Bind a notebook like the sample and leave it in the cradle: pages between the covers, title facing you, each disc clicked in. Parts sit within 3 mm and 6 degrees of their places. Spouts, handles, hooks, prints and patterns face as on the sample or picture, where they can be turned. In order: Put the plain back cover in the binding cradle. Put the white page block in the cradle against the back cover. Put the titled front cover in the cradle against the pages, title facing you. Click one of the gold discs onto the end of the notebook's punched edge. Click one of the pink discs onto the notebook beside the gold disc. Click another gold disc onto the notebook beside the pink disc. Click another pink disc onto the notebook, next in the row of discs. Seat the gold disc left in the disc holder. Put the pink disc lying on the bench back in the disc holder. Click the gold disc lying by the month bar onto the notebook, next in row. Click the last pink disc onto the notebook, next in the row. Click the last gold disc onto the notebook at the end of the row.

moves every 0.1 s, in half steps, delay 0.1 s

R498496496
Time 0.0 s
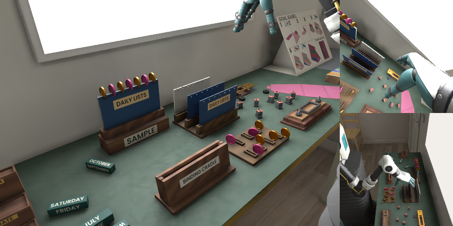C527 R563527434500600500432500574096t515488623i521606624m504606625r487607622l472604602e613534372

hold
Ri501500500r500489501l500498501
Ri502500500m501500500r500458494l502476507
Rm502500500r502436467l506446496
Rm502500500r503448447l507439468
Ri501500500r502476456l504462454
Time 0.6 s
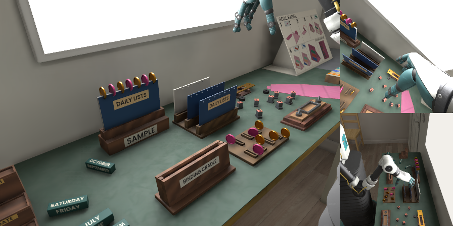C527 R563527434500600500432500574096t515488623i523605624m505606625r488551604l476564606e613534372

Rl502488463
Rl500500483
Rr500501495l501500494
Rr500501496 B498500503
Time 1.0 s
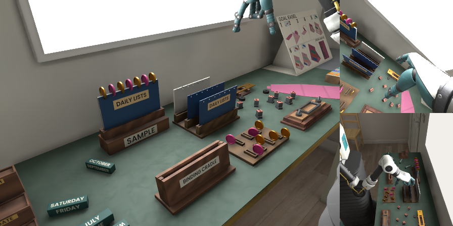C527 R563527434500600500432500574096t515488623i524605624m506606625r490539570l478539562e613534372

B494499512
B488499525
B482498537
B476497549
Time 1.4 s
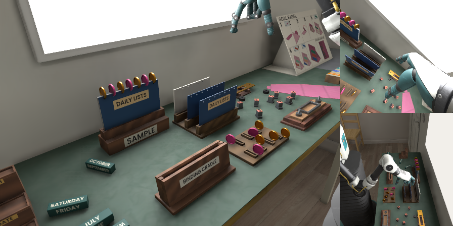C527 R559527432500600500430500571096t515488623i524605624m506606625r490540567l479539559e612534371

B471496558
B467495567
R502498499 B464494574
B462494580
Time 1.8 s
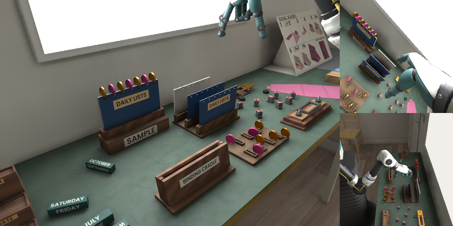C527 R548527417500600500420500560096t515488623i524605624m506606625r490540567l479539559e609534367

B461494582
B460493583
B460493581
B462494578
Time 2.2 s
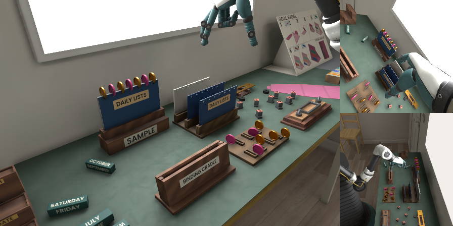C527 R534527394500600500408500539096t515488623i524605624m506606625r490540567l479539559e606534359

B465495573
B468495566
B472496557
B478497546
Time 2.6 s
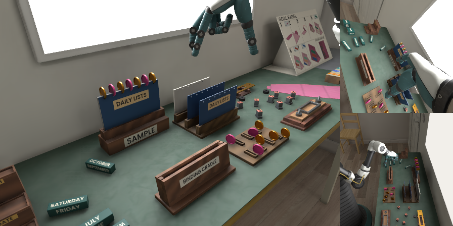C527 R528527371500600500402500519096t515488623i524605624m506606625r490540567l479539559e604534352

B483498535
B490499522
hold
hold
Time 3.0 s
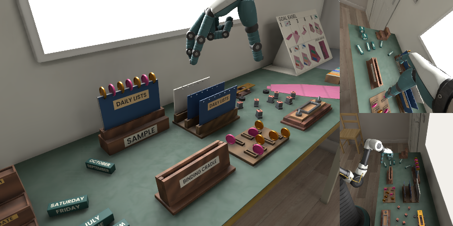C527 R526527359500600500400500509096t515488623i524605624m506606625r490540567l479539559e604534348

hold
hold
hold
hold
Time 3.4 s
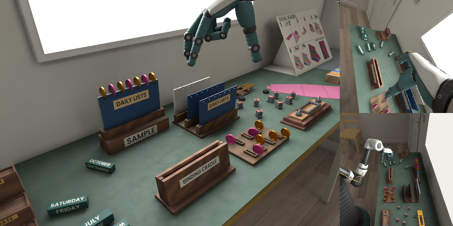C527 R525527359500600500400500509096t515488623i524605624m506606625r490540567l479539559e604534348

R504500507500504500500t500505501i500493501m500494500
R502506521500508500500t500512501i500485501m500488500
R502516544500518500500t500512501i500486501m500488500
R504524565500526500500t500513500i500489500m500488500
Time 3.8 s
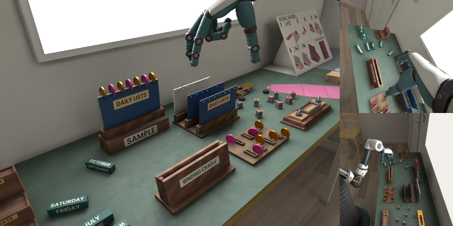C527 R525528361500600500401500511091t515493624i524598626m506601625r490540567l479539559e605534350

R506532582500532500500t500512500i500489500m500488500
R505534594501534502500t500513500i500489500m500488500
R505536598501538502500t500513500i500489500m500488500
R506536600500538500500t500511500i500488500m500488500
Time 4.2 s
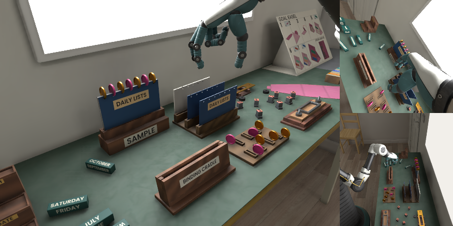C527 R526534376500600499405500530060t515509624i524582626m506585625r490540567l479539559e613532361

R505536598502538499500t500510500i500495500m500488500
R505538598502538499500t500508500i500494500m500495500
R503538595503536501500t500502500m500496500
R505542594501534502500t500503500
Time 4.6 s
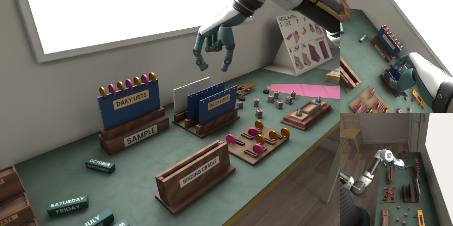C527 R527542396501600499416501554035t515522624i524573626m506571625r490540567l479539559e618528371

R504544588501532502500t500506499i500496499m500495499r500500499
R505548585503528501500t500502500i500499500m500499500
R503548572503524501500
R503546563502520499500
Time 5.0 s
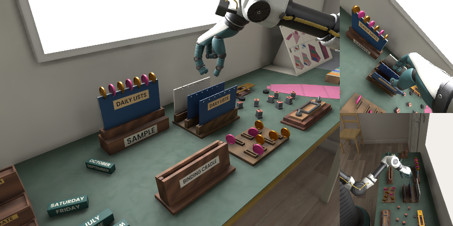C527 R528552416500600500431500572027t515526624i524568625m506568625r490540566l479539559e619526374

R503534546500514500500
R503522528500508500500
R502508513
hold
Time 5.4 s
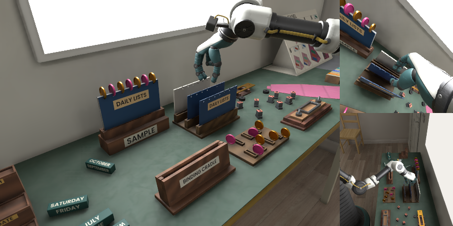C527 R528559425500600499437501578029t515525624i524569626m506569625r490540566l479539559e617525375

R501496497503500501500
hold
hold
hold
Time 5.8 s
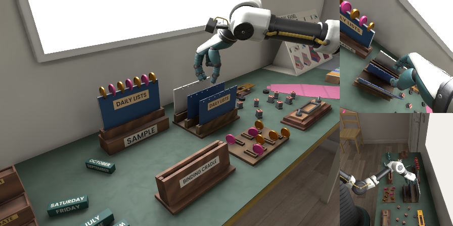C527 R528560425500600500437500578029t515525624i524569626m506569625r490540566l479539559e617525374

hold
R503496496
R502492495
hold
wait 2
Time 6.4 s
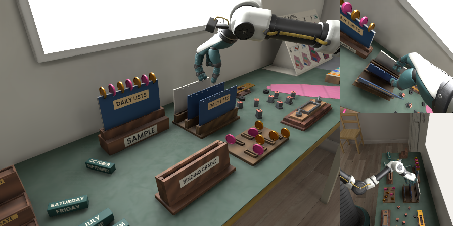C527 R528559425500600500437500578029t515525624i524569626m506569625r490540566l479539559e617525374

R500514500t500504500i500494500m500495500
R498532501
R498546501497502499500t500505500i500494500m500495500
R498540501t500504500i500494500m500495500
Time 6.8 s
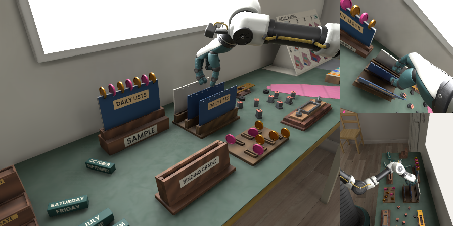C527 R528563425500600500437500578021t515528624i524564626m506565625r490540566l479539559e617526373

R500528500t500504500i500494500m500495500
R501516497t500504500i500493500m500495500
Rt500504500i500493500m500495500
Rt500504500i500493500m500495500
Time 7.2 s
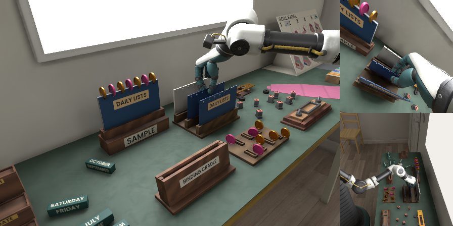C527 R527569426500600499438501578010t515533624i524557626m506559626r490540566l479539559e615527371

Rt500505500m500495500
Rt500505500i500496499m500494500
R502496499t500505500m500495500
Rt500503499i499495499m500499499
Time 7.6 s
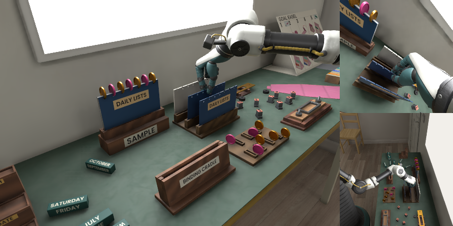C527 R527569426500600499438501578000t515537625i524552626m506553626r490540566l479539559e615527371

Rt501509496i498492497m500497497r500500498l500501498
Rt501515494i497489496m500494496r500500497l500500497
Rt501517493m500494496l501500497
R503494496t502519493m499495498r500500497l501501498
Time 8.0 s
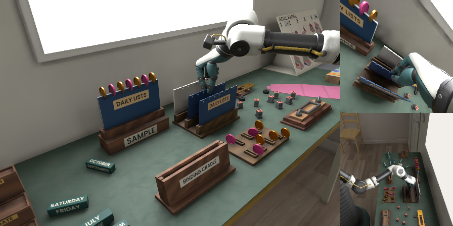C527 R527569426500600499438501578000t515537624i524549625m506550624r490540564l479539557e615527371

R503484496m499496498r500500497l501501498
R503468496i496491496l500500498
R502440499r500500497l500500498
R501416497
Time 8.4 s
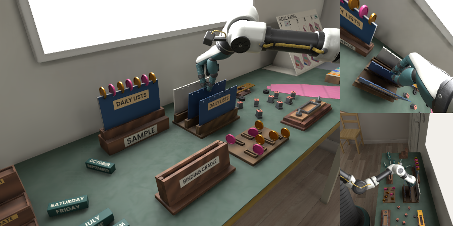C527 R527566426500600499438501579000t515538624i524550626m506551624r490540561l479540555e616527372

R501394497t502517494r500501497l500501498
R500386496
R496382484499498498500
R489390465500498496500m500493497r500501498l500501498
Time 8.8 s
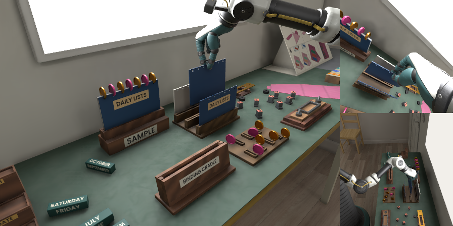C527 R527546425500600499438500578000t515539624i523550626m506552624r490541558l478541552e615522377

R478418435499500494500
R467448409497500490500
R463476391496498488500m499493496r500501499
R461490388498498487500
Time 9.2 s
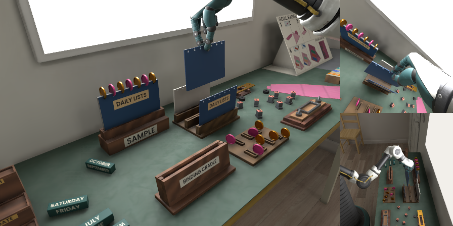C527 R522532409506600498437505578000t515539624i523550626m506551625r490542556l478542551e601521368

R461498388498498487500
R462498389498500487500
R462496389497498490500
R463498388497498490500
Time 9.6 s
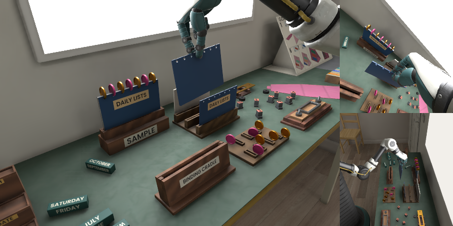C527 R515532390513599497438511577000t515539624i523550626m506551624r490542556l478542551e590523353

R462500389496498488500
R464504390498500487500
R468520402499500489500
R475540416498500492500
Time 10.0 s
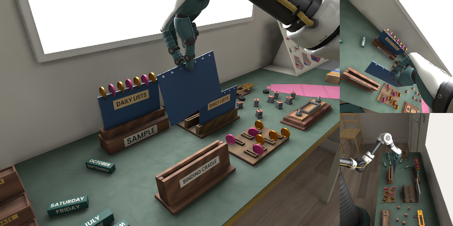C527 R507533369520598495438517577000t515539624i523550626m506551624r490542556l478542551e581520335

R485560445
R494566467
R502558486
R503540492
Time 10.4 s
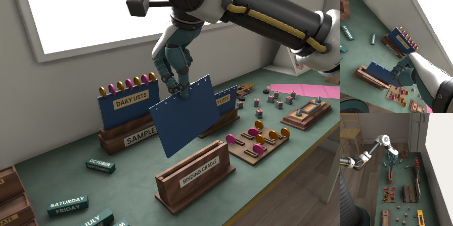C527 R504545359523597494438519576000t515539624i523550626m506551624r490542556l478542551e580521325

R503518496
hold
hold
hold
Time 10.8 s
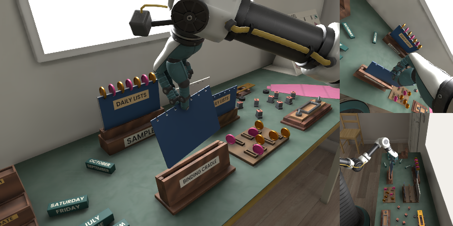C527 R505549359523597494438519576000t515539624i523550626m506551624r490542556l478542551e582523324

R499500498504502500500
R495504498507506501500
R496510497
R499512498503506501500
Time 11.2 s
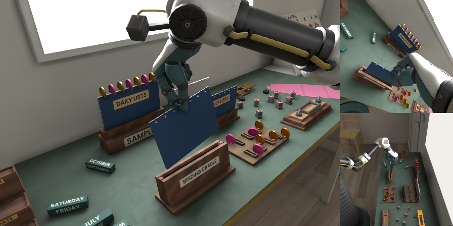C527 R504550359523597497440517578000t515539624i523550626m506551624r490542556l478542551e582523324

R504518495501504502500i498491497r499501500
R504520494499502503500
R503520492499500503500
R500516491497500504500
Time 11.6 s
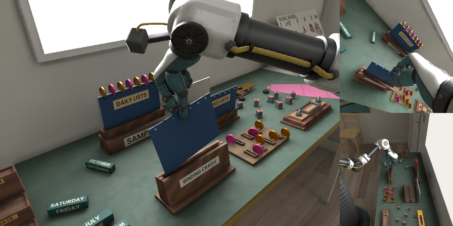C527 R504555358522598496442516580000t515539624i524550626m506551624r490543556l478542551e583524323

R500512491497500504500
R501506493496502505500
R506504499495502507500
R511502503494502510500
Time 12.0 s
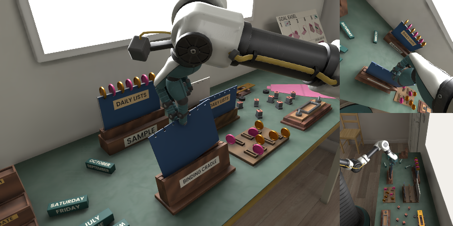C527 R504557357518598493442516580000t515539624i524550626m506551624r490543556l478542551e585525323

R514506506494502510500
R514508506494502510500
R511516508495502507500
R507522505
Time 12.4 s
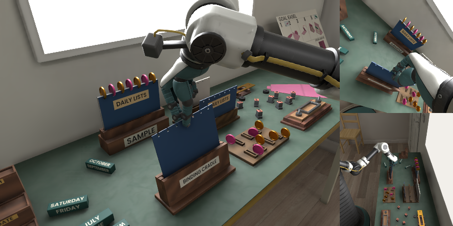C527 R506559358513599489442516580000t515539624i524550626m506551624r490543556l478542551e588528325

R505528502
R507530496
R508530494
R507530492
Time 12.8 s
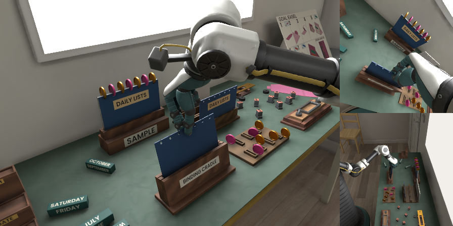C527 R506565359512599489442516580000t515539624i524550626m506551624r490543556l478542551e591530325

R504520494
R503506496t503516494m499492496
hold
hold
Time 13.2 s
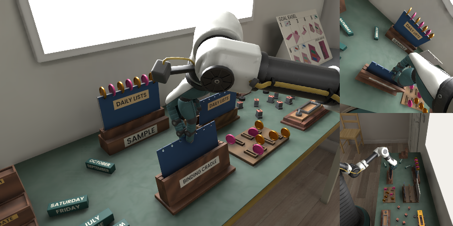C527 R507569358512599489442516580000t515539624i524550626m505551624r490543556l478542551e592532325

R501496497
Rt502509497i499495498m500496498
Rt501500500i500501500m501500500
R501494497t500498500i500502500m500502500
R499490498t500496500i500504500m500504500
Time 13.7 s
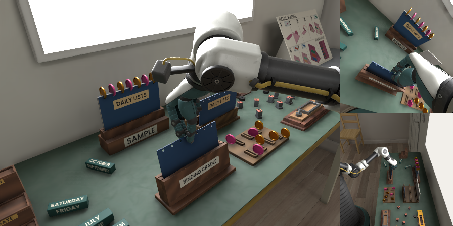C527 R507569358512599489442516580000t515537624i524551626m505552625r490543556l478542551e592532325

R500484500t500490500i500513500m499511500r500499502l500499501
R499476503t500484500i499517501m500516501r500500504l501498505
R500464513t500490500i500515500m501513501r500499504l500499504
R500452531t500496500r501497504l501498504
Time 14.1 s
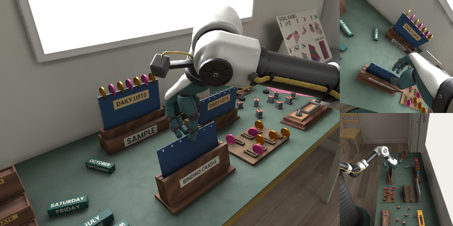C527 R506566359512599489442516580024t515525624i524565626m505565625r490542559l478540553e592531325

R505454558504500503500i500502499r500498504l501499504
R510468585505498504500r500499505l501499504
R516482602505498506500
R519488607505496506500
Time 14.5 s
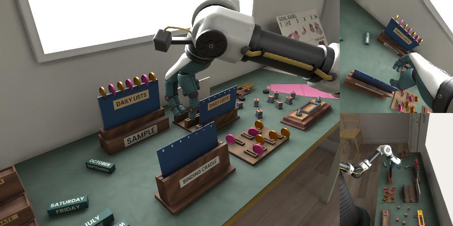C527 R507559372510599491441514580030t515524624i524569625m506569625r490540564l479539558e591530333

R519490607505496506500r500500501l500500501
R518492605505498504500
R516492606505498506500
R515494605505498506500
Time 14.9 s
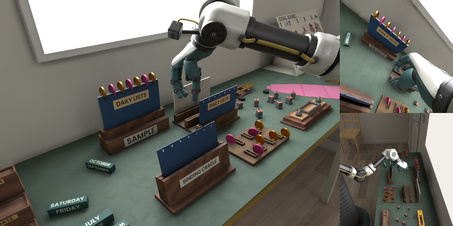C527 R510558393507600494439509579030t515524624i524569625m506569625r490540566l478539560e595529348

R518496605505498506500
R519498607505498504500
R518498605505498504500
R518500605505498504500
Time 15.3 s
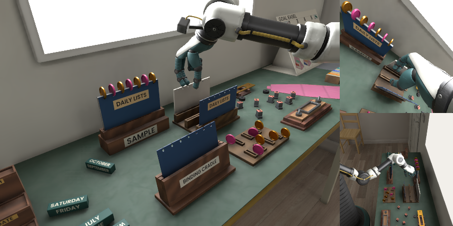C527 R513558415504600497437505578030t515524624i524569625m506569625r490540566l478539560e599524361

R518500601505498504500
R515500591505500504500
R513500574505500504500
R509500549
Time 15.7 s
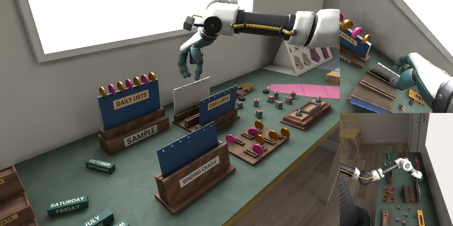C527 R516559435501600499437501577030t515524624i524569625m506569625r490540566l478539560e599517371

R506498526
hold
hold
R503496496
hold
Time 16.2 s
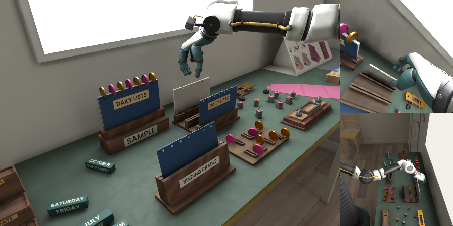C527 R517559440500600500437500577030t515524624i524569625m506569625r490540566l478539560e598514373

R504498498t500505500i500495500m500495500
R501512497
R501528497t500505500i500495500m500495500
R503538496t500505500i500495500m500495500
R504536498t500504500i500495500m500495500
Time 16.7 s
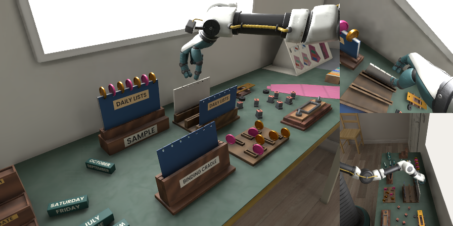C527 R517562440500600500437500577020t515529624i524564625m506564625r490540566l478539560e597514372

R503524496t500505500i500495500m500495500
R503512496t500505500i500495500m500495500
R501502497t500505500i500495500m500495500
Rt500505500i500495500m500495500
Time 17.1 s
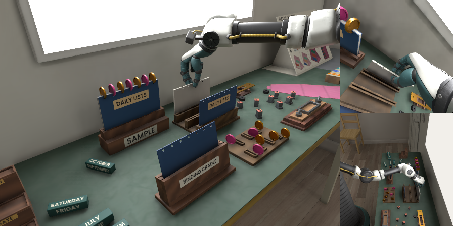C527 R517568440500600500437500577009t515534625i524558626m506558626r490540566l478539560e596515371

Rt500505500i500494500m500494500
Rt500501500i500497500m500499500
Rt501508497i499497498m500497498r500500499l500501499
Rt502517493i498494496m500494495r500500497l501500497
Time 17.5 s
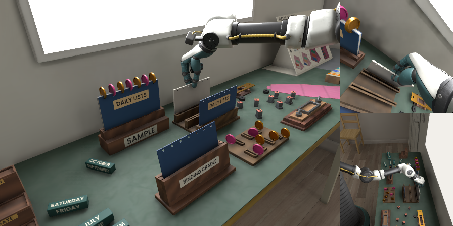C527 R517569440500600500437500577002t515537625i524554626m506554626r490540566l478539560e595514371

Rt502521491i498492496m499491495l501501497
R503494496t502519492i498491496r500500497
Ri498490496r500500497l501501497
R504492498
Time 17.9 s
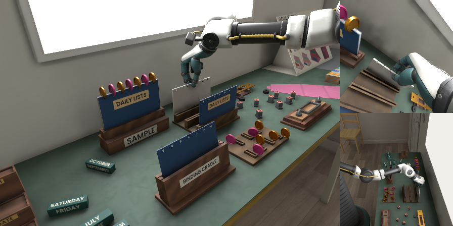C527 R517569440500600500437500577000t515540624i524555625m506554625r490540563l479540557e595514371

R504480498r500500497
R503464496r500501497l500500498
R502440486
R501420470499500498500
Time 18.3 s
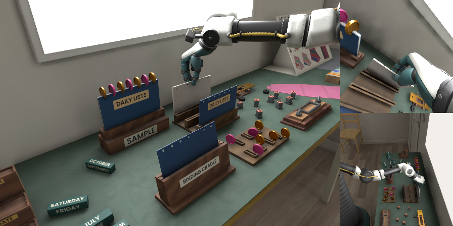C527 R517565440500600500437500577000t515540624i524554625m505554625r490541559l479540553e597515372

R498402452498500496500m500491495r500501498l500501498
R494396436497500495500
R493398425499498494500
R492404419499498494500r499501499l500501499
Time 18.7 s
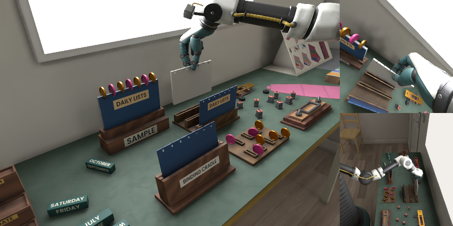C527 R516550432502600499437502577000t515540624i524554625m506554625r490542557l479541552e599516372

R491418408498500492500
R492432396497500490500
R491456386497500490500
R492476378497500490500
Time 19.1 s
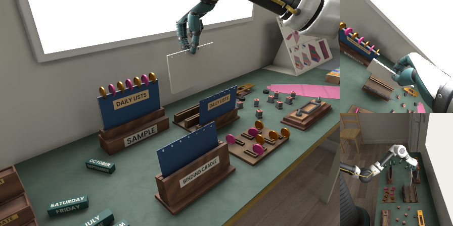C527 R514533412507600499437506577000t515540624i524554625m506553625r490542556l478542551e592518363

R490490375497500490500
R492494374497500490500
R491496377497498490500
R491496377497498490500
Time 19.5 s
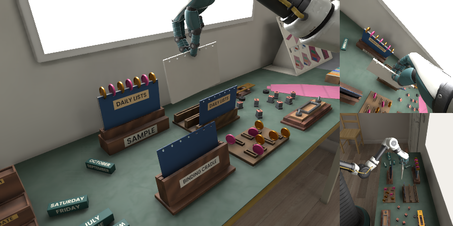C527 R513531392513599497437510577000t515540624i524554625m506553625r490542556l478542551e587521351

R491496377497500490500
R492500378497500490500
R491514390497500490500
R488534405498500492500
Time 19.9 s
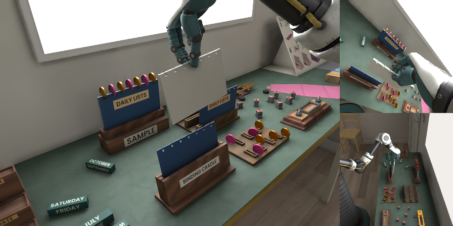C527 R511531368519598496438515577000t515540624i524554625m506553625r490542556l478542551e582522332

R485558440499500494500
R485570474
R490562498499500498500t502518493i497489496
R493542504
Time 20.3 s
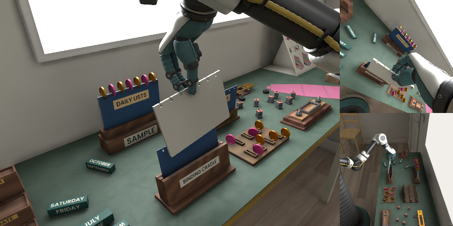C527 R507543355524597495438519576000t515540624i524554625m506553625r490542556l478542551e583523322

R497520504
hold
hold
hold
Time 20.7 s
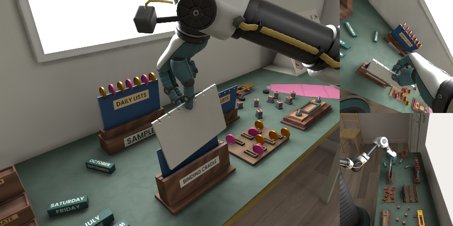C527 R507548356524597495438519576000t515539624i524554625m506553625r490542556l478542551e583524322

R496502505499498503500
R490508512498496505500
R490514516498494505500
R496516509498496505500
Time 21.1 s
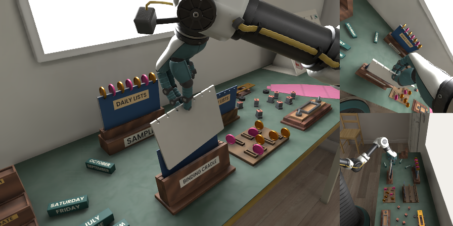C527 R506549357522597494437519575000t515539624i524554625m506553625r490542556l478542551e583524323

R501518502
R503520496500500504500
R503520492499500503500
R502518490497502504500
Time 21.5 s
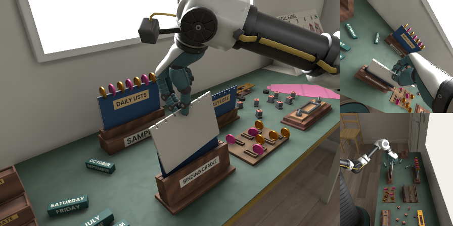C527 R505553358520598494435518574000t515539624i524554625m506553625r490542556l478542551e585526325

R498510492496502505500
R498506496496502505500
R503504501494500505500
R509504504492502506500m500492496
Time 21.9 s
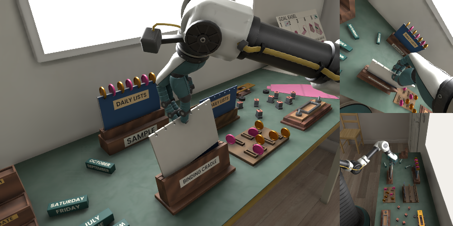C527 R504556357517598491436518574000t515539624i524554625m506553625r490542556l478542551e587527324

R513506507491502509500
R515508508491502509500
R513514504492502506500
R512518501
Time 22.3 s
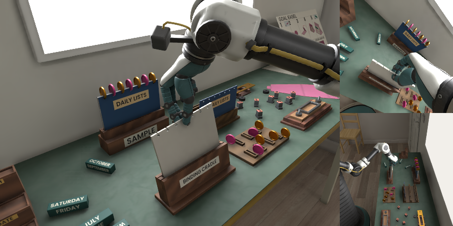C527 R506558359512598486435519574000t515539624i524554625m507553625r490542556l478542551e590530327

R510526497
R508526494
R505520493
R503510496
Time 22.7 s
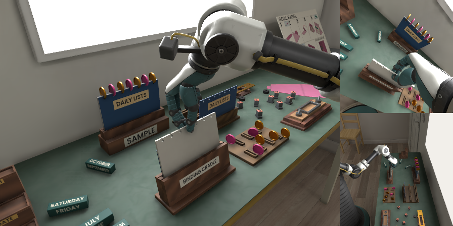C527 R508564358511598483436520574000t515539624i524554625m507553625r490542556l478542551e593532328

hold
hold
hold
Rt501510497i498495498m499496499
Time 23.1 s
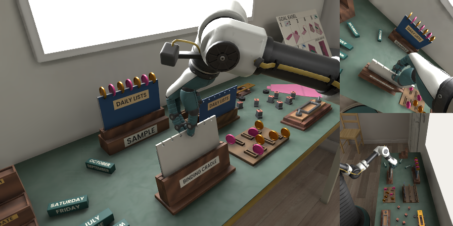C527 R507565358511598484436519574000t515539624i524554625m507553624r490542556l478542551e593532328

R503498496t500501500i500499500m500499500
Rt500498500i500502500m500502500
Rt500496500i500504500m501505500
Rt500490500i500511500m500512500r500499502l500499501
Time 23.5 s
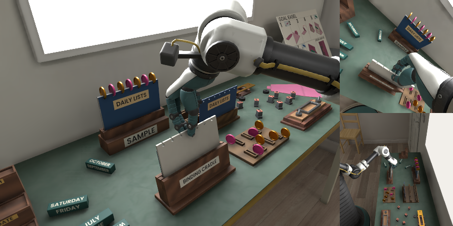C527 R508565358511598484436520574003t515537625i524555626m507554624r490542556l478542551e594532328

Rt500485499i500514500m500518500r501497503l501497503
Rt500490500m500518501r500498506l500499504
Rm499507501r500499504l500499503
Rm499499501r500500503l500501504
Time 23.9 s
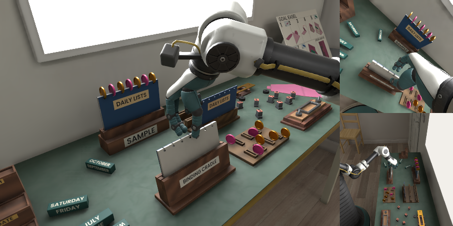C527 R508565358511598483436520574030t515524624i524568625m507570625r490540559l478540553e594532328

Rr500500502l501499504
R502494499r500500502l501499504
R502490499r500500502
R501484502502500499500r500500502
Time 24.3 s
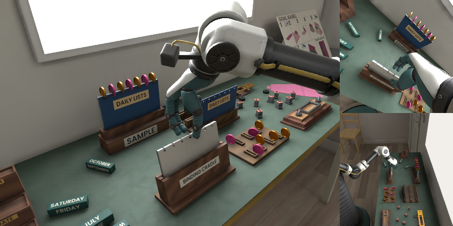C527 R508565358511598483436520574031t515524624i524569625m506570625r490540563l479539558e594532328

R501478506r500500502
R508474521503500501500
R523472545504500503500
R537476569507502505500
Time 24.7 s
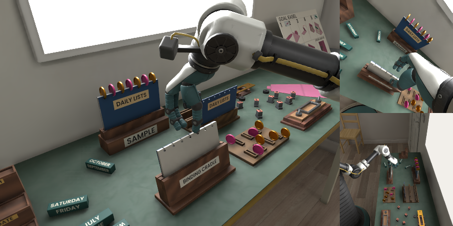C527 R508562360511598484436519574031t515524624i524569625m506570625r490540565l479539559e593532329

R546480586510502506500
R550486594510502506500
R551490595508502507500
R553494594507502505500
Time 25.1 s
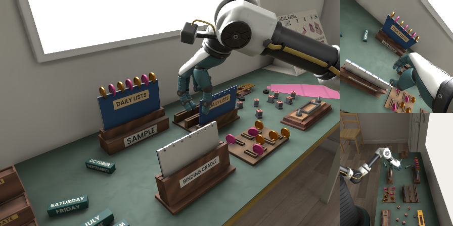C527 R516558376507599490436513576031t515524624i524569625m506570625r490540566l479539559e600535341

R553494594509502504500
R551496595509502504500
R551500595508502507500
R551502591507502505500
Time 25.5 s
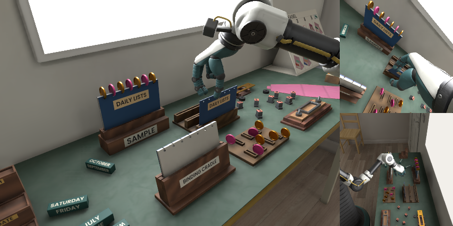C527 R527558398503600496437505577031t515524624i524569625m506570625r490540566l479539559e616533362

R547502584506500504500
R536500567506500504500
R525500545
R514498522
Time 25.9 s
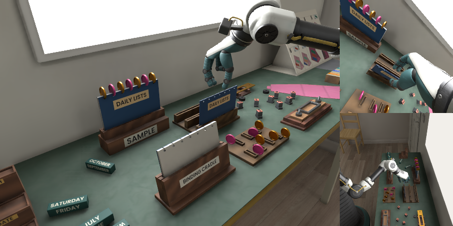C527 R535559414500600500437500578031t515524624i524569625m506570625r490540566l479539559e627528374

hold
R500498500
hold
hold
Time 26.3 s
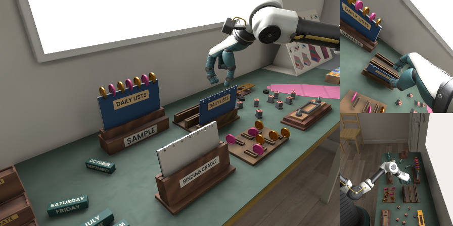C527 R536559416500600500437500578031t515524624i524569625m506570625r490540566l479539559e628528375

R501512497t500505500i500495500m500495500
R501530497500502500500
R501542497t500505500i500495500m500494500
R499538498t500505500i500495500m500494500
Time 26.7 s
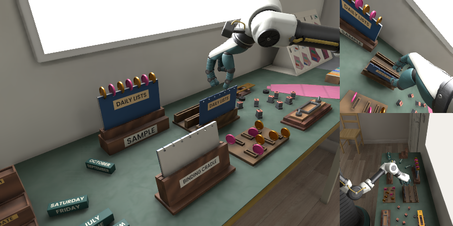C527 R536562416500600500437500578024t515527624i524566625m506566626r490540566l479539559e628529374

R499526498i500495500m500494500
R499514498t500504500i500495500m500494500
Rt500505500i500494500m500494500
Ri500494500m500494500
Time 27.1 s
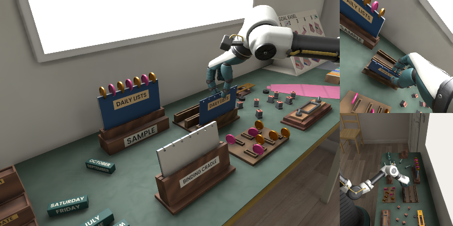C527 R535569416500600500438500578013t515532625i524560626m506559626r490540566l479539559e627530371

R501496497t499505500i500494500m500494500
Rt499505500i500494500m500495500
Rt500505500
Rt500501499i499498499m500498499
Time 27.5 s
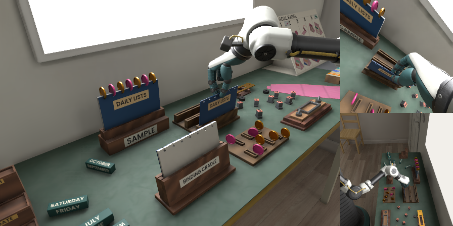C527 R535569416500600500438500578000t515537625i524553626m506552626r490540566l479539559e627531371

Rt501507497i499496498m500495497r500500499l500500499
Rt502514495i498494497m499493496r500500497l501500498
Rt502518493i498493497m499492495l501500497
Rr500500497
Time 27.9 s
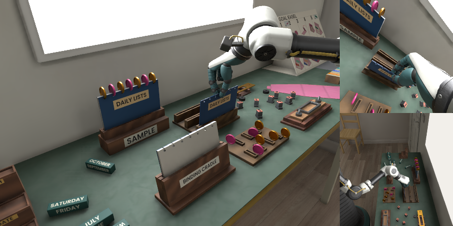C527 R535569416500600500438500578000t515538624i524551625m507551625r490540565l479539559e627531371

R501484497i498493497m499491496r500500497l501500497
R500468496
R495442485r500500497l500500498
R488424468498500496500m500491495r500501497l500500498
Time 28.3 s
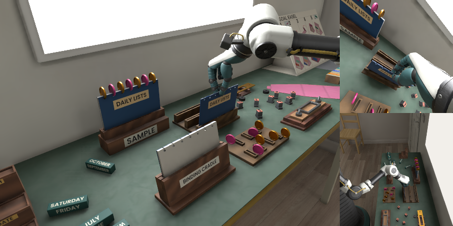C527 R535566416500600500438500578000t514540624i523551625m506551626r490540561l479539555e628530372

R475414443499500494500
R466414425498500492500r500501498l500501498
R462418416497498490500
R461418414497498490500
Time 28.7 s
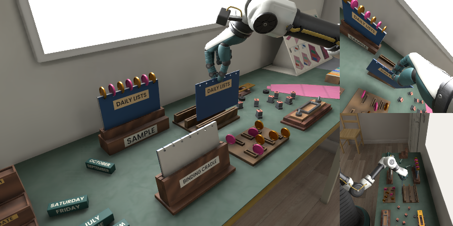C527 R531550404504600499438503578000t515539624i523552625m507550625r490540558l479540553e614531365

R460422413499498489500t502516494r500501499l500501499
R458428409499500489500
R455442399496500488500
R454458396496498488500r499501499l500501499
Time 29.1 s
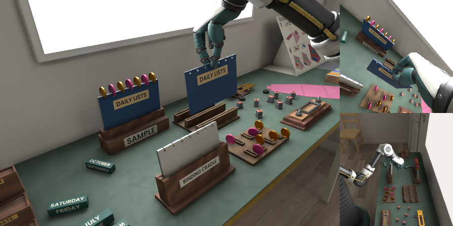C527 R522535387511599498438508578000t515539624i523552625m507550625r490541557l478541552e594528348

R453476389498498487500
R453490389498498487500
R455512397496500488500
R459530411497500490500
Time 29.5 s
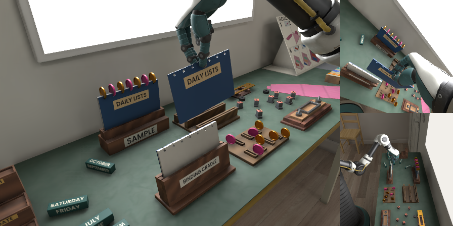C527 R514532369518598496438514577000t515539624i523552625m507550625r490542556l478542551e584524333

R471556439499500494500
R484568463
R495562487499500498500
R499542494
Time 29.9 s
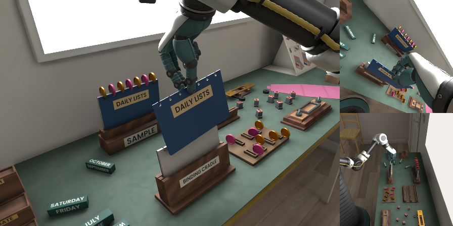C527 R508541356523597495438519577000t515539624i523552625m507550625r490542556l478542551e582523322

R500520500
R501506497
hold
hold
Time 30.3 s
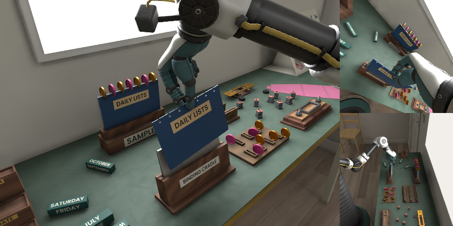C527 R507547355524597494438519576000t515539624i523552625m507550625r490542556l478542551e584524322

hold
R495502507499494503500
R489508517500488504500
R489512517500488504500
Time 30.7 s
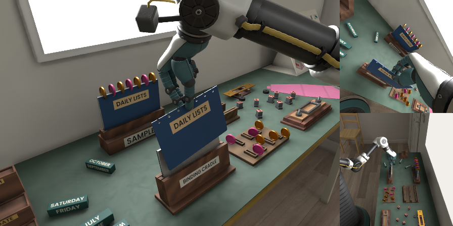C527 R506548356523597495437519575000t515539624i523552625m507550625r490542556l478542551e584524322

R494516510500492504500
R499518503498496505500
R503520496
R503518492499500503500t501516494i499494498r500501500
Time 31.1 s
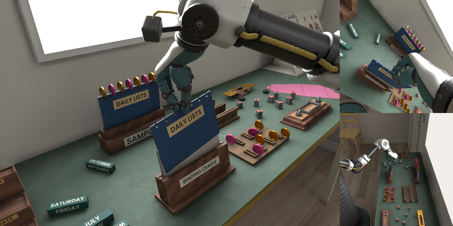C527 R505552358520598495432517571000t515539624i523552625m507550625r490542556l478542551e585525325

R501518488497502504500
R498512492
R500506496496502505500
R503504501494500505500
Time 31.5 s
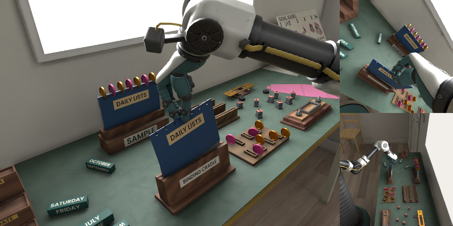C527 R504556357518598494433517572000t515540624i524552626m507550625r490543556l478542551e587527324

R509504504492502506500
R513506509491502509500
R515508508491502509500
R514516506492502506500
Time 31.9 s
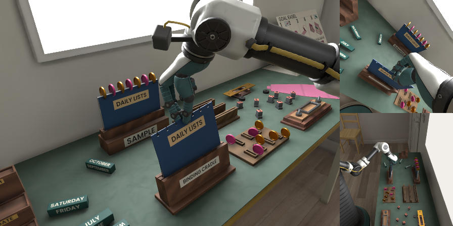C527 R506557358513598488432518572000t515540624i524552626m507550625r490543556l478542551e589529326

R512520501
R510526497
R508526494
R505522493
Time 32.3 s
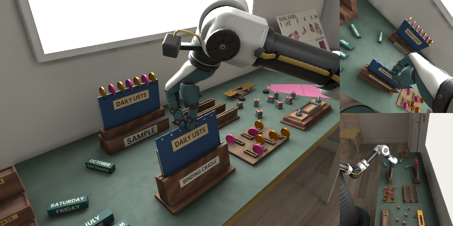C527 R508562359511598485433519572000t515540624i524552626m507550625r490543556l478542551e593532328

R504512495
hold
hold
Rt501508498i499497499m499496498
R501498497t499500500i499500500m500499500
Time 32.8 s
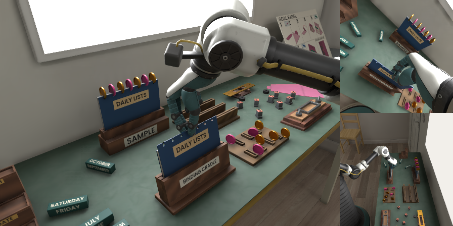C527 R508564358511598485433518572000t515539624i524552626m507550625r490543556l478542551e594533328

R502494499t500498500i500502500m500502500
R502490499t500496500i500505500m500505500
R501482502t500490499i501513500m501515500r500499502l500499501
R502472504t500484500i500516500m500518500r500497503l501497503
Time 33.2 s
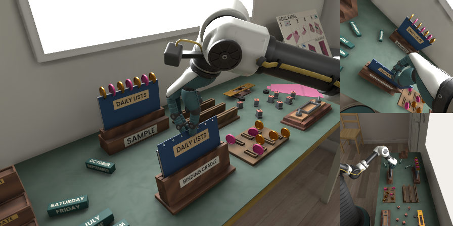C527 R508564358512598485433519572001t515537624i524554626m507552625r490543556l478542551e594533328

R515466517t500490500m500514500r500498506l501498505
R531466529m499506500r500499504
R536476531r500500503
R527484522r500500502l500501503
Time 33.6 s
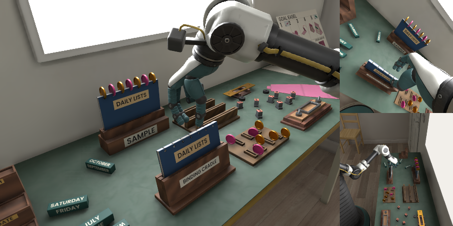C527 R510559362511598485433519572030t515524624i524569626m507569625r490540561l479539555e595533331

R516492510r500500502
Rr500500502l500500502
Rr500500502l500500501
Rr500500502
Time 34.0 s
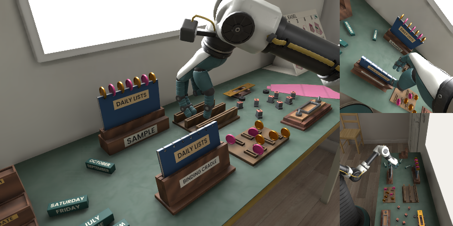C527 R514557365511598485433519572030t515524624i524570626m507569625r490540564l478540558e597534333

Rr500500502l501500501
Rt500499500i500501500m500499500
Rt500492502i499510502m499491494
Rt500479502i497523502m498478478
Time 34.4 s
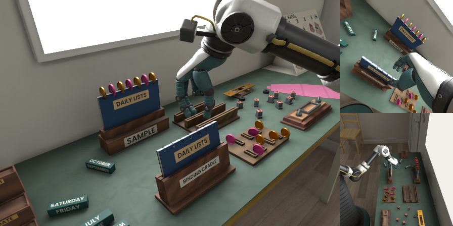C527 R514557365512598485433519572031t515524624i524570626m507569625r490540566l479540559e597534333

Rt500471500i493530499m499478463
Rt500472497i493525496m502487461
Rl500499500
Rm500498489
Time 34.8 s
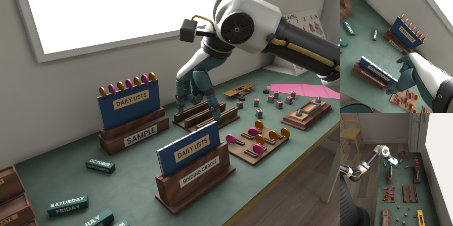C527 R514557365512598485433519572066t515493624i517603625m506545584r490540566l479540559e597534333

Ri499502499m500498494
hold
R507496501t500511501i499488501
R518496504502500499500i499488501m500500499
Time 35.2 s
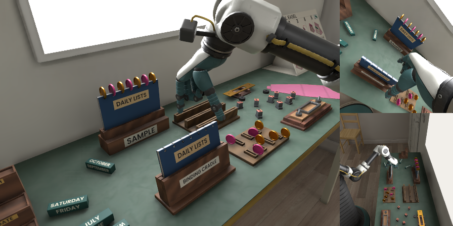C527 R514557365512598485433519572070t515488623i515603625m506544575r490540566l479539559e597534333

R537496515503504501500t500514501i500488501
R559500524505506502500t500512500i500489500
R580508533507508505500t500512500i500489500
R594516540507508505500t500512500i500490500
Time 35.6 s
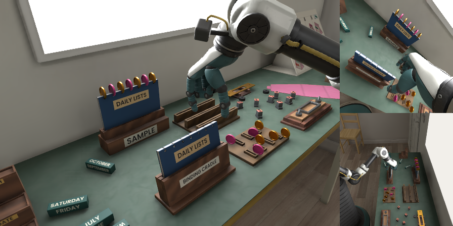C527 R522558368510599487434516574045t515505625i515587626m506544575r490540566l479539559e602537336

R597526540507510505500t500503500i500499500
R597534540507510505500t501509499i501494499m500500498r500500498l500501499
R594542540507510505500t500499500i500498500m500500499r500499500l500501500
R592546539507508505500t500506499i500491499m500500499r500500499l500500499
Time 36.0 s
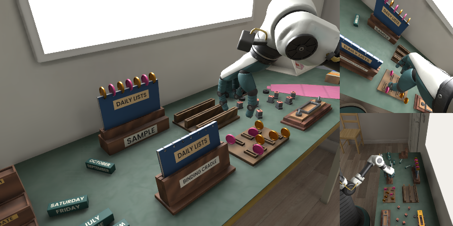C527 R540564377505600492439510579031t515515624i515579625m506544574r490540565l478539559e623543344

R592550539508508503500t500499500i500501500m500500501r500500501l500500501
R591552537508508503500
R586548537507508505500
R577544533507508505500
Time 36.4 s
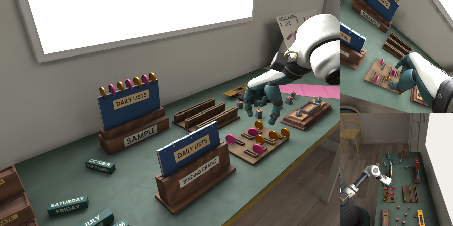C527 R558574385503600497443504582030t515515624i515578625m506544574r490540566l478539559e647541355

R563534526505506504500
R542524517503504501500
R522512509503502501500
hold
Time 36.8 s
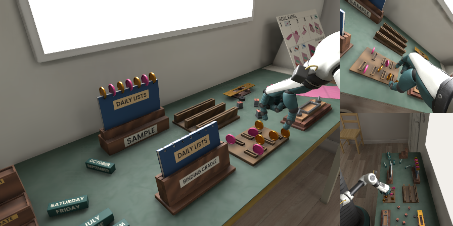C527 R570581390500600499446500584031t515515624i515579625m506544574r490540566l478539560e663534362

hold
hold
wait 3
R497498499
R497500499
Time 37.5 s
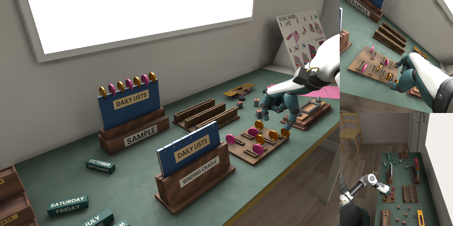C527 R570581390500600500446500584031t515515624i515579625m506544574r490540566l478539560e664534363

hold
hold
hold
R499512498t500505500i500495500
R499528498499500498500
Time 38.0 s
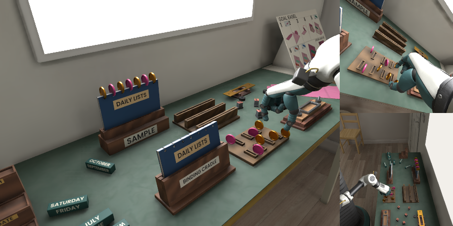C527 R570581390500600500446500584031t515515624i515579625m506544574r490540566l478539560e664534362

R498538496
R496536497t500504500i500496500
R497526499i500496500
R499514498t500503500i500496500
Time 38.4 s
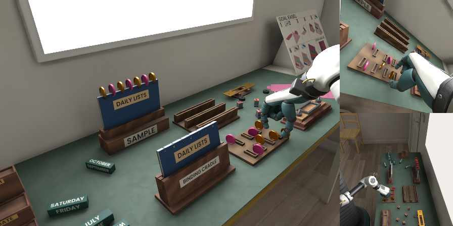C527 R570588390500600500446501584024t515520624i516574625m506544574r490540566l478539560e663536359

R499504498t499503500i499496500
Rt499503500i499496500
Rt500504500i500496500
R499496498t500504500i500495500
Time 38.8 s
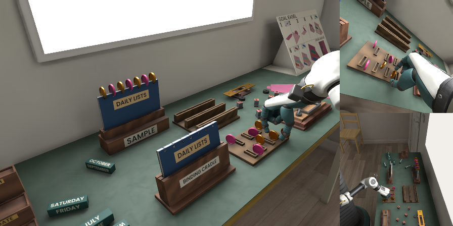C527 R570590390500600500446501584018t515523624i515569625m506544574r490540566l478539560e663537357

R499486498t500504500i500495500
R495472496i500496499
R481450489t501511497i502488496m500500498r500500498l501500498
R462436479497498499500t502520494i503481493m500500497r500500497
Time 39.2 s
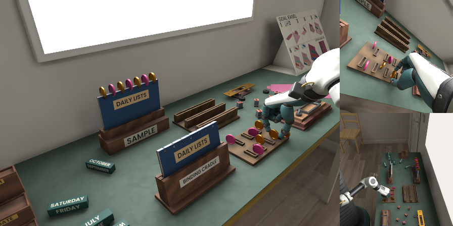C527 R570588390500600500446500584014t515525625i515566626m506544574r490540566l478539560e663537358

R441428467496498497500t502523493i503480493m500500497l501500497
R425428459495496496500t501515496i502487496m500500497r500500497
R418430454496496497500t501508497i501493498m500500497r500500497l501500498
R419432456496496497500t499493504i498508505m500500503r500500503l500500503
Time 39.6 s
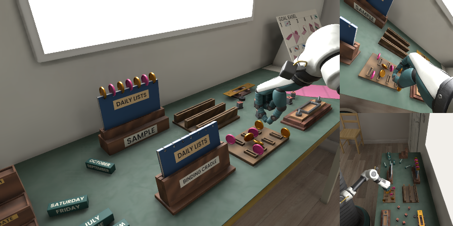C527 R558574384502600497445503583000t516541621i517552621m506544570r490540562l479539556e646542353

R446454469t499495503i498507504
R478480487499498498500t499497503i499504503
Rt500503501i500497501m500500502l500500501
Rt500504500
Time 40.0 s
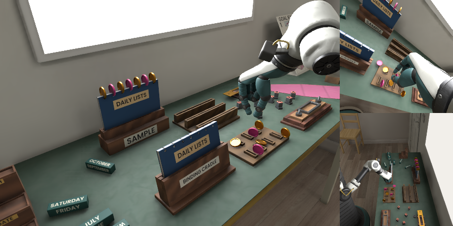C527 R549567379503600496444505583000t515536624i516558625m506544573r490540566l479539559e636544347

R501496497t500505500i501494500
Rt500505500
Rt501508497i502490496m500500499r500500499l500500499
Rt502515494i503483493m500500497r500500498l500500498
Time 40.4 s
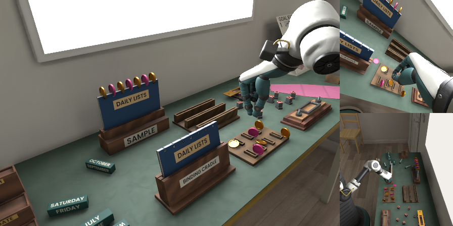C527 R549566379503600496444505582000t515540625i516553626m506543574r490540566l479539559e636544347

R505498506t501509496i502489496
R511498517t500493500i499508500m500500499r500501500l501500500
R524504537503500501500t500476501i498522501m500500502r500500502l500500501
R535516556504498503500t500473500i498527500l500500502
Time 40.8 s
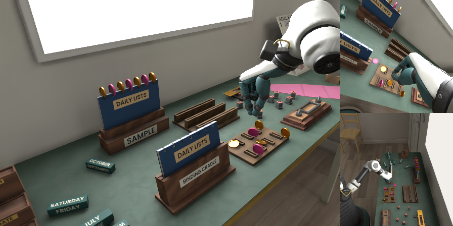C527 R550567381503600496444505582000t515540624i518552625m506543572r490540564l479539558e638543350

R543532572504498503500t499480500i498521500
R547544579504498503500t500491499
R545550576504498503500
R541550567
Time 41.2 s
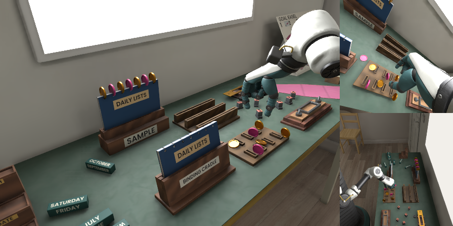C527 R558572394502600498443502582030t515515624i515578626m506543574r490540566l478539560e651535366

R531542552502500504500t500500501
R520528535
R511514517
hold
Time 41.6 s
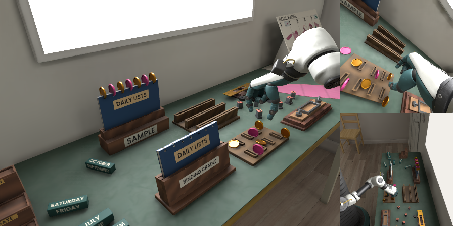C527 R564581405500600499442500582032t515515625i515579626m506543574r490540566l478539560e659527375

hold
R499496498502500499500
hold
hold
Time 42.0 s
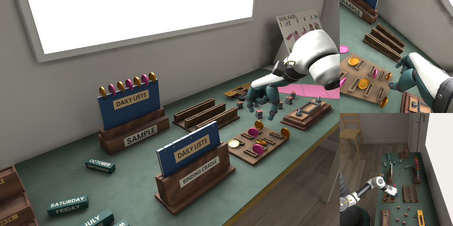C527 R565582406500600500442500582031t515515625i515579626m506543574r490540566l478539560e660526376

R498514496t500505500i500495500
R497530495
R497538495t500505500i500494500
R498534496500500500500t500505500i500494500
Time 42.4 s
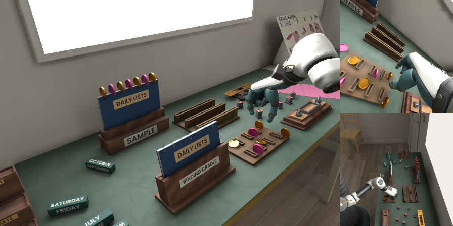C527 R565585406500600500442500582026t515518625i515576626m506543574r490540566l478539560e659528373

R499526498t500505500i500494500
R499514498t500505500i500494500
Rt500506500i500494500
Rt500506500i500494500
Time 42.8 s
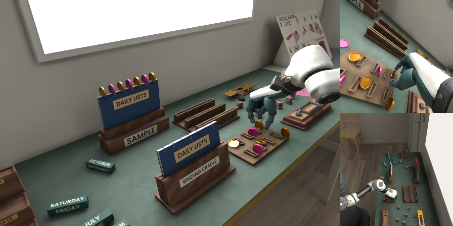C527 R565591406500600500442500582018t515524625i515569626m506543574r490540566l478539560e658532369

Rt500502499i500498499
Rt500506498i501493498r500500499l501500499
Rt501512496i502488496m500500497r500500497l501500497
Rt501516496i502485496
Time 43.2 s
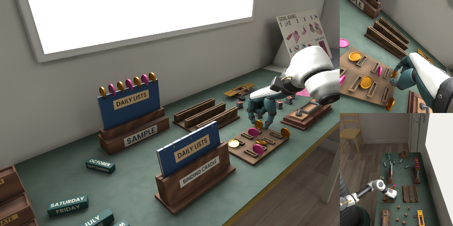C527 R565591406500600500442500582014t515526624i515566625m506544573r490540565l479539559e658532369

Rm500500497r500500497
Rm500500497r500500497l500500498
Rm500500497r500500497l500500498
R499490498m500500497r500500497l501501498
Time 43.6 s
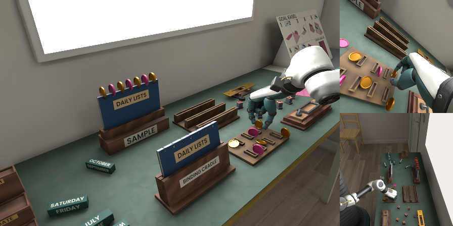C527 R565591406500600500442500582013t515527624i515566625m506544570r490540562l479539556e658532369

R499478498m500500497r500500497l501501498
R488460490
R472442476499500498500m500500497r500501497l500500498
R451430462496498497500
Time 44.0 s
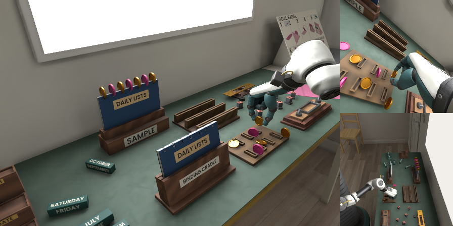C527 R564586405500600500442500582013t515527624i515566625m507544566r491540559l479540554e658530371

R436428449m500500497l500500498
R427430441495498496500
R423430436495498496500m500501498r499501499l500501499
R424432438495498496500
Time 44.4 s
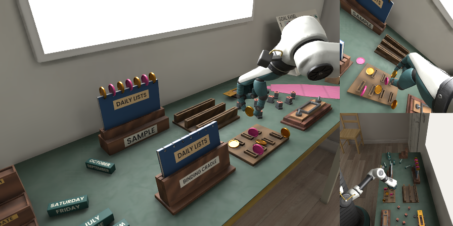C527 R551572395502600497441504581013t515527624i515566625m507544563r491541557l479540552e646536366

R421436437496498497500
R420444435496500497500r500502499
R416452433495498496500
R415462431495498496500
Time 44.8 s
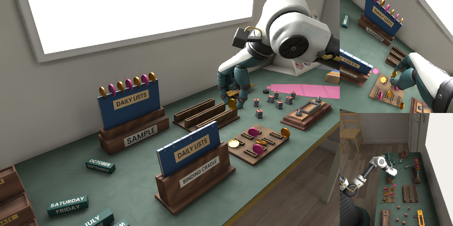C527 R534560381505600494441508580013t515527624i515566625m507545562r490543556l478541551e618541347

R412472428494498496500
R411484426
R408492426495498498500
R411496426496498497500
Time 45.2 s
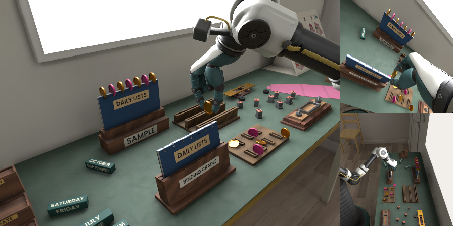C527 R518557369507599491440511579013t515527624i515566625m507545562r490543556l478541551e603537335

R411498426496498497500
R414500429496500497500
R421502433495500498500
R440506448
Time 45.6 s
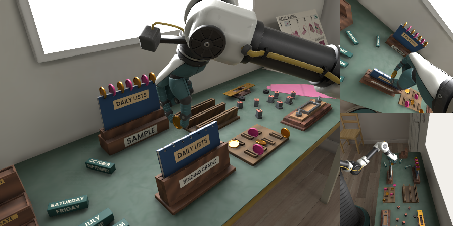C527 R498557353510599487440516578013t515527624i515566625m507545562r490543556l478541551e585525322

R464514464497498499500
R486514482
hold
hold
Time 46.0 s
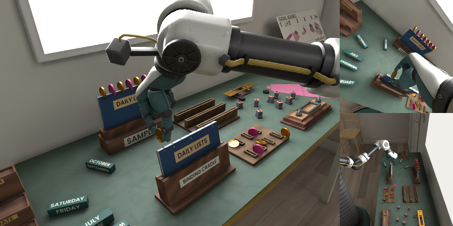C527 R493560349511598486439518577013t515527624i515566625m507545562r490543556l478541551e581521320

hold
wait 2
R504496498
R505496497
hold
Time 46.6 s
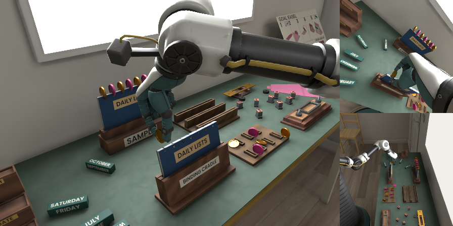C527 R493560349511598486439517577013t515527624i515566625m507545562r490543556l478541551e581522320

hold
hold
R503504496499500503500
R502510495497500504500
R504516494
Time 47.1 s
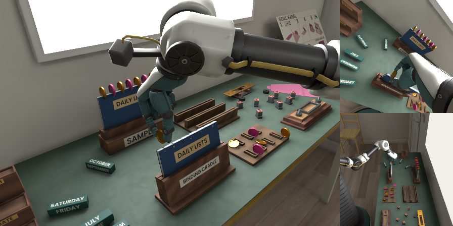C527 R494561348509598485439517577013t515527624i515566625m507545562r490543556l478541551e582523320

R504514495
R506516495
R504514495
R505516493
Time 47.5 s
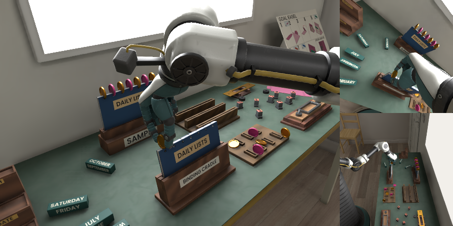C527 R494563348509599485439517577013t514527624i515566625m507545562r490543556l478541551e583523320

R505518493
R505518493
Rt505514497
Rt501506498i501494498
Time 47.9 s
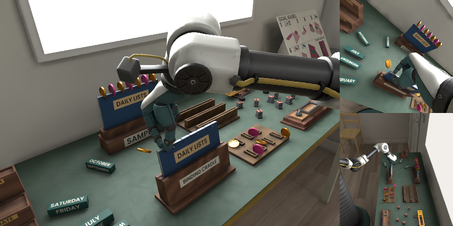C527 R495566347509598485439518577000t515538622i517554622m507545562r490543556l478541551e584524320

R501496497t500499501i500501501m500500501r500500501
Rt500497501i500503501m500500503r500499502l500500501
Rt500498501i500502501m500500504r500499503l500499502
Rt500500501i500500501m500500504r500499503l500499503
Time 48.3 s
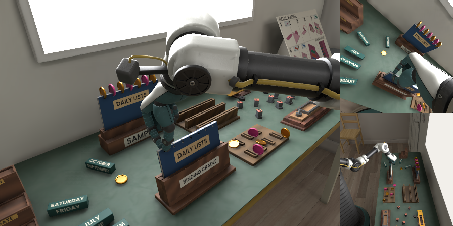C527 R495566347509598485439517577000t516537622i517556623m507544565r490542558l478541552e584524320

Rt500501500l501499502
Ri500499500
Rt500502500i500498500m500499501r500500501
Rl500500501
Rt500502500
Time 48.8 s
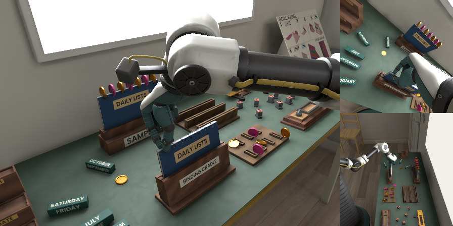C527 R495566347509598485439517577000t516537623i517555624m507544567r490541560l479540554e584524320

Rt500503499i500498499
Ri500497499
Rt500503499
hold
hold
hold
hold
hold
Rt500503499
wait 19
R502496499i500498500
R502494499t500501500i500499500
R505484504t500499500i500501500
R513476512t500497500i500503500
R535468525503502501500t500493500i499507500m500500501r500500501
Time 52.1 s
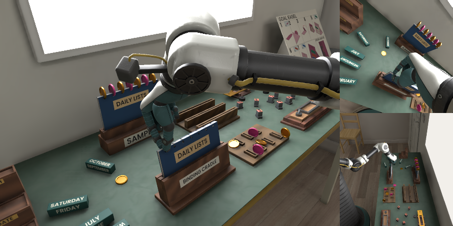C527 R495565348509598485439518577000t515538623i516554624m507543568r490542560l478540555e584524320

R559468537503504501500t500480501i499520501m500500502r500500502l500500502
R584476547504506503500t500481501i499520501
R595486550505508502500i499516501m500500502r500500502
R604494550505510502500t500493500m499500504r500500502l500500502
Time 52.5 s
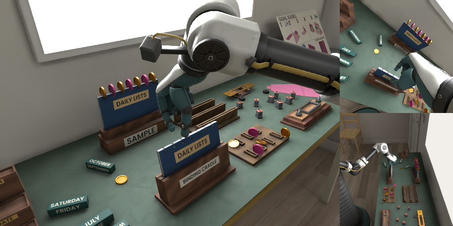C527 R507560356507599487441515579024t515519624i515574625m507543570r490542562l478540557e595533324

R604494550505510502500m499500504
R605498552505508502500i500501500r500500502
R602500551507508501500
R602506551507510501500r500499501l501499501
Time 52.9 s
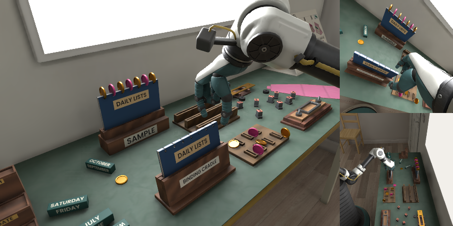C527 R525560365505599489445512583030t515515624i515578625m506543573r490542564l478540558e607540330

R601514549505510502500r500499501
R601524549505508502500
R599532548505508502500
R596540548505508502500
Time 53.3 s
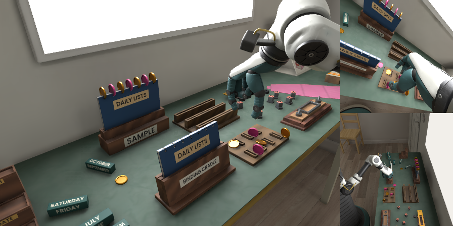C527 R547564377503600494451507587031t515515624i515578625m506543574r490541565l479539559e634544345

R591546546505508502500
R590550544505508502500
R587552543505508502500
R583550541505508502500
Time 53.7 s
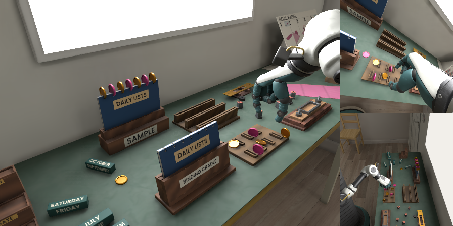C527 R563572385501600497455503589031t515515624i515578625m506543574r490540566l479539559e652540355

R572544535505506502500
R553530525503504501500
R533518517502504499500
R515508508
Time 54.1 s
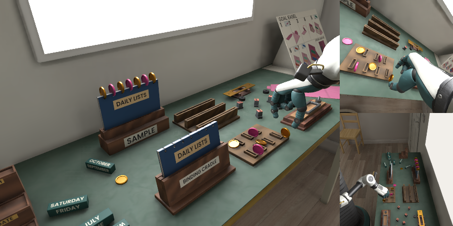C527 R578581393500600500459500591031t515515624i515578625m506543574r490540566l479539559e670529366

hold
hold
hold
hold
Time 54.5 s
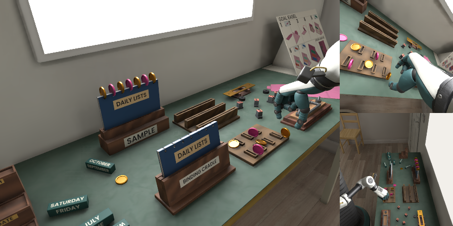C527 R579582394500600500460500592031t515515624i515578625m506543574r490540566l479539559e670529367

hold
R496500497
R495500498
hold
hold
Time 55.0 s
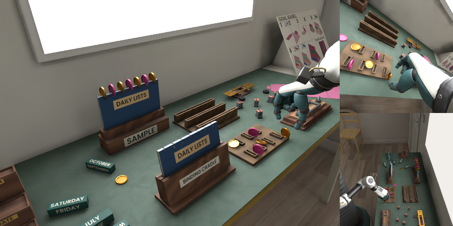C527 R579583394500600500460500592031t515515624i515578625m506543574r490540566l479539559e670530366

hold
R498510496t500503500i500497500
R500522496501498502500t500508500i501493500m500500499r500500499l500500499
R500530496t500503500i500498500m500500501r500500501l500500501
R501526497t500508499i500493499m500500499r500500499l500500499
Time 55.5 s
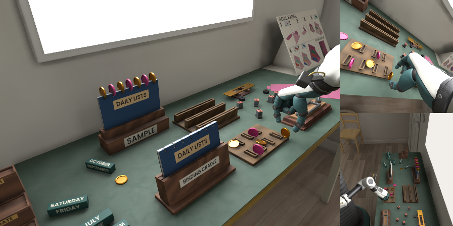C527 R579586393500600500459500591024t515520624i516574625m506543573r490540565l479539559e670531363

R499516498t499498500i499502500m500500501r500500501l500500501
R499508498
Rt500496501
Ri500501500
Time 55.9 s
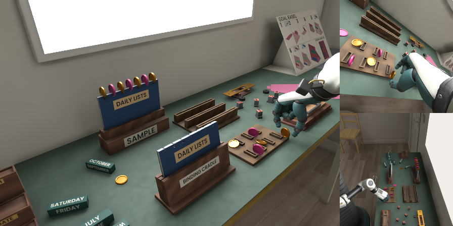C527 R579589393500600500459500591025t515519624i515575625m506543574r490540566l479539560e670532362

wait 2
R496504497500502500500t500506500i500495500
R495510496499504498500
Rt500506500i500495500
R498502496t500505500i500495500
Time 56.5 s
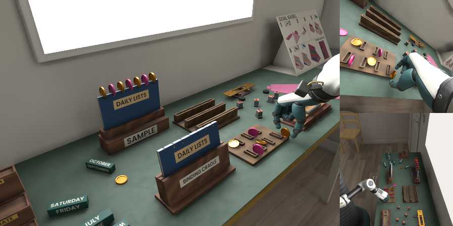C527 R579590393500600500460500592021t515522625i515573625m506543574r490540566l479539560e669533360

Rt500504500i500495500
Rt500504500i500495500
Rt500501500i500499500
Rt500506499i500495499m500500499r500500499l500500499
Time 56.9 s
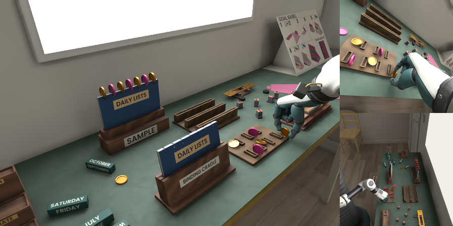C527 R579591393500600500461500592015t515526625i515568626m506543574r490540566l479539560e669534360

Rt500511497i501489497m500500497r500500497l501500497
Rt501515496i502485496
Rm500500497r500500497
Rt501514496i502485496m500500497r500500497l501500497
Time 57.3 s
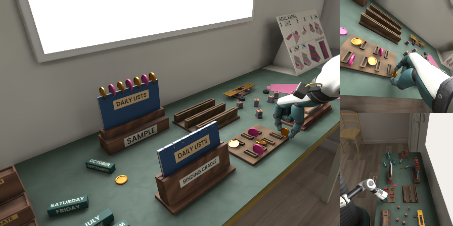C527 R579591393500600500461500592012t515528624i515567625m506543571r491540563l479539557e669534360

Rm500500497
R497490499m500500497r499500497
R497478499m500500497r499500497l500500498
R485460492
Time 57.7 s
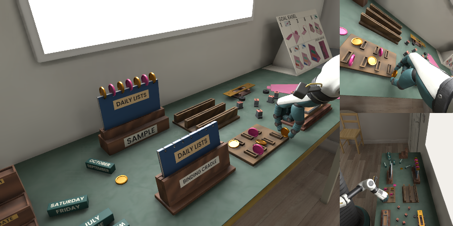C527 R579590393500600500461500592012t515528624i515567625m506543568r490540561l480539555e669534360

R462446479498496501500m500500497r500501497l500501498
R435438466497494499500
R415440456496492497500
R402442449494492496500m500501498r500501499l500501499
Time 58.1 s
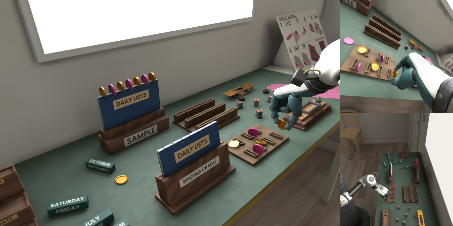C527 R571580389500600498459501591012t515528624i515567625m506543564r490541557l479540552e659538357

R399444448494490496500
R402446449496490497500
R402446449496490497500m500501499r500501499l500501499
R402446449495492498500
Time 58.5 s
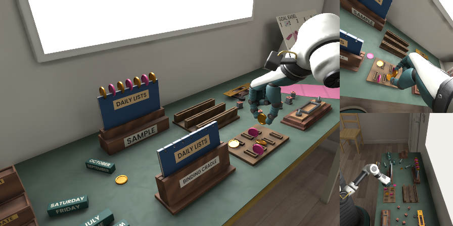C527 R554571380502600495454505588013t515528624i515567625m506544563r490542557l478541552e641544347

R405448450495492498500
R402452449495490498500
R401460447495490498500
R396468445495490498500
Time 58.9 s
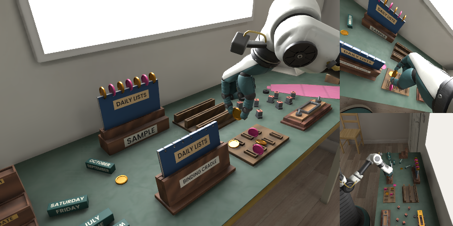C527 R535561371504600492449509585013t515528624i515567625m506545562r490542556l478542551e617543335

R396478445495490498500
R395486444496490497500
R395494444495490498500
R400500445495490498500
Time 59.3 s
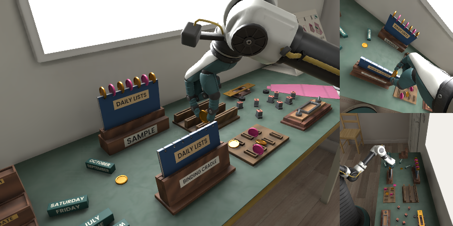C527 R514557360507599489443513581013t515528624i515567625m506545562r490542556l478542551e597535326

R407502449495492498500
R427506459497494499500
R456512471498496501500
R483516484
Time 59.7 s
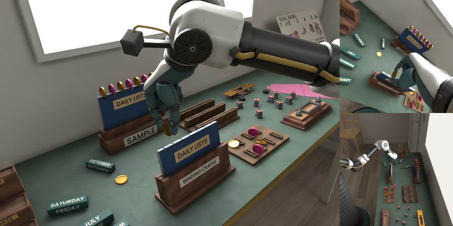C527 R495558350510598486439517577013t515528624i515567625m506545562r490542556l478542551e583523321

hold
hold
hold
hold
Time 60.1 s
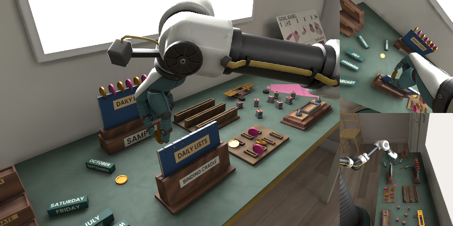C527 R493560348510598486438517576013t515528624i515567625m506545562r490542556l478542551e581522320

hold
R504496498
R506496499
hold
R504496498
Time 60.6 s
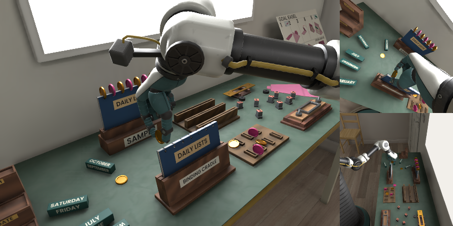C527 R493560348510599486438517576013t515528624i515567625m506545562r490542556l478542551e582522320

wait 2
R502502495500502500500
R504508491499504498500
R504510491499504498500
R505508493
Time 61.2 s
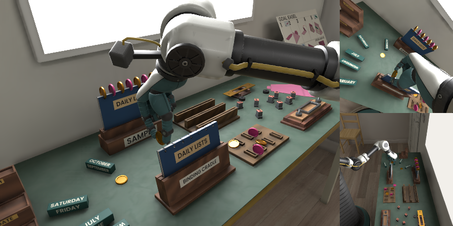C527 R493561348510598485439518577013t515528624i515567625m506545562r490542556l478542551e582522320

R503506496
R504506498
hold
hold
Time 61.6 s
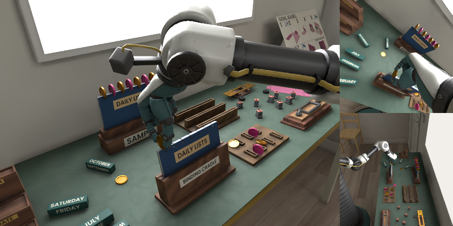C527 R494563347510598485440518578013t515528624i515567625m506545562r490542556l478542551e582523320

R503502496
hold
hold
R503496496503500496500
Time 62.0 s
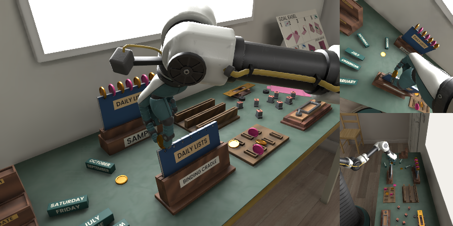C527 R494563347510598485440518578013t515528624i515567625m506545562r490542556l478542551e582523320

R502490499505498493500
hold
hold
R504498498
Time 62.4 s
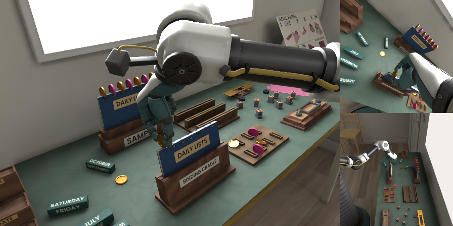C527 R494562348513598487440518578013t515528624i515567625m506545562r490542556l478542551e581521319

R504500498
R503504496
R503506496
hold
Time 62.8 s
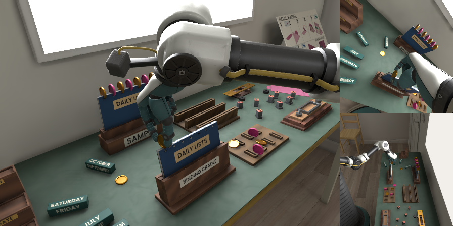C527 R494563347513598487440518578013t515528624i515567625m506545562r490542556l478542551e581522319

hold
hold
R504498498
R504502498499500503500
R504504498497498504500
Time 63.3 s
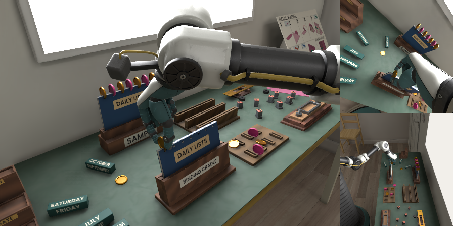C527 R494564347513598487440518578013t515528624i515567625m506545562r490542556l478542551e582522319

R504504498
hold
hold
R504496495501500502500t501510497i501489497
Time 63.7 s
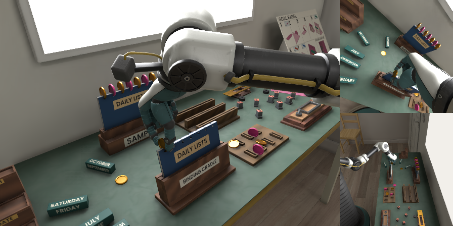C527 R494565347512598486439518577013t515528624i515567625m506545562r490542556l478542551e582523319

R505494497t500503499i500496499
R505490497t500499500i500501500
R504486498t500498500i500503500
R503484496t500498500
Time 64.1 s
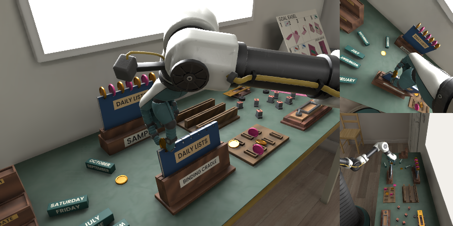C527 R495564347511598487438517577015t515527624i515568625m506545562r490542556l478542551e583524319

R504484495
R506484495t500498500m500500501r500500501l500500501
R505484493m500499505r500500503l500498504
R504486494m500498507r500499504l500499503
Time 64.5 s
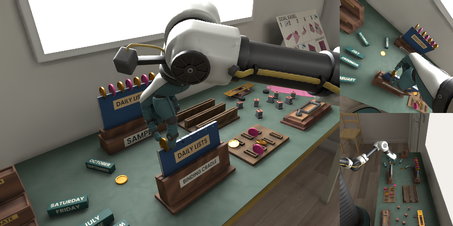C527 R495561347511598487438517577018t515525624i515570625m506545563r490542556l478542551e583524319

Rm500498507r500498507l501498505
Rm500500506l500500503
Rm500500505r499500504l500500503
Rm500501503r500500502l500500502
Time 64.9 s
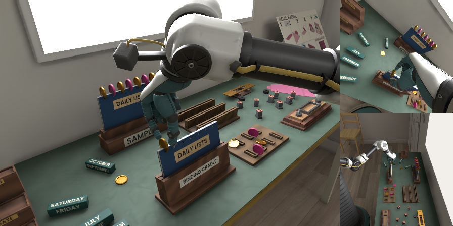C527 R496561346511598487438517577018t515524624i515571625m506543570r490540563l478540556e583524318

R500498500t500504500i501490500m500500502r500500502l501499503
R498498501500502500500
R497500504t500504500i500495500m500500501
R497500504500502500500t500504500i499501500
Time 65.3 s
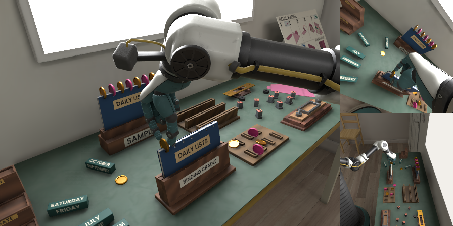C527 R495561347511598486439517577012t515527624i515564626m506543573r490540566l479539559e583523319

hold
R496498502t500504500i500501500
R497498504t500501500i500499500
Rt501508498i502489497m500500499r500500499l500500499
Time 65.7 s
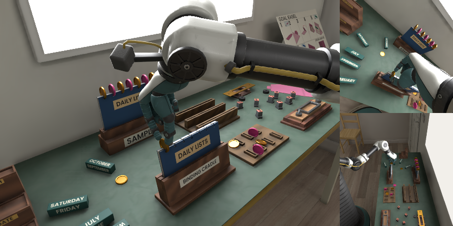C527 R495561348511598486439518578008t515530624i515565626m506543574r490540566l479539560e582523319

R500496500t501505498i501492498m500500498r500500498l500500498
Rt501505498i501493498
Ri500496499m500500498r500500498
hold
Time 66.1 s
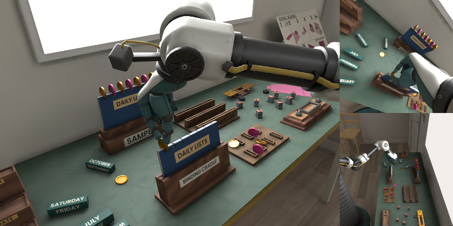C527 R494561348511598486439518578004t515533623i516560625m506543572r490540564l479539558e582522320

Rl500501499
Rm500500499
hold
hold
R504498498497498504500
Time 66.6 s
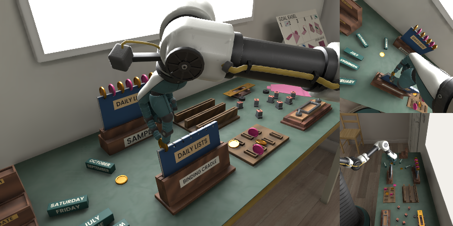C527 R494561348511598486439518578004t516533623i516560625m506544571r490540563l478540557e582522320

R504500500496498505500t500504500
R504504500496498505500
R505508497497498504500
R507514496t500505499i501495499
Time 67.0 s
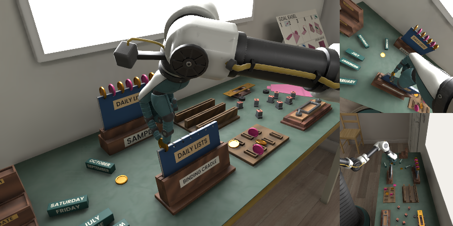C527 R494562348508598484438518576004t515533624i516560625m506544571r490540563l478540557e583523321

R508520494
R508524494
R509528491499500498500
R510530493r500501499
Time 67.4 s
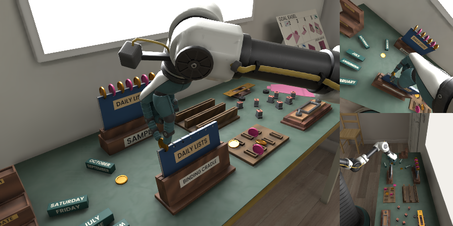C527 R494562348506599484437516576005t515533624i516561625m506544571r490540563l478540557e584524321

Rm500500499
hold
hold
R504512495t500502499i500497499
R502496499t500501500i500499500m500500501
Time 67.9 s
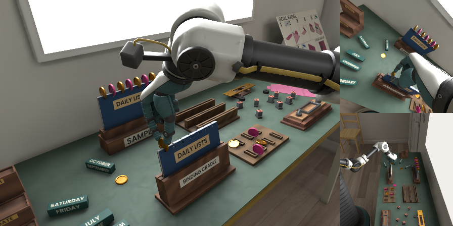C527 R494562348506599484437516576005t515533624i516561625m506544570r490541562l478540557e584525321

R505486504t500498500i500502500
R512476510t500496500i500505500
R534468523503498501500t500489500i500512500m500500501r500500501l500500501
R559466533504498503500t500485500i499515500m500500502r500500502
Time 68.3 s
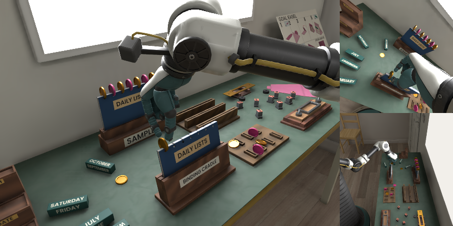C527 R495559350508598484437518576009t515530624i516564625m506544571r490541562l478540557e584524321

R585476540504496503500l500500502
R596486539505496502500t500493501m500500502r500500502
R604494541508494503500t500497501i500502500
R604498541506494504500m500500501r500499501l501499501
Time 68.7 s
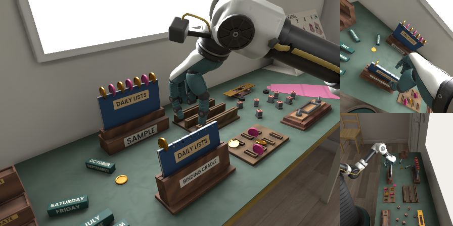C527 R514556359506599488435513575030t515516624i515578625m506544573r490541565l478540559e599536327

R604506541506494504500r500499501
R600516539506496504500
R597534536508496503500
R591550532508494503500
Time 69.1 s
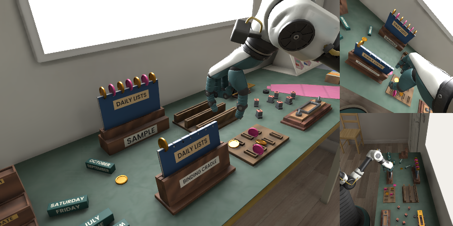C527 R532558366503600492432508573030t515515625i515578625m506544574r490540566l479539560e614542333

R581566531508494503500
R572578526506494504500
R561580523506496504500
R549572518506496504500
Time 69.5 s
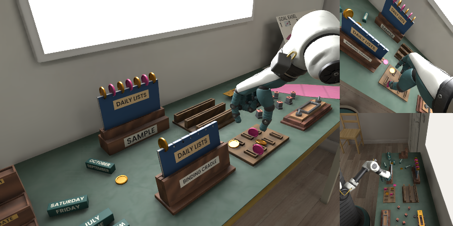C527 R547572373501600497429503570030t515515625i515578625m506544574r490540566l479539560e637545341

R533552512505496502500
R522534507
R510514502
hold
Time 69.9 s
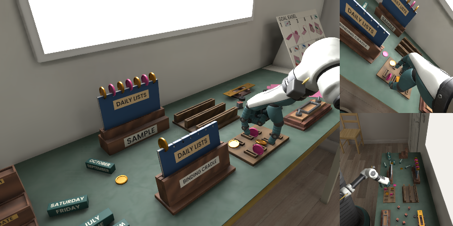C527 R554582375500600500428501569030t515515625i515578625m506544574r490540566l479539560e649545344

R499498498501500502500
hold
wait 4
R496498497
hold
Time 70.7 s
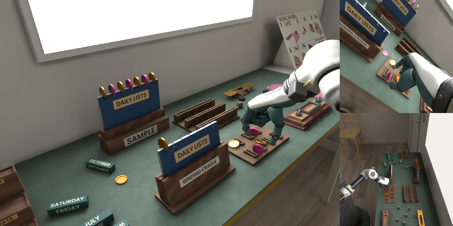C527 R554582375500600500428500569030t515515625i515578625m506544574r490540566l479539560e650544344

R497498499
hold
hold
R499512498t500506500i500495500
R501526497
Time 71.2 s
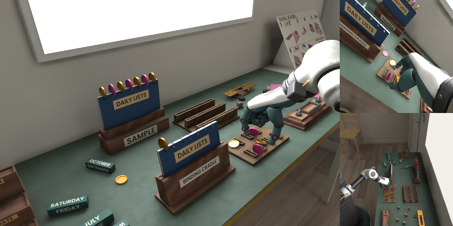C527 R553582375500600500428500569030t515516625i515578625m506544574r490540566l479539560e650545344

R503536496501502497500
R501532497t500505499i500496500
R499524498t500505499i500496500
R499514498t500504500i500496500
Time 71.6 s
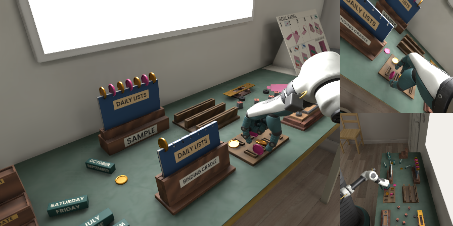C527 R554588375501600500428500570022t515521625i515573625m506544574r490540566l479539560e650545342

Rt500503500i500496500
Rt500503500i500496500
Rt500504500i500496500
Rt500501500i500499500
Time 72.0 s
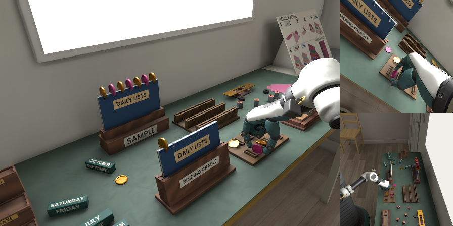C527 R554591375501600500428500570015t515526624i515568625m507544574r490540566l479539560e650545341

Rt501505499i501494499m500500499r500500499l500500499
Rt501510497i501489497m500500497r500500497l500500497
Rt501513496i502486496l501500497
Rm500500497r500500497
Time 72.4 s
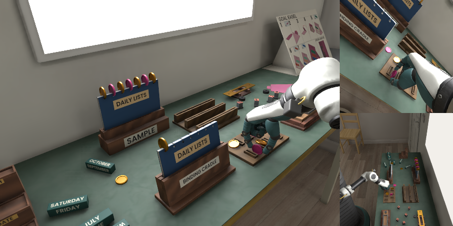C527 R554590375501600500428500570013t515527624i515567625m507544573r490540565l479539558e650545341

Rt501514497i502486497m500500497r500500497l501501497
Rt500506499i500493499m500500499r500500499l500500499
Rt500499500i500501500m500500502r500500501l500500501
Rt500497500i500503500m500500502
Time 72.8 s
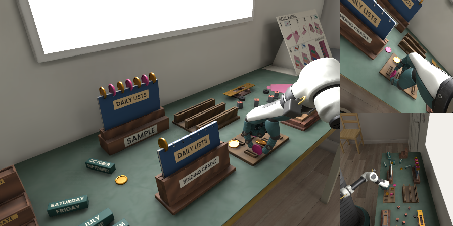C527 R554590375501600500428500570012t515528624i515566625m507544569r491540561l479540555e650545341

Rt500496500i500504500
Rr500500501
Rt500497500i500502500m500500501r500500501l500500501
Ri500502500m500500502r500500502l500500502
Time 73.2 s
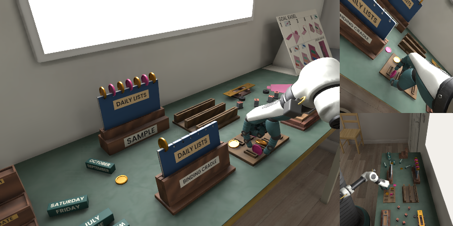C527 R554591375501600500428500570018t515524624i515570625m507544571r491540563l479539557e650545341

Rt500498500
R499498498500502500500m500500502r499500502
R496498497500504500500l500500501
R495498496500504500500
hold
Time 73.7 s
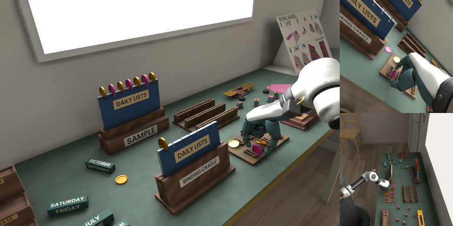C527 R553591375501600500429500571021t515522624i515572625m507544574r490540566l479539559e649545341

hold
hold
R501498497500516500500
R500498496500528500500
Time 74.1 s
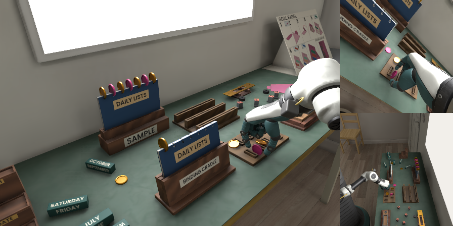C527 R553591375501600500432500573021t515522624i515572625m507544574r490540566l479539559e648546340

R498498496500524500500
hold
hold
hold
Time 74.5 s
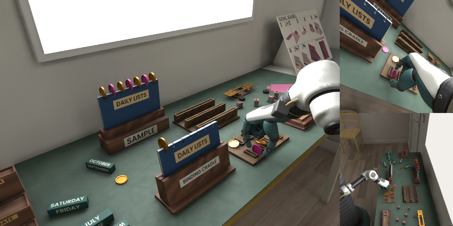C527 R553591375501600500440501580021t515522624i515572625m507544574r490540566l479539559e646546337

R499496498
hold
Rt500504500i500495500
hold
Ri500495500
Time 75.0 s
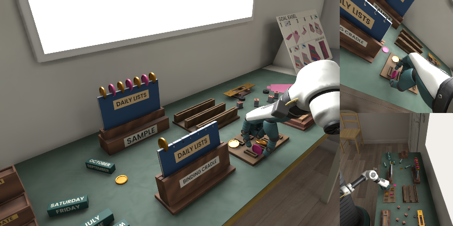C527 R553591375501600500440501580018t515523624i515570626m507544574r490540566l479539559e646546337

R500498500t500503501i500495500
Rt500499500i500499499
Rt500505499i500494498m499500499r500500499l500500499
Rt501511497i502490497m500500497r500500497l500500497
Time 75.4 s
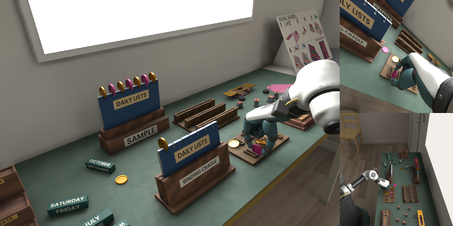C527 R553591375500600500440501580016t515524625i515567625m507544574r490540566l479539559e646546337

Rt501515496i502487497l501500497
Rm500500497r500500497
Rm500500497r500500497l501501498
Ri501487496m500500497l501501498
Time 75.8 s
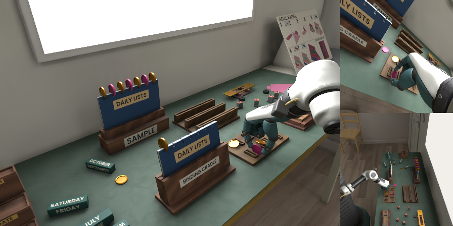C527 R553591375501600500440501580013t515526624i516565625m507544571r490540563l479539557e646546337

Rm500500497r500500497l500500498
Rm500500497r500501497l500500498
hold
Rm500500497r500501498l500501498
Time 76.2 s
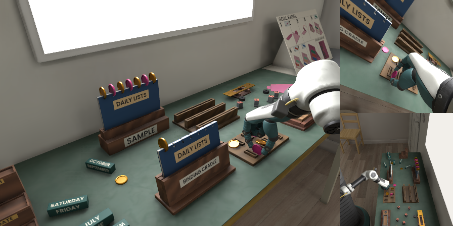C527 R553591375501600500440501580013t515526624i515565625m507544567r490540559l479540554e646546337

R501496497
R501486497
R498472496m500501498r500501498l500501499
R486448494
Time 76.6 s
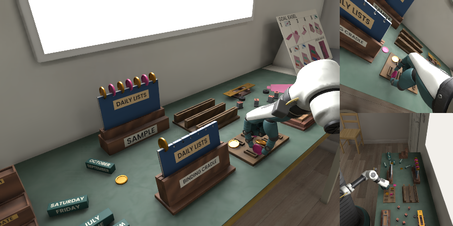C527 R553590375501600500440501580013t515526624i515565625m507544564r490541558l478541552e646546337

R474426489497500499500
R458408483495498496500r500502499
R447404480495496494500
R435408475495496494500
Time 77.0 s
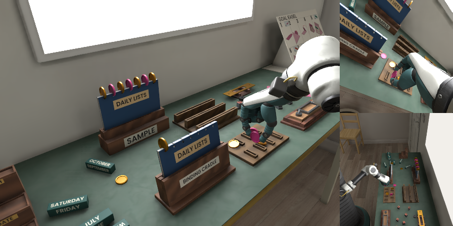C527 R549577373501600498440502580014t515526624i515565625m507545563r490542556l478542551e640546337

R426416470493496495500
R417430466493496495500
R409442463494496496500
R401462460495496496500
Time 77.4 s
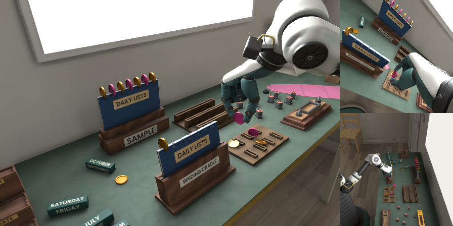C527 R533560367506600493437509577014t515526624i515565625m507545563r490543556l478542551e613542332

R398480458495496496500
R395492457495496496500
R397498456494498496500
R405500459494498496500
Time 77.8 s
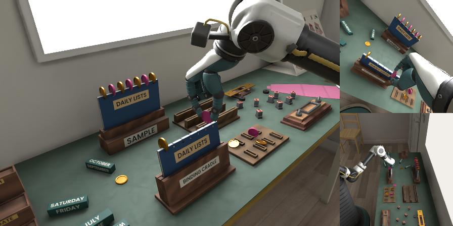C527 R512557359509599490436514575014t515526624i515565625m507545563r490543556l478542551e594533325

R419502465495498498500
R446510474497498499500
R471514483
R493512490
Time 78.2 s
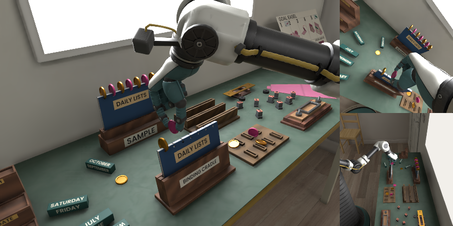C527 R498559353512598487435518574014t515526624i515565625m507545563r490543556l478542551e584525323

R500502496
hold
hold
hold
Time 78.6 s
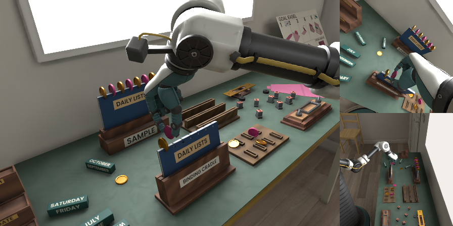C527 R497560352511599487435517574014t515526624i515565625m507545563r490543556l478542551e584525323

hold
R504496498
hold
hold
R504496498
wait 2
R504500498500502500500
R505504497498506501500
R507508496498508501500
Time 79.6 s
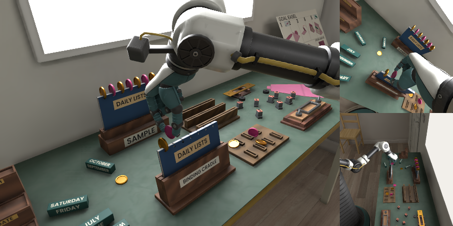C527 R498560352511599487435517574014t515526624i515565625m507545563r490543556l478542551e585525323

R506508495500506500500
R504506495500504500500
R504506495
R504504498
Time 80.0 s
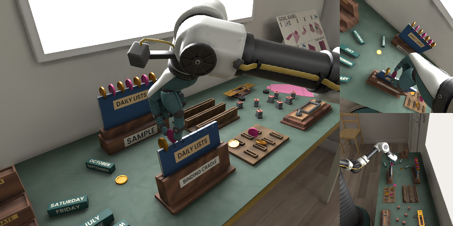C527 R499562352511598486438518577014t515526624i515565625m507545563r490543556l478542551e586526322

R503502496
hold
hold
hold
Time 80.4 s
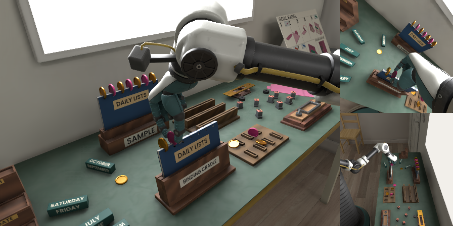C527 R499563352511598486439518577014t515526624i515565625m507545563r490543556l478542551e586526322

R504500498500498500500
R504502498
R504504498498496501500
R502502499
R502502499
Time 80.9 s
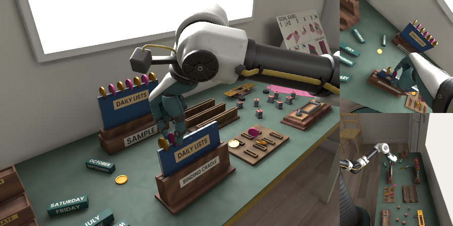C527 R499564352511598485438518576014t515526624i515565625m507545563r490543556l478542551e586527322

hold
hold
hold
R504496494502500499500t500507499i501494499
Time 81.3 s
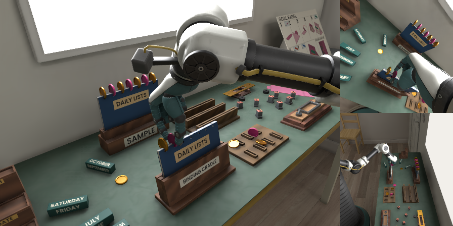C527 R499564352510598485437518576014t515526624i515565625m507545563r490543556l478542551e587527323

R507494492504502498500t500501500i500499500
R506492490t500498500i500502500
R504488495
R503486496
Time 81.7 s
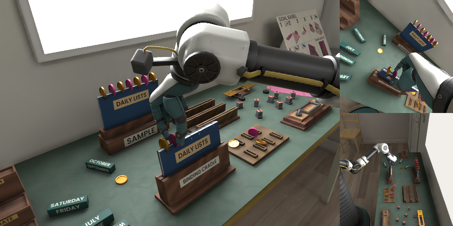C527 R499564351511598486438518576017t515524624i515567625m507545563r490543556l478542551e587527321

R503484496
R504484495
R505484493
R504488495
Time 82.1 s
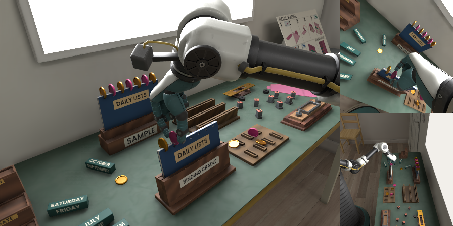C527 R500562351511598486438518576017t515524624i515567625m507545563r490543556l478542551e587527321

R504494495
hold
hold
hold
Rt500504500i500496500m500499512r500497510l501497508
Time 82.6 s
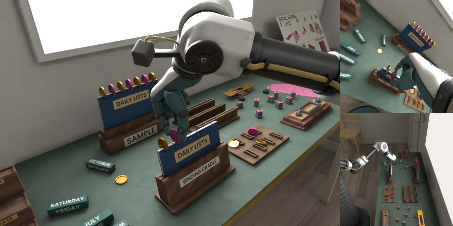C527 R500561350511598486438518576017t515524624i515567625m507545563r490543556l478542551e587527321

hold
Rt500501500i500501500
Rt500503499i501497499m499500502
Rt501507498i502492498m500500497r500500498l500501498
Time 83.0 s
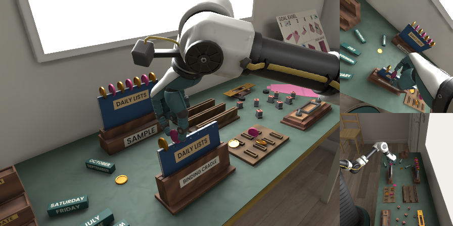C527 R500561350511598486438518576016t515525624i515567625m507544574r490540565l479538559e587527321

Rt501510498i502489497r500500497l501500497
Rt501510498m500500497l501501497
Rt501510498m500500497r500500497l501501497
Rm500500497r500500497
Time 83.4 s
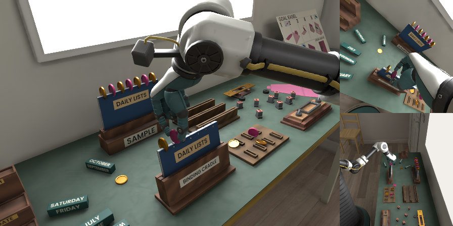C527 R500561350511598486438518576013t515526624i516565625m507544571r490540562l479539556e587527321

Rm500500497l500500498
Rm500500497r500500497l500500498
R500496500
R496498505500504500500m500500497r500501497l500501498
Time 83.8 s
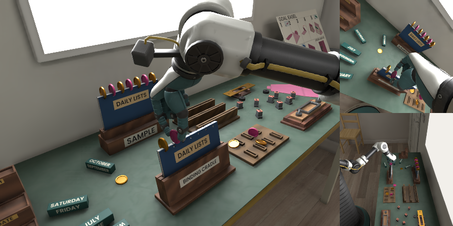C527 R500561350511598486438518576013t515526624i516565625m507544567r490540559l479540553e587527321

R492498511502508499500
R494502510
R496504505501504502500m500501498r499501499l500501499
R500506500500502500500
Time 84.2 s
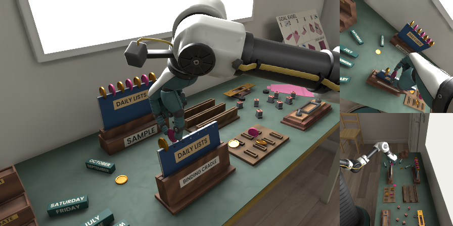C527 R499562352511598486441517579014t515526624i516565625m507544564r490541557l479541552e585526322

R501504497500502500500
Rt502511498r500502499
hold
R504498498
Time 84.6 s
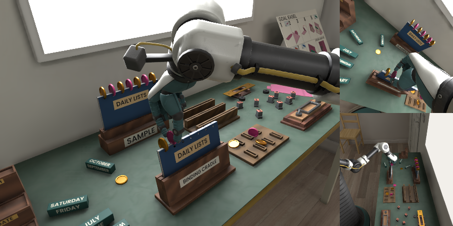C527 R498563352511598486442518579014t516526624i516565625m507545563r490543556l478542551e585525322

hold
hold
R501498497500498500500
R503502496501496502500
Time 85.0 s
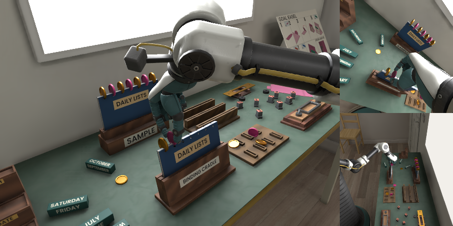C527 R499563352511598486441518579014t516526624i516565625m507545563r490543556l478542551e585526322

R503504496501496502500
R504504498498496501500
R501500497498496501500
hold
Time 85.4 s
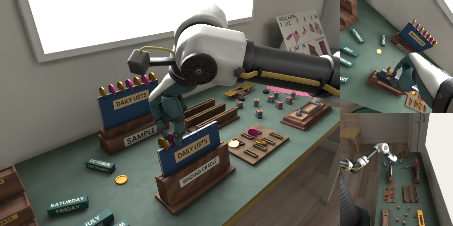C527 R499564352511598486439518577014t516526624i516565625m507545563r490543556l478542551e586526322

R503498496
hold
hold
R503496496t500505499i500495499
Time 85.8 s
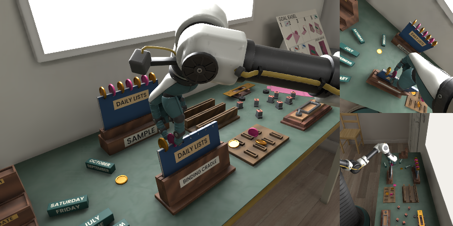C527 R499564352511598486439518577014t516526624i516565625m507545563r490543556l478542551e586527322

R504496495502500499500t500499500i500499500
R505494493t500498500i500502500
R505494493t500497500i500504500
R504492494
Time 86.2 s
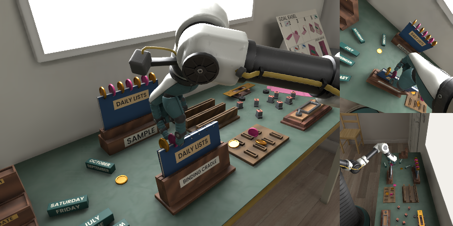C527 R499564351511598487439517577017t516524624i516567625m507545563r490543556l478542551e586527321

R504488495t500498500i500502500m500500501
R503486496i500501500m500499505r500499502l500499504
R504484495i500502500m500500506r500498506l500499503
R504484495t499499500m500500506r500498504l501498506
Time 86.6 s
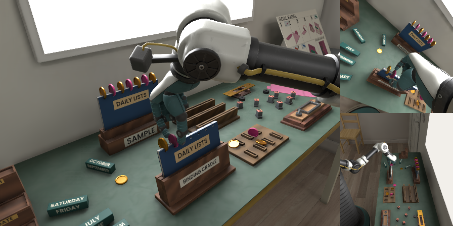C527 R500563351511598487439517577019t516522624i516570625m507544566r490543557l478541553e586527321

R506484495m500500506r500498506l501499504
R504490495m500499505r500499505l500500503
Rr500499505l500500502
Rr500500502
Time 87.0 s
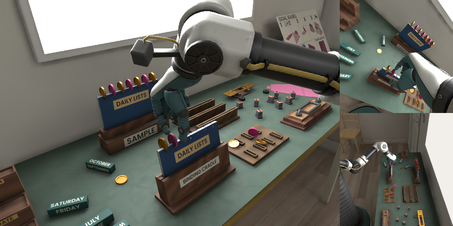C527 R500561350511598487439517577021t515522624i516572625m507543573r490540564l478540558e587527320

Rr500500501
Rl501500501
Rt500512500i500490500
R500498500
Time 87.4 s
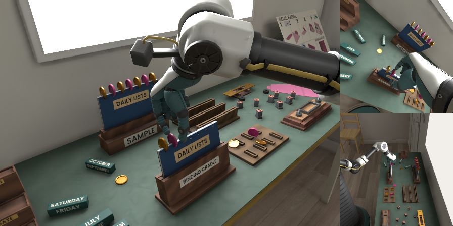C527 R500561350511598487439517577020t515522624i516571625m507543574r490540566l479539559e587527320

R497500504t500507500i500492500
R497500504t501508498i501493498r500500499l500500499
R497498504i501494498m500500498r500500498
R497498504l500500498
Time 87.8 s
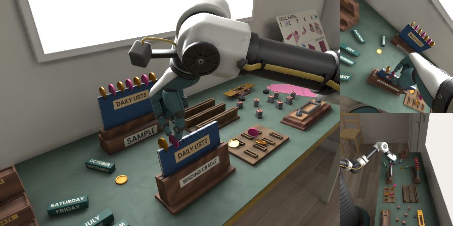C527 R500561351511598487439517577004t515533624i516561625m507543574r490540565l479540559e586526321

R497498504i500496499r500501498
R497498504t500504499m500500499
hold
Rt500504499
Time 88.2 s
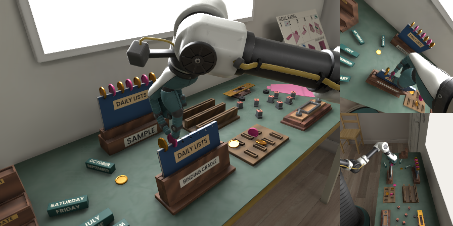C527 R499561352511598487439517577002t515535623i516560624m507543571r490541563l479540557e585526322

hold
hold
R503500496500496500500
R503502496500494500500m500500499
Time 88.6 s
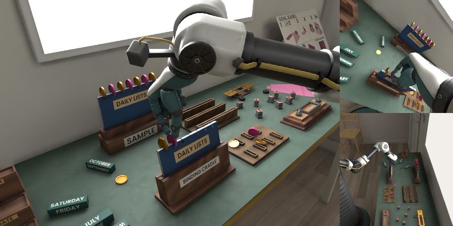C527 R499561352511598487439517577001t515535623i516560624m507543571r490541563l479540557e585526322

R503504496500492500500
R504508495500492500500r500500499
R505514493l500500499
R507520492
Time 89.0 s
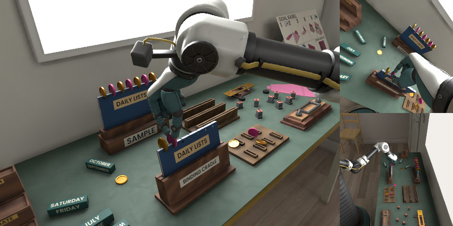C527 R499561352511599488435517574002t515535623i516560624m507543571r490541563l479540557e586526322

R507526492
R509530491
hold
hold
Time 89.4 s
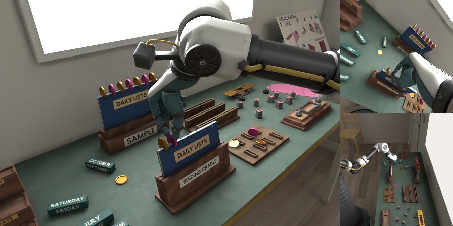C527 R499562352510599488434515574003t515535623i516561624m507543571r490541562l479540556e586527322

hold
R504512495t500502500i500498500
R502496499t500501500i500500501
R503484505t500498500i500502500
R514474513501498497500t500495500i500504500
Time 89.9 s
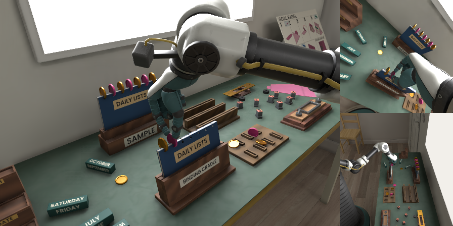C527 R499561352511599487435517574003t515535623i516562625m507543570r490541562l479540556e586526322

R538468526507494496500t500491500i500508500m500500501r500500501l500500501
R566466536515490495500t500491501m500500502r500500502l500500502
R588478545522486491500t500493501i499505501
R599492548526482489500t500496501i499503501m499500502r500500502l500500502
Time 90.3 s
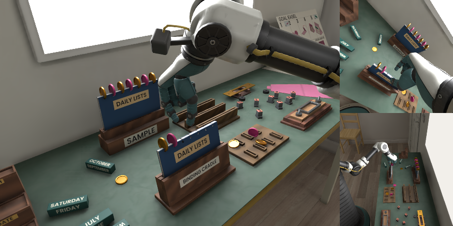C527 R507556358515599494432514572015t515526624i516569625m507543572r490541564l478540558e589529324

R601512548528480488500t500497500m499500502
R598526547528480488500t500498500i500501500r500499501
R593542542526482489500
R587554539524484490500r500500501
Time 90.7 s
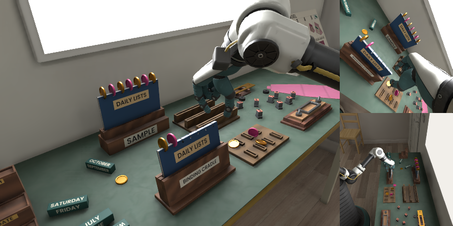C527 R527559368522597514424508564020t515522624i515571626m506543574r490540565l478539559e604539327

R582562537524486490500
R579566536522486491500
R579566536522486491500
R578568534521486492500
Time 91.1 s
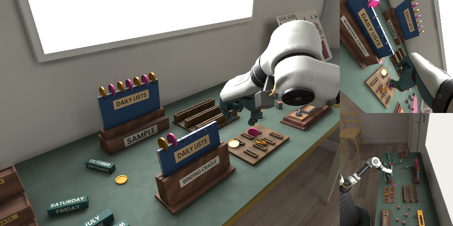C527 R545574378526591533417503556020t514522624i515572626m506543574r490540566l478540559e628546331

R575564533521486492500
R567560531519488493500
R546548519512492494500
R522536509507496496500
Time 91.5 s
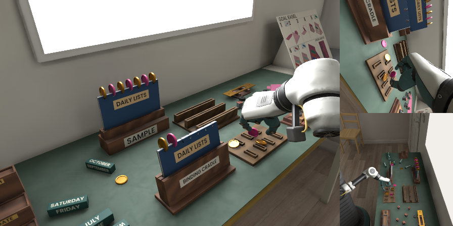C527 R557584384527585545413501549020t514522624i515572626m506543574r490540566l478540559e641547334

R505520502
hold
hold
hold
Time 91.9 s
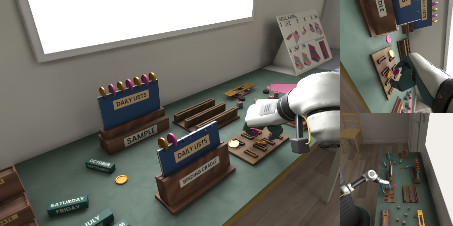C527 R559588385527584547413501549020t514522624i515572626m506543574r490540566l478540559e645547334

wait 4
R497496499
hold
hold
R501498497
hold
R500506496
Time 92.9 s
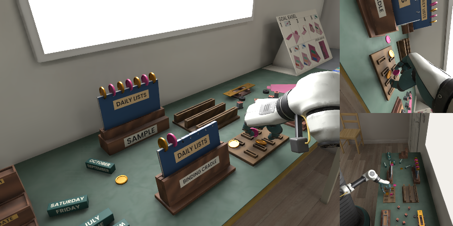C527 R559588385527584547413501549020t514522624i515572626m506543574r490540566l478540559e644547334

R500512496
R500518496
R501516497
R501514497
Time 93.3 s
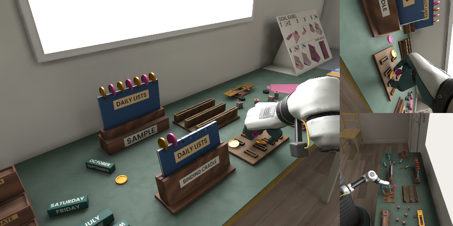C527 R559591385527584547413501549020t514522624i515572626m506543574r490540566l478540559e644547333

R499510498
R499506498
R499504498
Rt501500501
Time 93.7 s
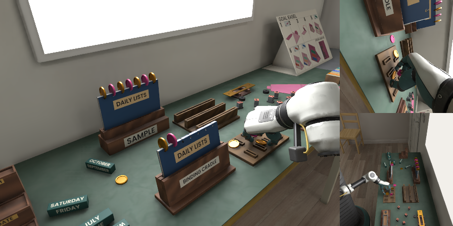C527 R558593384527584547413501549020t514522624i515572625m506543574r490540566l478540559e644547333

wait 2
Rt501500500
hold
R502500499t500507500i500495500
Rt500506500
Rt500506500i500495500
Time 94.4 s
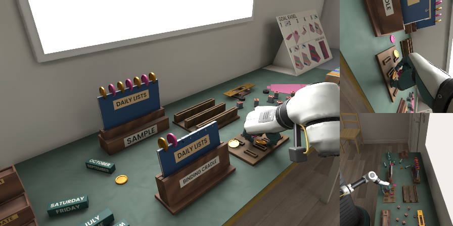C527 R558593384527584547413500549017t514525625i515570626m506543574r490540566l478540559e644547333

Rt501506500i501494500
Rt501501500i501493500
Rt501503499i501495499
Rt501507497i501491497m500500498r500500498l501500499
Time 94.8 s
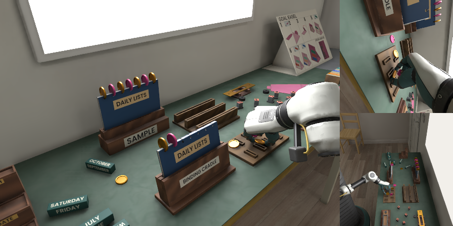C527 R558593384527584548413500549013t515528625i515568626m506543574r490540566l478540559e644547333

Rt501513496i502488496m500500497r500500497l501500497
hold
Rm500500497r500500497
Rm500500497r500500497l500500498
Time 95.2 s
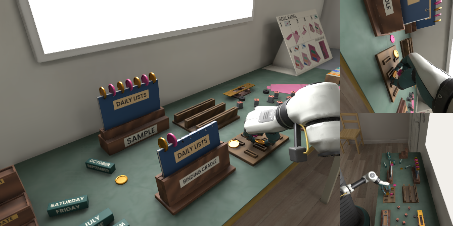C527 R558593385527584548413500549011t514529624i515567625m506543571r491540563l479540557e644547333

Rm500500497l500500498
Rm500500497r499500497l500501498
hold
Rm500500497r500501497l500501498
hold
Rm500500497r500501498l500501498
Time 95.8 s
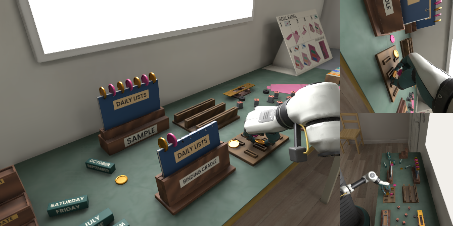C527 R558593385527584548413500549011t514529624i515567625m506543566r490541559l478541553e644547333

hold
hold
R501496497m500502499r500501499l500500499
R501492497
R501488497t502509498i501491498
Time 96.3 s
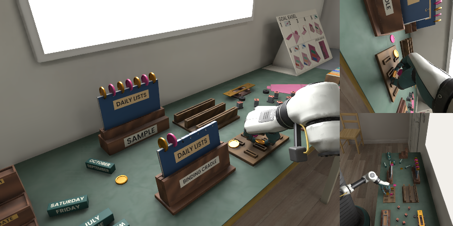C527 R559593384527584547413501549011t515529624i515566625m506545563r490542557l478542551e644547333

R501486497t501505499i500495499r500501499
R501486497t501504499i500496499m500499502r500500501l501500501
R499488498m500499503r500500502l501499502
Rt500505499
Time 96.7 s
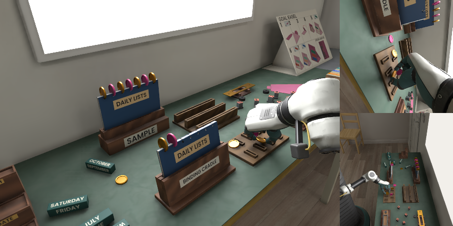C527 R559591384527584547413501549012t515529624i515567625m506544564r490542557l478541552e645547333

Rm500500502
hold
hold
R499494498496500502500
R498492496491500505500
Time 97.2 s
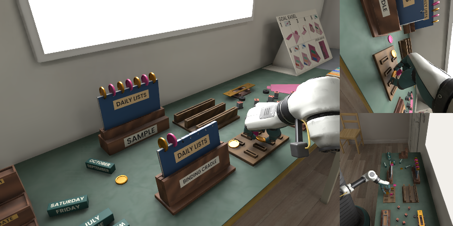C527 R559590384527584547413501549012t515529624i515567625m506544566r490542558l479541553e644547333

R495486496483504511500m500500501r500499501l500500501
R495484494474506515500
R492478493469506518500
R492478493465506520500
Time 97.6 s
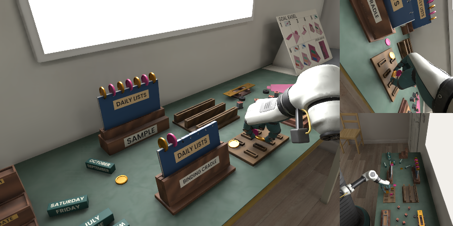C527 R558588383521591535414500551012t515529624i515567625m506544566r490541559l478541554e646546337

R490480494464508523500
R492486493464508523500
R494492492464508523500
R495494494463506521500
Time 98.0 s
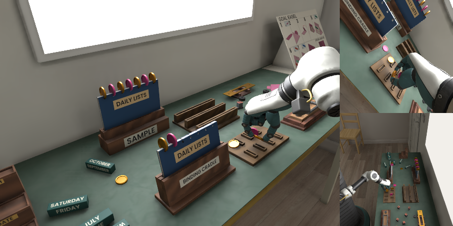C527 R555586381508599511416500555012t515529624i515567625m506544567r490541559l478541554e650544347

R494498496465506520500t499504499i501494499
R494500496466506522500
R493500495464508523500
R495500494464508523500
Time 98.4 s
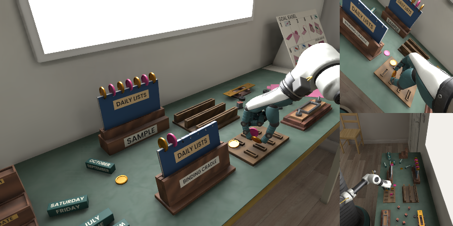C527 R554586380493599488419502558012t515528624i515567625m506544567r490541559l478541554e656538358

R495500494463508521500
R495504496463508521500
R494502496464508523500
R494504496466506522500
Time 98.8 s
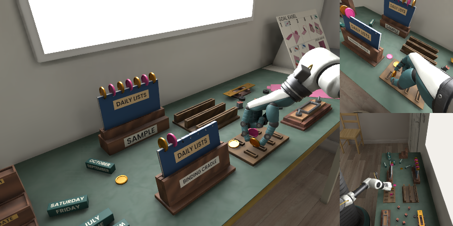C527 R552586378478591464421505562012t514528624i515567625m506544567r490541559l478541554e661532367

R495504494468506521500
R495502494471506517500
R497502495478504514500
R496500497487502509500
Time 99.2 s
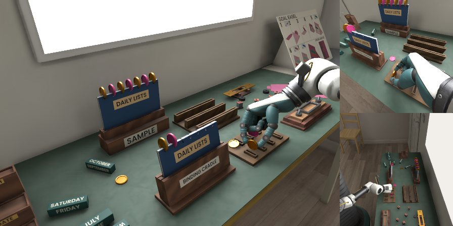C527 R551587376465578448423508564012t514528624i515567625m506544567r490541559l478541554e664529371

R499500498493502504500
hold
hold
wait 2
R497500495500504500500
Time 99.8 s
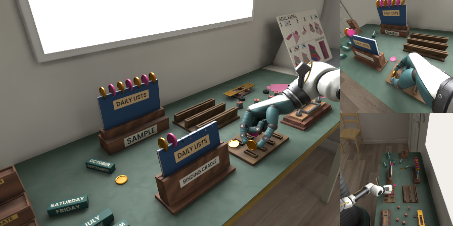C527 R550587376462574445424509564012t514528624i515567625m506544567r490541559l478541554e664528372

R496504493500506500500
R498508492500506500500
R497508495500504500500
R498508496
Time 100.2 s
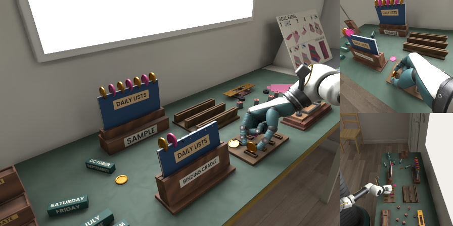C527 R550588376460574446426509566012t514528624i515567625m506544567r490541559l478541554e664530369

R499506498
R500504500
hold
R499498498
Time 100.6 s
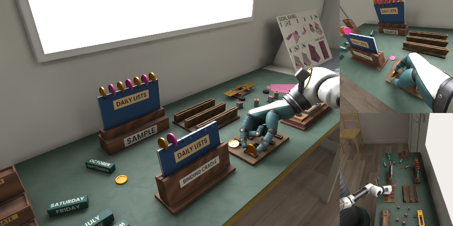C527 R550590376460574446426509567012t514528624i515567625m506544567r490541559l478541554e664531368

hold
hold
R499500498
R501504497
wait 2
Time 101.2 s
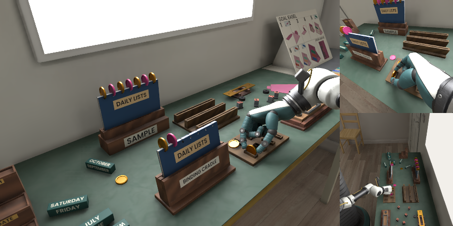C527 R550591376460574446426509567012t514528624i515567625m506544567r490541559l478541554e664531368

hold
hold
hold
R499500498
Rt501505499i500495499
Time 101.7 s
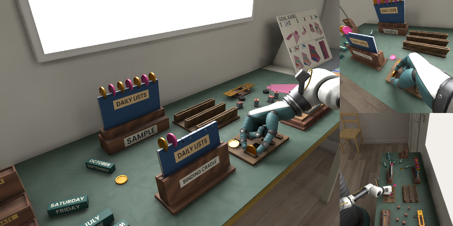C527 R550591376460574446426509567012t514528624i515567625m506544567r490541559l478541554e664531368

hold
Rt501506499i501494499
Rt500508498i501493498m500500499r499501499l500500499
Rt500509498i501491498m500501498r499501498l500501498
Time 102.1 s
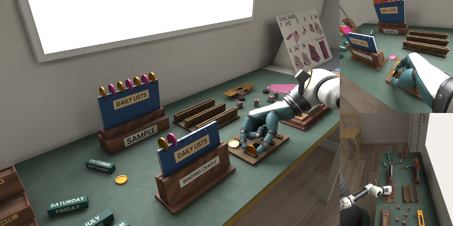C527 R550591376460574446426509567012t515529624i515567625m506544567r490541559l478541554e664531368

Rt500504499i500496499m500500499r500500499l500500499
Rt500499500i500501500m500500501r501499501l500500501
Rt500497500i500503500
Rt500495500i500504500
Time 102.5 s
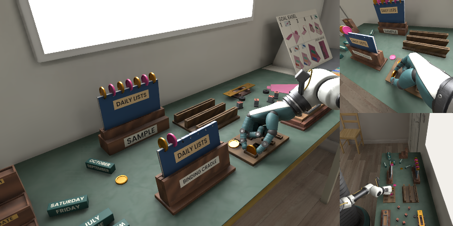C527 R550591376460574446426509567013t515528624i515568625m506544566r490541559l478541553e664531368

Rt500490500i500509500m500500502r500500502l500500501
Ri500507500m500498504r499500503l500500502
Rm500500505r499500504
Rm500500505
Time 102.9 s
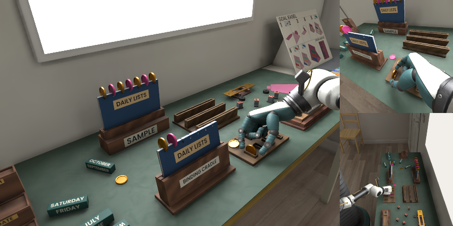C527 R550591376460574446426509567025t515520624i515575625m506544568r490541561l478541555e664531367

Rr500500502l500500502
Rm500500502r500500502
R498496496504502495500m500500501
R495496496512502489500m500500501l501500501
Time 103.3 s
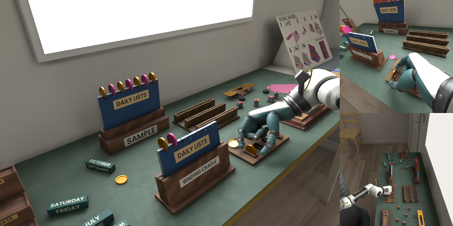C527 R550591376460574446426509567028t515517624i515576625m506544573r490541564l478541557e664531367

R493494495520502481500r500499501
R493492495523502475500
R493490495526504471500l500499501
R493490495528504470500
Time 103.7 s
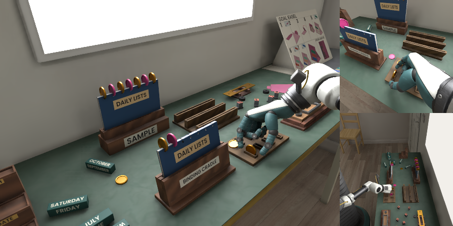C527 R550591375470585457429510569028t515517624i515576625m506544574r490540566l479541558e660535362

R493492495528502470500
R493492495528502470500
R493492495528502470500l501500501
R492494493528504470500
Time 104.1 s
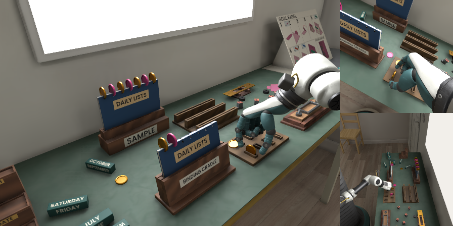C527 R549590375485595472432511572028t515517624i515576625m506544574r490540566l478540559e653540355

R493494495526504471500l501499501
R493496495523502475500
R495496496516500483500
R498498496509500491500
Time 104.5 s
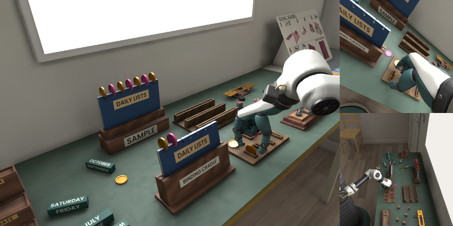C527 R549589375503599488435511576028t515517624i515576625m506544574r490540566l479539560e642545344

hold
hold
R499496498
hold
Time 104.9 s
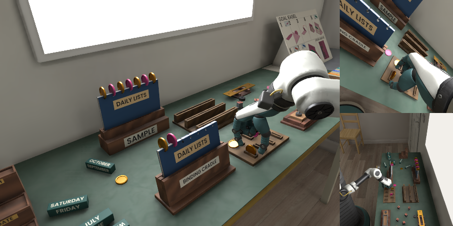C527 R549589375507599492436510576028t515517624i515576625m506544574r490540566l479539560e639545342

hold
hold
R499496498
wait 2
R501502497500502500500t500505500i500496500
R503508496500504500500
R502508495500504500500i500495500
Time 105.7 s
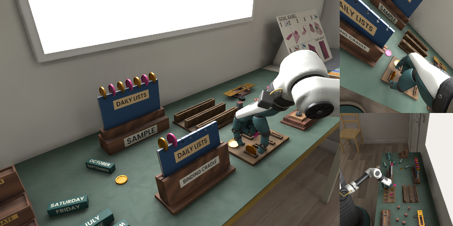C527 R548589375507599492436510576027t515518624i515576625m506544574r490540566l479539560e639545342

Rt500504500i500496500
Ri500496500
Rt500504500i500496500
Rt500504500i500496500
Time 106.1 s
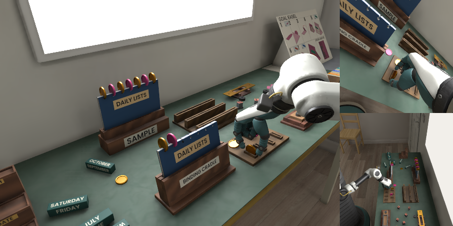C527 R549591375507599492437510577019t515523624i515570625m506544574r490540566l479539560e639546341

Rt500504500i500496500
Rt500499500i500496500
Rt500502500i500498500
Rt500508498i501493498m500500499r500501499l500501499
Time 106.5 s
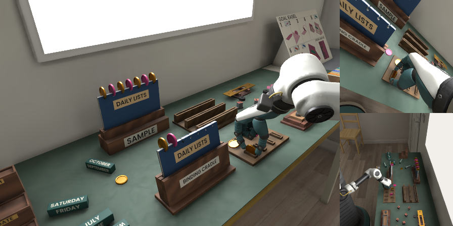C527 R549591375507599492437510577015t515525625i515567626m506544574r490540566l479539560e639546341

Rt501515497i501489497m500500497r500500497l500500497
Rt501515496i502487496l501500497
Rt501515496m500500497r500500497l501500497
Rt501515496i502487496m500500497r500500497l501501497
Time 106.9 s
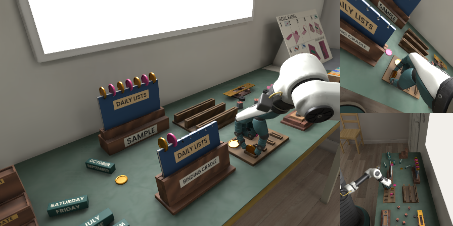C527 R549591375507599492438510577013t515527624i515566625m506544572r490540564l479539557e639546341

R500498500m500500497
Rm500500497r500500497l500500498
Rm500500497r500501497l500500498
R502498499
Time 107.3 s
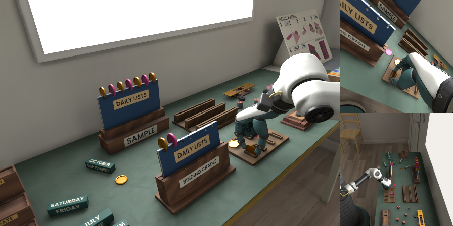C527 R549591375507599492438510577013t515527624i516565625m507544568r490540561l479540554e639546341

Rm500500497r500501498l500501498
hold
R499492498
R497480499t502515496m500501498r500501499l500501499
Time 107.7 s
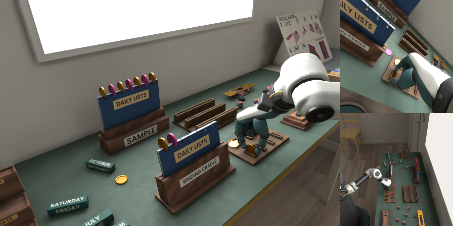C527 R549591375507599492437510577013t515527624i516565625m507544565r490541558l479541552e639546341

R490458498
R481432494
R468412490499502498500r499501499
R455400482496502497500
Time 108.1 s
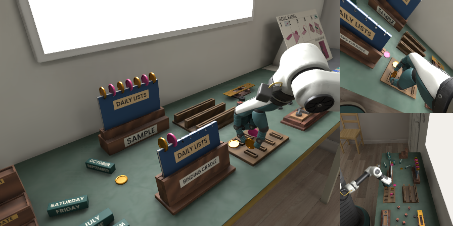C527 R547582375506599492438510577013t516527624i516566625m507545563r490542557l478542551e635545342

R443402475
R431408470496500497500
R420424467
R408440461496502497500
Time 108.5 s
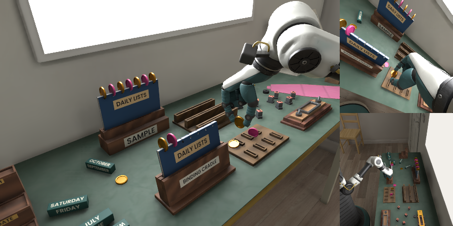C527 R537565371507599490438513578013t516527624i516566625m507545563r490542556l478542551e621543339

R402462458
R397478456496500497500
R399492457497500499500
R405498459497502499500
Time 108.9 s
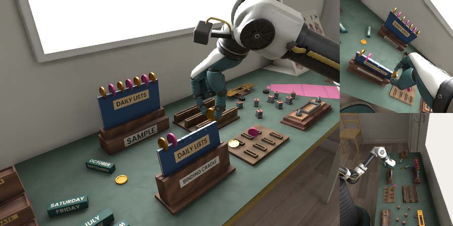C527 R518557364509599487439516578013t516527624i516566625m507545563r490542556l478542551e600536330

R428508465498502501500
R457514477
R485514488
R497506495
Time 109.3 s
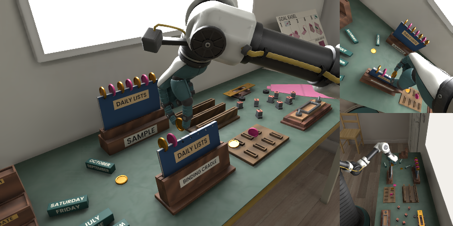C527 R502560357510598486440517578013t516527624i516566625m507545563r490542556l478542551e588528325

hold
hold
hold
hold
hold
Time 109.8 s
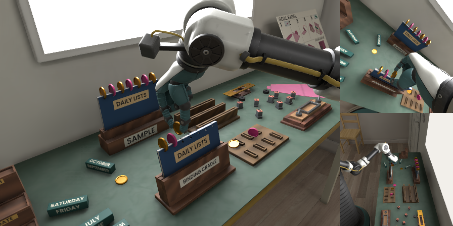C527 R502560357509599486440517578013t516527624i516566625m507545563r490542556l478542551e588528325

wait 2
R506500495499496498500
R510504493499494498500
R510508493
R506510495500498500500
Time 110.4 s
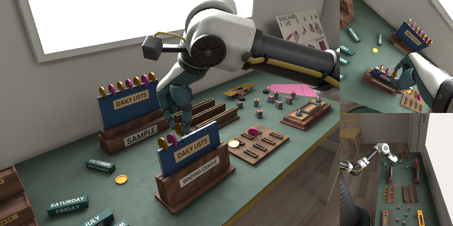C527 R503561356511598486438518576013t516527624i516566625m507545563r490542556l478542551e589529325

R504508495
R503504496
hold
hold
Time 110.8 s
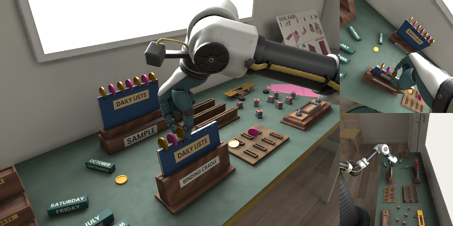C527 R503563355511598486438518576013t516527624i516566625m507545563r490542556l478542551e590529325

hold
R504498498
R504500498500498500500
R504502498
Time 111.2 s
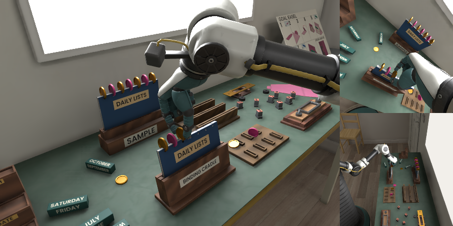C527 R504563355511598485438518576013t516527624i516566625m507545563r490542556l478542551e590529325

R501502497
R501502497
R503502496
hold
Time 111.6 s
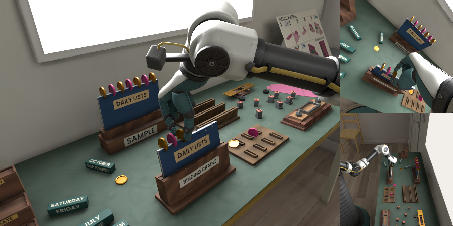C527 R503564355511598486437518576013t516527624i516566625m507545563r490542556l478542551e590530325

hold
R501500497500498500500
hold
hold
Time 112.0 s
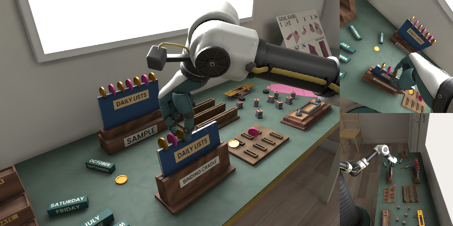C527 R503564355511598486437518575013t516527624i516566625m507545563r490542556l478542551e590530325

R504496498502502499500t500507498i501493498
R504496498502504499500t500501500i500500501
R504494495t500498500i500502500
R504494495t500496500i500504500
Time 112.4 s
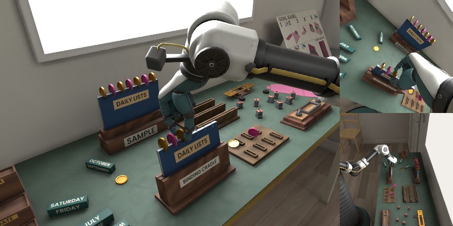C527 R504564355511598486438518576015t516526624i515568626m507545563r490542556l478542551e590530324

R504492495
R504488495
R504484495t500498500m500499504r500499502l500499501
R504484495i500501500m500498507r500498506l501498505
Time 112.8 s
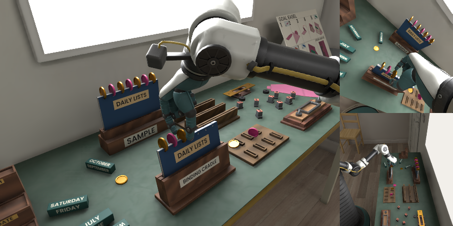C527 R504563355511598486438518576020t516523624i515570625m507545563r490542556l478542551e590530324

R504484495m500498508l500499504
R504486494m500500506l500499503
R504488495m500501504r500500502l500500502
Ri500501500m500501503r500500502
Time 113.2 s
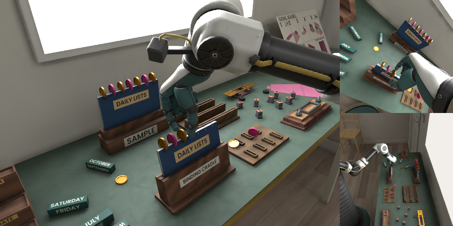C527 R505561354511598486438518576020t516522624i515571625m507543572r490540562l478540556e590530323

Rl501500502
Rr500500502
R501498497r500500502l500500502
Rr500500502
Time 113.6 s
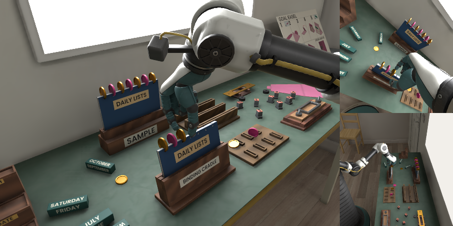C527 R505561354511598486438518576021t516522624i515572625m507544574r490540564l479540558e590530323

Rt500510500i500490500l500499502
R501498502499502503500t499512500i500489500
R500500504497504504500t499505500i500494500
R498500505t500502499i500498499m500500499r500500499l501500499
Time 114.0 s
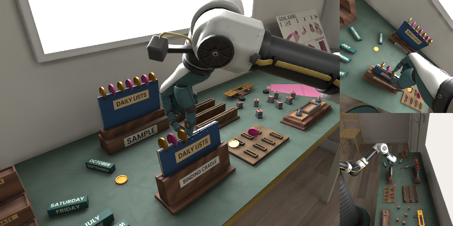C527 R505561354510598486438518577008t515530624i515564625m507544574r490540566l478539560e590530323

R497500504m500500498r500500498l501501498
R496498502t501508498i501492498
R497498504t501509498i501492498m500500498r500501498l500501498
Rt500506499i500495499
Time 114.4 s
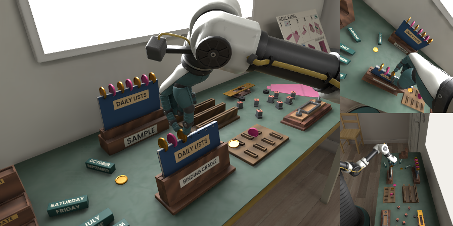C527 R504561355509598485439518577005t515532623i516561624m507544572r490540564l479540558e590530325

R499498503
hold
hold
Ri501497499
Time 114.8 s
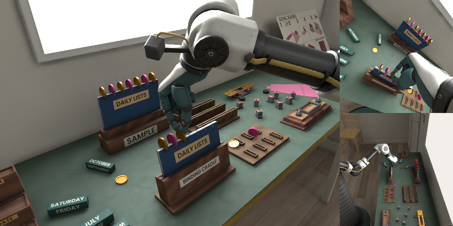C527 R503561356509598485439518577002t515535623i516560624m507544571r490541563l478540557e589529325

hold
hold
R502500495502500499500
R502502495504502498500
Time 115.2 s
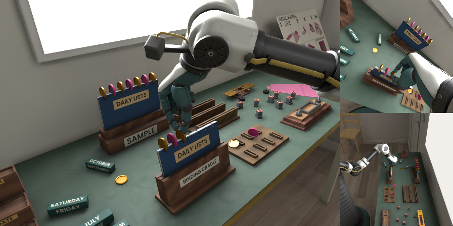C527 R503561356509598485439518577002t515535623i516559624m507544571r490541563l478540557e589529325

R504506494t501503500
R504510494503502496500
R505516493
R507522492
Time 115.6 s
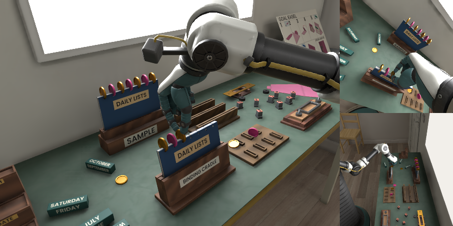C527 R503561356510599487440517578002t515535623i516560624m507544571r490541563l478540557e589529324

R510526493i500496499
R509530491499500498500t501503499
hold
hold
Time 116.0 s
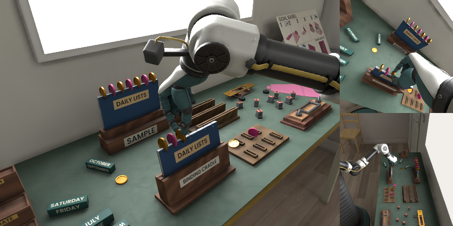C527 R503562356509599487440516579002t515535623i516561624m507544571r490541563l478540557e589529324

hold
R504512495t501502500i501496500
R502496499t500501500i500499500
R505486504t500499500i500501500
R510478511t500497500i500504500
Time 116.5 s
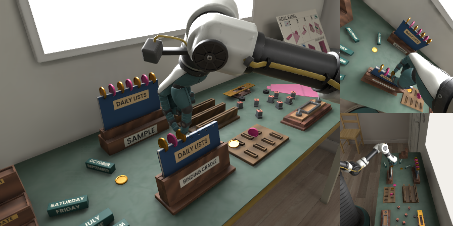C527 R503561356511598486440517578003t515535623i516561625m507544571r490541563l478540557e589529324

R529468526501498502500t500495500i500506500
R549464538504494503500t500484501i499514501m500500501r500500501l500500501
R571480551505490504500t500484501i499513501m500500502r500500502
R580500556505486506500
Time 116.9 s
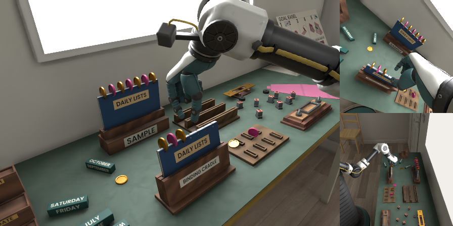C527 R511556363510599488437515576022t515522624i515574625m507544572r490541564l478540558e594533330

R587520561505486506500t500494501i500504500m500500502l500500501
R584528558505486506500i500502500r500499501
R582540555505486504500
R579546554505486504500l501499501
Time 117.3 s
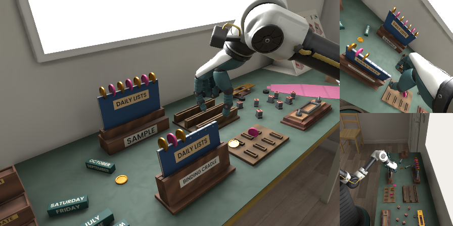C527 R526561374507599492431510571030t514516625i515578625m507544574r490540566l478540559e609539339

R578550552505486506500
R579550554505486506500
R579550554505488506500
R576550553505488506500
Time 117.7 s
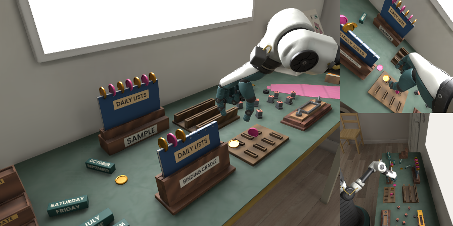C527 R543572386503600497423505564030t515516625i515578625m507544574r490540566l479539560e638540358

R571548547505488504500
R561540541505490504500
R545528531504492503500
R528518519
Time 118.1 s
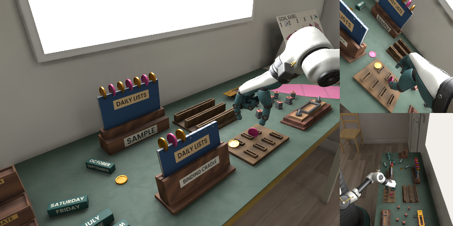C527 R554580394501600499419501559030t515516625i515578625m507544574r490540566l479539560e653533368

R511506508
hold
R499498498
hold
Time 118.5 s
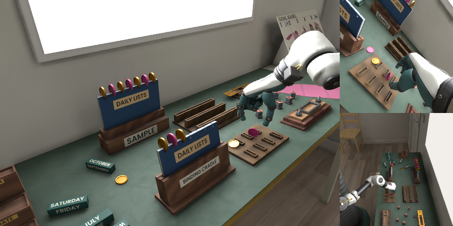C527 R557582396500600500418500558030t515516625i515578625m507544574r490540566l479539560e657530372

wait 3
R497498499
hold
hold
R499498498
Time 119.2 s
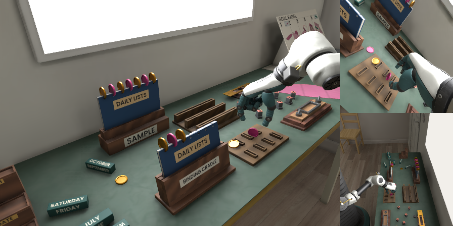C527 R557582396500600500418500558030t515516625i515578625m507544574r490540566l479539560e657530372

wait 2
R500512496t500504500i500497500
R500524496501500502500t501510499i501491499m500500498r500500498l500500498
R500530496t500505499i500496499m499500500r500501500l500500499
R500524496t500499500i500501500r500500501l500500501
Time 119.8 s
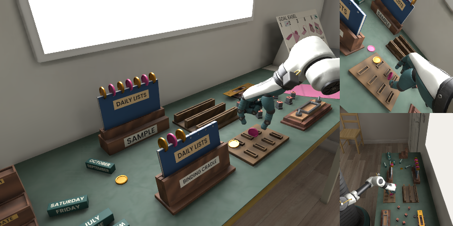C527 R557586396500600500418500558022t515521624i516573625m507544573r490540565l479539559e657531370

R500518496r500500501
R499510498m500500501l500500501
hold
hold
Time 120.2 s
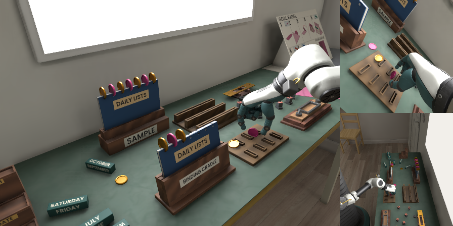C527 R557589396500600500418500558026t515519625i515576625m506544574r490540566l478539560e656534367

hold
R498504496500502500500t500506500i499495500
R498510496500506500500
Rt500506500i500495500
R501502497t500505500i500495500
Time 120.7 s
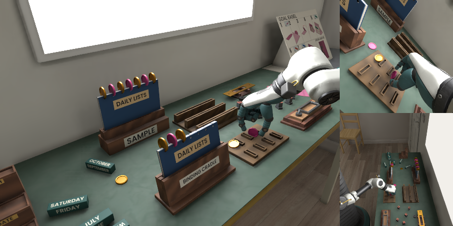C527 R557591395500600500420500560019t515523625i515572625m506543574r490540566l478539560e656534366

Rt500505500i500495500
Rt500505500i500495500
Rt500501500i500499500
Rt501505498i501494498m500500499r500500499l500500499
Rt501511497i502488497m500500497r500500497l501500497
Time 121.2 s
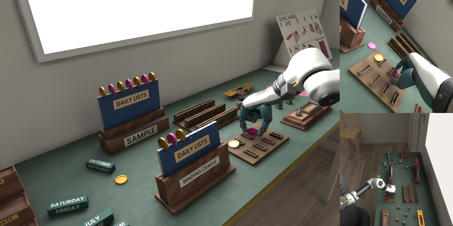C527 R557591395499600500420499560014t515527625i515569626m506543574r490540566l478539560e656535365

Rt501515496i502485496
Rt501514496m500500497r500500497l501501497
Rm500500497r500500497l501501497
Rm500500497
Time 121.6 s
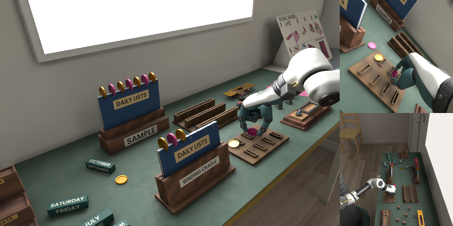C527 R557591395500600500420500560012t515528624i515568625m506544571r490540563l479540556e656535365

R499492498m500500497r500500497l500500498
R499482498
R490462494499502498500m500500497r500501497l500500498
R479440486
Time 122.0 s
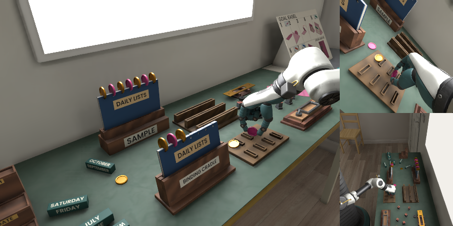C527 R557589395500600500420500560012t515528624i515568625m506544567r490540560l479540554e656534366

R461424473496504497500m500500497r500501498l500501498
R449416461496508497500
R439418455495510496500m500501498r500501498
R433418451497510495500
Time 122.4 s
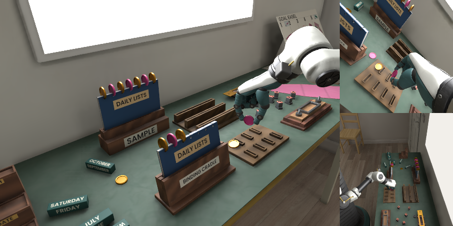C527 R549575390501600498423502563012t515528624i515568625m506544564r490541557l478541552e645537363

R430426450496510493500
R424432447495510494500m500501499r499502499l500501499
R419446442495512494500
R415460440495512494500
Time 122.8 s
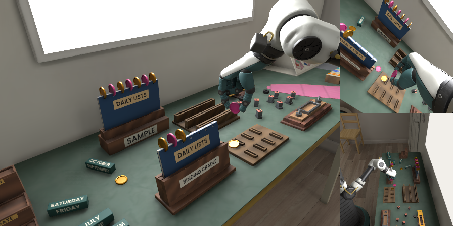C527 R535561380505600494427507568013t515528624i515568625m506545563r490543556l478542551e621541349

R413474434494514492500
R411486435494512492500
R415496438495512494500
R422500443495512496500
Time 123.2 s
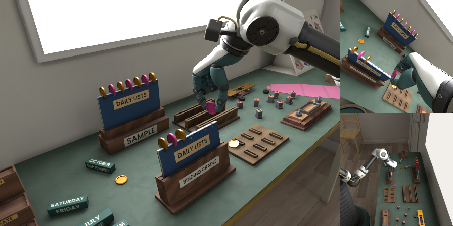C527 R518557368509599489434514574013t515528624i515568625m506545563r490543556l478542551e599535333

R442506453496510497500
R468512467
R489514483500502500500
R497506495
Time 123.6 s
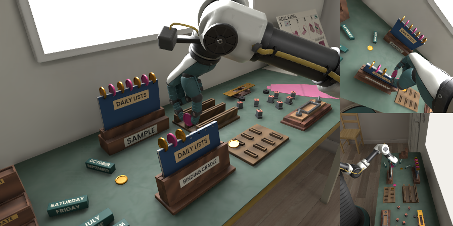C527 R508559360511598487438517577013t515528624i515568625m506545563r490543556l478542551e592531328

hold
hold
hold
hold
hold
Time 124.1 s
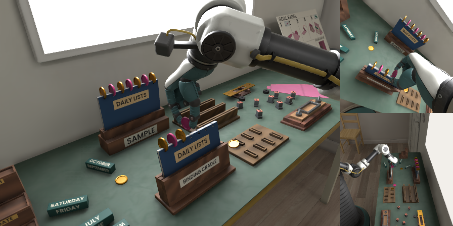C527 R507560360511599487439517577013t515528624i515568625m506545563r490543556l478542551e592531327

R505496497
hold
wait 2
R504502494497504499500
R506506490
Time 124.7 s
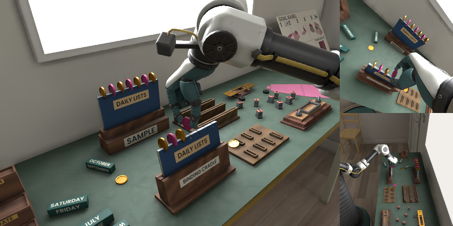C527 R508560360511599487439517577013t515528624i515568625m506545563r490543556l478542551e592531327

R507510492500504500500
R506510495
R504508495500502500500
R503504496
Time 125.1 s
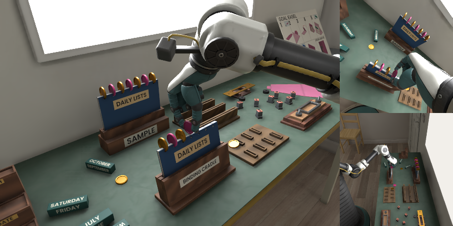C527 R508562359511598486441518578013t515528624i515568625m506545563r490543556l478542551e593532326

hold
hold
hold
R502498499500498500500
R504502498
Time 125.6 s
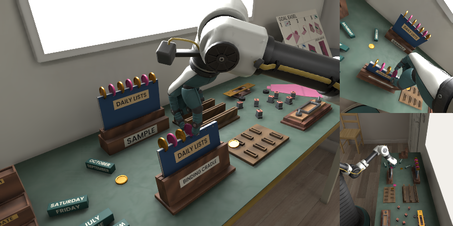C527 R508563359511598485441518579013t515528624i515568625m506545563r490543556l478542551e593532326

R504504498500496500500
R503504496
hold
hold
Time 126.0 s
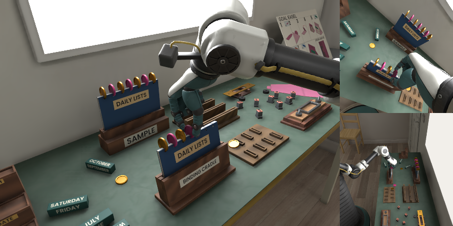C527 R509565359511598485439518577013t515528624i515568625m506545563r490543556l478542551e594532327

hold
R502498499501498502500t501507499i501493499
R502496499501496502500t500499500i500499500
Rt500498500i500502500
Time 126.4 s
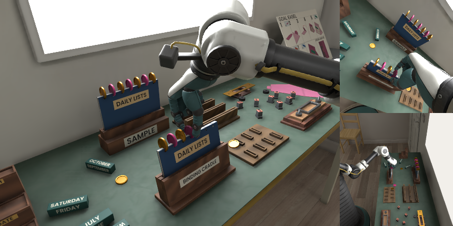C527 R509565359511598486438518577014t515528624i515568625m506545563r490543556l478542551e594533327

R503496496t500496500i500504500
R503492496
R503486496t500498500
R503482496t500498500i500500499m500499505r500498504l500498504
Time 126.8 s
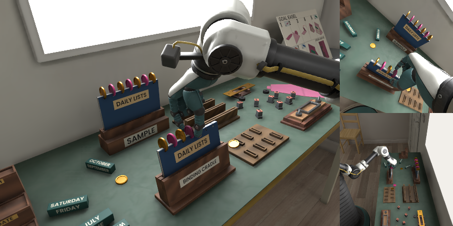C527 R509564358511598486438518576019t515524624i515572625m506545563r490543556l478542551e594533326

R504482495t500498500i500499500m500498507r500499504l500499503
R505482493t500498500i500500501m500498507r500498507l501498506
R505484493i500501500m500500506r500500504l501500503
R504488494m500500505r500500504l500500503
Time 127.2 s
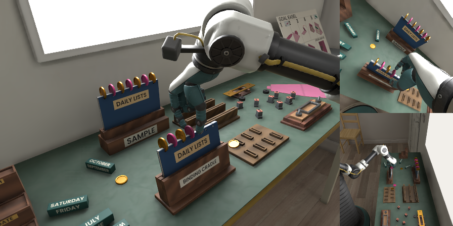C527 R509561358511598486438518576020t515522624i515572626m506543570r490541561l478540556e594533326

Rm500500502r500500502l500500502
Rm500500502r500500502
hold
Rr500500501l501500501
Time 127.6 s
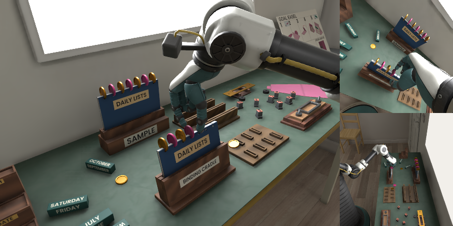C527 R509561357511598486438518576021t515522624i515572625m506543573r490541564l478540558e594532326

R502498499t500511500i500490500r500499502l501499501
R501498502500502500500l501499501
R499500503i500489500
R497500504t501503499i501498499r500500499
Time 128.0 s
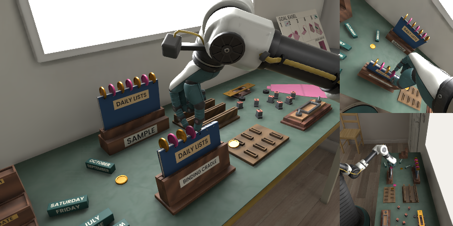C527 R509561358511598486438518577008t515531624i515564625m506543574r490540566l479539559e594532326

R497500504m500500498r500500498l500501499
R497498504t501506498i501495498l500501498
R497498504i500494499m500500497r500500498
Rt500506499
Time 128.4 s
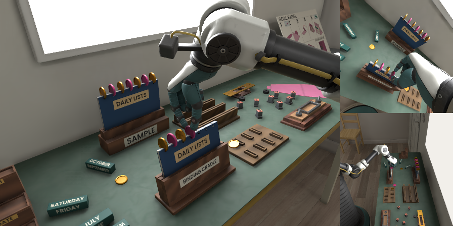C527 R508561359511598486439518577002t516535623i516560624m506543572r490540564l479540558e593532327

R498500501
hold
hold
hold
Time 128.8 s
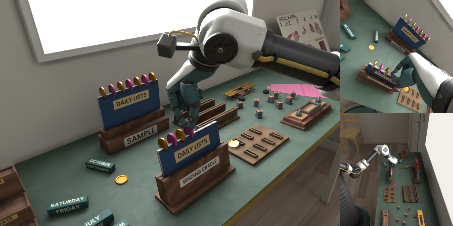C527 R508561360511598486439518577000t515537623i516560624m506543571r490540563l479540557e592531327

R504504495r500500499l500500499
R505510493
R507516492
R509522491500498500500
R511528490
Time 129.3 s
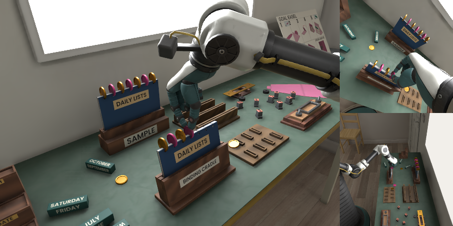C527 R508561359510599486438517577000t515537623i516560624m506543571r490540563l478540557e593532327

R511532490
hold
R509532491
hold
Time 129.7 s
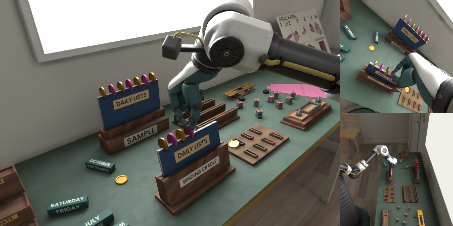C527 R508562359508599487438515577000t515537622i516561624m506544571r490540563l478540557e594532327

hold
R504514495t500501500i500498500
R502498499t500501500i500499500
R504488503t500498500i500502500
R511480508t500495500i500505500
R528468524499504507500t500488501i500510501m500500501r500500501l500500501
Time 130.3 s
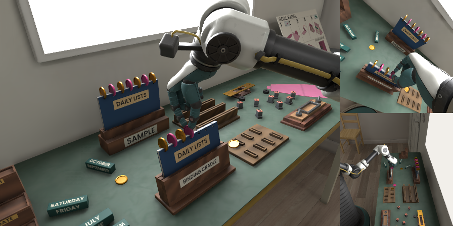C527 R508561360510598486438518576001t515537622i516562624m506544571r490540563l478540557e593532328

R547466539497508515500t500488502m500500502r500500502
R567484553492512524500t500490501l500500502
R579510558490512530500t500494501m500500502r500500502
R581538558489512530500l501500501
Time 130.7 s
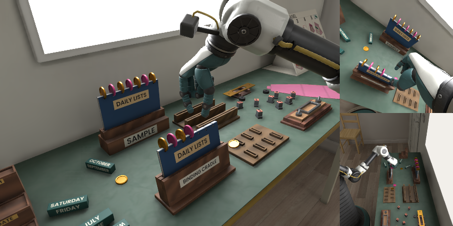C527 R515556366501599483440514579017t515525624i516571625m506543572r490540564l478540558e601536335

R572552549490512530500i499501500r500500501l501500501
R564566542490512525500m500500501r500500501
R557572536494510523500l500499501
R552578536493510522500
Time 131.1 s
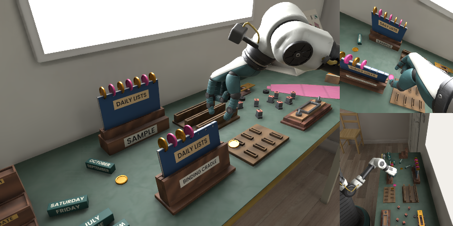C527 R529566377480595478445508583021t515522624i515572625m506543574r490540566l479540559e628542350

R549578535493508522500
R549576534494508519500
R541568528495508516500
R527552518497506511500
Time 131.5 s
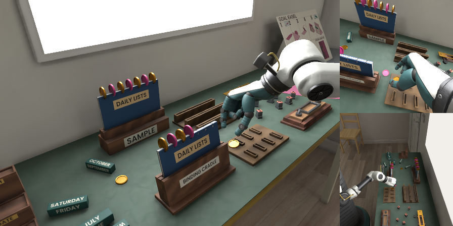C527 R540583385464590475449504586021t515522624i515572625m507543574r490540566l478539560e650539358

R513536507
R503516501501500502500
R499504498501500502500
hold
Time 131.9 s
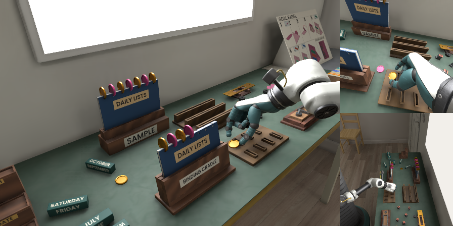C527 R542590387460588474451503587021t515522624i515572625m507543574r490540566l478539560e652540357

hold
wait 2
R497498499
R496498500
hold
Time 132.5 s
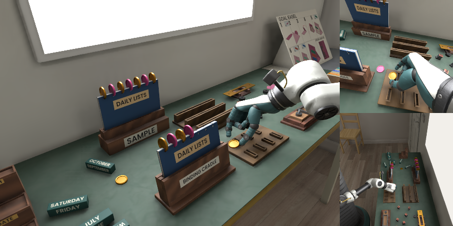C527 R542590387460588474451503587021t515522624i515572625m507543574r490540566l478539560e652540357

hold
hold
R500504496
R500510496
R500512496
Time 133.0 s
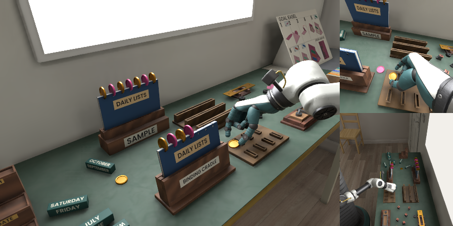C527 R542590387460588474451503587021t515522624i515572625m507543574r490540566l478539560e651540357

R499510498
R499508498
R499506498
hold
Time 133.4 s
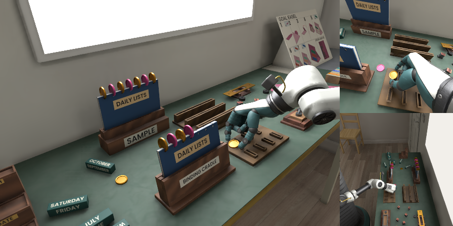C527 R542593386460588474451503587021t515522624i515572625m507543574r490540566l478539560e651540356

hold
R500500500496488497500t499505500i500495500
R498500501495480496500
R499500503495482496500i500499500
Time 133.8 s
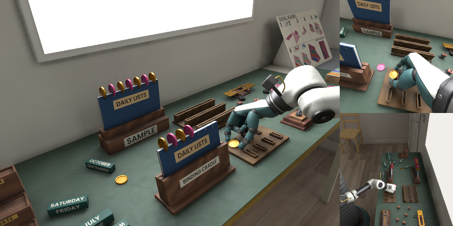C527 R542593386462588471447504584019t515524624i515572626m507543574r490540566l478539560e651540356

Rt500504500
Rt500504500
Rt500504500
Rt500504500
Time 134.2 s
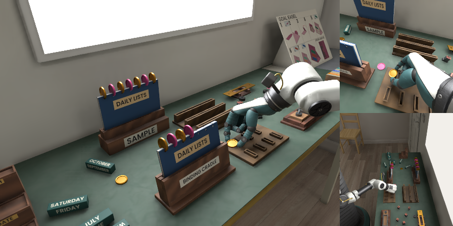C527 R542593387464588468442506581013t515529624i515571626m507543574r490540566l478539560e651538360

Rt500504500
Rt500504500
Rt500501500i500498500
Rt500505499i501493499m500500499r500500499l501501499
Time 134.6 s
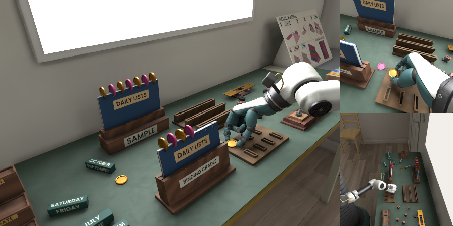C527 R542593387464588468442506581011t515531625i515572626m507543574r490540566l478539560e651538360

Rt500508497i501490498m500500497r500500497l501500497
hold
R498500496t500503499i500495499m500500499r500500499l500500499
R500496496t500498501i500501500m500500502r500500502l500500502
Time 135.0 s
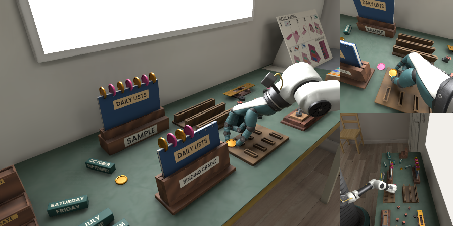C527 R542593387464588468442506581009t515533624i515571625m507543572r490540563l479539557e650538360

R498496496t500496501i500503500l500500502
R493496499t500494500i500505500
R489496501
R492498502t500494500i500500501
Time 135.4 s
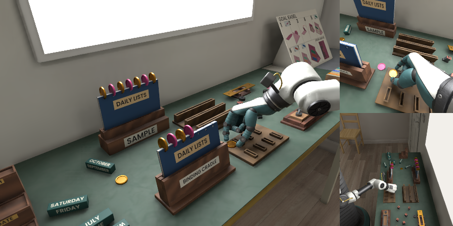C527 R541593387465588468442507581015t515529624i515575625m507543574r490540566l479539559e650539360

Rt500495500i500496500
hold
hold
Ri500498500
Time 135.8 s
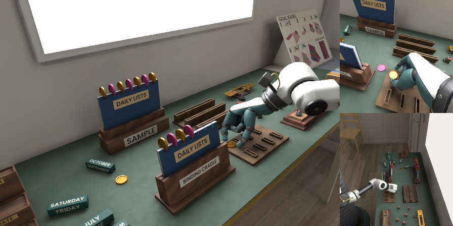C527 R540593387465588468442507581020t515523624i515572625m507543574r490540566l479539559e649539360

hold
R501496497i500499500
R501488497
R499480498502500499500
R497476499504504494500
R496478497507510487500
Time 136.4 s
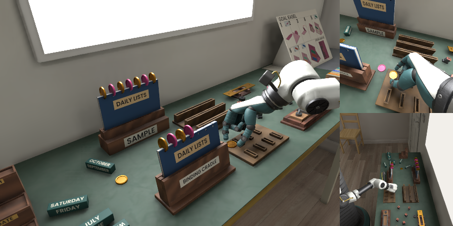C527 R541591387465588468442506581019t515523624i515571626m507543574r490540566l479539559e650538360

R493484495511516483500
R492492493514520479500
R491494496514520479500
R494496496511516481500
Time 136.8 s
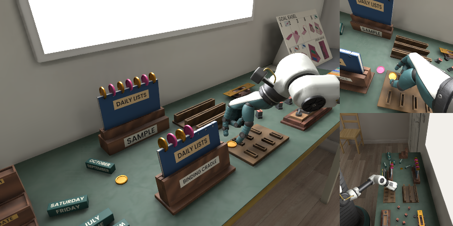C527 R540589387471593477451506587019t515523624i515571626m507543574r490540566l479539559e644541356

R496496497508512485500
R498498496506508490500
R499496498
hold
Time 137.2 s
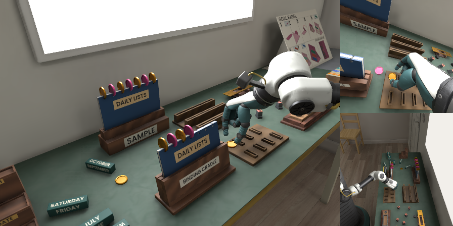C527 R539589387480597485460506591019t515523624i515571626m507543574r490540566l479539559e637543350

hold
R499498498
hold
Rt501499500i500502500
Rt500492502i499510502
Rt500479502i499522501
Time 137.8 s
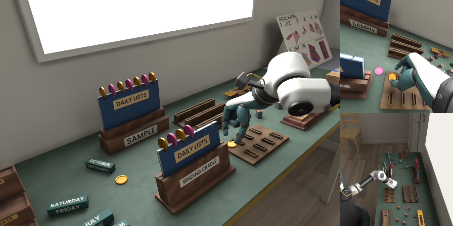C527 R539589387480597485460506592020t515523624i515571626m507543574r490540566l479539559e637543350

Rt500471499i500526499
Rt500474497i501524497
hold
Rt500492498
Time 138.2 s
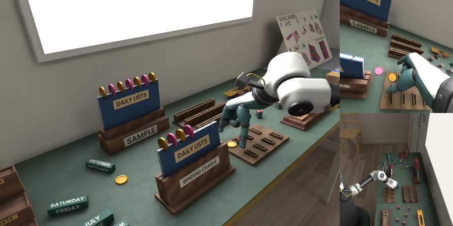C527 R539589387480597485460506592066t515492624i515602625m507544574r490540566l479539559e637543350

hold
hold
R501496497501502497500t500503501i500497501
R501496497503504496500t500511501i500488501
R498496496504506494500t500511501i500488501
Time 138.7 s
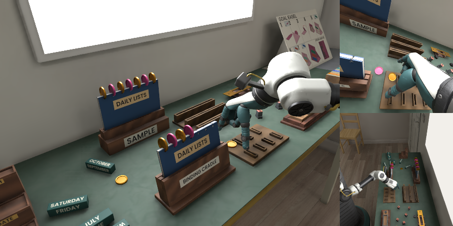C527 R539589387481597486461506592069t515489623i515602625m507544574r490540566l479539559e636543349

R498498496504506494500t500512500i500489497
R498496496505506493500t501509496i500490489
R499496498506508490500t500511489i500488482
R499498498506508490500t501512483i501490485
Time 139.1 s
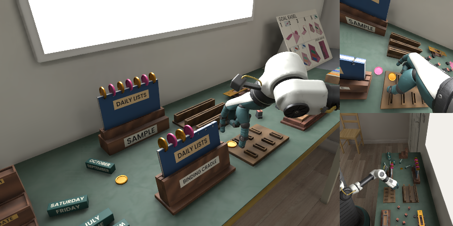C527 R539589387484598489464505593047t515503624i515586622m507544574r490540566l479539559e634544347

R498498496506510490500t501510486
R498498496506510490500t500506492i500496498
R498496496506510490500t500504497i500497500
R499496498506508490500i500499500
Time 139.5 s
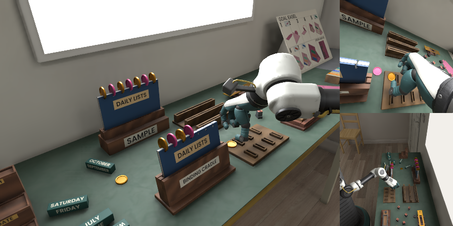C527 R539589387490599494471503596028t516516607i516576607m507544574r490540566l479539559e629544344

R499498498506508490500t500504499i501496499m500500499r500500499
R498498496504508491500t500501500i500499500m500500501r500500501
R498496496505506493500t500502500i500497500m499500500r500501500
R501498497504506494500t500500501i499501501m500500501r500500501
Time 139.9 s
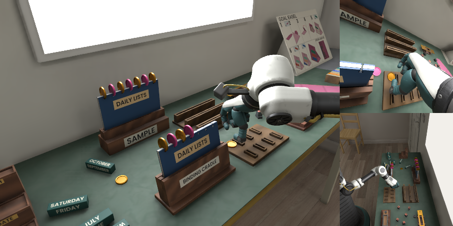C527 R539589387496600497476502597023t516520606i517572607m507544573r490540565l479539559e624544341

R501502497504504494500
R501506497i500502500
R501510497
R500510500t500500499
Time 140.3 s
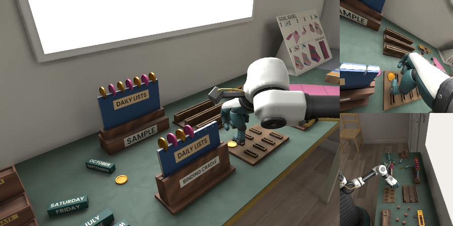C527 R539590387500600500479500598023t516520607i516573608m507543574r490540566l479539559e622544339

R500510500
R500508500
R501504497
R501500497
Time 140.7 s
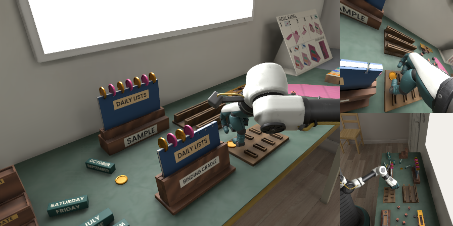C527 R539592387500600500479500598024t516520606i517574607m507543574r490540566l479539559e622544339

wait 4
R502496499
hold
hold
hold
R503506496
R504514495
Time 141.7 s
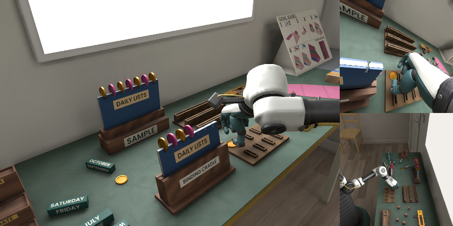C527 R539593387500600500479500598024t516520606i517574607m507543574r490540566l479539559e622544339

R506520495
R504518495
R503514496
R502508499
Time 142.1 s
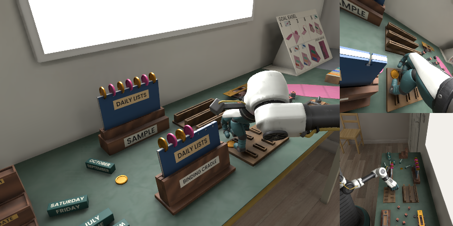C527 R540596387500600500479500598024t516520606i517574607m507543574r490540566l479539559e622544338

R502502499
hold
hold
R500498496t500502500i500497500
R499498494t501509498i501491497m500500497r500500497l500501498
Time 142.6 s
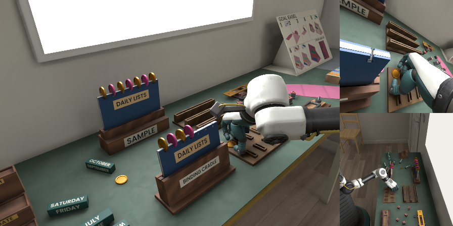C527 R540598387500600500479500598023t516520606i517574607m507543574r490540566l479539559e622544338

R496498493t501516496i502484495l501500497
Rt501515496i502486495m500500497r500500497l501500497
R499498498t500495502i499505503m500500502r500500502l500500502
R502498499i499506502r500500502l500500502
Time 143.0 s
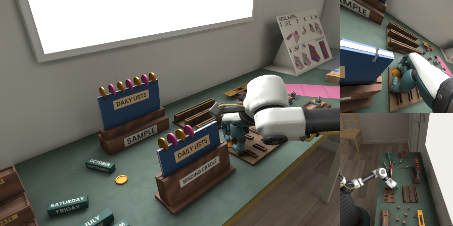C527 R539598386500600500479500598014t517527606i517567606m507543572r490540564l479539557e622544338

R502498499t500493501i499507502
Ri499505502r500500501l500500501
hold
Rt500499500
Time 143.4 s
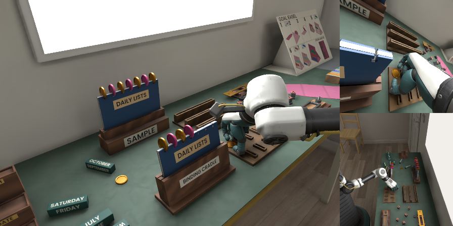C527 R539597386500600500479500598023t517520607i517573608m507544574r490540566l479539559e622544338

Rt500501500
Rt500502500
hold
hold
hold
Ri500501501
hold
hold
Ri500500501
hold
hold
hold
hold
hold
hold
Ri499500501
hold
hold
hold
Ri500499500
hold
hold
hold
hold
hold
hold
hold
hold
hold
hold
hold
hold
hold
Ri500499500
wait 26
R501500497503500501500i500498500
R502500495504500500500
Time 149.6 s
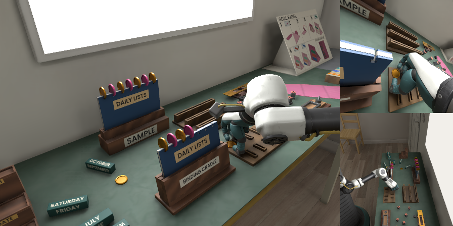C527 R539597386500600500479500598021t517522607i517572608m507544574r490540566l479539559e622544338

R502500495504500500500
hold
hold
Ri500501500
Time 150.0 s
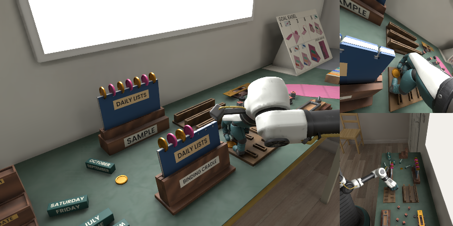C527 R540598386500600502479498598020t516523606i517572607m507544574r490540566l479539559e622544337

hold
Ri499502500
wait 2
R500496500t500496500i499504500
R500496500500500500500t500495500
hold
Rt501498500i500500501
Ri500499500
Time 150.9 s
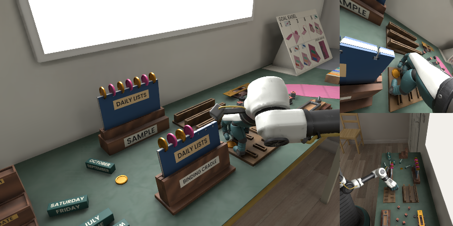C527 R539597386500600502479498598026t517518606i516575608m507544574r490540566l479539559e622544337

hold
Rt500501500
Rt500504500i501495500
hold
R502498499t500504500i501495500
Ri500495500
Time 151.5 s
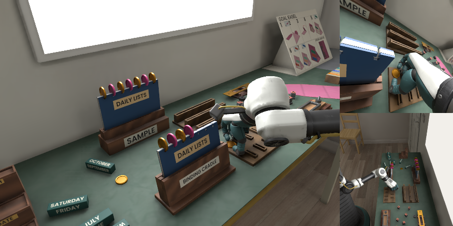C527 R539597386500600502479498598020t517522606i517570608m507544574r490540566l479539559e622544337

Ri500495500
Rt500503500i500495500
Rt500504500i501495500
Rt500503500i500498500
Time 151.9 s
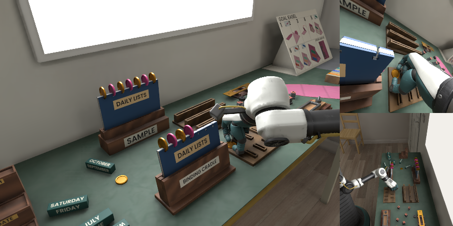C527 R540597386500600502479498598015t517524606i517565608m507544574r490540566l479539559e622544337

Rt500501499i500498499r500500499
Rt500503499i501496498m500500497r500500497l501500497
hold
Rt500504499i501495498m500500497r500500497
Rm500500497r500500497l500500498
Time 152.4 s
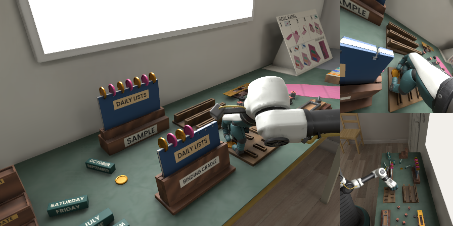C527 R540597386500600502479498598014t517526607i518565608m507544572r490540564l479539557e622544337

hold
Rm500500497r500500497l500500498
hold
R499494498m500500497r500501498l500501498
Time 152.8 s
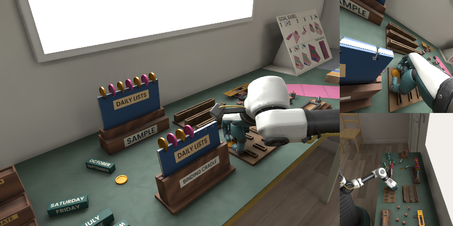C527 R540597386500600502479498598014t517526607i518566608m507544568r490540560l479539555e622544337

R499490498
R499484498
R501480497m500501498r499501499l500501499
R509482500
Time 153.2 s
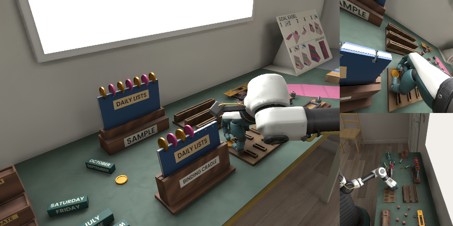C527 R539595386500600502479498598013t517526607i518565608m507544565r490541559l478540553e622544337

R517488503
R523494506r500501499
R523496506
R521500505
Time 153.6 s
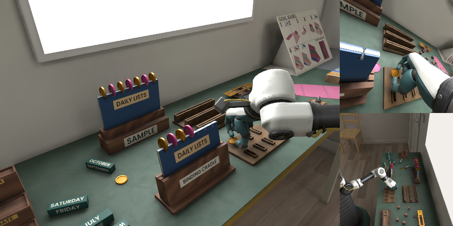C527 R543594387500600502479498598014t517526607i518565608m507545564r490542558l478541552e625545338

R515502503
hold
R504500500
hold
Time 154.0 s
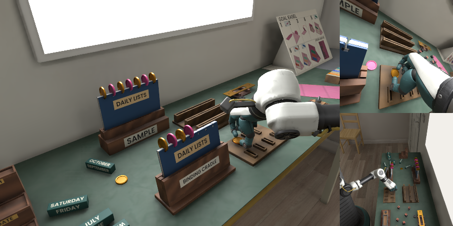C527 R545595388500600502479498598014t517526607i518565608m507545564r490542557l478541552e628545339

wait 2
R503496501
R505496502
R505500502
R503502501
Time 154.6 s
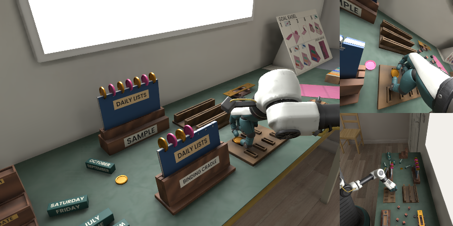C527 R546595388500600502479498598014t517526607i518565608m507545564r490542557l478541552e629545340

R500502500
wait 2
R499500498t500501499i501497499
Rt500500501i500499500
R501498497t500498500i500502500
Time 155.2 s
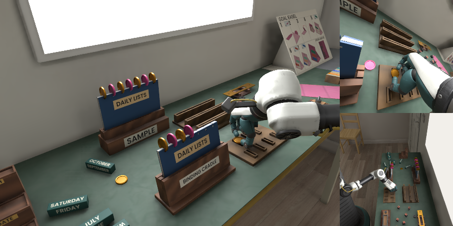C527 R546595389500600502479498598014t518526607i518566608m507545564r490542557l478541552e629545340

R501498497t499495501i499505500
Rt499491501i499509500m500499502r500500502l500500502
R499492498t499495500m500499505l500500503
R499482498m500499507r500498506l500500503
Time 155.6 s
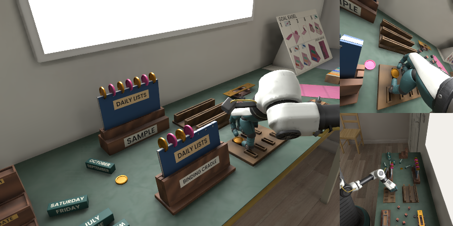C527 R546595389500600502479498598025t517519608i517573608m507544566r490542559l478541554e629545340

R498472496500496500500t500501499i500501500m500500506l501498504
R491472496500488500500t500501499m500500505r500499505
R481478494500476500500r500500502l501499503
R473486491500468500500r500500502
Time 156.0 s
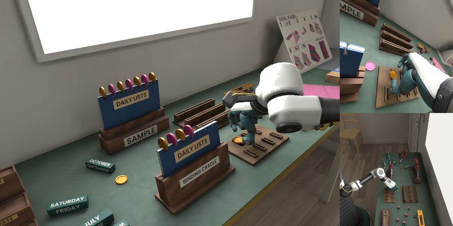C527 R545591388500600502474498597024t517519607i517574608m507543573r490540564l479539558e629545341

R468492490500462500500
R467496488500460500500l500500501
R468498490501460502500
R470498489501460502500
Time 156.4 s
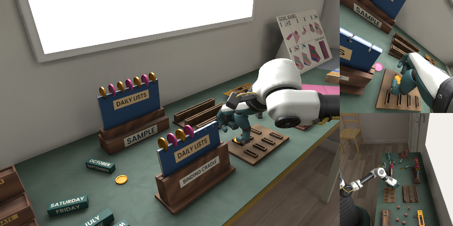C527 R539590386500600502451498587024t516520606i517574608m507543574r490540566l479539559e629544342

R470498489498460501500
R467498488498460501500
R468500490500460500500
R471508488500466500500
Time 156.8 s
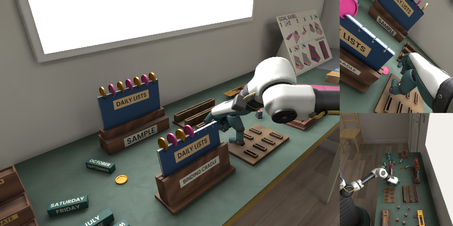C527 R532591385499600501429498570024t516520606i517574608m507543574r490540566l479539559e628544344

R473516487500472500500
R479522486500482500500
R487524488500488500500
hold
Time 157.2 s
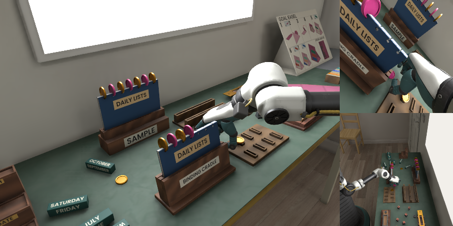C527 R527595382499600501417499556024t516520606i517574608m507543574r490540566l479539559e624543344

R498504496
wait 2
R502496499
R502500499
R502508499
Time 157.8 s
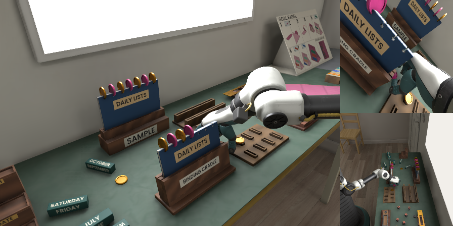C527 R527596382499600501417499556024t516520606i517574608m507543574r490540566l479539559e624543344

R502514499
R501514497
R501510497
R501506497
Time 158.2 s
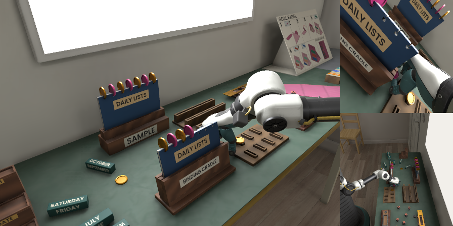C527 R527599382499600501417499556024t516520606i517574608m507543574r490540566l479539559e624543343

hold
hold
Rt500504500i500495500
hold
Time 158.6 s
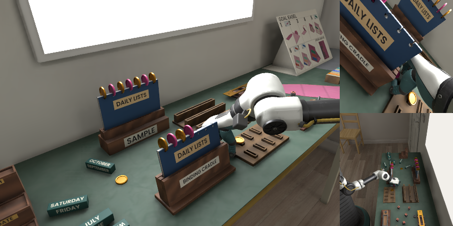C527 R527600382499600501417498556023t517520606i517574608m507543574r490540566l479539559e624543343

Ri500495500
Rt501503500i501495500
Ri501495500
Rt500502500i500495500
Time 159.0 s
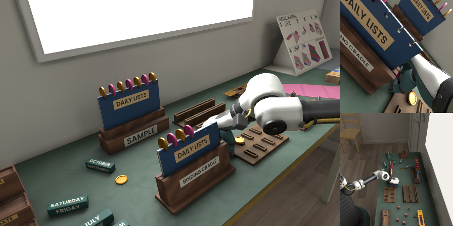C527 R527600382499600501417498556016t517524606i517567608m507543574r490540566l479539559e624543343

Rt500503500i500495500
Rt499500499i500499499
Rt500502498i501497498m500500497r500500498l500500498
Rr500500497l501500497
Rt501504499i501496499m500500497
Rm500500497r500500497l501501498
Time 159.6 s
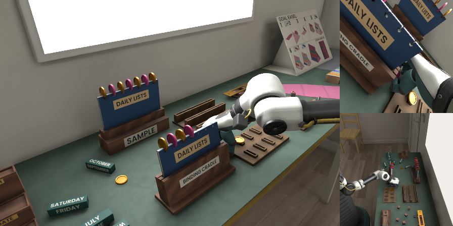C527 R527600382499600501417499556014t517525606i518565607m507544572r490540564l479539558e624543343

Rt500503499m500500497r500500497l500500498
Ri500495498m500500497l500500498
Rm500500497r500500497l500500498
hold
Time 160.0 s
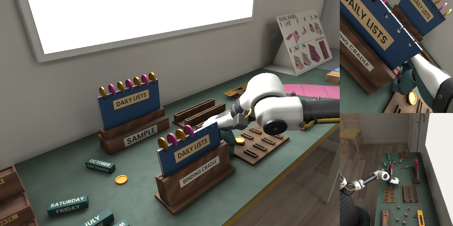C527 R527600382499600501417498556014t518526606i517566608m507544568r490540561l479540555e624543343

Rm500501498r500501498l500501498
hold
hold
Rm500500499r500501499
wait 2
R501492497
R502484499
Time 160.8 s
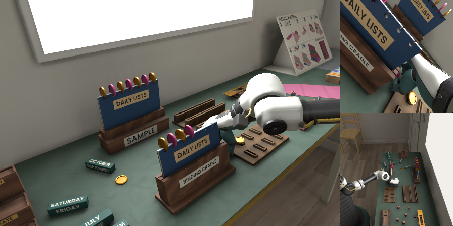C527 R527600382499600501417499556014t518526606i517566608m507544565r490541558l478541553e624543343

R502472504
R504464512
R515460529501502502500
R527464545
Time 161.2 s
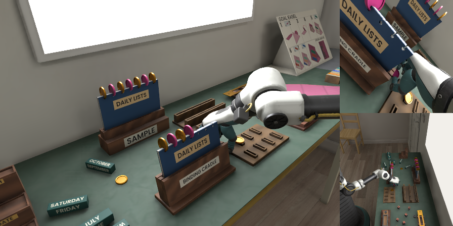C527 R527596383499600501417498556014t518526607i517566608m507544565r490541558l478541553e625543345

R544474556500504500500
R556486561500506500500
R567494556500506500500
R573498546500506500500
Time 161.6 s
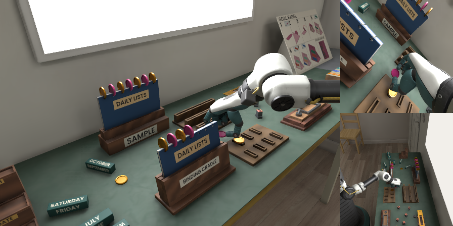C527 R535591393498600501419498558014t518526607i517566608m507544564r490541558l478541553e633541355

R578498530500506500500
R581500522500506500500
R579502514500504500500
R574504509499504498500
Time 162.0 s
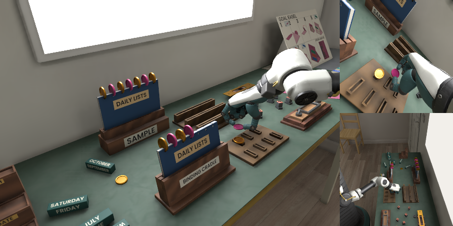C527 R550591401498600501421498561014t518526607i517566608m507544564r490541558l478541553e648536365

R554510504
R530514501500502500500
R509512500
hold
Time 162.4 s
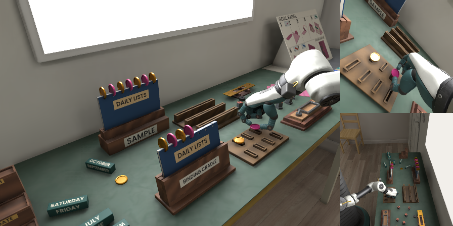C527 R561593402498600501422498563014t518526607i517566608m507544564r490541558l478541553e659531369

hold
hold
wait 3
R496498497
hold
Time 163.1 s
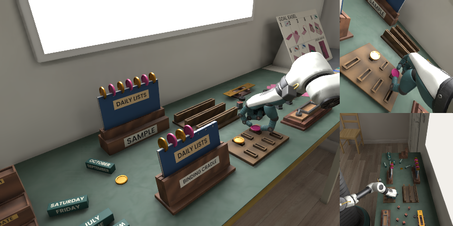C527 R561594402498600501422498563014t518526607i517566608m507544564r490541558l478541553e659532369

hold
hold
R501500497
R503502496
R503504496
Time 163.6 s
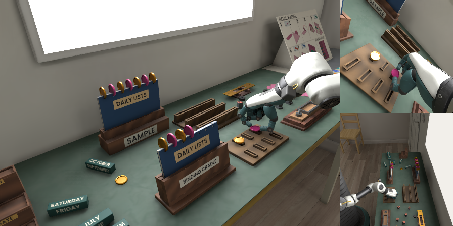C527 R561594402498600501422498563014t518526607i517566608m507544564r490541558l478541553e658532368

R501504497
hold
hold
Rt499502499i501496499r500501500
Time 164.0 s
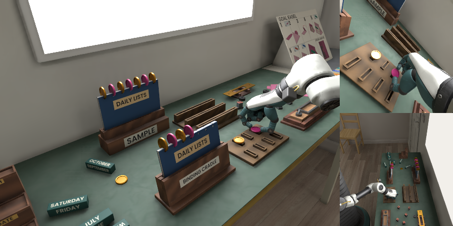C527 R561595402498600501422498563014t518526607i517566608m507544564r490541558l478541553e659532368

R499498498t499501500i500499500
Rt500499500i500501500r500499500
Rt500496500i500503500r500499500
R499496498t500494501i499506500
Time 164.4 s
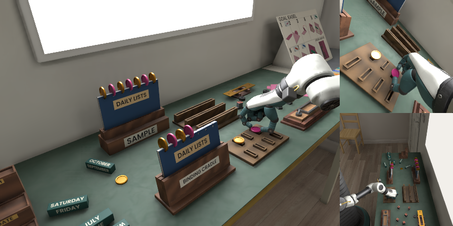C527 R561595402498600501422498563014t517526607i517566608m507544564r490541558l478541553e659532368

R499492498t499494500i499507500m500499504r500500503l500500502
R499482498m500500506r500499504
R499476498500502500500m500500506l500499505
R497468504500510500500m500500506
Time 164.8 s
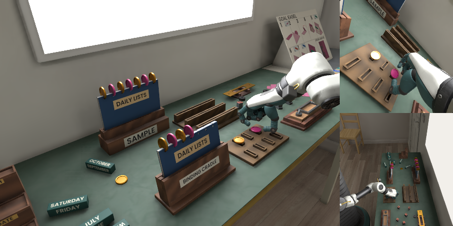C527 R561594402498600501422498563024t517519607i516573608m507544569r491540561l478541554e659532369

R498464510500520500500r500500502l500499504
R497466515500528500500
R497472517499534498500r500500502
R497476520499536498500r500500502l501500501
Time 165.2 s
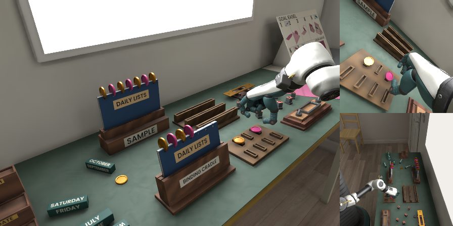C527 R561588404498600501432498574024t516519607i516574608m507544574r491540563l478539559e658530371

R496476518499536498500
R497476520499538498500r499500502
R497476520499538498500
R496478518499534498500
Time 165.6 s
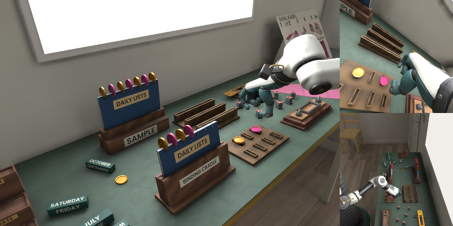C527 R561583408499600500453500588024t516519607i516574608m507544574r490540565l479539560e653532371

R498482514499528498500
R498486510502520499500
R498490505502514499500
R498494501
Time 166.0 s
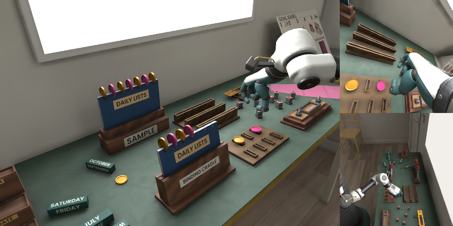C527 R560581411500600500469500595024t516519607i516574608m507544574r490540566l479539560e648533370

hold
hold
B501500501
B506500510
B517500525
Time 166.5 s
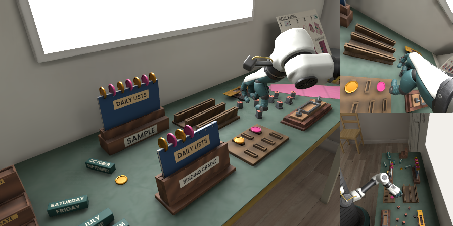C527 R560580411500600500471500596024t516519607i516574608m507544574r490540566l479539560e645533370

B529500543
B539500557
B544500566
B545500566
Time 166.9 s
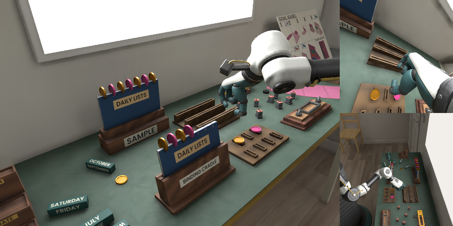C527 R537580403500600500461500592024t516519607i516574608m507544574r490540566l479539560e626533370

B540500559
B531500547
B520500531
hold
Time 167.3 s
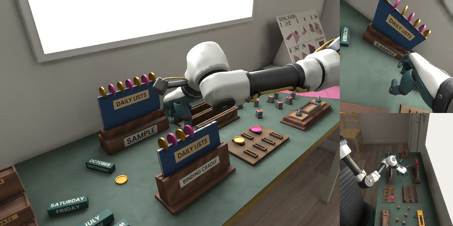C527 R499581385501600500446500584024t516519607i516574608m507544574r490540566l479539560e595533368

hold
hold
hold
hold
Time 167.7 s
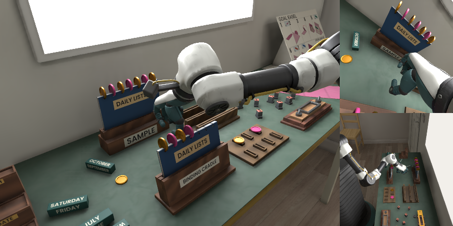C527 R497580382500600500444500583024t516519607i516574608m507544574r490540566l479539560e592533368

hold
hold
hold
hold
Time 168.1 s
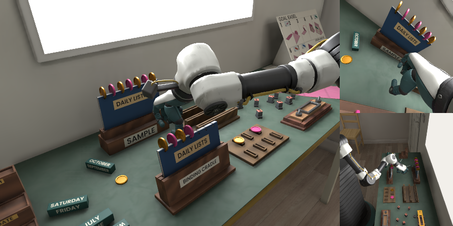C527 R496581382500600500444500583024t516519607i516574608m507544574r490540566l479539560e591533367

R497496495501504502500
R487498488501510502500
R475498477500520504500
R463498467498528505500
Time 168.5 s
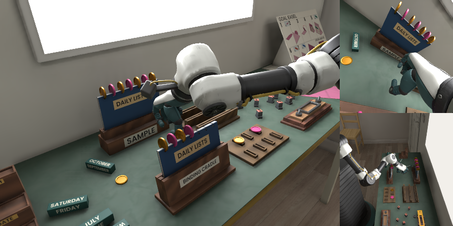C527 R495581381499600500448499585024t516519607i516574608m507544574r490540566l479539560e588536362

R455500460499536507500
R450500456499540507500
R450500456499540507500
R450500456500540509500
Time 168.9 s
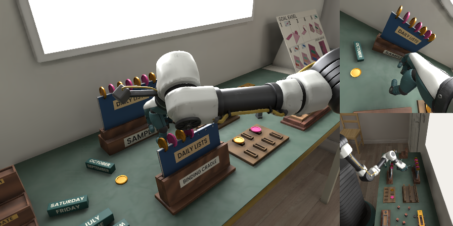C527 R487581375495600500467498594024t516519607i516574608m507544574r490540566l479539560e579539350

R450500456500540509500
R451504453499540507500
R453518457499532507500
R458536461500524504500
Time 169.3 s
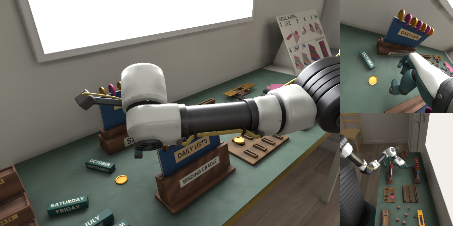C527 R475582365489599501497498600024t516519607i516574608m507544574r490540566l479539560e561537332

R464548469
R471548474501506502500
R482542482
R488530486
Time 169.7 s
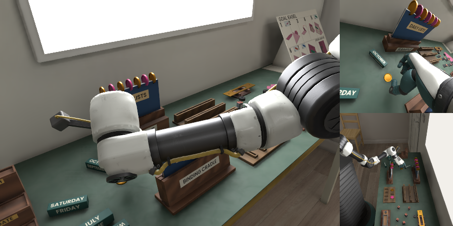C527 R468592359488599503505498600024t516519607i516574608m507544574r490540566l479539560e552532325

R494516492
hold
hold
hold
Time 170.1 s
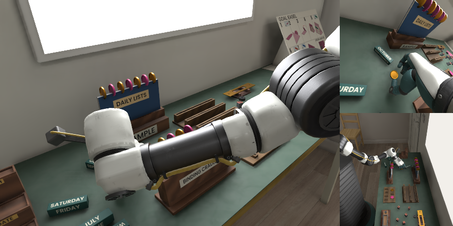C527 R467595358488599503505498600024t516519607i516574608m507544574r490540566l479539560e550531324

hold
hold
R504494500
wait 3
R502504499
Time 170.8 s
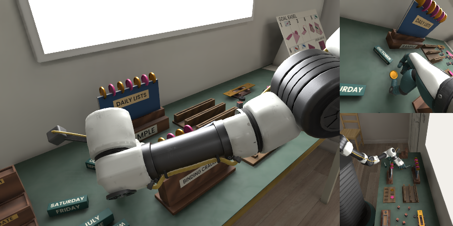C527 R467595358488599503505498600024t516519607i516574608m507544574r490540566l479539560e551532324

R503512501
R504516500
R504514500
R502510499
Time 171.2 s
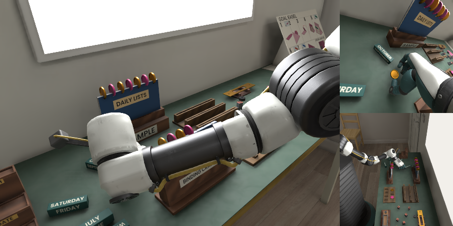C527 R467598358488599503505498600024t516519607i516574608m507544574r490540566l479539560e550531324

R502504499
hold
hold
R501500497
R501502497
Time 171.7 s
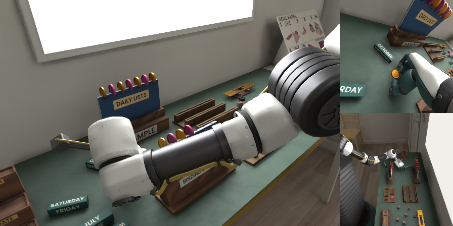C527 R467599358488599503505498600024t516519607i516574608m507544574r490540566l479539560e550531324

hold
hold
R502498499t501504500i501495500
hold
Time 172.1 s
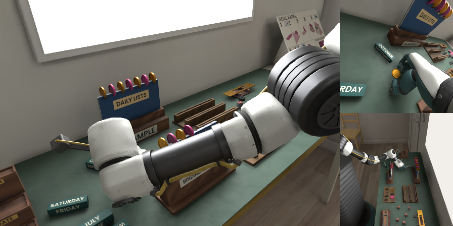C527 R467600358488599503505498600024t516520606i516574608m507544574r490540566l479539560e549530323

Ri501495500
Rt500504500i500495500
Rt500503500i500495500
Rt500503500i500495500
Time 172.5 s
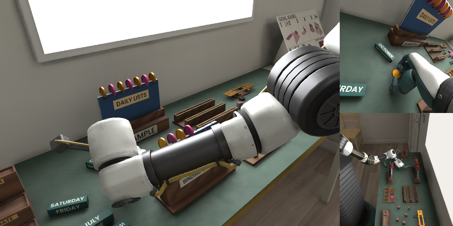C527 R467600358488599503505498600016t517524606i517567608m507544574r490540566l479539560e549530323

Rt500500501i500499500
Rt500501500i500498499r500500499l500500499
Rt500503499i500497498m500500497r500500497l500500497
hold
Rt500504499i501495498m500500497r500500497
Rt500503499m500500497r500500497l501501498
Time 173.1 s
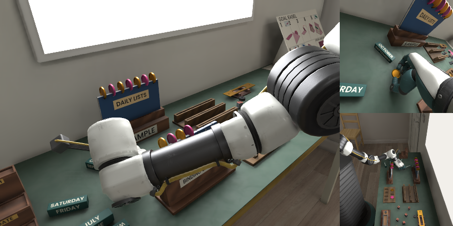C527 R467600358488599503505498600014t517526606i517566608m507544571r490540563l478539557e549530323

Rm500500497l501501498
R502498499m500500497r500500497l501501498
Rm500500497r500501497l500500498
hold
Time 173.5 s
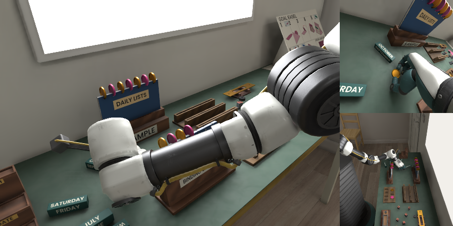C527 R467600358488599503505498600014t517526607i517566608m507544568r490540560l479541555e549530323

Rm500501498l500501498
hold
Rm500501498r500501499
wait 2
R502490499
R502482499
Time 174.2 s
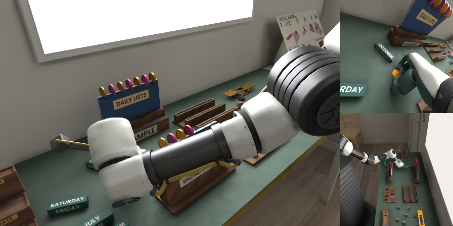C527 R467600358488599503505498600014t517526607i517566608m507545564r490541558l478542552e549530323

R504472500t500502499i501495499m500500501r500501500
R508462503t500501498i501496499m500499502r500501501l500499501
R513450507t500501499r500500502
R517440511m500499502l501499502
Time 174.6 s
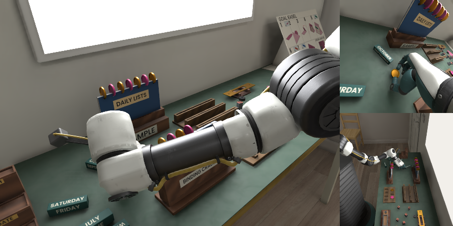C527 R467596359488599503505498600014t517526607i518565608m507545565r490542558l478541553e551532324

R524436517500496500500m500500502
R529438521500490500500
R537452528500480500500
R542468535500472500500
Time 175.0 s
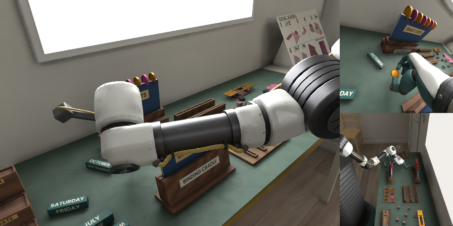C527 R472583362487599502501498600014t517526607i518565608m507544567r490542560l479540554e560537332

R549484538500466500500
R550490537500462500500
R551496539500460500500
R549496538500462500500
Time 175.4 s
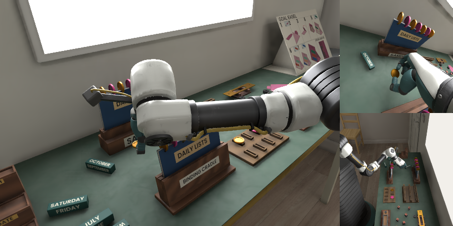C527 R480580369487599500481498598014t517526607i518565608m507544568r490542560l479540554e572540342

R549496538500462500500
R549494535500460500500
R546494533500464500500
R540494529500468500500
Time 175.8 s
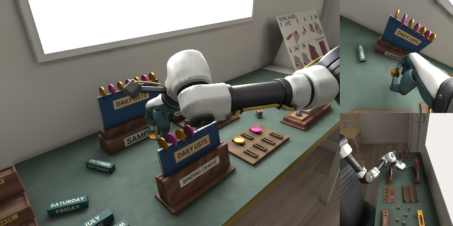C527 R490580377488599497455498590014t517526607i518565608m507544568r490542560l479540554e588537359

R529496521500476500500
R518496513500484500500
hold
hold
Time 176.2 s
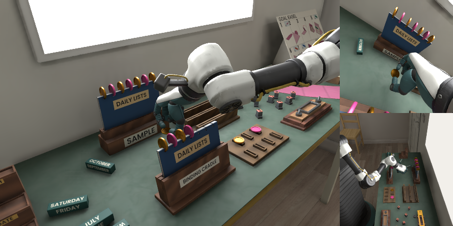C527 R496580381489599494441498580014t517526607i518565608m507544568r490542560l479540554e597529373

hold
hold
R502498499
B497501495
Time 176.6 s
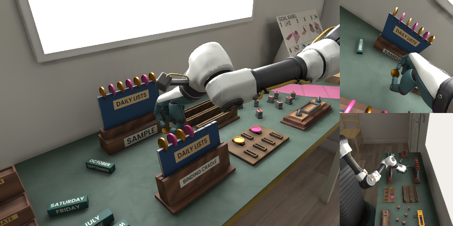C527 R496580381489599494440498580014t517526607i518565608m507544568r490542560l479540554e597528374

B486503481
B473507462
B462510448
B458511443
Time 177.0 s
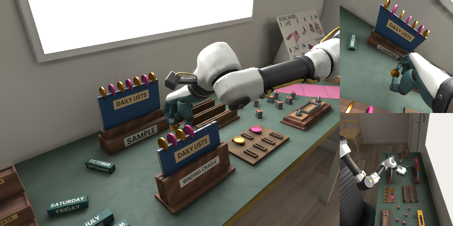C527 R505581387489599495444498583014t517526607i518565608m507544568r490542560l479540554e608528375

B462509448
B472507462
B488503482
hold
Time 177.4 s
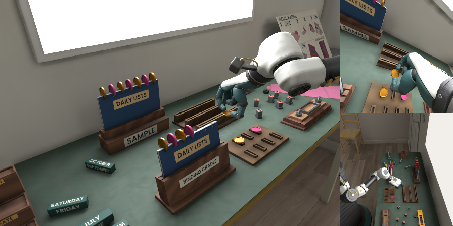C527 R541579400487599497457497590014t517526607i518565608m507544568r490542560l479540554e637528373

hold
hold
hold
hold
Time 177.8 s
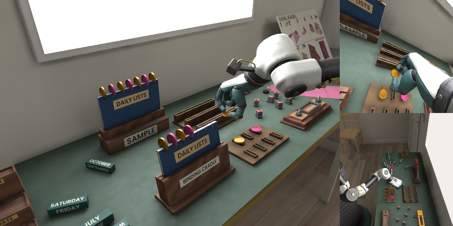C527 R539580401488599497457498590014t517526607i518565608m507544568r490542560l479540554e638528373

hold
hold
hold
hold
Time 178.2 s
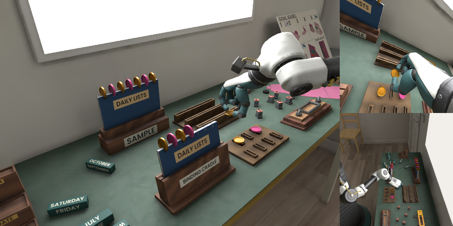C527 R541580400488599497457498590014t517526607i518565608m507544568r490542560l479540554e638528373

R507502496500496500500
R521504492500492500500
R540512486502484499500
R552516483502478499500
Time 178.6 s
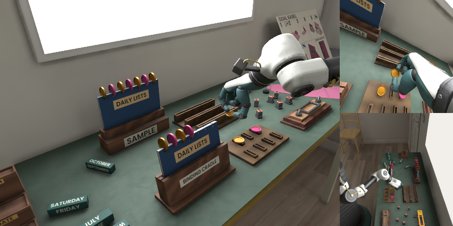C527 R542581400488599496455498589014t517526607i518565608m507544568r490542560l479540554e640527374

R562522480500474500500
R562522480500474500500
R562522482500474500500
R563520486502476499500
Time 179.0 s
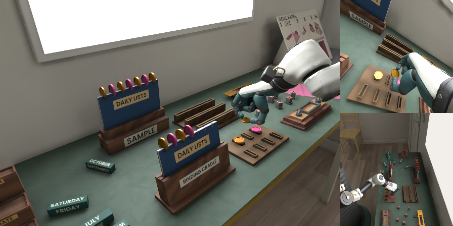C527 R555585396489599495440497580014t517526607i518565608m507544568r490542560l479540554e655515382

R563518491500478500500
R560518494500480500500
R557518498500482500500
R551520499500486500500
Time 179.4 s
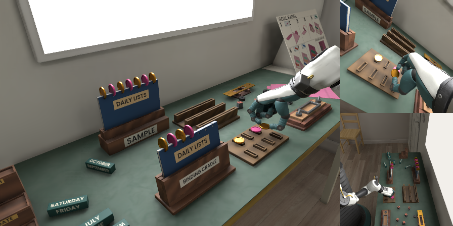C527 R566589395490599494430497571014t517526607i518565608m507544568r490542560l479540554e660505387

R536520500500490500500
R520520499
hold
hold
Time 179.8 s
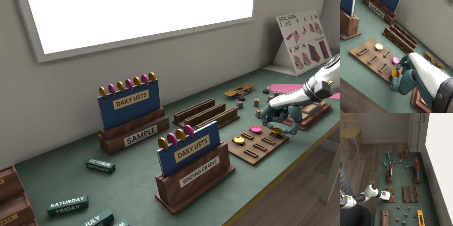C527 R574593395490599494425496566014t517526607i518565608m507544568r490542560l479540554e663500388

R496498497
hold
hold
hold
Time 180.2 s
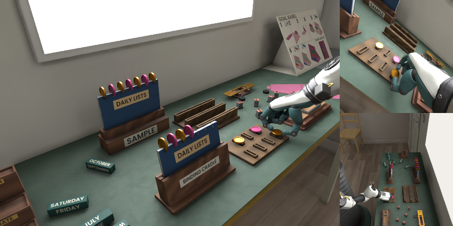C527 R574594395490599494425497566014t517526607i518565608m507544568r490542560l479540554e664502386

hold
hold
R495498498
hold
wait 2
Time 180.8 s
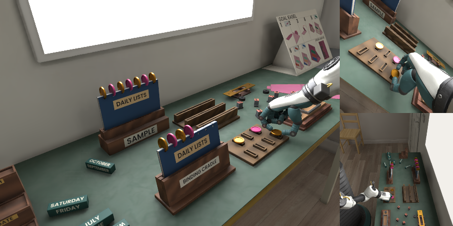C527 R573594395490599494425497566014t517526607i518565608m507544568r490542560l479540554e664502386

R499500498
R501502497
R501504497
R499504498
hold
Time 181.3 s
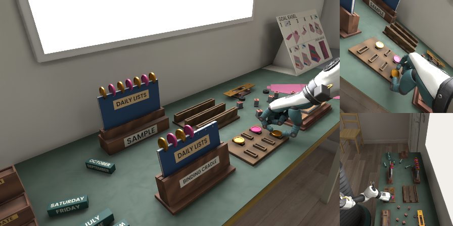C527 R574595395490599494425497566014t517526607i518565608m507544568r490542560l479540554e664503385

R496500497
hold
R499500498
Ri500497499r500500501
Rt500502498
Ri500496499r499500500
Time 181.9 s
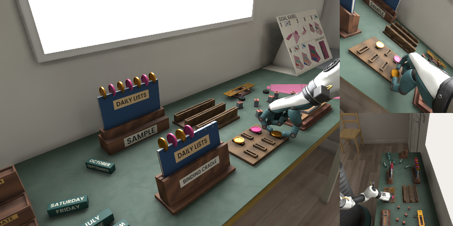C527 R574595395490599494425496566014t517526607i518565608m507544568r490542560l479540554e664504385

Rt500501499i500498499r500500499
Rt500500501i501500500
R499498498t499497500i500502500
Rt499495500i500504500
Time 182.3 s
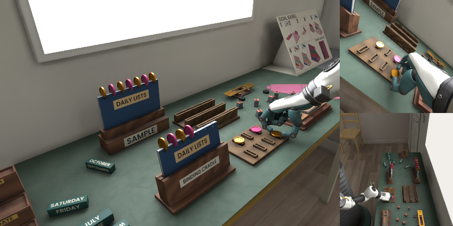C527 R574595395490599494425496566014t517526606i518566608m507544568r490541560l479540555e664504385

R497496499t499492501i499509500m500500502r500500502l500500501
R496494497t500496500i499507500m500500504l500500502
R497490499m500500505
R499484498r500500502l500500502
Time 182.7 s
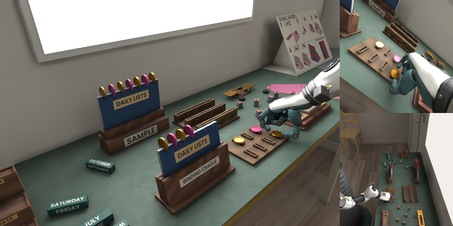C527 R574595395490599494425497566025t516519607i517573608m507544569r490541561l479540555e664504385

R499474498m499500503
R499462498r500500502l500500502
R498460501502500499500r500500502
R498468501
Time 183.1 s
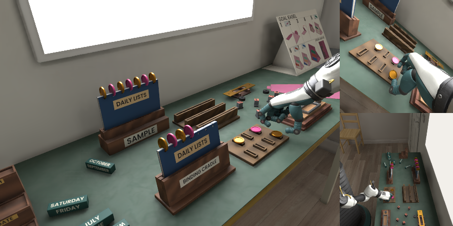C527 R574591395490599494425496566025t517519606i517574608m506544574r490541563l478540558e661495391

R495480496l500499501
Rr500499501
Re481486507
hold
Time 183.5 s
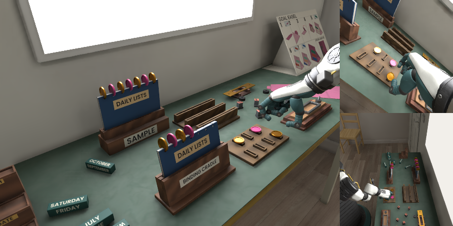C527 R573587395490599495425496566025t517519606i517574608m506544574r490541565l478539559e648481400

Rr500500501
R499498498
hold
hold
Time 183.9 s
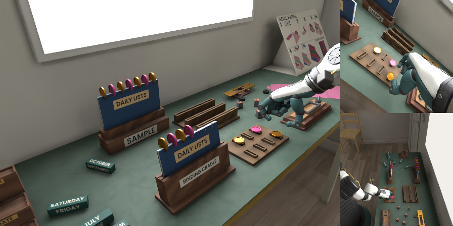C527 R574587395490599494425496566025t517519606i517574608m506544574r490541566l478539559e646480400

hold
Rt500499504i499503505
Rt501491513i498513514
Rt500480517i498524516
Rt498474512i500526509
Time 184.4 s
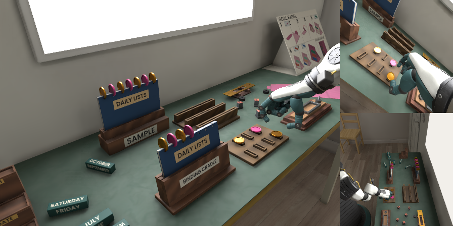C527 R574587395490599494425496566034t517514615i515583619m506544574r490541566l478539559e647480400

Rt499479505
Rt499487500
Rt499494499
hold
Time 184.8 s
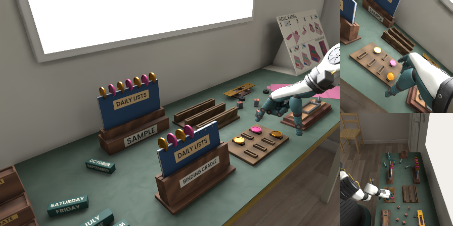C527 R574587395490599494425496566070t516489624i515605624m506544574r490541566l478539559e647480400

hold
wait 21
R499496498505496497500t500504501i500496501e521516492
R498496496512490494500t500514502i500483502
R496496493521486492500
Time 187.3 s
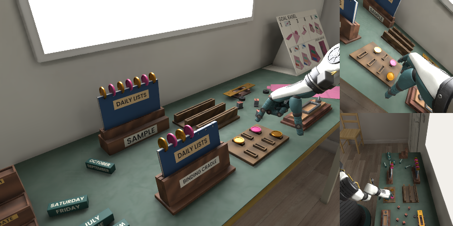C527 R574587395491600496424496564069t515489623i515603625m506544574r490541566l478539559e648481400

R497496490524482490500t500512500i500487500
R496498488528480488500t500506500i500490500
R495498489531476486500i500489500
R495500489533476485500t500503498i500488500
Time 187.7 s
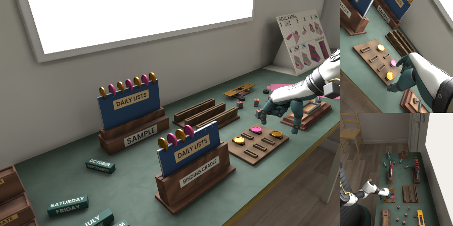C527 R574587394498599512416492554045t515504625i515584626m506544574r490541566l478539559e660494392

R495498491533476485500t500509500i500495500
R497500490533476485500t500511500i500495500
R497500490534476487500t500511500
R498502492534476487500t500509500
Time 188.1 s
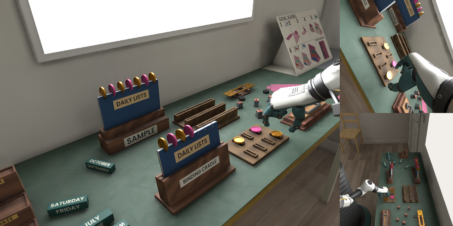C527 R573587393504594534408490537032t515513625i516575626m506544574r490541566l478539559e666509381

R498500492533476485500t500507499i500489498m500500499r500500499l501500500
R498502492533476485500t500502500i499499500m501500500r500499500
R497504490531476486500t501509498i501491498m500500499r500500499
R497508490529478487500t499500500i500505500m500500501r500500501
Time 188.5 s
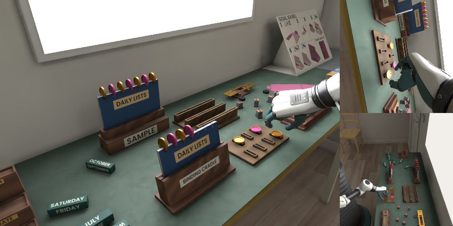C527 R573587393505584554402493520021t515520624i515569625m506544573r490540566l479539559e669519370

R496508493528480488500t500499500i500504500
R499510494524482490500i499506501
R497512495521484492500
R500512496514490493500
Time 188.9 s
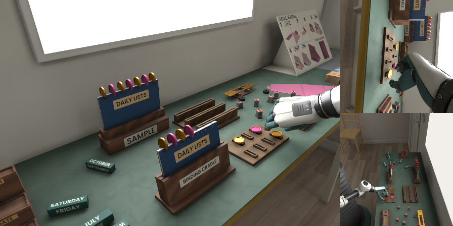C527 R573589392502571570400499505023t515520624i515573625m506544574r490540566l479539559e670525360

R498512496509494495500
R498508496
R497506499
hold
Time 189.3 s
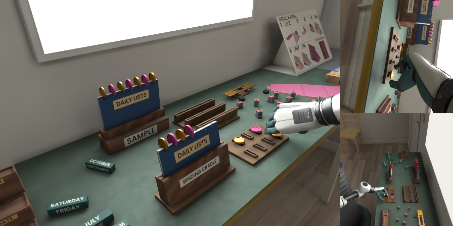C527 R573591392502568573400501502023t515520624i515573625m506544574r490540567l479539559e670527358

hold
hold
R498502496t500501500i500499500
R500504496t500507499i500494499m500500499r500500499
R498506496t500501500i500499500m500499500
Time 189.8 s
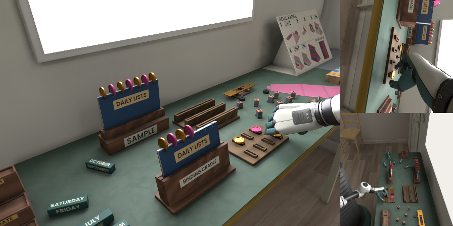C527 R573592392502568573400500502022t515521624i515573625m506544574r490540566l479539559e669527358

R499504498t501508499i501492499m500500499r500500498l500500499
Rt500498501i500501501m500500501r499500500l500500501
R499500498l500500501
Rr500500501l500500501
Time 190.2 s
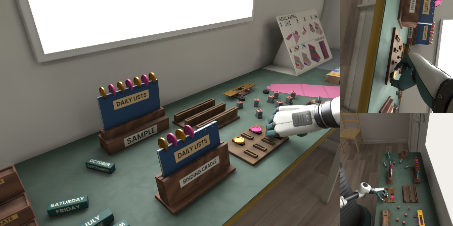C527 R573593392502568573400500502018t515524624i516570626m506543574r490540566l479539560e669528357

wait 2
Rt500506500i500493500
hold
Rt500506500i500493500
R498498496t500503499i500495499
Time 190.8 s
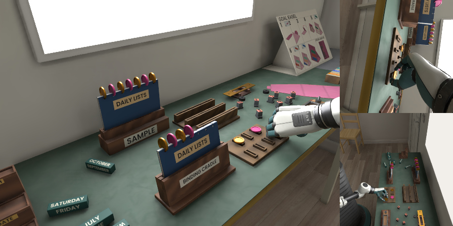C527 R573593392502568573400500502014t515526625i515567626m506543574r490540566l479539560e669528357

Rt501507498i501491497m500500498r500500499l500500499
Rt501512497i502486496m500500497r500500497l500500497
Rt501515496i502486496m500500497l501500497
Rm500500497r500500497
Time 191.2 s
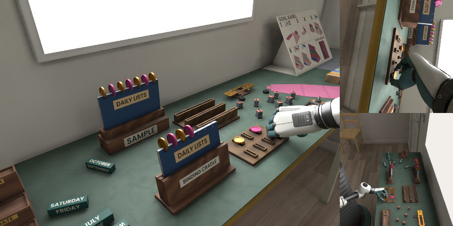C527 R573593392502568573400500502013t515526625i516565626m506544572r490540564l479539557e669528357

Rt501515496m500500497r500500497l501501498
Rm500500497l501500498
Rt501514497m500500497r500500497l500500498
Rm500500497r500500497l500500498
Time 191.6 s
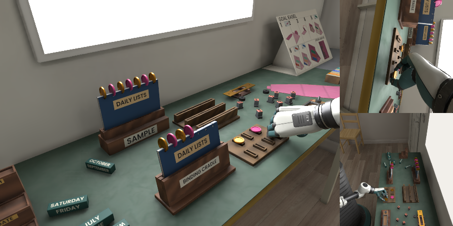C527 R573593392502568573400500502013t515527624i516565626m506544569r490540561l479540555e669528357

hold
Rm500500497r500501497l500501498
hold
R499496498
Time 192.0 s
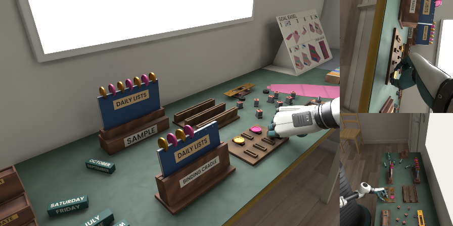C527 R573593392502568573400500502013t515527625i516565626m506544565r491541558l479540553e669528357

R499488498m500501498r499501499l500501499
R496478497
R489462497495504503500
R478450493487508505500t501514496r500501499l500501499
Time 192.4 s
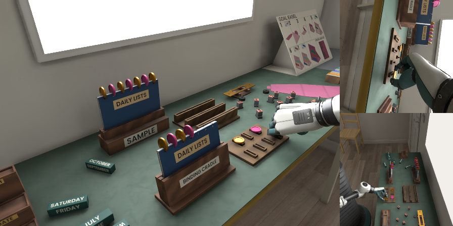C527 R573590392502569572400500503013t515527625i516565626m506545563r490542557l478541552e670527359

R466448486477512507500
R454454481471516510500
R448460477468520512500
R449462479466522513500
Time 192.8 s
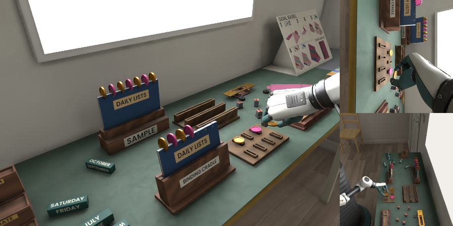C527 R566582389503580561401495511013t515527624i516565626m506545563r490542556l478542551e667526363

R449462479464520514500
R450462481465520511500
R450462481465520511500
R450460481465520511500
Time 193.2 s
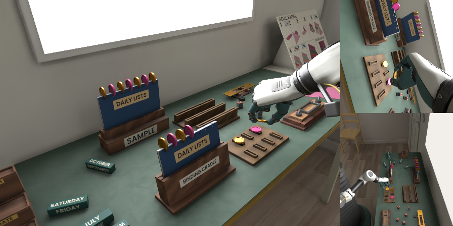C527 R557576384503592539404492527013t515527624i516565626m506545563r490542556l478542551e659526367

R450462481466520513500
R450462481466520513500
R449464479464520514500
R450464481464520514500
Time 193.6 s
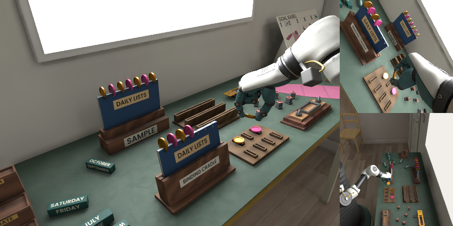C527 R547569380499599516409492542013t515527624i516565626m506545563r490542556l478542551e650525374

R450464481464520514500
R452464480465520511500
R452466480465520511500
R452468480466520513500
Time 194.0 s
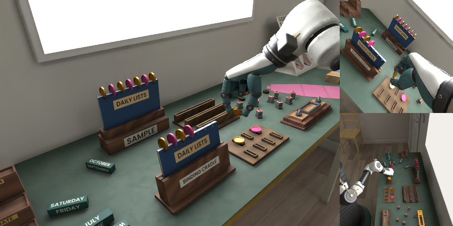C527 R536562375489599490418497557013t515527624i516565626m506545563r490542556l478542551e641522379

R452472480466520513500
R453478479464520514500
R453484479464520514500
R453492479464520514500
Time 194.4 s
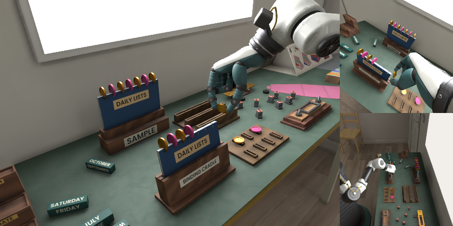C527 R527557371479594472425504566013t515527624i516565626m506545563r490542556l478542551e636523379

R453496479466520513500
R453500479466520513500
R455504478468518512500
R460510480471516510500
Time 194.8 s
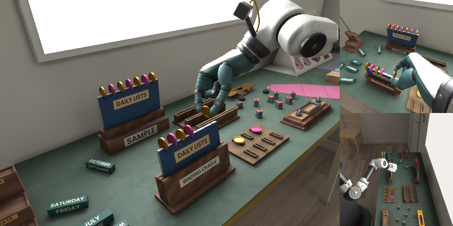C527 R518557367467583454434514574013t515527624i516565626m506545563r490542556l478542551e631528374

R474516484479512506500
R489520488488508504500
R499514494
hold
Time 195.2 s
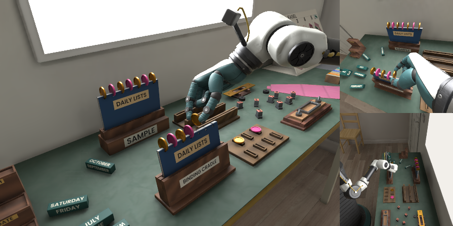C527 R513561364460575447439521576013t515527624i516565626m506545563r490542556l478542551e628533367

hold
R501498497500500500500
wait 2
R498500496499504503500
R497504495497508504500
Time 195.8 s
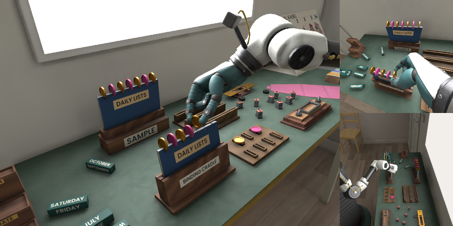C527 R513561364460575447439521576013t515527624i516565626m506545563r490542556l478542551e628533367

R500508496
R500506496
R501506497
R501506497
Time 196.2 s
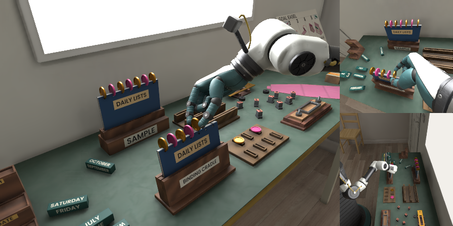C527 R513562364457573447441521578013t515527624i516565626m506545563r490542556l478542551e629534365

R503506496
hold
hold
R499496498
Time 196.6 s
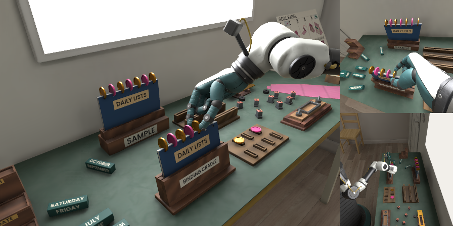C527 R513564363457573447441521578013t515527624i516565626m506545563r490542556l478542551e629535364

hold
R499498498
R501502497500502500500
hold
R500502496
hold
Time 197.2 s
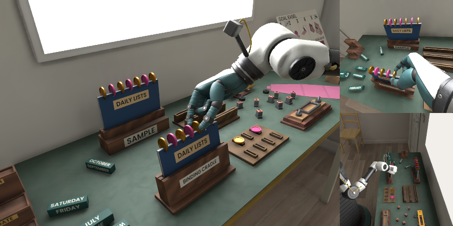C527 R513564363456573448442521579013t515527624i516565626m506545563r490542556l478542551e629536363

R499500498
hold
hold
hold
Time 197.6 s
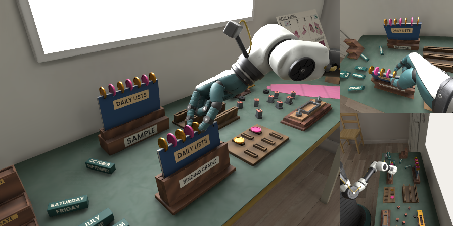C527 R513564363456573448442521578013t515527624i516565626m506545563r490542556l478542551e629536363

R501498497t501507498i501493498
R503496496t499500500i500499500
R502496495t500498500i500502500
R504496494502500499500t500496500i500504500
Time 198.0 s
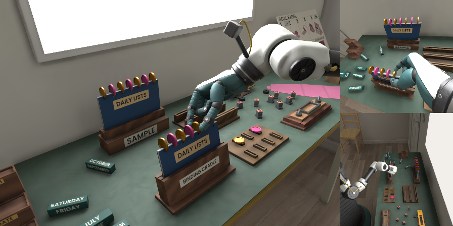C527 R513564363456573448442521579014t515526624i516566626m506545563r490542556l478542551e629536363

R501494493506498495500t500494500i500507500m500499503r500499502l500499501
R499494494512496487500t500496500m500500506r500497503l501498505
R495492494517494480500t500499500i500503500m500500506r500498506l500498503
R495494496521492476500m500500506l501498505
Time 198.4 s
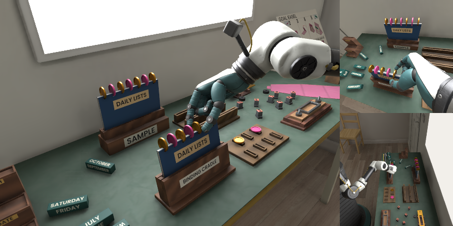C527 R514564363460577450442520579023t515521624i515572626m506544566r490541558l478541552e628536362

R494492496524490472500i500499499m500499505r500500503l500499504
R495492494524490472500m500499504r500500502l501499504
R495490494524490472500m500500503r500500502
R496490493524492472500r500500502l500500502
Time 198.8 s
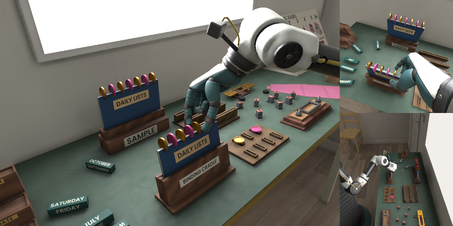C527 R513564362479590462440519578021t515521624i516572625m506543573r490540563l479539558e614540352

R496490493524492472500r500500502l500500501
R496490493524492472500r500500502
R496490493521490476500
R498490492518492478500
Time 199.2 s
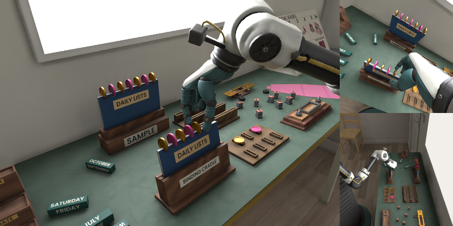C527 R513563362497597475440518578022t515521624i516572625m506544574r490540565l478539560e605540344

R499492494516494483500
R500492496512496487500
R501494497507498492500
hold
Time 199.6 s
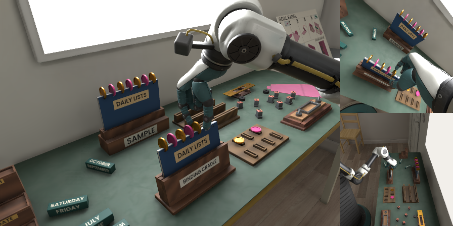C527 R513562362510598485438518577022t515521624i516572625m506544574r490540566l479539560e598539337

hold
hold
hold
R503496496
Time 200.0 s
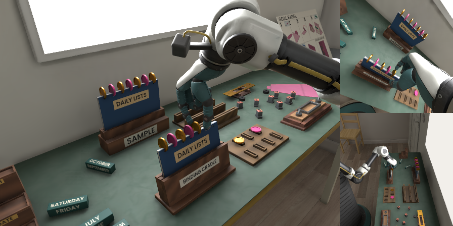C527 R513561362512598486438518577022t515521624i516572625m506544574r490540566l479539560e597539336

R505496497
hold
hold
hold
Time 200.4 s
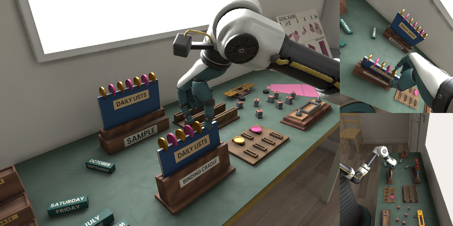C527 R514561362512598486438518577022t515521624i516572625m506544574r490540566l479539560e597539336

hold
hold
R501496502499502503500t500511500i500491500
R500496504496506506500t500512500i500490500
R498496505i500490500
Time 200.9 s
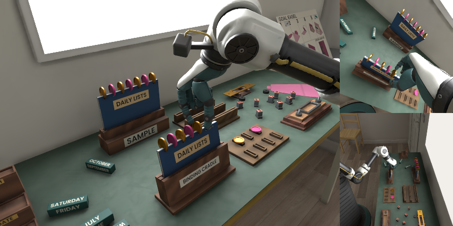C527 R514561362511598486439518577019t515523624i515571625m506544574r490540566l479539560e597539337

R498498505t501509498i501492498m500500499r500500499l500500499
R497498504i501493498m500500497r500501498l500501498
R497498504t500507498
Rr500501498
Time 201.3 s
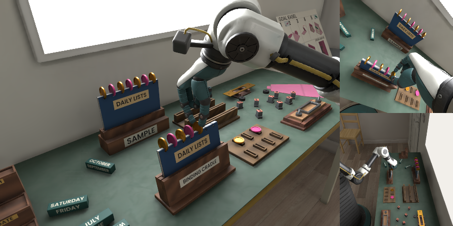C527 R513561363508598484440518578005t516533624i516562625m506544573r490540565l478539559e598539339

Rm500500499l501500499
hold
hold
R502494499
R502492499
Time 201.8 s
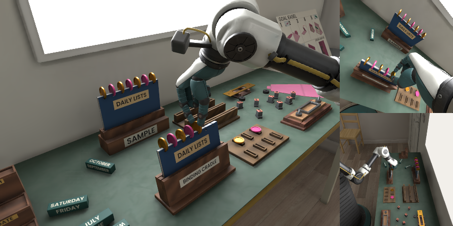C527 R512561364508598484440518578004t515533624i516561625m507544571r490541563l479540557e597539339

hold
R502494499m500500499
R504498498
R504502498t501504499
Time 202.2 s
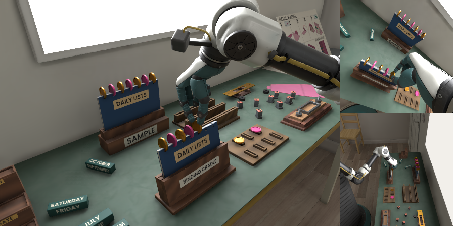C527 R513561364509598484440518578003t515534624i516561625m507544571r490541563l479540557e597539339

hold
hold
hold
R501500497501498497500r500500499
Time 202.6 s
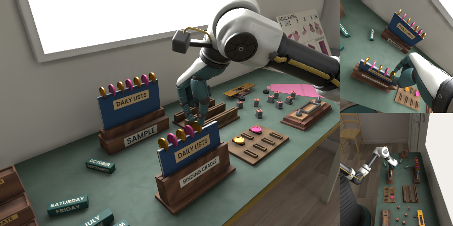C527 R513561364508598484440518578003t516534624i516561624m507544570r490541563l479540557e598539339

R500500496503496496500l500500499
R499500494503496496500
R499500494
R499500494502498499500
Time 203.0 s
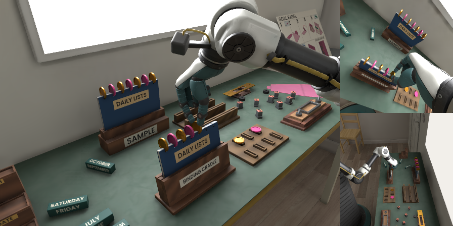C527 R513561364510598486439518577003t516534624i516561624m507544570r490541562l479540556e597538338

hold
hold
hold
R503504496
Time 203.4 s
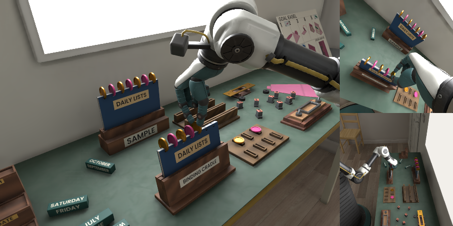C527 R512561363511599487438517577003t516534624i516561624m507544570r490541562l479540556e596538338

R504508494
R505514493
R507518492
R507522492
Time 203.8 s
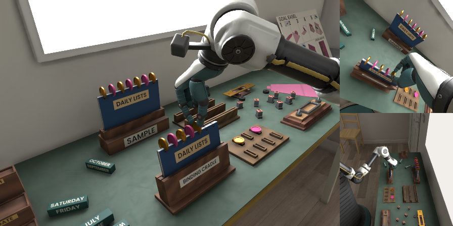C527 R512562363510599487438517577003t516534624i516561624m507544570r490541562l479540556e597539337

R507526492i500495499
R507526492t500505499
hold
hold
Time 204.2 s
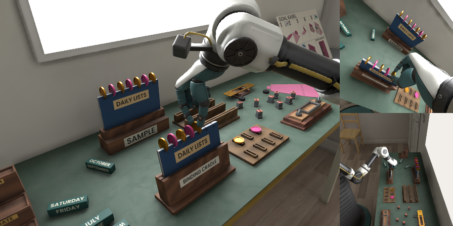C527 R512562363509599487438516577004t516534624i515562625m507544570r490541562l479540556e597539337

R504512495t500502500i500497500
R502496499t501500500i500499500
R503486505t500498500i500502500
R510476511501498497500t500495500i500505500
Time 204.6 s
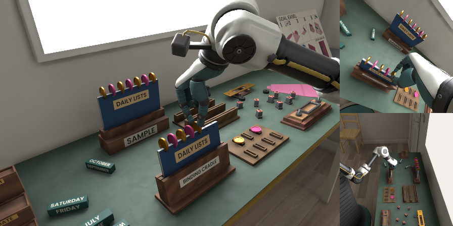C527 R512561363511599486438517577004t516534624i515562625m507544570r490541562l479540556e597539338

R524468521508492498500t499489500i500511500m500500501r500500501l500500501
R540466529516484496500t499489500i499508500m500500502r500500502l500500502
R549476535522476495500i499505500
R554492535526472494500i500502501m500500503r500500502l500500502
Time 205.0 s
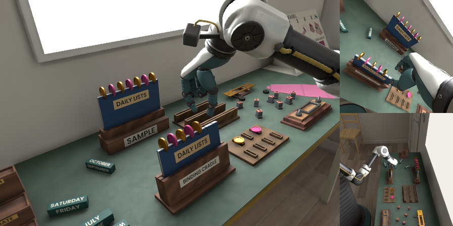C527 R518557368513599494433514573019t515523624i515571625m507544572r490541563l479540557e599539342

R555508533528470493500t500498501r500500502
R555518533529470492500
R554528531529470492500l500499501
R556538534529470492500
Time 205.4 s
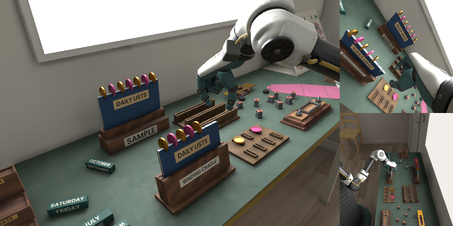C527 R530559377518597519419504558023t515520625i515573626m507544574r490541566l478539559e615541349

R555544533528470493500
R556546534528470493500
R556550534528470493500
R556552534528470493500
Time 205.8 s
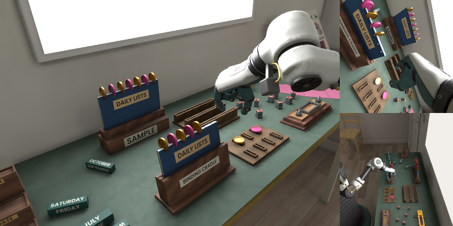C527 R539567384517591538410499543023t515520625i515573626m507544574r490541566l478539560e628541353

R555552533528470493500
R555552533528470493500
R556552534529470494500
R556552534529470494500
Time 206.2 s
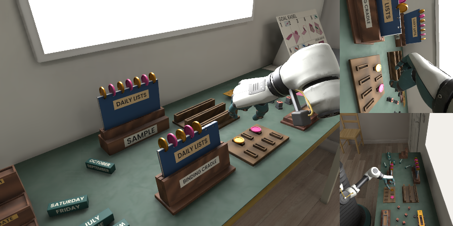C527 R550578392512581557403498523023t515520625i515573626m507544574r490541566l478539560e645537358

R552548532526472494500
R546544528523474493500
R530538519516482496500
R516530510508490498500
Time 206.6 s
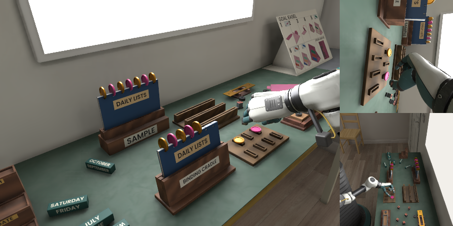C527 R560587399503570571400500504023t515520625i515573626m507544574r490541566l478539560e658531362

R503518501
R499506498502500499500
hold
hold
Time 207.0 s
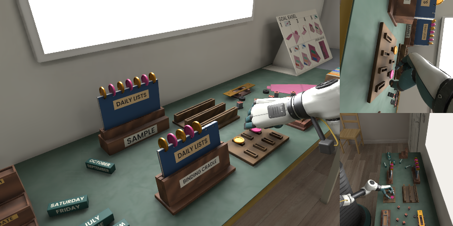C527 R561590399502568573400500502023t515520625i515573626m507544574r490541566l478539560e659531361

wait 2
R497496499
R496496500
hold
R496498497
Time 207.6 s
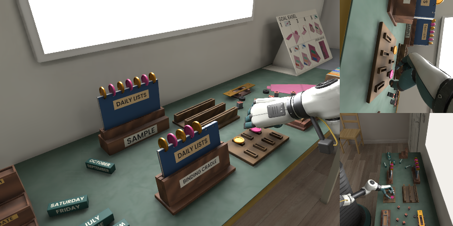C527 R561590400502568573400500502023t515520625i515573626m507544574r490541566l478539560e659531361

hold
hold
R501504497t500503499i500497499
R500510496t500502500i500498500
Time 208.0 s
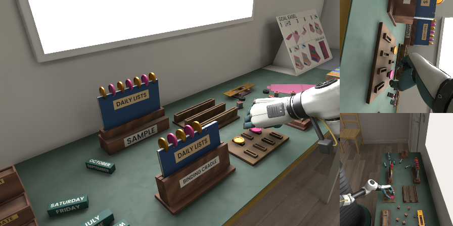C527 R560590400502568573400500502023t515520625i515573626m507544574r490541566l478539560e659531361

R500512496
R498510496
hold
R499500498
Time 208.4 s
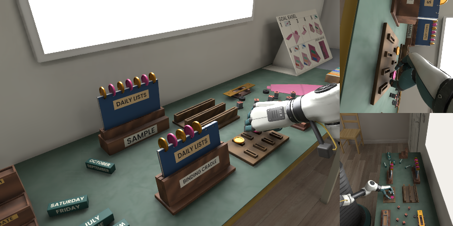C527 R561593399502568573400500502020t515522625i515571626m507544574r490541566l478539560e658532359

hold
hold
R499498498
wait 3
R499498498t500506500i500494500
R501498497
Rt500506500i500494500
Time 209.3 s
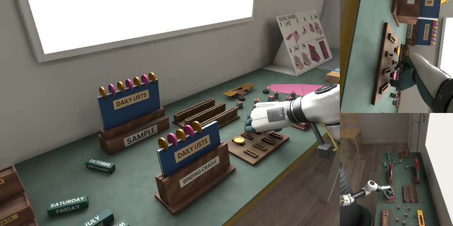C527 R561593399502568573400500502016t515525625i515569626m507544574r490541566l478539560e658532359

Rt500502499i500497499
Rt501506498i501492498m500500499r500500499l501500499
Rt501511497i501488497m500500497r500500497l501500497
Rt501514496i501486496
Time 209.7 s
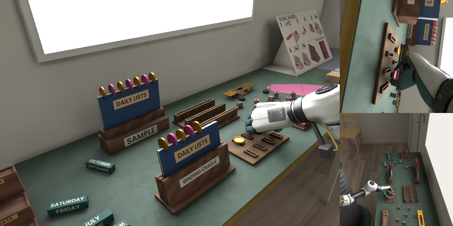C527 R561593399502568573400500502014t515526624i515566626m507544573r490541565l479539559e659532359

Ri502487496m500500497r500500497l501500497
Rt501514496m500500497r500500497l501501497
Rt501514497m500500497
Rm500500497r500500497l500500498
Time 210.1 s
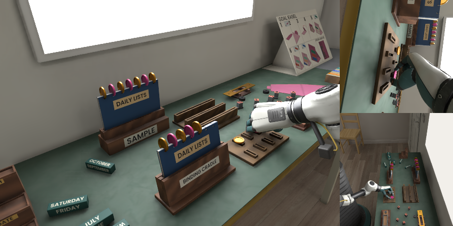C527 R561593399502568573400500502013t515527624i516566625m507544569r491541561l480540555e659532359

Rm500500497r499500497l500500498
hold
Rm500500497r500501498l500501498
hold
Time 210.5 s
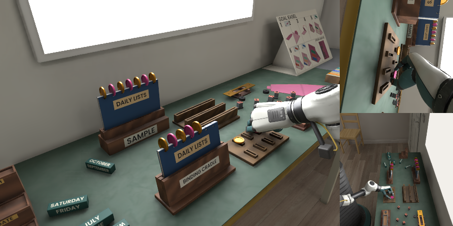C527 R561593399502568573400500502013t515527624i516566625m507544566r490541558l479540553e659532359

hold
R497488499m500501498r499501499l500501499
R497478499498500501500
R491460496493504504500
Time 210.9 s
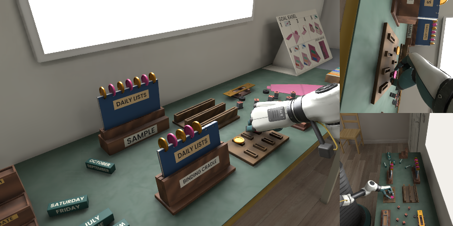C527 R561591399501568573400500502013t515527624i516566625m507545563r490542557l478541551e659531361

R486450489487508505500r500501499l500501499
R473448482477512507500
R467456479469516509500
R461460477466520513500
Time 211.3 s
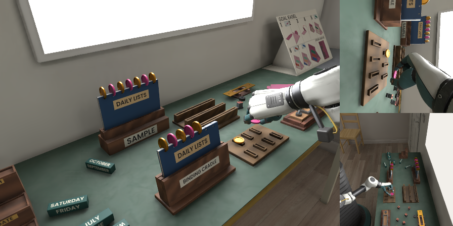C527 R558584397502576565400497508013t515527624i516566625m507545563r490543556l478542551e658529364

R461460477464522514500
R463462476463520512500
R461460477463520512500
R464462478465520511500
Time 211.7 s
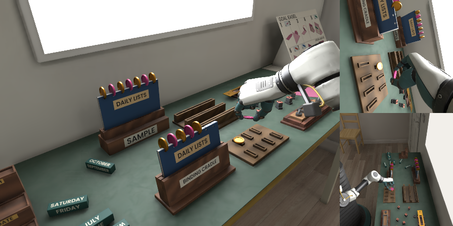C527 R551577392503590544403492523013t515527624i516566625m507545563r490543556l478542551e653527370

R464462478466520513500
R464462478464520514500
R462462479464520514500
R464462478464520514500
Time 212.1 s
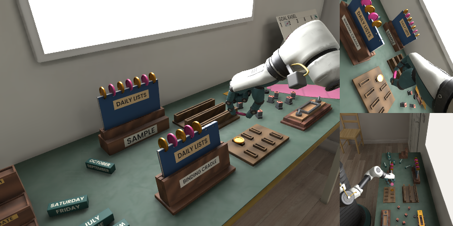C527 R543571387499598520408491538013t515527624i516566625m507545563r490543556l478542551e647524376

R466464477463520512500
R466464477463520512500
R463464476464520514500
R464466478464520514500
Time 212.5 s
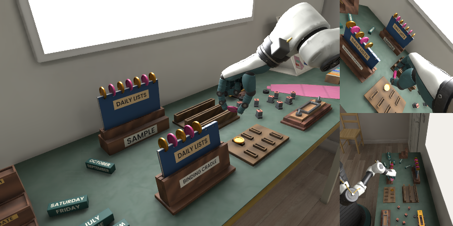C527 R535563382490599494416495554013t515527624i516566625m507545563r490543556l478542551e641517384

R466468477466518513500
R466472477464518514500
R466478477464520514500
R466486477463520512500
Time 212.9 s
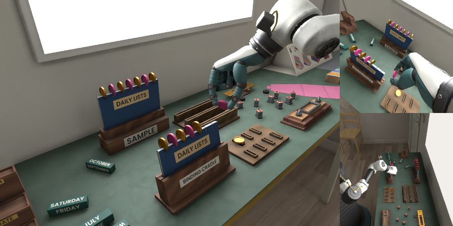C527 R529558377480595475423501564013t515527624i516566625m507545563r490543556l478542551e639514387

R465490475463520512500
R465498475464520514500
R468502476466520513500
R470506477468518512500
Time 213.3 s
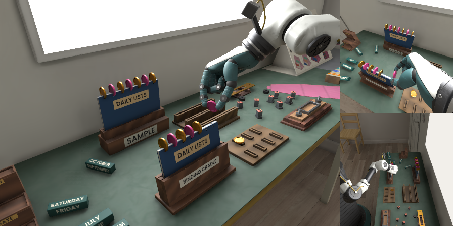C527 R521557372466582454433513573013t515527624i516566625m507545563r490543556l478542551e636520382

R473508478470516511500
R480514483478512509500
R491520487488508504500
R498516492496504502500
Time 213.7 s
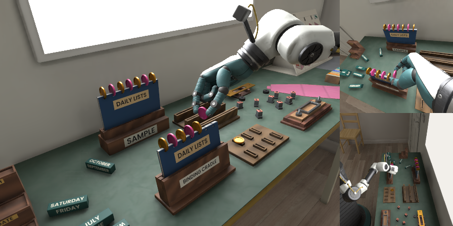C527 R517560368457572445438521576013t515527624i516566625m507545563r490543556l478542551e635526376

hold
hold
hold
R502500495503502496500
R503504492504506495500
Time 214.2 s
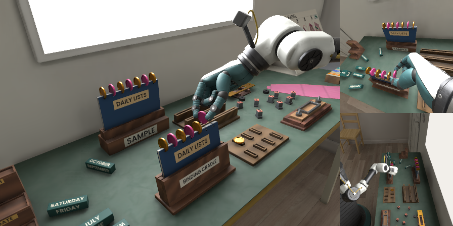C527 R517561368457572445439521576013t515527624i516566625m507545563r490543556l478542551e635527375

R503506492
R502508495
R501510497
R501510497
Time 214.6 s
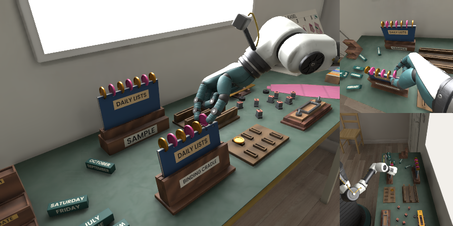C527 R518563367457574448441521578013t515527624i516566625m507545563r490543556l478542551e635530371

hold
hold
hold
R501502497
R503506496
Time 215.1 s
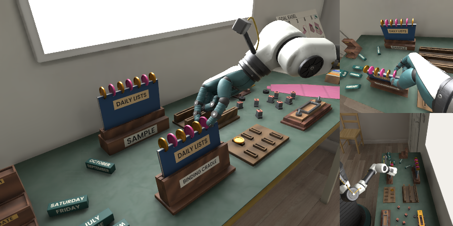C527 R518564367456573448441521578013t515527624i516566625m507545563r490543556l478542551e635530371

R503506496
R501504497
hold
hold
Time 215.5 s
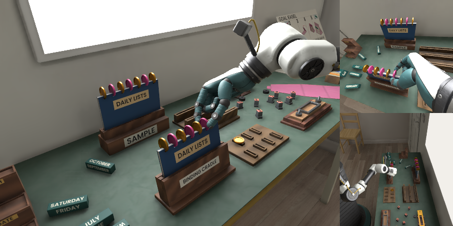C527 R518565367456573448441521578013t516527624i516566625m507545563r490543556l478542551e635531370

hold
R501500497t500507499i500493499
R501498497t499500500i500500501
R502498495t500498500i500502500
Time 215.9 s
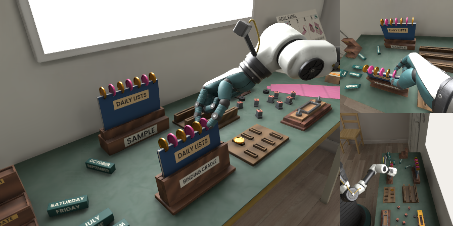C527 R518565367456573448441521578014t516527625i515566626m507545563r490543556l478542551e635531370

R502498495501500497500t500496500i501504500
R502496495505498493500t500495500i500504499
R497494495512496487500
R495492496518494482500m500499503r500499502l500499501
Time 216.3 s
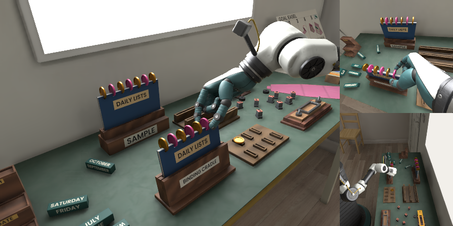C527 R519565366459576449441521578020t516522625i516571625m507545563r490543556l478542551e635531370

R493492495521492476500m500499507r500497503l501497503
R495492494524490472500t499500500m500498507r500498506l500499504
R495490494524490472500m499499507r500499504l500499503
R495490494524492472500m499500505r500500503l501499506
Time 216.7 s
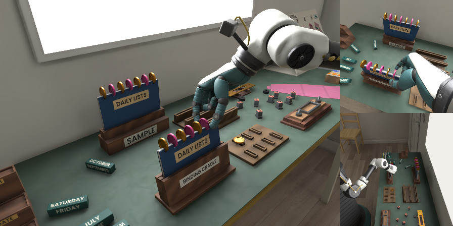C527 R518564366475588459440519578021t516521625i516572625m507543570r490540560l478540554e626535364

R495490494526492471500r500500502
R494490492524492472500r500500502
R496490493524490472500r500500502
R496490493521492476500m500500501r500500502
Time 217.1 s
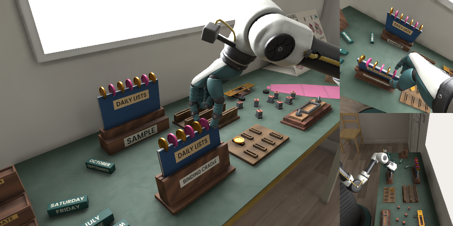C527 R518563366494596473439518578021t515521625i516572625m506543573r490540563l479539559e613539353

R498490492519492479500r500500502
R499490494516494483500r500500502
R500490496512496487500
R500492496507498492500
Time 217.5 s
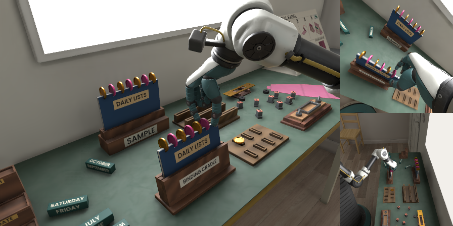C527 R518562365509598485438517577021t515521625i516572625m506543574r490540566l479539559e604540343

hold
hold
hold
hold
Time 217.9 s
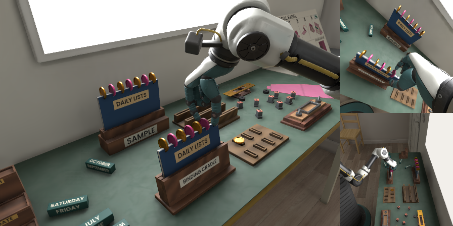C527 R518561365511598487438518576021t515521625i516572625m506543574r490540566l479539559e601540341

hold
R504496498
hold
R504496498
hold
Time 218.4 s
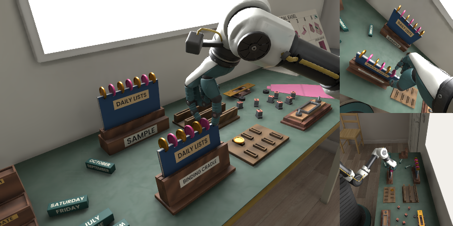C527 R518561365511598487438518577021t515521625i516572625m506543574r490540566l479539559e602540341

hold
R500496500t500507500i499495500
R499496503t500512499i500489500
R498496505498500501500t500509499i500491500
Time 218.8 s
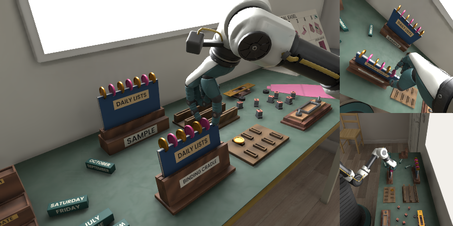C527 R518561365511598487438518577017t515524625i515570625m506543574r490540566l479539559e602540342

R498496505t501510498i501491498m500500499r500500499
R497498504t501504498i501497498m500500498r500501498l500501498
R496498502t500506499i500495499m500500497
Ri500496499r500500498
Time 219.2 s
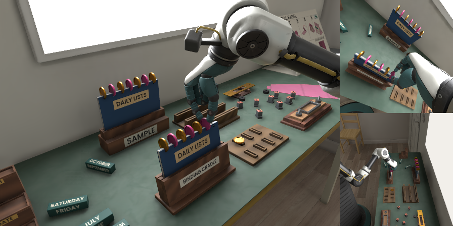C527 R518561366511598486438518576005t515532623i516562624m506543573r490540565l479539559e602539343

hold
Ri501496499r500500499
R502498499t501505499
hold
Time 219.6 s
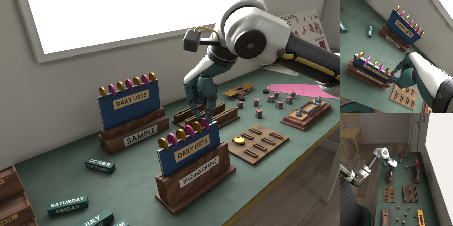C527 R517561367511598486438518576003t515534624i516561624m506543571r490540563l479540557e601539343

Ri500496499
R501498497i500495499
R501500497t500504499l500500499
R503506496
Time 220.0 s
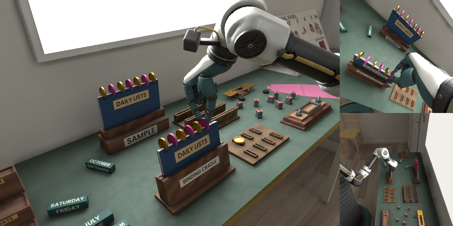C527 R517561367511598486438518576002t515535624i516561625m506543571r490541563l479540557e601539343

R504512495t500505499i501495499m500500499
R505518493r500500499
R507522492i501494498
R507528492
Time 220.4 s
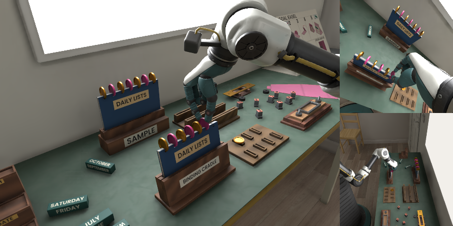C527 R517562367510599486438517577003t515535624i516562625m506543570r490541563l479540556e602539343

R507530492
hold
hold
R503512496t501504499i501495499
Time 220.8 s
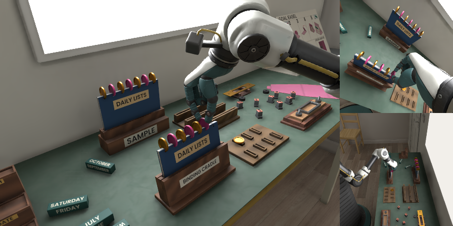C527 R517562367509599487438516577003t514535623i515563625m506543570r490541562l479540556e602539343

R502498499t500501500i500498500
R503488505t500499500i500501500
R509478509502498499500t500496500i500504500
R521472519508492498500t500495500i500506500
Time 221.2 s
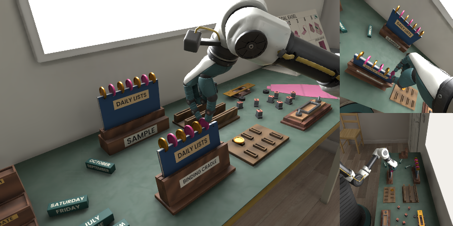C527 R517561368511598486438518576004t515534624i516563625m506543570r490541562l479540556e602539345

R532472524515484499500t500488500i500508500m500500502r500500502l500500501
R540486527521476496500t500490501i499506501l500500502
R544498525525472496500t500492501m500500502r500500502
R543506523526470494500i499502500m500500502r500500502l500500502
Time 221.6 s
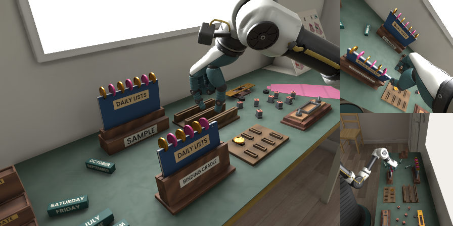C527 R522557372513599495431512572017t515525624i516571625m506543572r490540564l478540557e606539349

R542508521527470495500
R543508523527468495500t500499500m500501502
R545510522527470495500r500500501
R543510523526470494500
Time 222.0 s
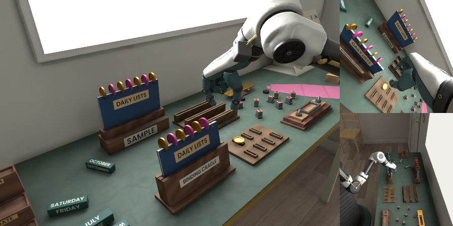C527 R531559378515598516418504557022t515521625i515573625m506543573r490540565l478540559e618540353

R539516518526470494500
R535522516527468495500
R530532511527468495500
R524538508527470495500
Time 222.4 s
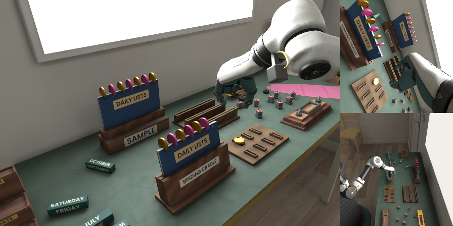C527 R539562383514592536408498539023t515521625i515573625m506544574r490540566l478540559e631539357

R519548506527472495500
R513556504527470495500
R510560502524470494500
R509560500524470494500
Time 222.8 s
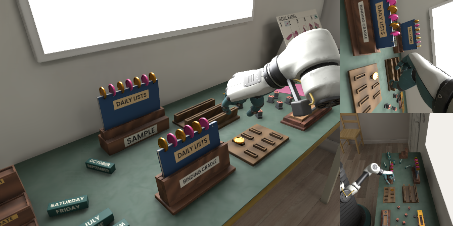C527 R543571385507584554402496519023t515521625i515573625m506544574r490540566l478540559e642539354

R511560499525470496500
R511558499525470496500
R508554498522474495500
R504542498514484497500
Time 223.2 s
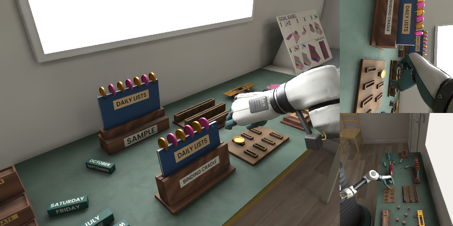C527 R544583386497573568400498498023t515521625i515573625m506544574r490540566l478540559e648540350

R502534499506492499500
R500518500503496501500
R499506498
R499498498500500500500
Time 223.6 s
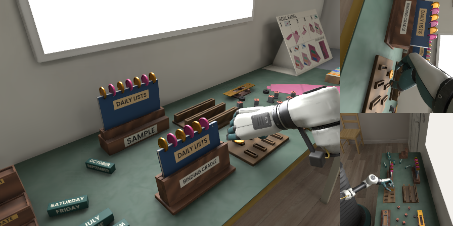C527 R545590386493568573401500490023t515521625i515573625m506544574r490540566l478540559e649540348

hold
hold
R499502498t500504500i500497500
R499508498t501509499i501492499m500500498r500500498l501500499
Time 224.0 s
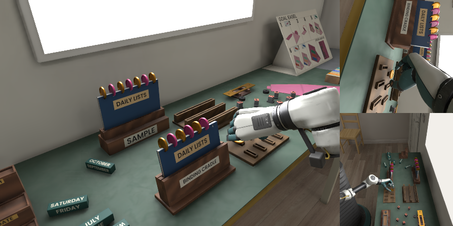C527 R545590386493568573401500490023t515521625i515573625m506544574r490540566l478540559e649540348

R499512498t501504500i501497500m500499500r499500500l501499500
R499510498t500498500i500501500m500500501
R499506498m500500501r500500501
hold
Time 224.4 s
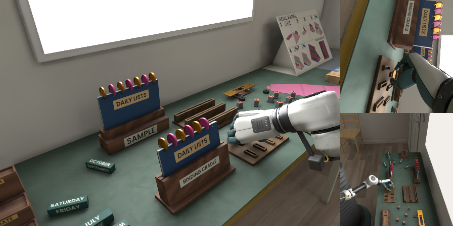C527 R545592386493568573401500490016t515525624i516569625m506543574r490540566l479539559e649541347

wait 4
R497498499
hold
hold
hold
Rt500506500i500496500
R497498499
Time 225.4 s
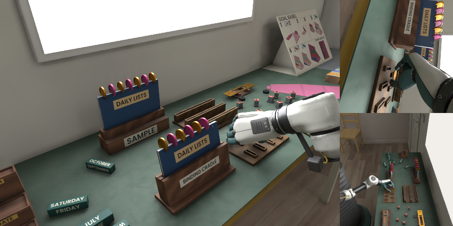C527 R545593387493568573401500490020t515522624i515571625m506544574r490540566l479539559e648541347

Rt500506500i500496500
Rt500501500i499500500
Rt500504499i500495499r500500499
Rt501509498i501490498m500500497r500500497l500501498
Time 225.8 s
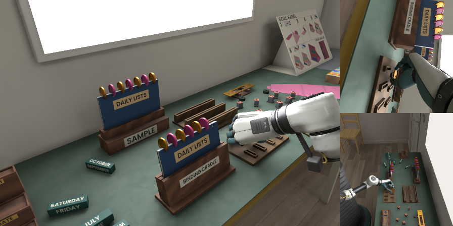C527 R544593387493568573401500490014t515527625i515569625m506543574r490540566l479539559e648541347

Rt501512497i502487497l501500497
Rt501512497m500500497r500500497
Rt501513497i502487497m500500497r500500497l501500498
Rm500500497r500500497l500500498
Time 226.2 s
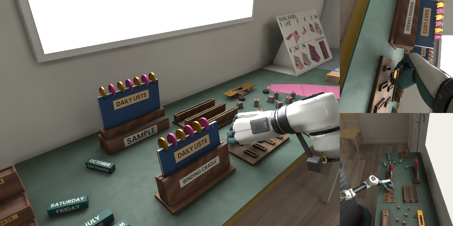C527 R544593387493568573401500490013t515528624i515567625m506544571r490540563l479539556e648541347

Rm500500497r500500497l500500498
Rm500500497r500500497l500500498
hold
Rm500500497r500501497l500501498
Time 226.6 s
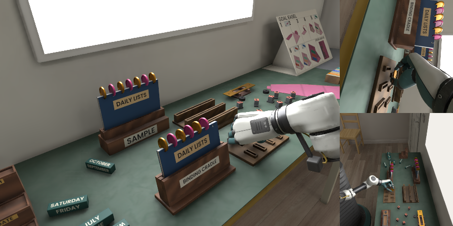C527 R544593387493568573401500490013t515528624i515567625m507544567r490540560l479539554e648541347

hold
hold
R499488498m500501498r499501499l500501499
R499478498
R496460497495504503500
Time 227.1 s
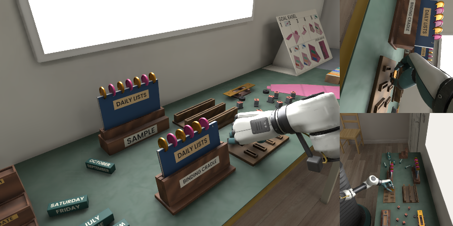C527 R544593387493568573401500490013t515528624i515567625m507544564r490541557l479540552e648541347

R493452495488508504500r500502499l500501499
R487450491479512506500
R482458491471518508500
R479462490467520510500
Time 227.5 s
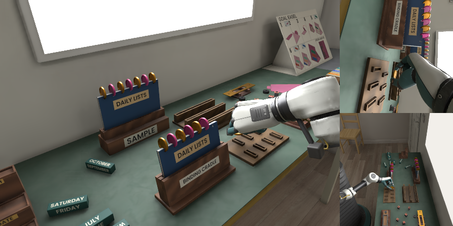C527 R543585386494574568400497494013t515528624i515567625m507545563r490543556l478542551e648540350

R479464490467522510500
R481464489467522510500
R482464491466522508500
R482462491467520510500
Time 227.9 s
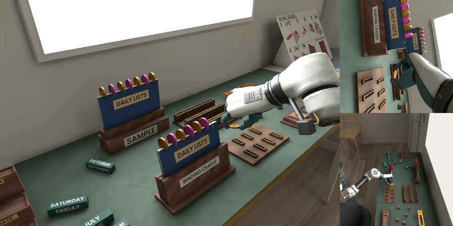C527 R540579384497587550401490510013t515528624i515567625m507545563r490543556l478542551e645539355

R482464491467520510500
R484466490465522511500
R482464491465522511500
R482464491465520511500
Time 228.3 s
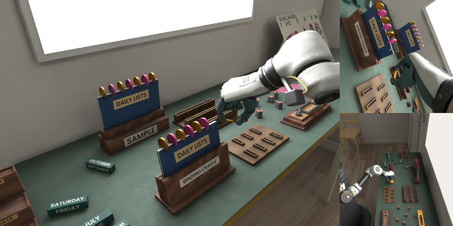C527 R536573381496596529404488527013t515528624i515567625m507545563r490543556l478542551e642535362

R482466491467520510500
R482466491467522510500
R482466491467522510500
R484466490465520511500
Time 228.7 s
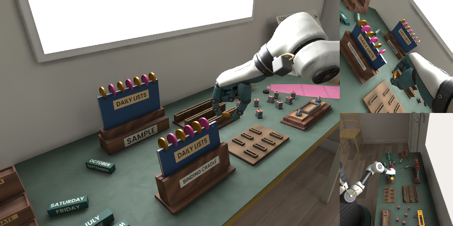C527 R533567379491599507410489543013t515528624i515567625m507545563r490543556l478542551e639530371

R485466492465520511500
R485468492465520511500
R484472490467522510500
R484478490465522511500
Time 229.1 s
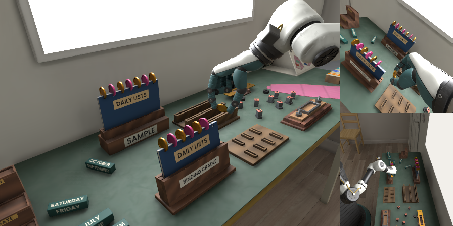C527 R529560377483598486418494557013t515528624i515567625m507545563r490543556l478542551e638521380

R484482490465522511500
R484488490465520511500
R486494489467520510500
R486500489467520510500
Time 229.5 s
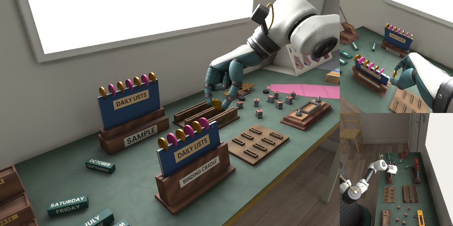C527 R526557375473590467427503569013t515528624i515567625m507545563r490543556l478542551e638515386

R486502489467520510500
R486506489467520510500
R487508488471518508500
R493516490480514506500
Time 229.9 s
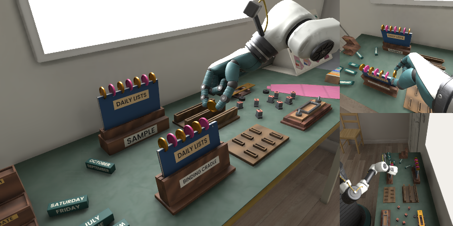C527 R523557373461579452437515576013t515528624i515567625m507545563r490543556l478542551e639515385

R497518490490506503500
R499516494496502502500
R500506496
hold
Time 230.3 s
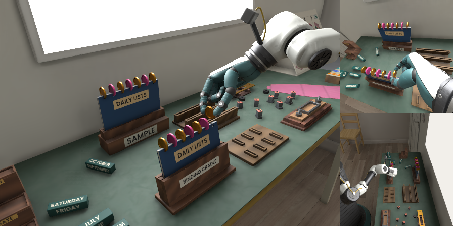C527 R522560371456572447441521578013t515528624i515567625m507545563r490543556l478542551e639520381

hold
hold
R501500497502502499500
R502504495503504496500
R502508495
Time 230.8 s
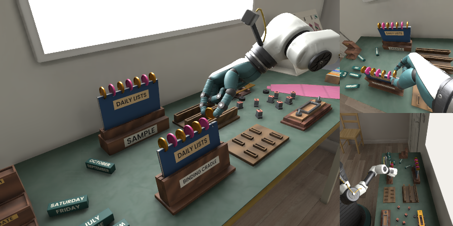C527 R522561371456573447441521578013t515528624i515567625m507545563r490543556l478542551e640520381

R500508496
R501508497t502513497
R500508496
hold
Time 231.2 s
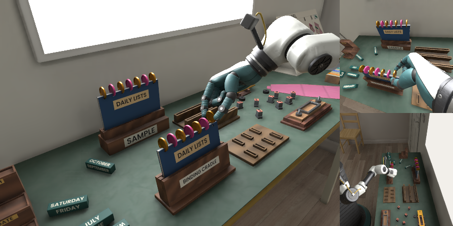C527 R522563371456574448443521579013t515528624i515567625m507545563r490543556l478542551e640524378

hold
hold
R501502497
R501504497
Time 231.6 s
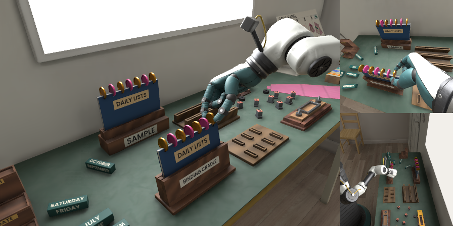C527 R522564370456573448443521579013t515528625i515567625m507545563r490543556l478542551e640524378

R501506497
hold
hold
hold
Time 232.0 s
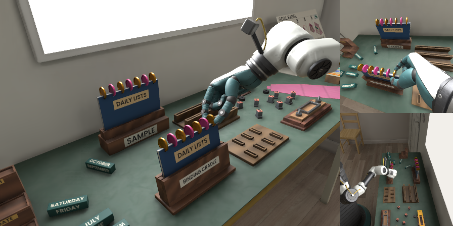C527 R523565370456573448443521579013t516528625i515567625m507545563r490543556l478542551e640525377

R501498497t500507498i500494498
Rt500501500i500499500
R502496495t500498500i500502500
R504496494t500496500i500504500
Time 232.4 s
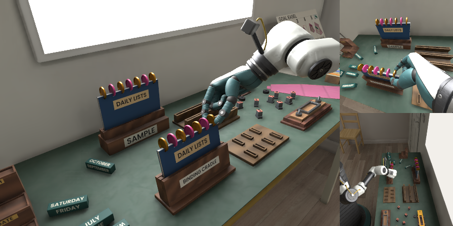C527 R523565370456573448443521579014t516527625i515568625m507545563r490543556l478542551e640525377

R502496495506498495500t500495500i500504500
R498496496512496487500
R494492496517494480500t500497500m500500501r500499501l500500501
R493492495521492476500i500499500m500499505r500498504l500498504
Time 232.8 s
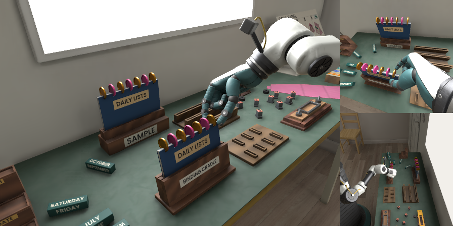C527 R523565370461578451442520579021t516522625i515572626m507545563r490543556l478542551e639526376

R493492495522490473500i500499500m500500506r500499503l500499503
R493492495524490472500m500500506r500499506l501498505
R495490494526490471500m500500506l501500503
R495490494526490471500m500499505r500500502l500500503
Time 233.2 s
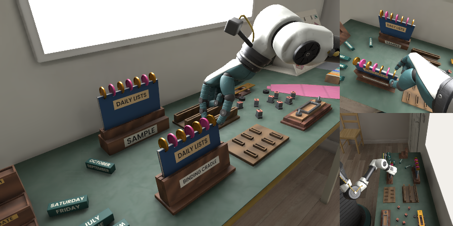C527 R523564370479590462441519578021t516521625i515572626m507544570r490541561l478540555e629532369

R495490494523490470500r500500502l500500502
R495490494523490470500r500500502
R496490493520492474500
R496490493519492479500r500500502l501500501
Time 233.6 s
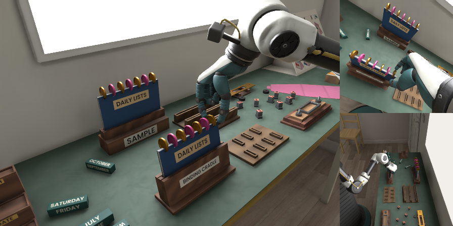C527 R522563370499597476439518577021t516521625i515572626m507543574r490541564l478540558e616538357

R499492494516494483500
R499492494512496487500r500499501
R502494495507498492500r500499501l500499501
hold
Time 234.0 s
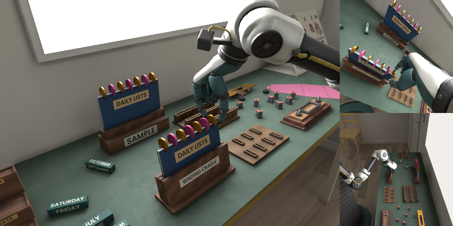C527 R522562369511598486438518577021t516521625i515572626m507543574r490540566l479539559e607540347

hold
hold
hold
hold
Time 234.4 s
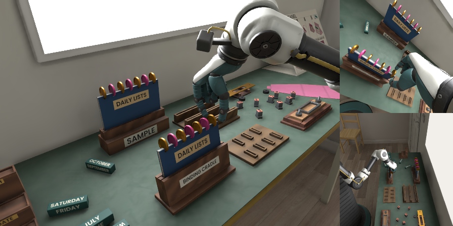C527 R523562369511598486438518577021t516521625i515572626m507543574r490540566l478539560e607540347

hold
hold
R500494500500502500500t499512500i500489500
R499494503500504500500t500510498i501491498r500500499l501501499
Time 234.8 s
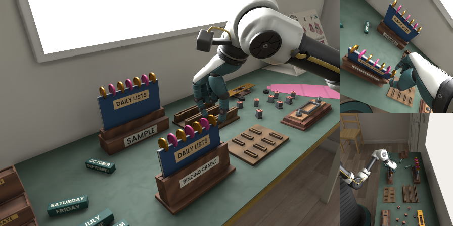C527 R523562369511598486438518577021t516521625i515571626m507543574r490540566l478539560e607540347

R496494505t501523493i503477493m500500498r500500497l501501498
R496498505500502500500t502517494i503483494m500500497l501500497
R496498505t501510497i501490497m500500497r500500497l500500497
R498502501t500500501i500500501m500500497r500501498
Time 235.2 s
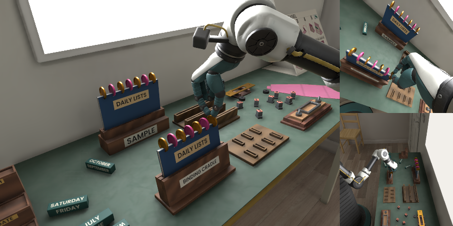C527 R521560370511598486440517578000t516539621i517553621m507543571r490540563l479539557e605539348

Rt500496502i499506502
Ri499505502m500501500
Rl500500501
Rr500500501
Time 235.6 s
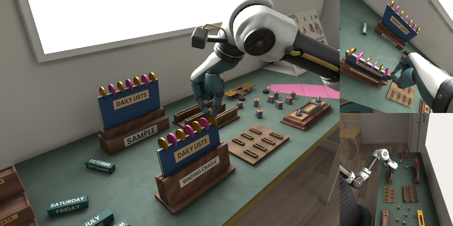C527 R521561371511598486440518578000t516536622i516558623m507544570r490541562l479539556e605539348

R501502497
hold
R501496497
hold
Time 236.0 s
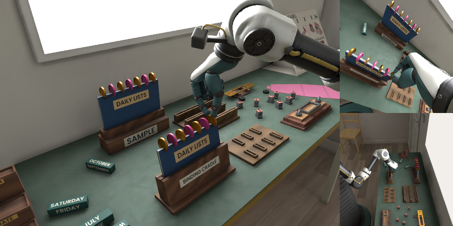C527 R521561371511598486440518578000t516536622i516558624m507544570r490541563l478539557e605539348

Rt500502500i500498500
Rt500503500i500497500
R501498497t500504499i501496499r500500499l500500499
Rt500501500i500499500
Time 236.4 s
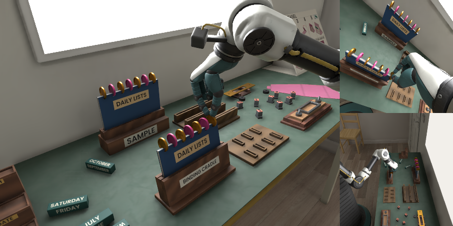C527 R521561371511598486440518578000t516538622i517555624m507544570r490541562l478539556e605539348

hold
R501500497497500499500t500499500
R501500497495500496500
R500500500492500493500m500500499
R500502500488500490500
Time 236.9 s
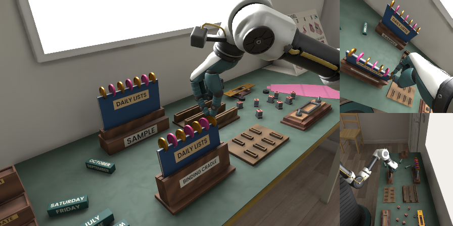C527 R521561371512598485440520578000t515538622i516556624m507544570r490541562l478539556e605538349

R500502500488500490500
R499502498488500490500r500500499
R499502498488500490500l501501499
R502500499491500491500
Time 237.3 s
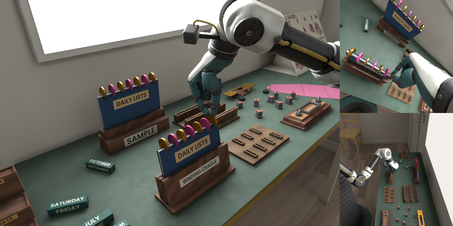C527 R521561371518595476442530576000t515537622i516556624m507544569r490541562l478539556e601536352

R502498499495500494500m500500499
hold
hold
hold
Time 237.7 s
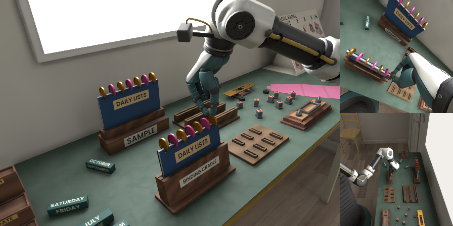C527 R521561371522594473443535574000t515537622i516555624m507544569r490541561l479540555e599535353

R503498496502500504500
R504498494505500504500t500498501i500503500m499500502r500500501l500500501
R505500493508498507500t500494502i499507501m499499504r500500502l500499503
R505500493511498508500t500492502i499509502m500499505r500498503l500499504
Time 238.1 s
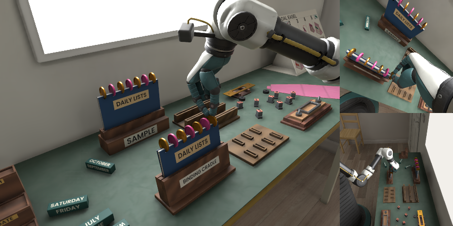C527 R521561371520595475442532575000t515536623i516556624m506544570r490541562l479540555e601536352

R504500495513498512500t500493502i499508502r500499503l500499503
R503500496513498512500t499495501i499504501m500500502
R503498496512498510500t500497500l500500501
R501498497511498508500t500499500r500501501
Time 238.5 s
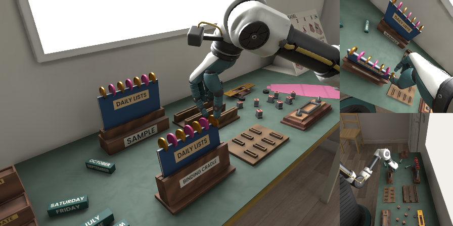C527 R521561370514598483439522576012t515527625i515565626m506543574r491539565l479539559e605538349

hold
Rt500501500
Rt500503500
hold
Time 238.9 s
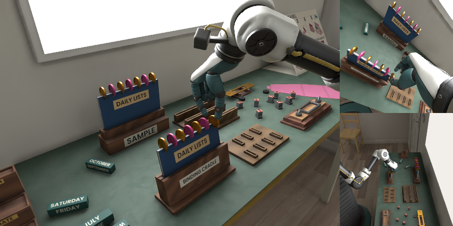C527 R521561370511598486438518576013t515526625i515565626m506543574r491540566l479539560e606539348

Rt500504500
R502500499t501504499
hold
R498502501496500497500
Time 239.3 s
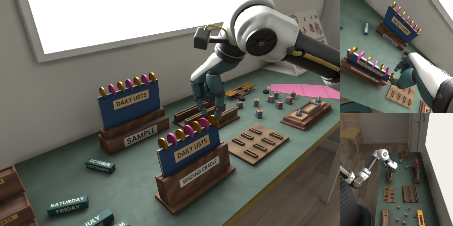C527 R521561370511598486438518576011t515528625i515565626m506543574r491540566l479539560e606539348

R497502504493500495500t500503500
R496502505488500490500t500502500
R496504505486500487500
R496504505484500486500
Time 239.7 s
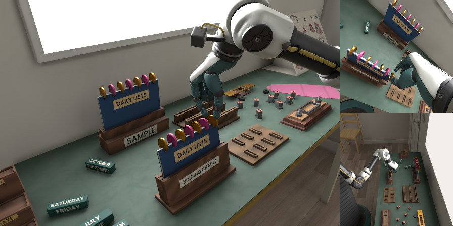C527 R521561371514597482439523575010t515529624i515565626m506543574r491540566l479539560e604537351

R497504504484500486500
R497504504485500488500
R498502501487500488500
R500502500
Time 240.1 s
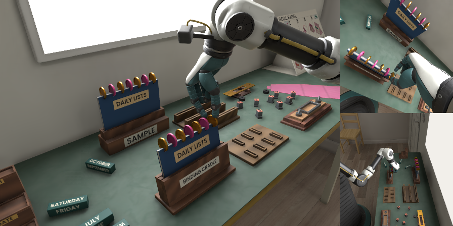C527 R521562371523593472441537572010t515529624i515565626m506543574r491540566l479539560e599534354

hold
hold
R501496497
R501494497
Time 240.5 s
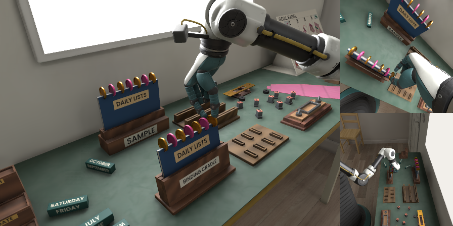C527 R521562371526591469442541571010t515529624i515565626m506543574r491540566l479539560e598533355

R503492496
R504492495
hold
Rt500499500
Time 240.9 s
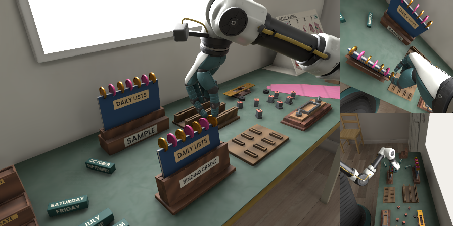C527 R521561371526591469442541571008t515531624i515565626m506543574r491540566l479539560e598533355

hold
hold
R501494497504500503500t500499500
R502494495508500507500
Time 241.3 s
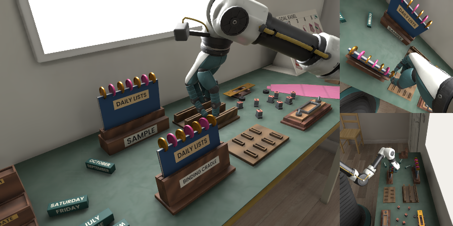C527 R521561371526591469442540571009t515530624i515565626m506543574r491540566l479539560e598533355

R504494494512500510500
R505496493513500512500
R504496495513500512500
R504496495512500510500
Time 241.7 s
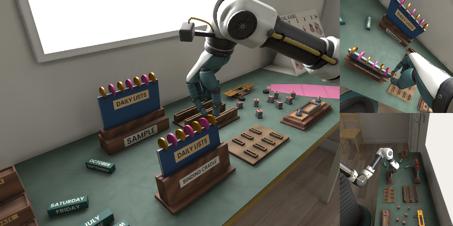C527 R521561371519595476440531574010t515529624i515565626m506543574r491540566l479539560e602536352

R502498499
R500500500504500503500
hold
hold
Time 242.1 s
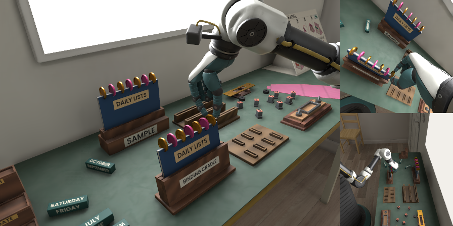C527 R521561371516597480439526575010t515529624i515565626m506543574r491540566l479539560e603537351

hold
R502498495504500503500
R502498495507500505500
R502498495508500507500
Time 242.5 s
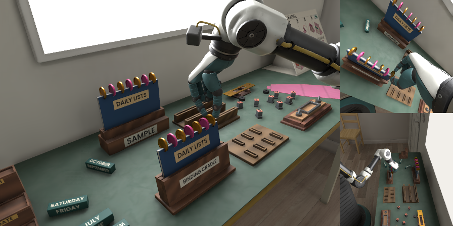C527 R521561371515597481439524575010t515529624i515565626m506543574r491540566l479539560e604538350

R502498495508500507500
hold
hold
hold
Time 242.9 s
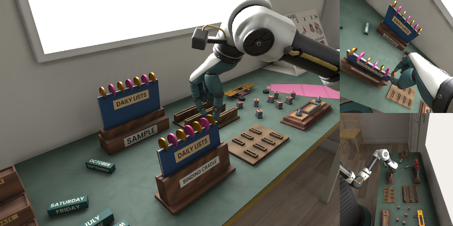C527 R521561370512598486438519576010t515529624i515565626m506543574r491540566l479539560e605539349

Rt500504500i501496500
Rt501509498i502490497m500500499l500500499
Rt502522493i504477492m500500497r499500497l500500497
Rt501516495i502483494l501500497
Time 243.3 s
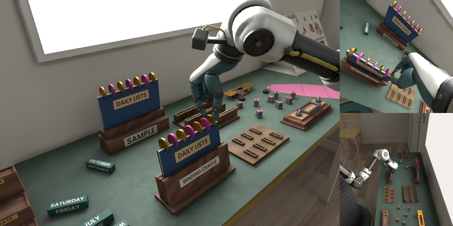C527 R521561370512598486438519576005t515532624i516561625m506543574r491540566l478539559e605539349

Rt501510497i501491497m500500497r500500497
Rt500503499i500497499m500500497r500501498l500501498
hold
Rm500500499
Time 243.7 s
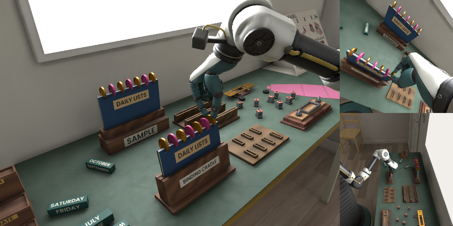C527 R521561370512598486438518576002t515534624i516559625m506544570r490540562l479540556e605539349

Rt500505499i500495499l501500500
hold
Rt501505499
Rt501506499
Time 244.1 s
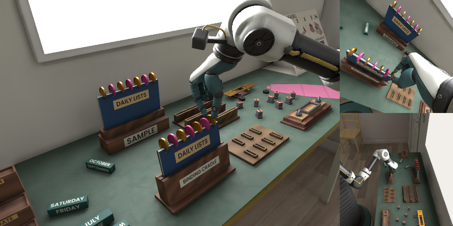C527 R521561370512598486438519576003t515534624i516560625m506544569r490541562l479540556e605539349

Ri501494498
R503500496501500502500
R504500498
R504500498503500501500m500500499r500500499
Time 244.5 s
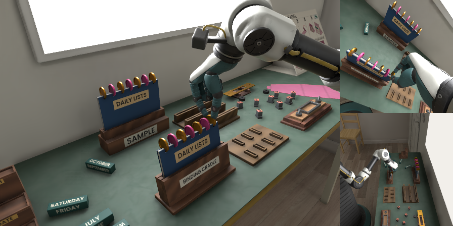C527 R521561370511598486438518576003t515534624i516560625m506544569r490541562l479540556e605539349

Rl500500499
hold
Rm500500499
Rr500501499
Rm500500499
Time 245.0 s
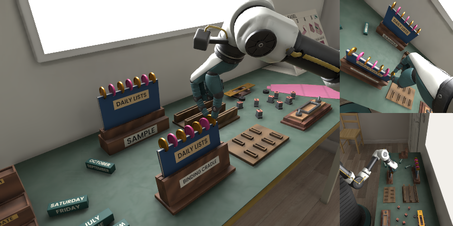C527 R521561371511599487438517576003t515534624i516560625m506544568r490542560l479540555e606539348

R501502497m500500499l500500499
R503506496r500500499
R504510495
R506516495
R505522493
R507526492
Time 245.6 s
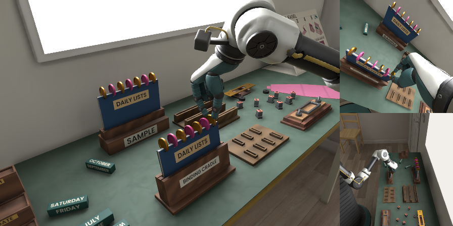C527 R521562371510599487438516577003t515534624i516561625m507544567r490542559l478540554e606539348

R507528492i501492498
R507528492r500500501l501500501
Rm500500501
R507528492
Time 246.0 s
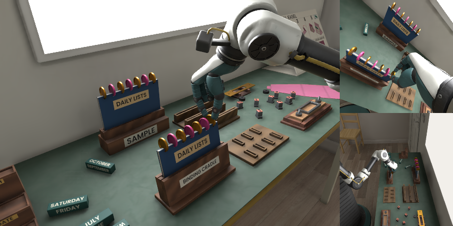C527 R521562370509599488438515577004t515534624i515562625m507544567r490542560l479540554e607539348

Rr500500501l500500501
Rm500500501
R507526492498500496500
R507522492502500499500
R509522491505500502500
R510520488506500504500m500500501
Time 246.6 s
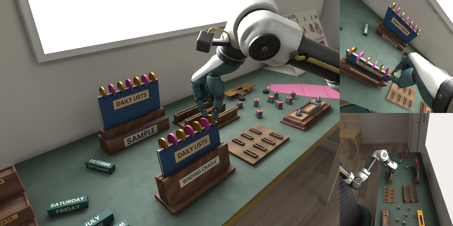C527 R521562370508599488438514577003t515534624i515562625m507544569r490542561l479540555e607540348

R510522488506500504500
R510524488506500504500
R509526491506500504500
R509528491504500500500
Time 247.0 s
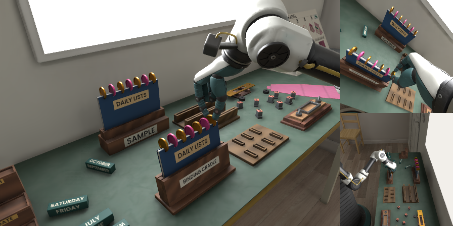C527 R522562370504600494437507577003t515535624i515562625m507544569r490542561l479540555e610541345

R507530492
hold
hold
R503512496t501502500i501495499
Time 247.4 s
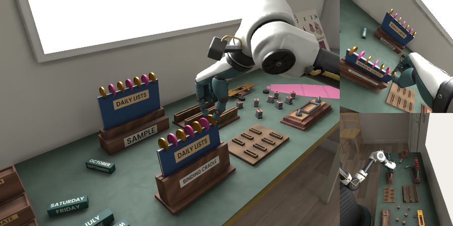C527 R522562369501600497437503578003t515536623i515564626m507544569r490542561l479540555e611542343

R500498500t500499500i500499500
R498488501t500497500i500502500
R496478502t500495500i500504500
R496458502t500488501i500511500m500500501r500500501l500500501
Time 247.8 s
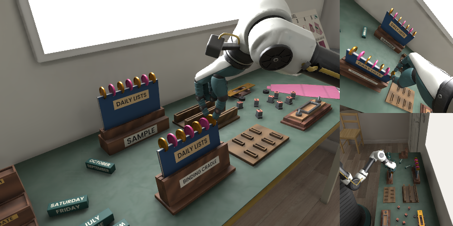C527 R522561370504600496437506578005t515534623i515564626m507544570r490542561l479540555e610541344

R498436501501500502500t500483501i500514500m500500502r500499503l500500502
R502426495i500510500
R508430489t500491500m500500503r500499503l500500502
R508446489
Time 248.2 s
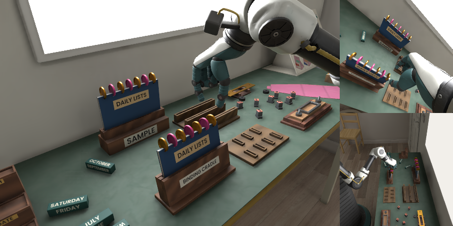C527 R522551370503600496437505578026t515519624i515577626m507544571r490541563l478540557e606540346

R507464492m500500502r500500502l500500501
R504482494t500499500
Rl501499501
hold
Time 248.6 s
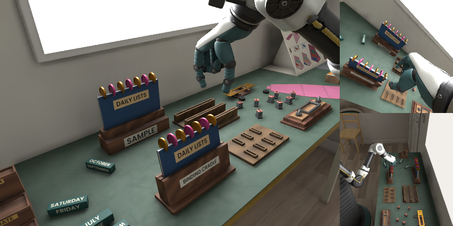C527 R523544369503600496437505578030t515516624i515578626m507544574r490540566l478540558e603539346

hold
Rl500500501
R501496497
hold
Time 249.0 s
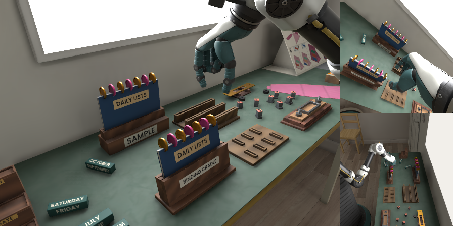C527 R523544369503600496437505578030t515515624i515578626m507544574r490540566l479539559e603539346

hold
hold
hold
hold
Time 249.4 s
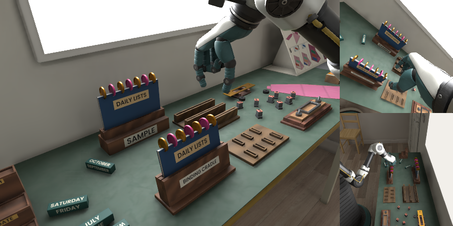C527 R523543369503600496437505578030t515515624i515578626m507544574r490540566l479539560e603539346

done
